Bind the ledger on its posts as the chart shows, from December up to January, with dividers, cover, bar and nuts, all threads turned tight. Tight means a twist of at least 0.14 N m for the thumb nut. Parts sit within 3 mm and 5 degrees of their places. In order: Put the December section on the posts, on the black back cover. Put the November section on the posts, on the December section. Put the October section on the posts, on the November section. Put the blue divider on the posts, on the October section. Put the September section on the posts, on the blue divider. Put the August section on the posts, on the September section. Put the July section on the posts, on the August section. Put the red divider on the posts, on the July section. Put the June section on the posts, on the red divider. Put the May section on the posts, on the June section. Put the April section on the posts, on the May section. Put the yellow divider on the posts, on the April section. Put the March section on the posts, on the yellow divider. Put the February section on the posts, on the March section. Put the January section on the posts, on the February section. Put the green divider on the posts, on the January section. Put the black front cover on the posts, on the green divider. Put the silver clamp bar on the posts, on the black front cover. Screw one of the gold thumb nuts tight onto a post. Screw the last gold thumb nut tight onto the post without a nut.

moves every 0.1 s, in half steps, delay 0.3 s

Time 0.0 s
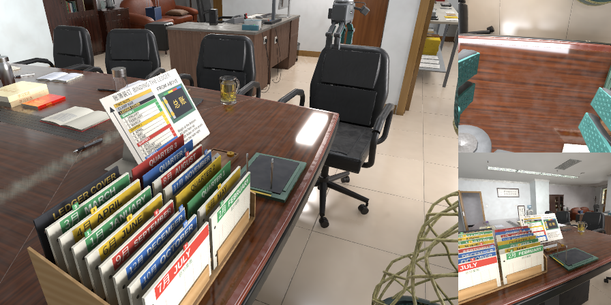C528 R602564578500600500440500420112e710455593

hold
B501500505
B503500518
R496500499 B507500535
B510500549
R490502497 B511501559
B512501566
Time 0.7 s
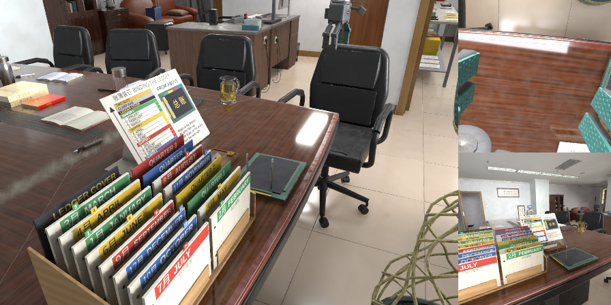C528 R596563576500600500443500418112e705455594

B513501566
B512501559
B510501551
B507500537
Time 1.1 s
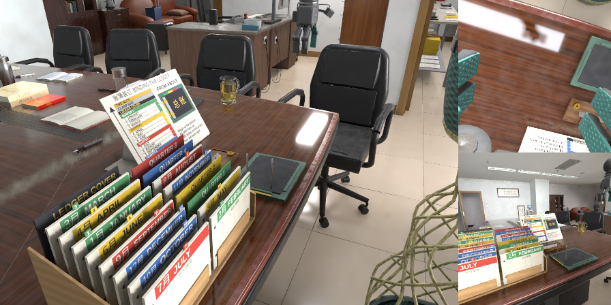C528 R563564561500600500459500409112e670455600

R504498501 B504500520
hold
R506496502
R504498501
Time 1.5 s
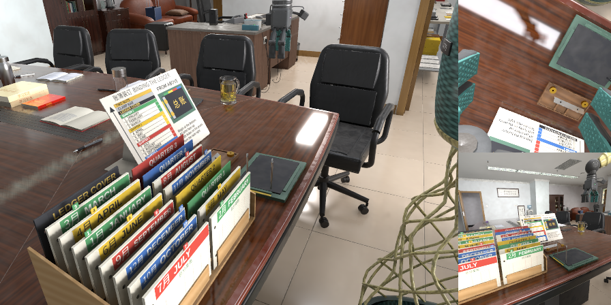C528 R542564547501600500472500404112e638455599

hold
hold
hold
hold
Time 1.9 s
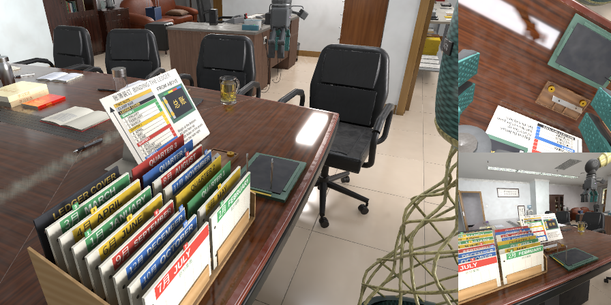C528 R542564547500600500472500404112e638455599

hold
R497500497
R491500495502502501500
R485500494501506502500e486500496
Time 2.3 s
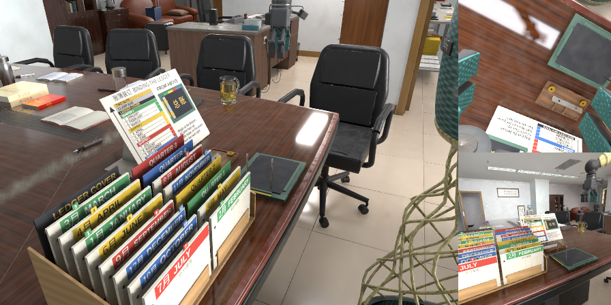C528 R542564547500600500472500404112e638455599

R480500490501508502500e482504497
R477500487503508503500e476502496
R471502484503508503500e471500494
R466502480503510505500e465504492
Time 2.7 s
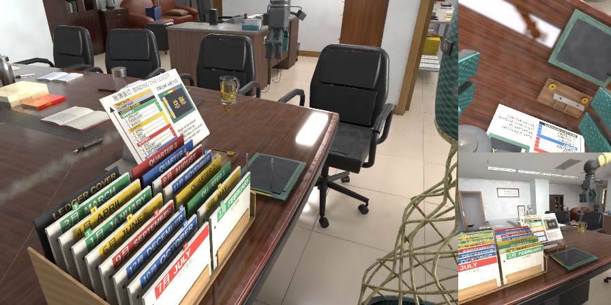C528 R540564546499600501469500405112e637455599

R459502476503512505500e461504491
R454504471502514507500e456504488
R451506466500516506500e452506487
R448508461500516508500e446510485
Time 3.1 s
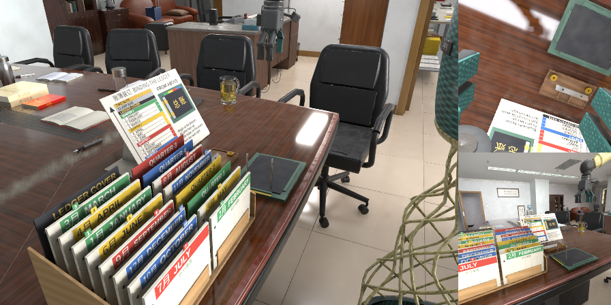C528 R532564542496600503461502408112e627456596

R444508456500518508500e444514485
R440510446499520510500e438522483
R438514437497520512500e437524481
R436516431495520511500e434524478
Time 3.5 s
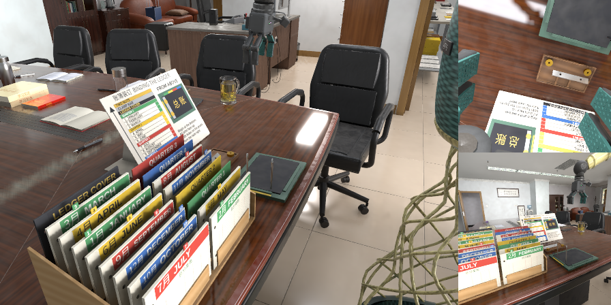C528 R522566535492600504451500413112e619457594

R436516422493520511500e430530475
R436518416491522510500e430536475
R438520408487522511500e431542473
R440520401485522510500e429548470
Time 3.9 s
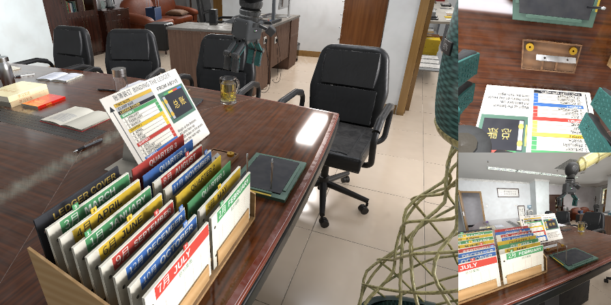C528 R507569519486599503437494423112e600463587

R444520393485524510500e430552468
R446522388481524509500e431558464
R447522382479524509500e433562463
R452520379478526506500e436566462
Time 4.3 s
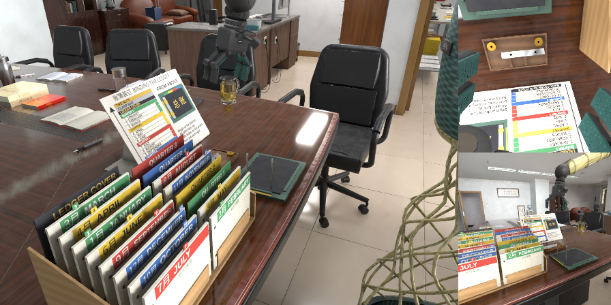C528 R496573501481598498427484434112e588470582

R459518377474526505500e440568461
R464516376472526503500e443572457
R467512377472526503500e448574457
R472510376471528500500e452576456
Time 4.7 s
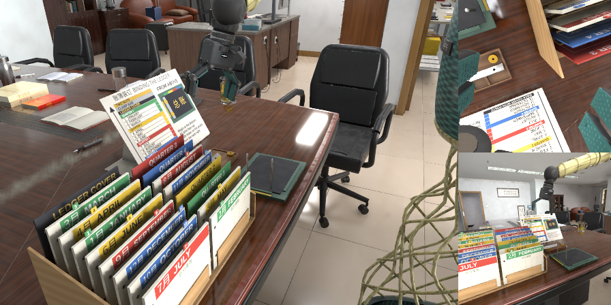C528 R485578475475596487416472453112e573483573

R477508380469528498500e460574458
R482506383470526496500e462576456
R484502386470526496500e464576457
R484498392469524493500e472574457
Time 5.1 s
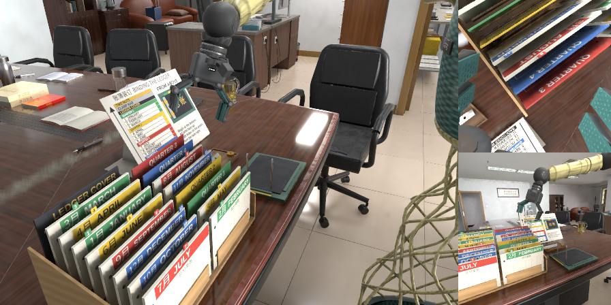C528 R479581445472592471408466481112e559502560

R488502399469524492500e476574458
R489492406471524492500e480564459
R492494415474522491500e484566460
R495492422474520491500e488564461
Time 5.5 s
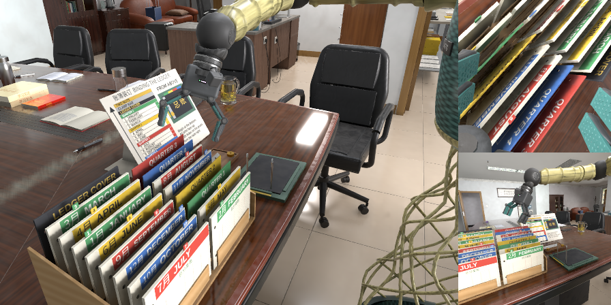C528 R476581424471586459405470503112e553514552

R495494428475520491500e491560464
R494492438478518490500e493552467
R496492445478516490500e494546469
R496492453482514491500e497540474
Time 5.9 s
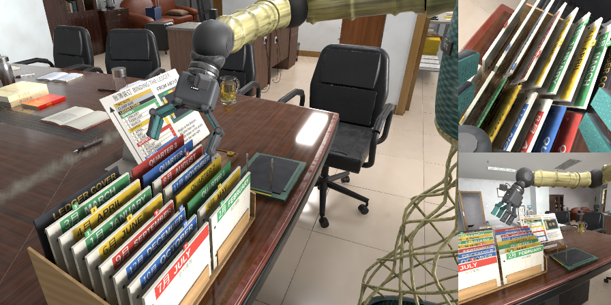C528 R474579404470579447405482526112e549530541

R497492460484512491500e498536477
R498494468487510494500e499530481
R499494475489508495500e500524485
R499496481491506495500e499518487
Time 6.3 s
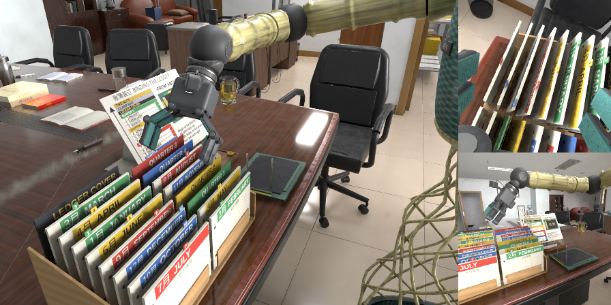C528 R473577394470574440407493537112e548537535

R499498487494504498500e500512492
R500498494498502499500e501508496
Re500500500
hold
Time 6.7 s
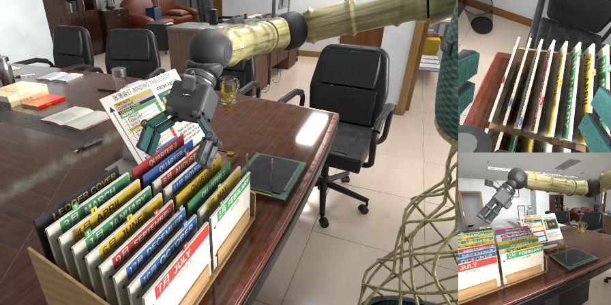C528 R473576389470571436410500543112e548543532

hold
R500510500500500500460
R500520500500500500460
R500528500500500500460
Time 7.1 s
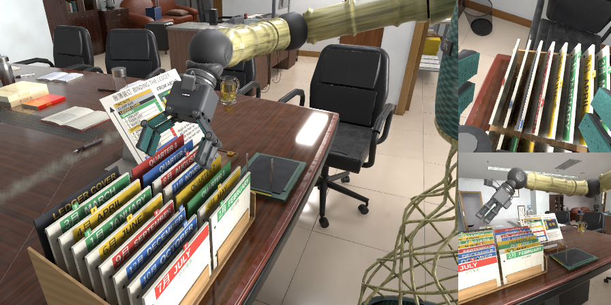C528 R473576389470571436410500543112e547543531

R500530500500500500460
R500532500500500500460
R500530500500500500460
R501530498500500500464e505522495
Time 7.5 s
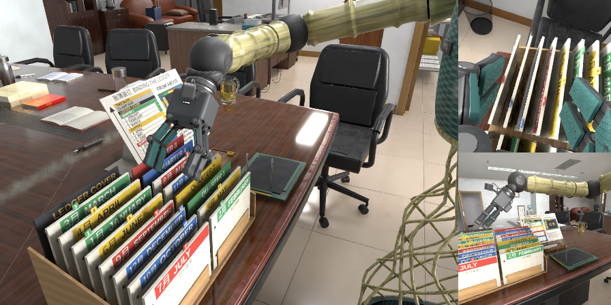C528 R473582389470571436410500543060e548546531

R501530498
R502528499
R500520500
R500510500
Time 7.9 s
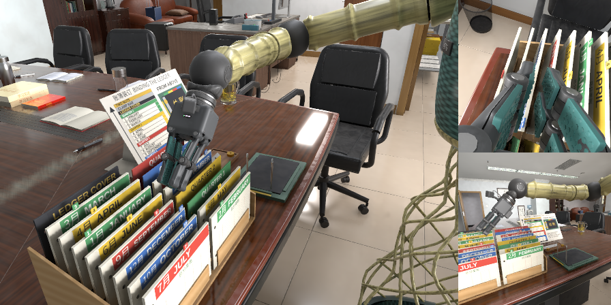C528 R473588388470571436410500543012e549549531

hold
hold
hold
hold
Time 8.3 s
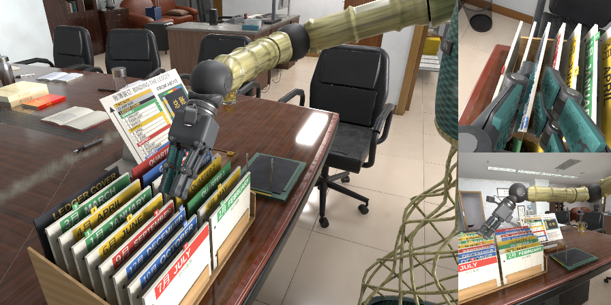C528 R473592388470571436410500543012e550551530

R498508501
R495518503
R491532502500502500500
R491540502
R496546501
R498546501e510528494
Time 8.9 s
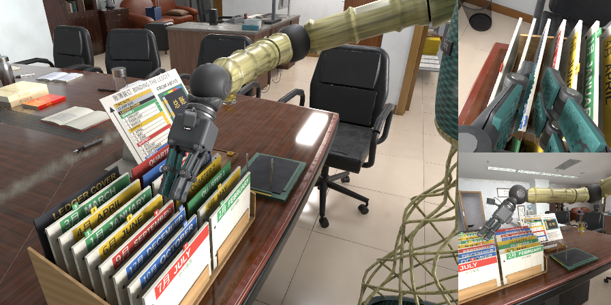C528 R472595389469571436410500544012e550553530

R500546500e510530494
R502544501e508526494
R500532500
R500516500
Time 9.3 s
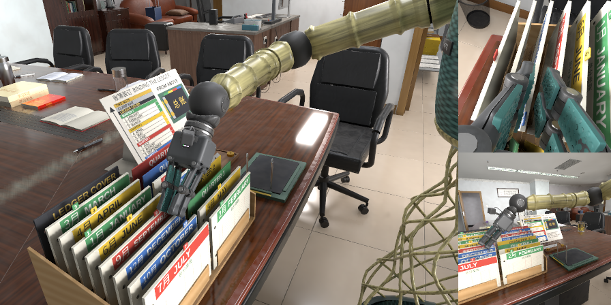C528 R471605389469571436410500544012e552558528

hold
R500502500
hold
R500500500500500500488
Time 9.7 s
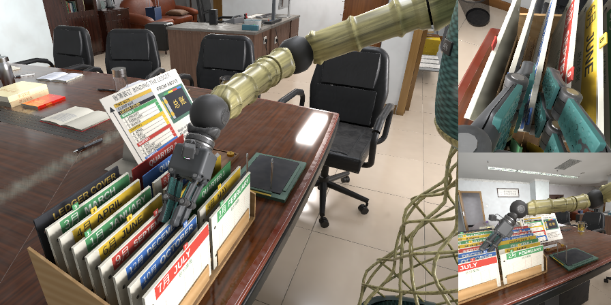C528 R471610389469571436410500544012e553561528

hold
hold
hold
R500490500
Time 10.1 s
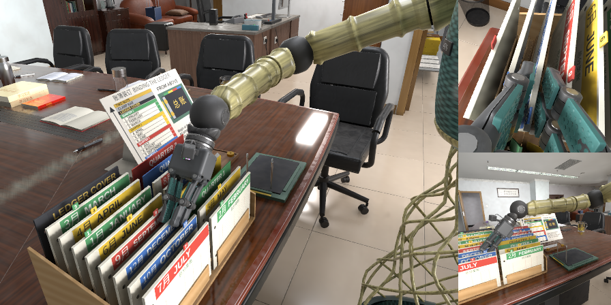C528 R471610389469571436410500544006e553561528

R500476500
R501450498
R501420498
R500398500e487454511
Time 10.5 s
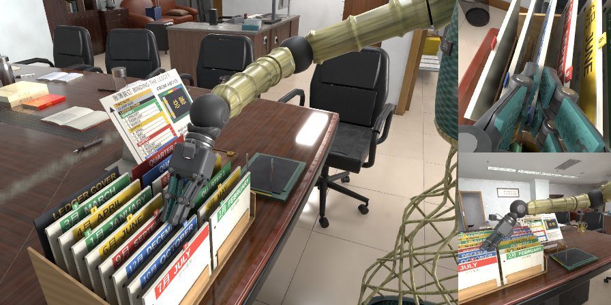C528 R471608389469571436410500544005e552559528

R502392501e487452511
R500390500e485446508
R499388498e484442506
R503392505498500499500e489444511
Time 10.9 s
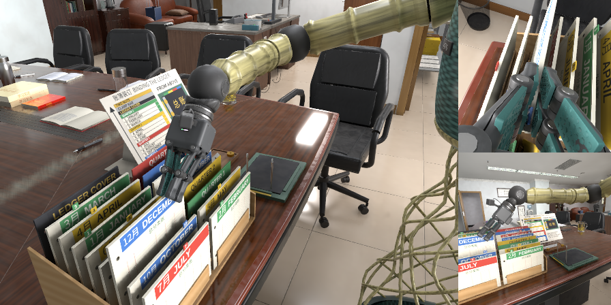C528 R471589389469571437410500544005e549549530

R509400519495500495500e497456520
R516428546491500487500e514480541
R529480576487500478500e536516566
R536518595485500473500e551540578
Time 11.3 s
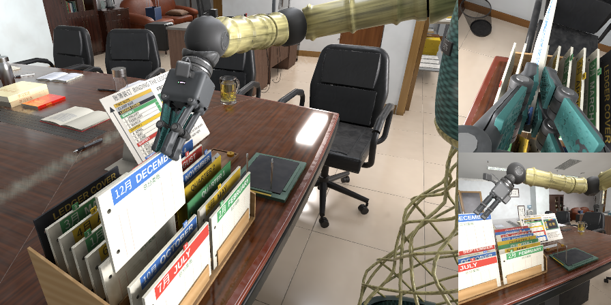C528 R472565391470571436410502544005e547538533

R539534598485500471500e557546578
R540536596485498471500e560548570
R538536595485500471500e564552567
R537536599485500471500
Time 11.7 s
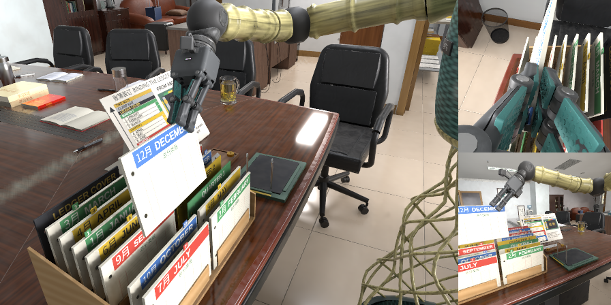C528 R479565409483569429413523543005e556543548

R538536602485500471500
R539536600485500471500
R540536596485500471500
R540536596485500471500e568540546
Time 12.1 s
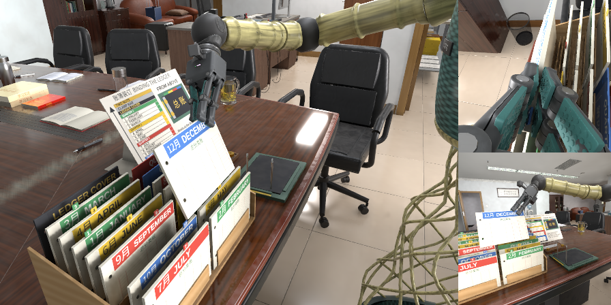C528 R487572431498563422420545539005e570552563

R539534598485500471500e567538541
R539536600484500469500
R539536598483500471500
R539538598485500471500
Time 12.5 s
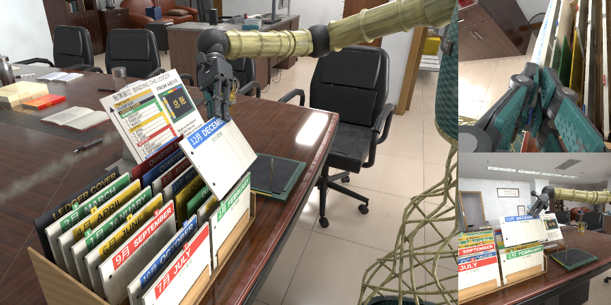C528 R494578449509555417430563534005e580558571

R539536598485500471500
R538534597485500471500e555520526
R538536597486500469500e552520521
R539536598486500469500e550516520
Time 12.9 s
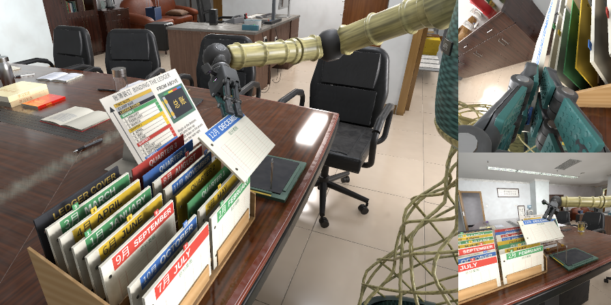C528 R502586471520542412446580526005e594563580

R539536598485500471500
R541538594485500471500
R539544594484500469500
R536556587485498471500
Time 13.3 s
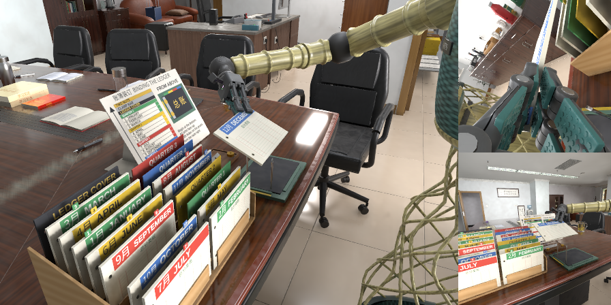C528 R511593494528526407467593516005e609567587

R536568580485498471500
R532574565487500473500e522534489
R528576549489500478500
R519564528494500486500
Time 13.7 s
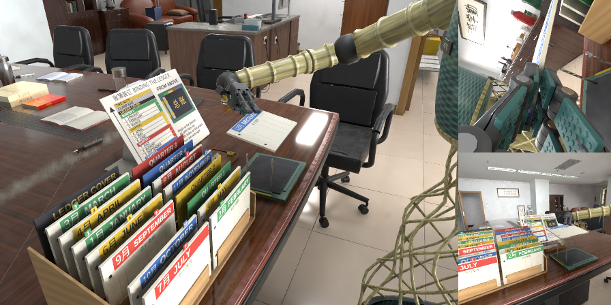C528 R519604514532509406489599505005e615570588

R508542510
R504524499
hold
R501502498
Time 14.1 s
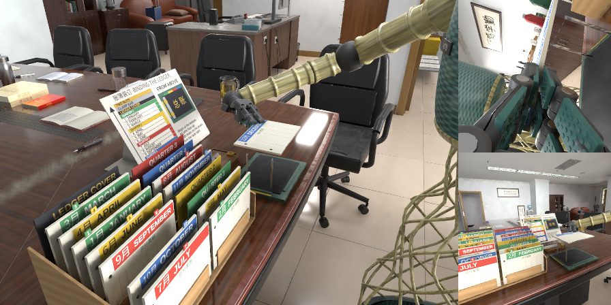C528 R522617521532500405499600500005e617575586

hold
hold
R501498498498500499500
R501500498
R503508497496500499500
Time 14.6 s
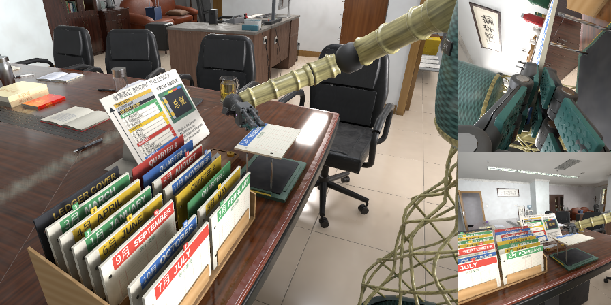C528 R522619521533501405499600500005e616576585

R506516493494500498500
R505512495
hold
hold
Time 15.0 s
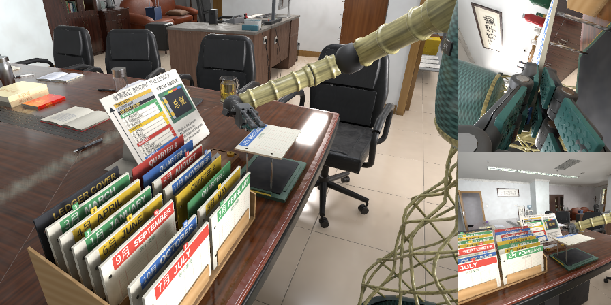C528 R523620521533499405500600499005e616577585

hold
hold
hold
R499498496
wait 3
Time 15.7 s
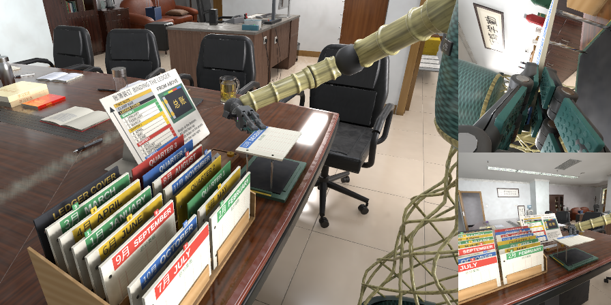C528 R523621521533498405500600498005e616578584

R500502500499500498500
R502504501
R502512501501500498500
R500518500502500499500
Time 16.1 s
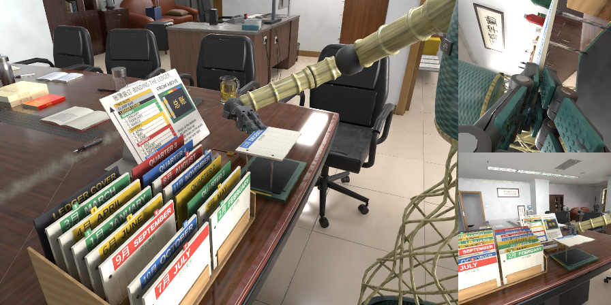C528 R523621520533498405500600498005e616578584

R501520498502500499500
R501514498502500499500
R501508498
hold
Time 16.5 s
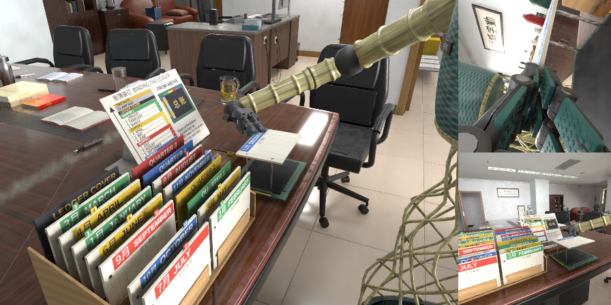C528 R523625521532499405502600499005e615579583

hold
R500498500
R500500500
R500514500
R501532498
R501556498
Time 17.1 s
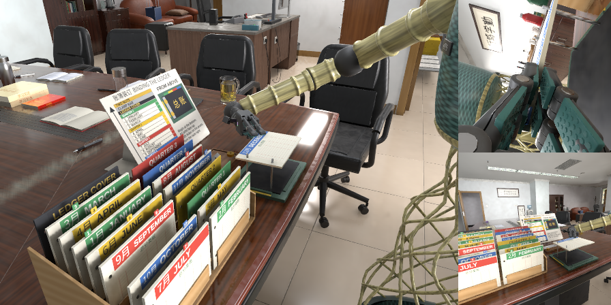C528 R523626521532499405502600500005e615579583

R501570498502500499500
R501556498509500498500
R501532498515500498500
R501510498513500497500
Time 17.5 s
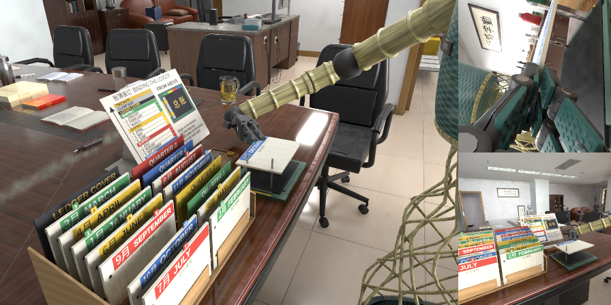C528 R523633521532499405502600500005e613581580

R501504498509500498510e505498504
R501502498504500499506
R501500498
hold
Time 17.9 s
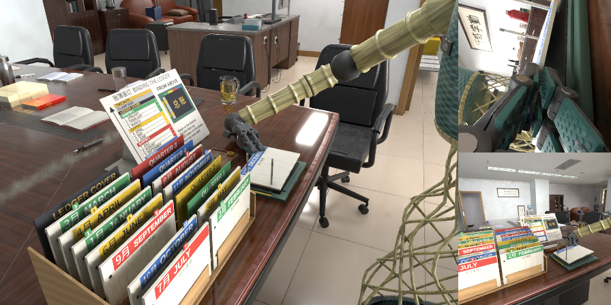C528 R523641521532507406504600508005e612582578

R500498500
R499500512504500501500
R498500529506500502500
R500500546508500502500
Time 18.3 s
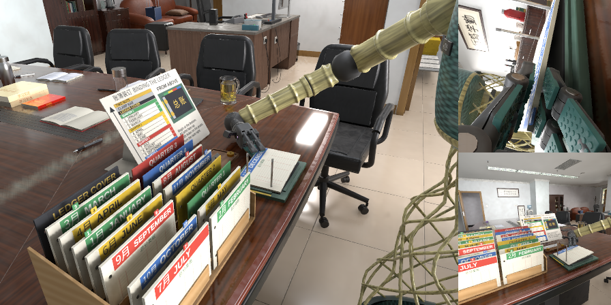C528 R523642520532509406504599510012e612582579

R499498556511500505500
R497476549513500512500
R494456529514498518500
R487446488514496525500
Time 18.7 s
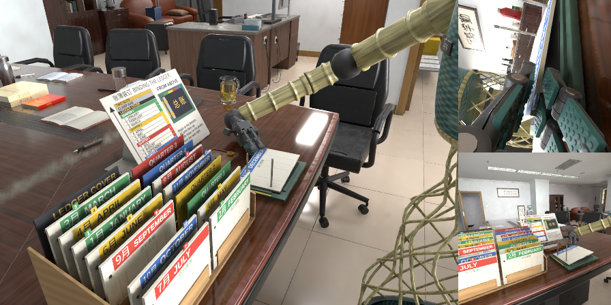C528 R523642526532512406503599514012e612580580

R476446452514496531500
R469450431514496533500e506482514
R464454426513496535500e502488507
R465456424513498535500
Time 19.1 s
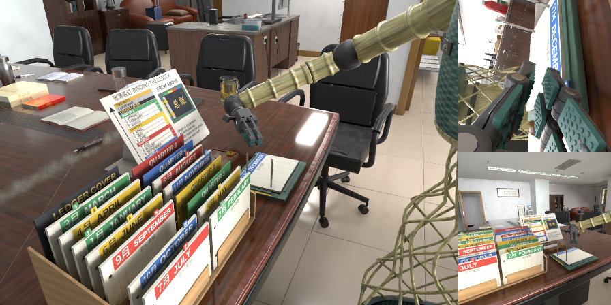C528 R521633530530528409487596525012e615571588

R465454424513498535500
R467456423514496533500
R465458422514496533500
R463458423511498534500
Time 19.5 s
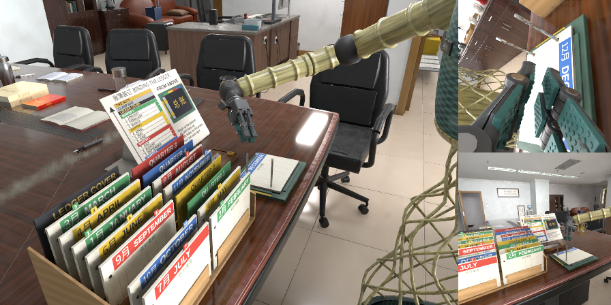C528 R514623514523544413462586533012e614568589

R465458424511498534500e481496493
R465454422513498535500
R467456425513498535500
R465456424513496535500
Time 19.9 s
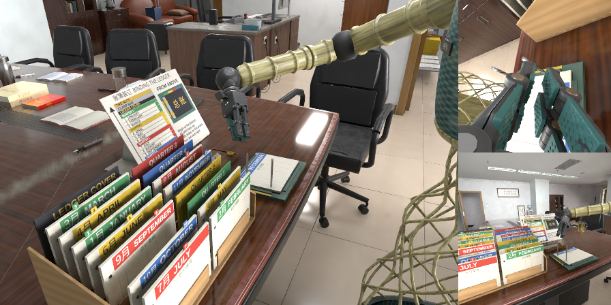C528 R506614498513556418441570539012e609565588

R465458424514496533500
R465456424514498533500e462492481
R465456424513498535500
R467456425511496534500
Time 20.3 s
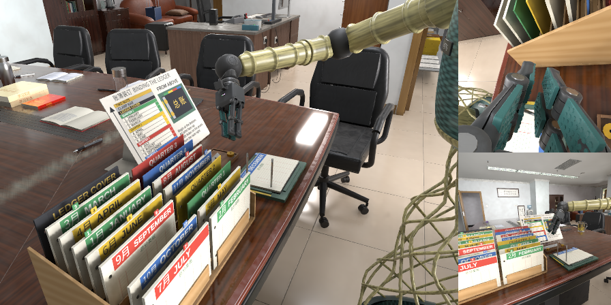C528 R499604481499566425424549543012e602562586

R465456424511496534500
R463464422514498533500e452490470
R463472422512498530500
R469492431508498523500
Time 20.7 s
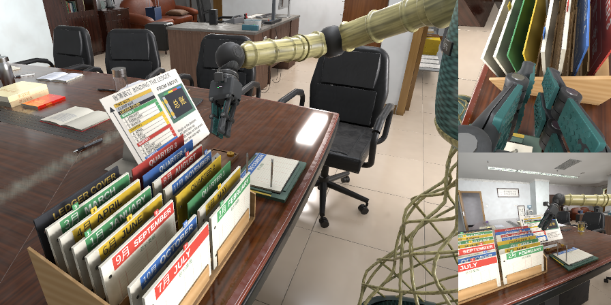C528 R493596467486570430415527544012e595560582

R473510447504500516500
R483520464502500507500
R489516480501500502500
R494508490501500502500
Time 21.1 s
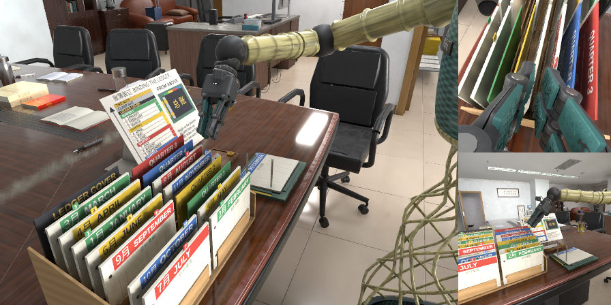C528 R485591449471571436410503544012e583559573

hold
hold
hold
hold
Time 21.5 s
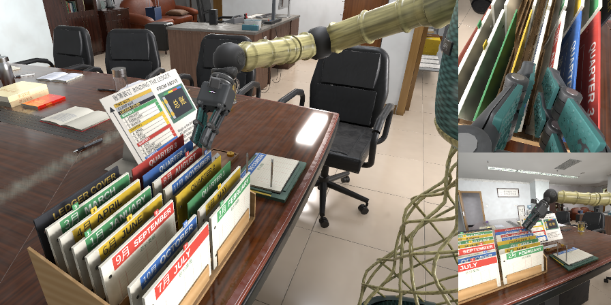C528 R482593445469571436410500543012e581559571

hold
R502514501e505514497
R502530501
R502548499
R501552498
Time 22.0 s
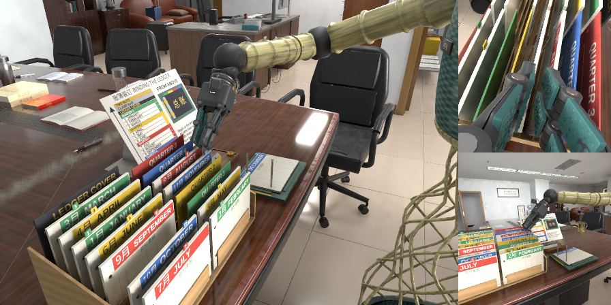C528 R483594445469571436410500543012e582561571

R501542498
R500518500
R500504500
hold
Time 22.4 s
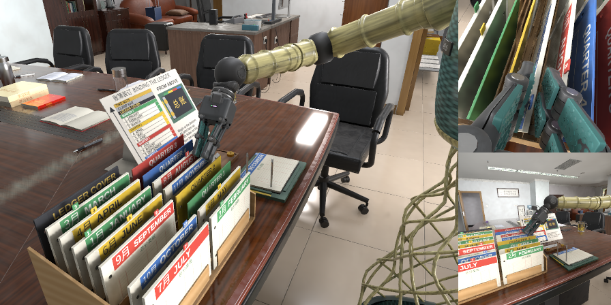C528 R483604445469571436410500543012e583565570

R500500500501500498488
hold
R500498500500500500500
R501498498
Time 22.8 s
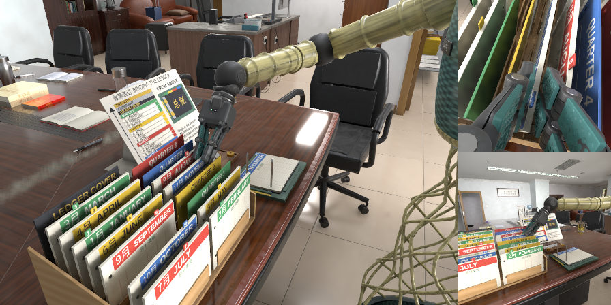C528 R483605445469571436410500544012e583565570

R501496498
R501482498e500500500
R500464500
R500436500
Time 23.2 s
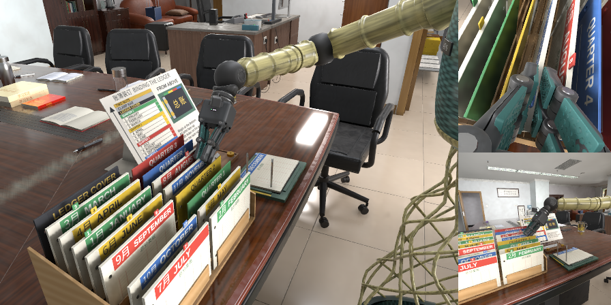C528 R483605445469571437410500544005e583565570

R500410500e487460511
R501394498e485456510
R501390498e481452507
R498388499e481450507
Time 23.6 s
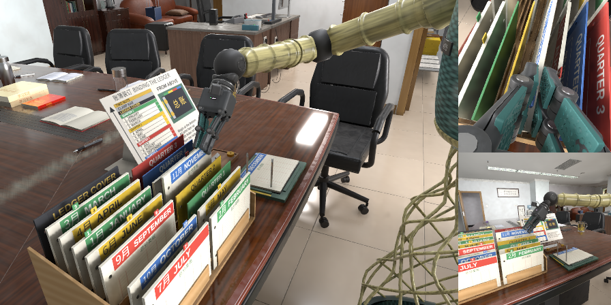C528 R483592445469571437410500544005e581559571

R499388502498500499500e483448508
R506400510495500495500e491456510
R515418523491500487500e502466515
R524468542485500477500e523496523
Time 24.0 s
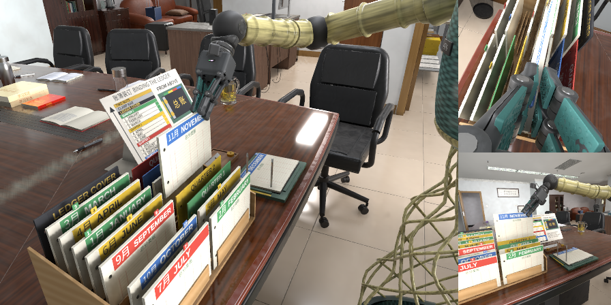C528 R483571445470571437410500544005e578551572

R530516556483500471500e542524528
R534544563480500466500
R533548561480500466500
R534548559482500466500
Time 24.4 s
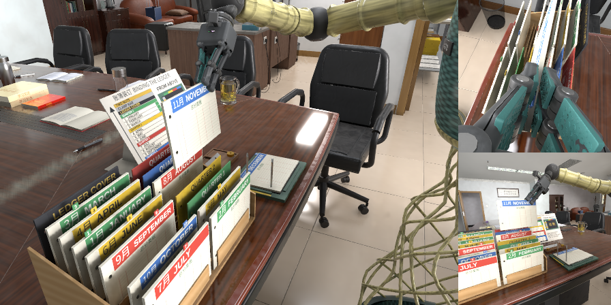C528 R488560453481570431411518543005e581546577

R535550561483500464500
R537550562483500464500e547538517
R535548561482500466500
R534550563480500466500
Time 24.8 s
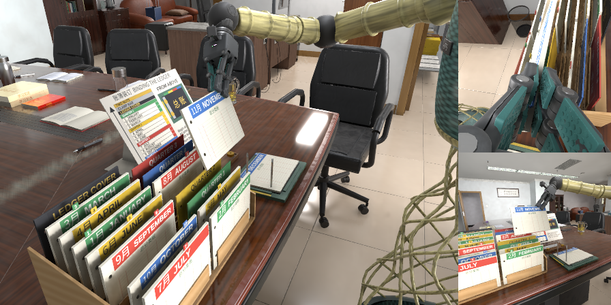C528 R494568465496564423418543539005e589551581

R535548561481500464500
R535548561483500464500
R535548561482500466500
R535548561482500466500e536532504
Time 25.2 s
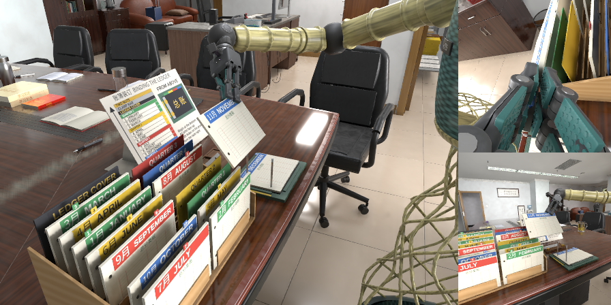C528 R501578479512552415433567532005e599558585

R535548561481498464500
R536548560481498464500
R535550561483500464500
R537552562482500466500
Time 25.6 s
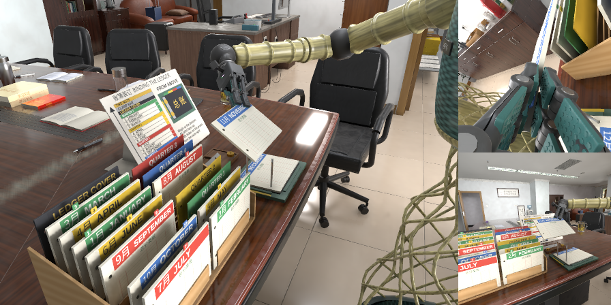C528 R508588493523536410453585522005e607564587

R538560564482500466500
R536568564482500466500
R533576561484500469500e518536486
R529580552487498473500e514538481
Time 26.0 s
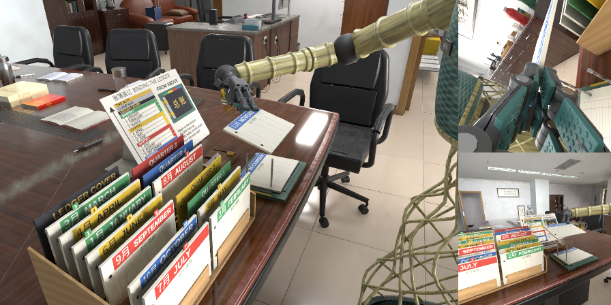C528 R517600508531514406480598508005e615570588

R523574537491498481500
R513554520494500490500
R505532505
R503516497
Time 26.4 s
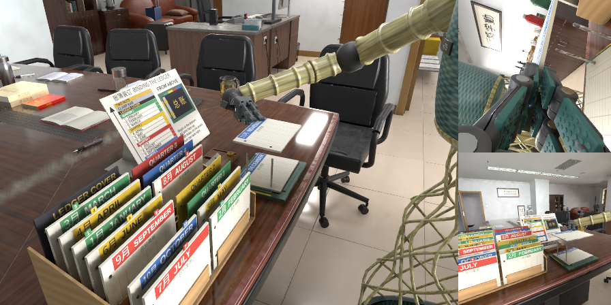C528 R522616520533498406499600498005e617577585

hold
R501500498501500498500
R500500500
hold
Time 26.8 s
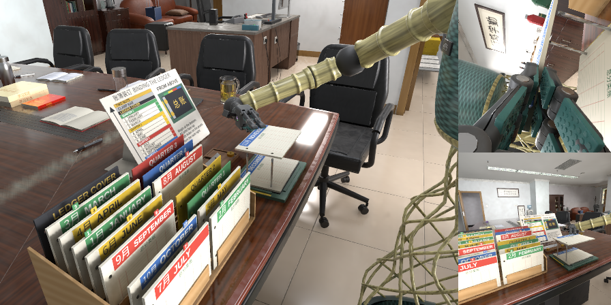C528 R523620521532497405500600497005e617579584

hold
hold
R501504498498500501500
R501510496
R501516496500498500500
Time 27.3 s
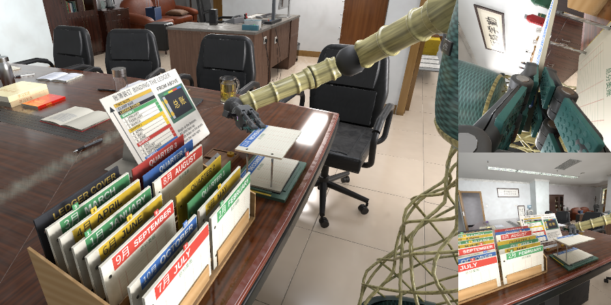C528 R523620521532498405501600498005e617578584

R501520498502498499500
R500518500505500497500
R500514500
R500508500
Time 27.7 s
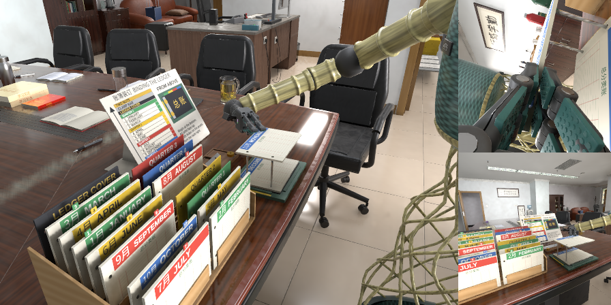C528 R523624521533498406501600498005e616580582

R501502498
hold
hold
R501512498
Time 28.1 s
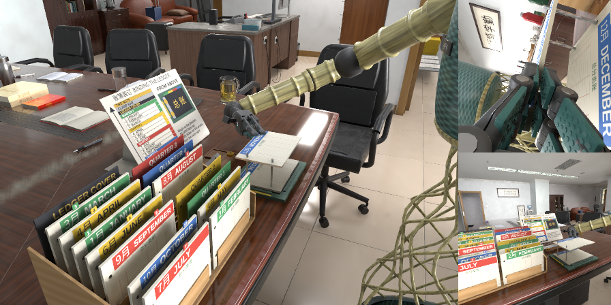C528 R523626521533499406502600500005e615580582

R501530498
R501554498
R501566498500500500500
R501556498506500500500
R501534498511500499500
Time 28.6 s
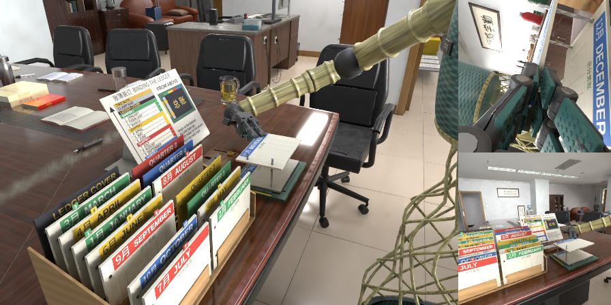C528 R523629521533499406502600500005e615581581

R501514498511500499500
R501504498508500500510
R501500498506500500506
hold
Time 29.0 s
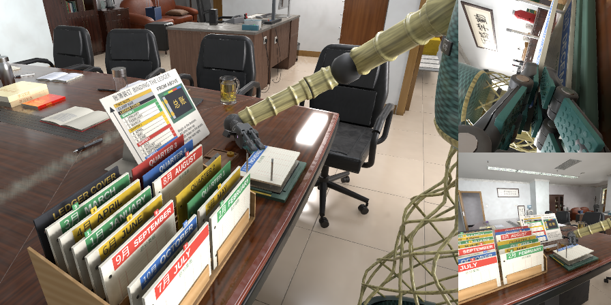C528 R523641521533504406502600505005e612584577

hold
R499500502
R501500513504500501500
R501500525510500503500e508492510
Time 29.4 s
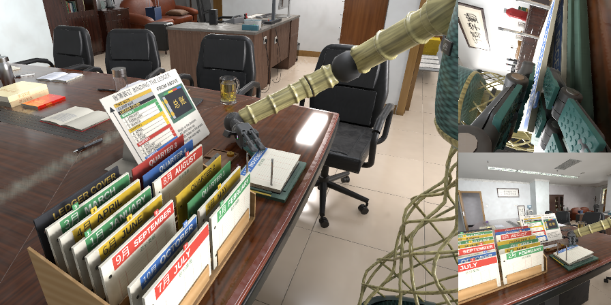C528 R523641521533507406502600509012e612583578

R500500544517500507500
R499498556523500508500
R497474555523500513500
R499448541520498518500
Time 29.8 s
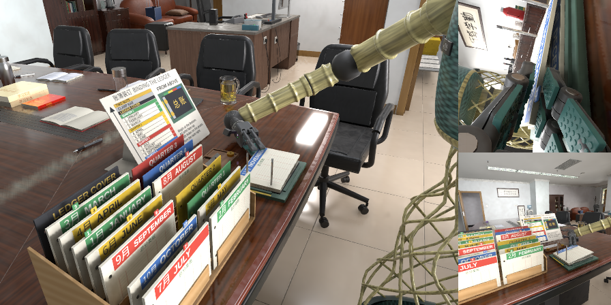C528 R523642523533511406501599512012e613582579

R498422516516496525500
R493406488513496528500
R485412456510496530500e525462530
R478430430511496528500e509480513
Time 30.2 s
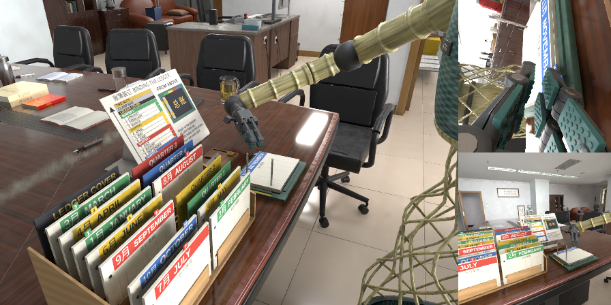C528 R523634535531531410489595528012e618570590

R473454410510496525500e494494500
R470466405506498522500e483500493
R469470400506498522500e474504489
R467472400506498522500e471504486
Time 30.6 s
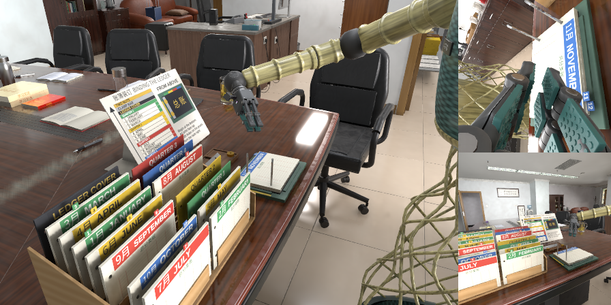C528 R519617524525545414468588536012e620564593

R468474398508498523500e465504482
R468474398508498523500e462504479
R468474398506498522500e458504478
R469474400506498522500e455504475
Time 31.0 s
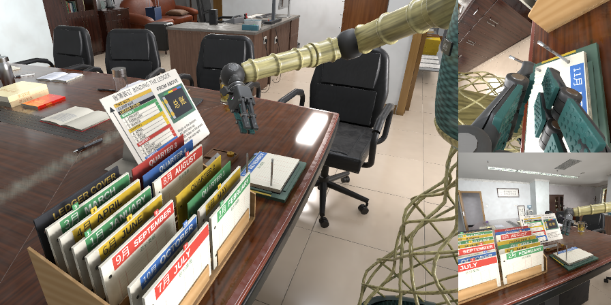C528 R513611502519553417453579539012e614565590

R470474398508498523500e452502472
R470474398509498521500e448500469
R467474400509498521500e445500466
R467476400506498522500e444498464
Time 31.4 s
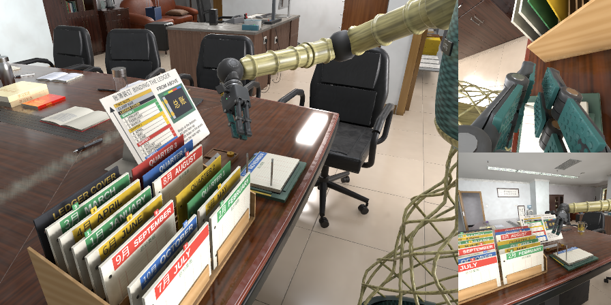C528 R507606483512559420441569542012e606566586

R469476400506498522500e443498459
R469474400508498523500e439494456
R467474400508498523500e438492454
R468474398508498523500e437490450
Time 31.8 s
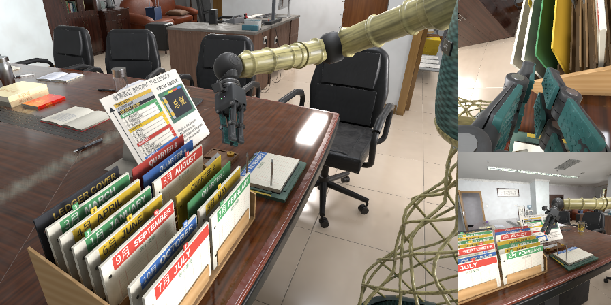C528 R500600458502565424428554544012e591565576

R470474398508498523500e436490445
R468474398508498523500e435488441
R469476400509498521500e436486437
R467474402508498523500e439484436
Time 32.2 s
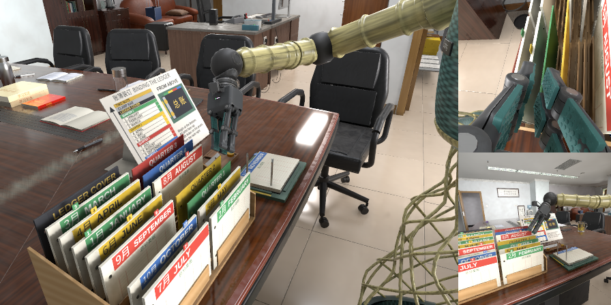C528 R495595439494569428420540545012e581564568

R469476400508498523500e440482432
R469476400508498523500e443482428
R469484402509498521500e446486423
R469498409507498519500e454494425
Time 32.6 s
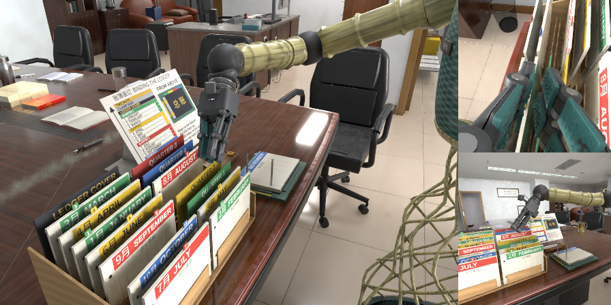C528 R487589415482571432413521545012e564560551

R473526426506500516500
R477552448503500511500
R483560464502500507500
R488558474501500504500
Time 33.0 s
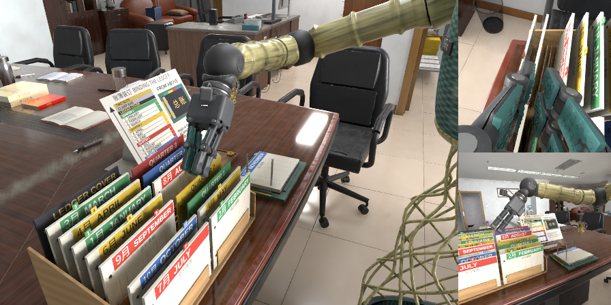C528 R482586396474571435410507544012e556557538

R491544481e504526478
R495528488e504520485
R497512497501502502500
hold
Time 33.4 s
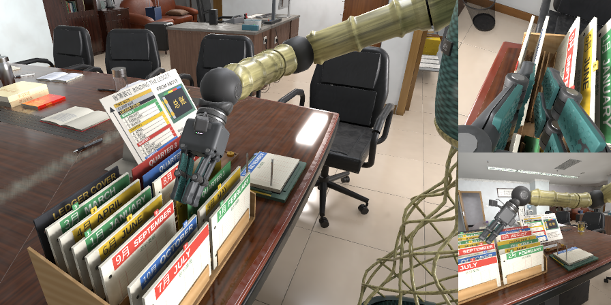C528 R478597387470571436410501543012e554562529

R502500501500500500500
hold
R500500500
R500504500
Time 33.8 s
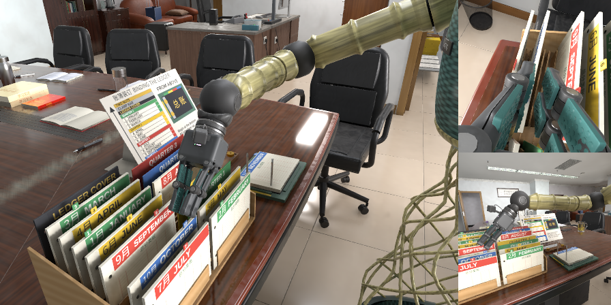C528 R477601386469571436410500544012e554564528

R500516500
R500530500
R500544500
R500552500e510528492
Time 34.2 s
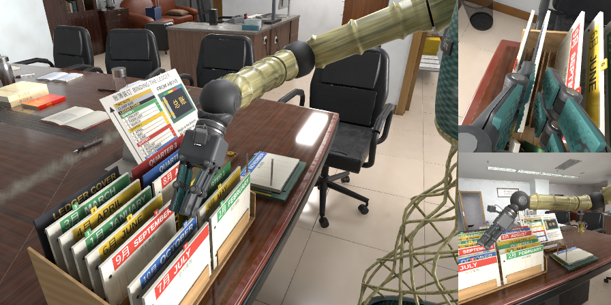C528 R477601386469571436410500544012e554564528

R500540500
R502520501
R500504500
hold
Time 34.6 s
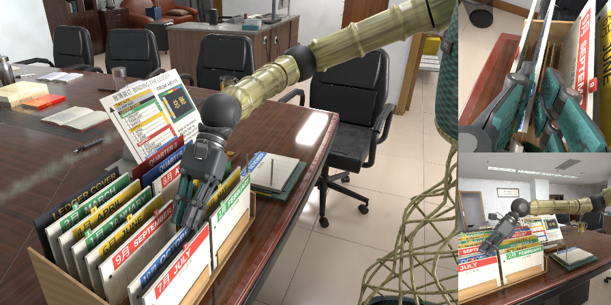C528 R477611386470571436410500543012e556569526

R500500500500500500488
hold
hold
hold
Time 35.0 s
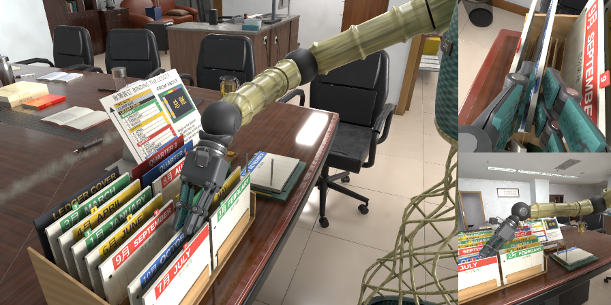C528 R477612386469571436410500544012e556570526

R501496498
R501484498
R500464500
R500434500
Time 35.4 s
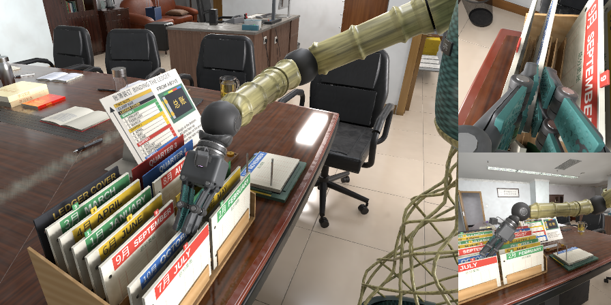C528 R477612386469571436410500544005e556569526

R500408500e483460508
R500394500e481454507
R501392498e479448507
R499388498e480448505
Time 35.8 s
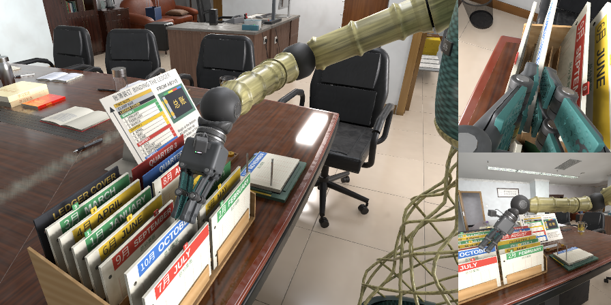C528 R477602386469571436410500544005e555565527

R502390501e482448505
R505394514497500497500e488450515
R510412532494500490500e498460529
R520456562490500483500e523496552
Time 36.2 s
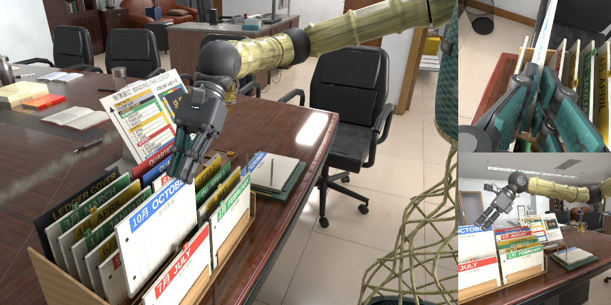C528 R477576386469571437410500544005e549551529

R530504589486500475500e546530573
R535528599483500471500e559546580
R535532601483500471500e562546575
R535536599485498471500e566546570
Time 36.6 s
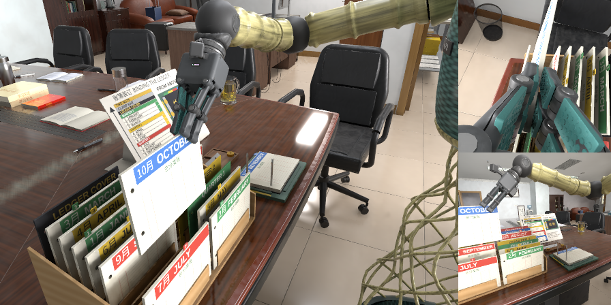C528 R481564395476571433411511543005e550547535

R535536601485500471500e568544569
R535536601483500471500e570542563
R534536603483500471500e569538558
R533534600485500471500e569534552
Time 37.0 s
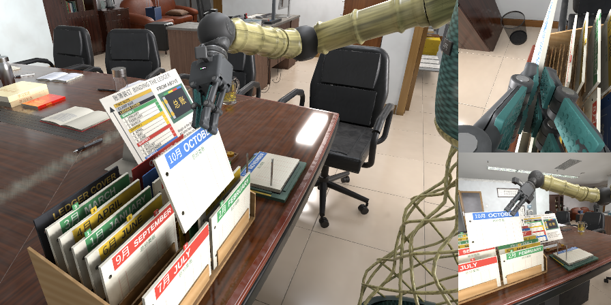C528 R489572420493565425417538540005e567558556

R533536598485500471500e568534548
R535536599485500471500e569532544
R535536599485500471500
R535534601483500471500
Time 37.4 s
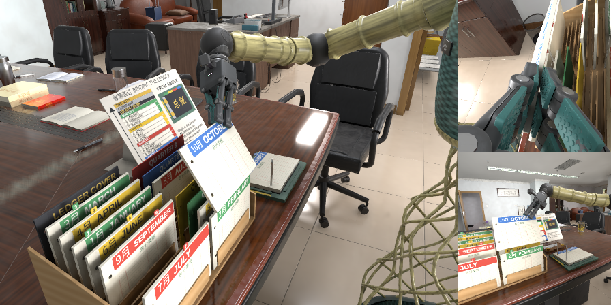C528 R496579442507557418427559535005e582566568

R535536601484500469500
R535536601486498469500
R535534601485498471500e555518526
R535536601485500471500e556518524
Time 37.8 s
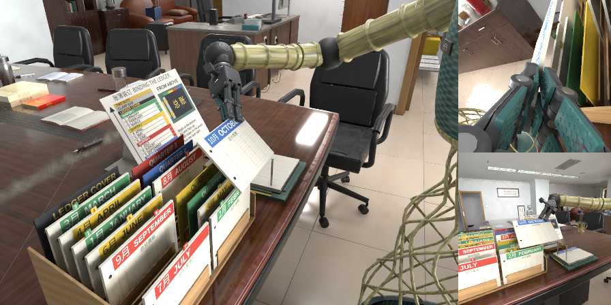C528 R502585461516546413440575528005e592569574

R535536599485500471500e550514520
R535534601484500469500e547510519
R535536599484500469500e543510518
R535542599485500471500e540512513
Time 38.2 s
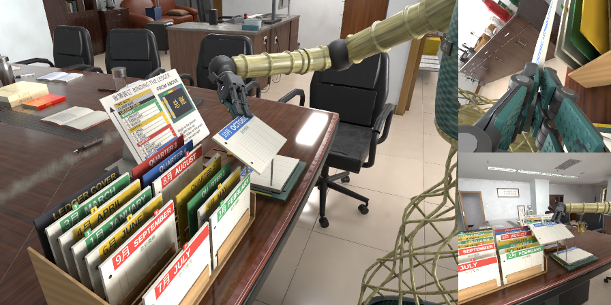C528 R510593486526530408460590518005e607573582

R536548595485500471500
R535560584483500471500
R534572572485498471500
R528576557488498474500
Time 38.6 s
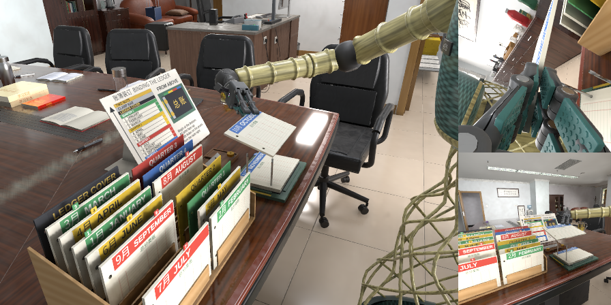C528 R517601507531513406481598507005e616575585

R522572541491500481500
R515556521494500490500
R507534504
R502516499
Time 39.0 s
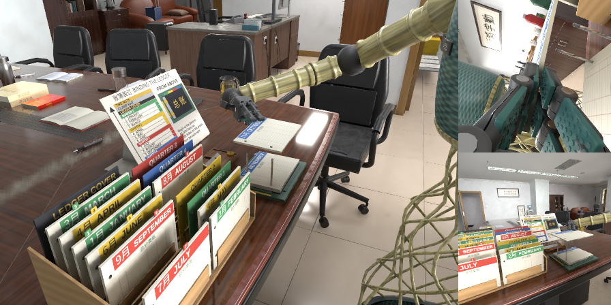C528 R522614520533500405498600499005e618578584

hold
hold
hold
R501506498
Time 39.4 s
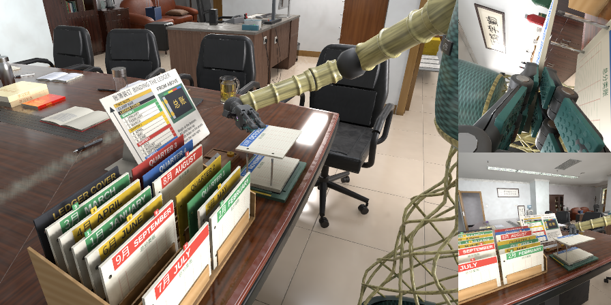C528 R523620521533498406501600498005e618581582

R499512496
R499516496501500498500
R501520498503500497500
R501518498e502510492
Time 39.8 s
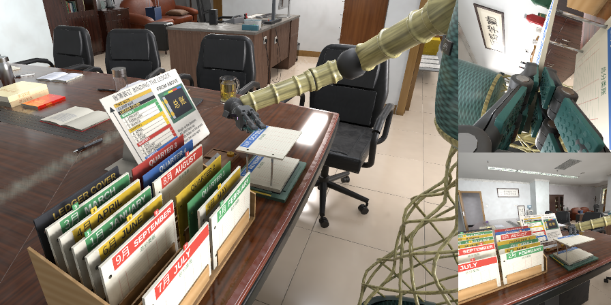C528 R523622521533498405501600498005e618582582

R501514498502500499500
R501508498
hold
hold
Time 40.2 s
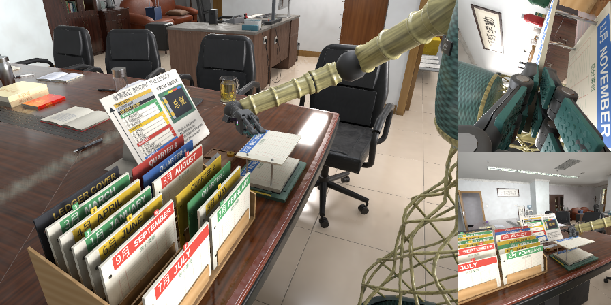C528 R523626521532499405502600500005e617583580

hold
R500512500
R500528500
R501548498
R501560498
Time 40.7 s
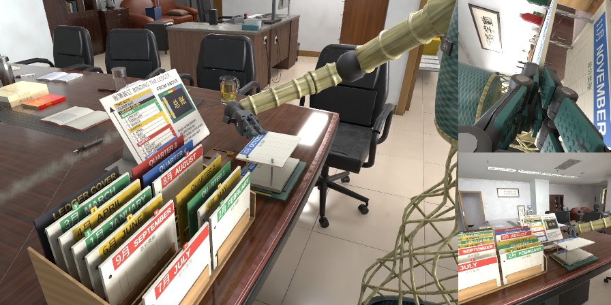C528 R523626521532500405502600501005e617583580

R501552496506500500500
R501530498513502499500
R501512498511500499500
R501504498506500500510
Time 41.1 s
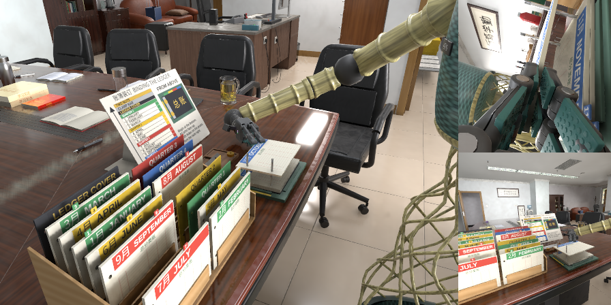C528 R523636521533499405502600500005e614586577

R501500498504500499506
R500498500
hold
R499500502
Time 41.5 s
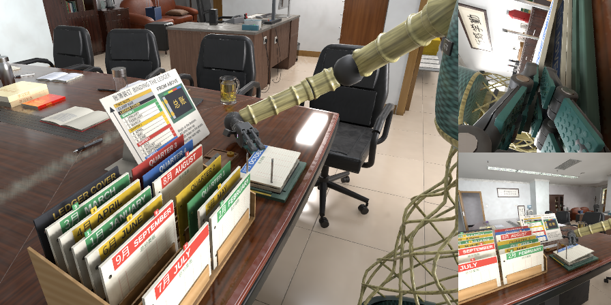C528 R523640520532506406502600508006e614586577

R499500512504500501500
R499500527512500503500
R499500548517500507500
R501496558522500510500
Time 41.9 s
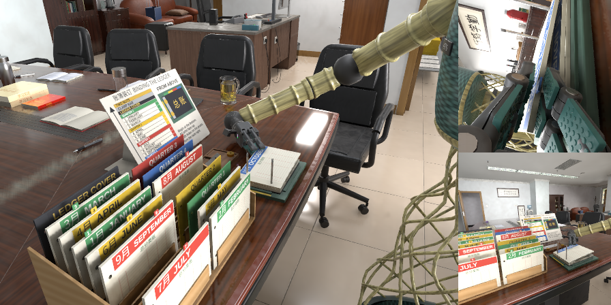C528 R523640522532508406503600510012e614585577

R497474549523500515500e519462536
R489448524521500522500e523460537
R475438479517498529500e515468527
R460438441514498533500
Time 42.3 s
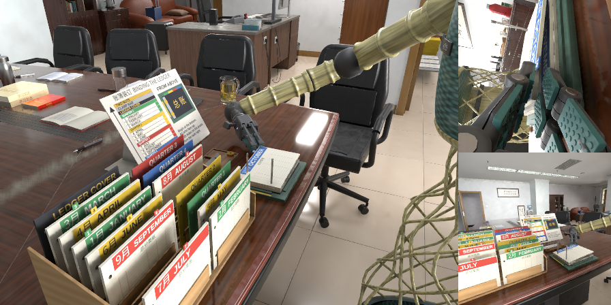C528 R522638532531524408495597524012e616578584

R449442422511498536500
R446444419511500536500
R447446419509500536500
R447444419508500538500e479498492
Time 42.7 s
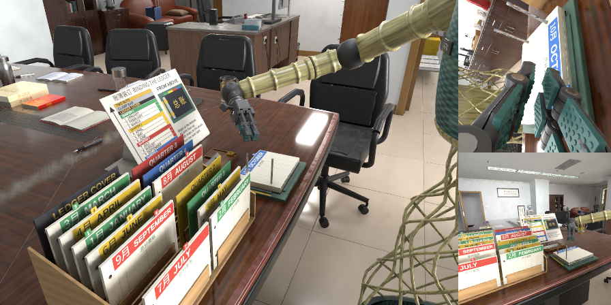C528 R516627525525539411475591533012e618573588

R448446417511498536500e476498489
R448448417513498537500e468494489
R447448421513498537500e464490488
R449450422513496537500e461490485
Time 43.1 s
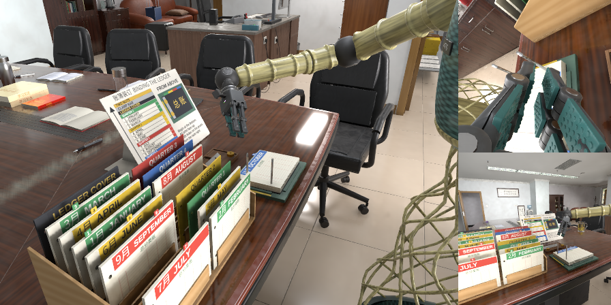C528 R504614505512552416448576539012e612571586

R450450424513496535500e459488483
R453452423515496535500e455486482
R454452427515496535500e455484482
R454452427515494535500e449484476
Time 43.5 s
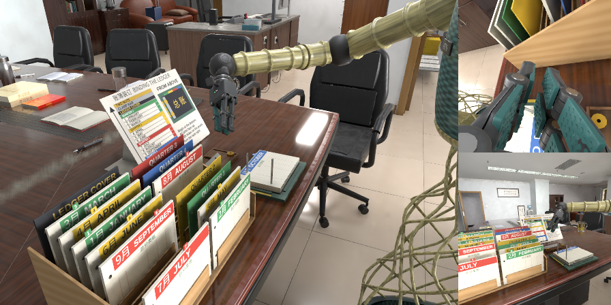C528 R493603488499562421429555544012e603568583

R453454429516494533500e449480476
R454454427518496534500e447480473
R454458427518496534500e448482469
R454464425516496531500e447484465
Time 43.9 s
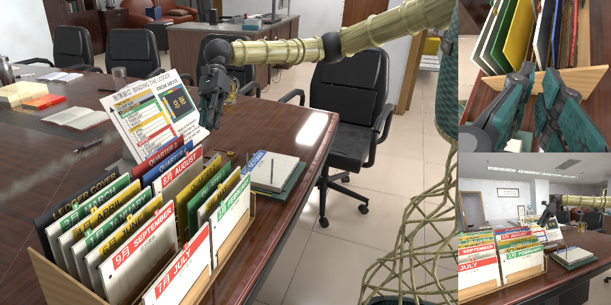C528 R484593475487568427417533545012e596565580

R461486431512496524500
R466510441506498516500
R478518461504500509500
R488514476
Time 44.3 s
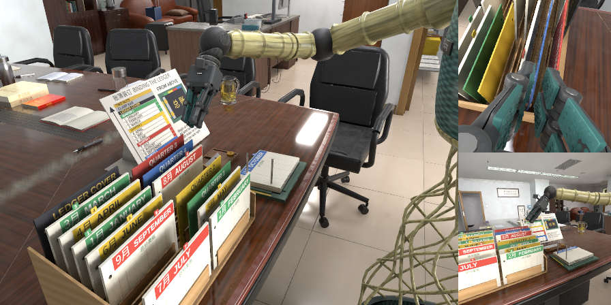C528 R474585457472571436410505544012e581561571

R496508491
hold
R501500498
hold
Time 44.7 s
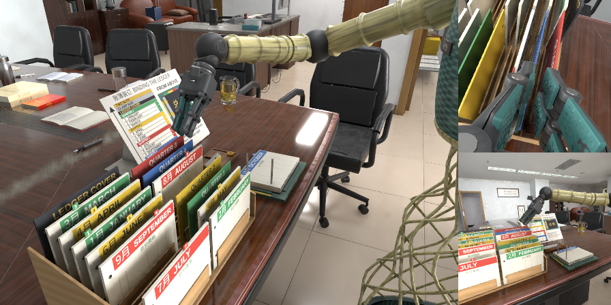C528 R470588451469571437410500544012e578562567

R500502500
R500514500
R502530501e509520496
R502548501
R501556498
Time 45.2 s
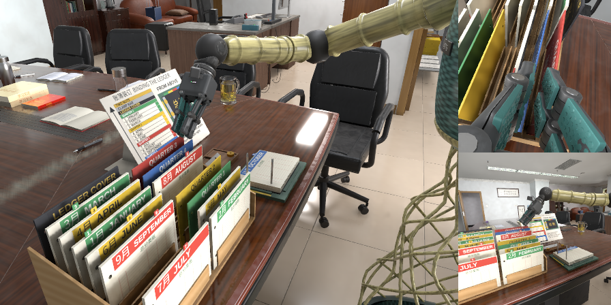C528 R470589451469571437410500544012e578562566

R501540498
R500518500
R502506501
hold
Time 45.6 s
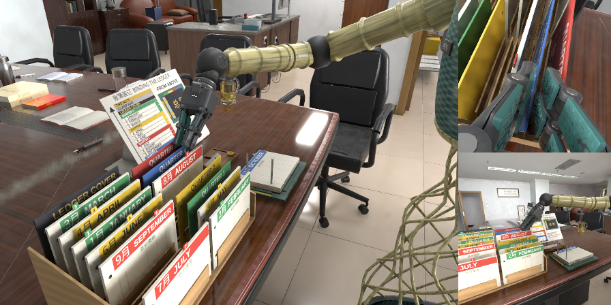C528 R471599451469571436410500544012e580566565

hold
R500500500500500500488
hold
hold
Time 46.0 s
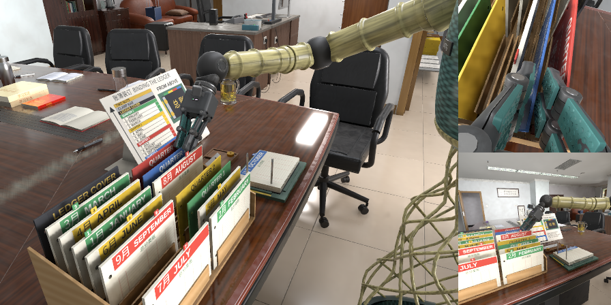C528 R471600451469571437410500544012e580567565

hold
R501498498
R501484498
R501464498
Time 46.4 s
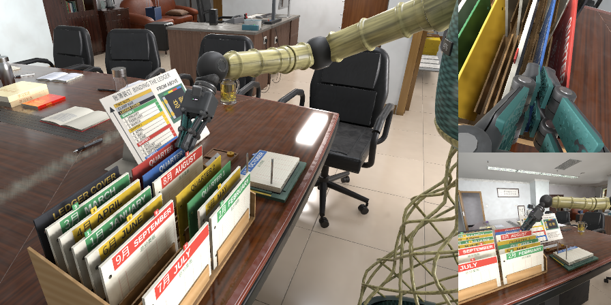C528 R471600451469571437410500544002e580567565

R500434500e490476506
R500406500e486466506
R501392498e481454509
R501388498e479450509
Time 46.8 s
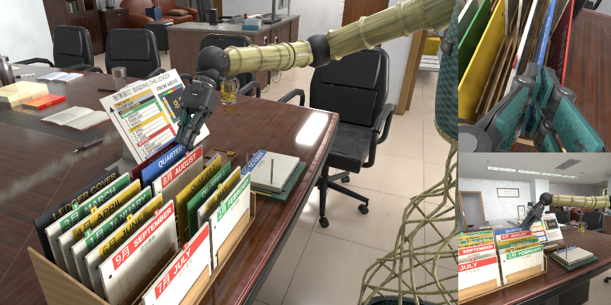C528 R471593451469571437410500544002e579564566

R499386498e478448506
R499390502498498499500e480448505
R508404508496498493500e488456507
R518426519492500485500e499472512
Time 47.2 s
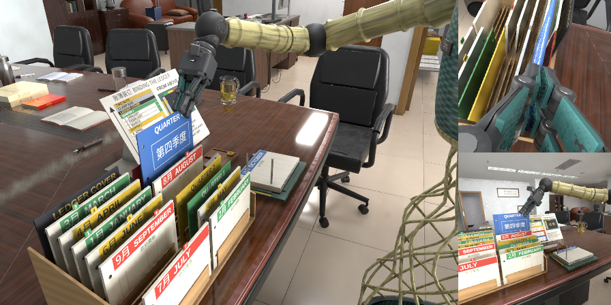C528 R471568451469571437410500544002e575553568

R530478533488500476500
R539528546483500471500
R542554551480500466500
R543560549481498464500
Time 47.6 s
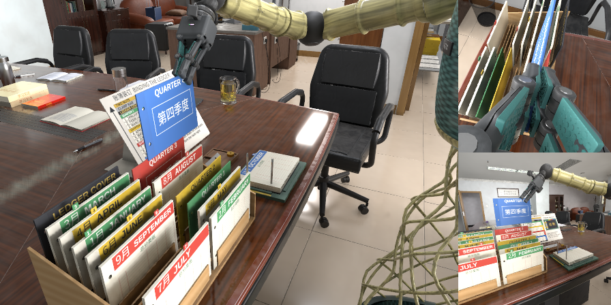C528 R475554455477571433411512543002e574547571

R545560548481498464500
R545558548482500466500e548548515
R544560551482500466500e548548513
R544560550481498464500
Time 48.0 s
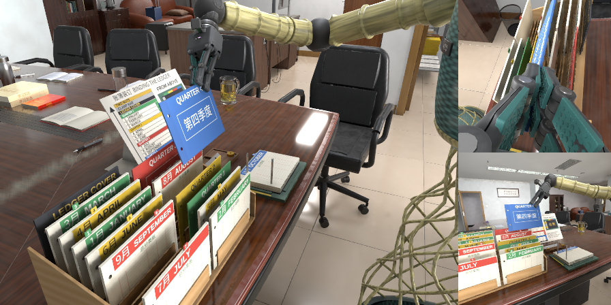C528 R482564465493565425416537540002e582553575

R544560551481500464500
R544560550483500464500
R544558550482498466500
R544558550483498464500
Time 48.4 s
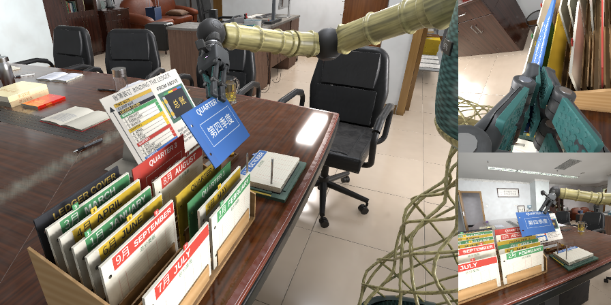C528 R492576476509555417429562533002e591562578

R543560549483500464500
R544560550483500464500
R544558550480500466500e537536500
R544556550480498466500e536536497
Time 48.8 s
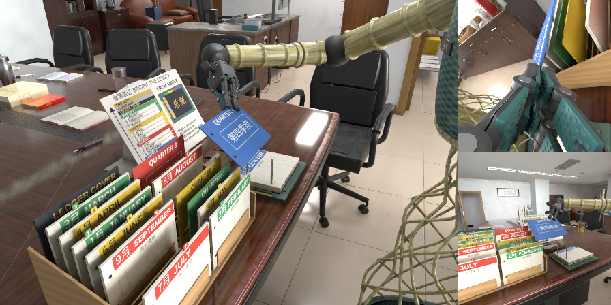C528 R502590488523537410451584523002e602570581

R545558556482498466500e534530499
R547558563482498466500e535524501
R548556573484500469500e537522502
R545556577487500472500
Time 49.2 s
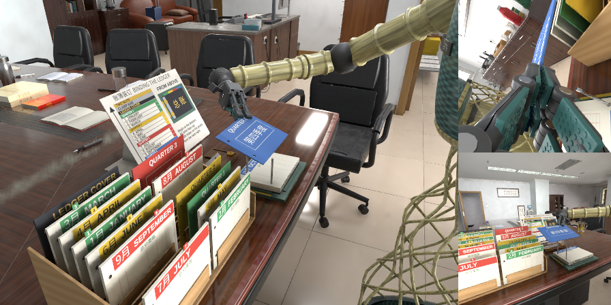C528 R512602500530518406475596510002e611577582

R541554571488498476500
R532552558490498483500
R518542534496498491500
R506526510
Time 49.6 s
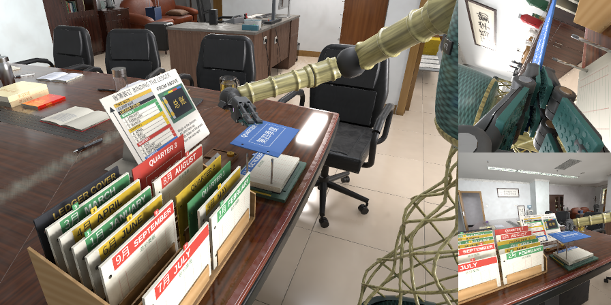C528 R521614516532501405496600499002e618581582

R501512498
R499504496500500500500
hold
hold
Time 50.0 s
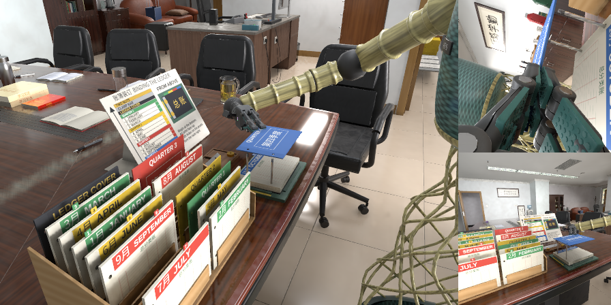C528 R523621521533498406500600498002e618582582

R500502500
R500508500502502501500
R501516498502502499500
R501520498502500499500
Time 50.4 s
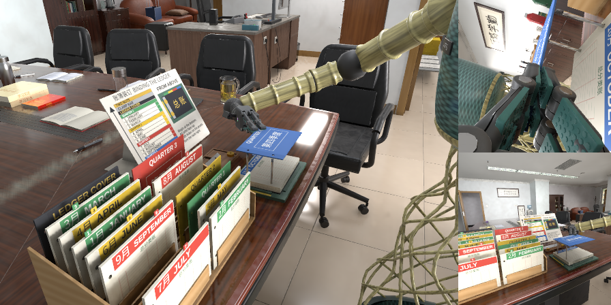C528 R523621521533498406500600498002e618582581

R501520498502500499500
R499514498504500499500
hold
R500500500
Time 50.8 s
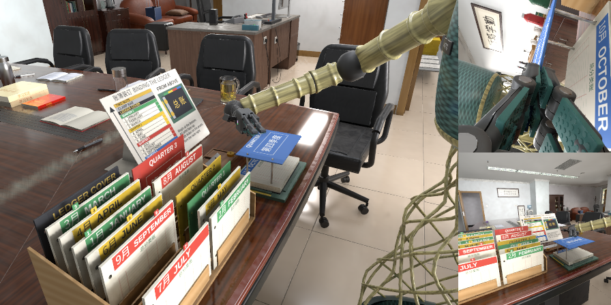C528 R523625521533499405501600499002e618583581

R500500500
hold
R501500498
R501510498
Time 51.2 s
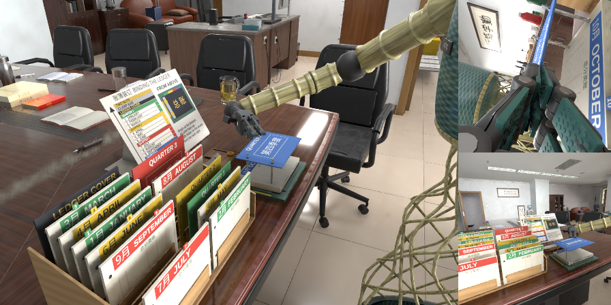C528 R523626521532501405501600501002e617583580

R500524500
R500544500
R501556498502500499500e488524476
R501546496507500498500
R501526498511500499500
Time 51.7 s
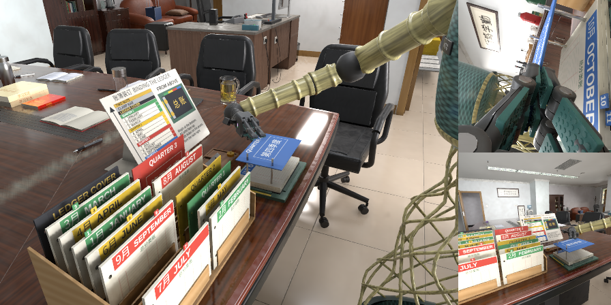C528 R523629521532501405501600501002e616584579

R500510500510500501500
R501504498508500500510
R501502498504500499506
hold
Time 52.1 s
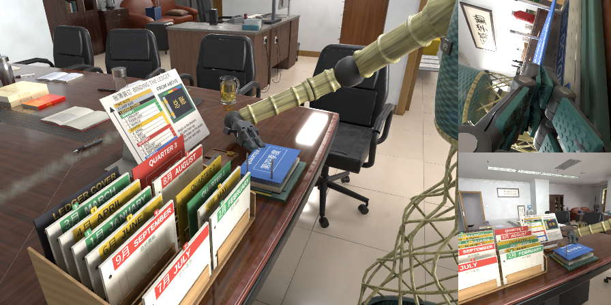C528 R523638521532505406502600506002e615586577

R501500498
R500498500
R501498513506500502500
R501500527512500503500
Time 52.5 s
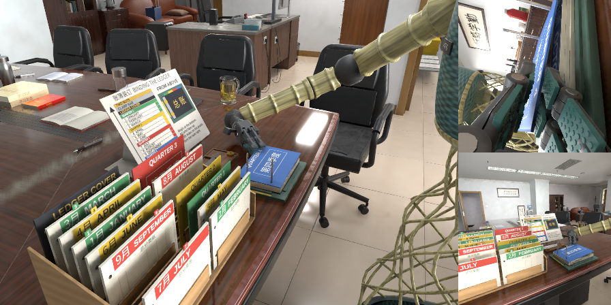C528 R523639521533508406502600509012e615586577

R498500545517500507500
R499496558523500508500
R500472554523500515500
R500444539521498520500
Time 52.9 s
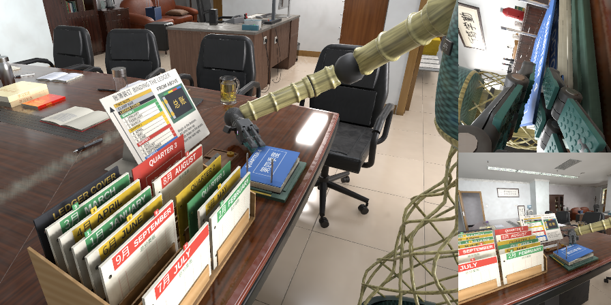C528 R523639525532513406500599514012e615583580

R494418513516498525500e532454542
R490406485511498528500e532460536
R480416451509498527500e516472523
R468432427507500527500e502486509
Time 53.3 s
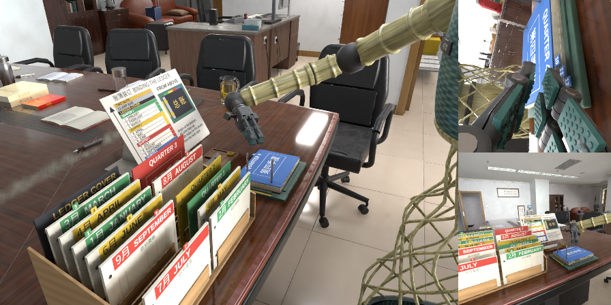C528 R523633534530530409490595528012e619575587

R463456409504502524500
R459468402502502523500
R459474400500504521500
R459474400500504521500e470516479
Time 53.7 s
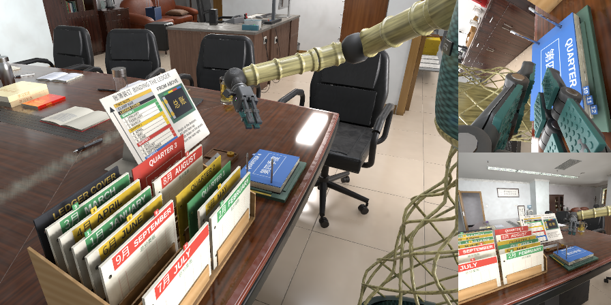C528 R519616526524542413470589535012e622569592

R459476400502504521500e468520475
R457476399502504521500
R457476399503502519500
R459476400505502520500
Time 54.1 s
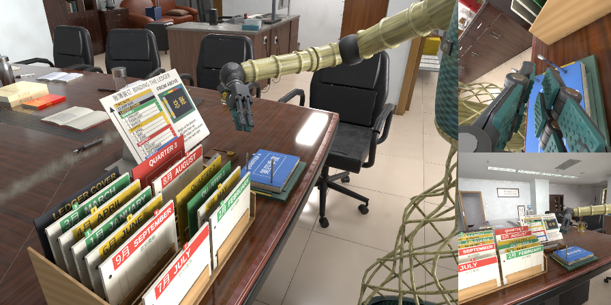C528 R510609504515547413457582537012e617570589

R459476400506502522500e453510468
R457476399508500523500e448510463
R459478402508500523500e444504462
R457476401508498523500e441498459
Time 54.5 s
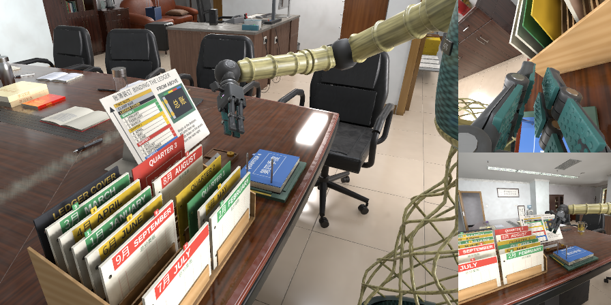C528 R502604483506551414445574539012e608572583

R459476400510498524500e437496456
R459476400512498524500e436492453
R459476400512498524500e433486450
R459476400515496523500e429482447
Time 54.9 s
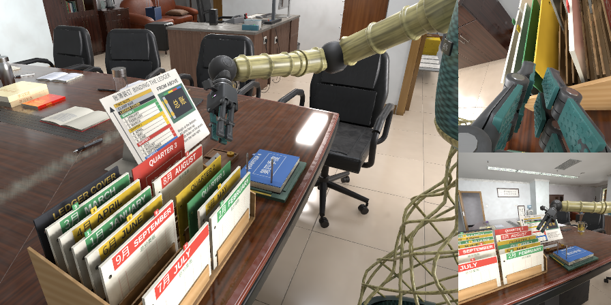C528 R493598461498556417433561543012e595573574

R459478402516496523500e429478443
R457476401516496525500e430474439
R459476402516496525500e432472438
R461476402516496525500e432470431
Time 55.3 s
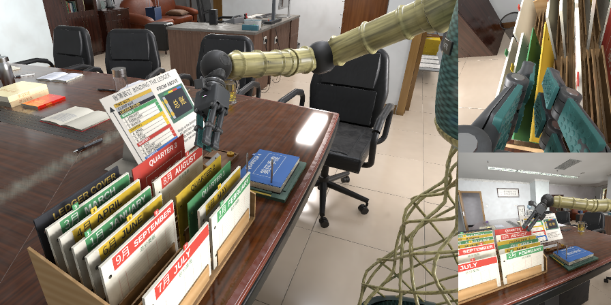C528 R483592437489563423421541545012e577569560

R459476400516494525500e433468428
R458482403516496523500e436466424
R460502410515496521500e448480424
R465524422512498518500e463496430
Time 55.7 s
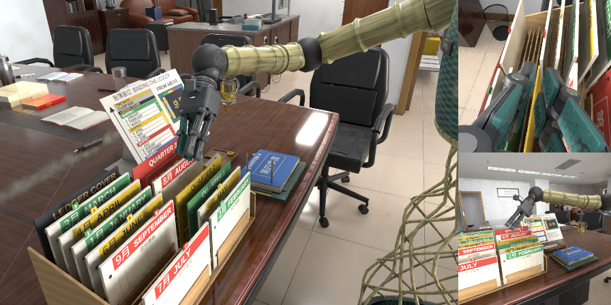C528 R475587415479568430413520545012e562563545

R473542441507500512500
R480548459504500507500
R487538478501500504500
R494526486
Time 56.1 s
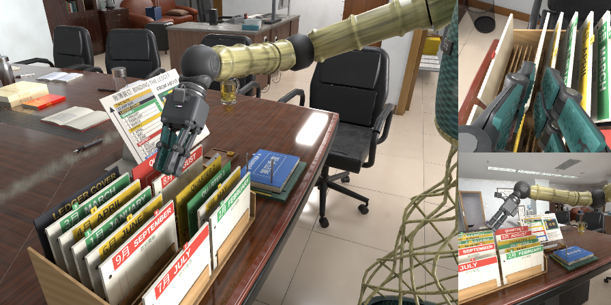C528 R467588397471571436410503544012e554561530

R498514493
hold
R499500502
R499500502
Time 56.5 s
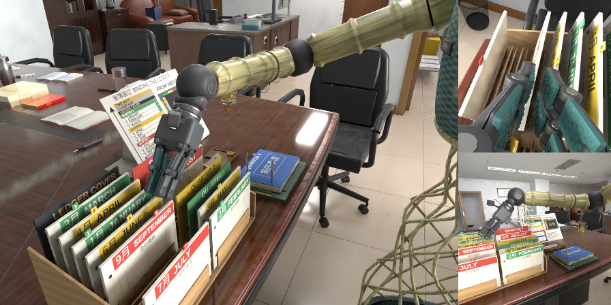C528 R465595392470571436410501543012e553563526

hold
hold
R500516500501500502500
R500532500
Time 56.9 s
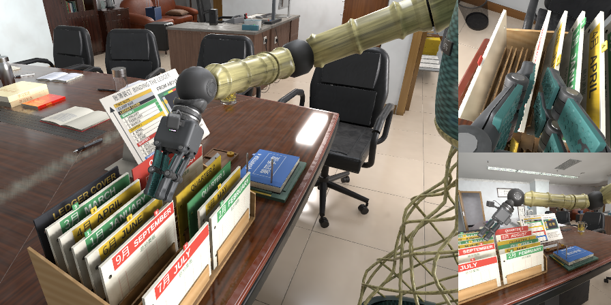C528 R465596392470571436410501544012e553563526

R500548500500500500500e510528492
R500554500e513532491
R500540500
R500518500
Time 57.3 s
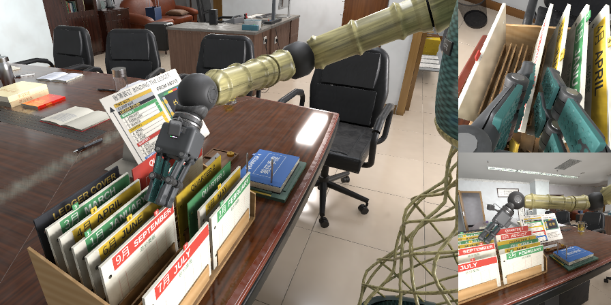C528 R465602392469571436410500544012e554566525

hold
hold
R500500500500500500488
hold
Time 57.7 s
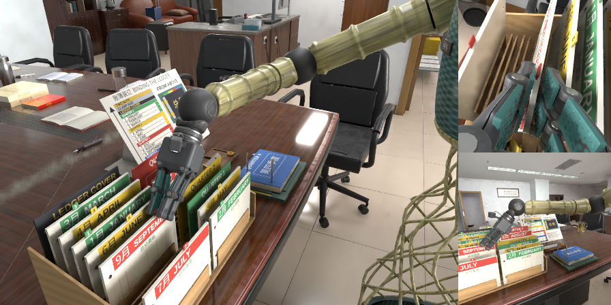C528 R465607392469571436410500544012e555569525

hold
hold
R502496501
R500484500
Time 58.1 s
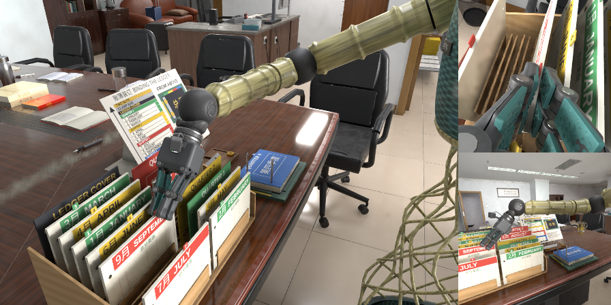C528 R465608392469571436410500544006e555569525

R501464498
R501434498
R500410500e485464508
R500394500
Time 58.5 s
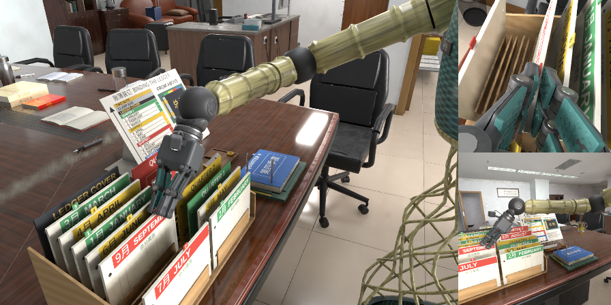C528 R465605392469571436410500544005e555568525

R500390500
R500388500e479446507
R499392502e482450503
R506396510497500497500e489454511
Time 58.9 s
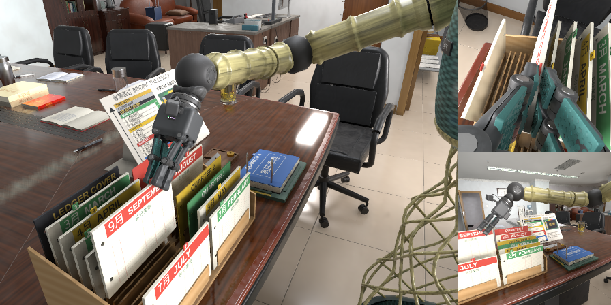C528 R465583392469571437410500544005e550556527

R513408527494500490500e498464524
R528458557489500480500
R539506583484500475500
R542536595483500471500
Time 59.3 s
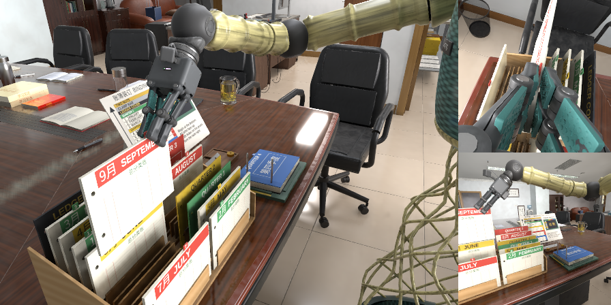C528 R465563394471571436410502544005e548548528

R543538593484498469500e559554566
R544540591484500469500e562556561
R545542593484500469500e564550561
R545542593483500471500e565546559
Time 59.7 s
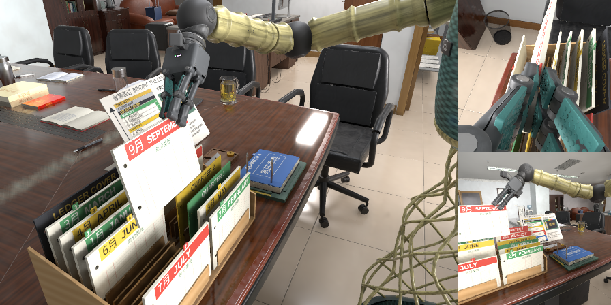C528 R474565414487568428413527542005e558554545

R544542595483500471500e566544555
R543540593484500469500e565540549
R544540591484498469500e564536545
R545542591484498469500e565534543
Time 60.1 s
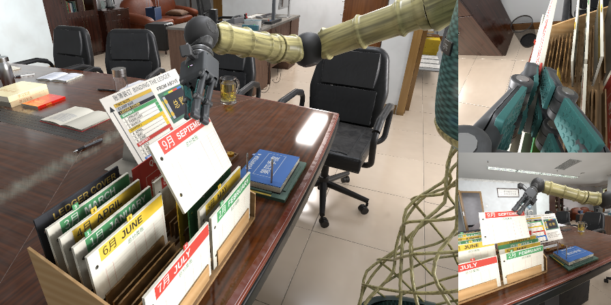C528 R484573434501560420422551538005e572564558

R545542593484500469500e566532541
R543542593484500469500e565530536
R545542593484500469500e563526534
R544540591483500471500e562522531
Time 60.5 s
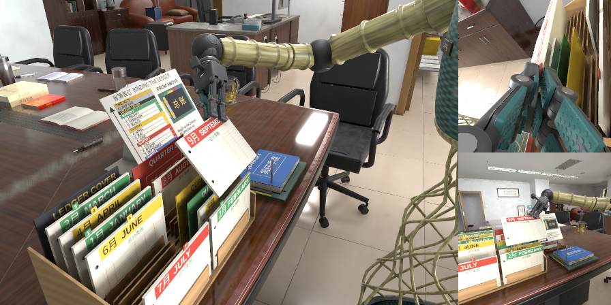C528 R493581455514549414436571530005e586571568

R545540593483500471500e560520529
R545540593484500469500e555520526
R544542595484500469500e554518523
R543542593484498469500e551516518
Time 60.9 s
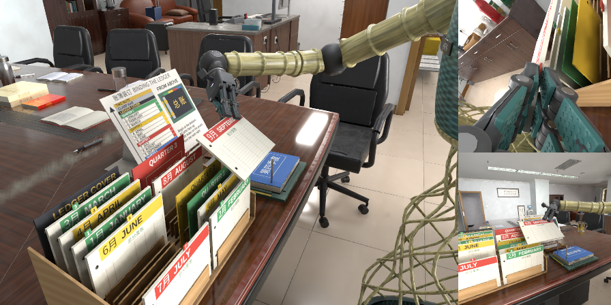C528 R502589475523534409454586521005e599576575

R544544591486498469500e547512517
R544548589485500471500e544514514
R543554586485500473500
R542560582486500475500
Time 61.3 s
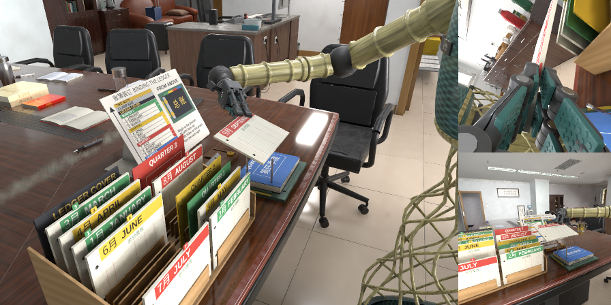C528 R511598495530518406475596511005e610579580

R541564578488500476500
R536566566491498481500
R527562551494498486500
R516548525496500491500
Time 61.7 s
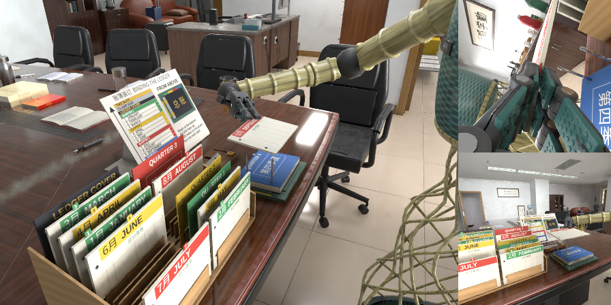C528 R519610514531503405494600501005e618581582

R507532506e501516488
R502516499
hold
hold
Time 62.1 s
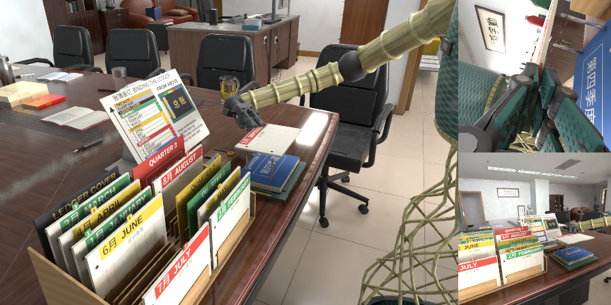C528 R523619521532497405501600498005e619583581

hold
R501504498
R501508496
R503516497
R502520499502500499500
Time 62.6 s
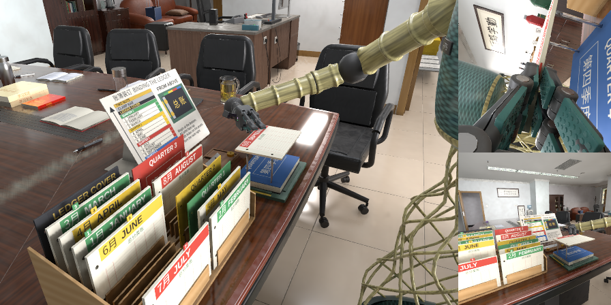C528 R523621521532498405501600498005e619585580

R500520500
R500514500502500499500
R501508498
hold
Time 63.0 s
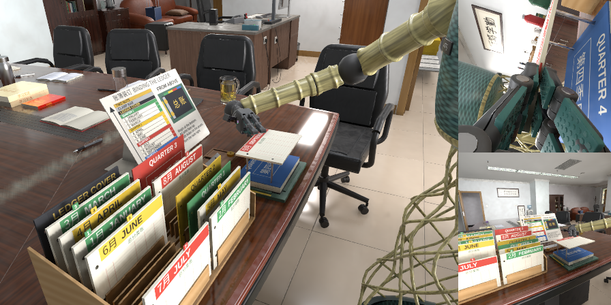C528 R523625521532499405501600499005e619586579

hold
hold
R500508500
R500522500
R501542498
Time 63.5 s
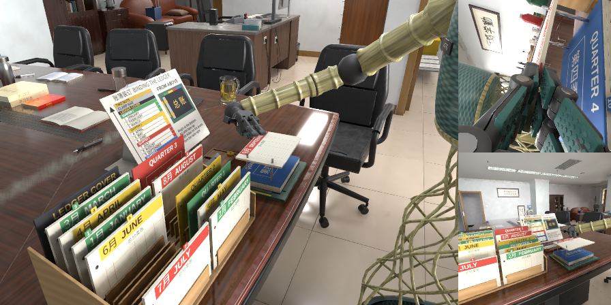C528 R523626521532500405502600500005e618586579

R501554498502500499500
R501542498506500500500
R501524498510500501500
R501510498511500499500
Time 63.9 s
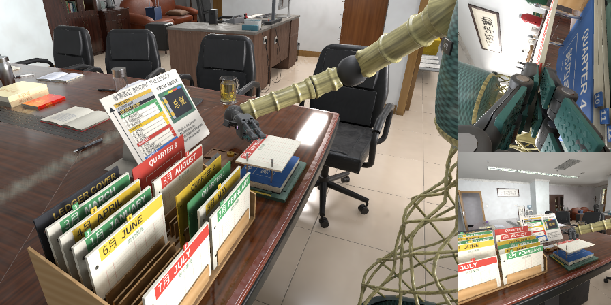C528 R523631521532499405502600500005e617587577

R501504498506500500510
R501500498502500501506
hold
hold
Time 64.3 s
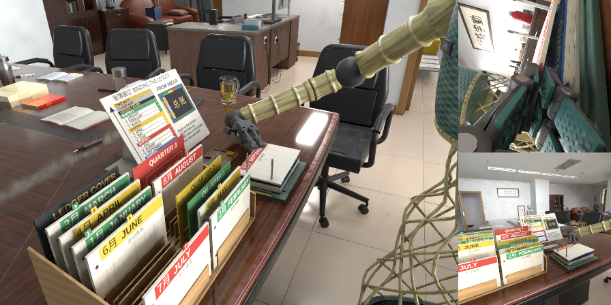C528 R523638521532506405502600507005e616587576

R500498500502500501500
R500498508506500502500
R499498520512500503500
R500500539519500505500
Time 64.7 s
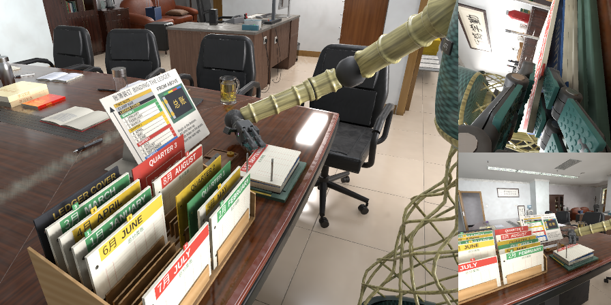C528 R523638521532507405502600508012e616587577

R500498554528498510500e512468530
R499484558531498515500
R494464544530500519500
R484448498522498525500
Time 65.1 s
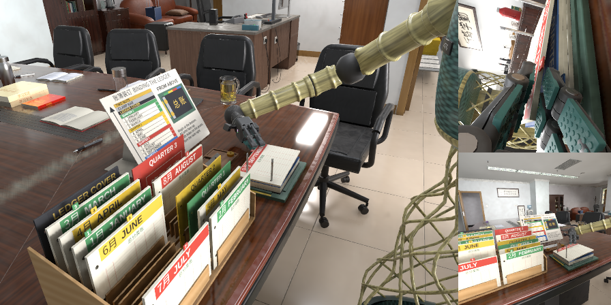C528 R523638527532518407499598519012e618582581

R470438450514498533500
R457440422509498536500
R454446417509498536500e492498498
R453448415507498535500
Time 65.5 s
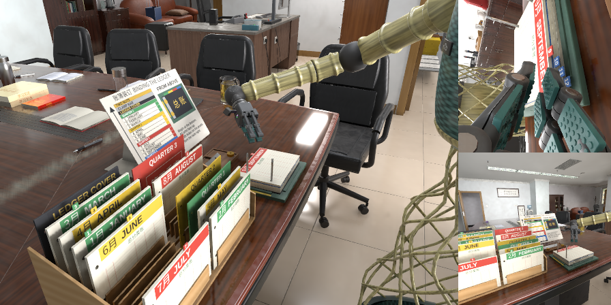C528 R521632532528538412485592536012e621575588

R451448414506498537500
R452450412508498538500
R452452410511498536500
R453452413511496536500e465500484
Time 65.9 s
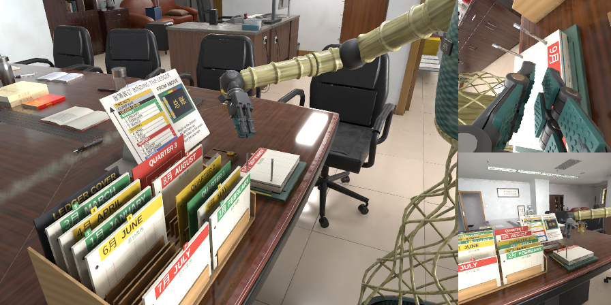C528 R511618513516551416458581541012e617573588

R452452416511496536500e464500482
R454454417513496537500e460498481
R454452419515494537500e456494480
R457456422513494535500e452492477
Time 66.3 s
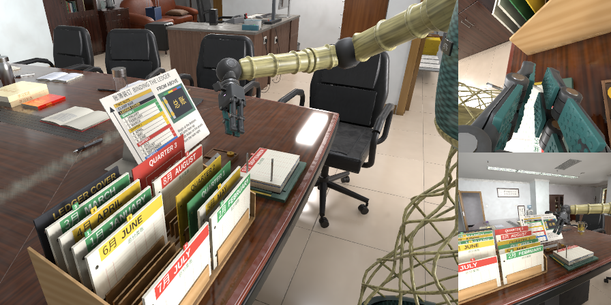C528 R501608494504560420436563545012e610572584

R457456424514494533500e451488476
R457456422516494533500e447486473
R457456424515494535500e448488471
R457460422515494535500e447488467
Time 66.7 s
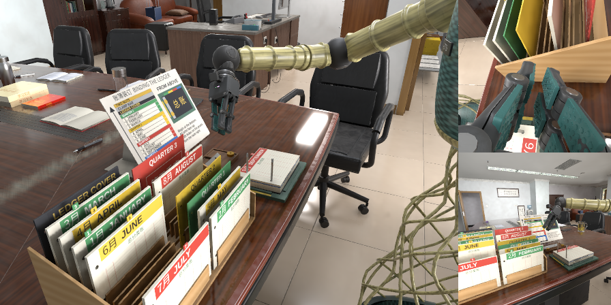C528 R493599479492567426422542547012e602571581

R457468422514494531500e446490462
R464490428510496524500e453500460
R469510440506498516500e464510463
R480518461504500509500e479512471
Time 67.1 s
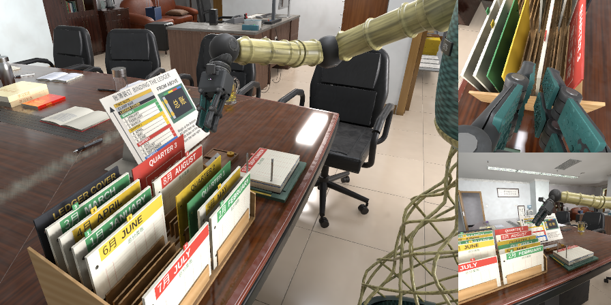C528 R483590462477571433412515545012e590568574

R489514478
R496508491
R498504493
hold
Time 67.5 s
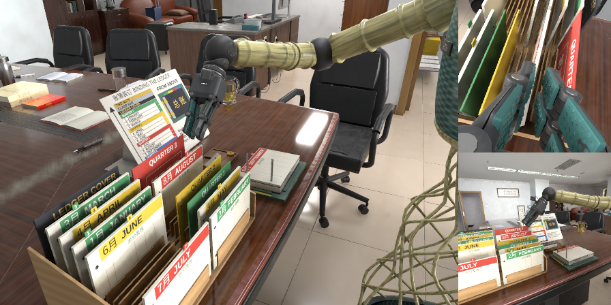C528 R477590449470571436410500544012e582569566

hold
R501514502
R502532501
R502548501
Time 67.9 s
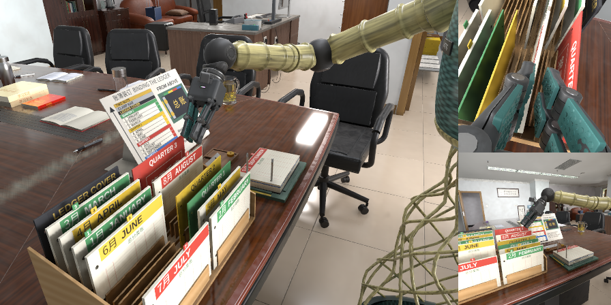C528 R476591448469571436410501544012e582569565

R501554498e512526493
R501540498
R501518498
R499504502
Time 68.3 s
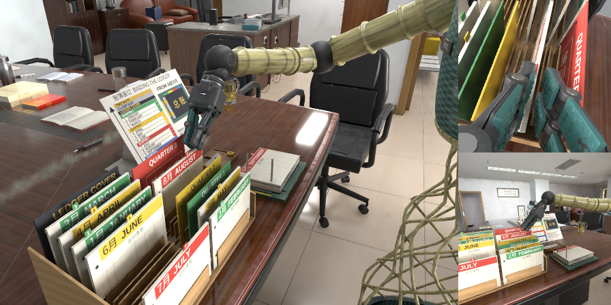C528 R476597448469571436410501544012e583571565

R502502501
R500500500502500501488
hold
hold
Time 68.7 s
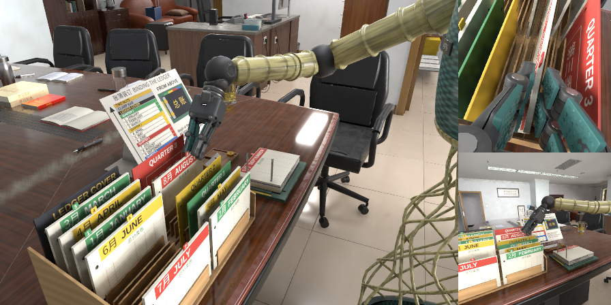C528 R476602448469571436410501544012e584574564

hold
R501498498
R501484498
R500466500
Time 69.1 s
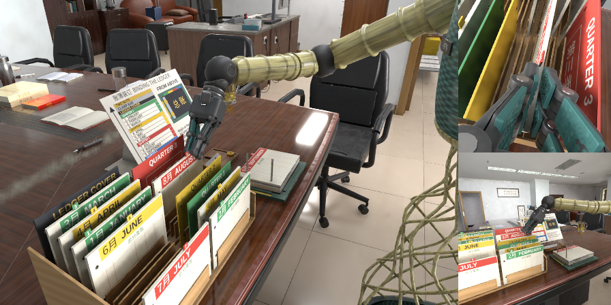C528 R476602448469571437410500544005e584574564

R500436500e490478508
R500410500e485468508
R501394498e481458509
R501390498e478452511
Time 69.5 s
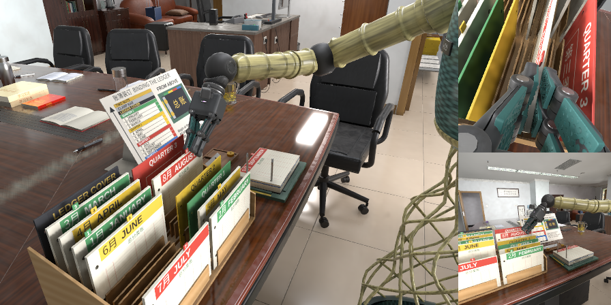C528 R476599448469571437410500544005e583572565

R501390498e477452508
R500390500498500499500e478452506
R506400508495500495500e483456508
R514418518492500490500e494466513
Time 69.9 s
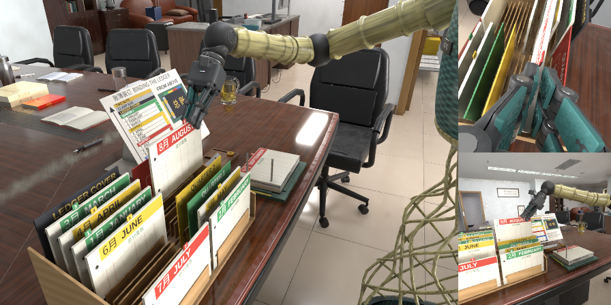C528 R477575448469571437410500544005e577560567

R525466536487500480500
R536518551483500471500
R540548559482500468500
R539554556482498468500e550542522
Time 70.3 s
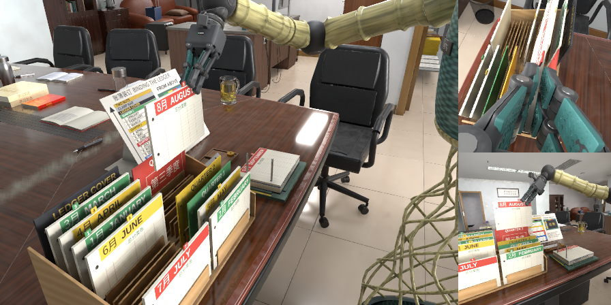C528 R479555451473571435410507544005e576553570

R539554556482500466500
R542556557481500464500
R542556559482500466500
R542558559482500466500
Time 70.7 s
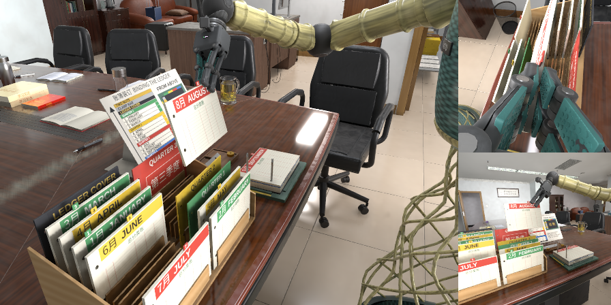C528 R486563462488567427414530541005e584559574

R540554559482500466500e548534513
R540554559482500466500e547536511
R540554557482500466500
R542556559482500466500
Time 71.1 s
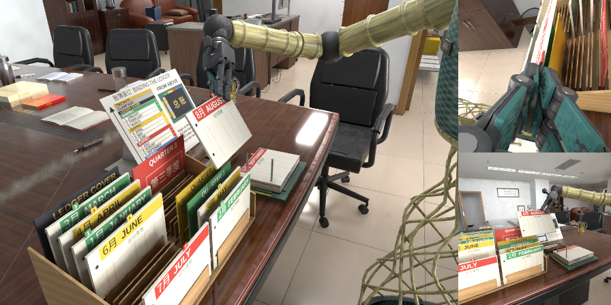C528 R496576476507556418427559535005e597567580

R540554559482500466500
R542556559481500464500
R540554557482500466500e537528502
R540554559482500466500e535528499
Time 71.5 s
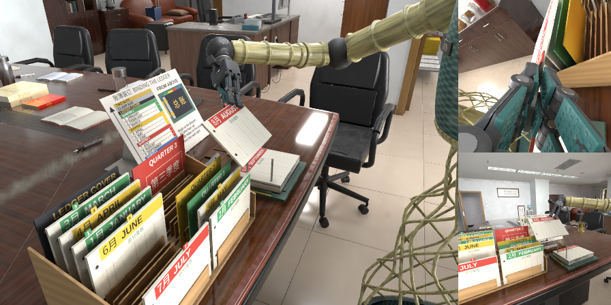C528 R503586487518544412442577527005e605572582

R540554557482498466500e532524498
R542558559483498464500e530522498
R541560563482500466500e528524497
R538562564482500468500
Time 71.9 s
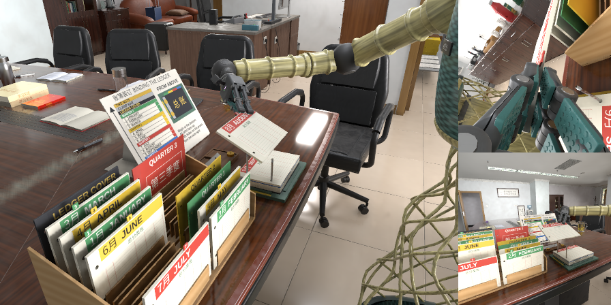C528 R513598502528524407468594514005e614578583

R536564560485500471500
R527562547490500476500
R516548525493500488500
R507530506
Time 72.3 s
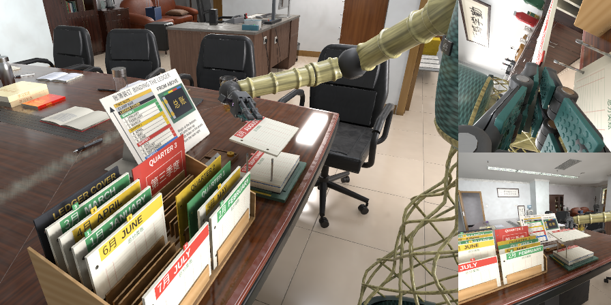C528 R520610514532507405489599503005e619582582

R501514498
hold
R501500498
hold
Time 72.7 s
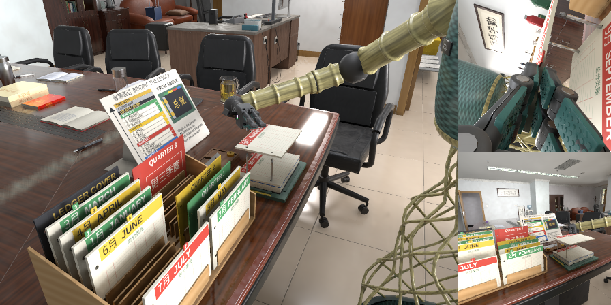C528 R523620521532498405499600498005e620585581

hold
R501504498499498498500
R499510498
R499516498501498496500
R501520498503500497500
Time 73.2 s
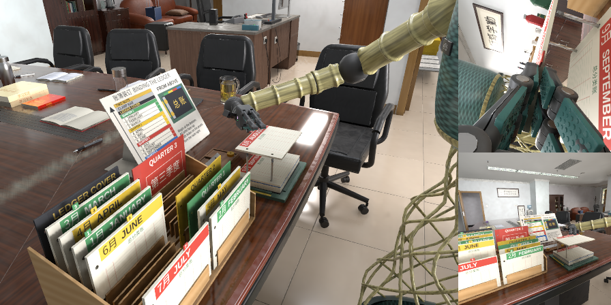C528 R523620521532498405499600498005e619585580

R501518498504500499500
R501514498502500499500
R500506500
R500502500
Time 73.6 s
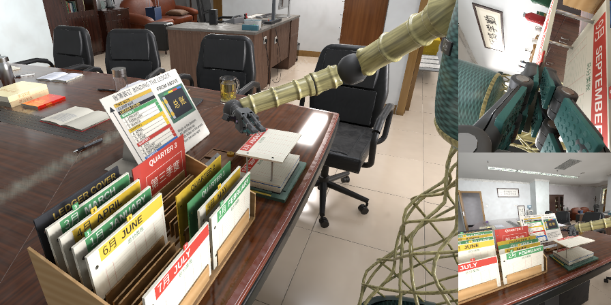C528 R523624521533499406502600499005e618586579

R500498500500500500500
R501498498
R501500498
R501510498
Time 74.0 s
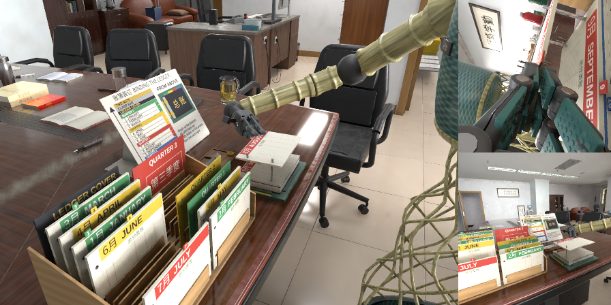C528 R523626521533500406502600501005e618586579

R500520500
R500536500500500500500e492516483
R499546498502500499500e491518479
R501538496506500500500
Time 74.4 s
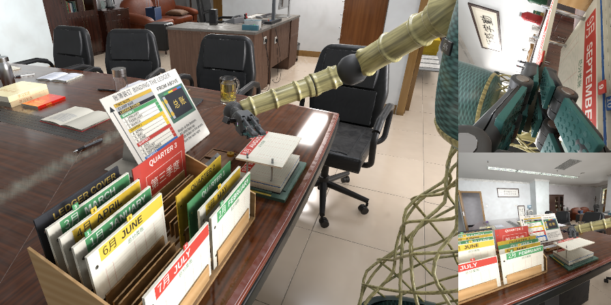C528 R523627521533500406502600501005e618586579

R501520498510500501500
R501508498509500498500
R501504498506500500510
R501502498504500501506
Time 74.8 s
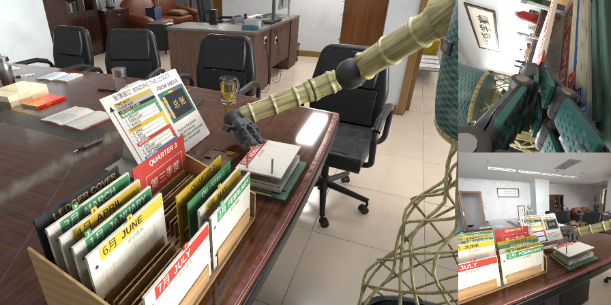C528 R523636521533503406502600504005e616588576

hold
hold
R499498502
R501498513504500501500
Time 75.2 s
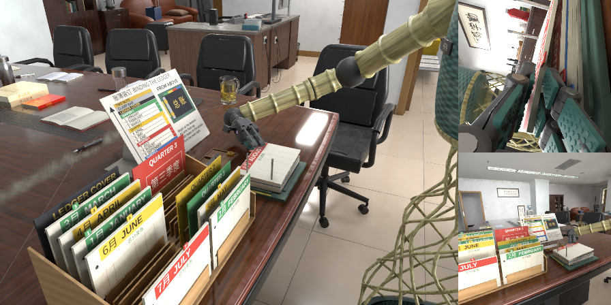C528 R523637520533508406502600509012e616588576

R501500527510500503500
R500500546517500505500
R499496556523500508500
R497476547523500515500
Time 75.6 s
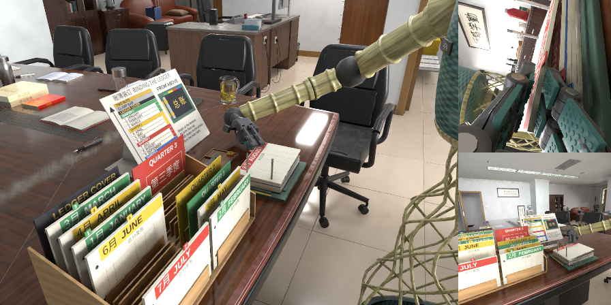C528 R523637522533510406501599511012e616586578

R494456523519500520500
R487448473515500523500e520478524
R480450428508500523500e514494510
R476456404504502522500e504502501
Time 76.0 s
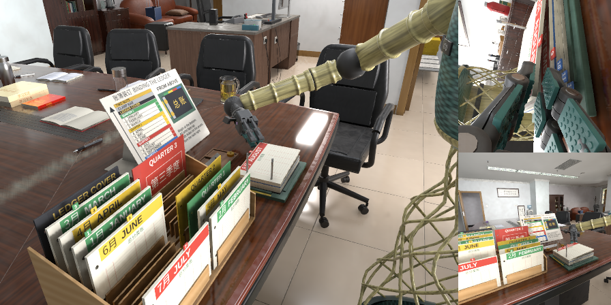C528 R523635532531524408495597524012e618580583

R474460399504504522500e499504496
R474464399504504524500e494508492
R474464399502502523500e489510489
R474464398502502521500e483512485
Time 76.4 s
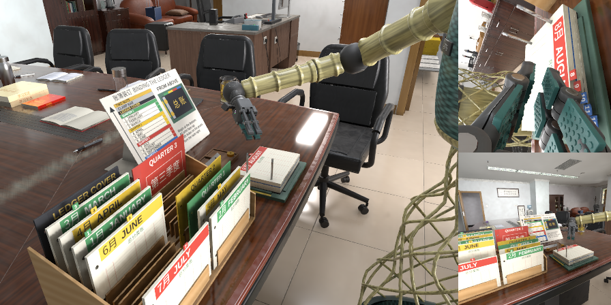C528 R519624520526536410479593531012e621577587

R474464399502504521500
R474466399504504522500
R474466398506502524500
R474464399506500524500e465510476
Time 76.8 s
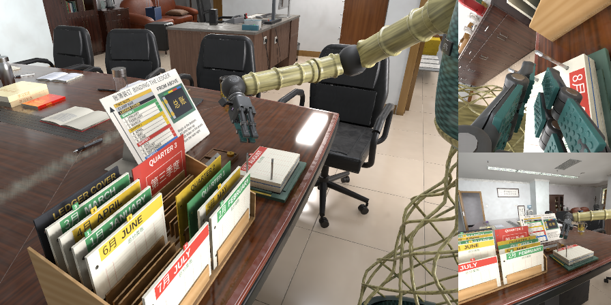C528 R514616498518542411464587534012e618579584

R474464399506500522500e460510470
R474464399508500523500e456504471
R474464399508500525500e450500470
R474466399510498525500e446498469
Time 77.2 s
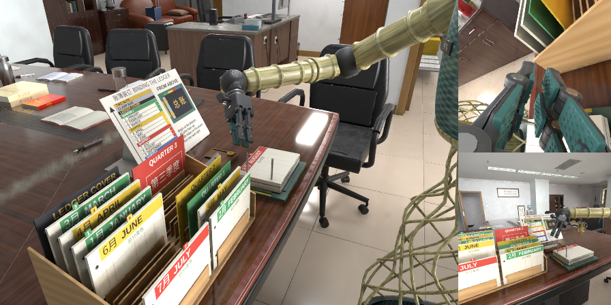C528 R508609477509548413449578537012e611580580

R474464399510498524500e441494465
R474464399512498524500e438490460
R476464398513498527500e433486457
R476466400513496527500e430480454
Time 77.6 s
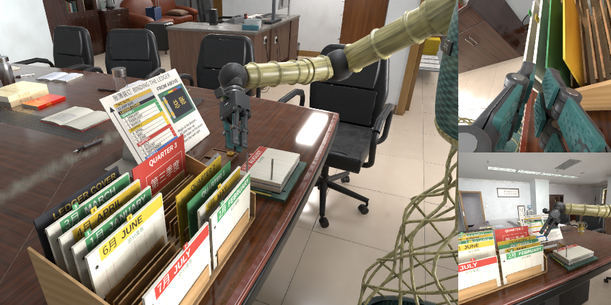C528 R503601455501554416436565541012e601580573

R474464399514496525500e427478447
R474464399516496525500e425474442
R473466401518496526500e425472440
R473464401517496528500e427470434
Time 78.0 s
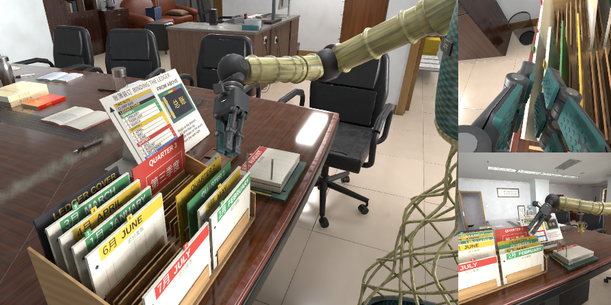C528 R497593431491562422423545545012e582576560

R474464399515494527500e428468429
R473468401516496525500e431466425
R474478406516496523500e438470425
R479506419513496520500e456488432
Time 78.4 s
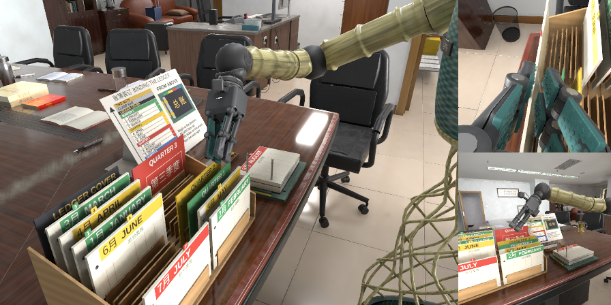C528 R493586412482568428415526546012e570571550

R481542441508498515500
R484566458504500509500
R487574472501500504500
R489572478501500502500e509534475
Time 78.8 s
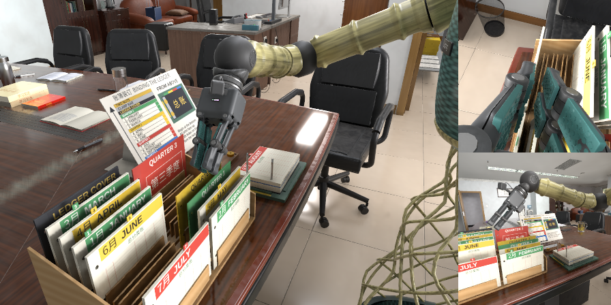C528 R487583390472571435410505544012e557566532

R490562483501500502500e510532478
R495544486501500502500
R498526493
R498514499
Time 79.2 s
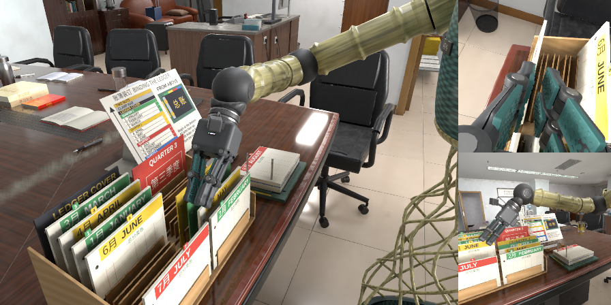C528 R484596385470571436410501544012e558571527

hold
hold
hold
hold
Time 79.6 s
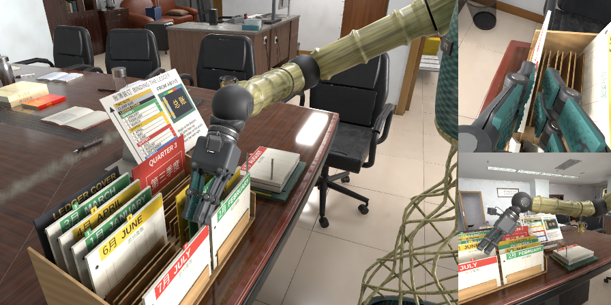C528 R483603383469571436410500544012e559574525

hold
R502500501
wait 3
R500516500
R500532500
R500548500
R500552500e516528494
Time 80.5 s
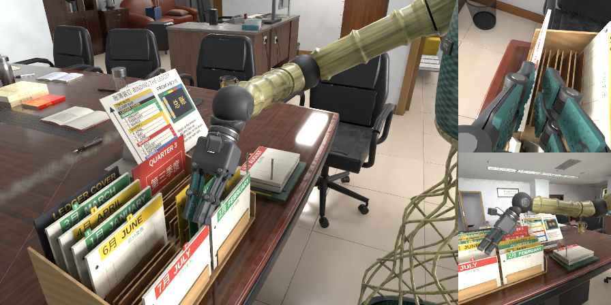C528 R484603383469571436410500544012e559574525

R501538498
R501518498
R500504500
hold
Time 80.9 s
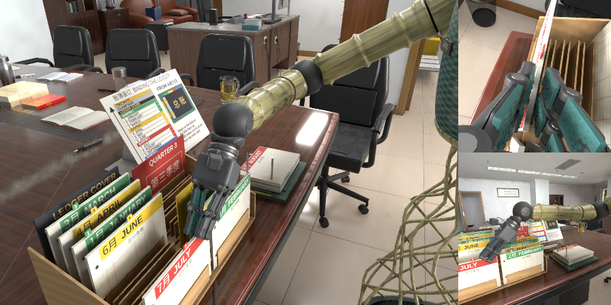C528 R484614383470571436410501544012e561578524

R500500500500500500488
hold
hold
hold
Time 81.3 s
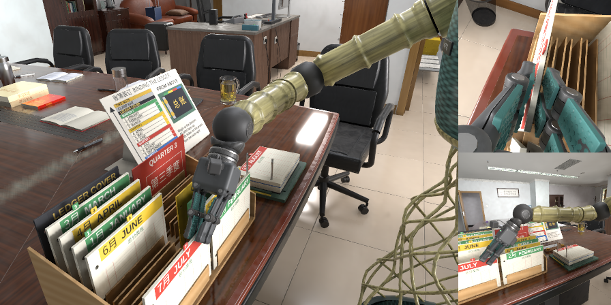C528 R484615383469571436410500544012e562579524

R500496500
R500484500
R500466500
R500436500
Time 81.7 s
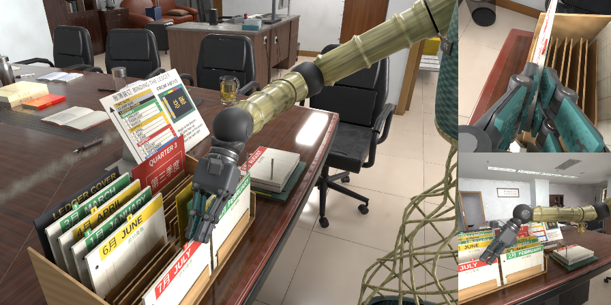C528 R484615383469571436410500544005e562579524

R500410500e481466507
R501396498e478460506
R501390498e476454506
R501388498e474450503
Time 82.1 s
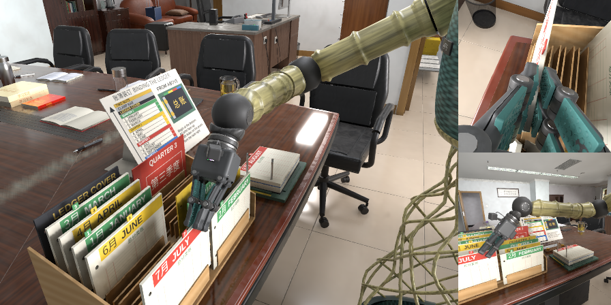C528 R483605383469571437410500544005e559576525

R500390500e476448506
R503396511497500497500e482452514
R509410529494500492500e493462525
R519454561490500485500e519494551
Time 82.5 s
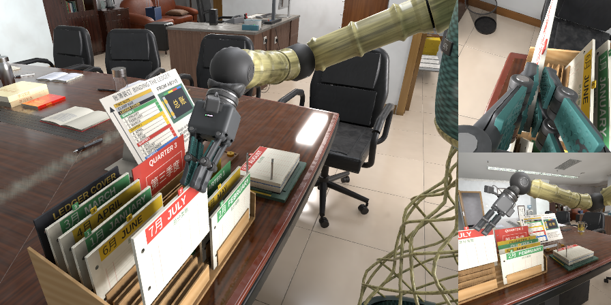C528 R484581383470571437410500544005e554566525

R526500588486500475500e545526570
R529528599483500472500e559542578
R528534601483500472500e564540576
R529538599485500471500e566540570
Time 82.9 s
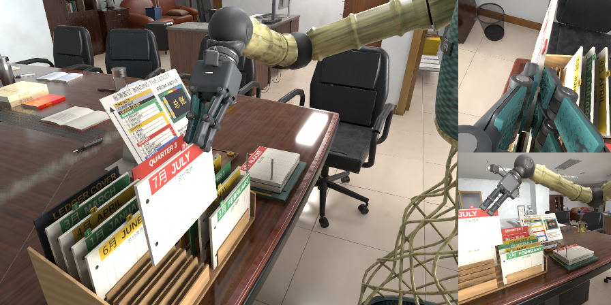C528 R487568395478570432411513543005e556560536

R529538599485500471500e567538564
R528538601485500471500e570536563
R528536601485500471500e570532556
R529536599485500471500e569530552
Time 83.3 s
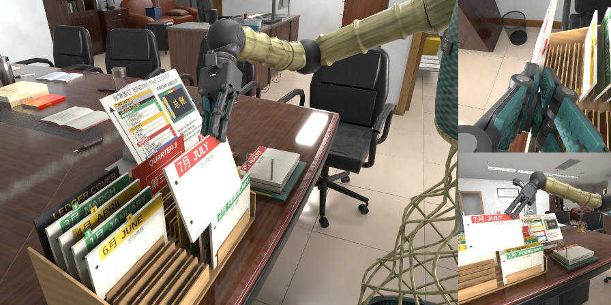C528 R492574414491566426415534541005e566566548

R529536599485500471500e569530550
R531538600485498473500e567526543
R530538602485498473500e567522541
R528536601485500471500e565520536
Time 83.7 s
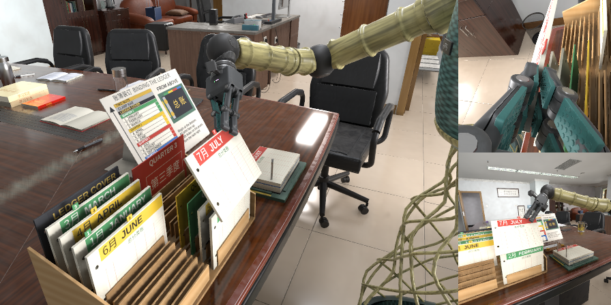C528 R498581436504558419425555536005e581573561

R528538601486500469500e561518533
R529536599485500471500e556514530
R529536599485500471500e554512529
R531536600485500471500e551510526
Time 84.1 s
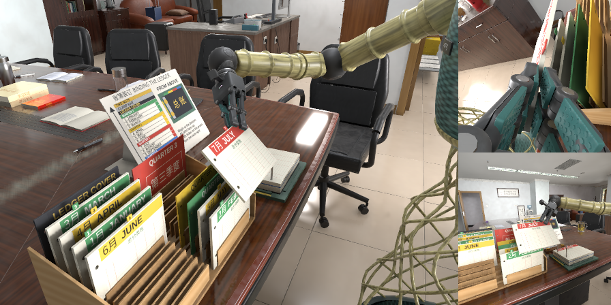C528 R504588458516547413439573529005e595578570

R530536602485500471500e548508521
R528538601485500471500e543506518
R529536599485500471500e537506516
R529538597485500471500e534506513
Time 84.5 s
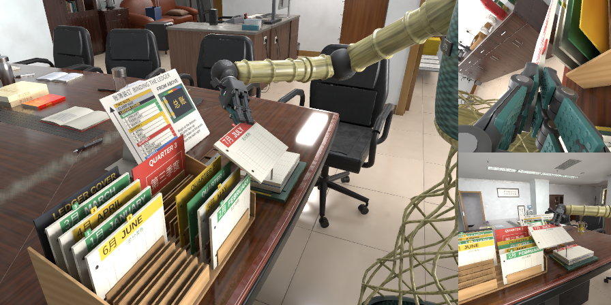C528 R511596483525531408458589519005e609581578

R529542597485500471500e530508510
R533550592484498469500e526510505
R535556584484498469500e523514500
R533562569485500473500e517518492
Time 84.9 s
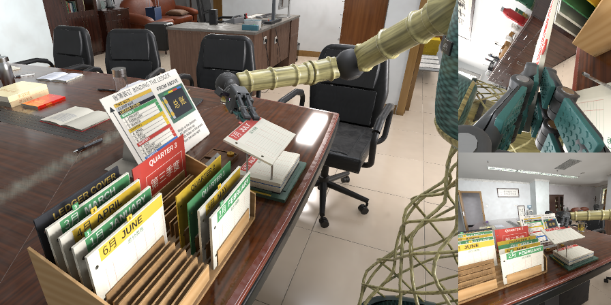C528 R516603502530517406476596510005e615581581

R526562549489500478500e511520489
R516548525493500488500
R507532506497500495500
R502516499
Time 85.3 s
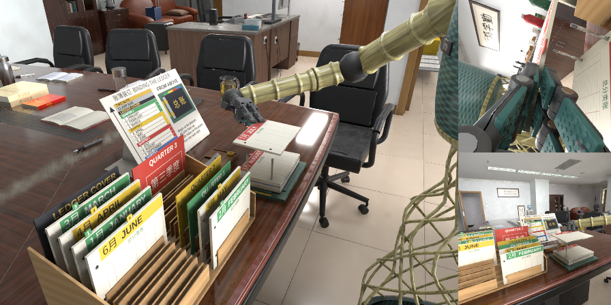C528 R522615519532500405496600499005e620584581

hold
hold
hold
R501504498
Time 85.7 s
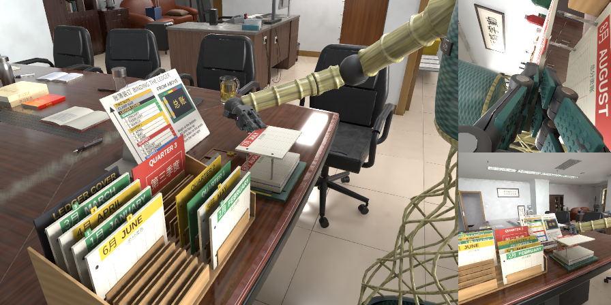C528 R523620521532498405500600498005e620586579

R499510498500498500500
R498516499501498498500
R500520500503500497500
R502520499
R501514498502500499500
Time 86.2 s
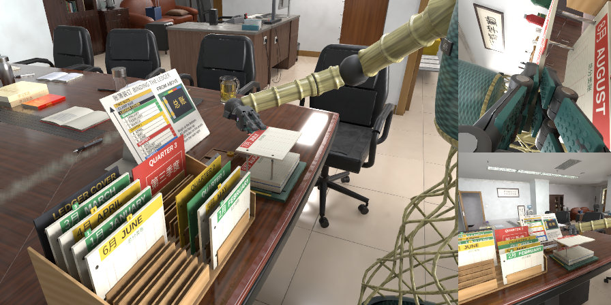C528 R523622521533498406500600498005e619587578

R501508498
hold
hold
hold
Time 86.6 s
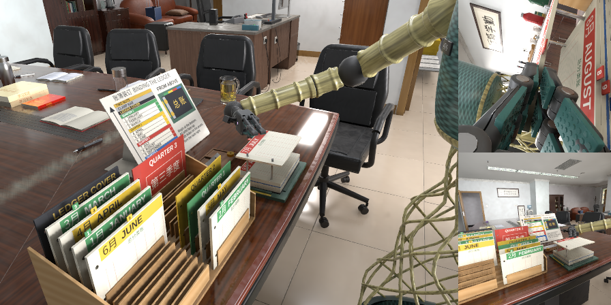C528 R523626521533500406502600500005e619587578

R498514499
R498530499
R501540498504500499500
R501536498509500498500
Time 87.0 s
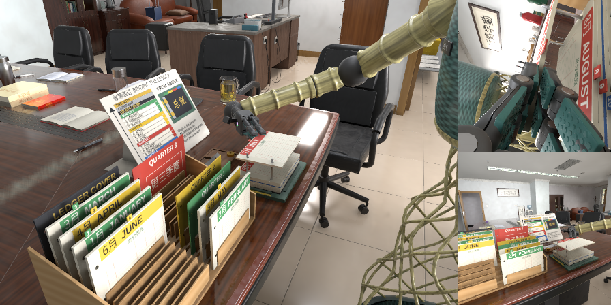C528 R523627521533500406502600501005e618588578

R501522498511500499500
R501510496508500500510
R501502498506500502506
R501500498502500501500
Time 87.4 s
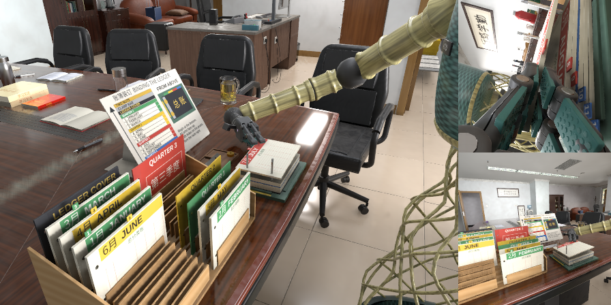C528 R523634521533504406502600505005e617589576

R500498500
R499498502
R501500513504500501500
R501500527512500503500
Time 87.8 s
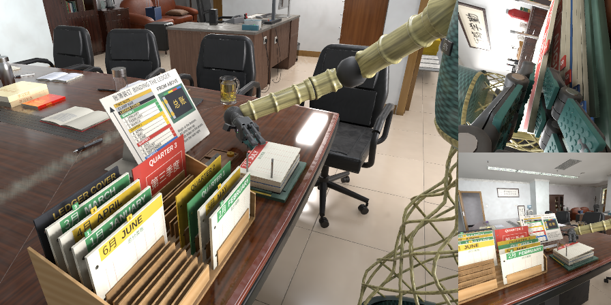C528 R523635521533507406502600508012e617588577

R499500548519500505500e507478521
R498496560523500508500
R493472548522500517500
R484446520520500524500e510438546
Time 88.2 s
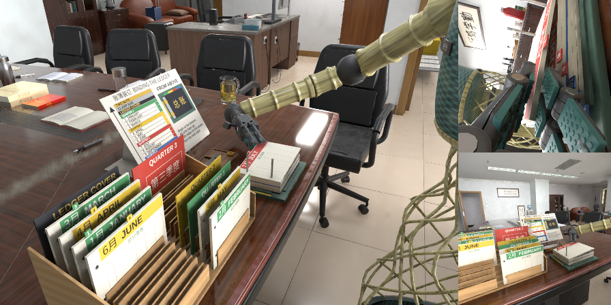C528 R523635525532513406500599514012e617586578

R469436477515500529500e502444538
R452438441509502534500e496472515
R443444422507504535500e489492501
R439446421507504535500e483494495
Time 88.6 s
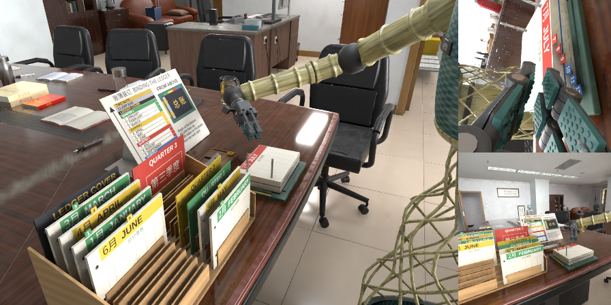C528 R519626531528533410483594529012e619574588

R439448419506504537500e480500490
R439446419506504537500
R439448419509502536500
R439448419511500536500
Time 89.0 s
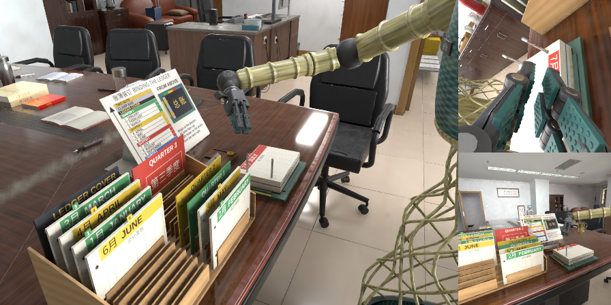C528 R507614514516544411460585535012e615573587

R443450422513500537500
R442450426515498537500e458494480
R445454427517496536500
R447456429518496534500
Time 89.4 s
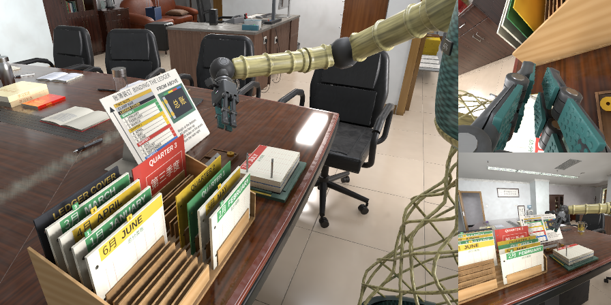C528 R494603497503553415439568540012e607571584

R450458432520496534500
R450456434520494534500
R451456437520494532500e447480473
R451460437520494532500e448482471
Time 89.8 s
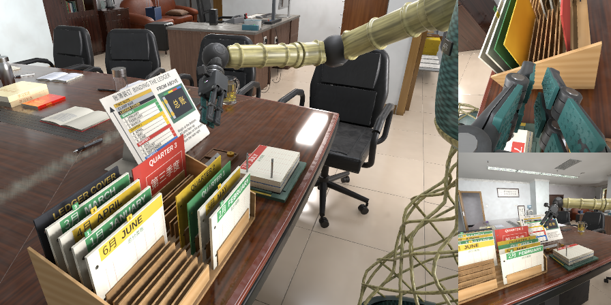C528 R483594482490563423422544545012e596567579

R450462434520494532500e448480469
R450466432521496531500
R458488435514498525500
R466510441508498517500
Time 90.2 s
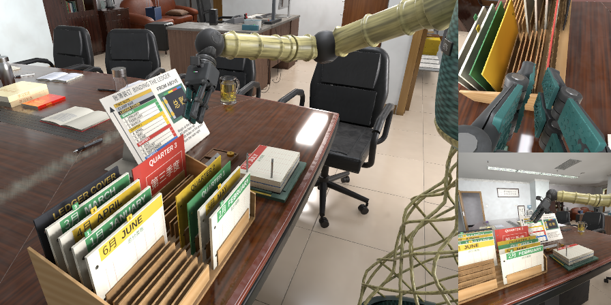C528 R474586469480569430413520545012e588564574

R478518459504498509500
R488514476503500505500
R496510491
R499502496
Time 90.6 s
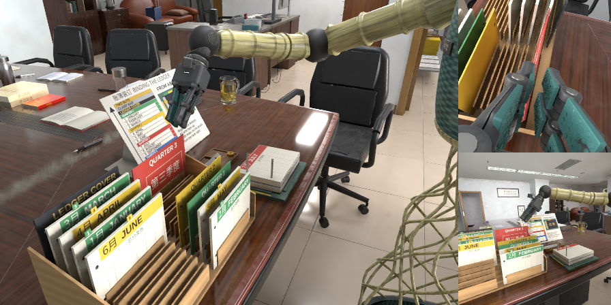C528 R465585455470571436410501543012e577561565

hold
hold
R500514500e505514497
R502532501e510524494
R502550501
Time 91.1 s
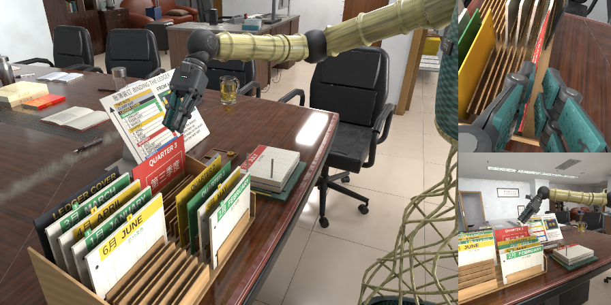C528 R464586454469571437410500544012e576561565

R500554500
R501540498
R501518498
hold
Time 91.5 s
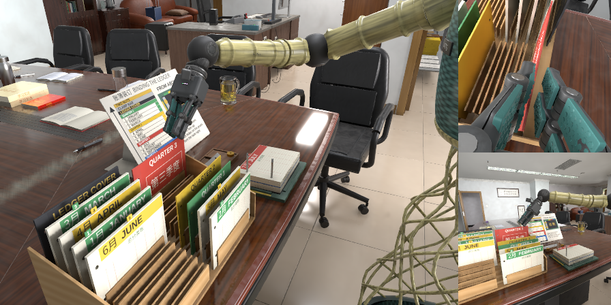C528 R464592454469571437410500544012e577565564

hold
R500500500500500500488
R500500500
hold
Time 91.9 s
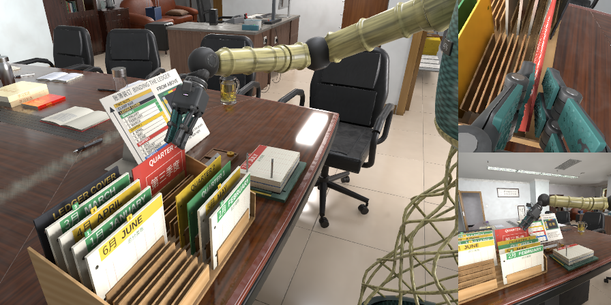C528 R464598454469571437410500544012e578567563

hold
R501496498
R501484498
R500464500
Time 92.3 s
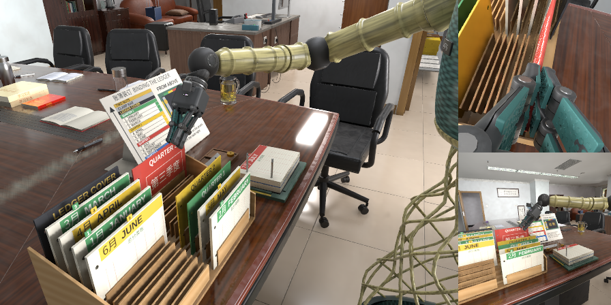C528 R464598454469571437410500544002e578567563

R500434500e492476508
R501408498e487466509
R501394498e483454510
R500390500e481450509
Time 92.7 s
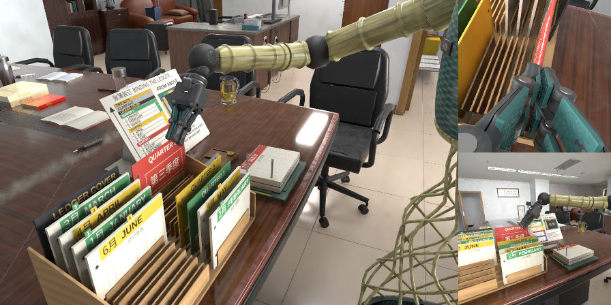C528 R464594454469571437410500544002e578565564

R500388500e479448507
R502390501498500499500e480448505
R508400508495500495500e489456509
R519422520491500487500e497468512
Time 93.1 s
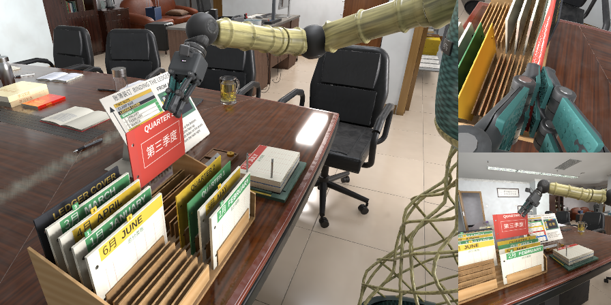C528 R465573454469571437410500544002e574556565

R536474535488498476500e519496522
R547524548484498469500e536524527
R552552554480500466500e546542527
R552556552481500464500e549542526
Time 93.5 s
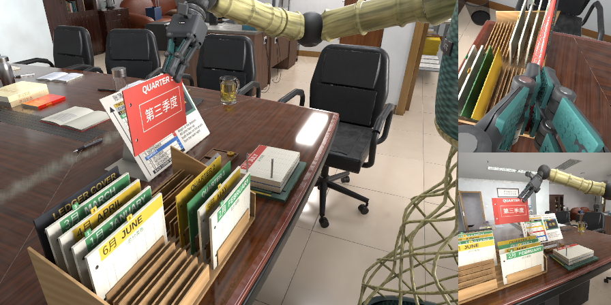C528 R467552456472571435410506544002e571547568

R553556550483498464500e548540523
R552556552482498466500
R554556552482500466500
R554556554483500464500
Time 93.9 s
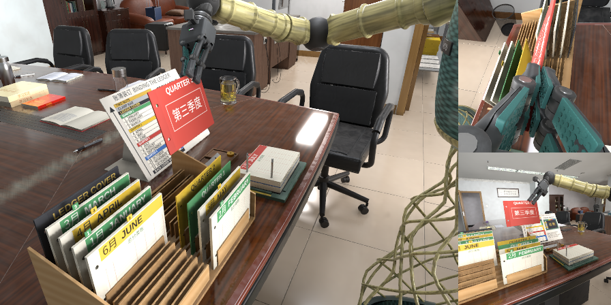C528 R477559467489566426415533541002e580553574

R554556554481498464500
R552556552481498464500
R552556552483500464500e549538511
R554556552483500464500
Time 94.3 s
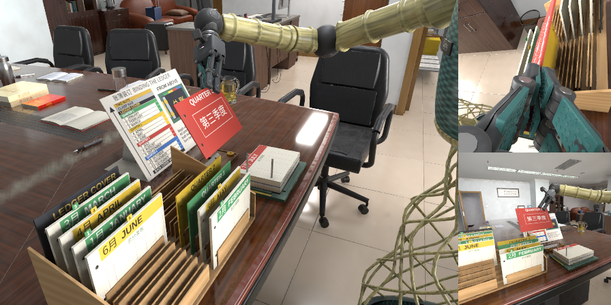C528 R490572480508556417429561534002e594562580

R554556552482498466500
R552556552482498466500
R552558552481498464500
R552556552481500464500
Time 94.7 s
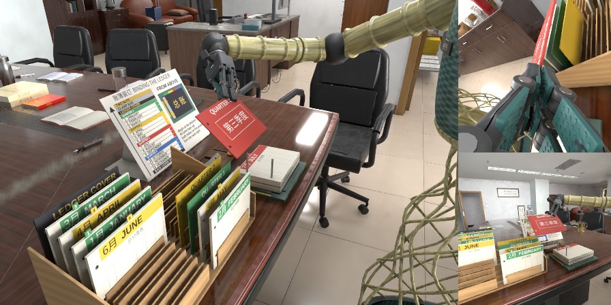C528 R501583492521541411447581525002e604569583

R552560554483500464500
R551564556482498466500e538532498
R546572558482498466500e533534493
R540578559484500469500e524532490
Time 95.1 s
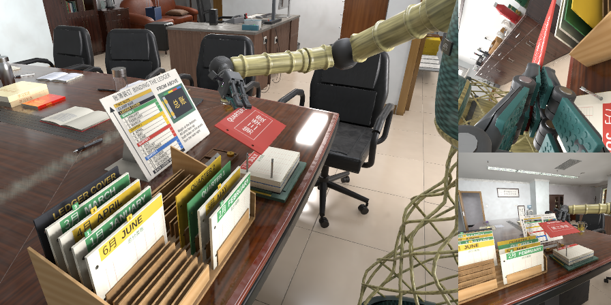C528 R512595504529522407471595513002e613574585

R532578550488500476500e514528487
R525574538491498481500e503526482
R511552520e496520484
R503532505
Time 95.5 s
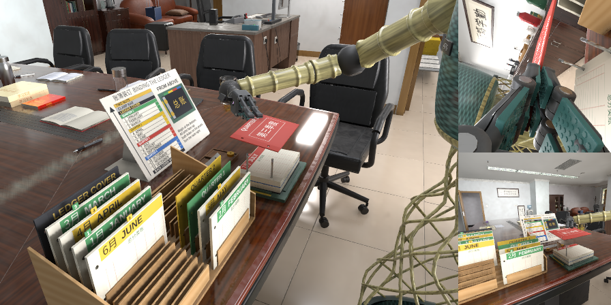C528 R520608515532505405492600502002e618579584

hold
R501504496
hold
hold
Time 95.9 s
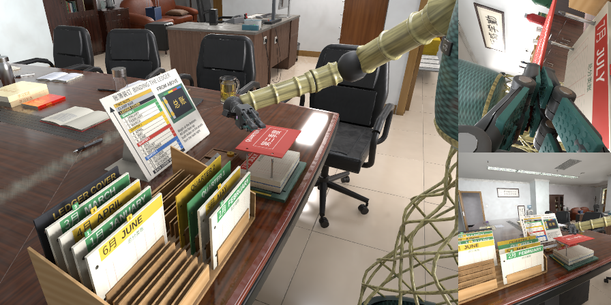C528 R523620521533498406500600498002e618583581

hold
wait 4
R501504498498502499500
R502508499
R502516501502502499500
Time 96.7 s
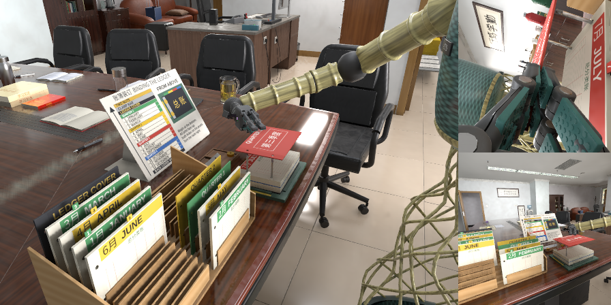C528 R523621521533499406500600498002e618584581

R500520500504500499500
R501518498502500499500
R499514498502500499500
R500508500
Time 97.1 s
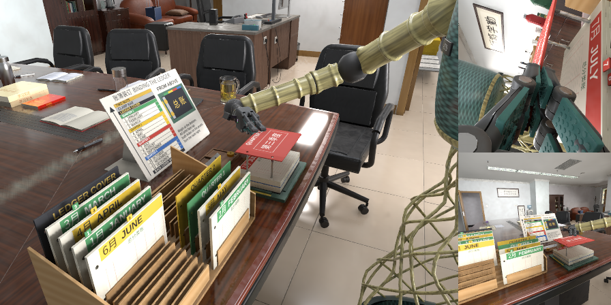C528 R523623521532499405501600499002e619584581

hold
hold
hold
R500496500
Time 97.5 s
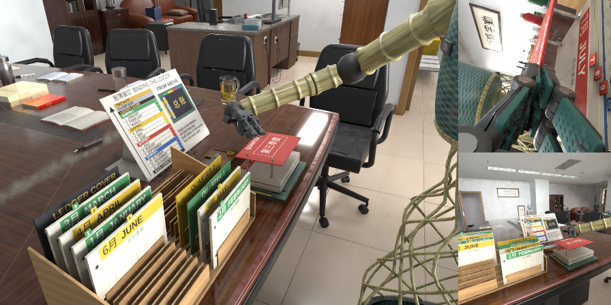C528 R523626521532499405501600500002e618585580

R500492500
R500486500
R501488498
R501498498
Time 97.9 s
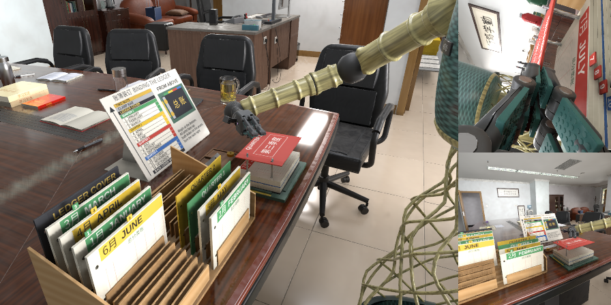C528 R523626521532500405501600501002e618585580

R501508498
R501510498
R501508498
hold
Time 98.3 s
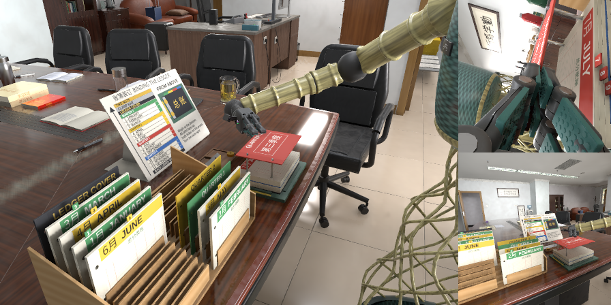C528 R523625521532500405501600501002e618584580

hold
hold
R500514500
R500528500
R501532498506500500500
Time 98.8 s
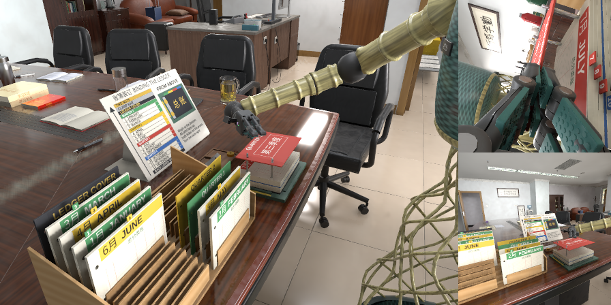C528 R524626521532500405501600501002e618584580

R501528498511500499500
R501516498511500499500
R501508498509500498510
R500500500506500500506
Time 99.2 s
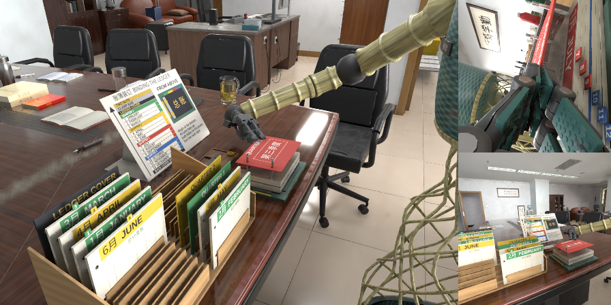C528 R523632521532503405501600503002e617585579

R501500498
hold
R500500500
R499498512504500501500
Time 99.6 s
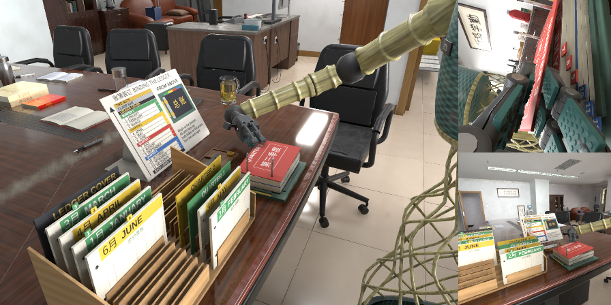C528 R523633521532508406502600509012e617584580

R500500529512500503500
R499500548519500507500
R499496556523500508500e508472523
R496474545523500515500
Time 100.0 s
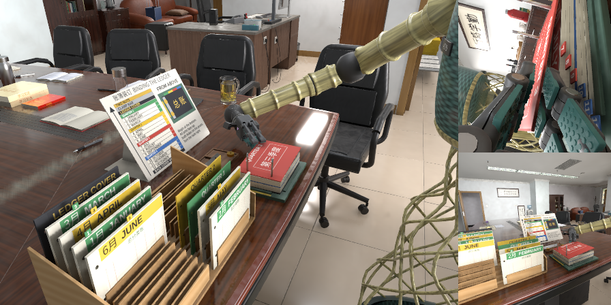C528 R523634523532510406501599511012e617583581

R489452518519500520500
R475444470514500525500
R462452427508500525500
R455460407504502524500
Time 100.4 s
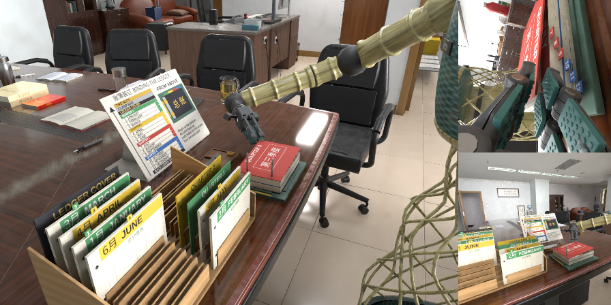C528 R523630532530527409492596526012e620575587

R454464404504504524500e483510487
R456466403504504524500e480514482
R457466401504504524500e474512480
R452466402504504524500
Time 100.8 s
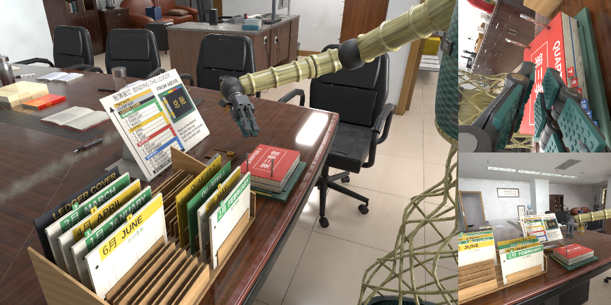C528 R516621520525537410477592532012e618573588

R454468402504502524500
R454466402504502524500
R454466404506502524500e458508472
R454466404508500525500e455506469
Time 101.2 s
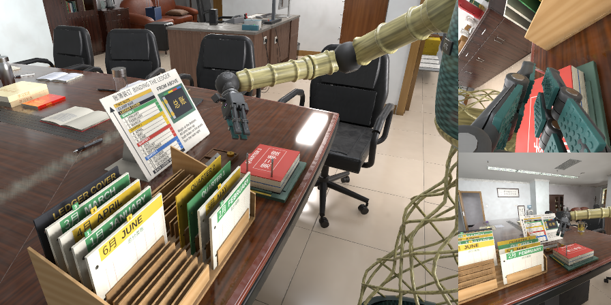C528 R507614499516543411462586535012e613576583

R454468402508500525500e449502467
R454468404508500525500e447498465
R456468403510498525500e444494462
R456466403512498526500e438488460
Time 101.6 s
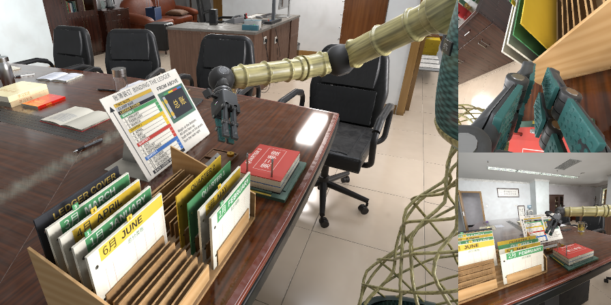C528 R496606475506550414445574539012e600576575

R454466404513498527500e437484458
R454468402513498527500e434482453
R454466402515496527500e431476450
R454468402517496528500e429472447
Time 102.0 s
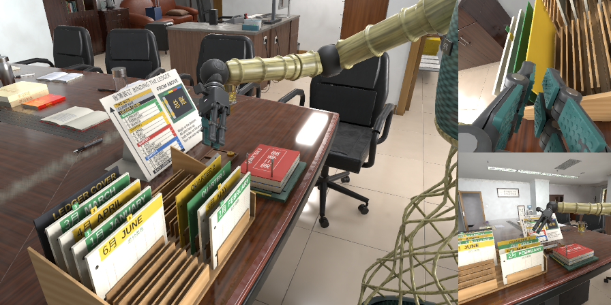C528 R487599457499556417433561542012e590575569

R454466404517496528500e430468444
R454468402517496528500e430466437
R454466402517494528500e433464436
R454468404517494528500e434462432
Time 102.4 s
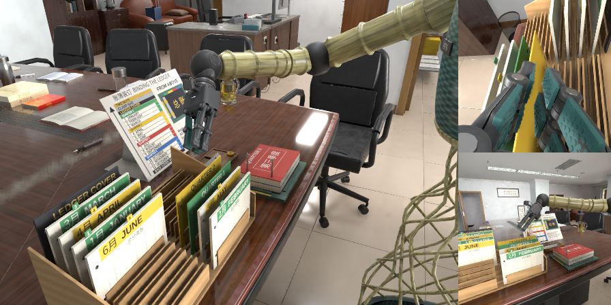C528 R477592434488564424420539546012e572568555

R454472404518496526500e439462427
R458492412515498523500e449474428
R463516422511498520500e463492432
R471536440506498514500
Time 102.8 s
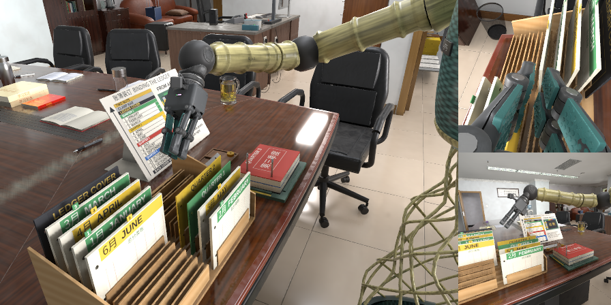C528 R467584413478569432412516545012e558560540

R478546459504500509500
R487542473503500505500
R494526484
R498512493
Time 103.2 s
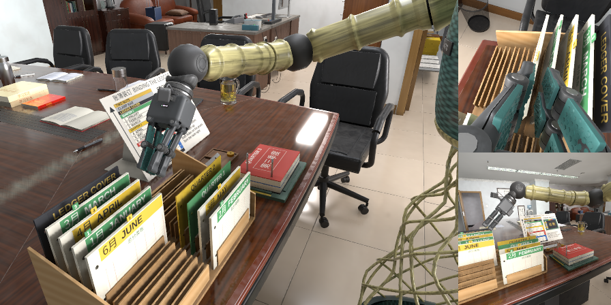C528 R460588398470571436410502544012e552560527

hold
hold
hold
R500500500
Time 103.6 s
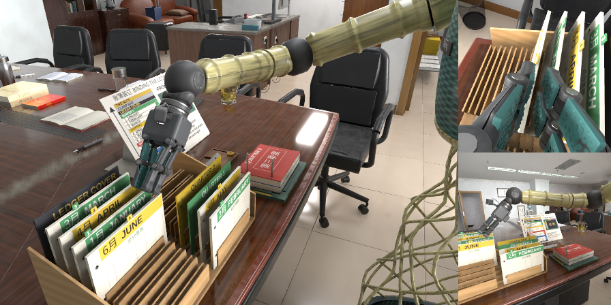C528 R458593395469571436410500544012e552561525

hold
R501500502
hold
R500500500
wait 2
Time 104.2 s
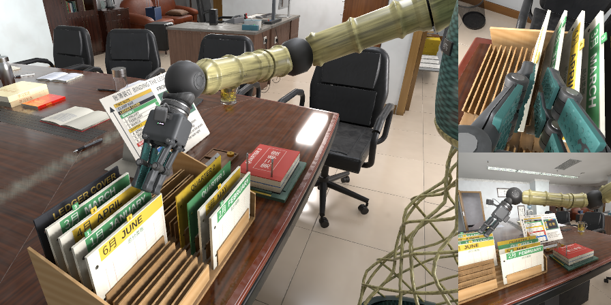C528 R459593395469571436410500544012e552561525

R500514500
R500532500
R501550498
R501554498e512530493
R502540501
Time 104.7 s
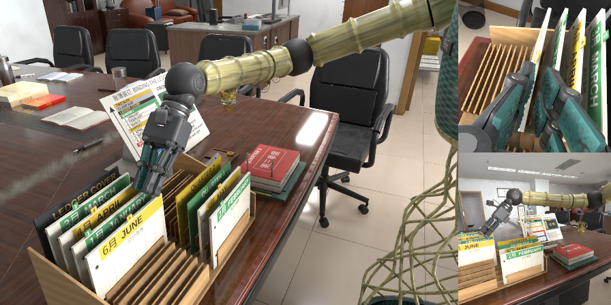C528 R458596395469571436410500544012e552563525

R502518501
R500504500
hold
R500502500500500500488
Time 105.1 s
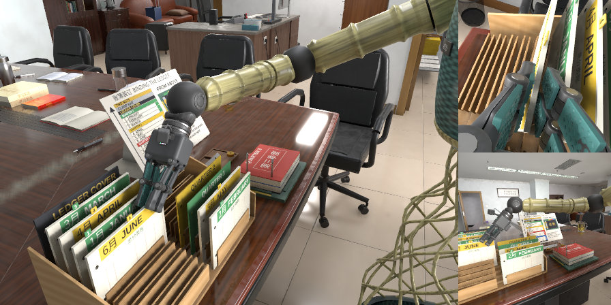C528 R458605395469571436410500544012e554567524

hold
hold
hold
R501490498
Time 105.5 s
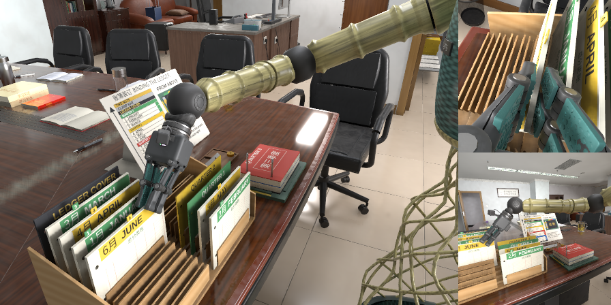C528 R458605395469571436410500544006e554567524

R501476498
R500448500
R502418501e487466509
R500398500e485456510
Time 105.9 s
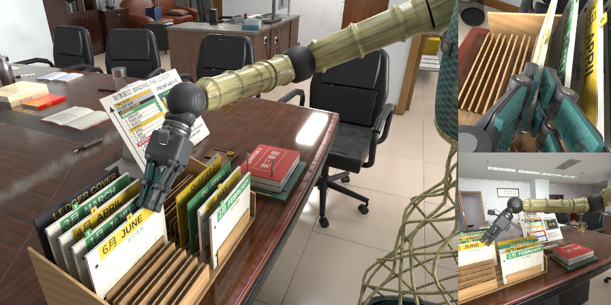C528 R458603395469571437410500544005e554566524

R500394500e481452507
R499388498e481448507
R501388498e482446505
R504392507498500499500e487450511
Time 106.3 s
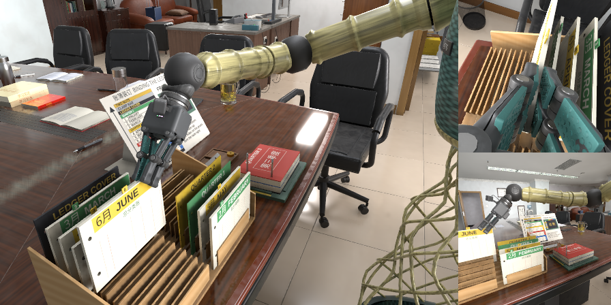C528 R458586395469571437410500544005e551560525

R511400520495500495500
R523434544491500487500
R538486573487500478500
R545524591485500473500e549546571
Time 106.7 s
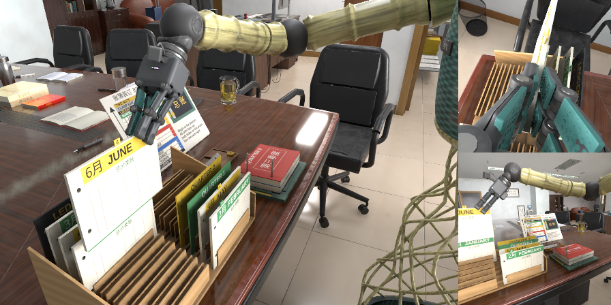C528 R460560397471571436410502544005e547546528

R551540595483500471500e556556569
R550542590483498471500e559552566
R550542590485498471500e561548564
R549542592485500471500e562546561
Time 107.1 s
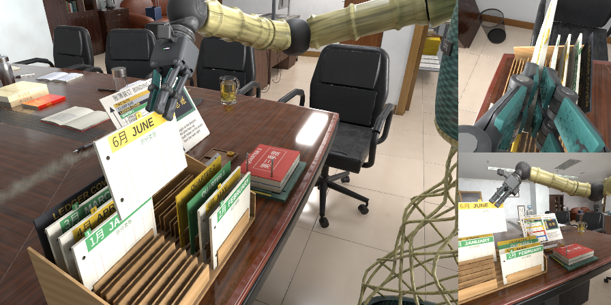C528 R467560412482569430412520543005e553549539

R551542595483500471500e565546557
R551540593483500471500e566542553
R550540590485500471500e565538549
R550542590486498469500e564534547
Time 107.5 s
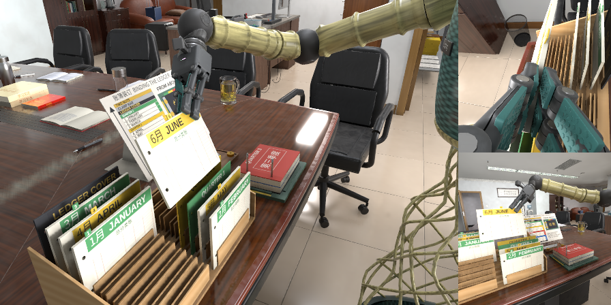C528 R478569432496563423419543539005e565559553

R549542592486498469500e565532543
R549542592485500471500e566530541
R547540592485500471500e566526539
R549540592483500471500e565526534
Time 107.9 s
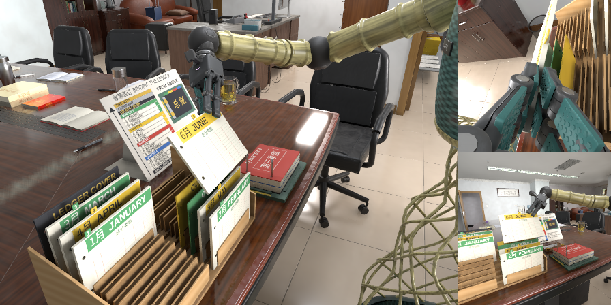C528 R490578455512553416433566532005e583569567

R549540592483500471500e564522532
R549542592485500471500e562518531
R552542591485498471500e559516529
R550540590485498471500e556516524
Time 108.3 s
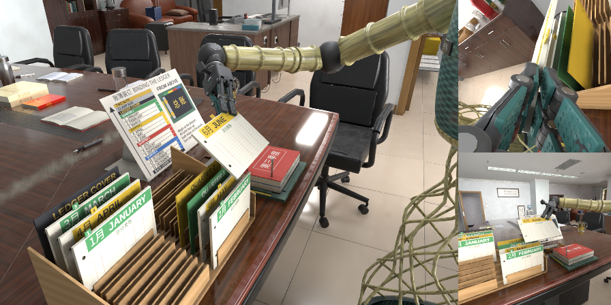C528 R498585472520541411446581525005e594573573

R549540592484500469500
R547542592484500469500
R548548588485500471500
R546558583485498471500
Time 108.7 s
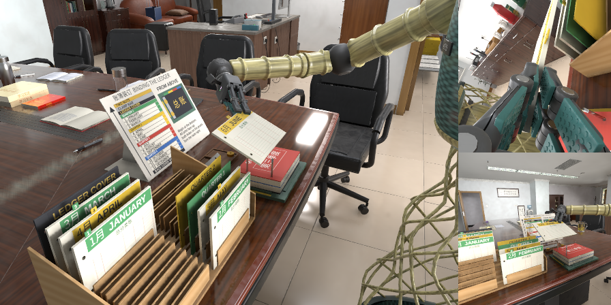C528 R510594495529524407468594514005e610577581

R541570576485498471500e530526496
R534576565487500473500
R528576549489500478500
R518564532492500485500
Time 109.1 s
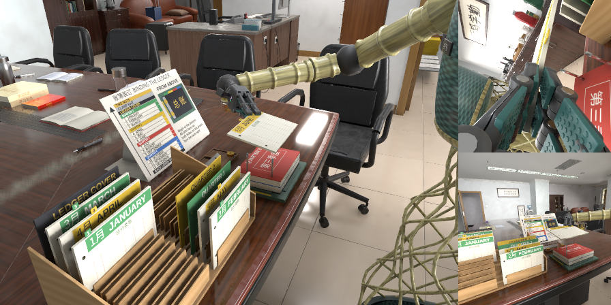C528 R519606513533507406489599503005e618580583

R509544511
R504524501
hold
R501502498
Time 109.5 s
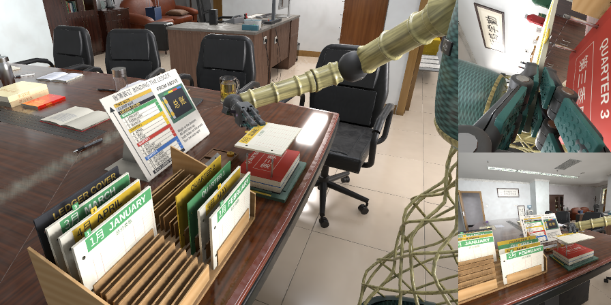C528 R523619521532498405500600497005e619584581

hold
hold
hold
R502502499
R502508499499500498500
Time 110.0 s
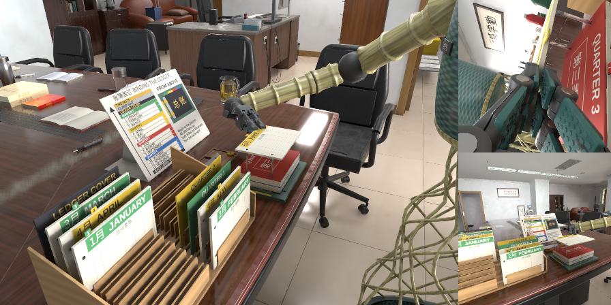C528 R523620521533498405500600498005e619584580

R500516500501500498500
R500520500502500499500
R501518498503500497500
R501514498
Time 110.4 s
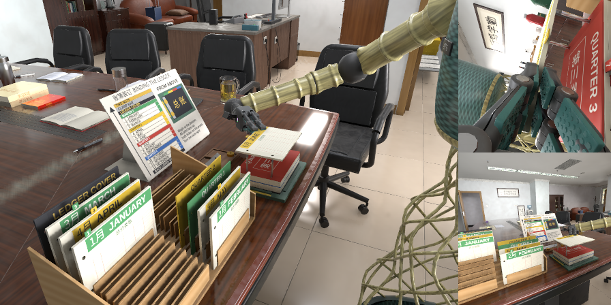C528 R523622521533498405501600498005e619585580

hold
R500502500
hold
R501500498500500500500
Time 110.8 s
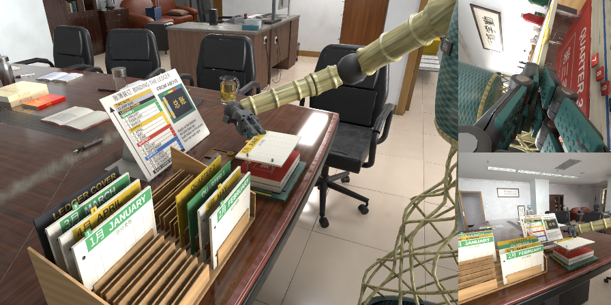C528 R523626521533499405502600500005e618585579

R501500498
R501512498
R500524500500500500500
R501530498504500499500
R501526498509500498500
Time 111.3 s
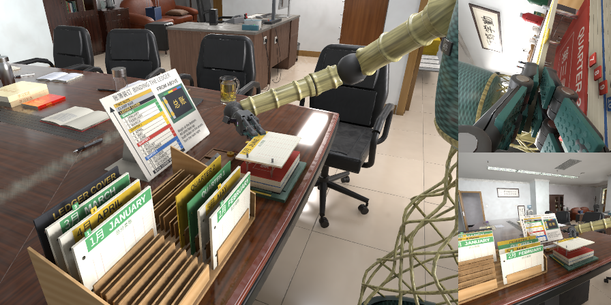C528 R523627521533500405502600500005e618586579

R501516498508500500500e501502498
R501506498508500500510e502500501
R501502496504500499506
R501500498502500501500
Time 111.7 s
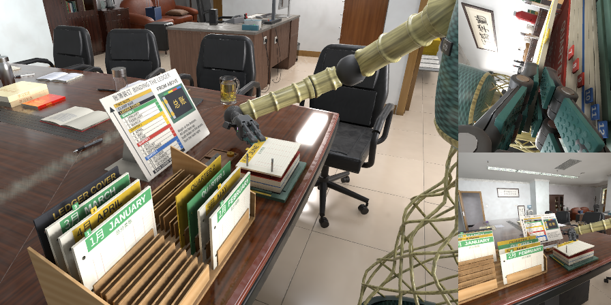C528 R523633521533504406502600505005e617586578

R501500498
R499498502
R500498508504500501500
R499498520510500503500
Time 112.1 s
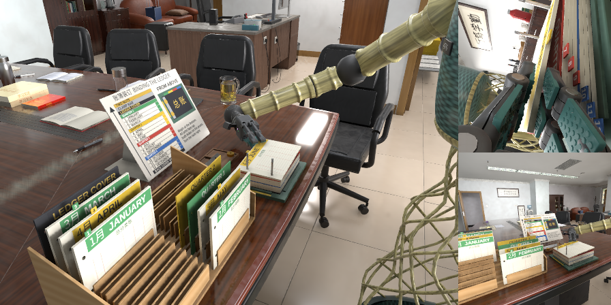C528 R523633521533507406502600508012e617586578

R500498539521500506500
R500498554528500510500
R501484556531498515500
R499470543530498519500
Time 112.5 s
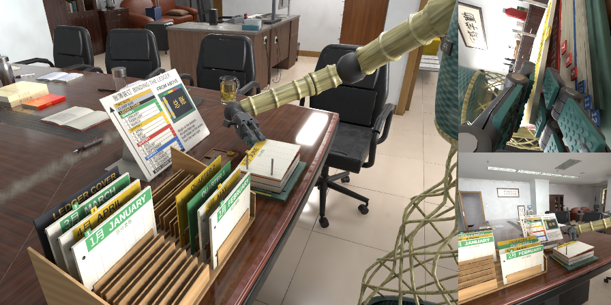C528 R523633524533512406500599513012e617585579

R493454494522498527500
R485448440514498533500e524484519
R483454410509498536500e519498507
R480460399508498538500e510502503
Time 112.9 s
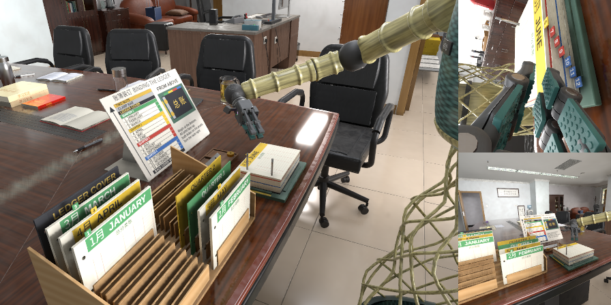C528 R522627532529538412485592535012e622573589

R479464397508498538500e502504499
R480466399509500536500e497506495
R480466399509498536500
R480466399508498538500
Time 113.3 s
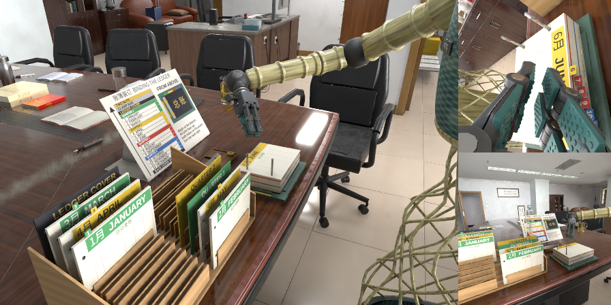C528 R518618511518551416460582541012e624573590

R479468401508496538500
R481470403511496536500e473510484
R480470405513496535500e468510481
R480468405513494535500e462506479
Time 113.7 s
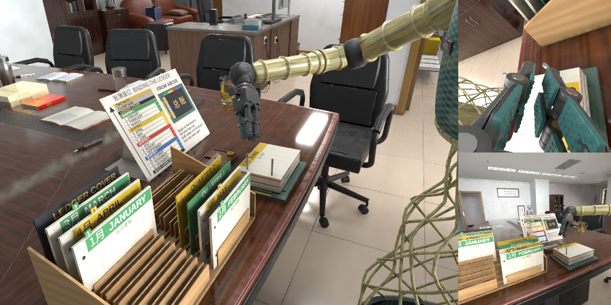C528 R514611490505560420438565544012e620573588

R480470407513494535500e458502478
R482472408515494535500e455504475
R483472412516494533500e452502472
R481470412516494533500e447504467
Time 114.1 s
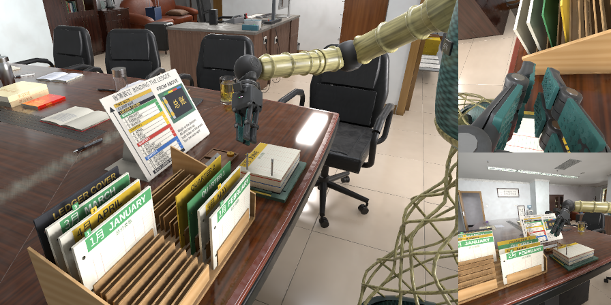C528 R511604470491567426422542547012e612575584

R479474409516494533500e444506462
R479482411514494531500e445508458
R478500421510496524500e452514456
R477514440506498516500e466518459
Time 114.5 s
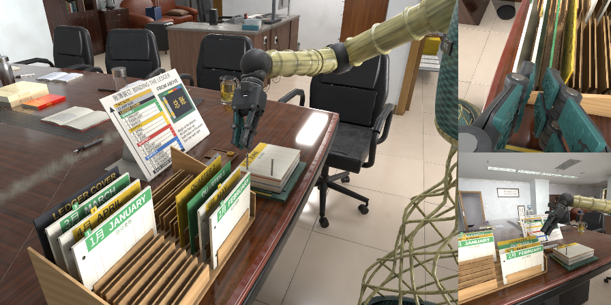C528 R507599453479571432413518546012e604575579

R482518460e479518469
R490514476501500504500
R496508491
hold
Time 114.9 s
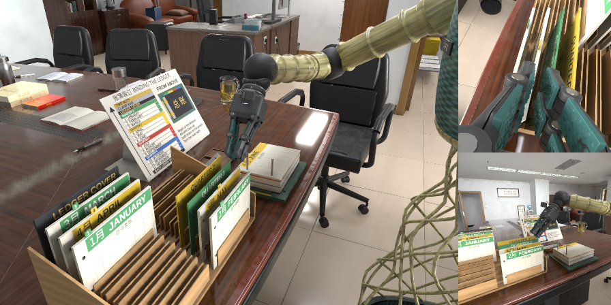C528 R502600437470571436410501544012e592578568

hold
hold
R500516500
R501532498
R501548498
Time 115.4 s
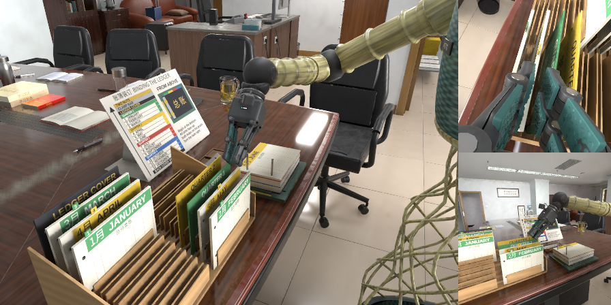C528 R502601436469571436410500544012e592579567

R502552501e514522494
R502540501e512520493
R501518498e505510495
R501506498
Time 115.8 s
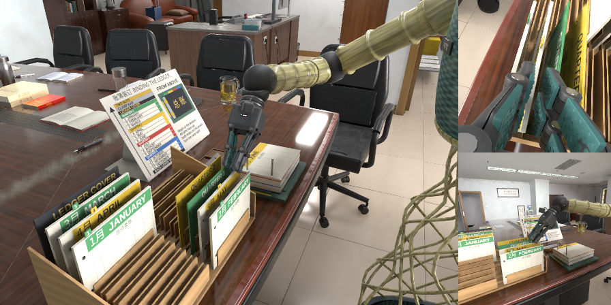C528 R502609436469571436410500544012e594582566

hold
hold
R500500500500500500488
hold
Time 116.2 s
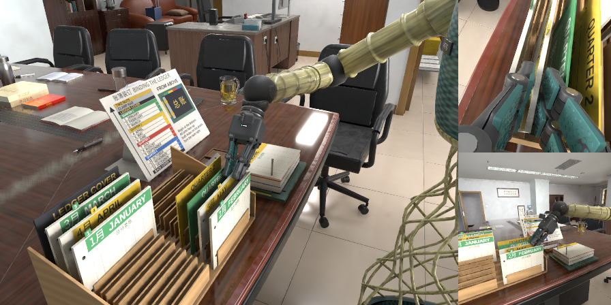C528 R502613436469571436410500544012e595584566

hold
hold
R501490498
R500476500
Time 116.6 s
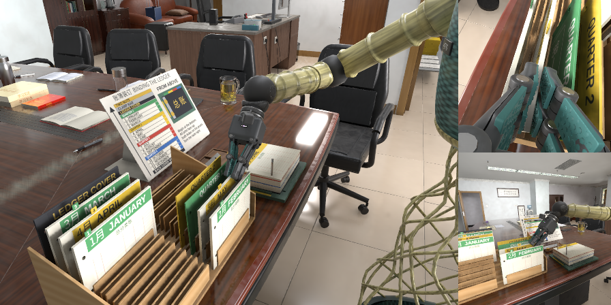C528 R502613436469570436410500544006e595584566

R500450500
R501422498e479472507
R501400498e475466508
R501392498e471460507
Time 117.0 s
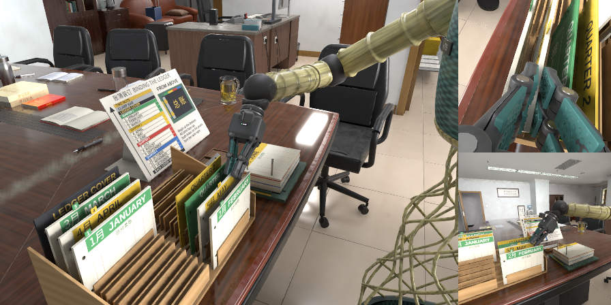C528 R502610436469571437410500544005e594583566

R500390500e469456506
R498388499e467452506
R501394504499500498500e471452509
R502400515496500493500e480454513
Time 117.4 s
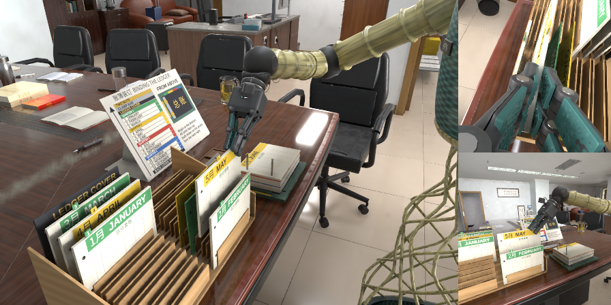C528 R502588436469571437410500544005e587573568

R507434533490500485500e503472519
R512486553484500475500e533498530
R514528568482500468500e553520533
R515544573480500466500
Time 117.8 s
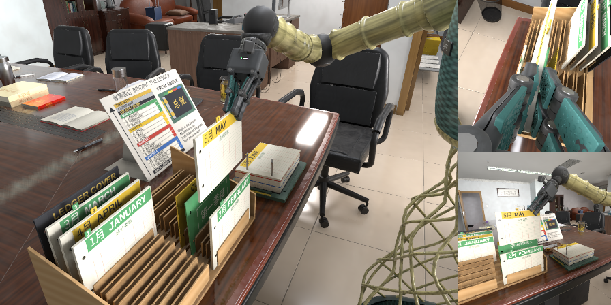C528 R503566438472571436410504544005e583563571

R516546571482500466500
R516544569482500466500
R518544571482500466500e553526519
R517546573482500466500e550528516
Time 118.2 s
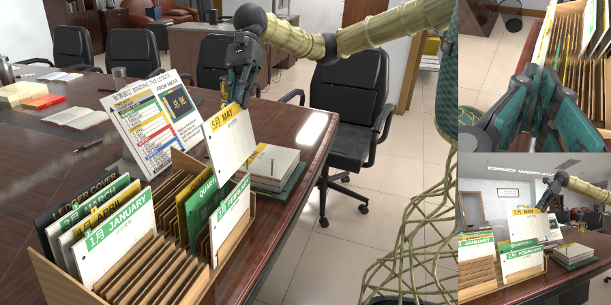C528 R505570451487568428414528542005e592566576

R515546573482500466500e546526513
R515546573482500466500
R516544569482500466500
R516544569482500466500
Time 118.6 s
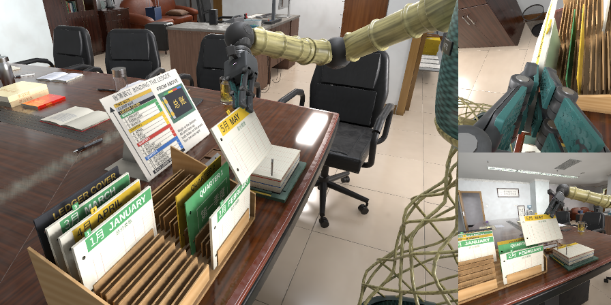C528 R509580468505558419426557535005e605572581

R516544571482500466500
R517546573482500466500e529520502
R516546571482500466500e525520499
R516544569482500466500e519518497
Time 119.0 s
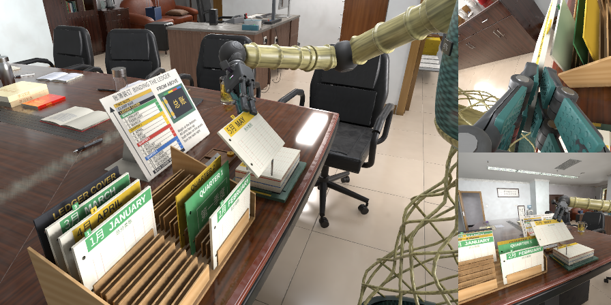C528 R512588481517546413440575528005e610575583

R518544569485500465500e518516497
R518548569485500465500
R522552572482500466500
R527558574482500466500
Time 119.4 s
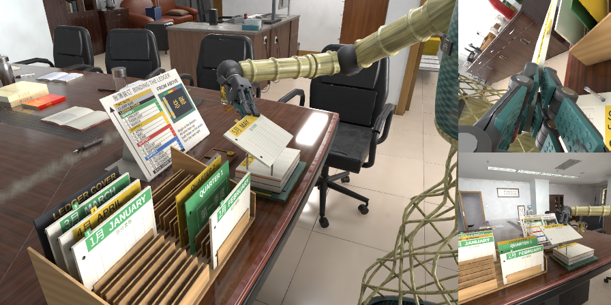C528 R515597497527528408462591516005e616578583

R529562568484500469500
R526562555487500473500
R521554537491500481500
R510538515
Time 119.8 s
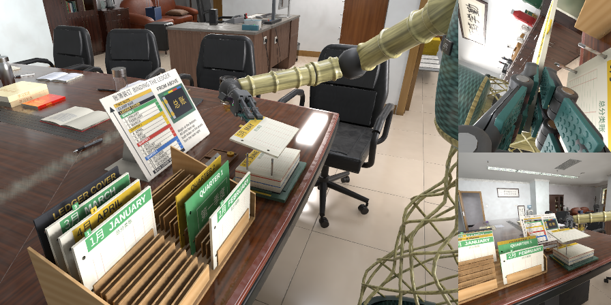C528 R520610515532507405489599503005e620582582

R504522501
hold
R501502498
hold
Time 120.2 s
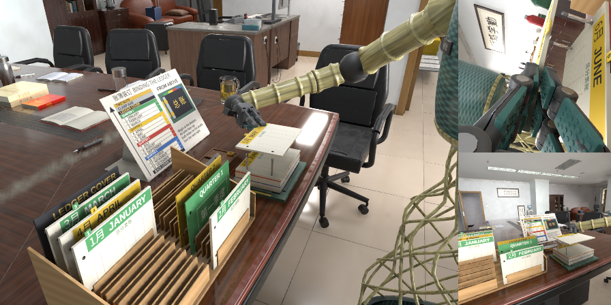C528 R523619521532498405500600498005e620585581

hold
R499504498
R499510498
R499518498501500498500e497512489
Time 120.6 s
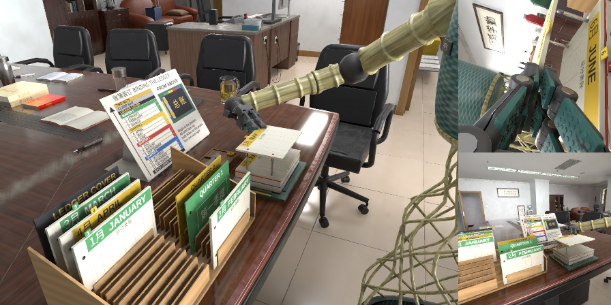C528 R523620521532498405500600498005e620585580

R501522498
R501520498501500498500
R501514498502500499500
R501506498502500499500
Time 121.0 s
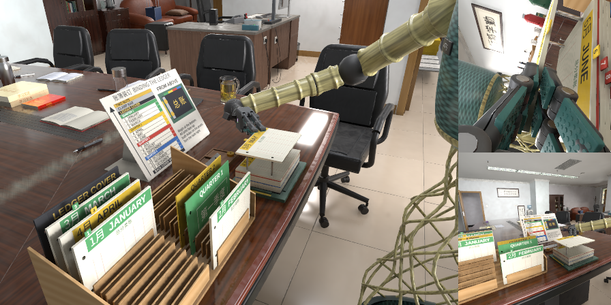C528 R523624521532499405501600499005e619587578

hold
hold
R500510500
R498522499
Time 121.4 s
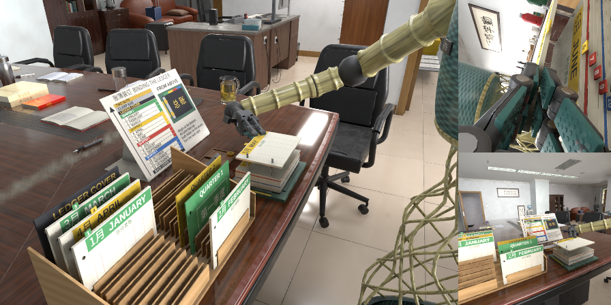C528 R523626521532500405502600501005e619587578

R499524498504500499500
R501518498511500499500
R501510498511500499500
R501504498508500500510
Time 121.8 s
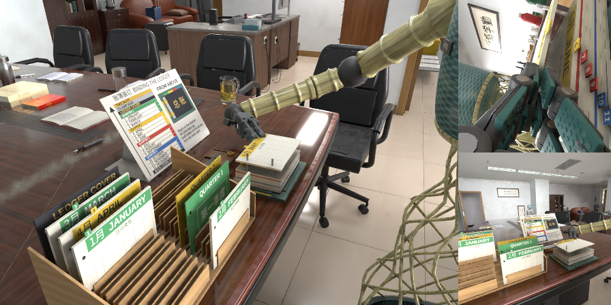C528 R523629521532500405502600501005e618588577

R501500498504500499506
hold
hold
R499500502
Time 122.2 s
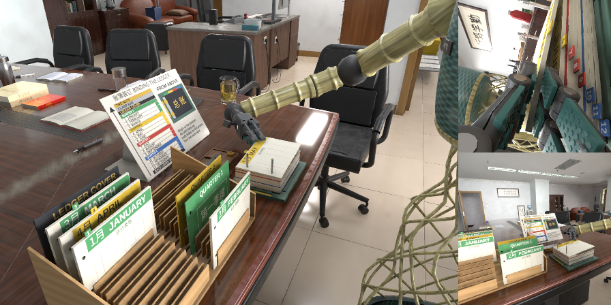C528 R523631521532507406502600508012e618586578

R499500512503500503500
R499500525509500505500
R500500546517500505500
R499496556523500508500
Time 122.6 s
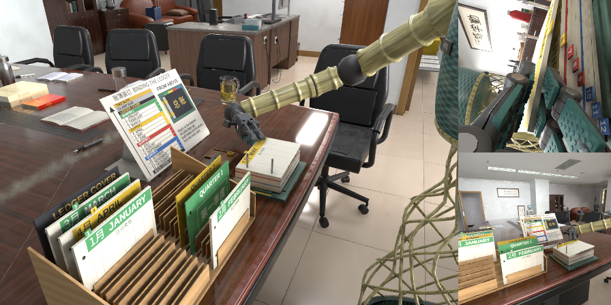C528 R523632522532508406501600509012e618586579

R497476549523500513500
R493458527520500518500e516466531
R474450480513502522500e508482517
R460456435506502524500e494498500
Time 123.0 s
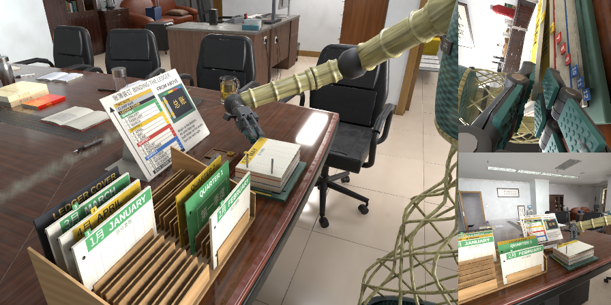C528 R523630532531524408495597523012e620579585

R447460413504504524500e482506489
R446466410502506521500e478510483
R448468411500506521500e474512480
R446468409500506523500e473512478
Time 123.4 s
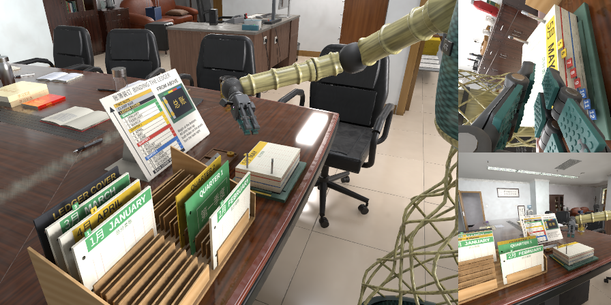C528 R516621524525534409480594530012e620577587

R446470409500506523500e470512475
R446472410502506521500e468512475
R446472409502506521500e464512473
R447470407504504524500e458510470
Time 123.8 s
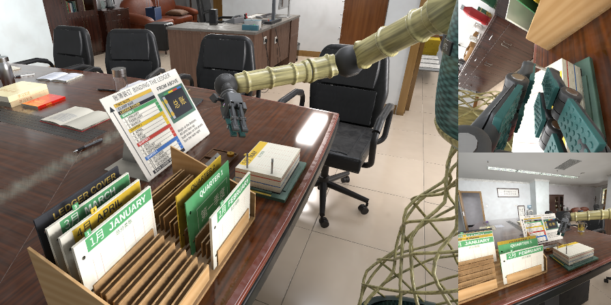C528 R504614502515538409465588531012e612579581

R446470409506502524500e455506467
R448470411508502525500e453500466
R448470409508502525500e449498465
R446470410510500525500e444494462
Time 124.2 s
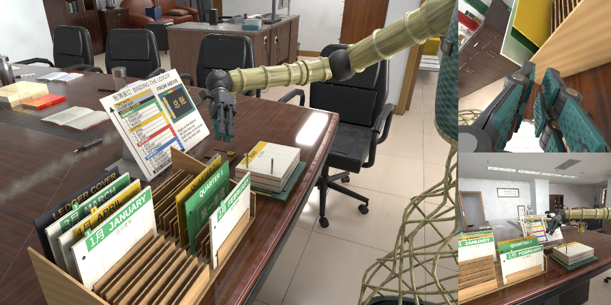C528 R492607483506543410451580535012e603581574

R446472410512500524500e440490461
R446472410514498525500e439486458
R446470409515498527500e436482455
R448470409517496528500e436476453
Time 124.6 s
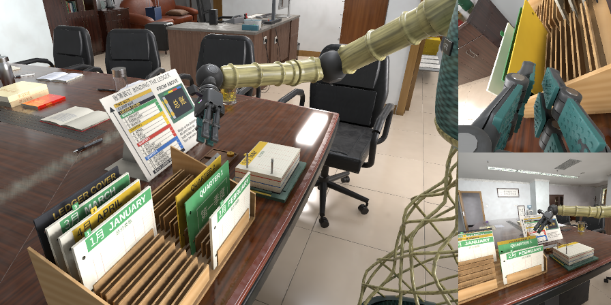C528 R481601464498549413438567540012e591580566

R448472409519496528500e433472450
R446472410520496526500
R448472411520494526500
R446470410521494529500
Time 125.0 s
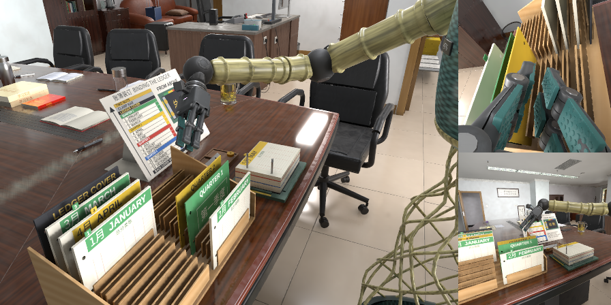C528 R470595444490558419424548544012e577575555

R446470410521494529500e434460436
R446470410522494527500e437460429
R450478412522496527500e441460428
R452484416518496526500e449464430
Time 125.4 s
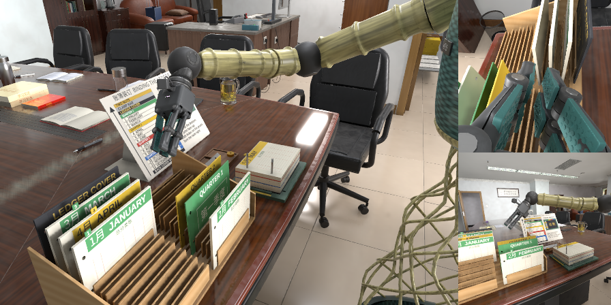C528 R459588425481566428414525546012e562566542

R460500427512498518500e463478438
R470516444507500512500e475494448
R479520463504500507500
R489514478
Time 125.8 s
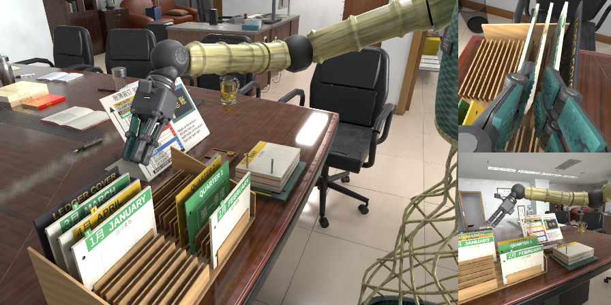C528 R450585409472570435410506544012e553560530

R496508491501500502500
hold
hold
hold
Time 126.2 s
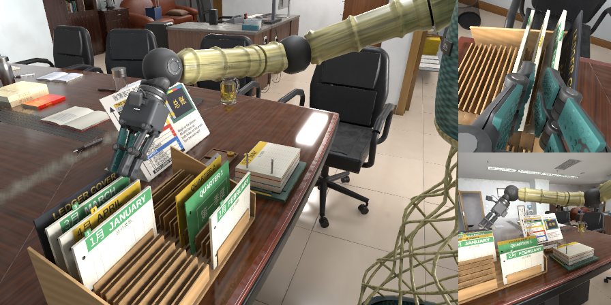C528 R446588401469571436410500544012e550559522

R500514500
R500532500
R500548500
R500554500
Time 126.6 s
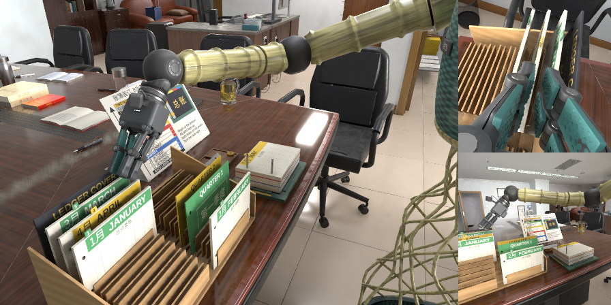C528 R446589401469571437410500544012e550559522

R502540501
R502518499
R500504500
hold
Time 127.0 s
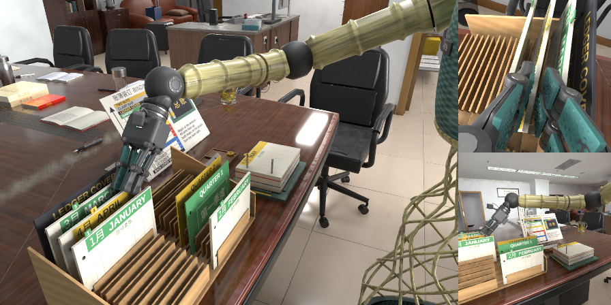C528 R446599401469571436410500544012e551563521

hold
R500500500500500500488
hold
hold
hold
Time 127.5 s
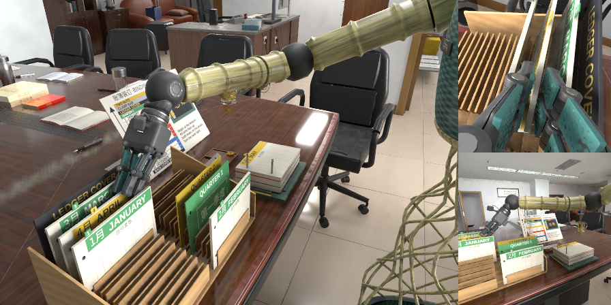C528 R446600401469571436410500544012e551564520

R500496500
R500484500e500498500
R500464500e497490503
R501434498e492474508
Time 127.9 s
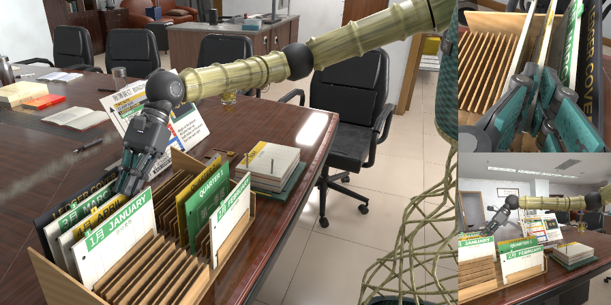C528 R446600401469571436410500544005e551564520

R500406500e485458510
R502392501e482450512
R500388500e483448510
R501388498e482446505
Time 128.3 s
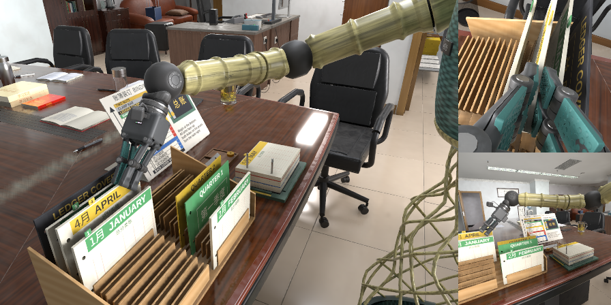C528 R446590401469571437410500544005e549559522

R502388501498500499500e484446506
R511398513495500495500
R521416531492500490500
R537468556490500483500
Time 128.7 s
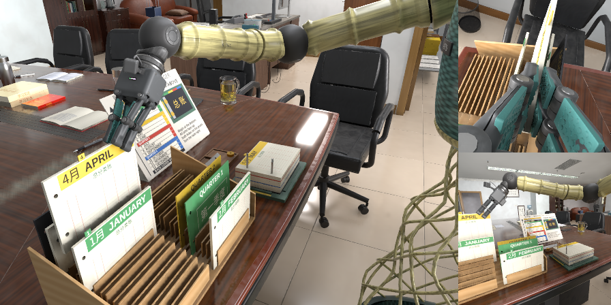C528 R446566402469571437410500544005e546547523

R552516576486500475500
R558544584483500472500e551560570
R559548587485498471500e555562565
R560548585485498471500
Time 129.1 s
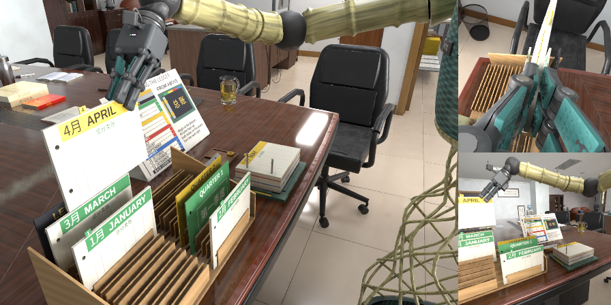C528 R451553408474571434411508544005e547543529

R560548585485500471500
R558548584485500471500
R559550587485500471500e564550555
R560548585485498471500e565550549
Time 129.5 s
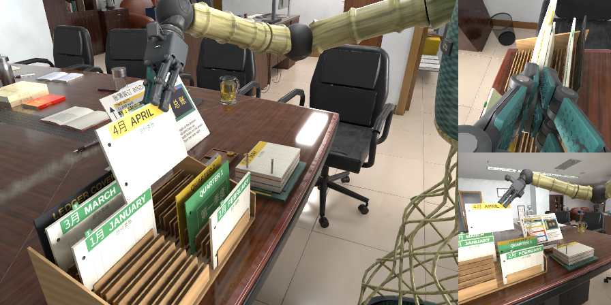C528 R464563429491566426415534541005e561557548

R558548584485498471500e564544547
R558548584485500471500e566540545
R560550585485500471500
R560548585483500471500
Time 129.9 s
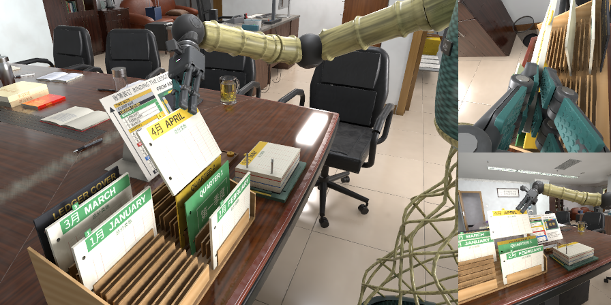C528 R475571445503560420423553537005e571564557

R558546582485498471500
R558548582485498471500
R558548584485500471500e566530531
R558548584485500471500e565528528
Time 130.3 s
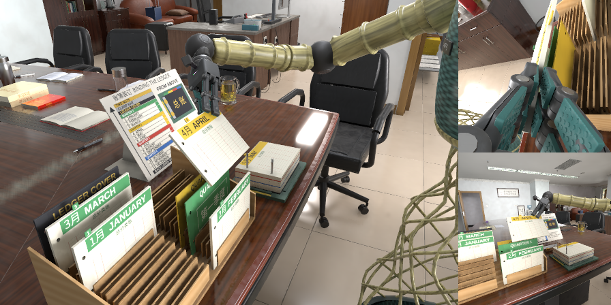C528 R489582466516547413439574529005e589573569

R560548585485498471500e561522527
R560548585485498471500e562520525
R558546584485500471500e558516522
R558546584485500471500e555514519
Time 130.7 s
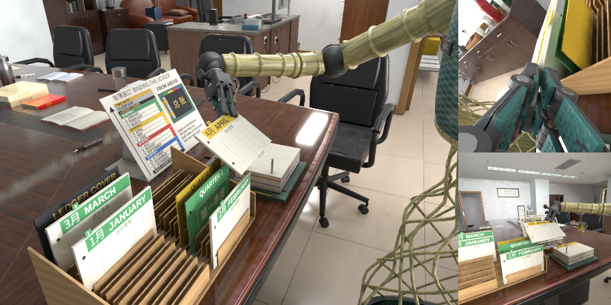C528 R499591482524535410454586522005e599577574

R556550584483500471500
R554558581484498469500
R549562578484498469500
R540564567485500471500
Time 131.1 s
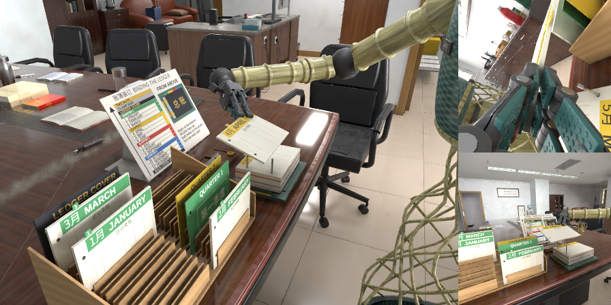C528 R512600500530520407473596512005e612580580

R530564550489500478500
R517550528493500488500e504522486
R506532508
R502516499
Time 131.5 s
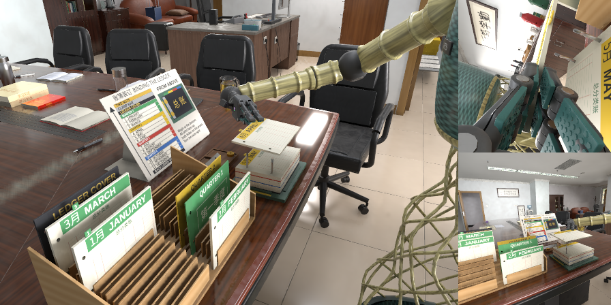C528 R522614519532500405497600499005e620584581

hold
R501502498
hold
hold
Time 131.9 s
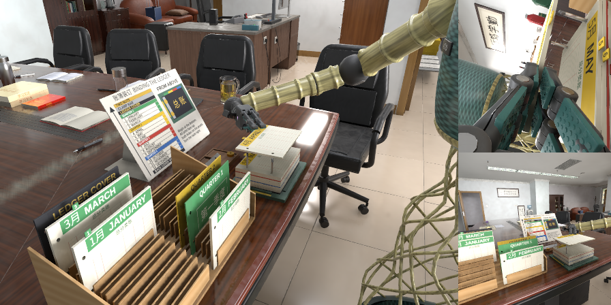C528 R523620521533498406500600498005e620586579

hold
R500502500
R499508498501500498500
R500516500
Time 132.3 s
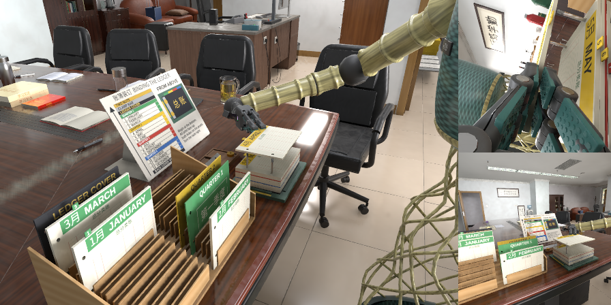C528 R523620521533498405500600498005e620586579

R500522500502500499500
R501520498503500497500
R501514498
hold
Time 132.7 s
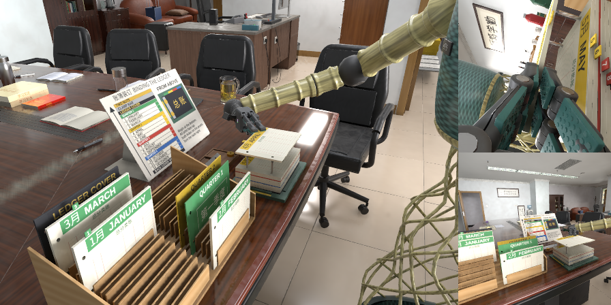C528 R523623521533498405501600499005e619587579

R501502498500500500500
hold
hold
hold
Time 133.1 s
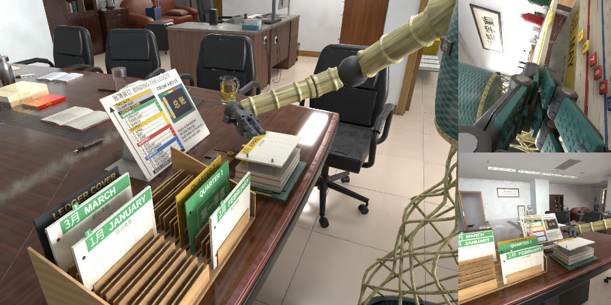C528 R523626521533500405502600500005e619587578

hold
R500502500502500501500
R501508498504500499500
R501512498506500500500
R501516498508500500500
R501512498506500500500
R501508498504500499510
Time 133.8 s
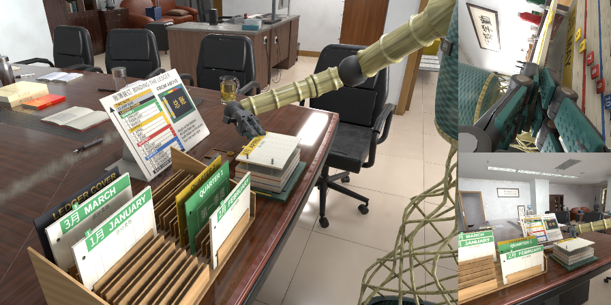C528 R523627521533502406502600503005e618587578

R500504500502500499506
hold
R501500498
R500498500
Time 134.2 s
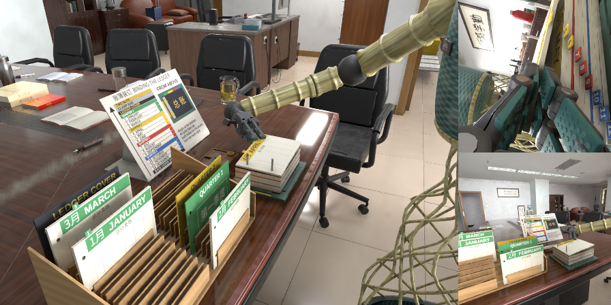C528 R523630521533507406502600508015e618586579

R500498508506500502500
R499500520511500505500
R500500539521500508500
R499496556528500510500e512464532
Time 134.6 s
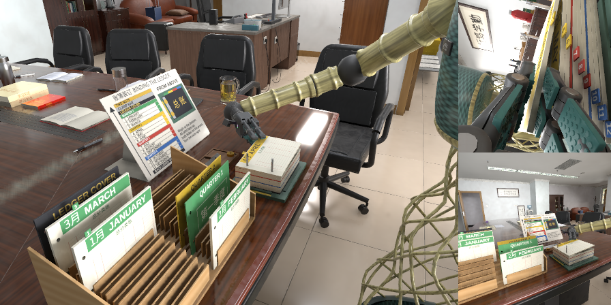C528 R523630521533507406502600508012e618586579

R499480556531500515500e519458538
R497464541530500519500
R486450492522500527500
R475446439511500534500
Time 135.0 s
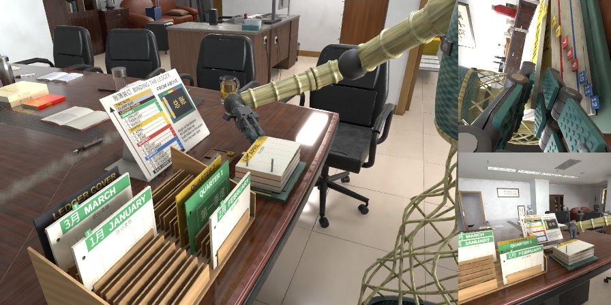C528 R523630530532524408496597524012e621579585

R467450408505502536500e508502502
R464458403505504536500e502510494
R465462399505502536500e496512491
R465462399505502536500e491510489
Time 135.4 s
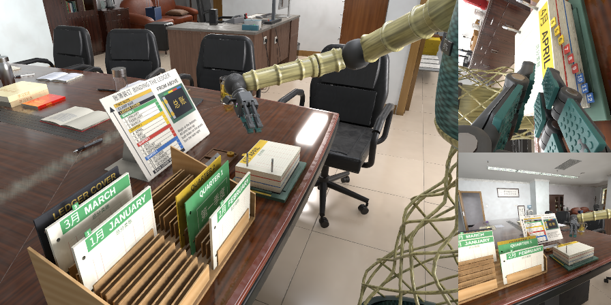C528 R519619525524543413475590537012e624574590

R465464399506500537500e483510487
R464464403508500538500e477508485
R466466406511498536500e473508484
R469466410513496537500e465504482
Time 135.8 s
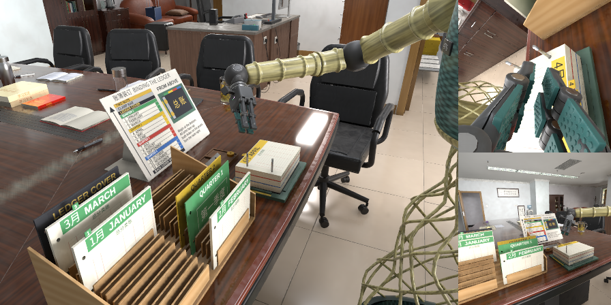C528 R513612506511550414455580540012e622575588

R469468415515496535500e464500482
R471470415515494535500e458498480
R470470419518494534500e454496479
R472470420518494532500e451496476
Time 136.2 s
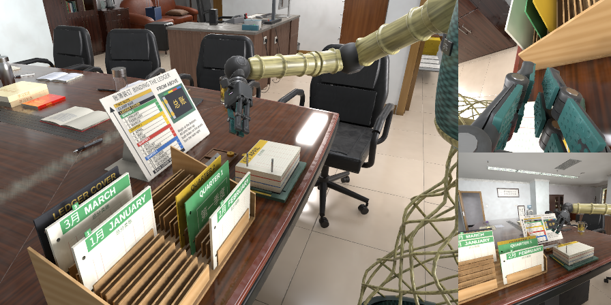C528 R505603484497559419432558545012e614576583

R474472422518492532500e449492476
R474472422520492532500e446492471
R470474421520494532500e445494466
R469480423518494532500e446496464
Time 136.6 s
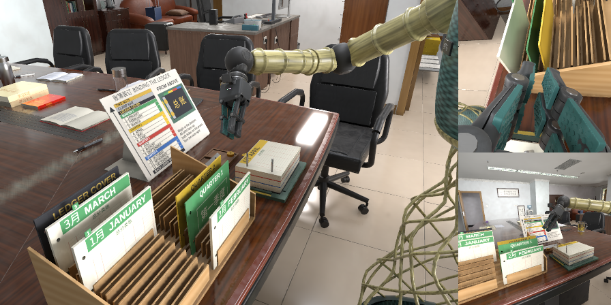C528 R499597466485566427418533547012e603575578

R472498430512494524500e452502462
R475514441508496515500e463512461
R480518459504500509500
R490514476
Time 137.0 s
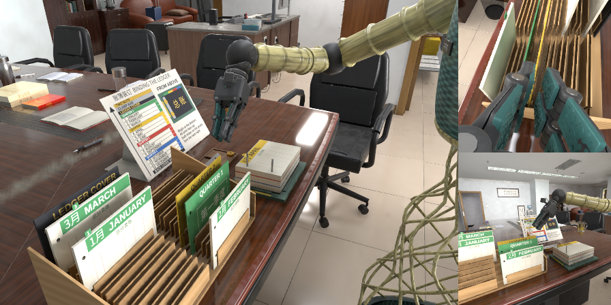C528 R494593452474571434411509545012e594574572

R497508489
R499502496
hold
hold
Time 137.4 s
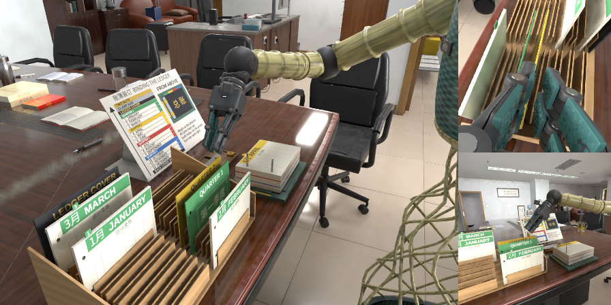C528 R489596442469571436410500544012e588576566

R501514502
R501532502
R500548500
R500554500e515524492
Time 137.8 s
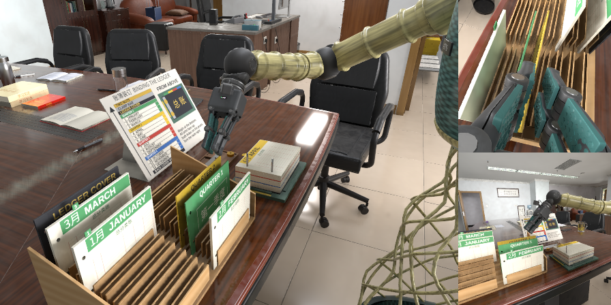C528 R489596442469571436410500544012e588577566

R502540501
R500518500
R501506498
hold
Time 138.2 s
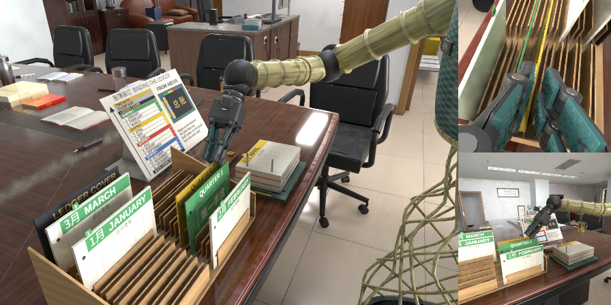C528 R489605442469571436410500544012e590580565

hold
R500498500500500500488
hold
hold
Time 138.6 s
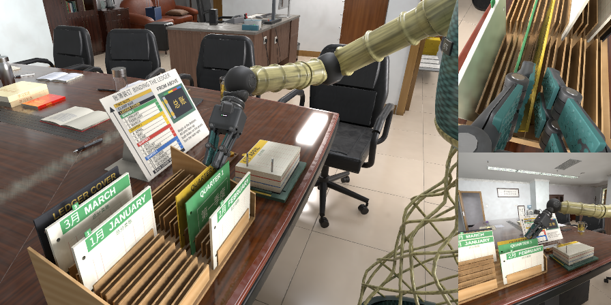C528 R489608442469571436410500544012e591581564

hold
R501498498
R501486498
R500466500
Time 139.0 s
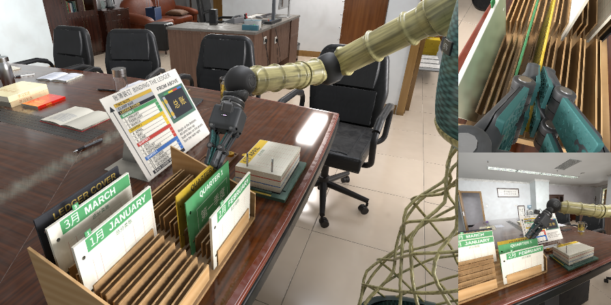C528 R489607442469570436410500544002e591581564

R500436500e486476506
R500412500e479468507
R501398498e473460509
R500392500e471454509
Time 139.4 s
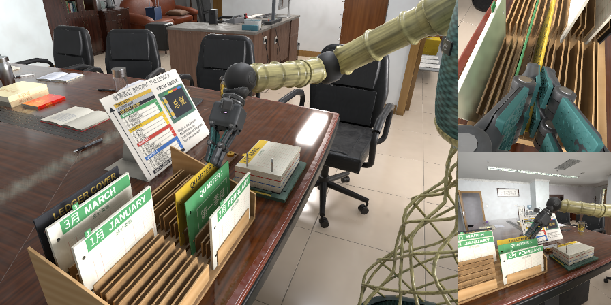C528 R489603442469571436410500544002e589578565

R500392500e469452506
R499394502499498498500e472454505
R508418517494498490500
R517446536489500480500
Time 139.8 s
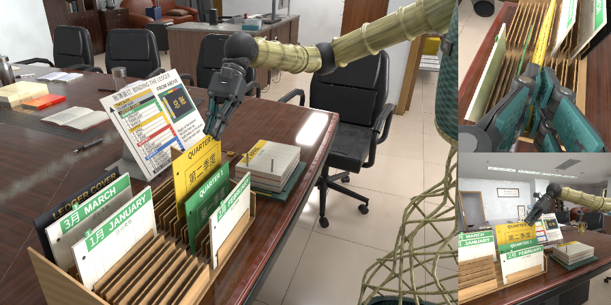C528 R490580442469571437410500544002e583568567

R523490554485500473500
R527522561482500468500e543520526
R527540561482500466500e548530521
R527542561482498466500e548528521
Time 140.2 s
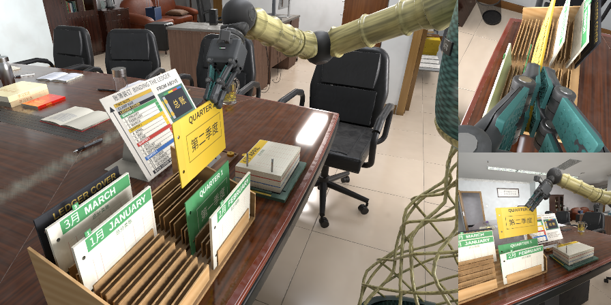C528 R491566446474571434411509544002e582563570

R528540564482500466500e548524521
R530542564482500466500
R528542566482500466500
R526542563482498466500
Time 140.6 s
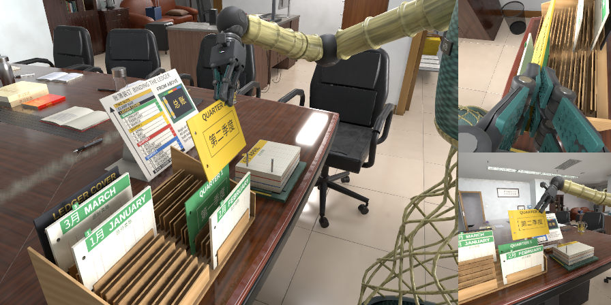C528 R498572461494565424417539540002e594569577

R528540564482498466500e537498525
R529540562483500464500e534492526
R528538564482500466500
R528540564482500466500
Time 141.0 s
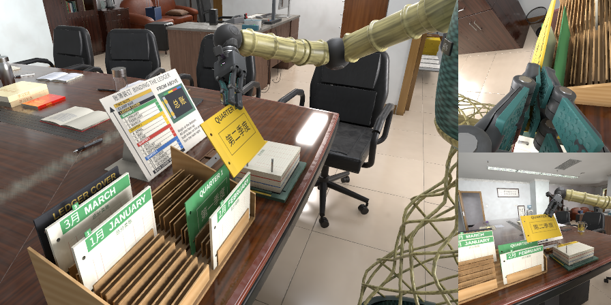C528 R504581475509554416430563533002e603571581

R526538563482500466500
R527540561482500466500
R527540561482498466500
R529540562482498466500e523520498
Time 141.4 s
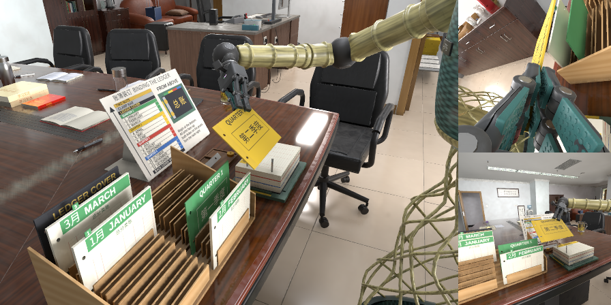C528 R509588487520541411446580525002e609572584

R528544564482500466500e524522496
R530552564484500467500e522522496
R531562562484498469500e519524493
R529572560485498471500e514528487
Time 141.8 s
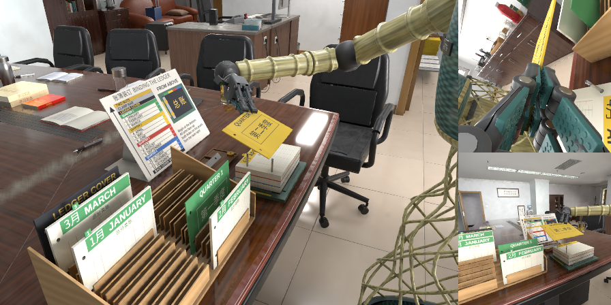C528 R515597503529520407472595512002e616576585

R526574551488498476500
R522568535491500481500
R512552518
R505532504
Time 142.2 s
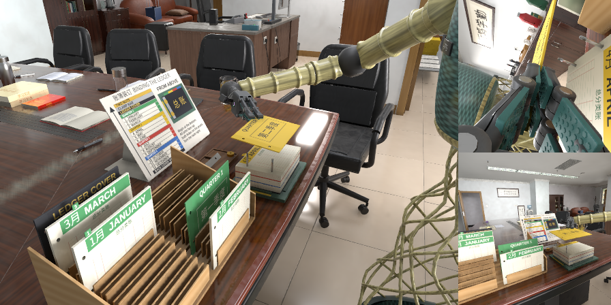C528 R521611517532503405494600501002e619582583

R501512498
hold
hold
R499504498
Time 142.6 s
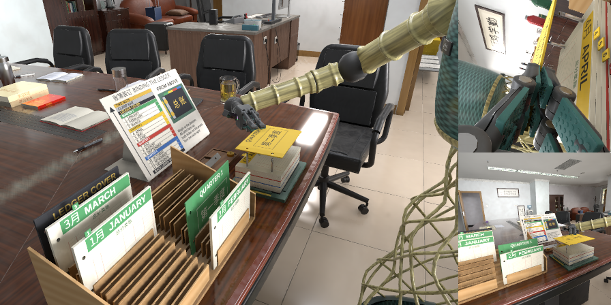C528 R523620521532497405500600497002e619584581

R499510498501500498500
R501516498502498499500
R501520498504498499500
R501518498504500499500
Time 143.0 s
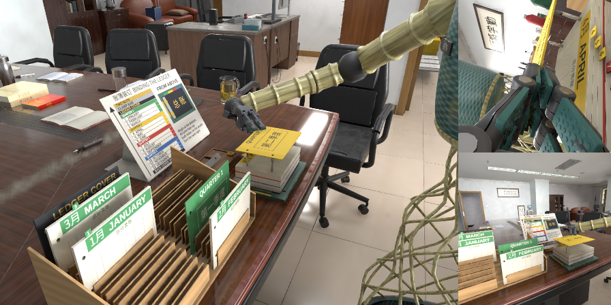C528 R523621521532498405500600498002e619584580

R500514500
R500510500502500499500
hold
hold
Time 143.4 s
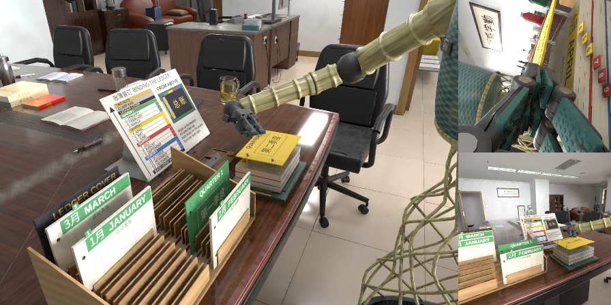C528 R523625521533500406501600500002e618585580

hold
R500502500504500499500
R500508500509500498500
R501510498511502499500
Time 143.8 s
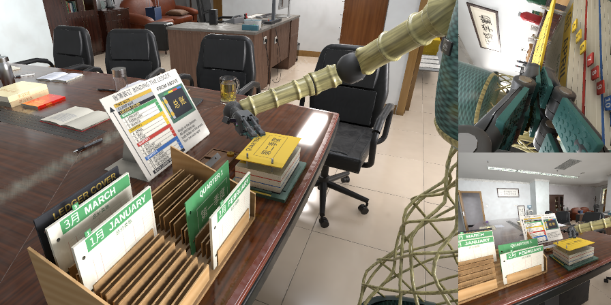C528 R523626521533501406501600501002e617585579

R501508496511502499510
R501502498506500500506
hold
hold
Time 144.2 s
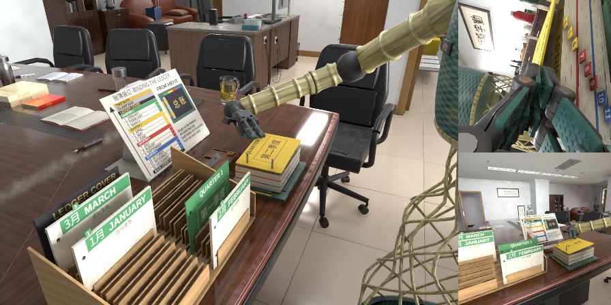C528 R523628521532508406502600509003e618583581

R500500500
R499500510504500501500
R499500525510500503500
R500500546517500507500
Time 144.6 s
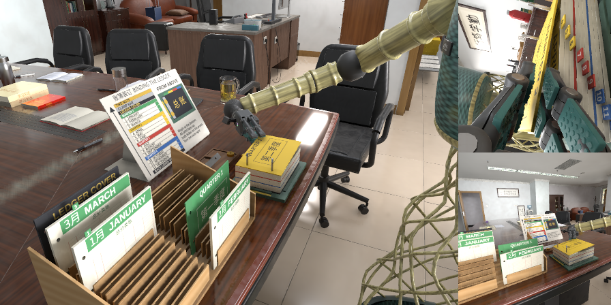C528 R523628521532508406502600510012e618583581

R499496558523500508500e508472523
R496476551523500515500
R489456524519498520500
R472452480515500523500
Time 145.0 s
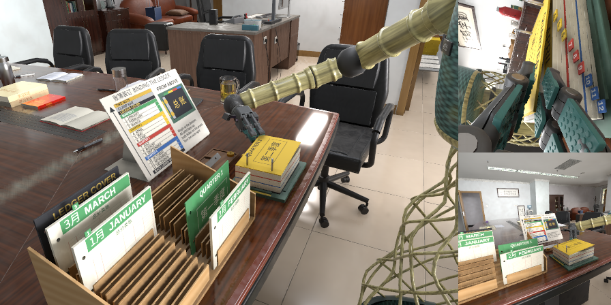C528 R523628530532520407498598521012e619578585

R455458438508502523500
R444462416506502524500
R443466412504502524500e470508481
R443470412504502524500e467514476
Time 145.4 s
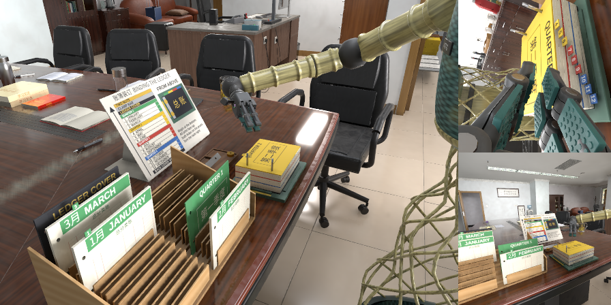C528 R519620529528534410485594530012e620573589

R443470414504504522500
R443470412502504521500
R443472414504504524500
R442472409504502524500e457508469
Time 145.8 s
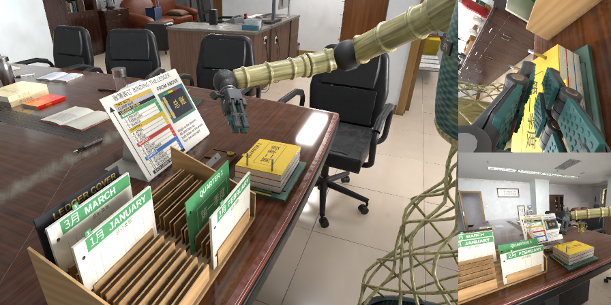C528 R505612508519542411467588534012e611574584

R443470412506502524500e454510464
R442470409508500525500
R443472412508500525500
R443472412508500525500
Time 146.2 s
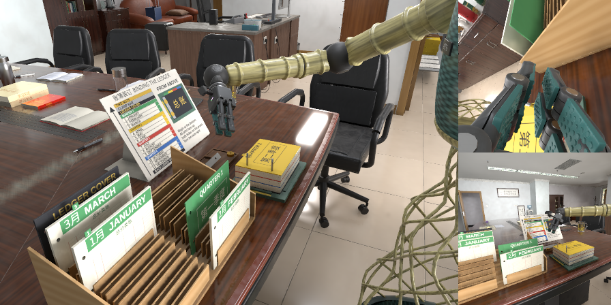C528 R494607491512546412454581536012e604575579

R443472414510500525500
R443470414512498526500
R443472412512498526500e440490453
R441472411512498526500e439486450
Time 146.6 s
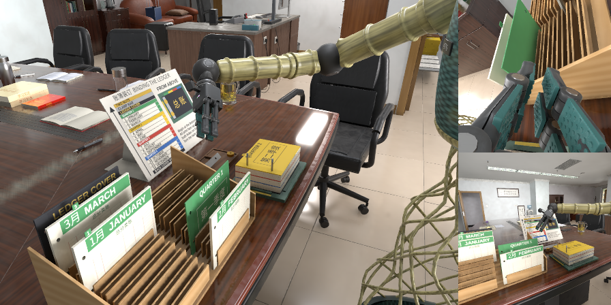C528 R481600470502553415438567541012e589573569

R443472414514498525500e439480450
R443470414516496525500e438474448
R443472412517496528500e437470443
R443472414517496528500e439466442
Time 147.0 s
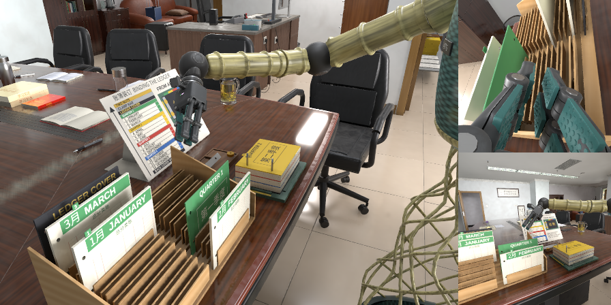C528 R470594453495559420427553544012e579571561

R443470414517496528500e440464440
R443472414517496528500e441464436
R443472414515496527500e442464430
R445476414516496525500e449464430
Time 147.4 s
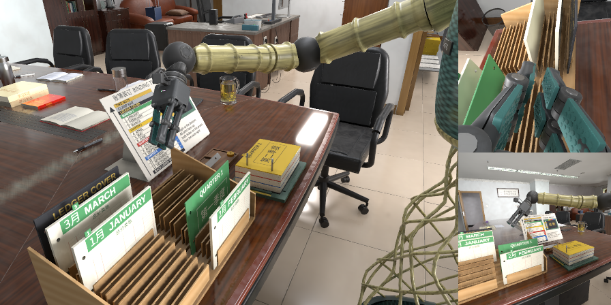C528 R456587432483567428416529546012e562563545

R448486417515496523500
R457502430512498518500
R469516446507500512500
R482520466502500509500
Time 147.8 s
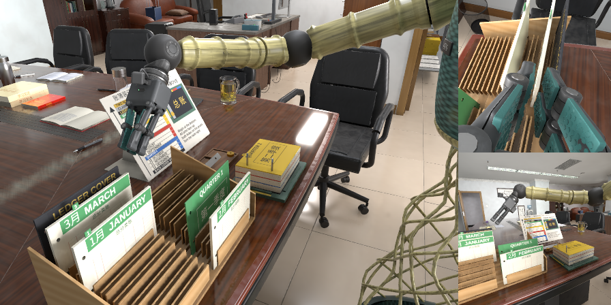C528 R446582416475570434411510544012e553557533

R491516479501500504500
R495508488
hold
hold
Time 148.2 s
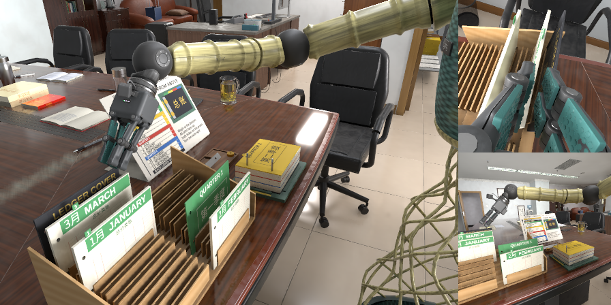C528 R440585405470571436410500544012e548554521

R501500504
R501502504
R501516502
R501532498
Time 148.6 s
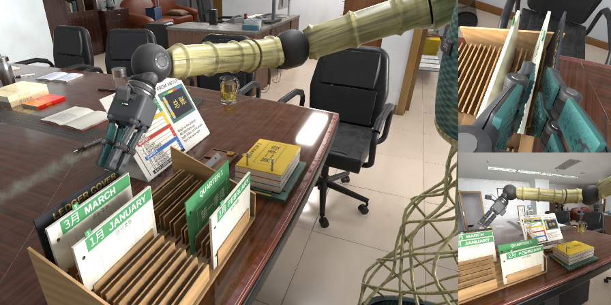C528 R440586404469571436410500544012e547554521

R500548500
R500552500e510530492
R502538501e508526492
R502520499
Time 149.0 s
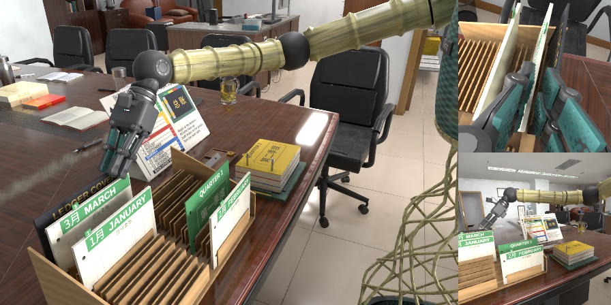C528 R440592404469571436410500544012e548557520

hold
R500502500
R500500500500500500488
hold
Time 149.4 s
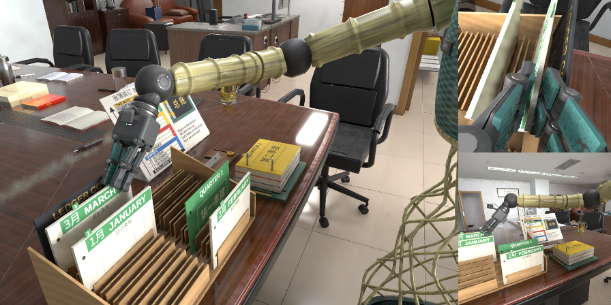C528 R440597404469571436410500544012e550561519

hold
hold
R500496500
R500484500
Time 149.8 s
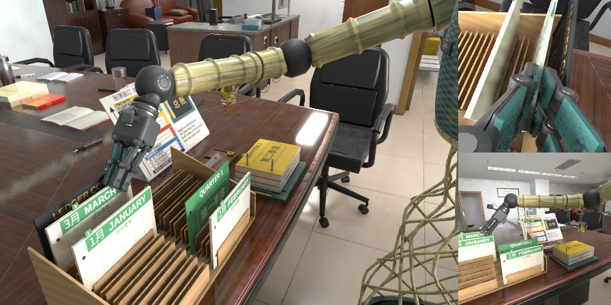C528 R440598405469571436410500544006e550561519

R500464500
R500434500
R500410500
R500394500
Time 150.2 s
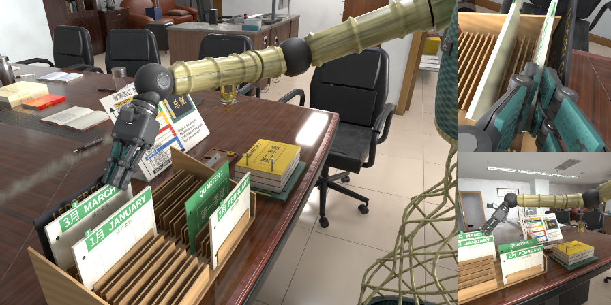C528 R440596405469571436410500544005e549560519

R500388500e485450508
R500388500e486452505
R504396501498500499500e488452507
R520420524494500492500e499468527
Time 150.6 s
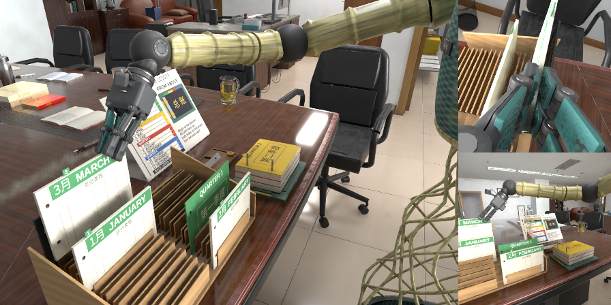C528 R439573405469571437410500544005e546548522

R540450550490500483500e517494550
R553492571485500477500e532524565
R559524578485500473500e542544567
R561542579485498471500
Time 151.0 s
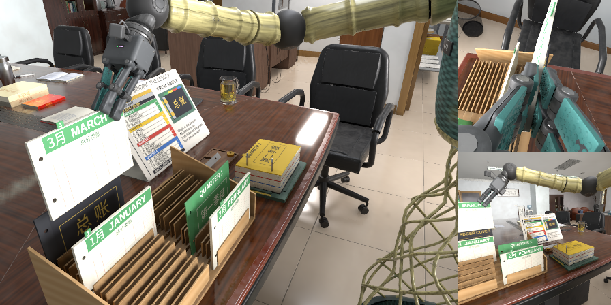C528 R444556410474571435410507544005e546541528

R562542577485498471500
R565542582485500471500
R566542584485500471500
R564542586485498471500e561550556
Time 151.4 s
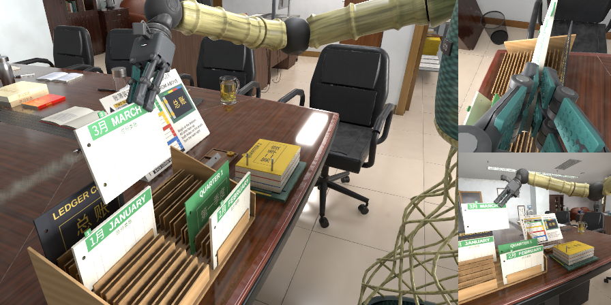C528 R457562427488567427414530542005e555550543

R563542581483498471500
R563544581485500471500
R565542582485500471500
R567542583485498471500
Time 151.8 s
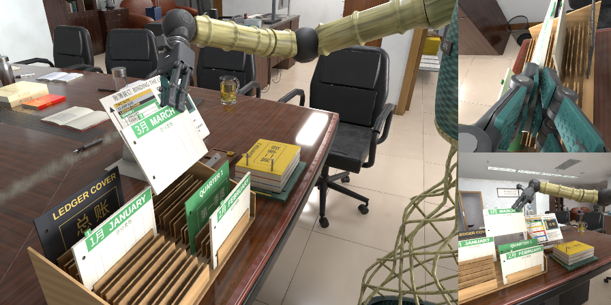C528 R468569443500562421421549538005e565558553

R563540581485498471500e566538541
R561540581485500471500e567538537
R563542580483500471500
R565540580483498471500
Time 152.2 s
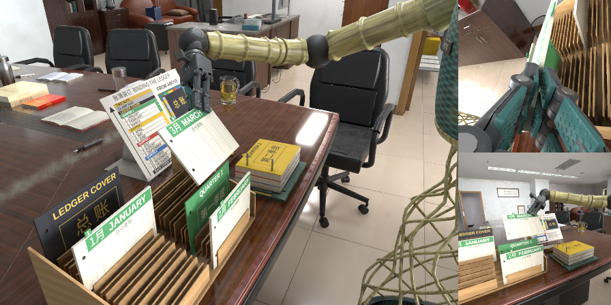C528 R483579463514550415436570531005e582567567

R565542582485498471500
R561542581485500471500
R563542581485500471500e565524528
R563540580485498473500e564524524
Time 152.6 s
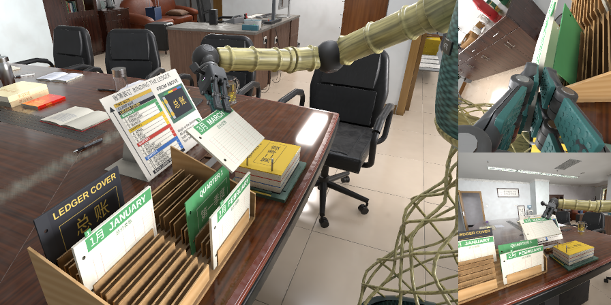C528 R497587481523537410452585522005e596573575

R563542581485498471500e560518523
R561548581485500471500e557514520
R557554578485500471500e552516514
R551564572485498471500e540520505
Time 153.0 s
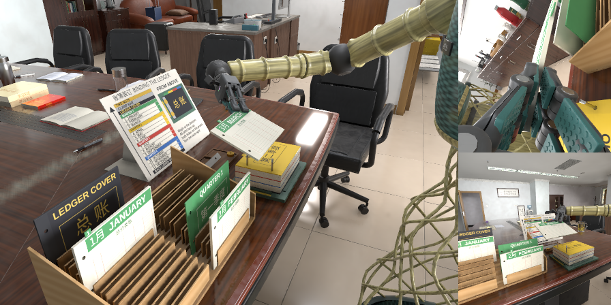C528 R508594497529523407469594514005e607576580

R542572565485498471500e528524495
R531576554488500476500
R524572540490500483500
R515554521494500490500
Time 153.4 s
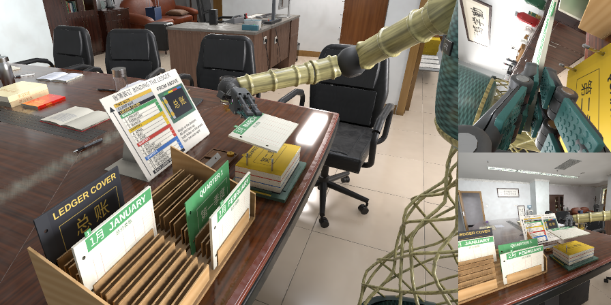C528 R520608515533505406492600502005e619581583

R505532504
R501514496
hold
hold
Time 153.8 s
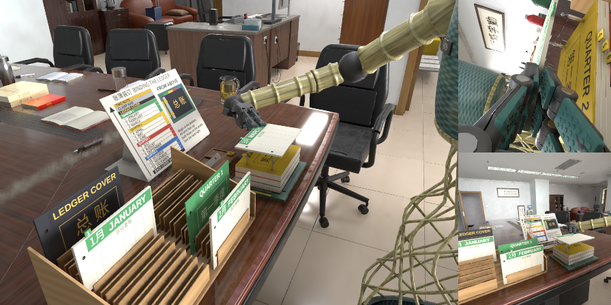C528 R523619521532498405500600498005e619584581

hold
R502506501498500499500
R502512501
R502518501501500498500
R502520499503500497500
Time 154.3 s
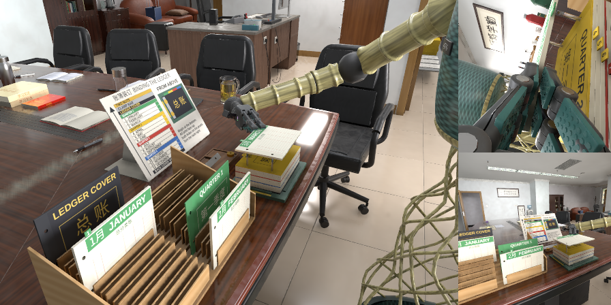C528 R523620521532498405500600498005e619584580

R501518498
R500514500502500499500
R500508500
hold
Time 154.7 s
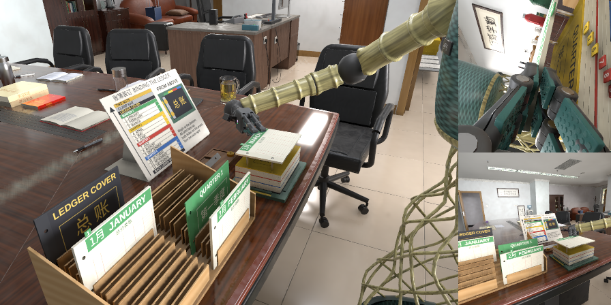C528 R523624521532499405502600499005e618586579

hold
hold
R501502498504500499500
R501506498509500498500
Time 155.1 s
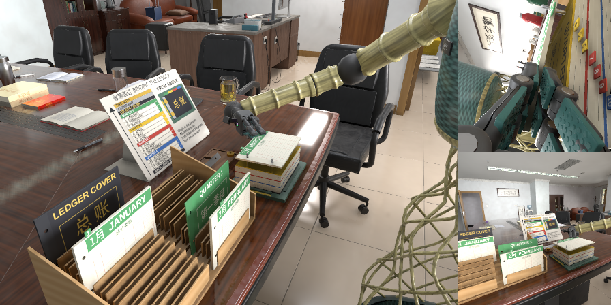C528 R523626521532500405502600500005e618586579

R499506498509500498500
R499506498508500500510
R501502498504500501506
hold
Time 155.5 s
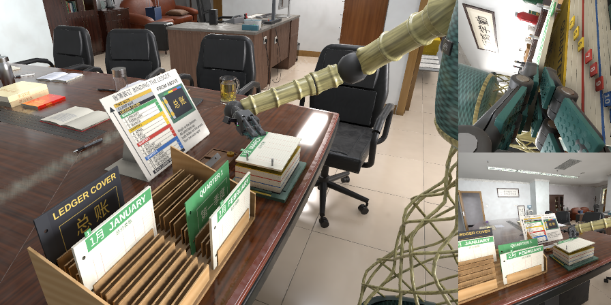C528 R523627521532504405503600506005e618584580

hold
R500498500502500501500
R500500508506500502500
R499500520512500503500
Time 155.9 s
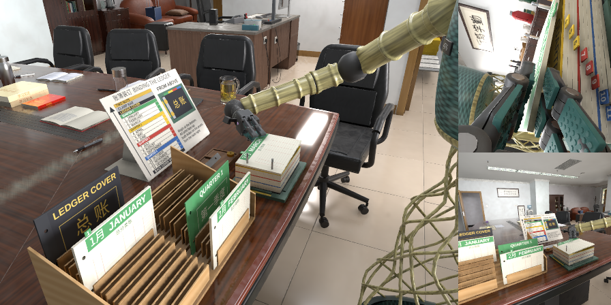C528 R523628521532506406502600507012e619584580

R500500539521500506500e507480519
R500496554528500510500e510466530
R499482556532500513500e515454537
R499468541528498518500
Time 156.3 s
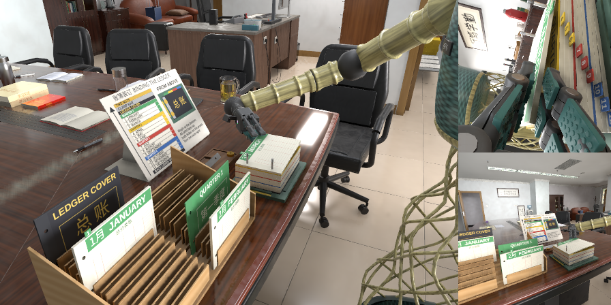C528 R523628525532516407500599516012e619581583

R496458493522498527500
R490454439514498533500
R489460406511498536500
R487468397508498538500e512504503
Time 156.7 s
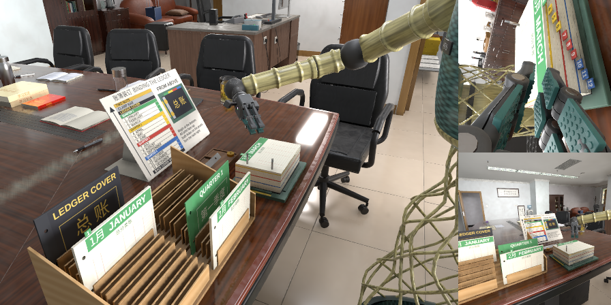C528 R523622532528538412485592535012e623572590

R486474392506498537500e505512495
R485476394507498535500e500512494
R485474394508498538500e492510492
R487476397510498538500e489510489
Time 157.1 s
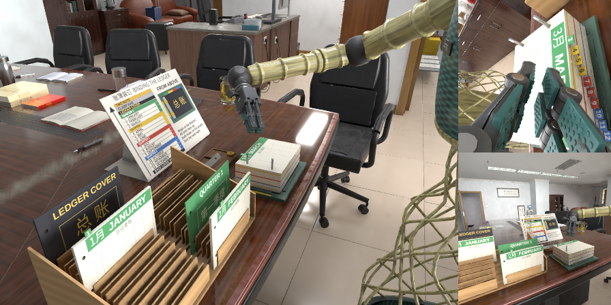C528 R520615511518551416460582541012e625572591

R487474397511496536500e481510486
R486476399511496536500e473510484
R486478401513494537500e470510481
R487478403513494535500e464508480
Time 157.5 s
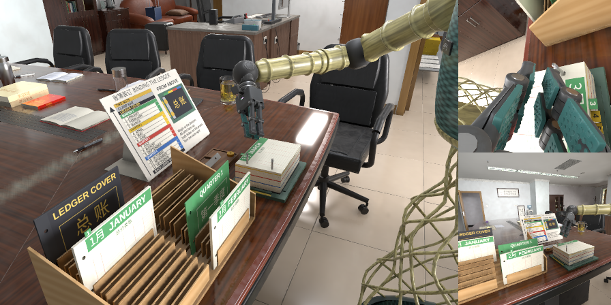C528 R518610489505560420439565545012e622574589

R489478406513494535500e459508476
R488478408515494535500e455508473
R488478408516494533500e450508470
R488478408516494533500e447510465
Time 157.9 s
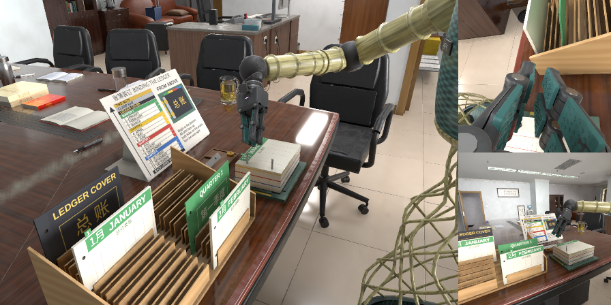C528 R515605468491567426422541547012e615576585

R486482407516494533500e445512458
R484488408514494531500e445516452
R480502420510496524500e453520452
R480516438506498516500e464522457
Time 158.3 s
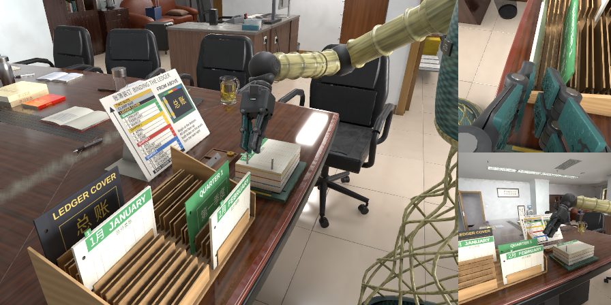C528 R513600448477571434412515546012e603578577

R482518460
R490514476501500504500
R494508490
R499504496500500500500
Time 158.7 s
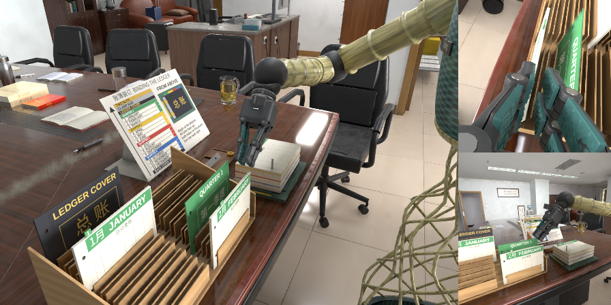C528 R509602434469571436410501544012e595582568

hold
hold
R500514500
R502530501
R502548501e518520495
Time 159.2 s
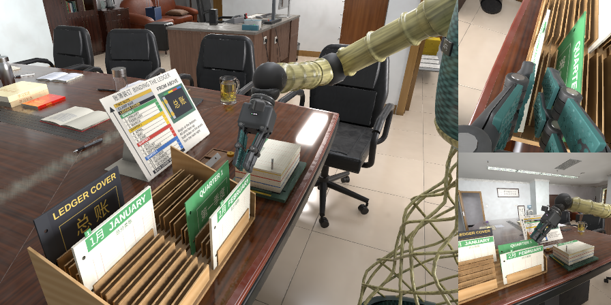C528 R508603433469571437410500544012e594582566

R500556500e519524491
R501542498e512518493
R501518498
hold
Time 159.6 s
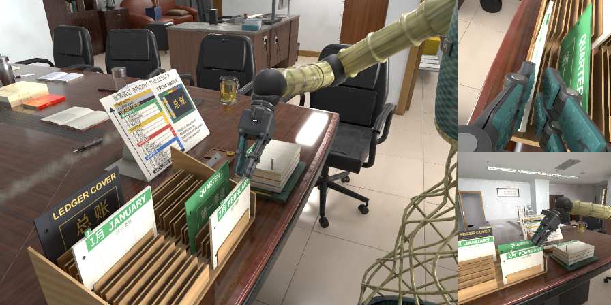C528 R508609433469571437410500544012e596584566

hold
R500500500500500500488
hold
hold
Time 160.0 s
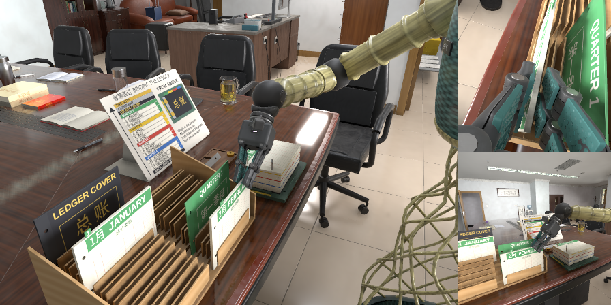C528 R508615433469571436410500544012e598587565

hold
R500498500
R500486500
R500468500
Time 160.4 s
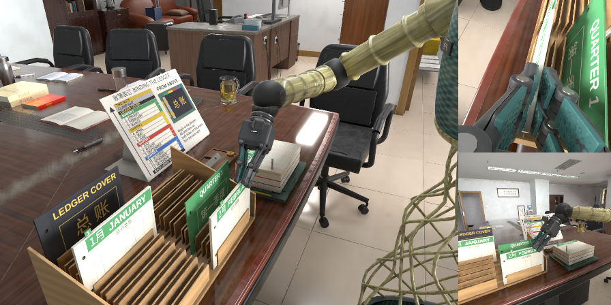C528 R508615433469571436410500544006e598587565

R501438498e484478506
R501412498e477470508
R500398500e471462509
R498392499e469458508
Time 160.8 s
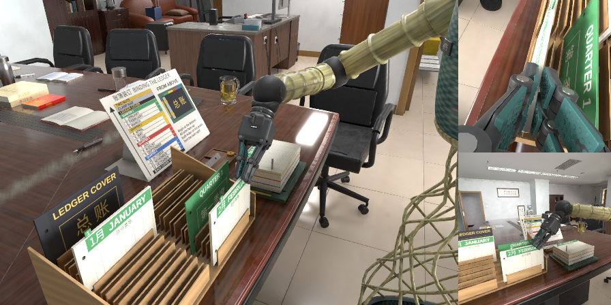C528 R508610433469571437410500544005e597585566

R499392498e465456505
R500394500498500499500e467456506
R503414519494500492500e487462517
R506440539488500482500e509472527
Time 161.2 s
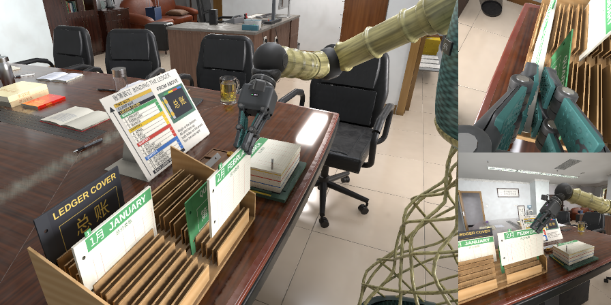C528 R508585433469571437410500544005e589575568

R507482558485500473500e532490534
R508516569484500469500e547508534
R510534571482500468500e554518529
R510538569482500468500
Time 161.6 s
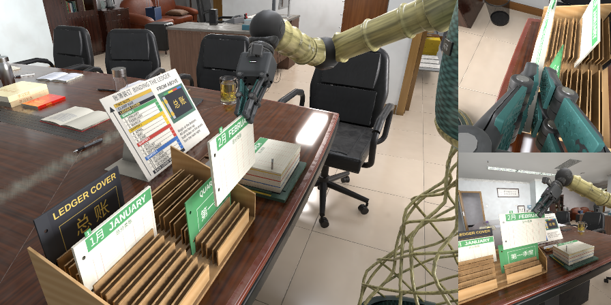C528 R509572438476570433411511544005e587569571

R509536573482500468500
R511538574482500466500
R510536571484502467500e543518516
R510538571484500467500e539520511
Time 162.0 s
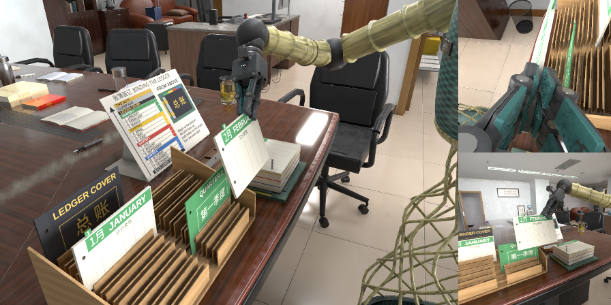C528 R511579454493565424416538540005e597571577

R510538571482500468500e535516508
R508536571482500466500e533514507
R510536569484500467500e528514505
R510536571484500467500e526514505
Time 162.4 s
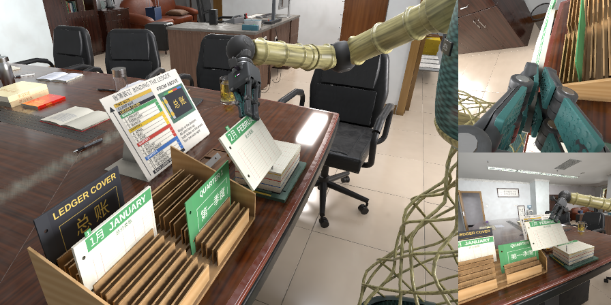C528 R513587472510553416431565532005e609575582

R510536571484500467500
R510536571482500466500
R510536571482500466500
R510538571484500467500
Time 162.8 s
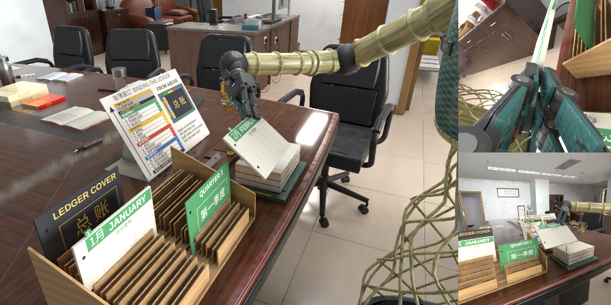C528 R515595487522539411450583524005e614577583

R512538570484500467500e512516495
R516542571482500466500e513520491
R520548570482500468500e513518491
R525556569484500469500e512518493
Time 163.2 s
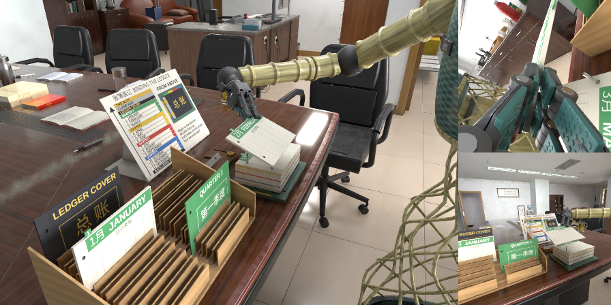C528 R516601501529523407470594514005e616579583

R527560559487500472500e511520491
R523558544491500479500e508520488
R514546525495500488500
R505530505
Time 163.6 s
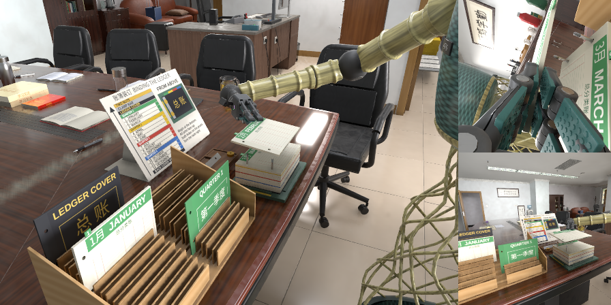C528 R520612516532504405493600502005e619583582

R501514496
hold
hold
R502500501
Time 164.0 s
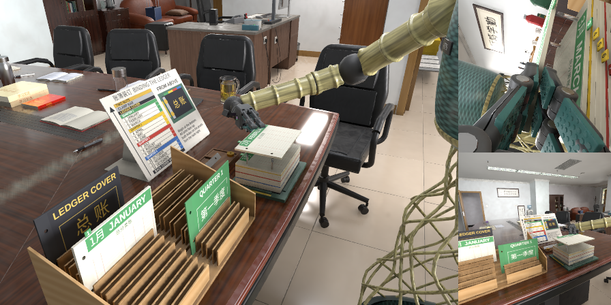C528 R523620521532499405500600499005e619586579

hold
R502504501498498499500
R502510499
R501516498501500498500
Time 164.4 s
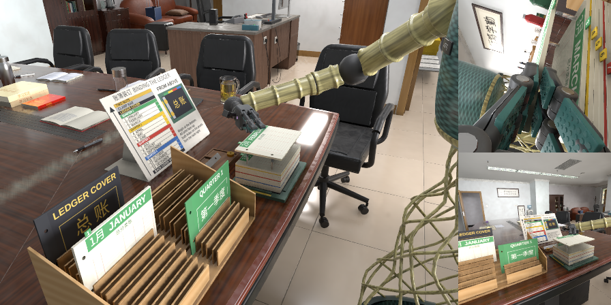C528 R523620521532499405500600499005e620586579

R501520498503500497500
R501518498
R500514500502500499500
hold
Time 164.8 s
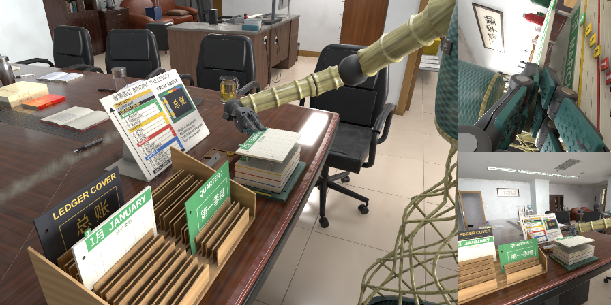C528 R523624521533499406501600499005e619587578

R500502500502500499500
hold
hold
R500496500
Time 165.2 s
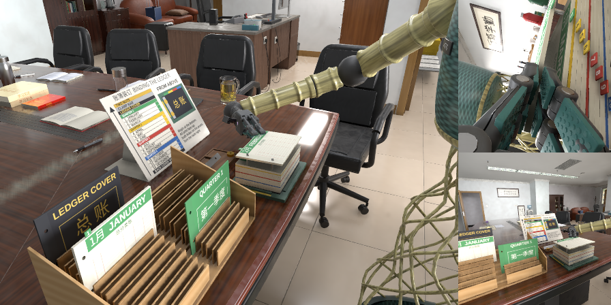C528 R523626521533499406502600500005e618587578

R499492498
R499488498
R498488499
R500498500
R501508498498500501500
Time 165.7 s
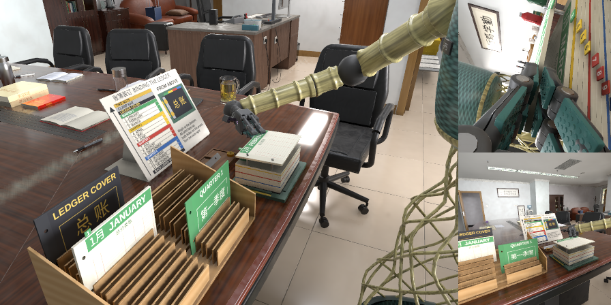C528 R523625521533500406502600501005e618586578

R501510498
R501508498
hold
hold
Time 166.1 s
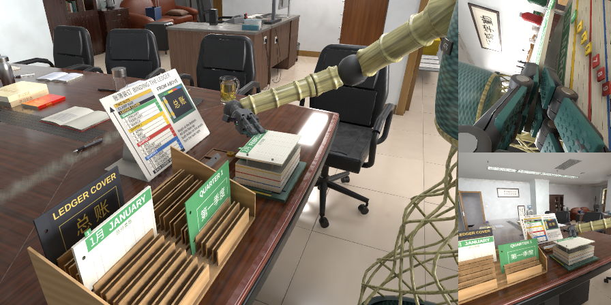C528 R523625521533500406501600501005e618586578

hold
hold
R498500499507500498500
R499502498515500498510
R501500498510500501506
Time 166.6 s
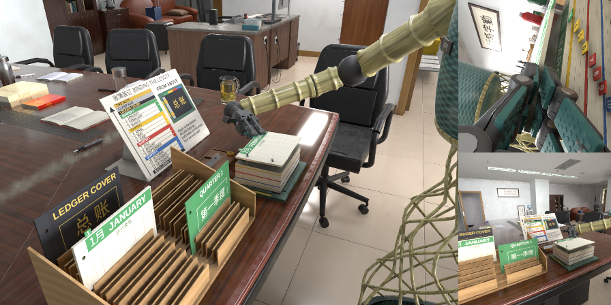C528 R523626521533500406501600501005e618587578

R502498499504500501500
R500500500
R499500502
R500500515502500501500
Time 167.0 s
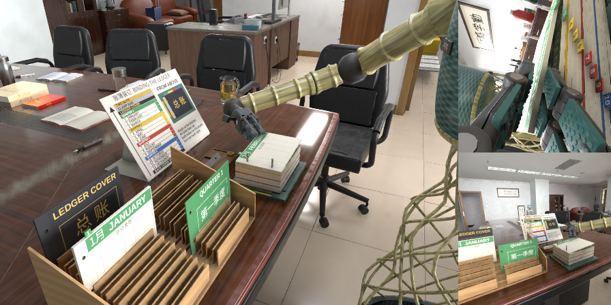C528 R523626521533507406502600508012e618585580

R500498531506500502500
R499498549510500503500
R499494558511500505500e502482515
R493472542513500512500
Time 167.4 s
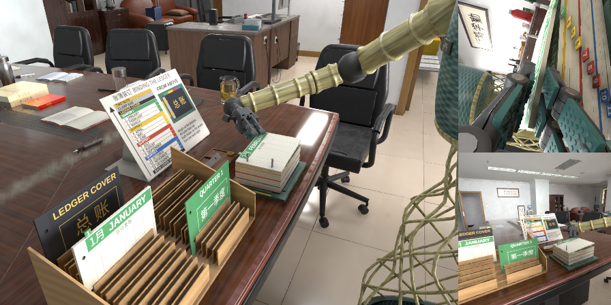C528 R523626523533508406501600509012e618584580

R485450510513502520500e507458533
R471446463510504525500e498458529
R459460422506506524500
R450468403504506524500
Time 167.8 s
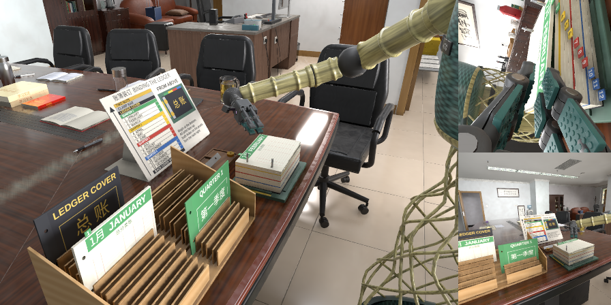C528 R521621532531520407492598518012e619577586

R446472402504508524500
R448474403504508524500
R448474401504508524500e473516476
R449476399504508524500e471520471
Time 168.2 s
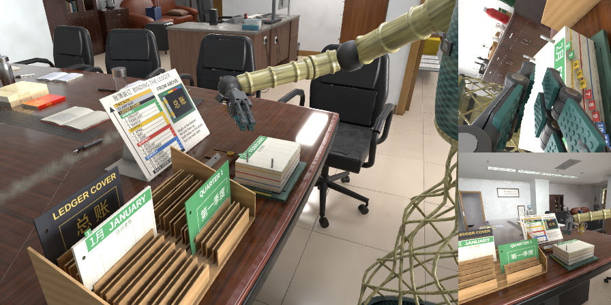C528 R512614516524527407477595522012e617575586

R448476401504506524500e469516471
R448476401505506526500
R448476401507506527500
R450476403510504525500
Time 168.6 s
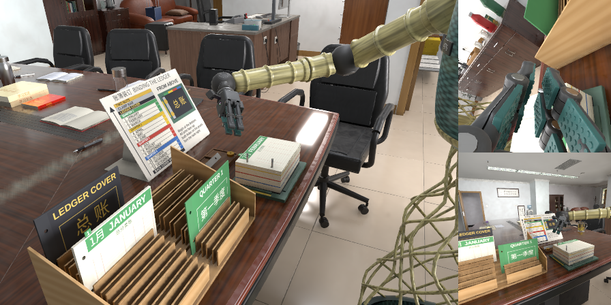C528 R502609495514533407462589526012e611577581

R448474401512502526500
R448476401513500527500e443498459
R446474400515500529500e439496456
R448476401517500529500e437486458
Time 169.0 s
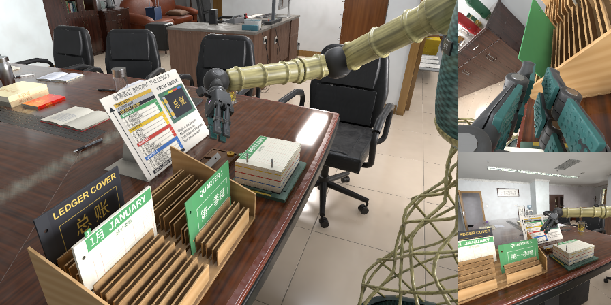C528 R491603474504540409446578532012e601578575

R448474401519498528500e434478455
R448474401521498529500
R448476401521496529500
R450476403523496529500
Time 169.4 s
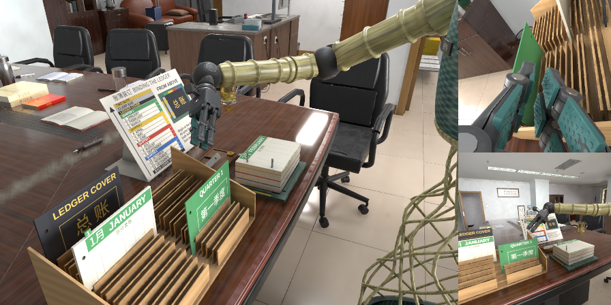C528 R479597450495552415429559540012e584575563

R448476403523496531500
R448474403525496532500e429460435
R448474403525496530500e431460427
R450478403523496529500
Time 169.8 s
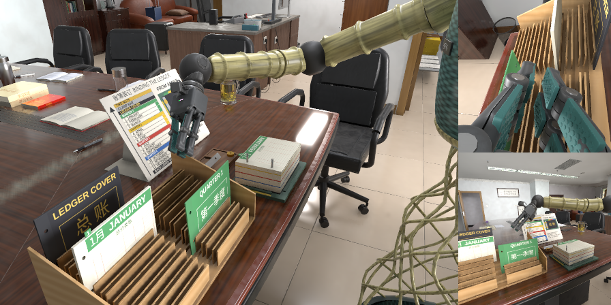C528 R469592432487561422419538544012e572569554

R453486408522496527500
R460502420515498521500
R467516437508500515500
R480520459506500510500
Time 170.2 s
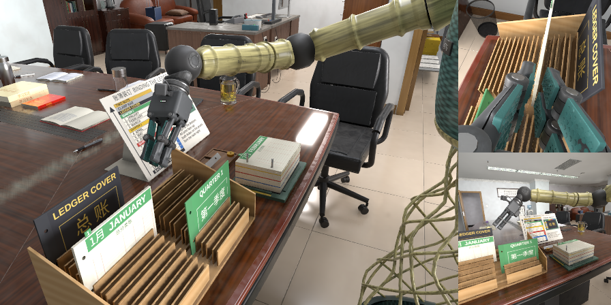C528 R458588411475569432411512544012e557560539

R488512474e493508473
R495508488
hold
hold
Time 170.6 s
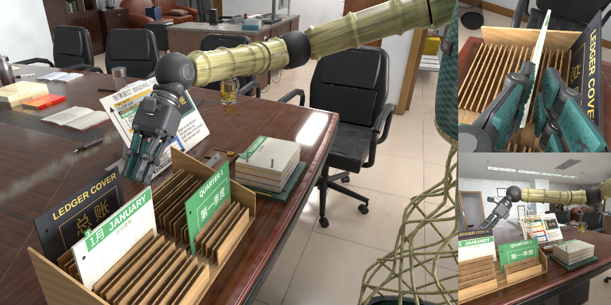C528 R452590399469571436410500544012e550557525

hold
R499514502
R499532502
R500548500
R500554500
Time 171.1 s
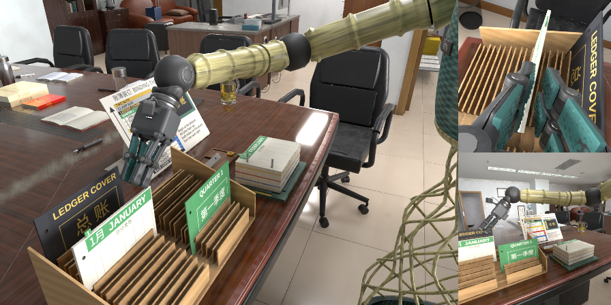C528 R452591398469571436410500544012e550557525

R502540501
R500518500
hold
hold
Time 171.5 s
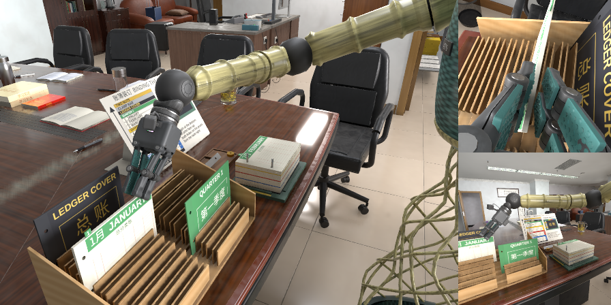C528 R452600398469571436410500544012e551561524

R500500500500500500488
hold
hold
hold
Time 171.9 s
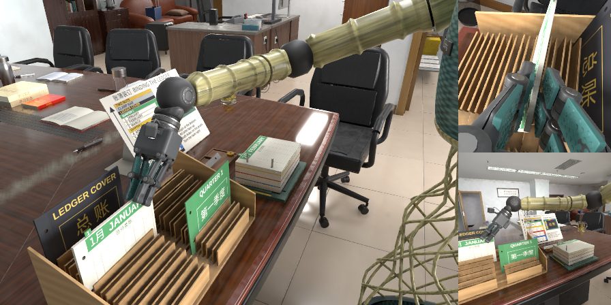C528 R452603398469571436410500544012e552562523

R502496501
R502484501
R501464498
R501432498e490474506
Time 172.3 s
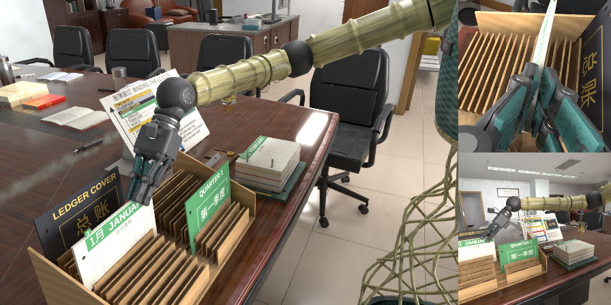C528 R452603398469571436410500544006e552563523

R501406498e489464509
R500394500e485452510
R500390500e481446507
R500390500e484448506
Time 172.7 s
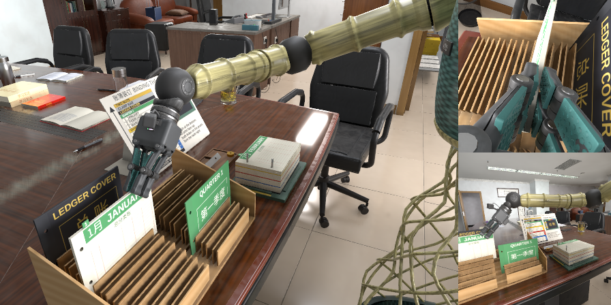C528 R452595398469571437410500544005e551559524

R502388501
R509398511497500497500
R519416530494500490500
R534464557488500482500
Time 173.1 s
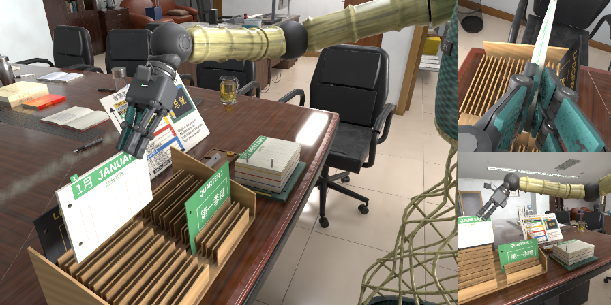C528 R452572399469571437410500544005e547548526

R547512579484500475500e540540565
R551542587483500472500e550558568
R553546587485498471500e554556567
R553546585485498471500e556554561
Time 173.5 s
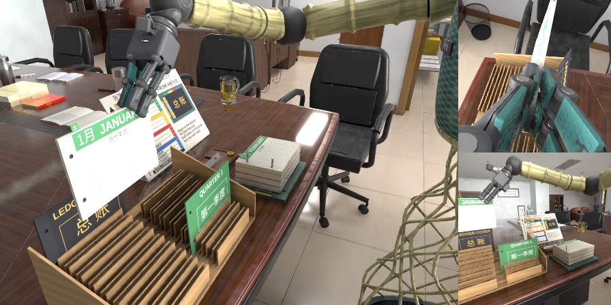C528 R458556407476570433411511544005e550543537

R554546590485500471500e562552563
R556546590485500471500
R554548590485500471500
R553546587485500471500
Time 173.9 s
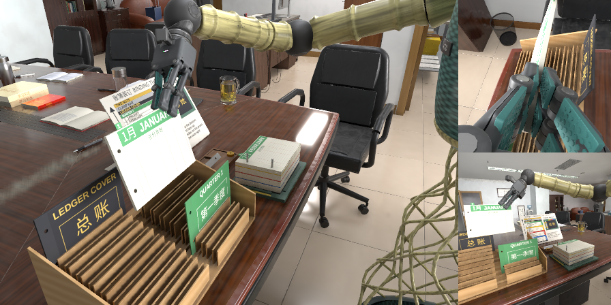C528 R469565426491566426415534541005e562554551

R555546586485498471500e566544547
R555546588483498471500e567544543
R553546587483500471500e567538541
R554548590485500471500e567534541
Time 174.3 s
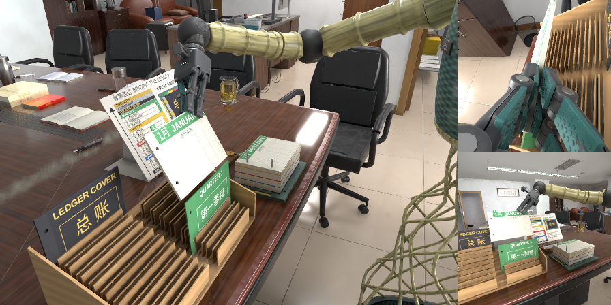C528 R479573443502560420424553537005e572561560

R555546586485500471500e565530536
R555546586485498471500e564528532
R553544585485498471500
R553546587485500471500
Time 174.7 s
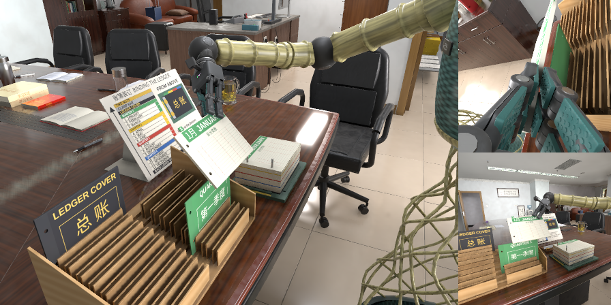C528 R490582462514548414437572530005e586569570

R553546587485500471500
R555546588485500471500
R555546588485500471500e557520520
R553546587485498471500e552520514
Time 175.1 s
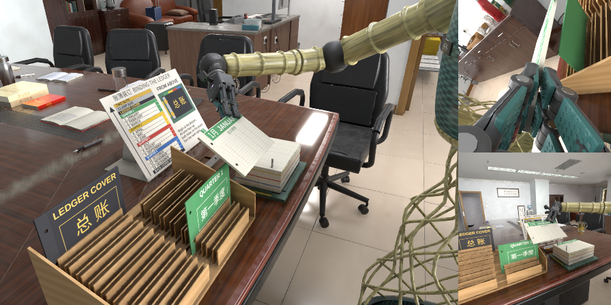C528 R501592481524535409454586521005e600573577

R553550585483498471500
R550554584483500471500
R547560579484500469500
R538564566485500471500
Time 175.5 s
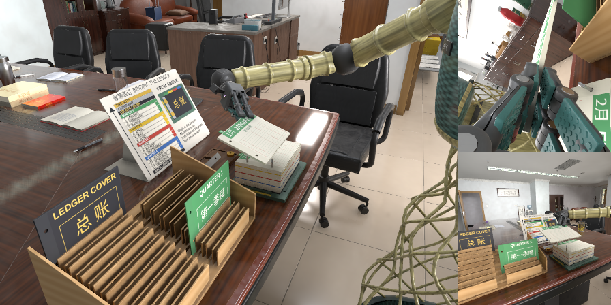C528 R514602503530517406476597510005e614578583

R528562549489498478500
R518550526493498488500
R506532508
R502516499
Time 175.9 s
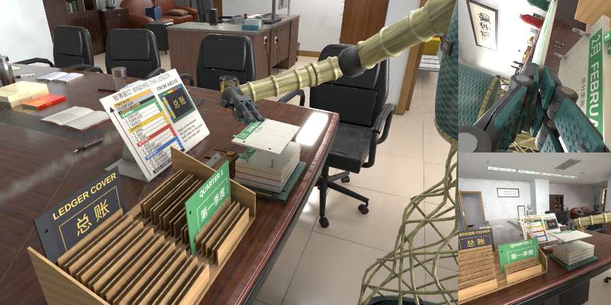C528 R521613517532502405495600500005e619580584

Re504508495
hold
hold
R501504498
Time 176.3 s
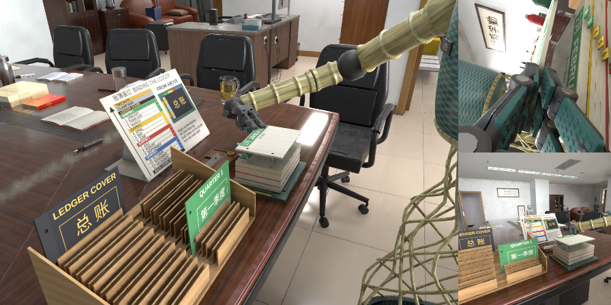C528 R523620521533498406500600498005e619583581

R499508498501500498500
R499512498505500497500
R501512498507502496500
R501510498507502496500
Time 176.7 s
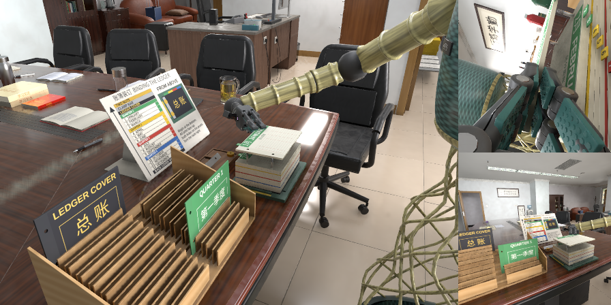C528 R523621521533498405501600498005e619583581

R500508500505500495500
hold
hold
R501498498502500501500
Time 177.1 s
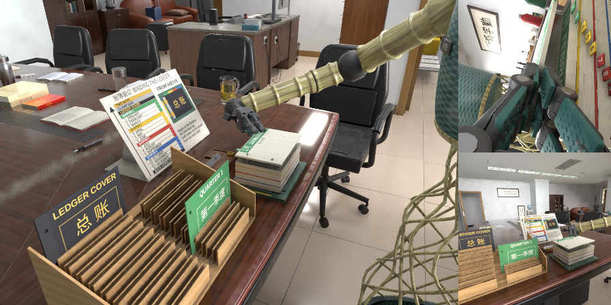C528 R523623521532501405503600502005e619583581

hold
hold
R501500498502500501500
R501502498508500502510
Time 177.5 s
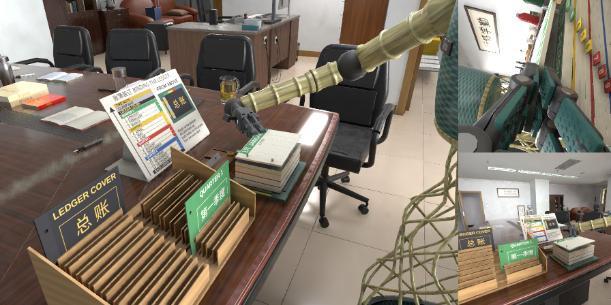C528 R523624521532503405504600504005e618582582

R501500498505500504506
hold
R501500498500500500500
R499500502
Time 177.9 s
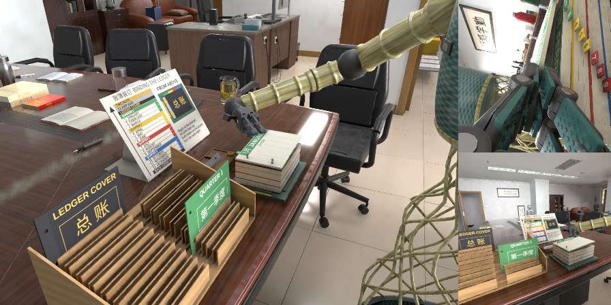C528 R523625521532506405503600507007e619582582

R499498512506500502500
R499498527512500503500
R500500546517500505500
R501498556521500508500
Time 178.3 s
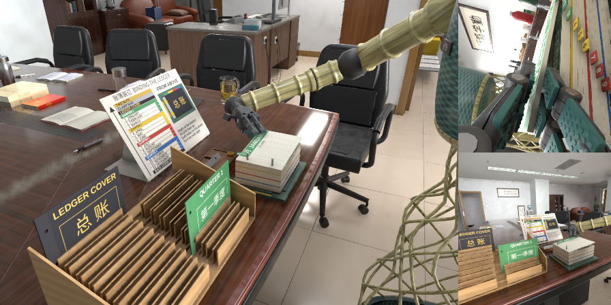C528 R523625521532507406502600508012e619581583

R497476547523500515500
R494454523521498522500e519462530
R486452475517498529500e517476521
R477458432513498535500e509488511
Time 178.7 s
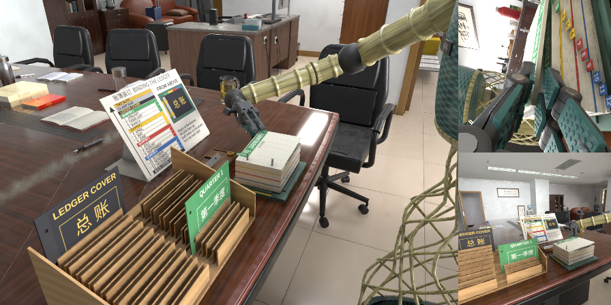C528 R523624531531521407497598522012e621573589

R475466410511500536500e503496503
R474470406511500536500e499500498
R473472403511500536500e493504494
R473474403510500538500e488506492
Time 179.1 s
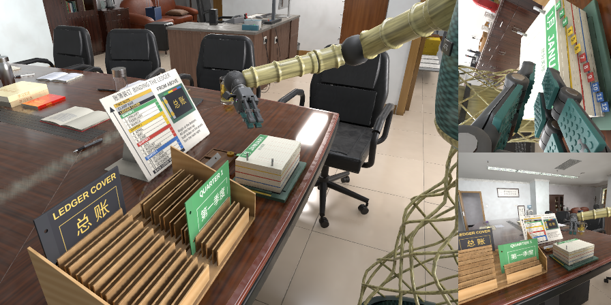C528 R520616526526537411478592532012e622570591

R473474403510498538500e484506491
R473474408511498536500e478504490
R473476408513498535500e475504487
R475476408513498535500e469504483
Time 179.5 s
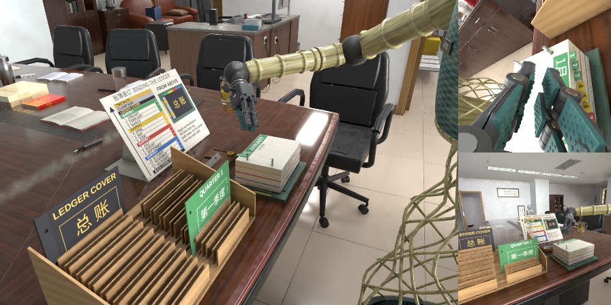C528 R515609505515550415453580538012e621571590

R475476410513496535500e465502482
R474476412515496535500e462502481
R475478416515496535500e458498480
R475476416515494535500e454498477
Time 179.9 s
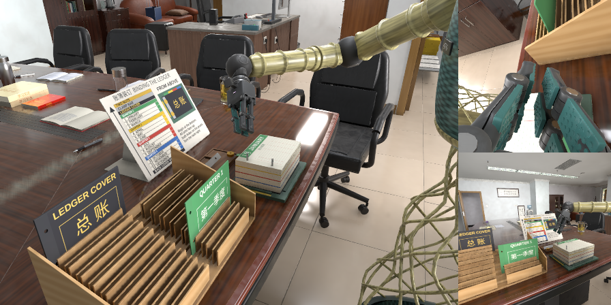C528 R509604486502560420433561543012e615571588

R475476416518494534500e452498472
R475478416518494534500e448500469
R474480414516496533500e446500464
R473488416516496531500e447504460
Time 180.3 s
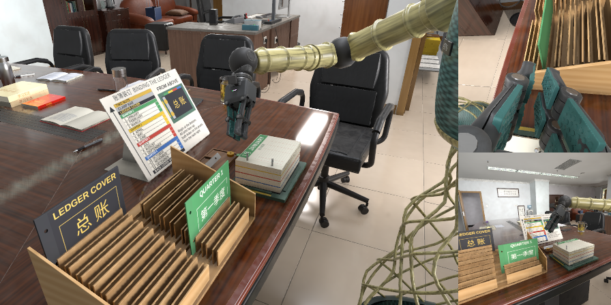C528 R504598465487568428417532545012e603571581

R473502424512496524500e453510458
R476518437506498516500e464518459
R482520460504500509500e477516471
R490514476
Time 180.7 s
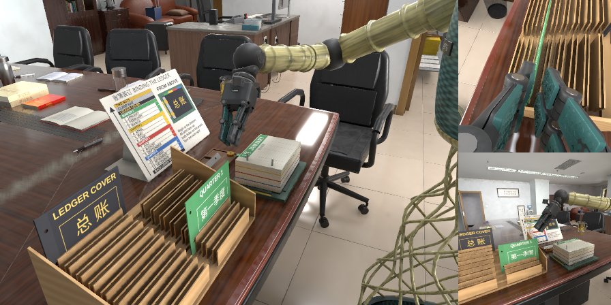C528 R498595447473571435411506544012e592572573

R495506488
hold
hold
hold
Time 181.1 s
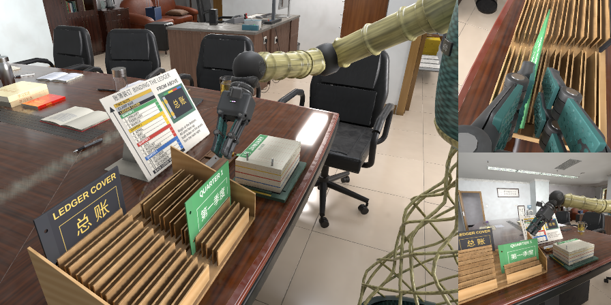C528 R495598439469571437410500544012e588574568

R501516502
R502532501
R500548500
R500556500e515526492
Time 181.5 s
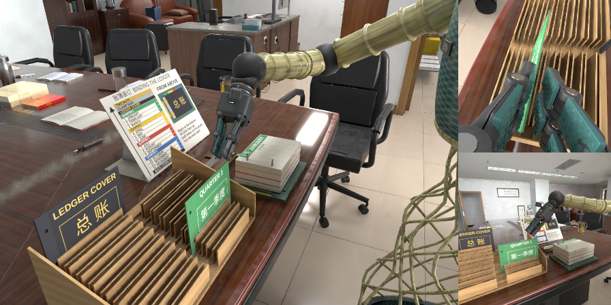C528 R495598439469571436410500544012e588574568

R501540498
R501518498
hold
hold
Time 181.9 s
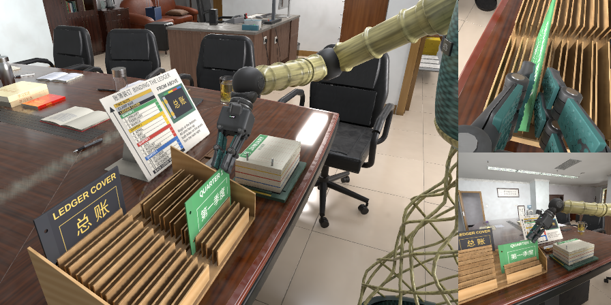C528 R495609439469571436410501544012e591578567

R500498500500500500488
hold
hold
hold
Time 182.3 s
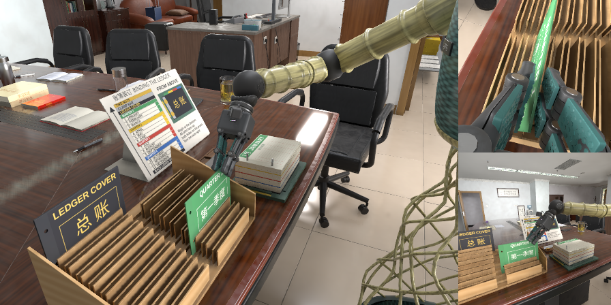C528 R495610439469571436410500544011e591579567

R500498500
R500486500
R500468500
R500438500e488478507
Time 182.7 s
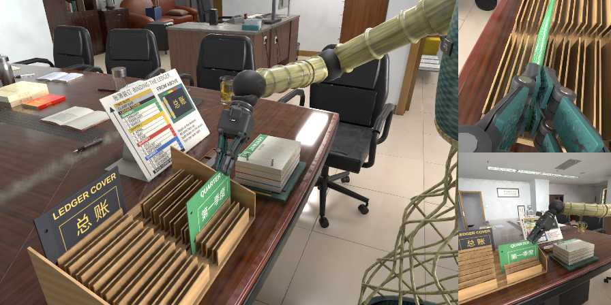C528 R495610439469571436410501544002e591579567

R500414500e481468507
R499398498e475458508
R499394498e471454507
R501394498e471454507
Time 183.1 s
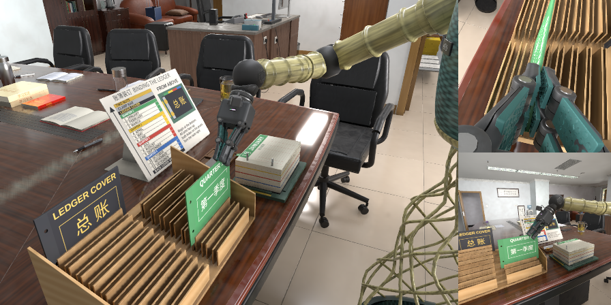C528 R495600439469571436410500544002e590576568

R499396502e475454508
R505414518494500492500e490462514
R513446535489498480500e510476524
R519486553485498473500e530498527
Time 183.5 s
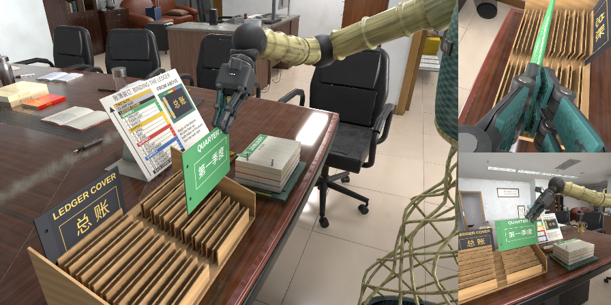C528 R495575440469571437410500544002e582563570

R519522561484500469500e545518527
R522540564482500466500
R522542564482500466500
R523544567482500466500
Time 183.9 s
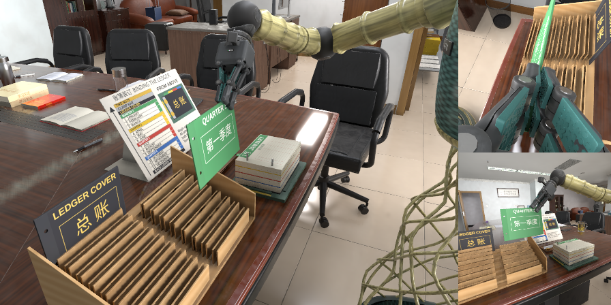C528 R498570450482569430412521543002e588562575

R523544567482500466500e547528517
R521542566482500468500
R522542564482498466500
R522542564484500467500
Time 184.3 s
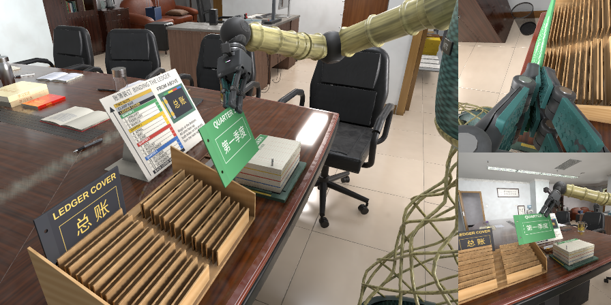C528 R503579464499562422421547538002e598567580

R522542564484500467500
R522542564482500466500e532524505
R521540566482500466500e529524502
R522540564482498466500e527520501
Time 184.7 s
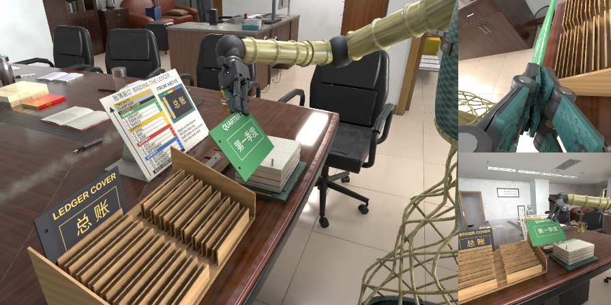C528 R507586476512552415433567532002e604570583

R522538564484498469500e523516500
R522540562484498469500
R522540564484500467500
R522544564482500466500
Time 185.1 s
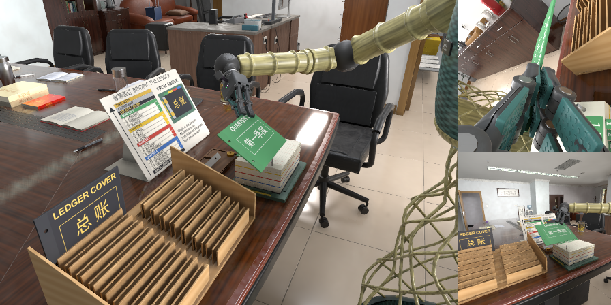C528 R511595491523536410453585522002e611574584

R524544565482500466500
R528550566484498467500
R531558567484498469500e515524490
R528560557487500473500e512528487
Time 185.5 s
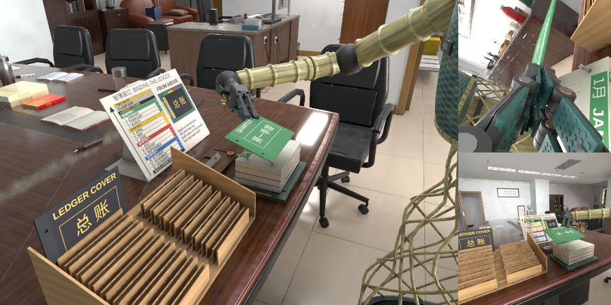C528 R517605507531515406479597509002e616578584

R523558544489500478500
R513544522495498488500
R505528504
R501512496
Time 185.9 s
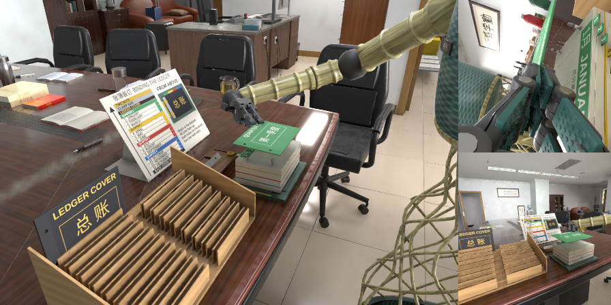C528 R522615519532500405497600499002e619582582

hold
R501500498
hold
hold
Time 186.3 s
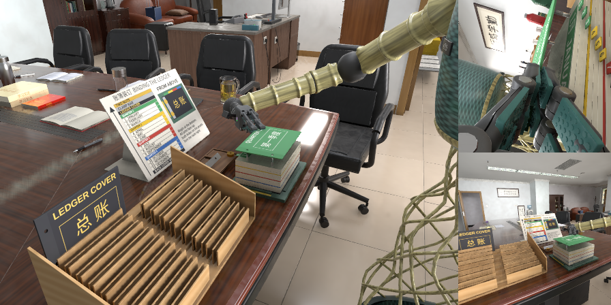C528 R523621521533498406500600498002e618584580

hold
hold
R499498498
hold
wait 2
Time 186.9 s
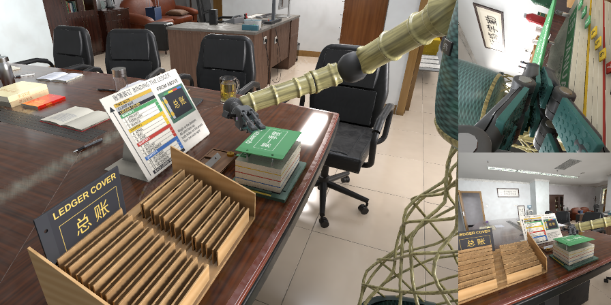C528 R523621521533498406500600498002e618584580

R502504499
R502508499502502501500
R502508499507502498500
R502504501509500496500
R501502498512500495500
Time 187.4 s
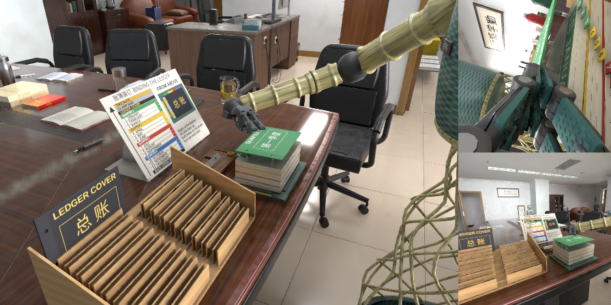C528 R523621521533498406500600498002e618584580

R499502498512500495500
R499502498507500496500
R499500498505500497500
hold
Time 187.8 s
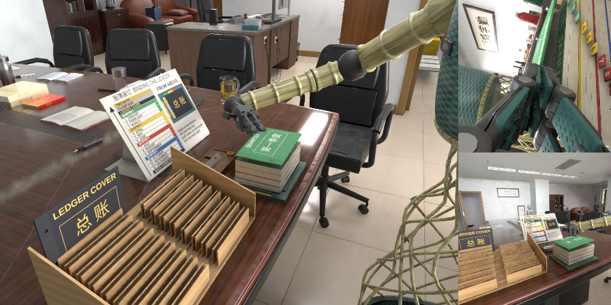C528 R523623521533505406504600507002e619582582

hold
R501500498
hold
hold
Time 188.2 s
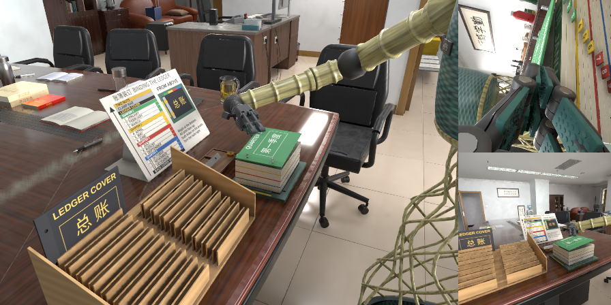C528 R523623521533507406505600509002e618581582

R501500498501500504500
R501502498500500506510
R501502498501500504506
hold
R500498500
R499498502
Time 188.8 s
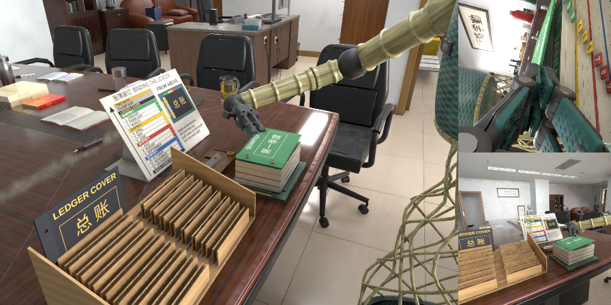C528 R523623521533508406502600509010e619581583

R500498515502500501500
R500500529506500502500
R499500548510500503500
R499496556511500505500
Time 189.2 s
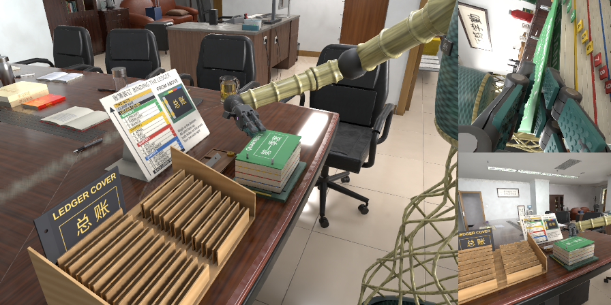C528 R523623521533508406501600509012e619581583

R496474545512500509500e509476519
R488454522514500516500
R469450477513500522500
R451458437508502525500
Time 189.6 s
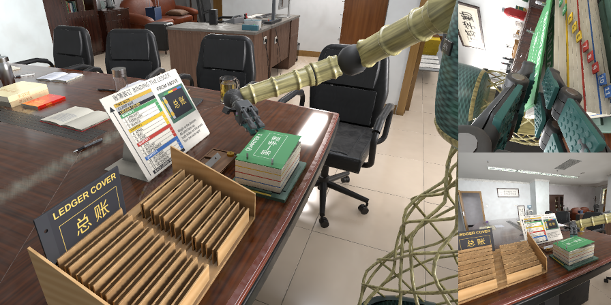C528 R523622531532516407498599516012e620576587

R440466417506504524500
R436470414506504524500e467508478
R439472413506504524500e463512475
R440472415504504524500e461508475
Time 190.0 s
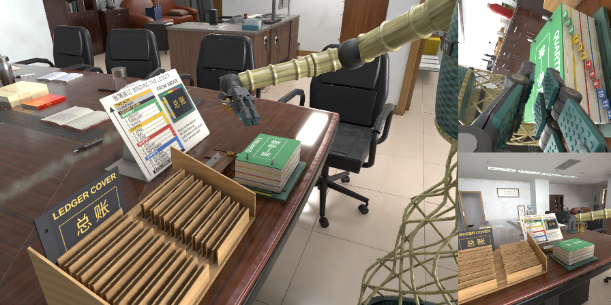C528 R515613524527528408482596523012e616573587

R438472415504504524500e459506474
R436474414506504522500e456504471
R438474415508504523500e454502471
R439472413508504525500e451500468
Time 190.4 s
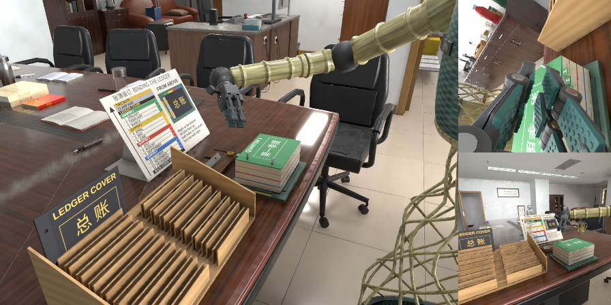C528 R502606506520535408466590527012e607575581

R439474413508502525500e451498466
R439474413510502525500e446496462
R436474414510502525500
R438474415512500526500
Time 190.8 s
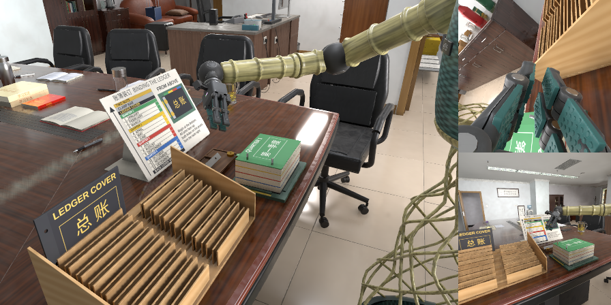C528 R490601490512542410453582532012e599575576

R438474415513500527500
R438474415513500527500
R438472415513498527500e439482450
R438474415515498527500e440478448
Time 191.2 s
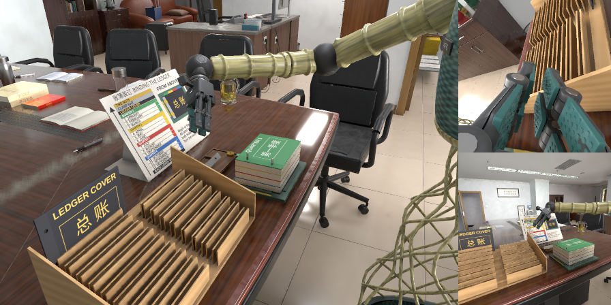C528 R476595469503550414436567537012e583572565

R438474415517498528500e438470448
R438472415517498528500e437466443
R440474415520498526500e439464442
R438474415519498528500
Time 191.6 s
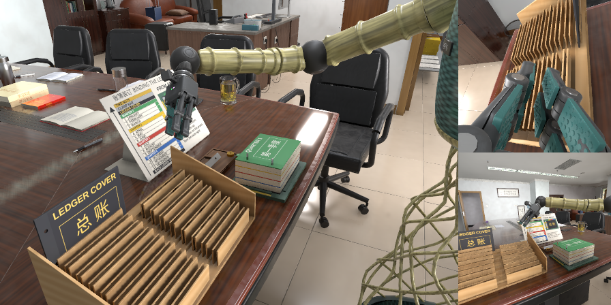C528 R464590453495558418425552541012e573568556

R438474415519496528500
R438474417519496528500
R440478417518498526500
R447488421515498523500e457472428
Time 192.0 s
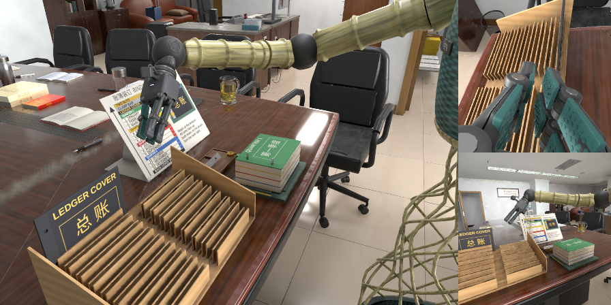C528 R449584432483567427415527545012e556558539

R457502430511498520500e469488433
R467518445507500512500
R479518463504502507500
R490514476
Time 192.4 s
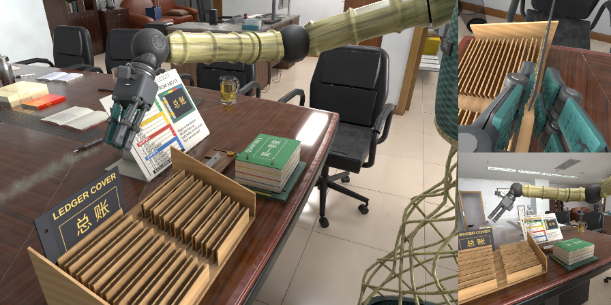C528 R437580415473571435410506544012e547552524

R497508489501500502500
R499504496499500502500
hold
hold
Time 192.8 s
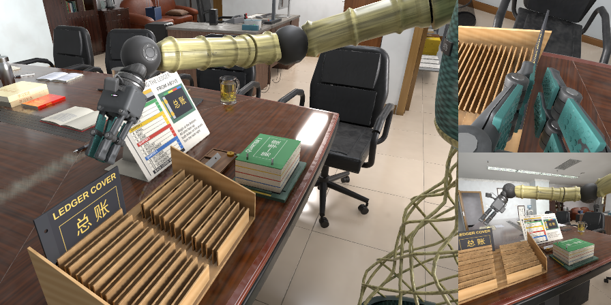C528 R433583407470571437410501544012e545551518

R502514501
R502532501
R499548502
R499552502
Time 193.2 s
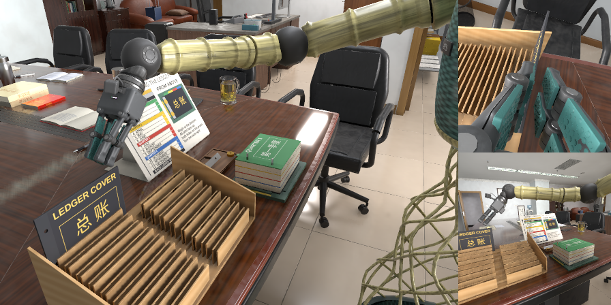C528 R433583407469571436410500544012e546552518

R502540501
R502518499
R501504498
hold
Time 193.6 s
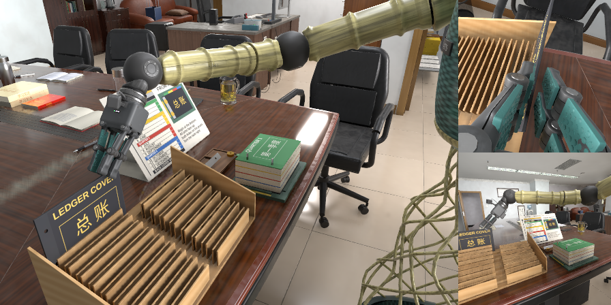C528 R433594408469571436410500544012e547557517

R500500500
R500498500500500500488
R500498500
hold
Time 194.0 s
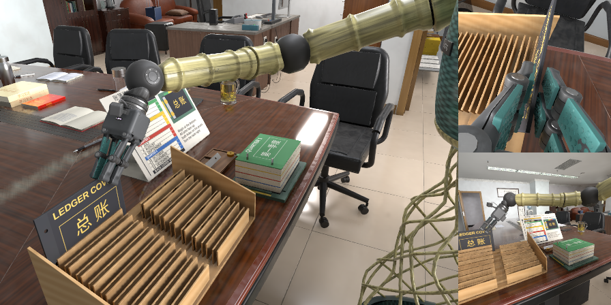C528 R433595407469571436410500544012e547557517

hold
R500498500
R500484500
R500464500
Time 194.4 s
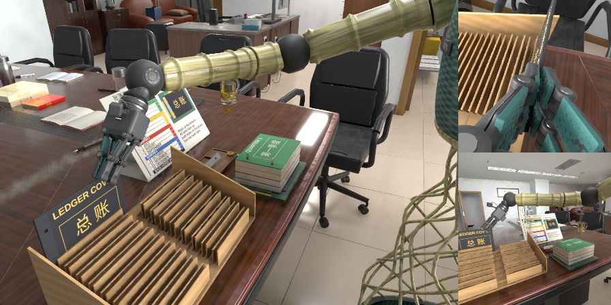C528 R433595407469571436410500544003e547557517

R500434500e493474509
R502410501e489462509
R502398501e487452511
R501392498e485446508
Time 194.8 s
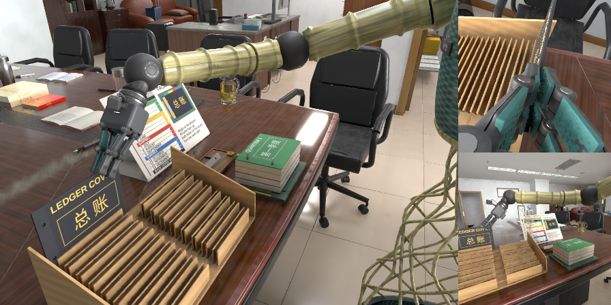C528 R433590407469571436410500544003e547555518

R501392498e484446504
R503394505499500498500e488448507
R522420525494500492500
R543454549490500483500
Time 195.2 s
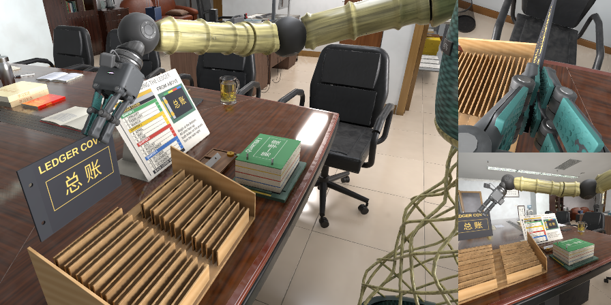C528 R433565407469571437410500544003e543542520

R556498569487500478500
R563530573485498473500
R565548574485498473500
R564548576485498471500e551558564
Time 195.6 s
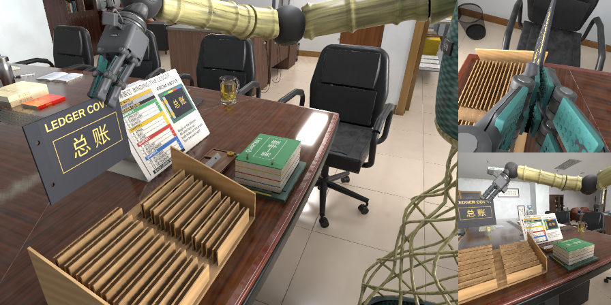C528 R441554417476570433411512544003e546539530

R568546579485498471500e554558560
R568546579485500471500e556554559
R566546578485500471500
R568548577485498471500
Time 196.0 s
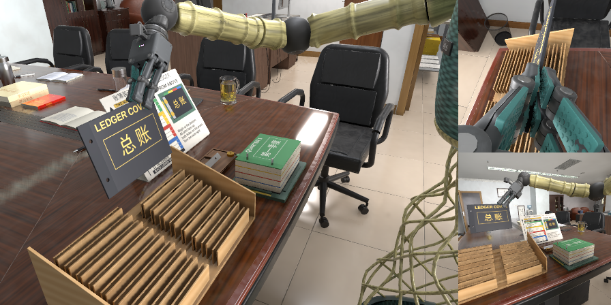C528 R455563433491566426416535541003e557551544

R566548576485498473500
R566546576485498473500
R566546578485500471500e564544545
R566546576485500471500e566544541
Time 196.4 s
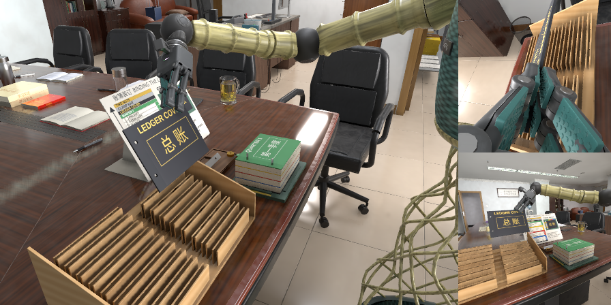C528 R468571448502560420424553537003e566558554

R568548577485498471500
R566546576485498471500
R566548576485500471500
R566546576485500473500
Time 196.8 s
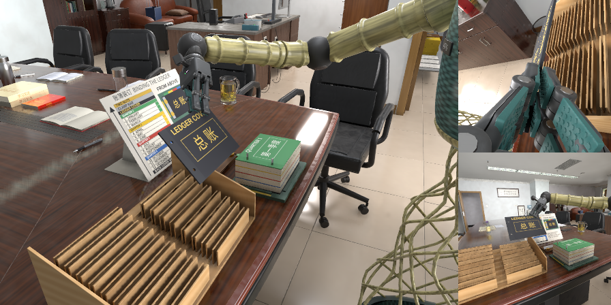C528 R483582467515548413438573530003e583569567

R566546576485498473500e565530528
R566546578485498471500e563528526
R566546576485498471500e563522526
R566546576485500473500e562518523
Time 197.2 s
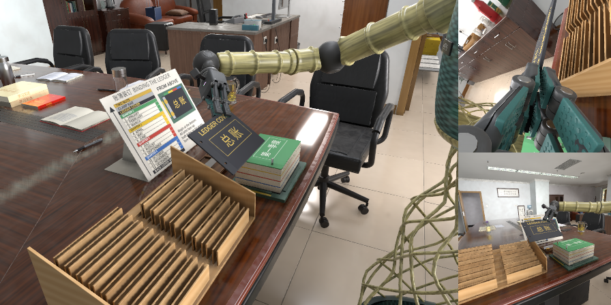C528 R495590482522536410452585523003e594573574

R566548576485500473500e561518521
R562548577485500471500e553516517
R556554576484498469500e545518510
R550560574484498469500e536518504
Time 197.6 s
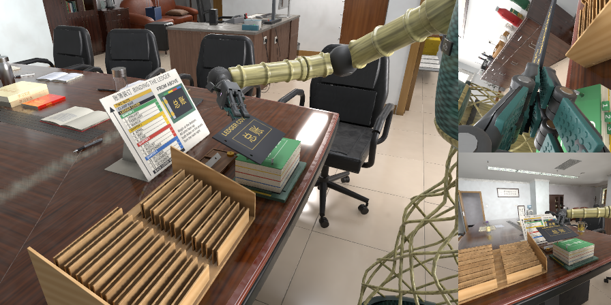C528 R511601501529519406474596511003e611578581

R541564563485500473500e524522496
R530562550489500478500e511520491
R518550526493498488500e502518486
R507532506
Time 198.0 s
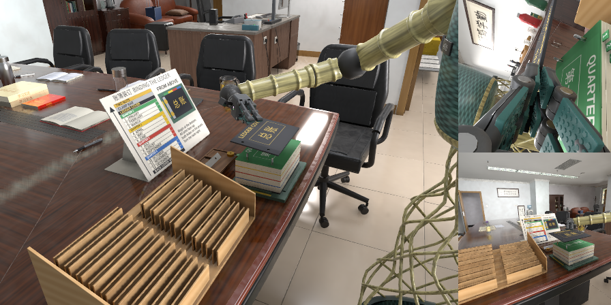C528 R520611516532504405493600502003e618581583

R501516498501500498500
hold
hold
hold
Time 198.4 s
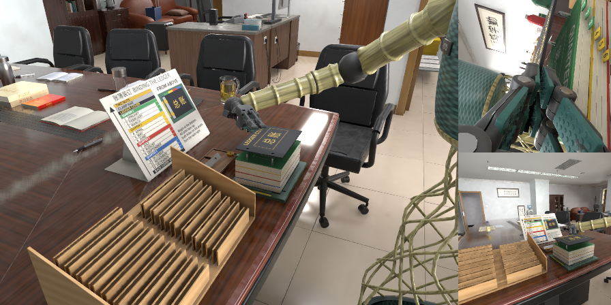C528 R523620521532498405501600498003e619585580

R500504500499500502500
R500506500501500502500
R499506498507500498500
R499502498512500495500
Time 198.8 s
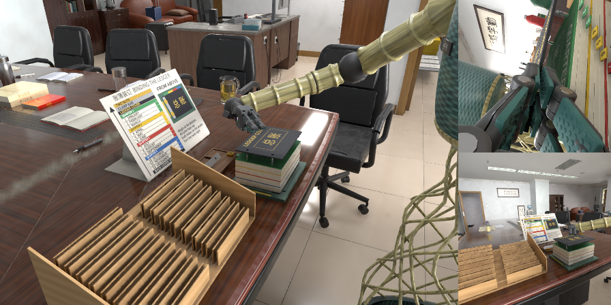C528 R523621521532498405501600498003e619585580

R501500498512500493500
R501498498512500493500
R501500498507500496500
R500500500505500497500
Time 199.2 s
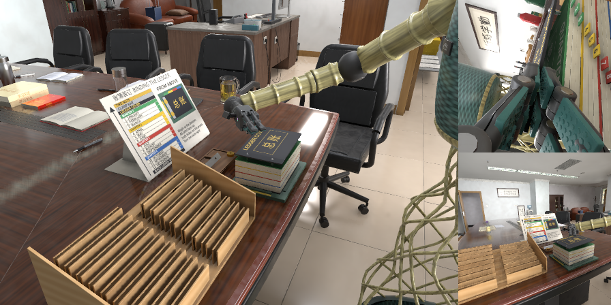C528 R523622521532504405503600505003e619583582

hold
hold
hold
R501500498498500506500
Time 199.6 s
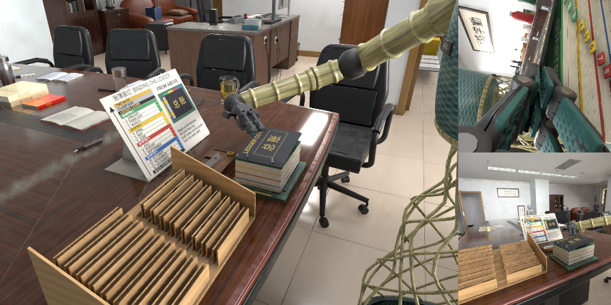C528 R523622521532508406505599510003e619581583

R501502498498500508510
R501502498498500506506
hold
hold
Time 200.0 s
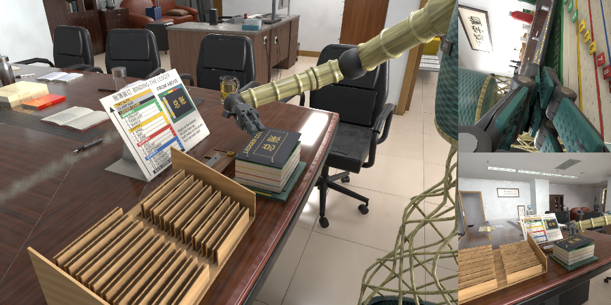C528 R523622520532508406503600509003e619581583

R499498502
R499498512504500501500
R499500525510500503500
R500502544517500505500
R499498556523500508500
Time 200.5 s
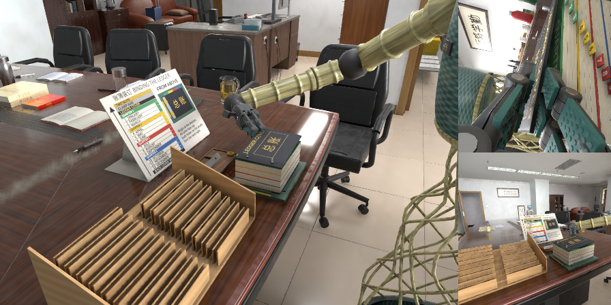C528 R523622521532508406501600509012e619582583

R498480553524498511500
R495466540525494515500e505460526
R488472515526488518500e490470514
R475486491528484520503
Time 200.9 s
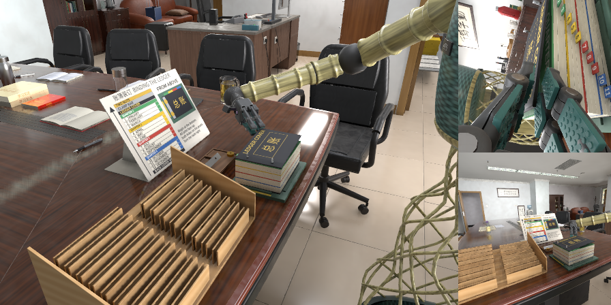C528 R523622531531522408496597522012e620574588

R467502478525482521500
R465512478525484521504
R465516478525484521500
R465514478525484523500
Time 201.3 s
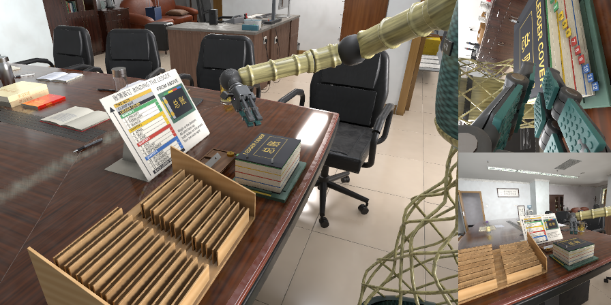C528 R520617534534541416482591537013e618569590

R465516476525484523500
R465516478525484521500
R463514475525484521500
R463514477527484524504e469494485
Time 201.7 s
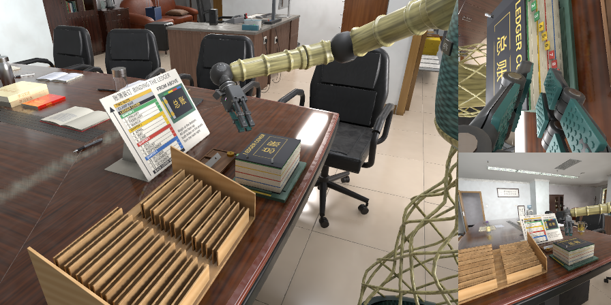C528 R511621528535563431460577550016e608566587

R464516480527484524500
R464516480525484521505
R464514480525484521500
R465514478525484523500
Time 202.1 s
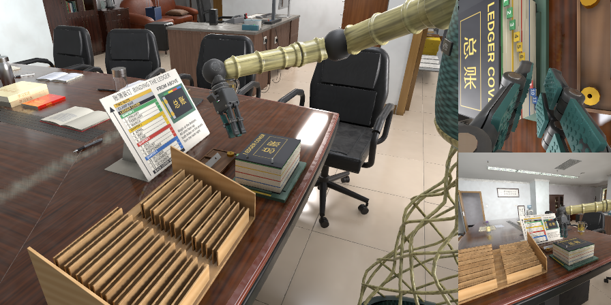C528 R503625524530580449442558557020e601564584

R465516478525484523500
R464514480525484523503
R463514477525484521500
R463514477525484521500
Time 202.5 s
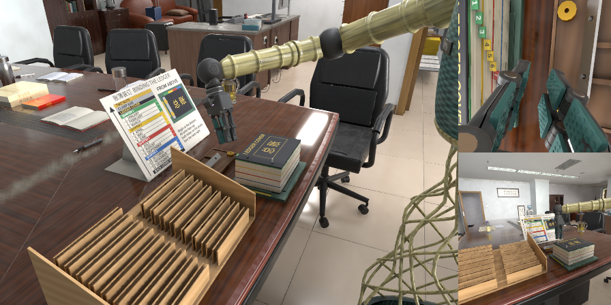C528 R496628520522591465428540558022e596562581

R464516480525484523500e478502483
R466518480525486523500
R472522482521486520500
R477526487518488517503
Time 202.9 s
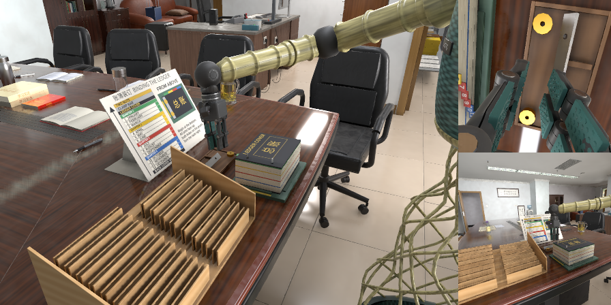C528 R487632515508599487416513552025e588560577

R488526492513492512503
R497520497507496506503
R502512501
hold
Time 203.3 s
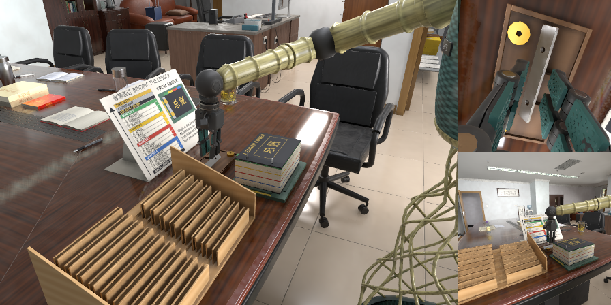C528 R481637511494600502411494544027e585561574

hold
hold
hold
hold
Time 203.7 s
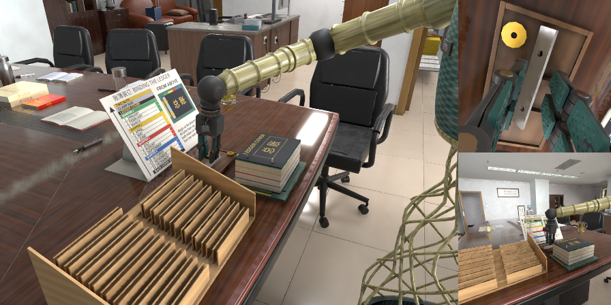C528 R481639511492600503410492543028e585561574

R500508500
R499520502
R499526502
R500528500e504516493
R500526500e504516493
R500522500e502512494
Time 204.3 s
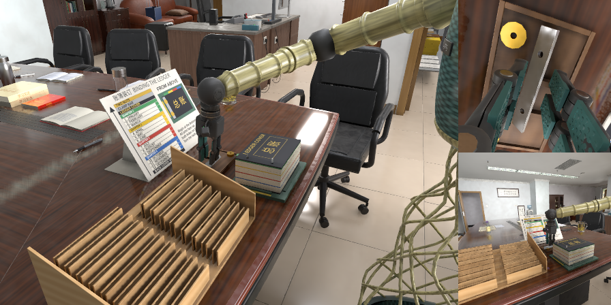C528 R481642511493600503410492543028e585563573

R502516499502500501472
hold
hold
hold
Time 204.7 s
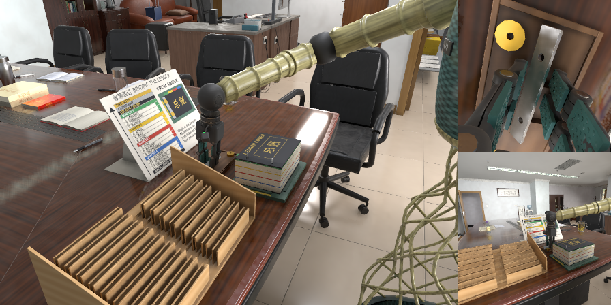C528 R481645512492600503410491543028e586564572

hold
hold
R502512501
R500504500
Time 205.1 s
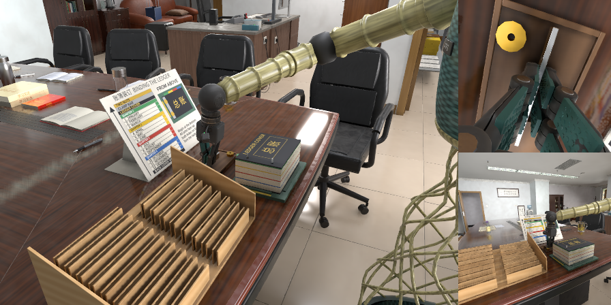C528 R481645511491600504410490543005e586564572

R498496501499500498500
R488492505496500493500
R481490509494500490500
R481496509494500490500
R486502506498500493500
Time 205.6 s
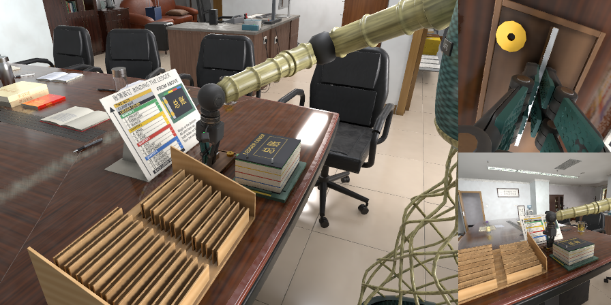C528 R481645512493600503410493543005e585564572

R491502504
R498500501500500500500
R500498500
hold
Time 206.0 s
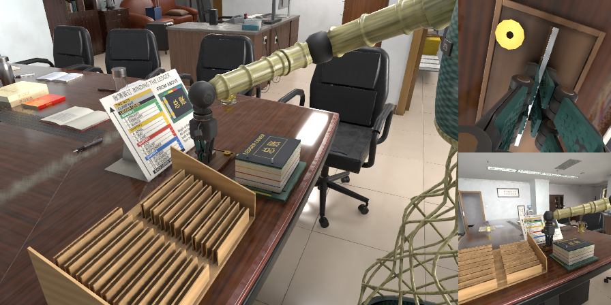C528 R477645514500600500410500544005e581563569

hold
hold
R500494500497500495500
R498488499495500488500
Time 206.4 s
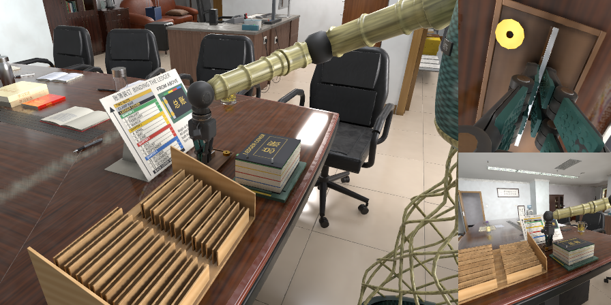C528 R477645514500600500410500544005e581563569

R496484501493500481500
R493484502490500476500
R488490505487500473500
R484498506485500471500e456504449
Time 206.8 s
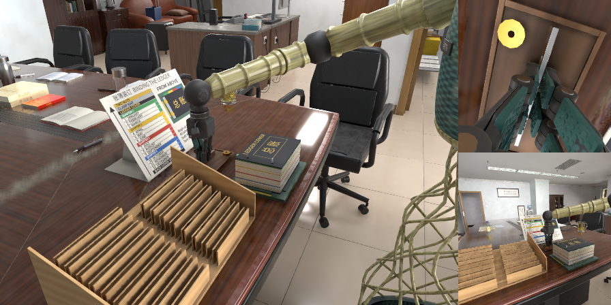C528 R476643514508600496410509543005e579562567

R481504507486500469500e451506437
R483506508487500472500
R488504505491500481500
R495502503495500488525
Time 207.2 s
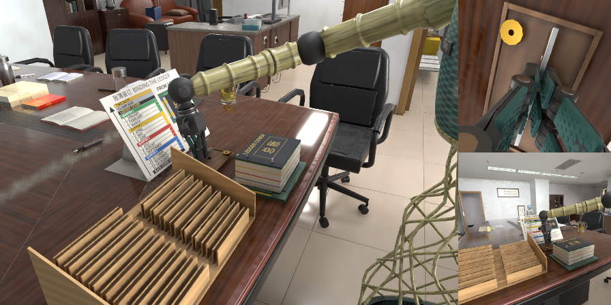C528 R474642515527596487414530541005e572562560

R500502500
hold
hold
R498502499
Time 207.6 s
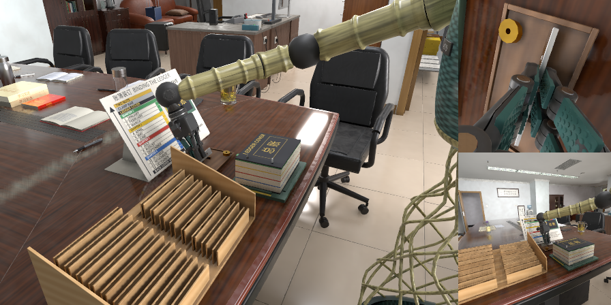C528 R472643516539590481419544539010e564562549

R498502499501500502500
R500500500504500507500
R502500501508500515500
R502500501511500522500
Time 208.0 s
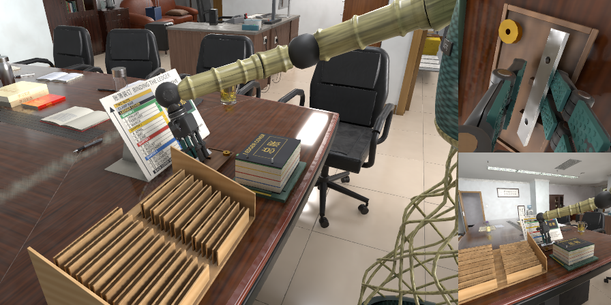C528 R471643516539590481419543539030e564562549

R500500500512500526500
R498500501513500528503
R498500499513500528500
R500500500512500526500
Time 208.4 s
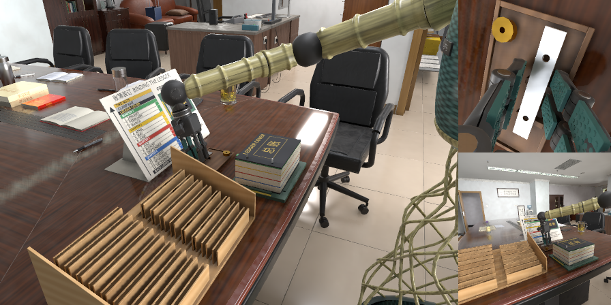C528 R472643516525596488413527542031e570562557

R500498500511500522500
R500498500508500517500
R500500500506500510500e514506510
R500500500503500505500
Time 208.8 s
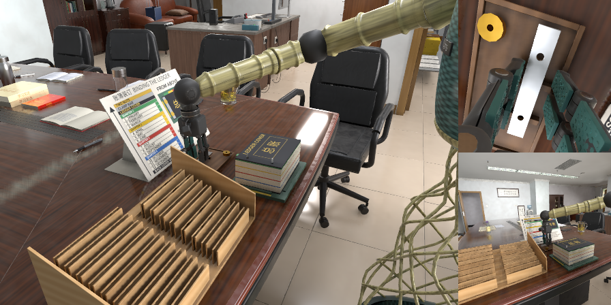C528 R471643516506600497410506543034e576561565

hold
hold
hold
R505502497
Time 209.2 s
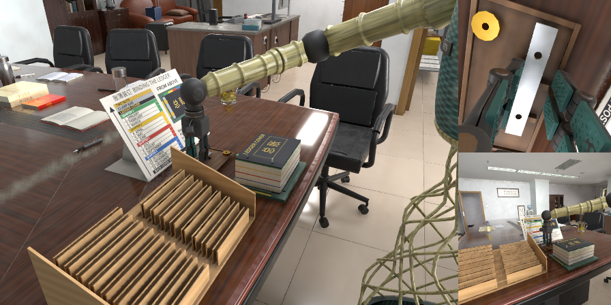C528 R471643517500600500410500543034e578562567

R509504496
R507508496
R505510497
R502508499
hold
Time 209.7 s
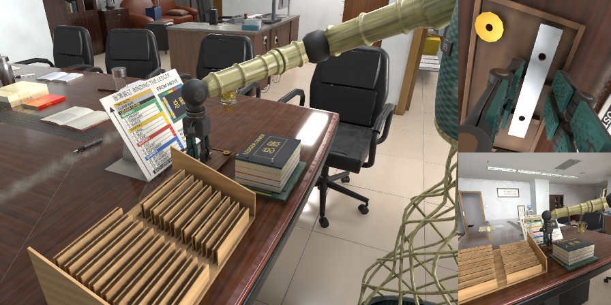C528 R472644516500600500410500543034e579562567

R500502500500500500497
R500504500
R500504500500500500468
hold
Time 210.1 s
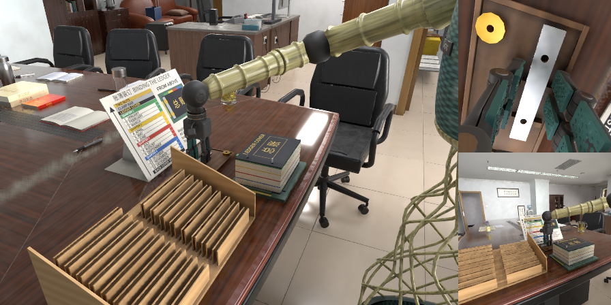C528 R473645516500600500410500543031e579562567

hold
hold
R501496498500498500500
R501480498500492500500
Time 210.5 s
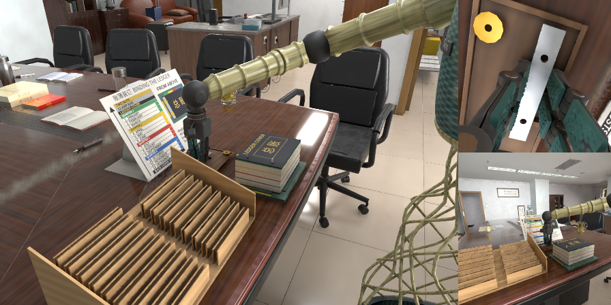C528 R473645516500600500410500543021e579562567

R500450500500484500500
R502418499500476500500e500462521
R508408494500470500500e504460524
R517418484501464498500e504462522
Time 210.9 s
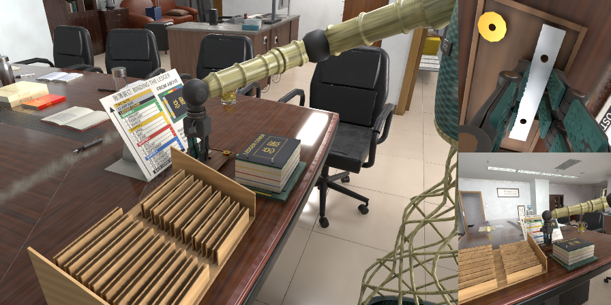C528 R473642516500600500408500540021e579561568

R528436474501462498500e505474518
R539456465499462498500e510482517
R548472459499462498500
R551478458500460500500
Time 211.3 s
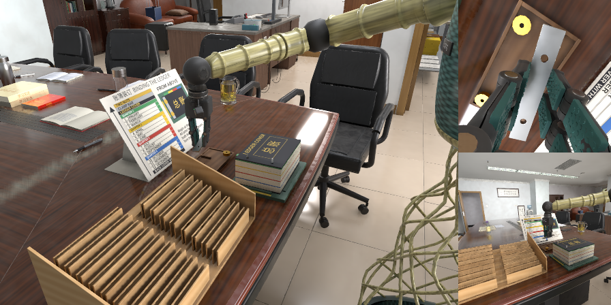C528 R476623513499600500401499513021e580552574

R551480456500460500500
R552480454499462498500e509494511
R551482456499462498500e508496508
R551482456501462498500e508496508
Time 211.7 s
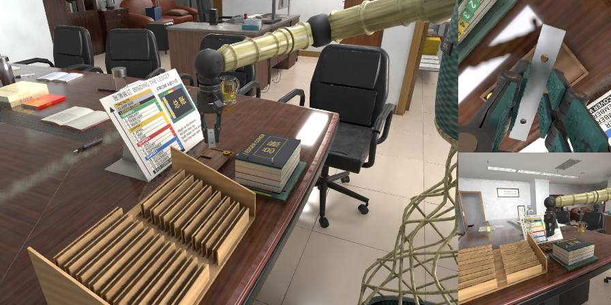C528 R486618505499600500401499487021e582550577

R551482456501462498500
R552482454499462498500
R551480456498462499500
R551480456500460500500e501494502
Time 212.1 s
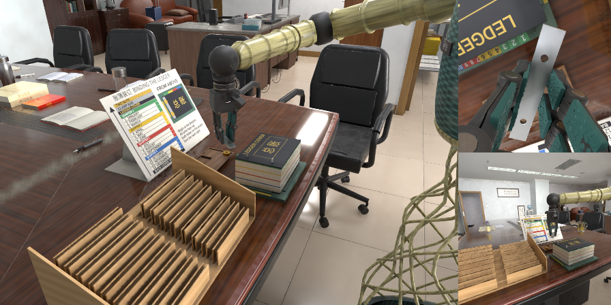C528 R498614496500600500409500459021e584548579

R551482456501460498500e498496499
R551482456501462498500e496494499
R551484456500462500500e496494499
R551488456498462499500e495496496
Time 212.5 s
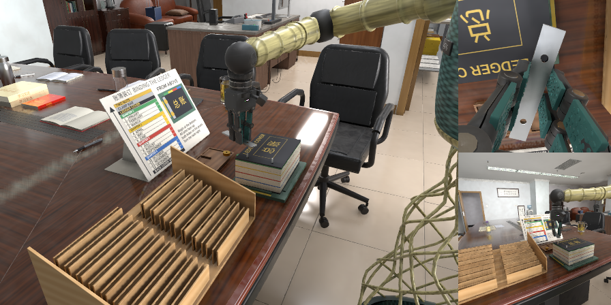C528 R510610486500600500427500432021e585546580

R543506464499466498500e495500496
R527532476501474498500e498514493
R514540485500482500500
R506532493
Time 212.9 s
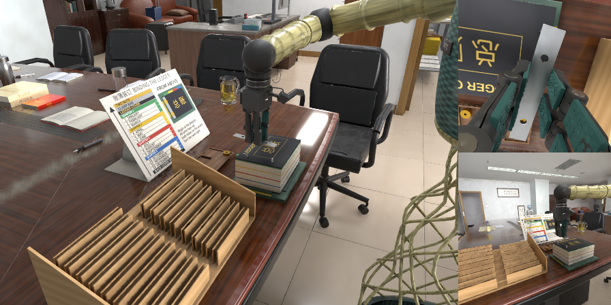C528 R520608478500600500446500416021e584545580

R502518499500496500500
R500506500
hold
hold
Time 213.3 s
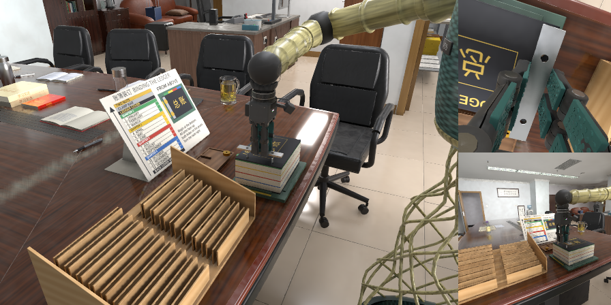C528 R523616476500600500457500410021e584548579

hold
R500506500500502500500
R501514502
R501522502499502502500
R500524500
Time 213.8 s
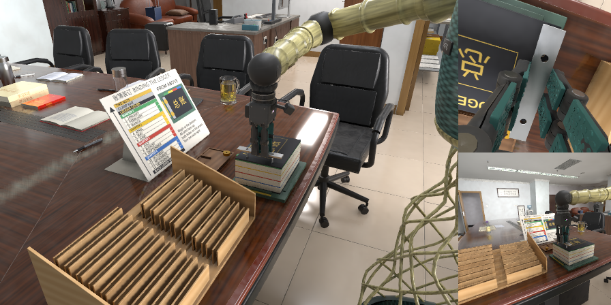C528 R523616476500600500456500410021e584548579

R500522500500500500500
R501516498e503514497
R501508498
hold
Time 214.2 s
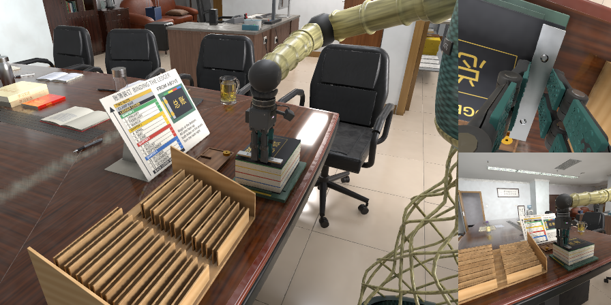C528 R523621476499600500456500410021e585550579

hold
hold
R500500500500500500514
hold
hold
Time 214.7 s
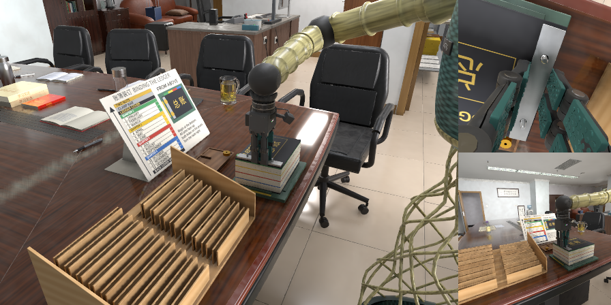C528 R523622476500600500456500410021e585551579

hold
R501492498
R501476498500498500500
R493454504500492500500
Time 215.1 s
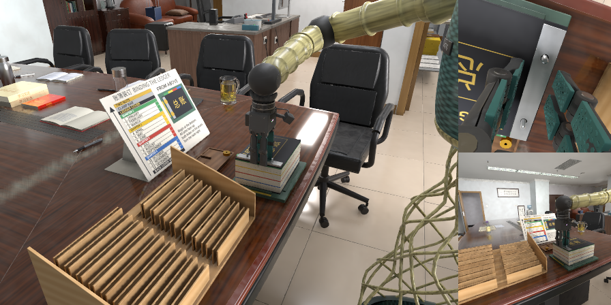C528 R523622476500600500456500410036e585551579

R478434513500484500500e492464508
R453440527500478500500e489466503
R424472541500472500500e486472498
R410500550500468500500e483480493
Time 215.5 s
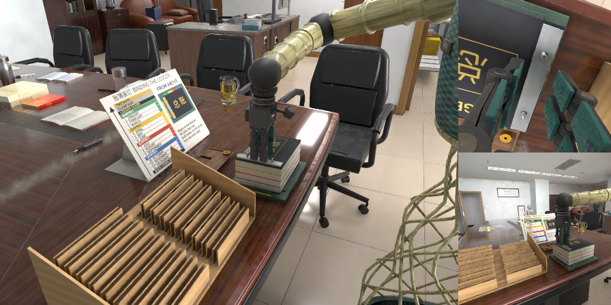C528 R523617476500600500458499409036e584548579

R404512555500468500500e480486488
R404516555500468500500e478490483
R404518555502468501500e476492481
R416530548501472502500e477500479
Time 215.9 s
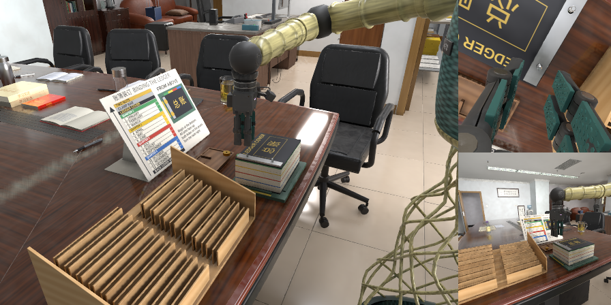C528 R506610485500600499480499402036e581541579

R429548541501476502500e481514478
R451566528499482502500
R475578516501490502500
R490578506501496502500
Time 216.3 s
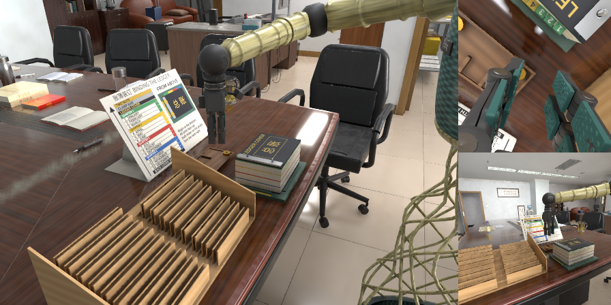C528 R486616496500600500502499400036e576542574

R498572499e498536483
R502558499502498501500e500532485
R502540501
R502522499
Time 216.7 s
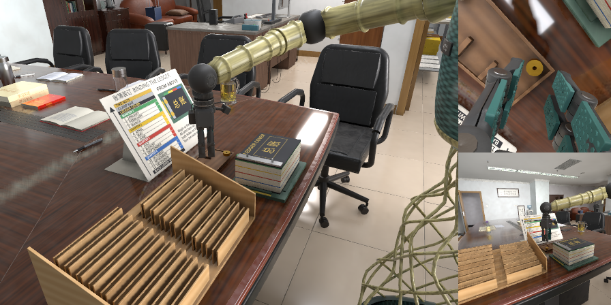C528 R480632499500600499509499400036e574548570

hold
R500500500
hold
hold
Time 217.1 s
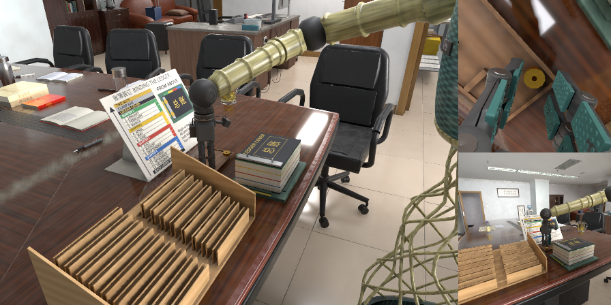C528 R481639499500600500510500401036e574551568

hold
R501510498
R502522499
R502528501
R500526500
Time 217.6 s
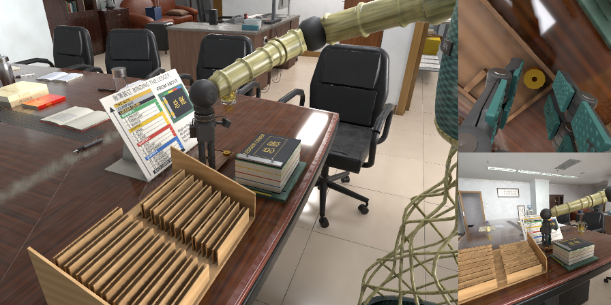C528 R481640499500600500510500400036e574551568

R501518498
R501506498
hold
R500498500500500500464
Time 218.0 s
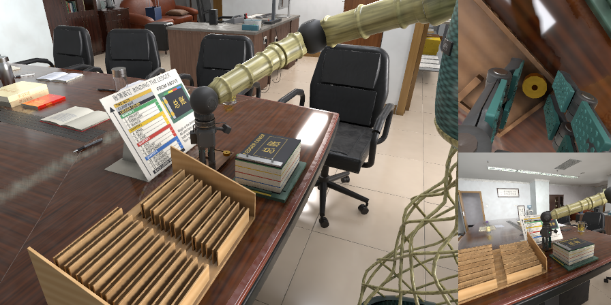C528 R481646499500600500510500400036e574553567

hold
hold
R501500498
R501498498
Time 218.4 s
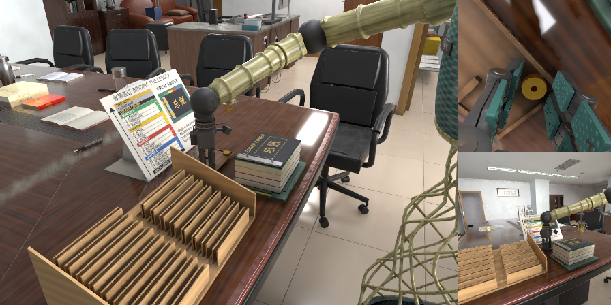C528 R481645499500600500510500401031e574553567

R501484498500496500500
R500464500500492500500e504488509
R500434500500488500500e502474515
R501408498500482500500e500456521
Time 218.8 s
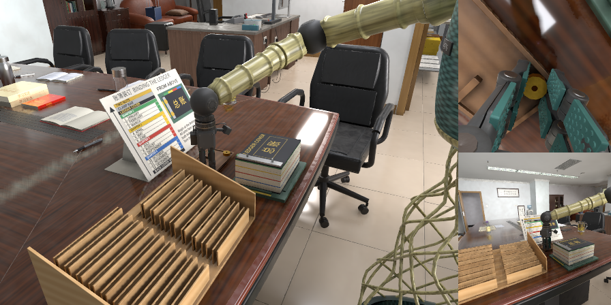C528 R481644499500600500511500401022e574553567

R501392498500478500500e500446523
R507394496499478498500e500446521
R532408482499476498500e506454522
R557426466501476498500e516468525
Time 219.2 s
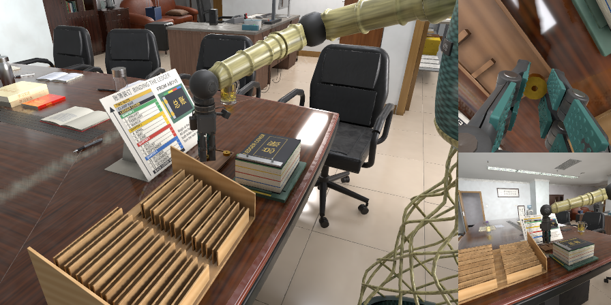C528 R481626499499600500523500403022e574545572

R581458454500480500500
R593486449501484498500
R598502444501486498500e520508516
R599504442499486498500e518514511
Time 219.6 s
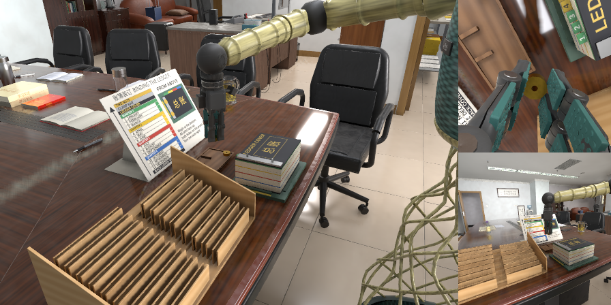C528 R489611494499600500538500407022e576538576

R598504444499486498500e516510511
R598502444499486498500e511508507
R593506447501486498500e506512502
R584510452501488498500e502512499
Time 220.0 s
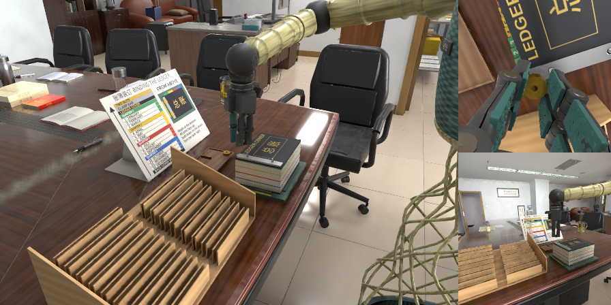C528 R513611482499600500549501413022e581539580

R552514469499492498500e501512496
R522518487e501512496
R505512497
R501504498500500500500
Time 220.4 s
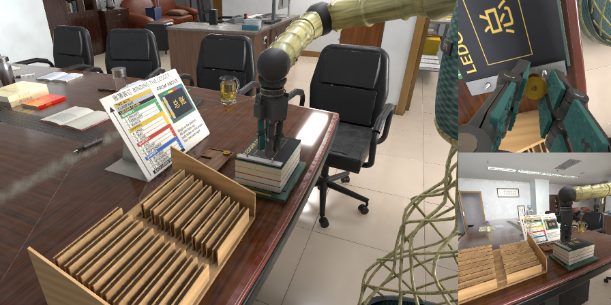C528 R530613473499600500556501417022e582540580

hold
hold
R500508500
R498518499
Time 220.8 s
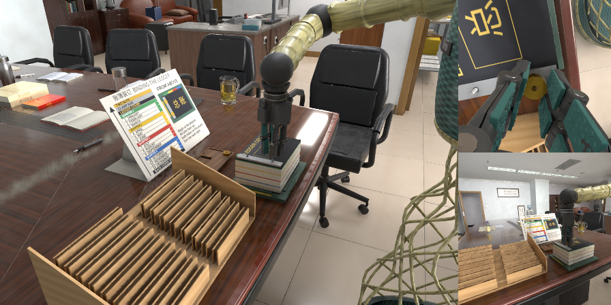C528 R531615472500600500556500417022e582542580

R498522499
R501518498
R501510498
hold
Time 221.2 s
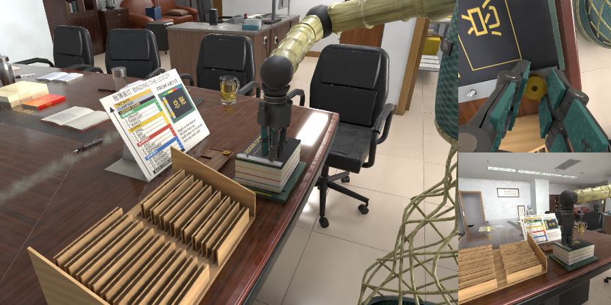C528 R531617472500600500556500417022e582543580

hold
R499504498500536500500e507522498
R499504498500574500500
R499504498499592502500e511532497
R499504496500600500500
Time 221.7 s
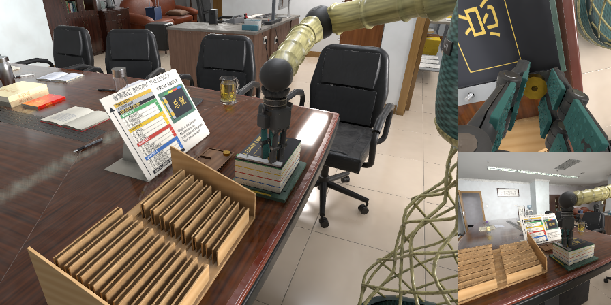C528 R531619472500600500554500416022e583545579

R499504496500602500500e514538495
R501504498499602502500
R501504498500606500500e516540494
R499504496500608500500
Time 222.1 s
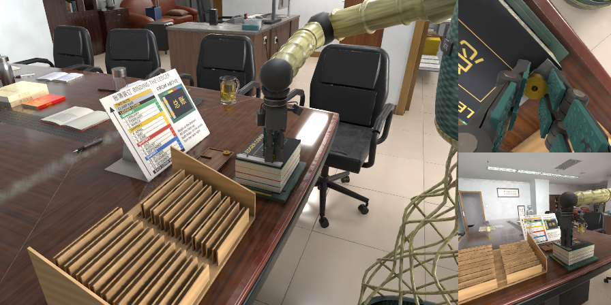C528 R531619472500600500496500400022e584549579

R501504498500608500500e517542492
R501504498500610500500
R501504498500610500500e518544488
R501504498500610500500e520548487
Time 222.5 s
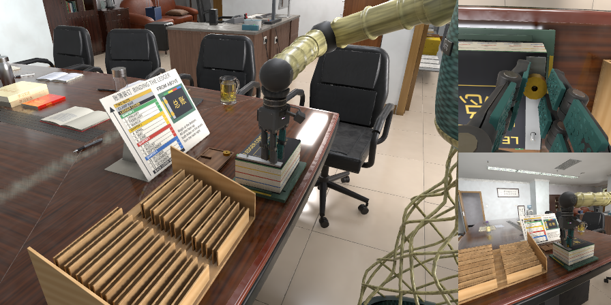C528 R531619472500600500420500439022e588559578

R501504498499610502500
R501504498500610500500e518544486
R501504498500610500500
R501504498502610501500e520548481
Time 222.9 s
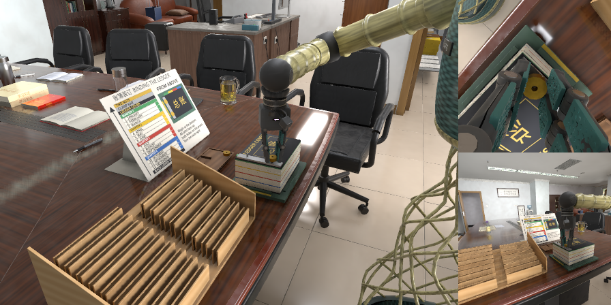C528 R531619472500600500401500516022e592567576

R501504498502610501500
R501504498502608501500e521550477
R501504498500608500500
R501504498500608500500e522552473
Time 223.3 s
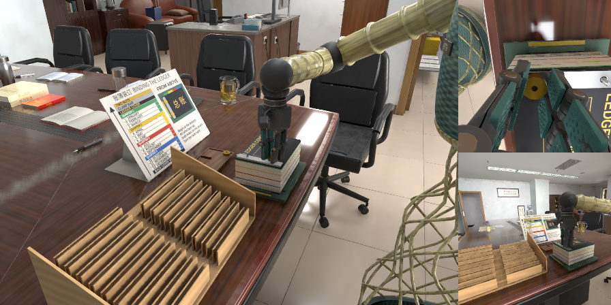C528 R531619472500600500437500577022e595575573

R501504498502610501500
R501504498502610501500e522556465
R501504498500610500500
R501504498500608500500e524556459
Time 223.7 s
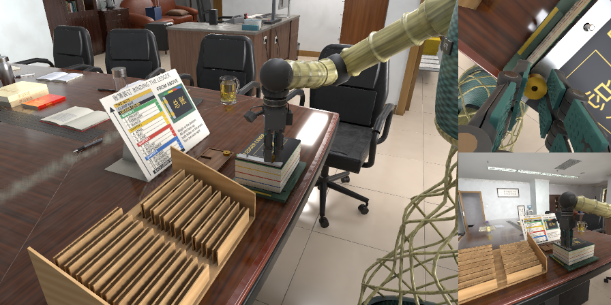C528 R531619472500600500522500597022e601587567

R501504496500608500500
R501504496500606500500e526558449
R501504498500592500500e515534469
R501504498500568500500e499498502
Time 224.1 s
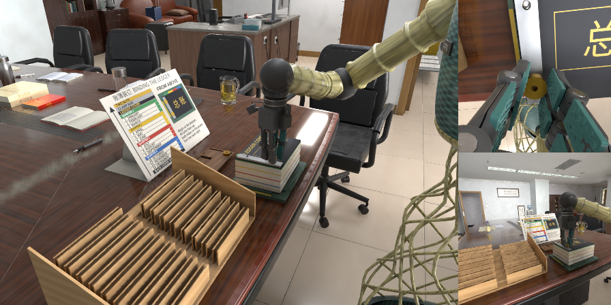C528 R531619472500600500586500551022e606599559

R501504498500540500500e494486513
R501504498500516500500
hold
hold
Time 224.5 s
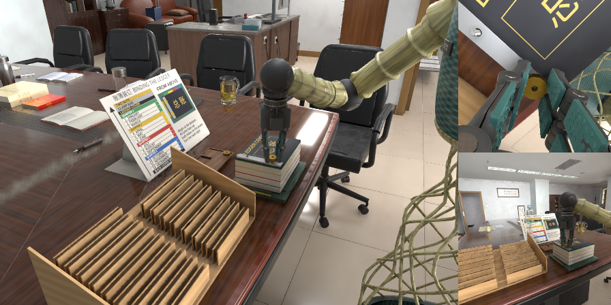C528 R530619472500600500600500493022e607602556

R501504498500500500510
R501504498500500500509
hold
hold
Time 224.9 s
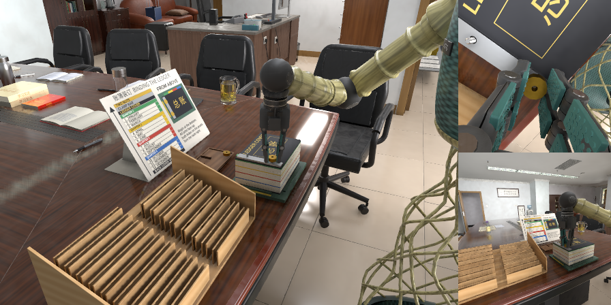C528 R531619472500600500599500489022e607601556

R500500500500494500500e495490509
R500504500500480500500e486466527
R498504501500460500500e479450540
R499502502500438500500
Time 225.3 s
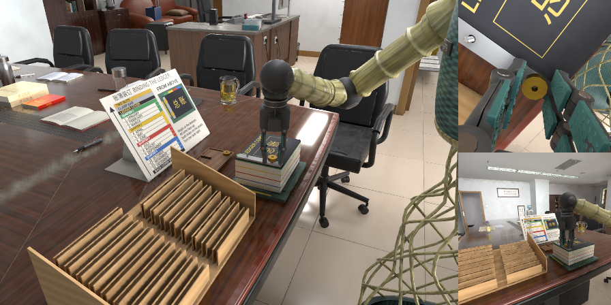C528 R531619472500600500599500490031e607601557

R500500500498420499500
R500498500499406498500e481454530
R500498500499400498500
R500500500498398499500e482454528
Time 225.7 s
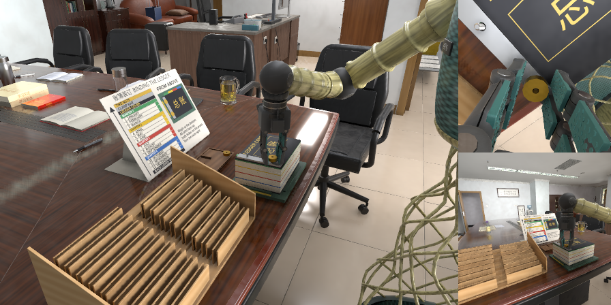C528 R530620472500600500598500518031e603593563

R500500500500396500500
R500498500500396500500e482456522
R498498499498396499500
R500500500498396499500e486460519
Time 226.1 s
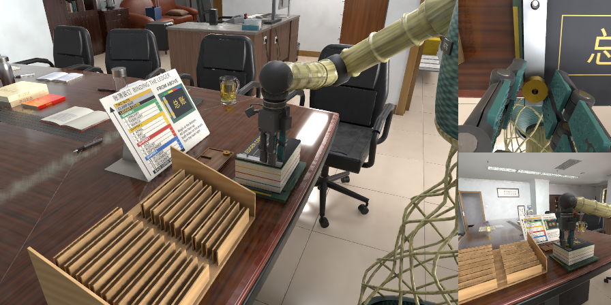C528 R530620472500600500552500585031e597580571

R500498500498396499500
R501498498498396499500e486462515
R498498499500398500500
R500498500500396500500e485462510
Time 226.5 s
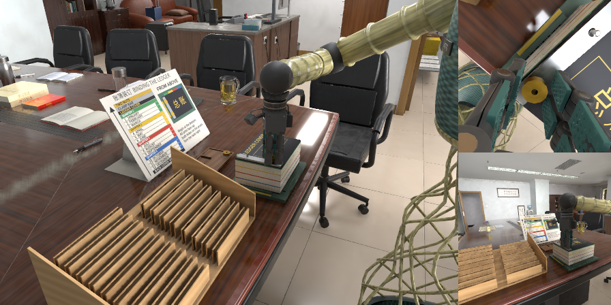C528 R530620472500600500476500597031e593571575

R500498500499396498500
R500500500501396498500e485464508
R500498500500398500500
R501500498498396499500e488468507
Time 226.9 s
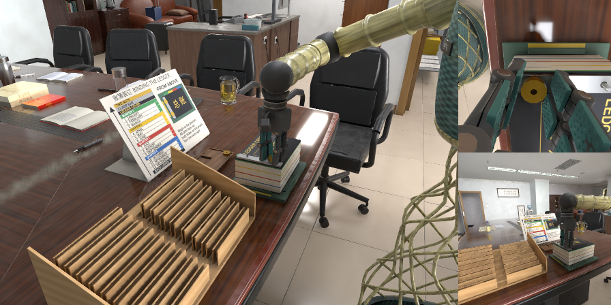C528 R530620472500600500420499560031e591564576

R500498500498396499500
R500500500500396500500e486468505
R500498500500398500500
R501500498501396498500e487470503
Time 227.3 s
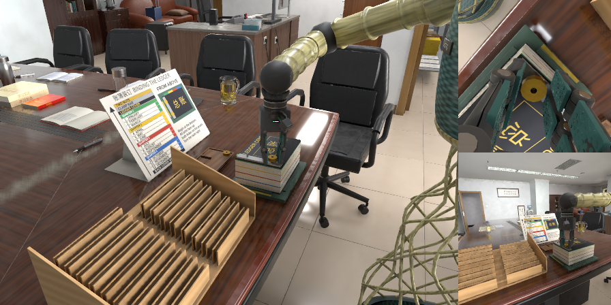C528 R531620472500600500403500476031e587554579

R498498499500396500500
R499500498500396500500e485468500
R500498500500396500500e487468501
R500498500501396498500e489468503
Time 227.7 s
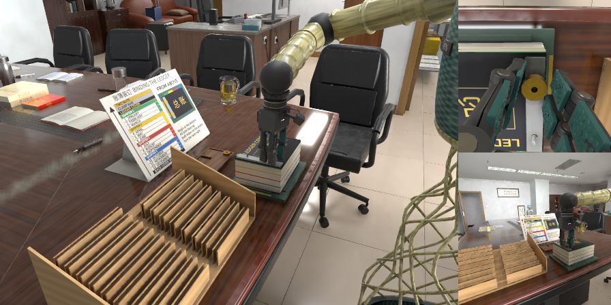C528 R531620472500600500448500415031e584547579

R500498500501396498500
R501500498500396500500e488470499
R500500500500404500500
R500500500500424500500e494482500
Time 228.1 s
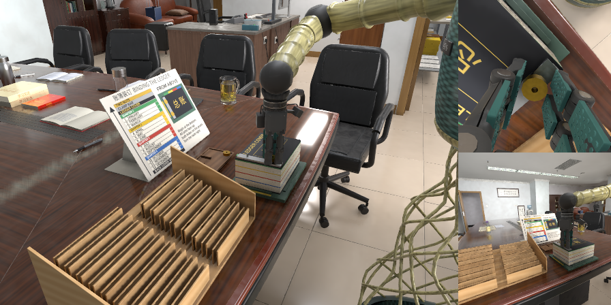C528 R530620472500600500514500401031e581541579

R500498500500450500500
R500500500500476500500
hold
hold
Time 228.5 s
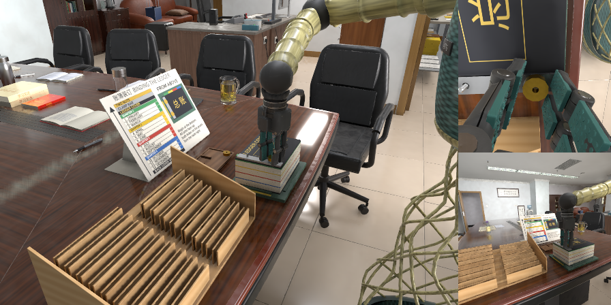C528 R530620472500600500574500433031e579535579

R501498498501500498485
hold
R500500500
hold
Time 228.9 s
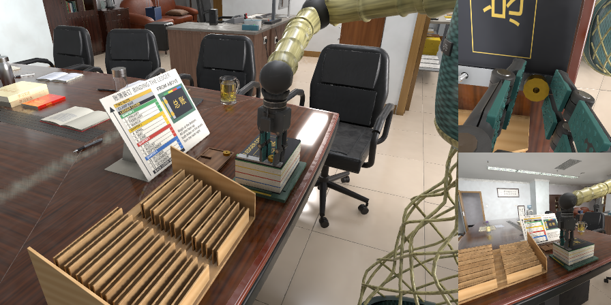C528 R530620472500600500581500441031e578535579

hold
hold
R498500499499500502500
hold
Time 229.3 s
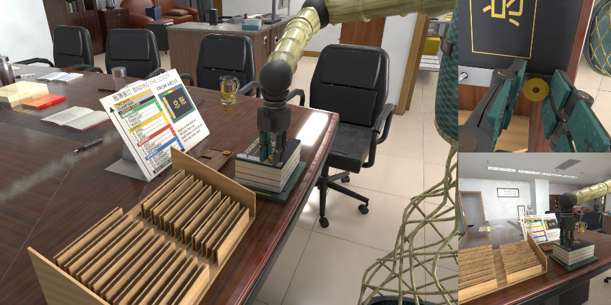C528 R531620472501600500581500441022e578535579

R498500499500514500492
R498500499500546500500e506518500
R498500499499578502500
R500500500499596502500e512528501
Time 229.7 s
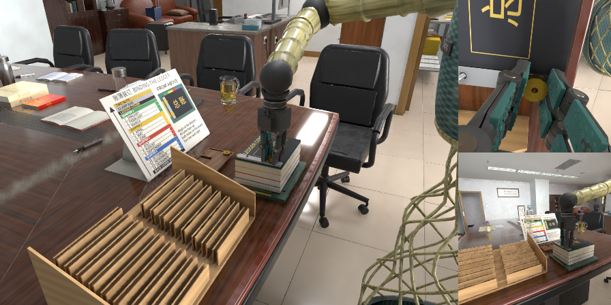C528 R531620472500600500581500441022e579535579

R500500500500604500500e513534499
R498500499500606500500
R499500498500608500500e513534499
R501500498502606501500e513538497
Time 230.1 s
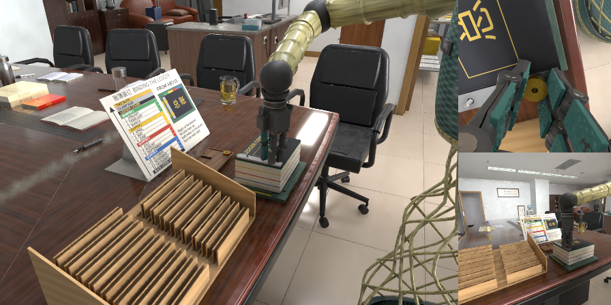C528 R531620472500600500533500406022e581541579

R501500498502606501500
R501500498500606500500e513532497
R501500498500608500500e514538495
R501500498500608500500e514538494
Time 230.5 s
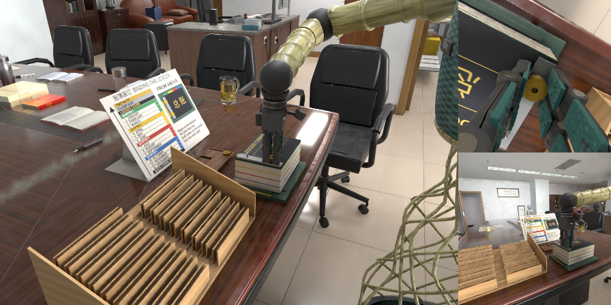C528 R531620472500600500455500411022e584548579

R499500498500604500500e514536494
R499500498500606500500
R499500498500606500500e513538491
R499500498502608501500
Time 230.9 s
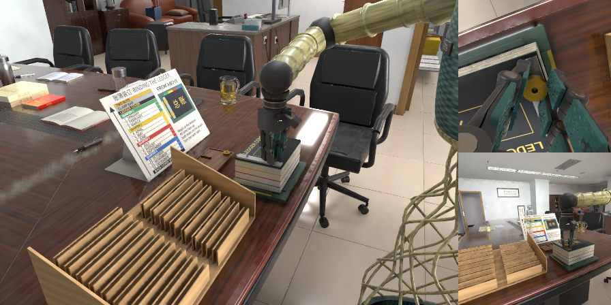C528 R531620472500600500404500472022e587556578

R501500498500606500500e515540490
R501500498500606500500e518542488
R501500498500606500500e516542486
R501500498500606500500
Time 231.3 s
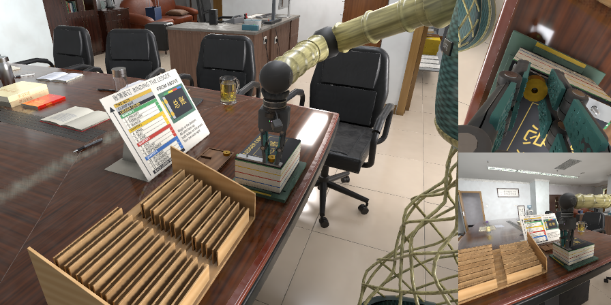C528 R531620472500600500409500540022e590561577

R501500498502606501500e515542483
R501500498500604500500
R501500498500606500500e520546481
R501500498502606501500
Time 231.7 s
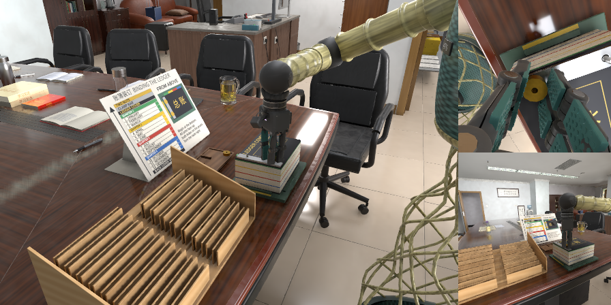C528 R531620472500600500466500594022e593570575

R501500498502606501500e519548476
R501500498502606501500
R501500498502608501500e521552470
R501500498500606500500
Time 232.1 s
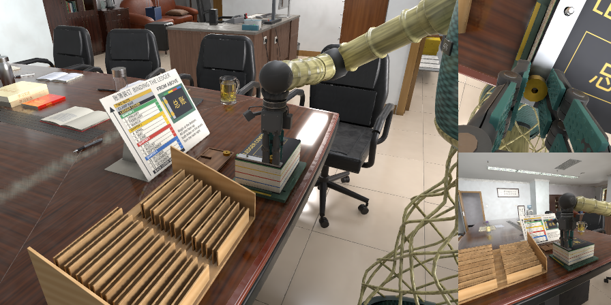C528 R530620472500600500544500590022e597580571

R501500498500598500500
R501500498502578501500e502506494
R501498498500552500500e491480512
R500498500500524500500
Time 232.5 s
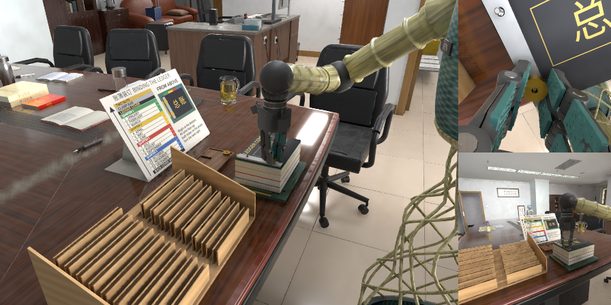C528 R530620472500600500595500531022e602590565

hold
hold
hold
hold
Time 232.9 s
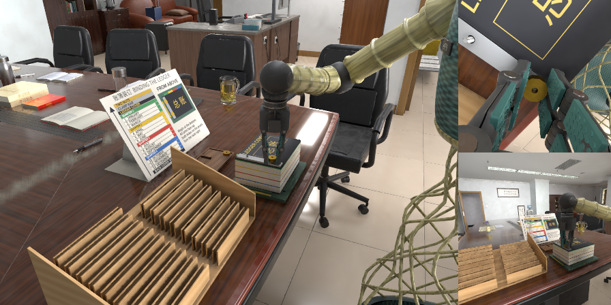C528 R530620472500600500599500490022e602590565

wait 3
R502498501500500500510
R502498501500500500509
hold
hold
R498500499500488500500
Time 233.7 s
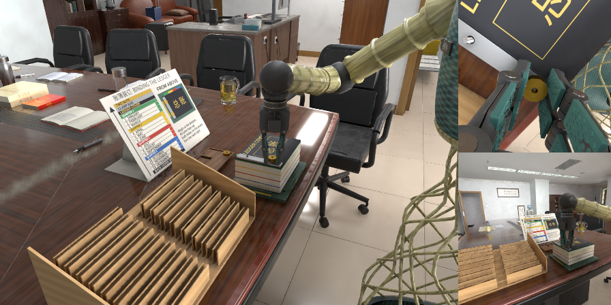C528 R530620472500600500599500490027e602590565

R498500499500454500500
R500498500500422500500
R500498500500406500500e481456524
R501498498500398500500
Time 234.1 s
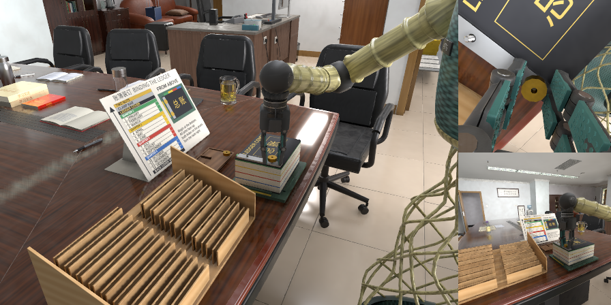C528 R530620472500600500600500505031e601587567

R501500498499394498500e482456522
R500498500499394498500
R500498500498394499500e483458518
R500498500500394500500
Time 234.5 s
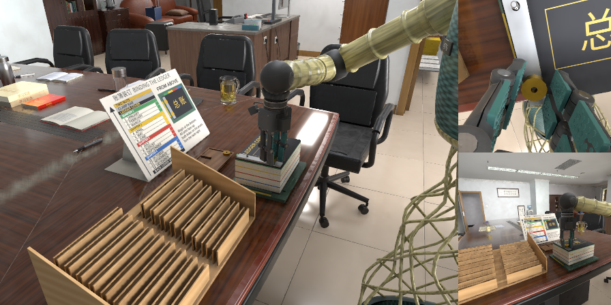C528 R531620472500600500569500573031e596577572

R500500500500394500500e484460514
R498498499498394499500
R500500500499394498500e487464511
R500498500500396500500
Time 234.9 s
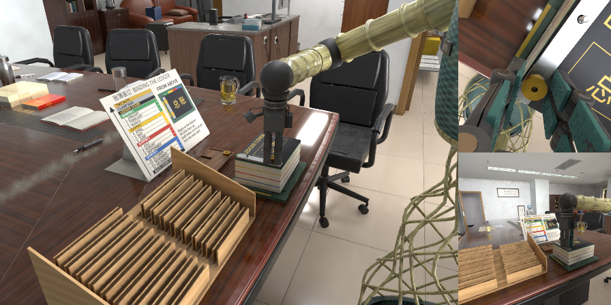C528 R531620472500600501505499600031e593570575

R500498500498394499500e487464509
R500498500498392499500
R501500498500394500500e486466506
R498498499500394500500
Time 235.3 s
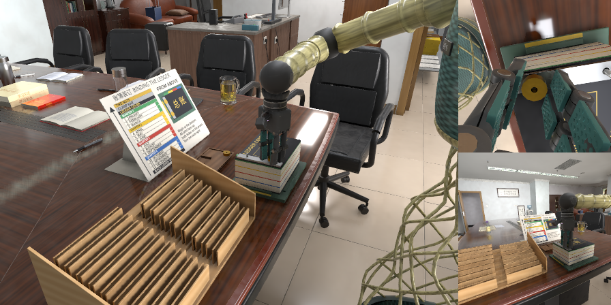C528 R531620472500600500432500574031e590561577

R501500498501394498500e486466505
R500498500500394500500
R501500498498394499500e489470503
R500498500501392498500
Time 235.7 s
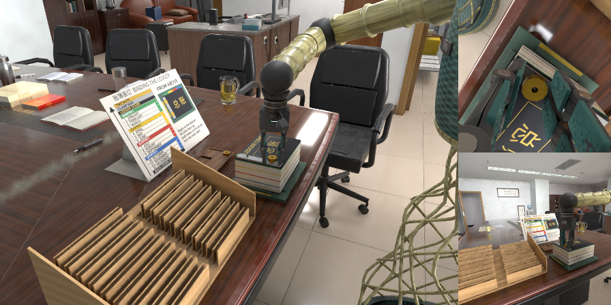C528 R531620472500600500400500492031e586551579

R500498500501394498500e487472501
R498498499500392500500
R501500498498394499500e489470501
R500498500500394500500
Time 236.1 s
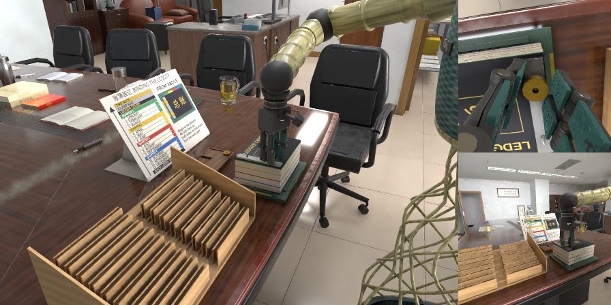C528 R530620472500600500437500422031e583544579

R500500500500394500500e488470499
R498498499500394500500
R500498500500392500500e490474497
R500498500500402500500
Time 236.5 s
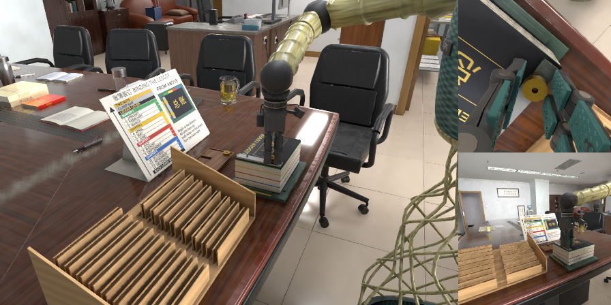C528 R531620472500600500502500400031e580539579

R500500500501422498500
R500500500501448498500e493488496
R501500498500476500500
hold
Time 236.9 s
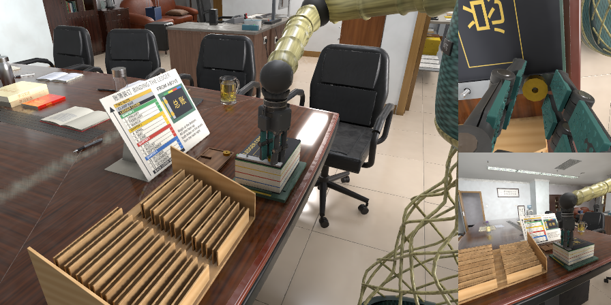C528 R531620472500600500570500428031e578532579

hold
R500500500500500500485
hold
hold
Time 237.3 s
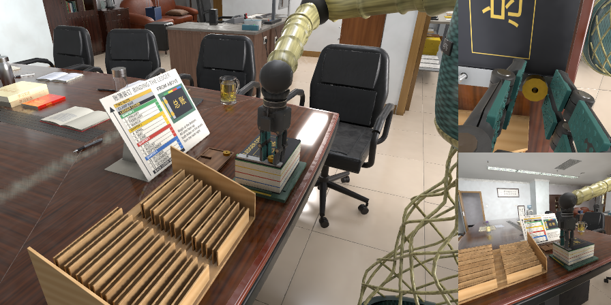C528 R531620472500600500581500441031e577531579

hold
R500500500500514500500
R500500500500546500500
R500500500500576500490e508520502
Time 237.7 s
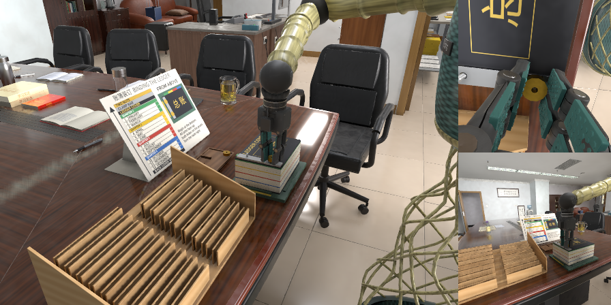C528 R531620472500600500581500441023e578531579

R500500500500596500500e512528503
R500500500500604500500e512532501
R500500500500604500500e512532501
R500500500500608500500e514534502
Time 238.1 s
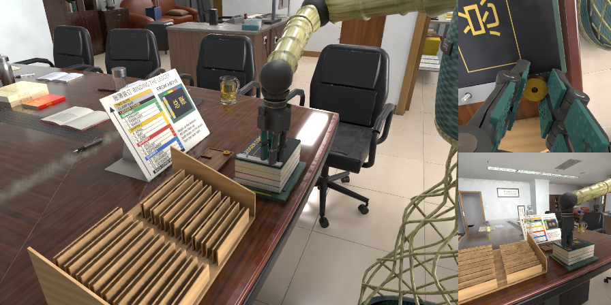C528 R531620472500600500550500414023e578533579

R500500500500608500500
R500500500502606501500e511532499
R500500500502606501500
R500498500500606500500e513534497
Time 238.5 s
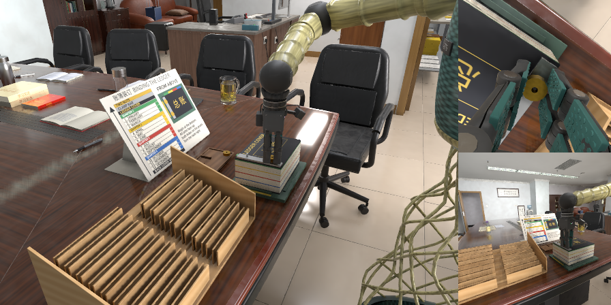C528 R531620472500600500463500407023e582541580

R500500500500606500500
R500500500500606500500e514536495
R500500500500606500500
R500498500502608501500e514536495
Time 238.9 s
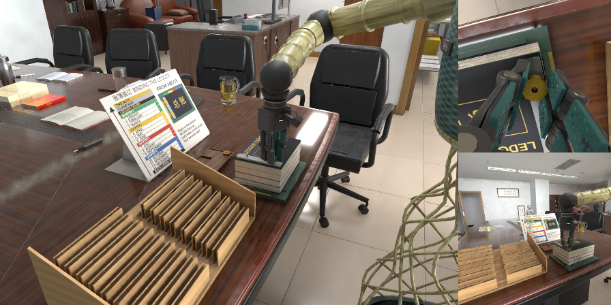C528 R531620472500600500407500462022e584548579

R500500500502606501500
R500498500500606500500e516538494
R500500500500608500500
R500500500502606501500e515538492
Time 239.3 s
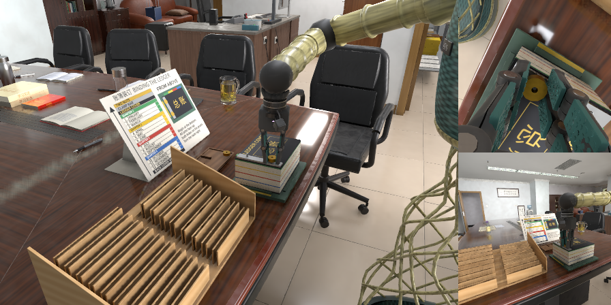C528 R531620472500600500405500531022e587554579

R500498500502606501500
R500498500500606500500e518542488
R500500500500606500500
R500498500502608501500e516542486
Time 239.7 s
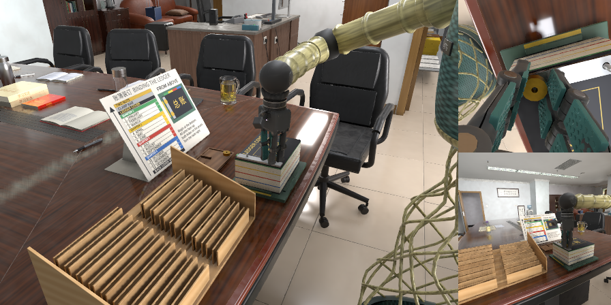C528 R531620472500600500465500594022e591564577

R500498500502606501500
R500498500502606501500e519544482
R500500500502606501500
R500498500502606501500e518546478
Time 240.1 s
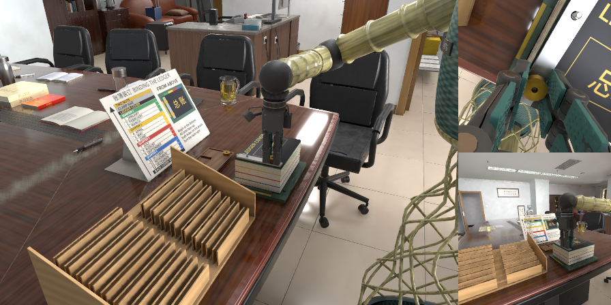C528 R530620472500600500535500594022e594571575

R500498500502606501500
R500498500502598501500
R500498500500578500500e501504498
R500498500500552500500
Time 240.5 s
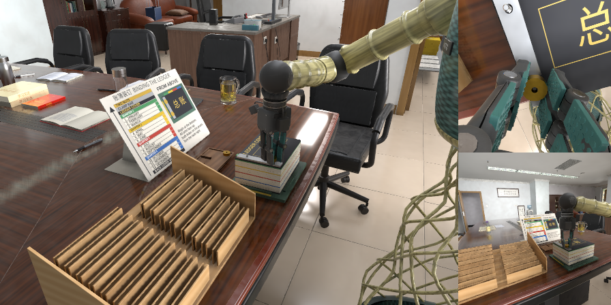C528 R530620472500600500595500531022e599583569

R500498500500524500500
hold
hold
R500498500500500500510
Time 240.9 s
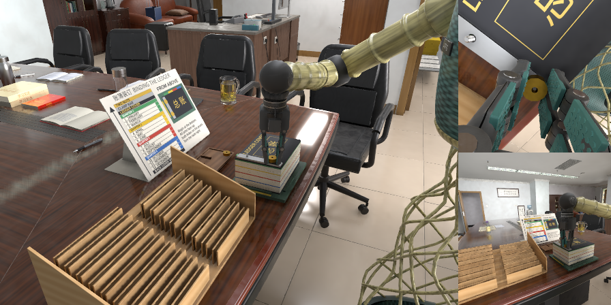C528 R530620472500600499599500490022e600585569

R500498500500500500509
hold
hold
R502502499500496500500
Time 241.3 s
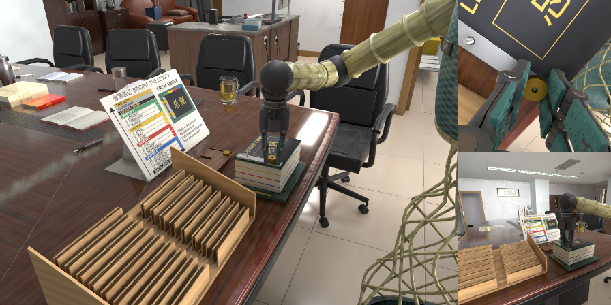C528 R530620473500600500599500489032e600585569

R501502498500470500500
R501500498500436500500
R500498500500412500500
R500498500500400500500e482456520
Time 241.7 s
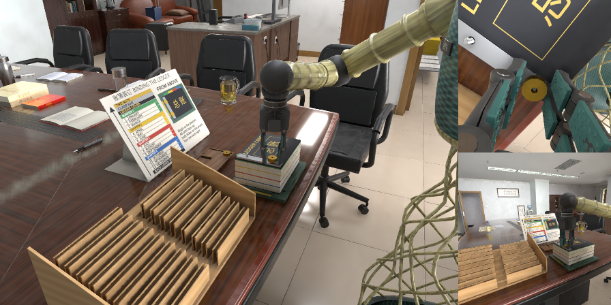C528 R531620472500600499600500498031e599583569

R500498500500394500500
R500498500500394500500e481458516
R498498499501394498500
R500500500499394498500e484462512
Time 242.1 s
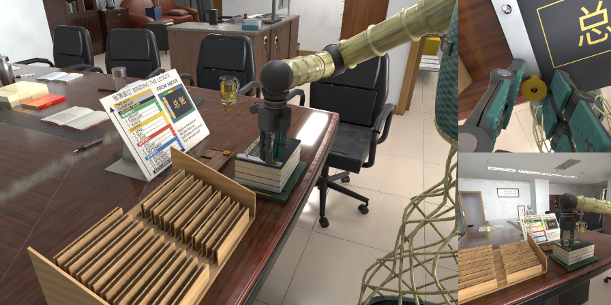C528 R531620472500600500576500565031e595573574

R500498500498394499500
R502500501498394499500e487462511
R500498500500394500500
R499498498500394500500e484464506
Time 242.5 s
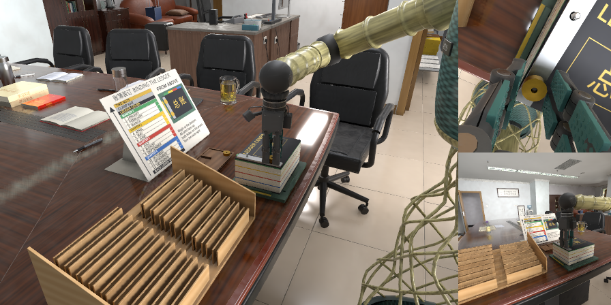C528 R531620472500600500506500600031e591565577

R499498498500394500500
R500500500498394499500e488468505
R500498500499394498500
R500498500501394498500e486466505
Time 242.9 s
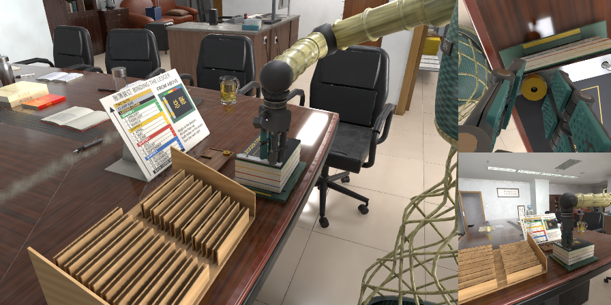C528 R531620472500600500432499573031e587556578

R498498499500394500500
R501500498498392499500e489468503
R501500498498392499500
R502500501500394500500e487470501
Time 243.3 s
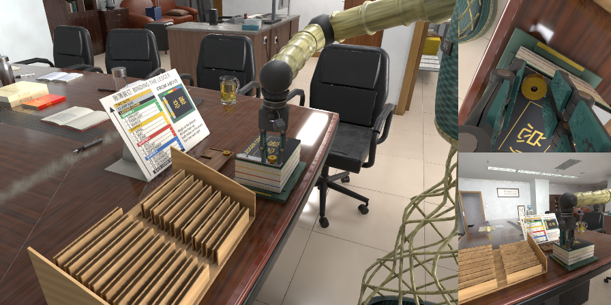C528 R530620472500600500400500502031e584548579

R498498499500394500500
R500498500500394500500e488470499
R500498500500394500500
R500500500500392500500e488472497
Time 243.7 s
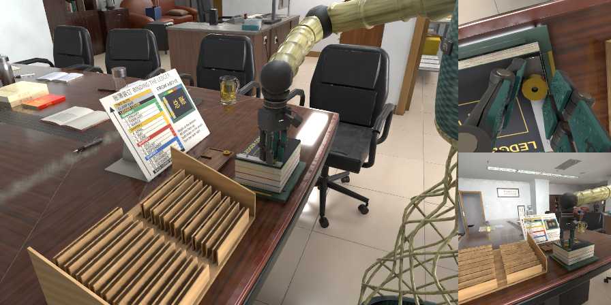C528 R531620472500600500429500429031e581541579

R498498499500394500500
R500498500501394498500e488472497
R501498498501394498500
R501500498500400500500e490476497
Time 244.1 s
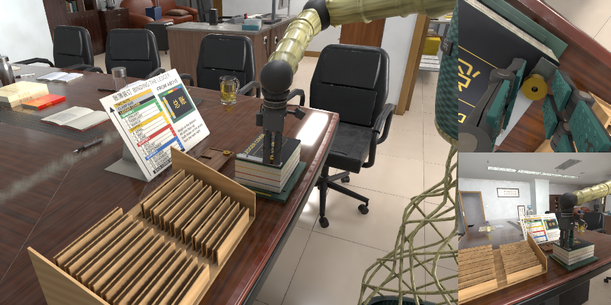C528 R530620472500600500502500400031e579534579

R500500500500414500500
R500500500500434500500
R500498500500460500500
R501498498500484500500
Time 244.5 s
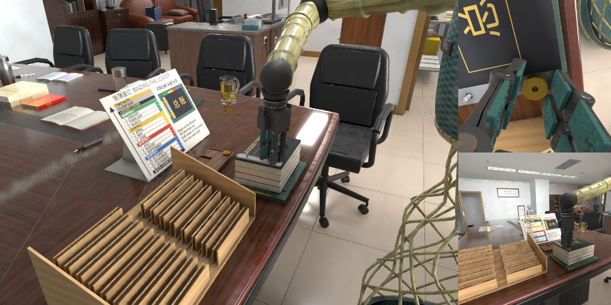C528 R531620472500600500569500427031e577529578

hold
R500500500500500500485
hold
hold
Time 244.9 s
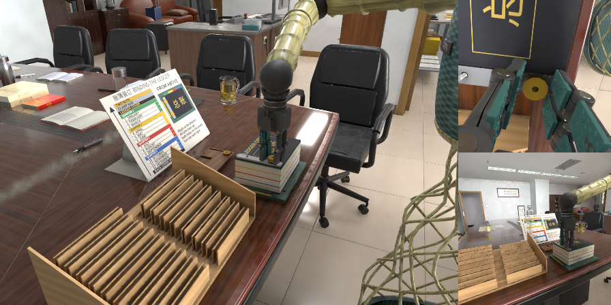C528 R531620472500600500581500441031e576526578

hold
R498500499500502500500
R500500500500526500500e506516502
R500500500500560500490
R500500500500584500500e510526503
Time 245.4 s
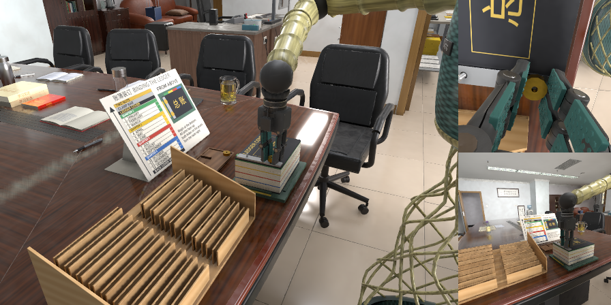C528 R531620472500600500581500441023e576526578

R500500500500598500500
R500500500500602500500e512530503
R500500500500604500500
R500500500500606500500e514532504
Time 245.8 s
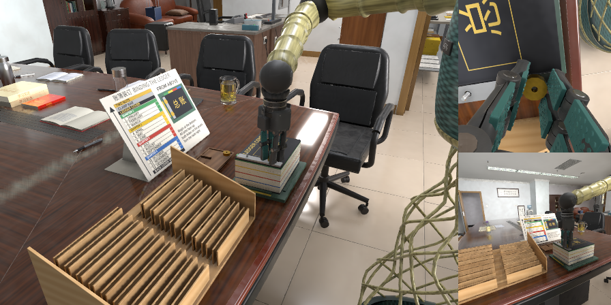C528 R531620472500600500553500415023e577530579

R500500500500606500500
R500500500500608500500e514534502
R500500500502606501500e513536499
R500500500502606501500
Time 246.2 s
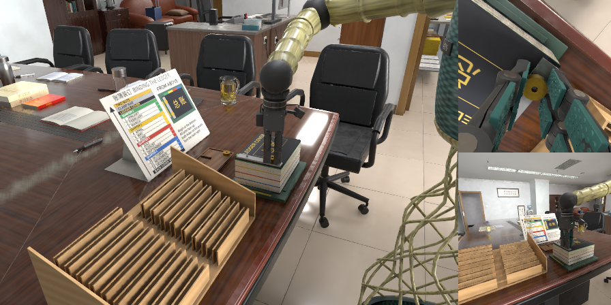C528 R531620472500600500468500405023e580538579

R500500500500608500500e513530499
R500500500500606500500e515538498
R500500500500606500500
R500500500502606501500e513534497
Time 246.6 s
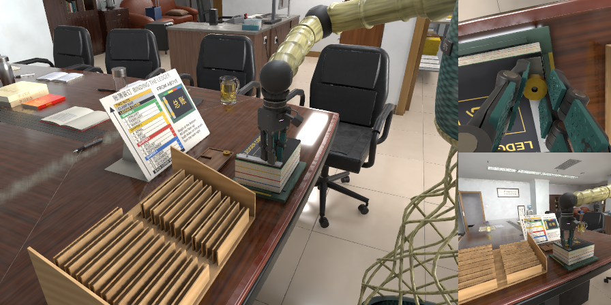C528 R531620472500600500409500458023e583545579

R500500500502606501500
R500500500500606500500e516536496
R500500500500608500500
R500500500502606501500e514538494
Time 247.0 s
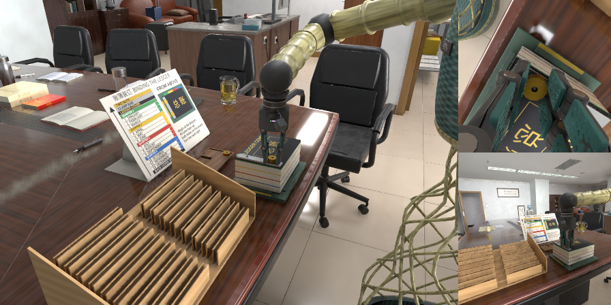C528 R531620472500600500404500527023e585551579

R500500500502606501500
R500500500502606501500e517542490
R500500500502606501500
R500500500502606501500e516540488
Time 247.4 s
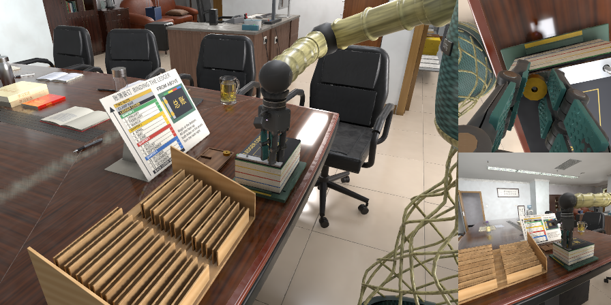C528 R531620472501600500462500593023e589561578

R500500500502604501500
R500500500502606501500e518542486
R500500500502606501500
R500500500502608501500e517544482
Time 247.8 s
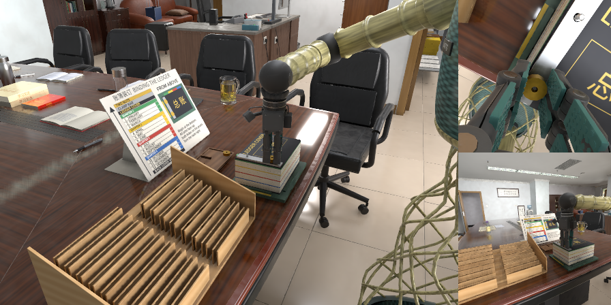C528 R530620472500600500540500592022e593569575

R500500500500608500500
R500500500500592500500e517542482
R500500500502570501500
R500500500502544501500
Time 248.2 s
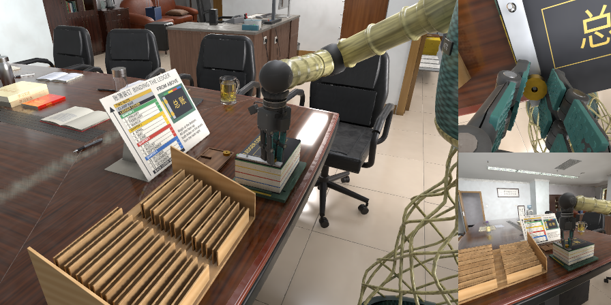C528 R530620472500600500590500544022e596576572

R500500500500518500500
hold
hold
R500500500500500500510
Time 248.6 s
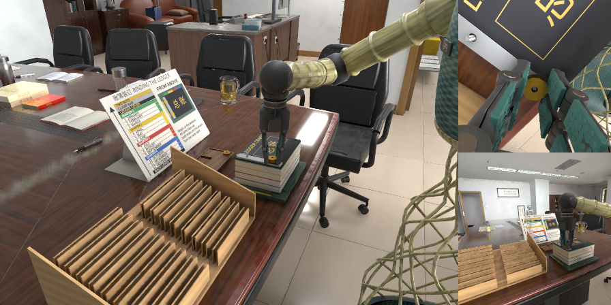C528 R530620472500600500599500490022e599583569

R500500500500500500508
hold
hold
R501500498500492500500
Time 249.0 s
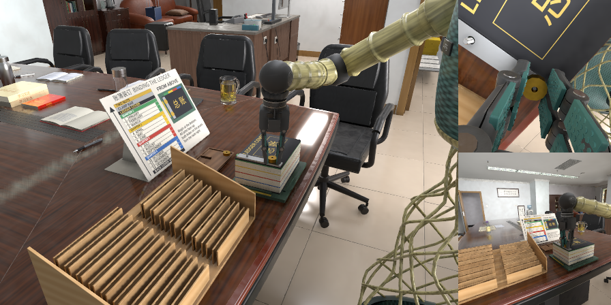C528 R530620472500600500599500489027e599583569

R501500498500460500500
R500498500500428500500e488470513
R500498500500408500500
R500500500500398500500e483458518
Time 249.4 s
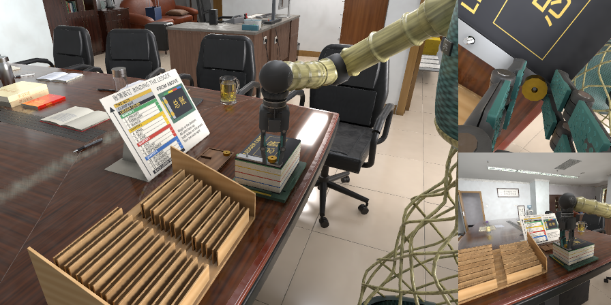C528 R530620472500600500600500496031e598581570

R500500500500394500500
R501498498498392499500e483458516
R501498498498396499500
R500500500500394500500e484462512
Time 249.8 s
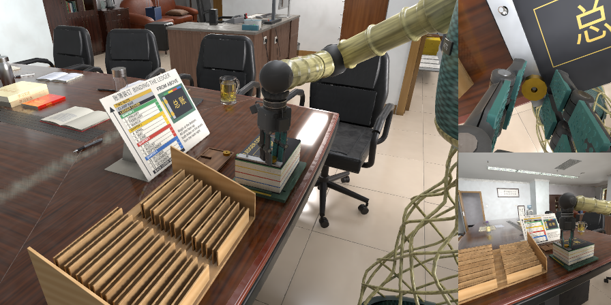C528 R530620472500600500585500553031e595575573

R499498502500394500500
R500498500499392498500e485462510
R500498500499394498500
R501500498500394500500e486466506
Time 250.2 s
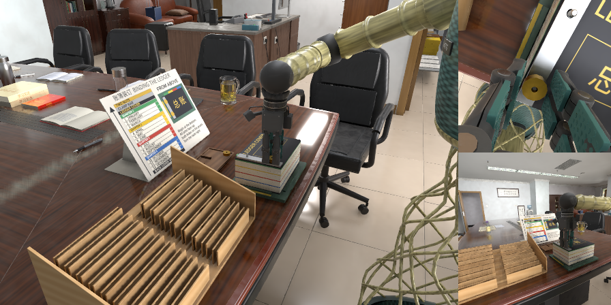C528 R531620472500600500510500600031e590563577

R499498498500394500500
R501498498498394499500e486466505
R498498499498394499500
R500500500500394500500e488468505
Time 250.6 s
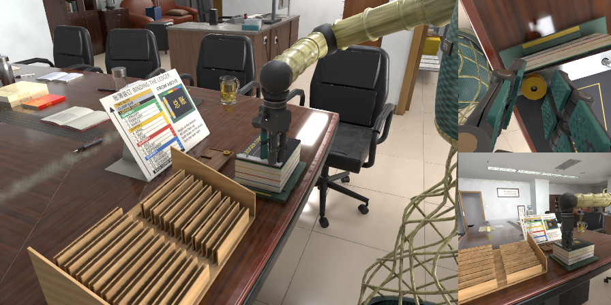C528 R531620472500600500435500576031e587555578

R500498500500394500500
R501500498501394498500e487468503
R498498499500394500500
R500500500500392500500e489470501
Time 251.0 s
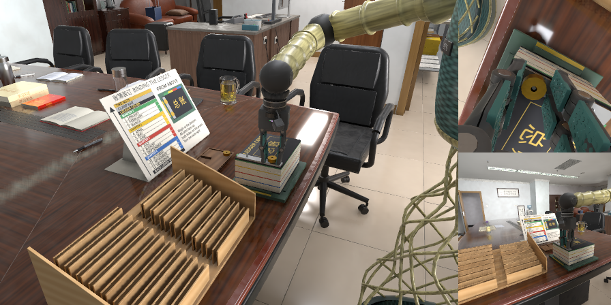C528 R531620472500600500400500506031e584547579

R500498500501392498500
R500498500501394498500e487468501
R500498500498396499500
R500500500498394499500e492474500
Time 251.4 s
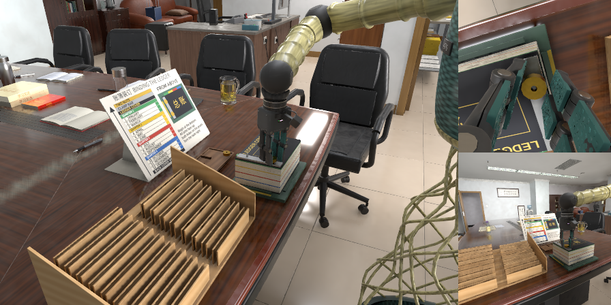C528 R531620472500600500427500432031e581540579

R500498500500394500500
R501500498500394500500e488472497
R501498498500396500500
R500500500500402500500e489474495
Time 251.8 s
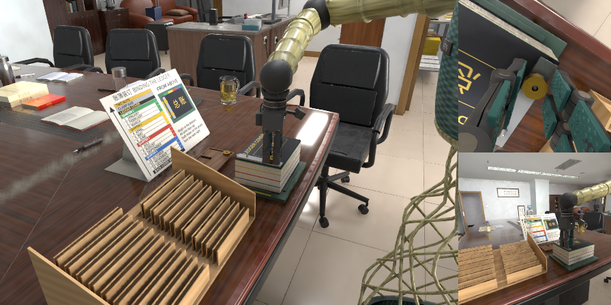C528 R530620472500600500488500401031e579535579

R498498499500420500500
R500500500500442500500e495488496
R501498498500468500500
R501500498500490500500
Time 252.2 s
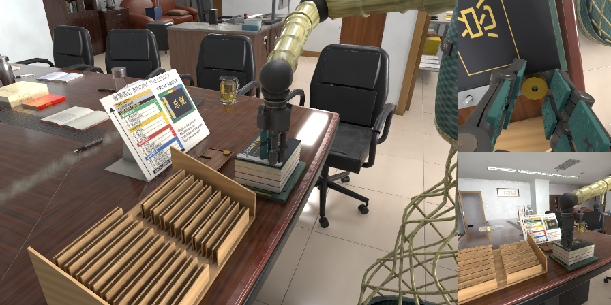C528 R530620472500600500562500421031e577529579

hold
R500500500500500500485
hold
hold
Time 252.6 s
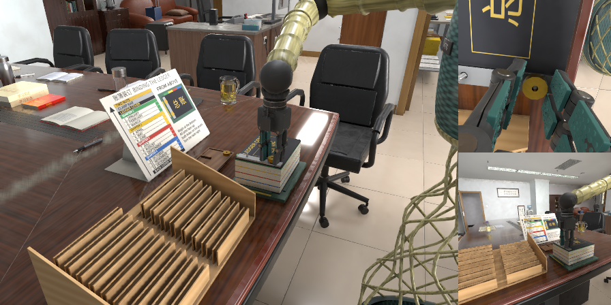C528 R530620472500600500581500441031e576527578

hold
R500500500500506500500
R500500500500536500492
R500500500500570500500e508522502
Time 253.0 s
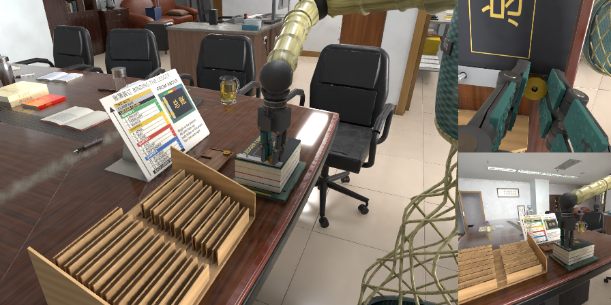C528 R531620472500600500581500441022e576527578

R500500500500590500500
R500500500500598500500e510532501
R500500500500602500500
R500498500500602500500e510528501
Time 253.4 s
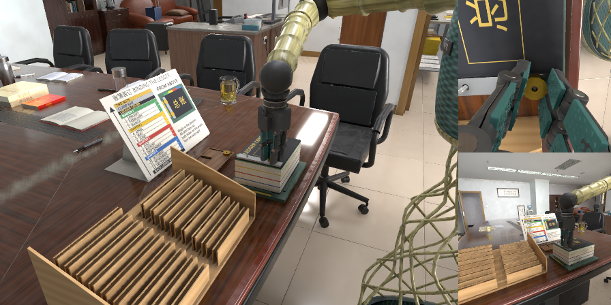C528 R531620472500600500556500417022e577530579

R500498500500602500500e512532501
R500498500500602500500
R500498500500602500500e511530499
R500498500500606500500
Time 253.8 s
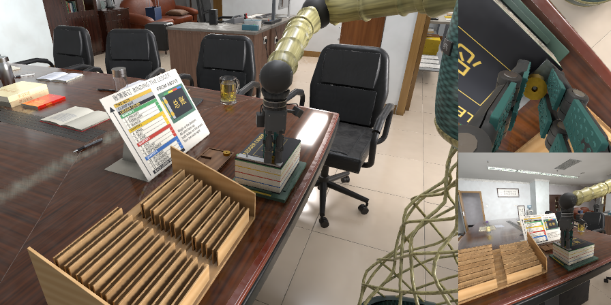C528 R531620472500600500482500402022e580537579

R500498500500606500500e513532499
R500498500500608500500
R500498500500598500500e511532497
R500498500500584500500
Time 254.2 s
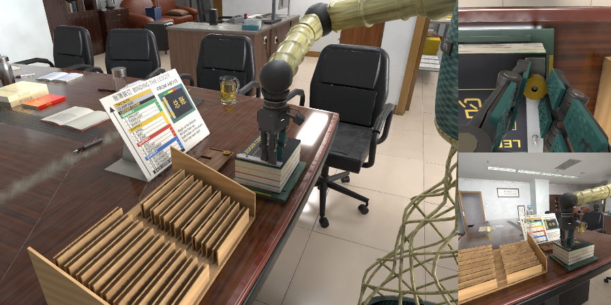C528 R531620472500600500418500443022e583543580

R500498500500570500500e507522496
R500498500502558501500
R500500500502544501500
R500500500500534500500e505514497
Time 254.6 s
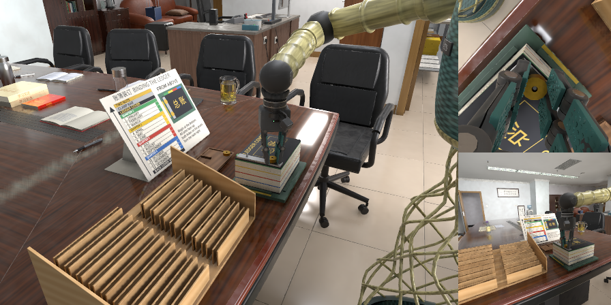C528 R531620472500600499400500508022e585549579

R500500500500524500500
hold
hold
R500500500500506500512
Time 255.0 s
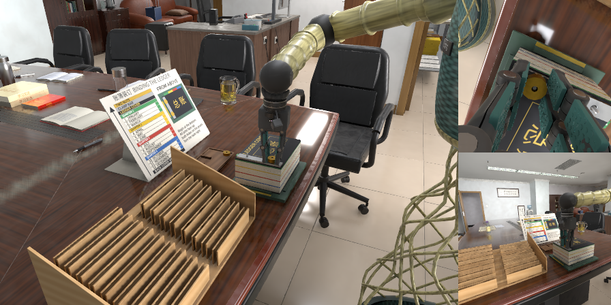C528 R531620472500600500406500535024e586552579

hold
R500500500500504500500
hold
hold
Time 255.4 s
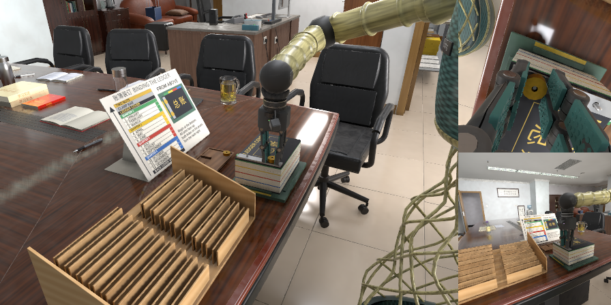C528 R531620472500600500407500538030e586552579

R501490498500496500500
R501476498500490500500
R500452500500482500500
R501430498500472500500e490460508
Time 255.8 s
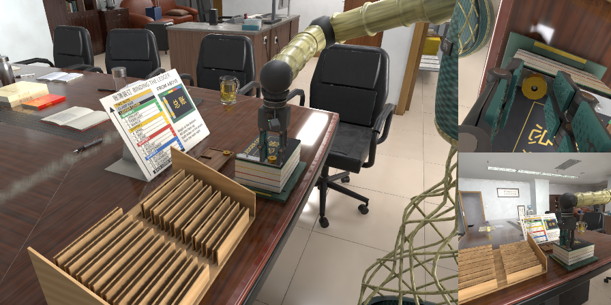C528 R531620472500600500408500539036e586552579

R499414498500466500500e488454507
R500408500501464498500e488450507
R498410501501462498500e488448507
R496418505500462500500e492452506
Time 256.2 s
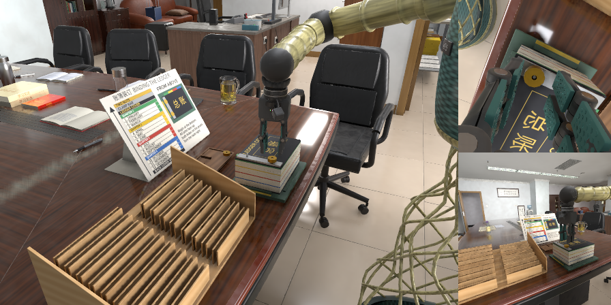C528 R531610472500600500403500526036e584546580

R492442512500462500500
R487466523501460498500
R480498536501462498500
R475522545500462500500
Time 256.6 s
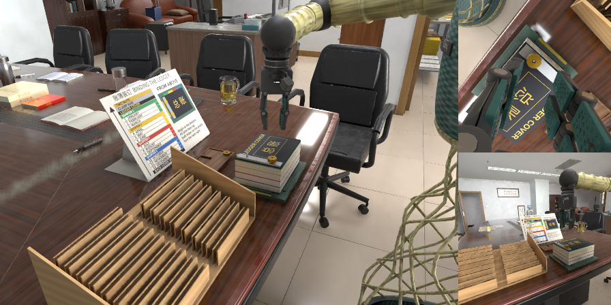C528 R530589473499600500400499494036e582533582

R472538550500462500500e526510518
R471544554500462500500e528514518
R471548554500462500500e526508518
R471546554500462500500e523508515
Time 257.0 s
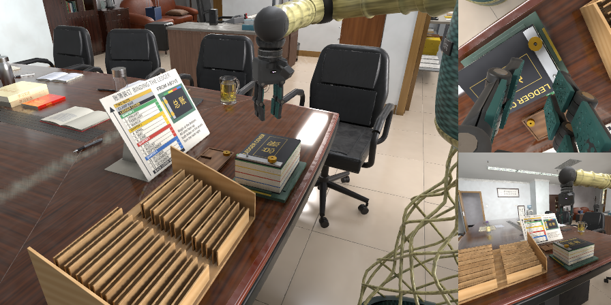C528 R525590481500600500406500465036e587531586

R471546554502462501500
R471546554501462502500
R471546554499462502500
R471546554500462500500
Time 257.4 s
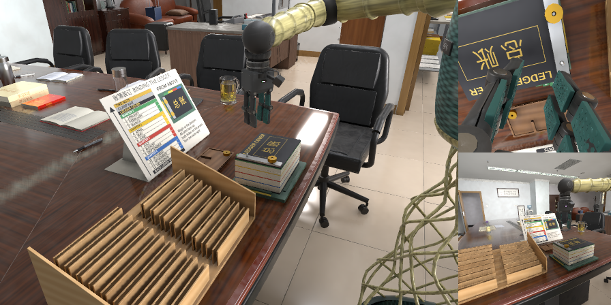C528 R519599492501600500418500443036e590533589

R471546554500462500500e513510506
R471546552499462502500e512514503
R471544552499462502500e510512503
R473544555502462501500
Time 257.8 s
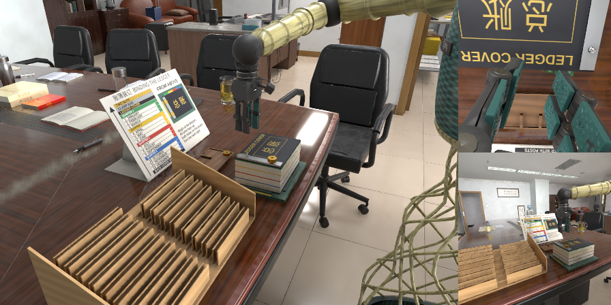C528 R513609504501600500438500422036e594534591

R471544554501462502500
R471546554499462502500
R471546554500462500500
R471546552502462501500e499514496
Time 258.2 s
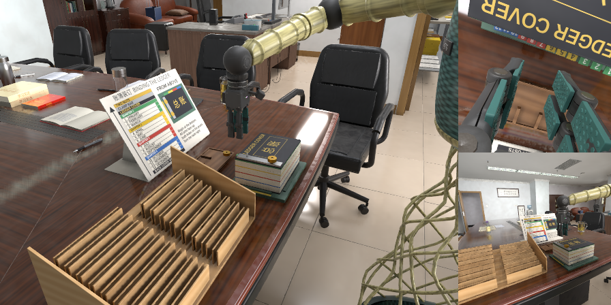C528 R505621517501600500466500406036e596537591

R475548545501464502500e501518496
R482548535499470502500e496520493
R490538520500478500500
R496526505502486501500
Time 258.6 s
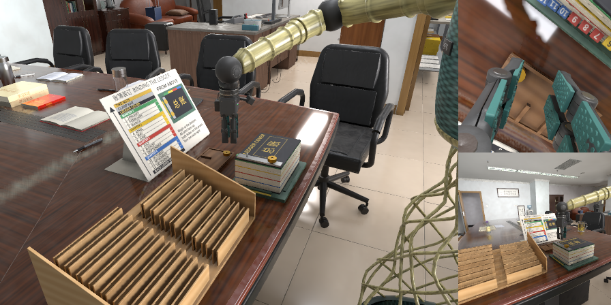C528 R499631529501600500495500400036e596539590

R499514498
R501504498
hold
hold
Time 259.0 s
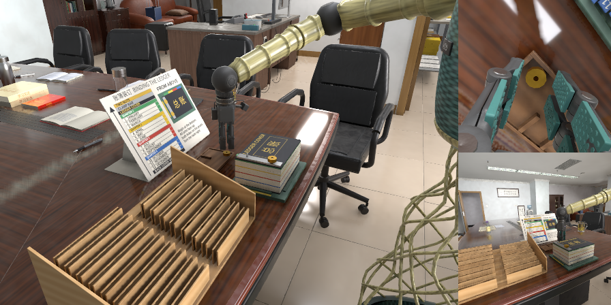C528 R496639533501600500509500400036e595541589

hold
hold
hold
R499500498
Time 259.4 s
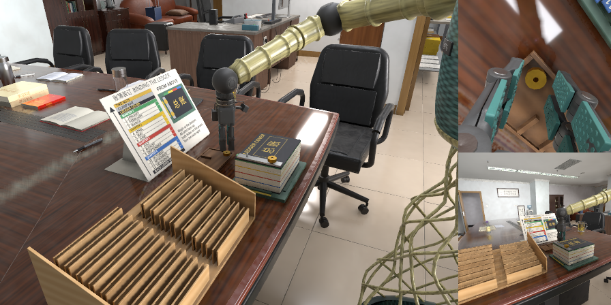C528 R497639533500600500509500400036e595542589

hold
R501500498
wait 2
R501510498
R503522497
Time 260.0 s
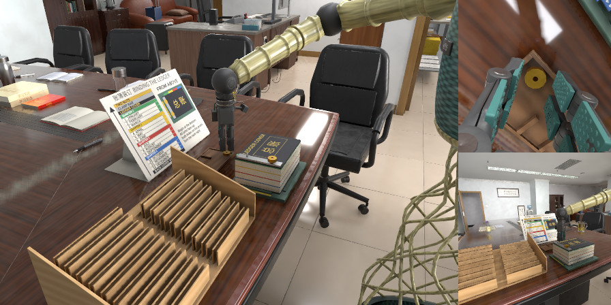C528 R496639532500600500509500400036e595542589

R503528497
R500526500
R500516500
hold
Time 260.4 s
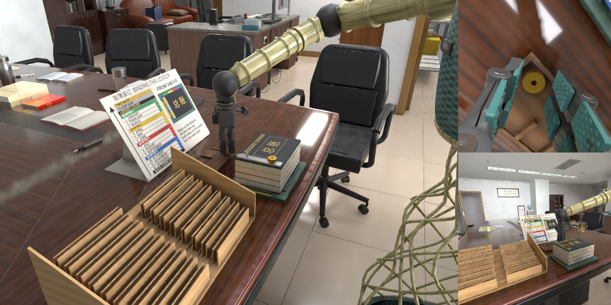C528 R497643532500600500509500400036e594543589

hold
R500498500500498500464
R500500500
hold
hold
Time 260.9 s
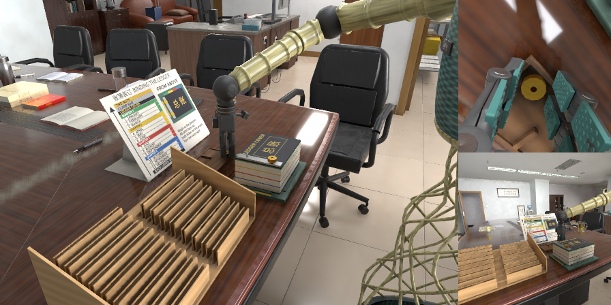C528 R497645532500600500509500400036e594544588

R501498498
R501486498500498500500
R500466500500494500500
R498436499500490500500e509474513
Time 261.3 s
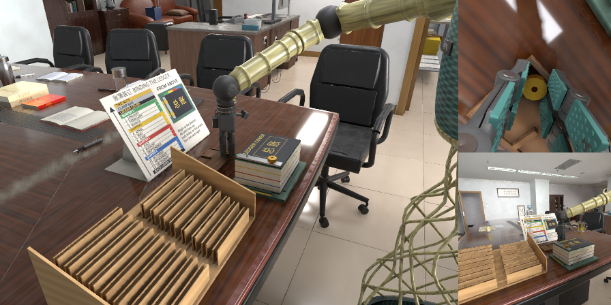C528 R497645532500600500510500401024e594544588

R501412498500484500500e512464518
R501398498500480500500e508456517
R500396492498480499500e505454514
R507406469499480498500e498458508
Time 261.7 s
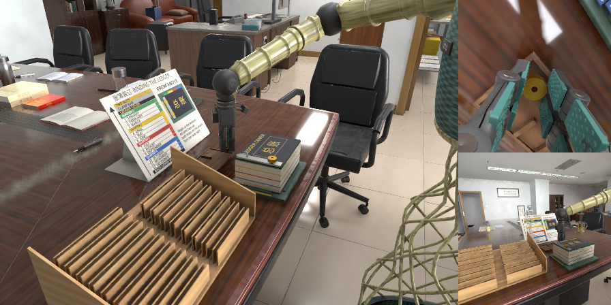C528 R497636532500600500516500401024e596538591

R516424442501478498500e488468499
R523454415501480498500e478484490
R527484402500484500500e470498481
R529500394500486500500e465508476
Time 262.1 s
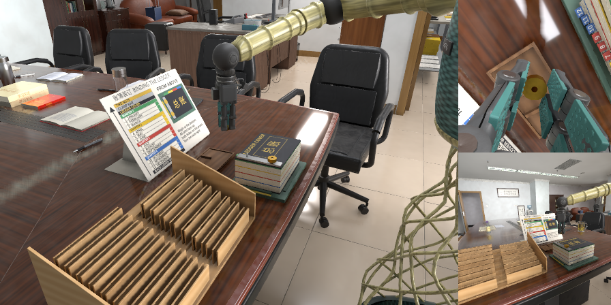C528 R498615528500600500531500405024e596530593

R529502394500486500500e464510473
R531504396499486498500e459512468
R531502394499486498500e458514466
R527504402500488500500
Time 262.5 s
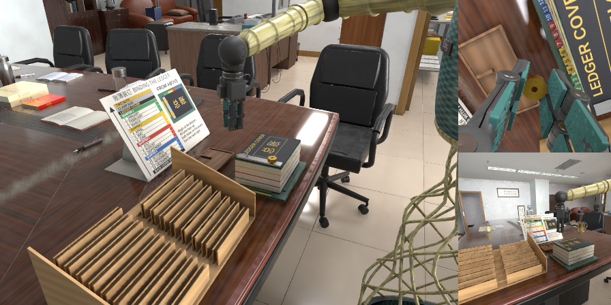C528 R504611507499600500542501409024e589530588

R524508413500490500500
R515512446498494499500
R506516479
R501512498500498500500
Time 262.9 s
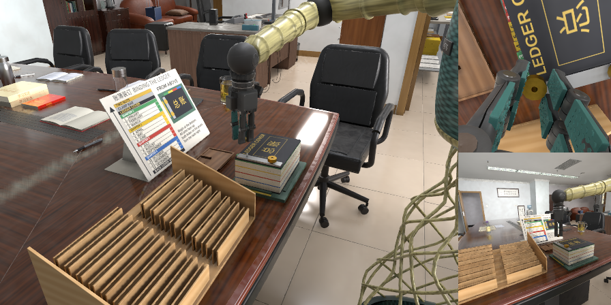C528 R511612485500600500551500414024e580533580

R500504500
hold
hold
hold
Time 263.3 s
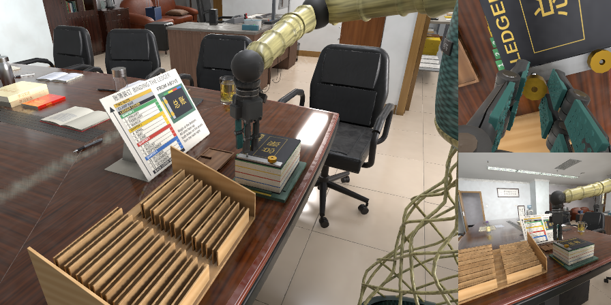C528 R512615481500600500553500415024e578534579

R501500502
hold
R501504502
R502510501
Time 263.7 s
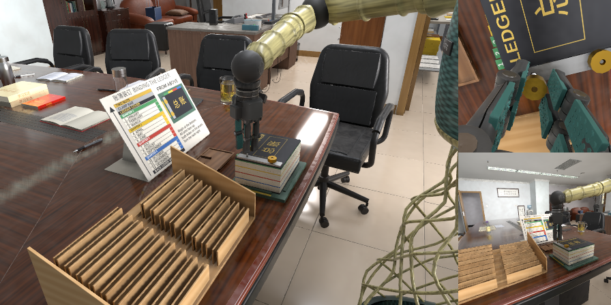C528 R512615480500600500553500415024e578534579

R502516501e506516502
R502516501e504518499
R500514500e504510501
R500508500e500500500
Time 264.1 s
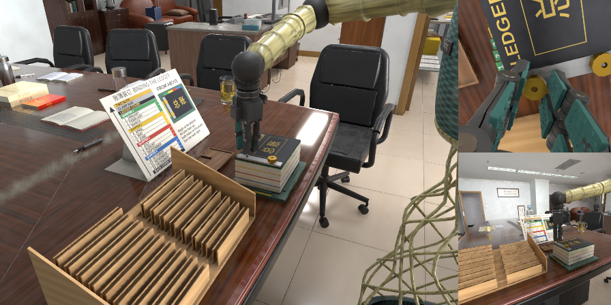C528 R513616481500600500553500415024e579535579

R501504498
hold
hold
R501504498500536500500
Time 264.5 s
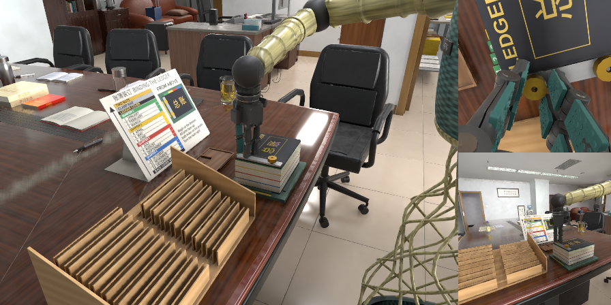C528 R513618481500600500553500415024e579536579

R501504498500570500500e506520500
R501504498500588500500
R500504500500598500500e510528501
R500504500500602500500
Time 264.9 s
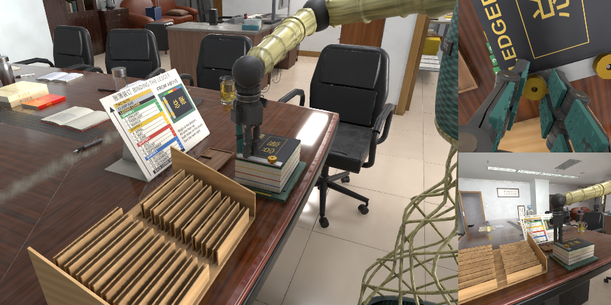C528 R513618481500600500537500407024e579538579

R500504500500604500500e511530499
R500504500500604500500
R500504500502604501500e509530496
R500504500502604501500
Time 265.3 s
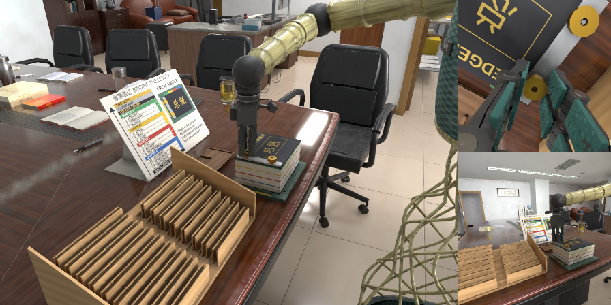C528 R513618481500600500476500403024e581541579

R500504500500604500500e511532497
R499504502500604500500
R499504502500604500500e511530497
R501504502500604500500e512532495
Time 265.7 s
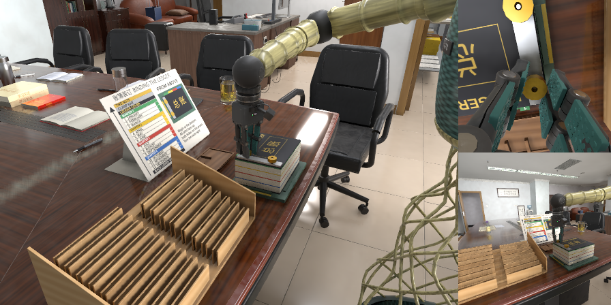C528 R513618481500600500415500448024e583547578

R502504501502604501500e512534495
R502504501500604500500
R502504501500604500500e514534494
R504504501500604500500
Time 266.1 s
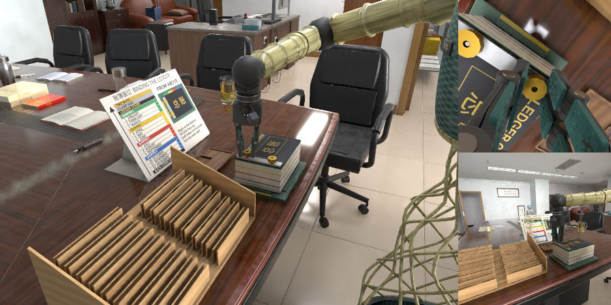C528 R513619481500600500405500531024e585555577

R504504501500602500500e513536491
R504504501501604498500
R504504501501604498500e512538487
R504504499502604499500
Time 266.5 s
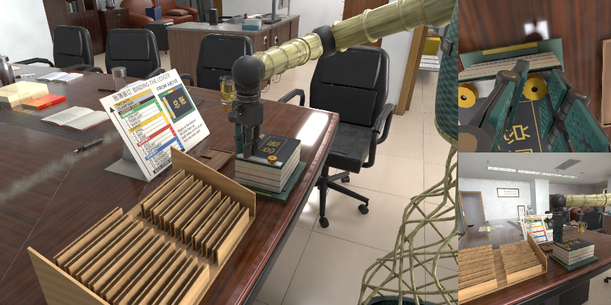C528 R512619481500600499446500584024e587560576

R504504499501604498500e514540485
R504504499501602498500
R504504499501602498500e514542481
R504504499500604500500
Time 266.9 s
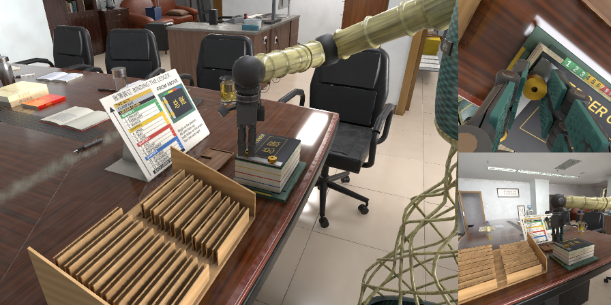C528 R512619481500600500530500595024e591569573

R504504499501602498500e514544479
R503504497501604498500
R503504497500600500500
R503504497500582500500e505514491
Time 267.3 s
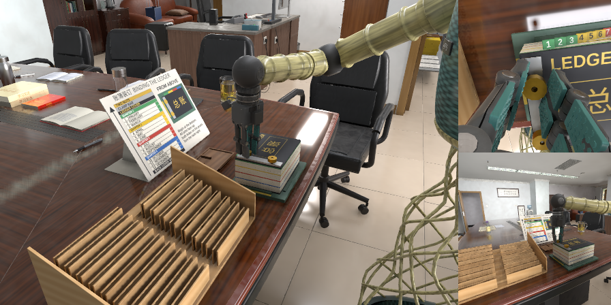C528 R512619481500600500588501548024e593578569

R502502499501560498500e500498500
R503502497501534498500
hold
hold
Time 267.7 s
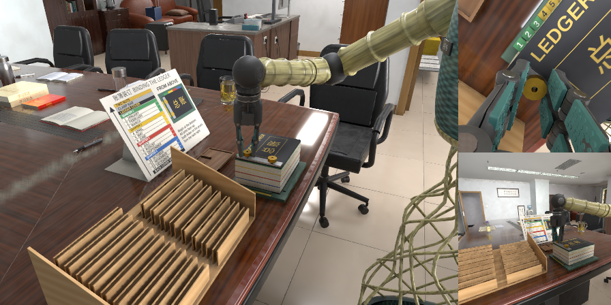C528 R513619481499600500599501490024e595582567

R501504496500500500510
R501504496500500500507
hold
R501498502
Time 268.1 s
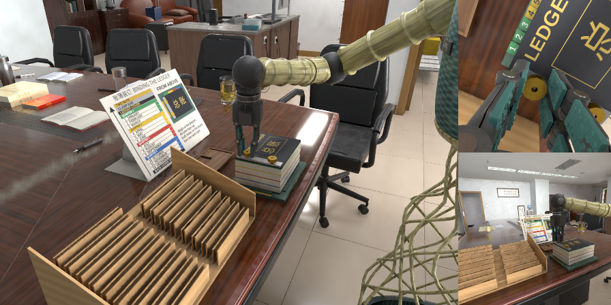C528 R513619481500600500597500475024e595581567

R501498502501498498500
R500502500500484500500
R498506499500468500500
R498504501500446500500
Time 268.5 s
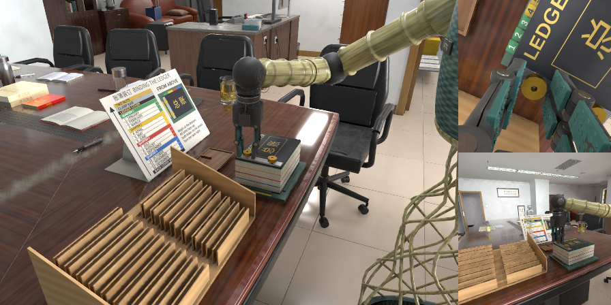C528 R513619481500600500597500475031e595581567

R498500499498424499500e489470516
R500498500498410499500
R501498498500400500500e487464517
R501498498500398500500
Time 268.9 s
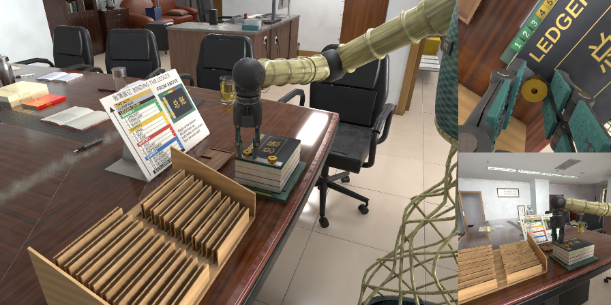C528 R512620481500600500600500499031e594578569

R500500500498398499500e488464513
R499498502498396499500
R500500500500396500500e489466511
R501498498500396500500
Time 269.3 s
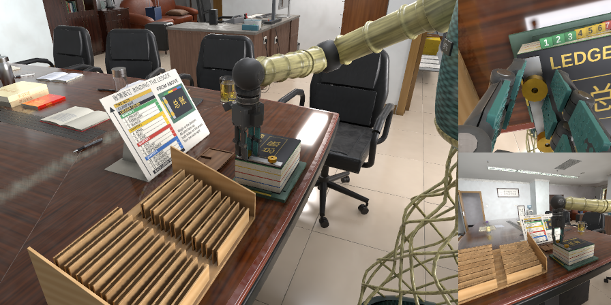C528 R513620481500600500575500566031e591570573

R501500498501398498500e489470509
R498498499498396499500
R500500500498396499500e492472508
R500498500500396500500
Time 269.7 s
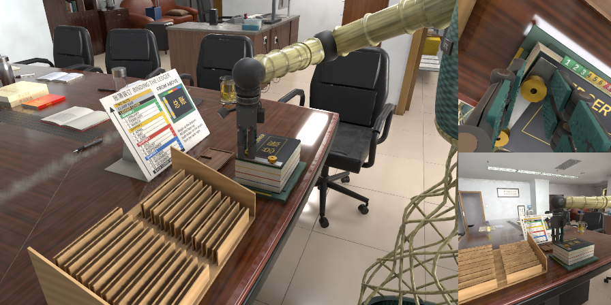C528 R513620481500600500497500600031e587561576

R500498500500396500500e490472506
R498498499500396500500
R500500500501398498500e490472506
R500498500499398498500
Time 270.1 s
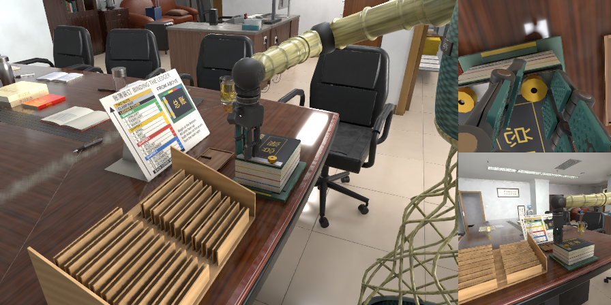C528 R513620481500600500434500575031e585555577

R500498500498396499500e493474504
R500500500500396500500
R501500498500396500500e491474502
R501498498500396500500
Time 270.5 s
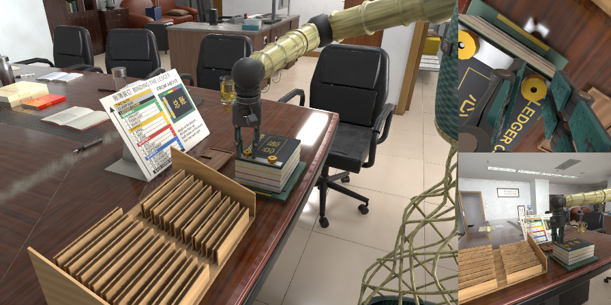C528 R512620481500600500400500497031e583547578

R500500500500396500500e493476502
R500498500500396500500
R500498500501396498500e492480500
R500498500501396498500
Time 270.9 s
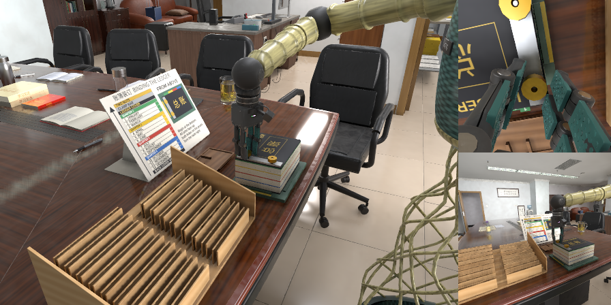C528 R513620481500600500432500427031e581542579

R501500498498396499500
R501500498498396499500e492474500
R500500500500400500500e496484501
R500500500500420500500
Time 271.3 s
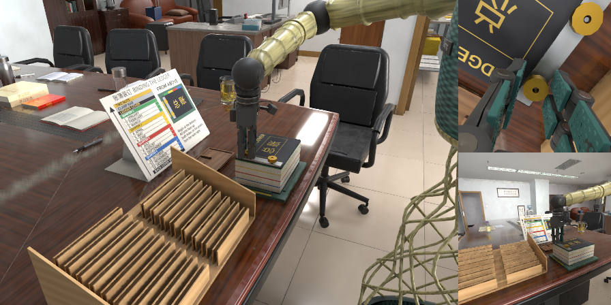C528 R512620481500600500504500400031e579536579

R498498499500442500500
R501498498500468500500
hold
hold
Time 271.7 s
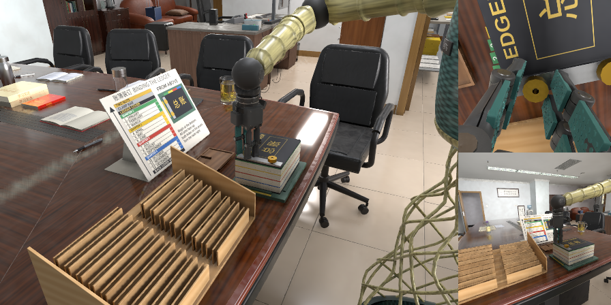C528 R513620481500600500561500420031e578533579

R498500499500500500485
hold
hold
hold
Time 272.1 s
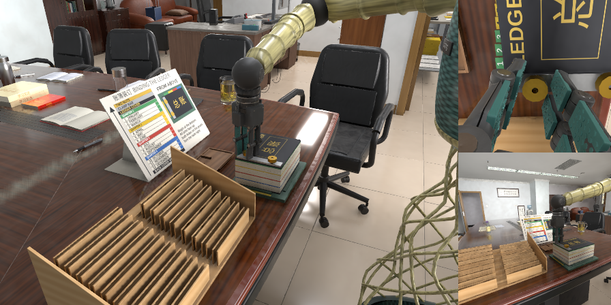C528 R513620481500600500571500430031e577532578

R500500500500506500500
R500500500500536500492e506514502
R500500500502570501500
R500500500502590501500e506522500
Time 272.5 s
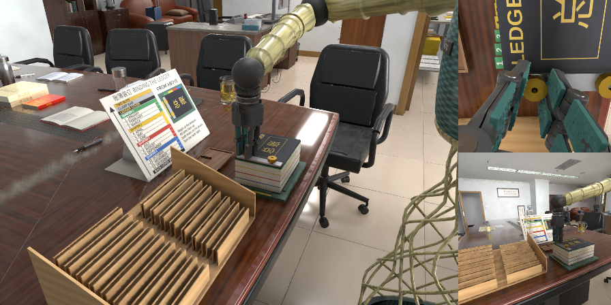C528 R513620481500600500572500430022e577532578

R500500500500598500500
R500500500500602500500e508524500
R500500500502602501500
R500500500500600500500e508524500
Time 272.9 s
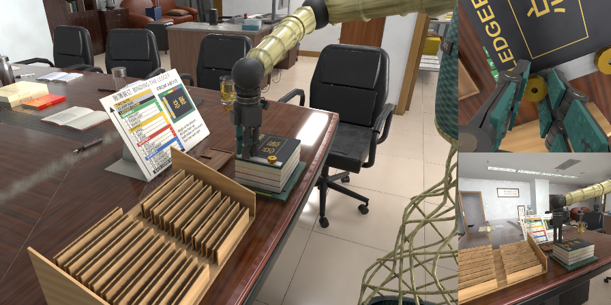C528 R513620481500600500525500403022e579536579

R500500500500602500500e509528498
R500498500502602501500
R500498500500602500500e509526498
R500498500500600500500
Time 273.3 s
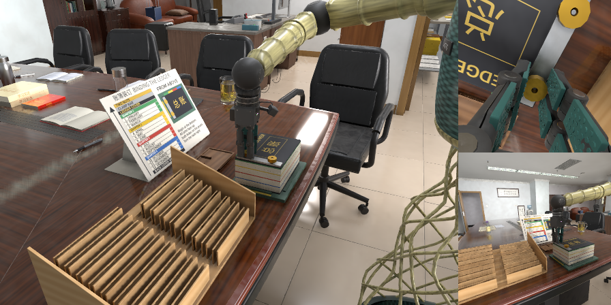C528 R513620481500600500460500408022e580540579

R500498500500602500500e509528496
R500498500500602500500
R500498500500604500500e509528496
R500498500500606500500
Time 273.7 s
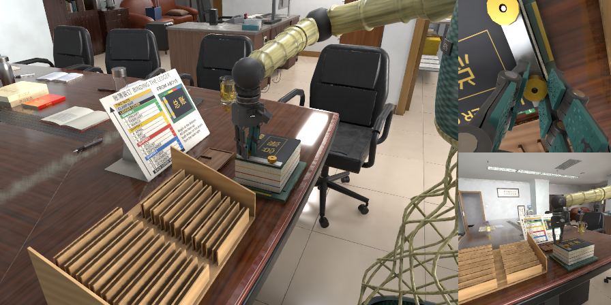C528 R513620481500600500407500462022e582545579

R500498500500606500500e510532494
R500498500501606498500
R500498500500608500500e510532492
R500498500500606500500
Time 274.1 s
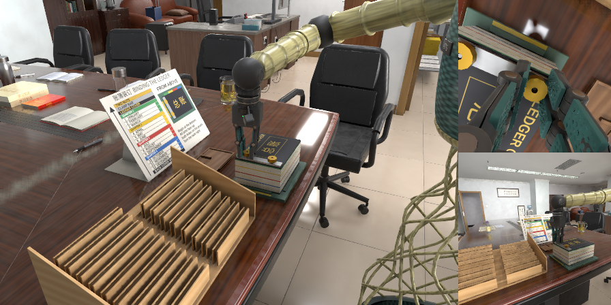C528 R513620481500600500412500548022e585553578

R500498500500604500500e511534491
R500498500502608501500
R500498500502608501500e511536489
R500498500500608500500
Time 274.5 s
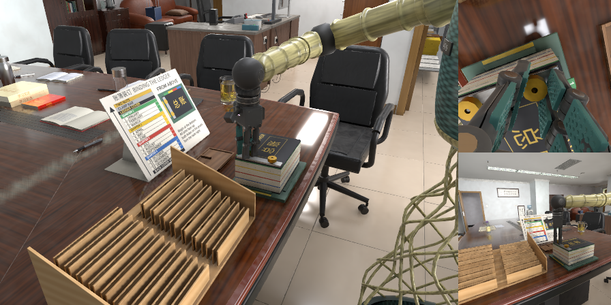C528 R513620481500600500473500596022e587560576

R500498500500606500500e512536487
R500498500502606501500
R500498500502606501500e512538485
R500498500500606500500
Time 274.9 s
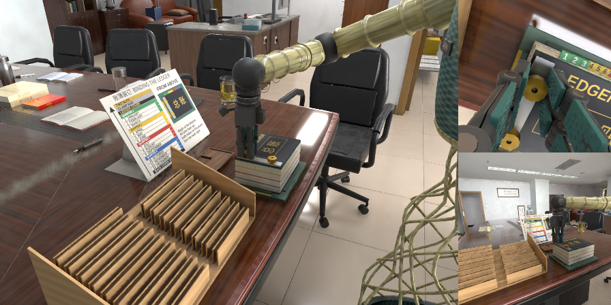C528 R513620481500600500543500590022e589566574

R500498500500606500500e514542481
R500498500500594500500
R500498500500572500500
R500498500501546498500
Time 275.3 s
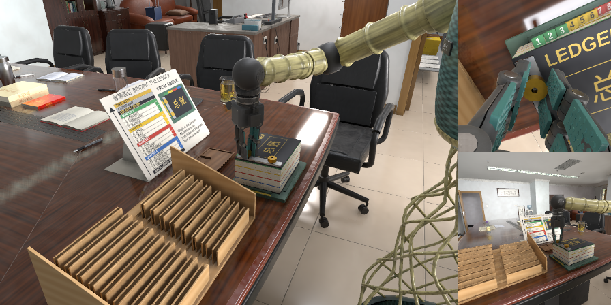C528 R513620481500600500595500532022e592574571

R500498500500520500500
hold
hold
R500498500500500500510
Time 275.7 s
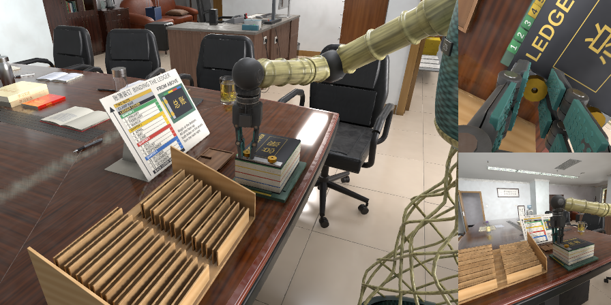C528 R512620481500600500597500476022e594580568

R500498500500500500509
hold
hold
R502502499500492500500e501504496
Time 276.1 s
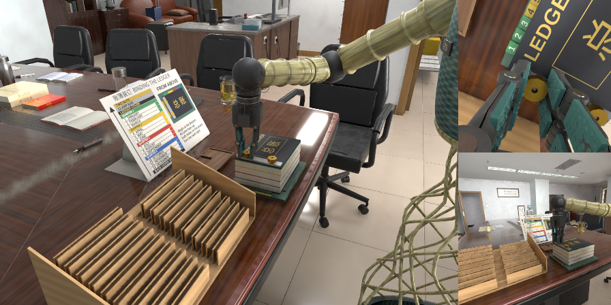C528 R512620481500600500597500474027e594580568

R501502498500462500500e497490503
R500500500500430500500
R500498500500410500500e485462519
R501498498500398500500
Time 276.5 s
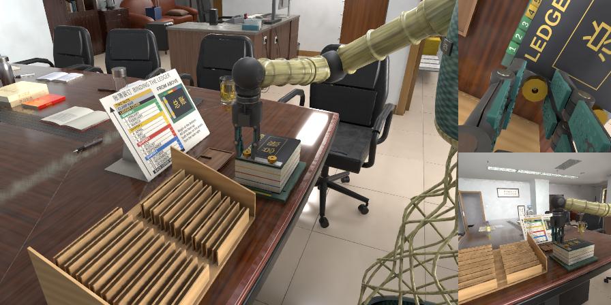C528 R513620481500600499598500480031e594580568

R501498498500396500500e486462515
R500498500500394500500
R500500500500394500500e488464513
R499498502499394498500
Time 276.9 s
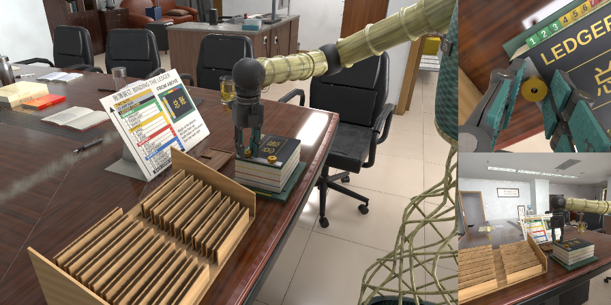C528 R513620481500600500592500539031e592573572

R500500500499394498500e489468511
R500498500498394499500
R501498498500394500500e489468509
R500498500500394500500
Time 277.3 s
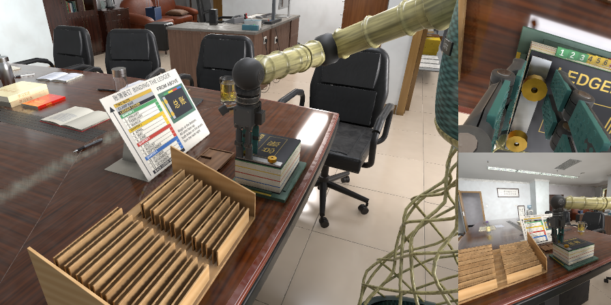C528 R513620481500600500536500593031e589565575

R501500498498394499500e492470508
R500498500498394499500
R500500500500392500500e490470506
R500498500500394500500
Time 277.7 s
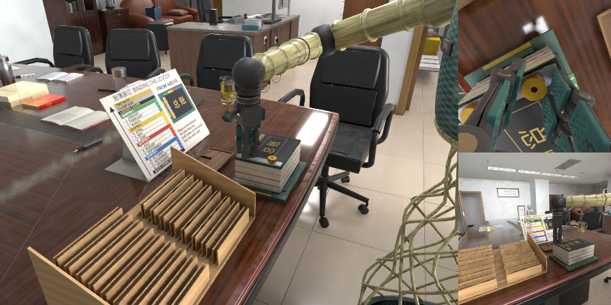C528 R513620481500600500449500586031e586556577

R501500498500394500500e491474504
R498498499500394500500
R500500500501398498500e491476502
R500498500501400498500
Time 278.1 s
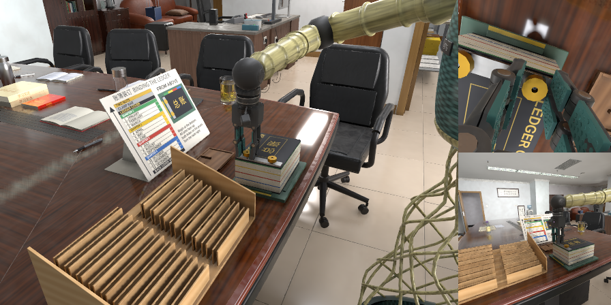C528 R513620481500600500402500522031e583549578

R500498500498398499500e493476502
R500498500498398499500
R500500500500400500500e492478500
R498498499500398500500
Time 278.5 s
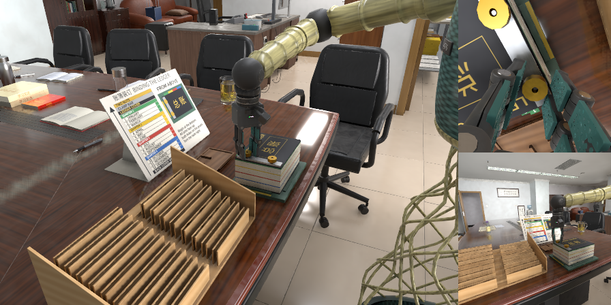C528 R512620481500600500415500447031e581543579

R501500498500400500500e492478500
R501498498500400500500
R502500499500400500500e494480500
R500498500500400500500
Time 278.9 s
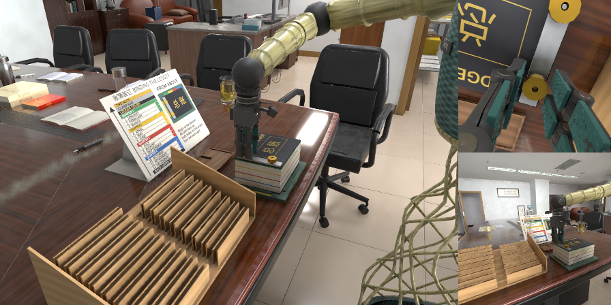C528 R512620481500600500476500403031e579538579

R500500500501408498500e492484498
R498498499500428500500
R500500500500454500500
R500500500500480500500
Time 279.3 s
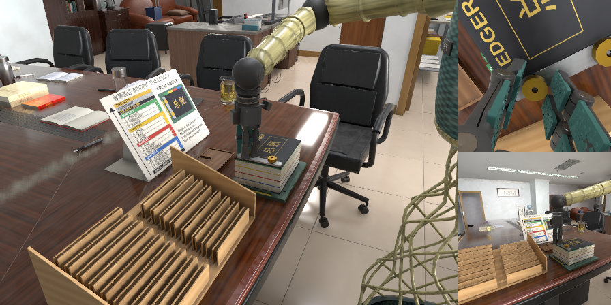C528 R513620481500600500549500413031e578533578

R501500498
hold
R501498498500502500485
hold
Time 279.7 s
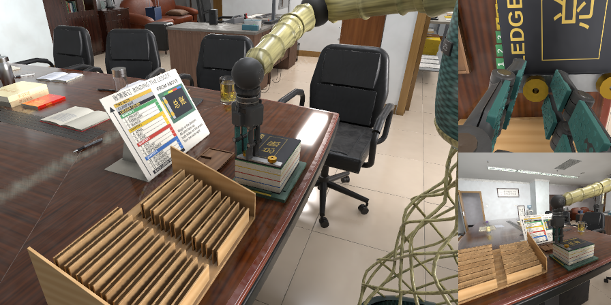C528 R513620482500600500572500430031e577532578

R500500500500500500500
hold
R498500499500520500500
R498500499500554500491e506514502
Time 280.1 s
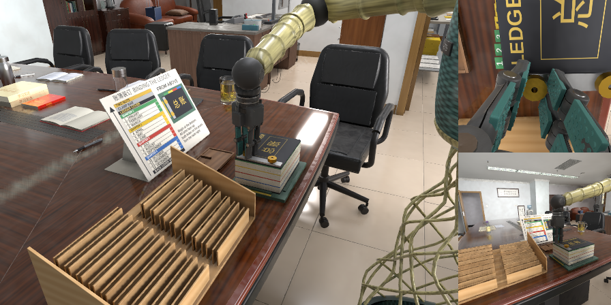C528 R513620481500600500571500430023e577532578

R500500500500580500500
R500500500500594500500e506520500
R500500500500600500500e508526500
R500500500500602500500
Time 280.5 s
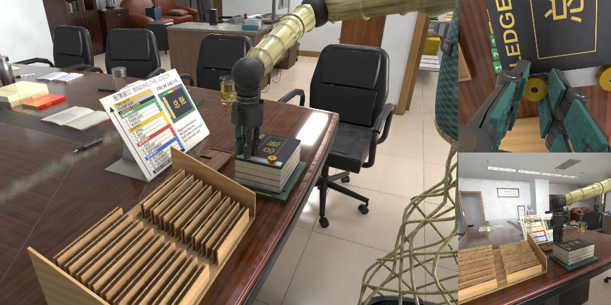C528 R513620481500600500550500414022e578534578

R500500500500600500500e508524500
R500500500502600501500e509528498
R500500500502602501500
R500500500500602500500e509526498
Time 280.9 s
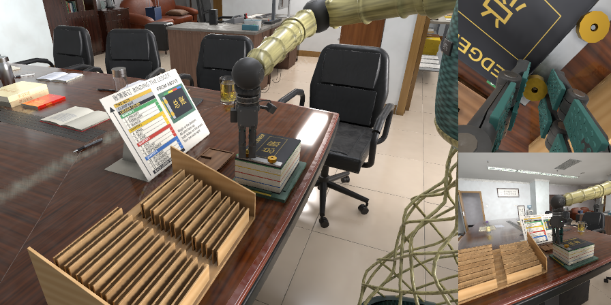C528 R513620481500600500478500402022e580539579

R500500500500602500500
R500500500500602500500e509526498
R500500500500602500500
R500498500500604500500e509530496
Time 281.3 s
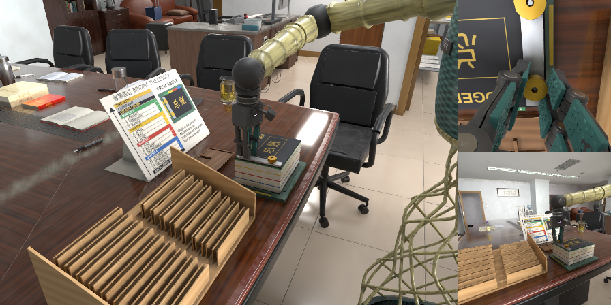C528 R513620481500600500422500437022e581543579

R500500500500606500500
R500498500500606500500e510530494
R500498500500606500500
R500498500500606500500e510532492
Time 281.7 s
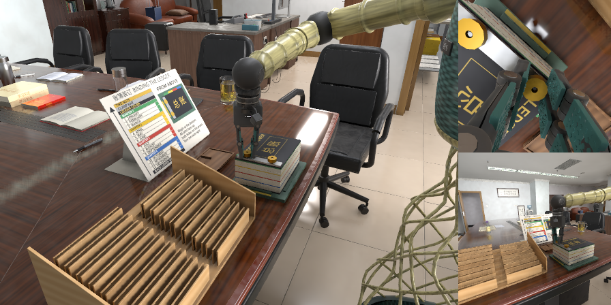C528 R513620481500600500402500520022e584550578

R500498500501608498500
R500498500500606500500e510532492
R500498500502604501500
R500498500500606500500e511536489
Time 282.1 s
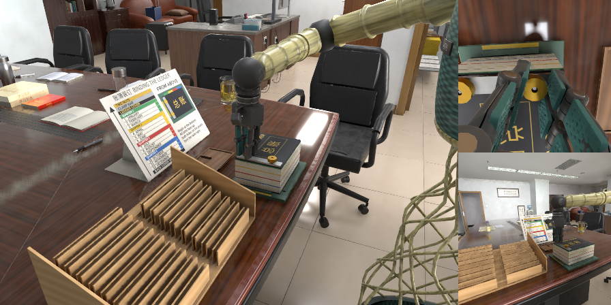C528 R513620481500600500438500579022e586555577

R500498500500606500500
R500498500502606501500e512536487
R500498500502606501500
R500498500502606501500e511538484
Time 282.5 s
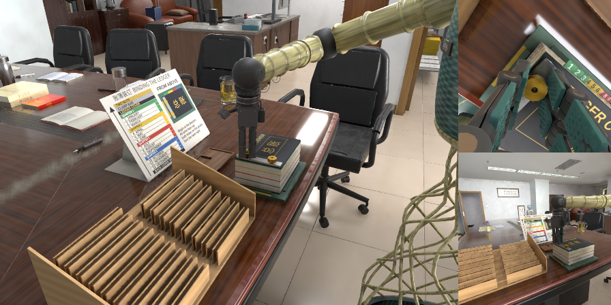C528 R513620481500600500523500597022e589564575

R500498500502606501500
R500498500500608500500e513540483
R500498500500602500500
R500498500502584501500e509534482
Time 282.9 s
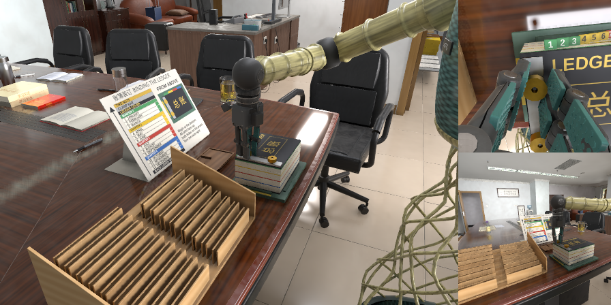C528 R513620481500600500587500550022e592573572

R500498500501560498500
R500498500500532500500
hold
hold
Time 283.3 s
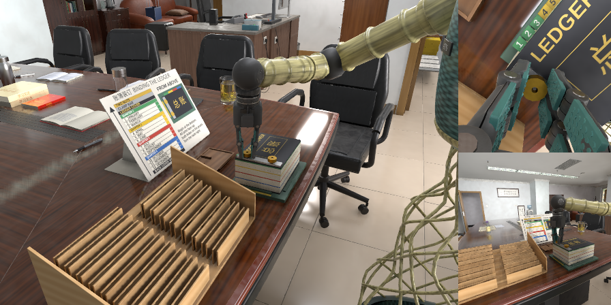C528 R513620481500600500599500489022e594579569

R500498500500500500510
R500498500500500500509
hold
hold
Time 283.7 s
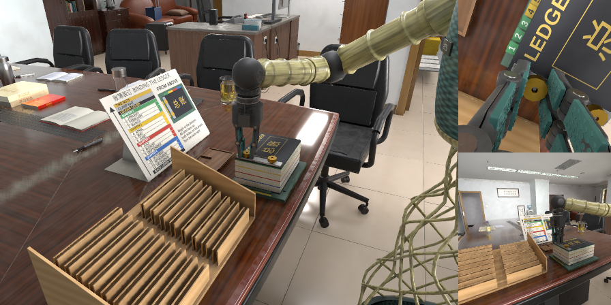C528 R512620481500600499597500475022e594580568

R502502499502492501500
R501502498500464500500
R500500500500430500500e491474512
R500498500500408500500
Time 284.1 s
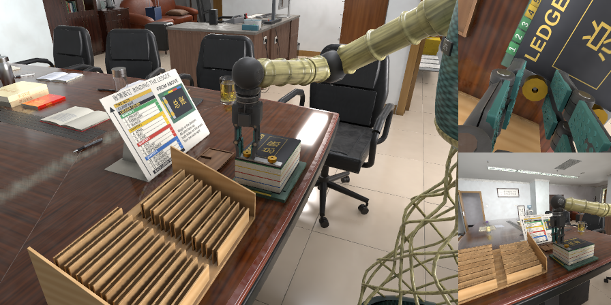C528 R512620481500600500597500475031e594580568

R501498498500398500500e485460517
R500498500501396498500
R500500500499394498500e488462515
R500498500498394499500
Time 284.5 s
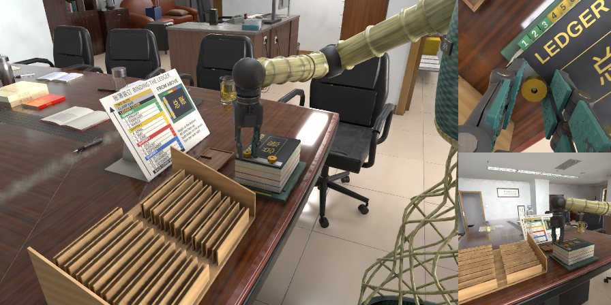C528 R513620481500600500595500530031e592573572

R500498500498394499500e490466514
R500498500500394500500
R501500498500394500500e489468509
R499498498498394499500
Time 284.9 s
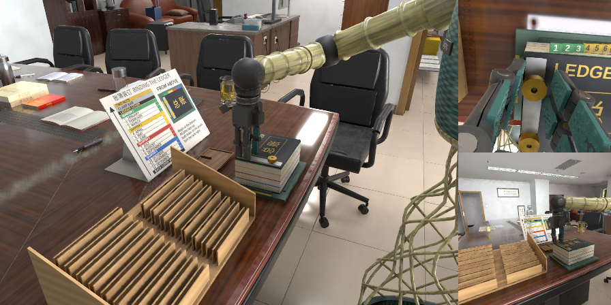C528 R513620481500600500545500589031e589564575

R500500500498392499500e490470508
R500498500500392500500
R500498500500394500500e490470506
R500498500498396499500
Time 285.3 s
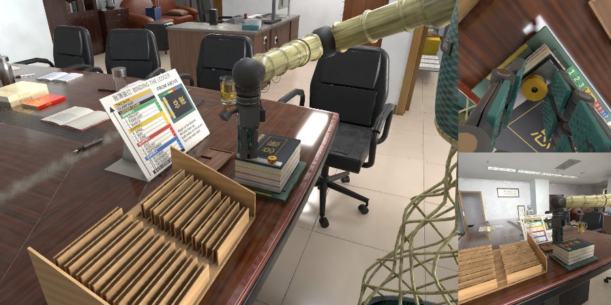C528 R513620481500600500477500597031e586559576

R500500500499394498500e491474504
R500500500500394500500
R500498500500394500500e491472504
R500498500500396500500
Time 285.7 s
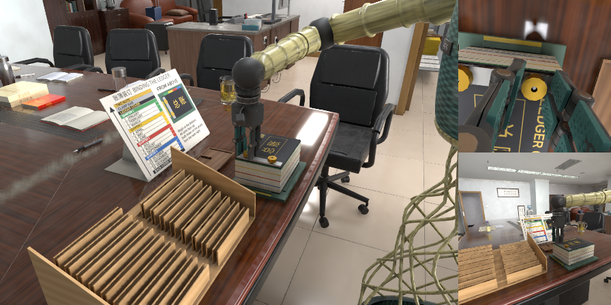C528 R513620481500600500409500542031e584550578

R501500498500398500500e491476502
R499498498500398500500
R500500500501398498500e491476502
R500498500500400500500
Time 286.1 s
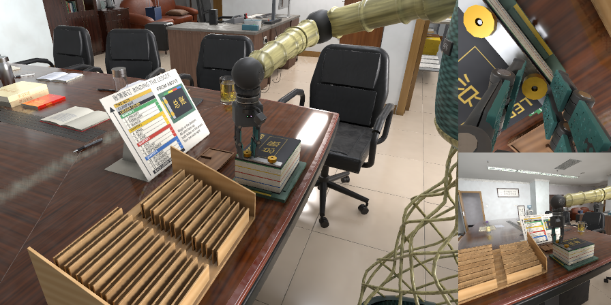C528 R513620481500600500407500464031e582544578

R501500498498398499500e494480500
R500498500500400500500
R500500500500400500500e494480500
R500498500500398500500
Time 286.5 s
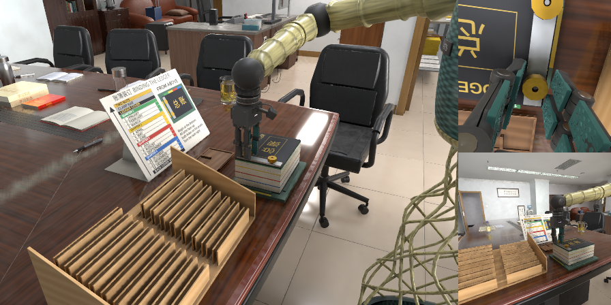C528 R513620481500600500449500414031e580540579

R500498500500398500500e490476497
R501498498500408500500
R501500498501428498500e494488498
R500500500500454500500
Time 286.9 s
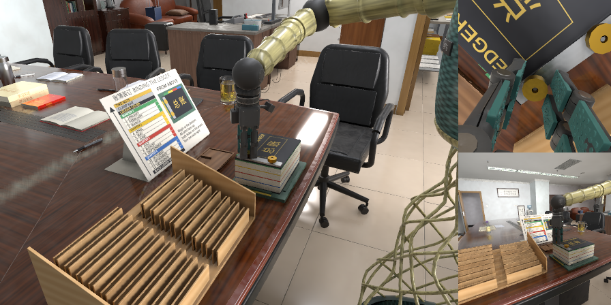C528 R512620481500600500532500405031e578534579

R500500500500480500500
hold
hold
R499500498500500500485
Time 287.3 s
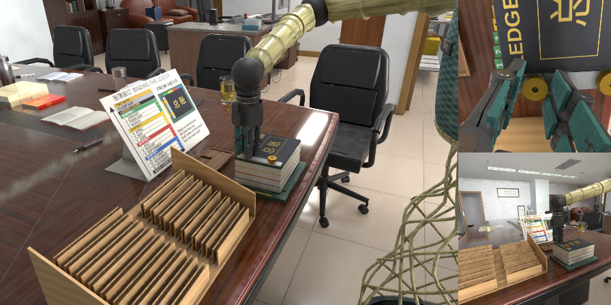C528 R513620481500600500571500430031e577532578

hold
hold
hold
R500500500500520500500
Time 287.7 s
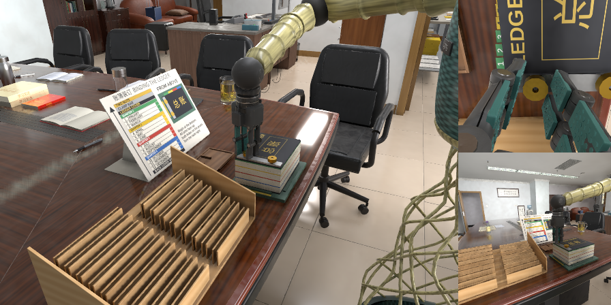C528 R513620481500600500572500430025e577532578

R500500500500554500500e506514502
R500500500502582501490
R500500500502594501500e508520502
R500500500500600500500
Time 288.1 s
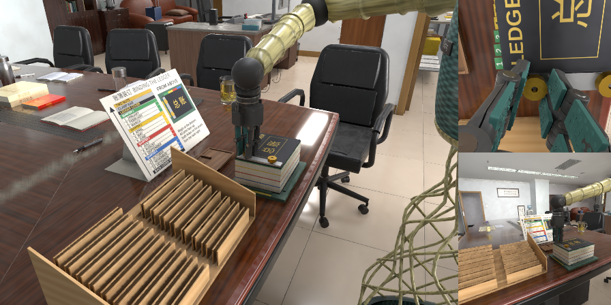C528 R513620481500600500563499422023e578533578

R500500500500602500500e510524503
R500500500500600500500
R500500500500602500500e510526501
R500500500502600501500
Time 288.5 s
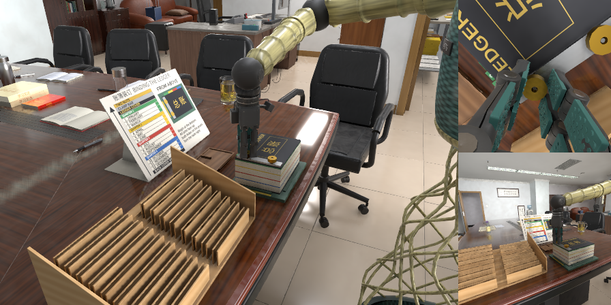C528 R513620481500600500497500400023e579537578

R500498500502600501500e510526501
R500500500500602500500
R500500500500602500500e511528499
R500498500500602500500
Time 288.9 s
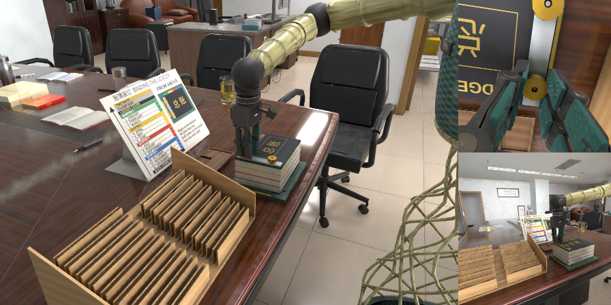C528 R513620481500600500435500424023e580541578

R500498500502602501500e511528499
R500498500502604501500
R500498500500608500500e511530497
R500500500499606502500
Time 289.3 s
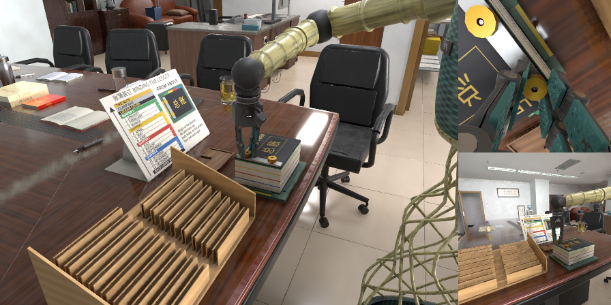C528 R513620481500600500400500500023e583548578

R500498500502606501500e512532495
R500498500502606501500
R500498500502608501500e512532493
R500500500500608500500
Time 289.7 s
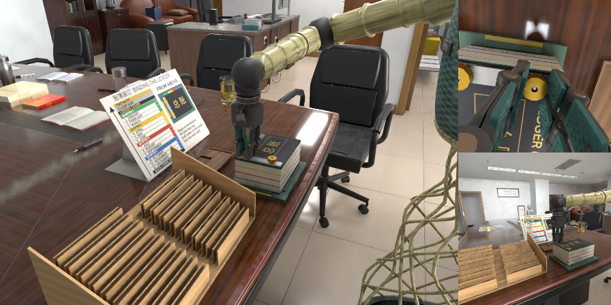C528 R513620481500600500430500572023e585555577

R500500500500606500500e513536491
R500498500502606501500
R500498500502606501500e511536489
R500500500502606501500
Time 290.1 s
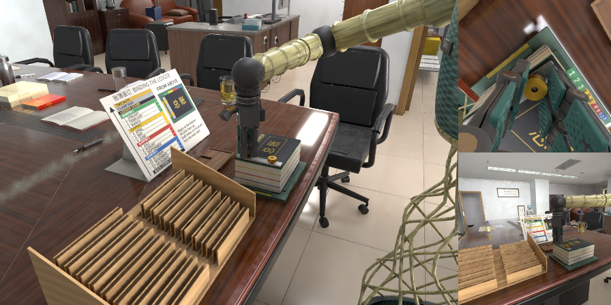C528 R513620481500600500504500600023e588562575

R500500500502606501500e514538487
R500500500502606501500
R500500500500608500500e513540483
R500500500500602500500
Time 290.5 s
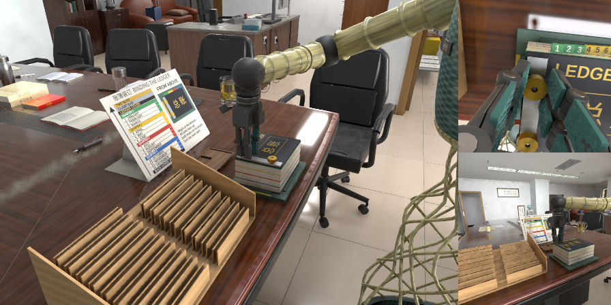C528 R513620481500600500567500574023e590568574

R500500500502584501500e511534482
R500500500502560501500
R500498500500532500500
R500498500500510500500
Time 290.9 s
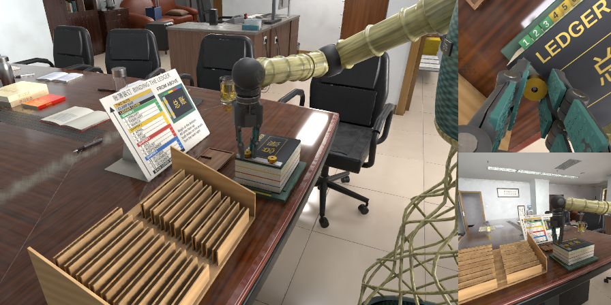C528 R513620481500600500600500503022e593576570

hold
hold
R500498500500500500510
R500498500500500500508
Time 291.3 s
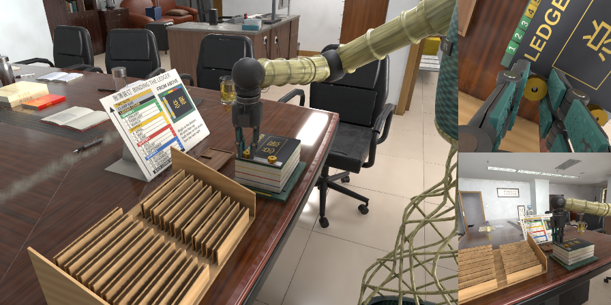C528 R512620481500600500597500475022e594580568

hold
hold
R501502498500482500500
R501500498500452500500
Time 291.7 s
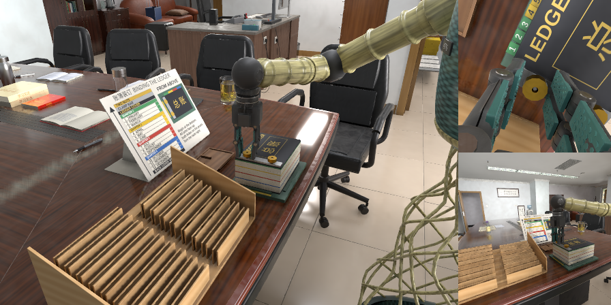C528 R512620481500600500597500475031e594580568

R500500500500428500500e490472514
R500498500500414500500
R501500498500406500500e489468516
R500498500500406500500
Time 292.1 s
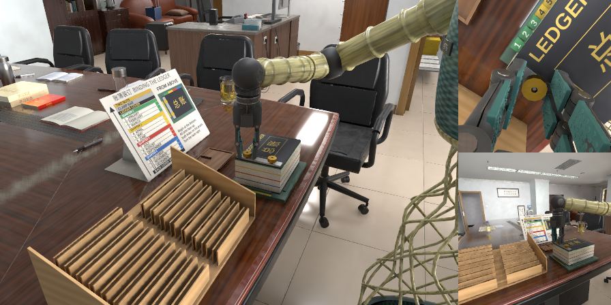C528 R512620481500600500600500499031e593577570

R500498500500406500500e490468514
R500498500498406499500
R500500500498406499500e491468512
R500498500500406500500
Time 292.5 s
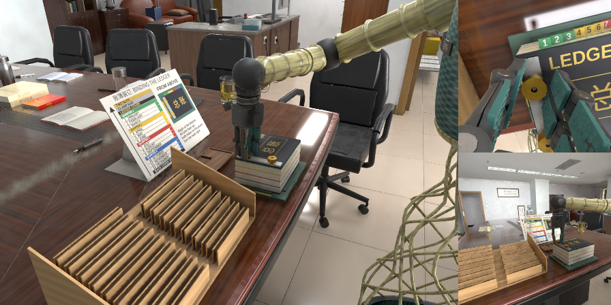C528 R512620481500600500571500570031e590568573

R501498498500406500500e490472508
R498498499498406499500
R500500500499406498500e490474506
R500498500500406500500
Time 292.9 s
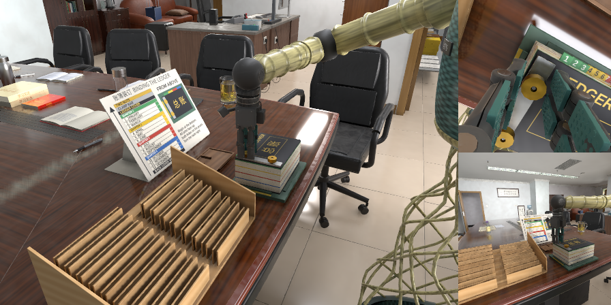C528 R512620481500600500508500600031e587561576

R501500498500416500500
R500498500500436500500e493482502
R500500500500458500500
hold
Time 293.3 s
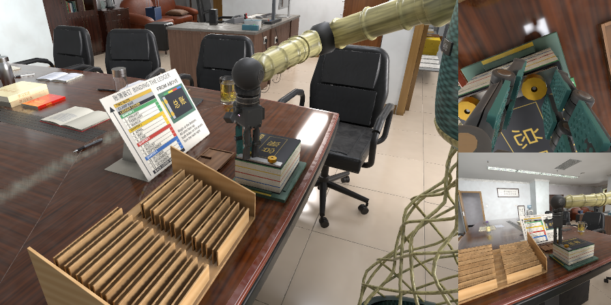C528 R513620481500600500443500582031e585555577

hold
hold
R500498500500500500485
hold
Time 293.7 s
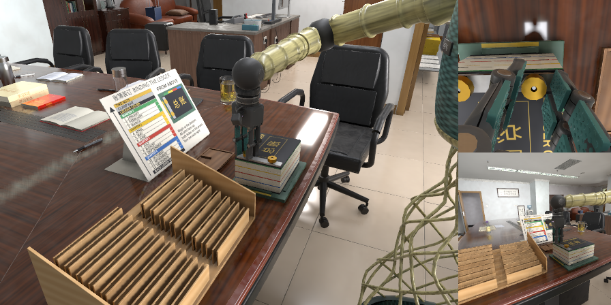C528 R513620481500600500429500570031e585554577

hold
hold
hold
R500500500500500500492
R500500500500518500500
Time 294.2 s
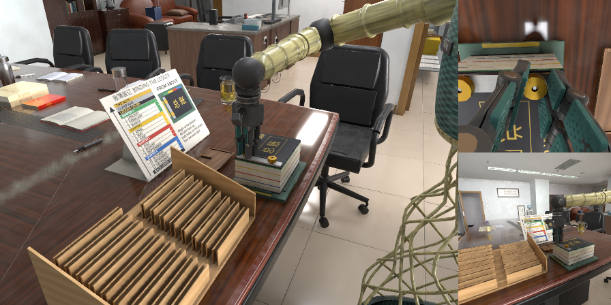C528 R513620481500600500429500570022e585554577

R500500500500548500500e505516497
R500500500500574500500
R500500500500588500500e510528494
R500500500500592500500
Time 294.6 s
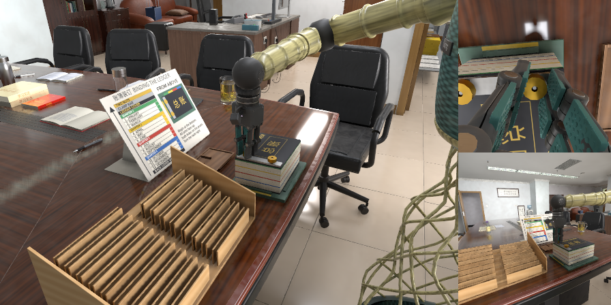C528 R513620481500600500436500577022e585554577

R500500500500594500500e511532491
R500500500500596500500
R500500500500598500500e509532488
R500500500500596500500
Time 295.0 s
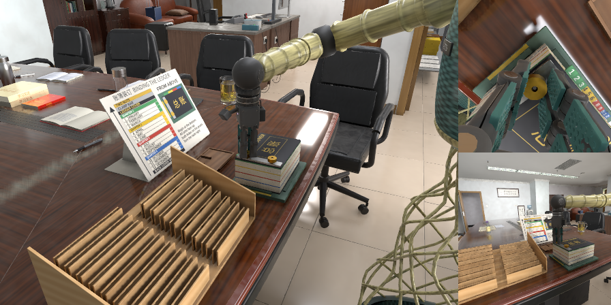C528 R513620481500600500506500600022e588561576

R500500500502594501500e511534489
R500500500502594501500
R500500500500596500500e512536485
R500500500500590500500
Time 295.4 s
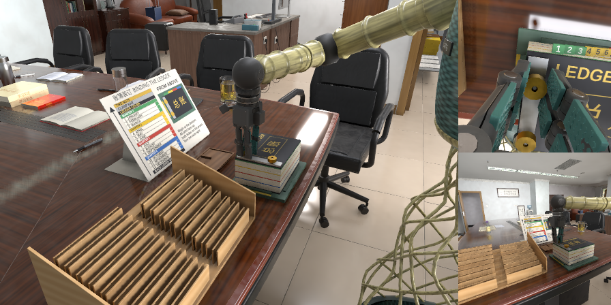C528 R513620481500600500571500571022e590568574

R500500500502578501500
R500500500500566500500e508528486
R500500500500552500500
R500500500500542500500
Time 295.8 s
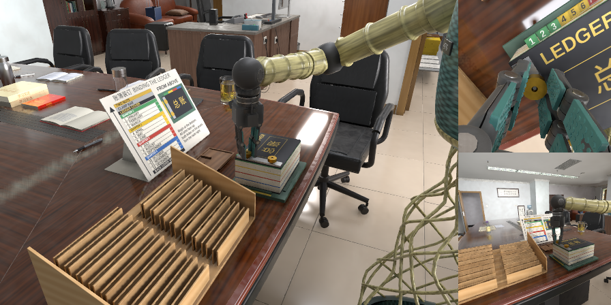C528 R513620481500600500599500512022e592574571

R500500500500534500500
R500500500500524500500
hold
hold
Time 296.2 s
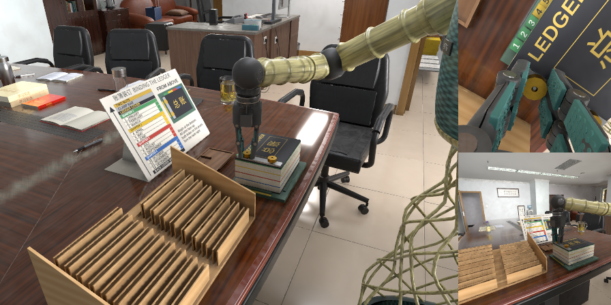C528 R513620481500600499598500482023e594578569

R500500500502506501512
hold
hold
hold
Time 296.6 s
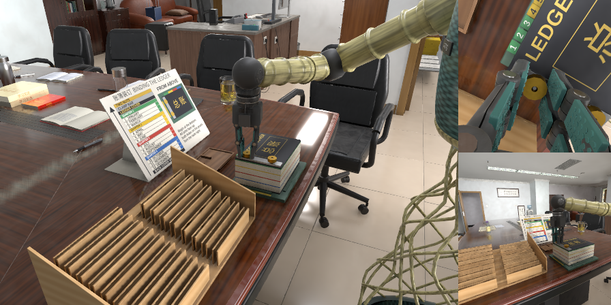C528 R513620481500600500598500478023e594579569

R501498498
R501488498
R501472498
R502446501e489486503
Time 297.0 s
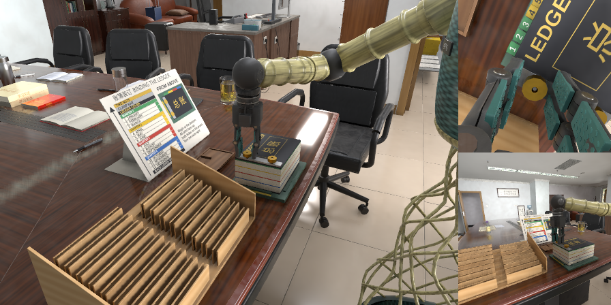C528 R512620481500600500597500476036e594579569

R505424497500500500508e481466509
R520414487e473436524
R537416479501500498512e474428528
R551428473e480434526
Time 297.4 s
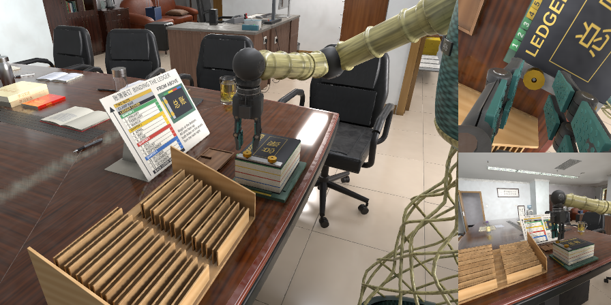C528 R513611481499600500597501476036e592577569

R558440470499500498505e485440523
R553454473e491460516
R543466479e493470511
R529476485e494478507
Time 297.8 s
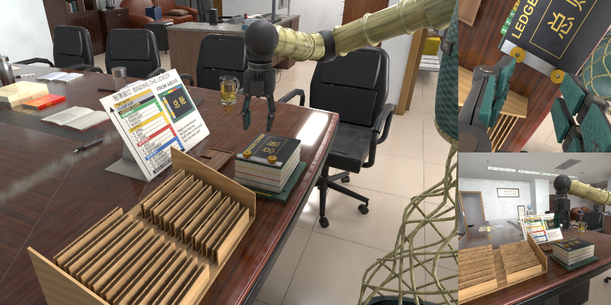C528 R523593476499600500597501476058e587560576

R517486490
hold
R503498497500500500503
R501500498
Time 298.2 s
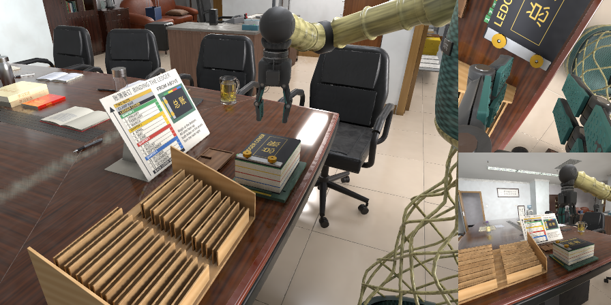C528 R530587473500600500597500476058e585555577

hold
hold
hold
hold
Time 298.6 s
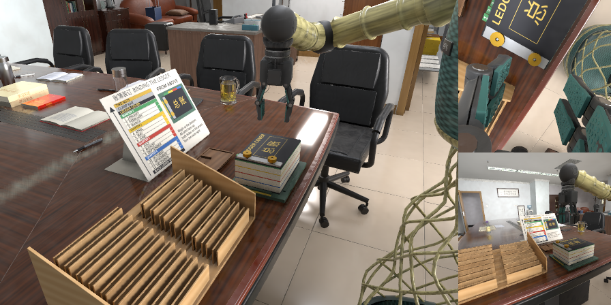C528 R531587473500600500597500476061e585555577

hold
hold
hold
hold
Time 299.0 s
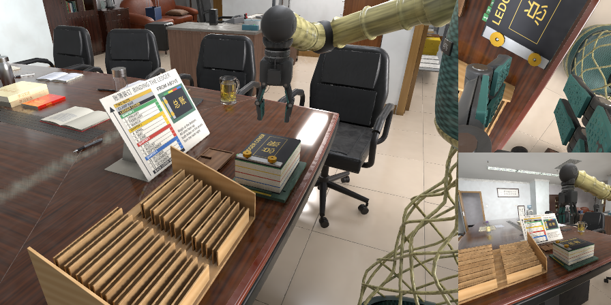C528 R531587473500600500597500476061e585555577

hold
hold
hold
hold
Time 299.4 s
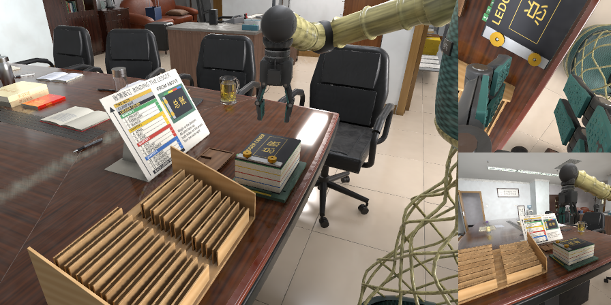C528 R531587473500600500597500476061e585555577

done
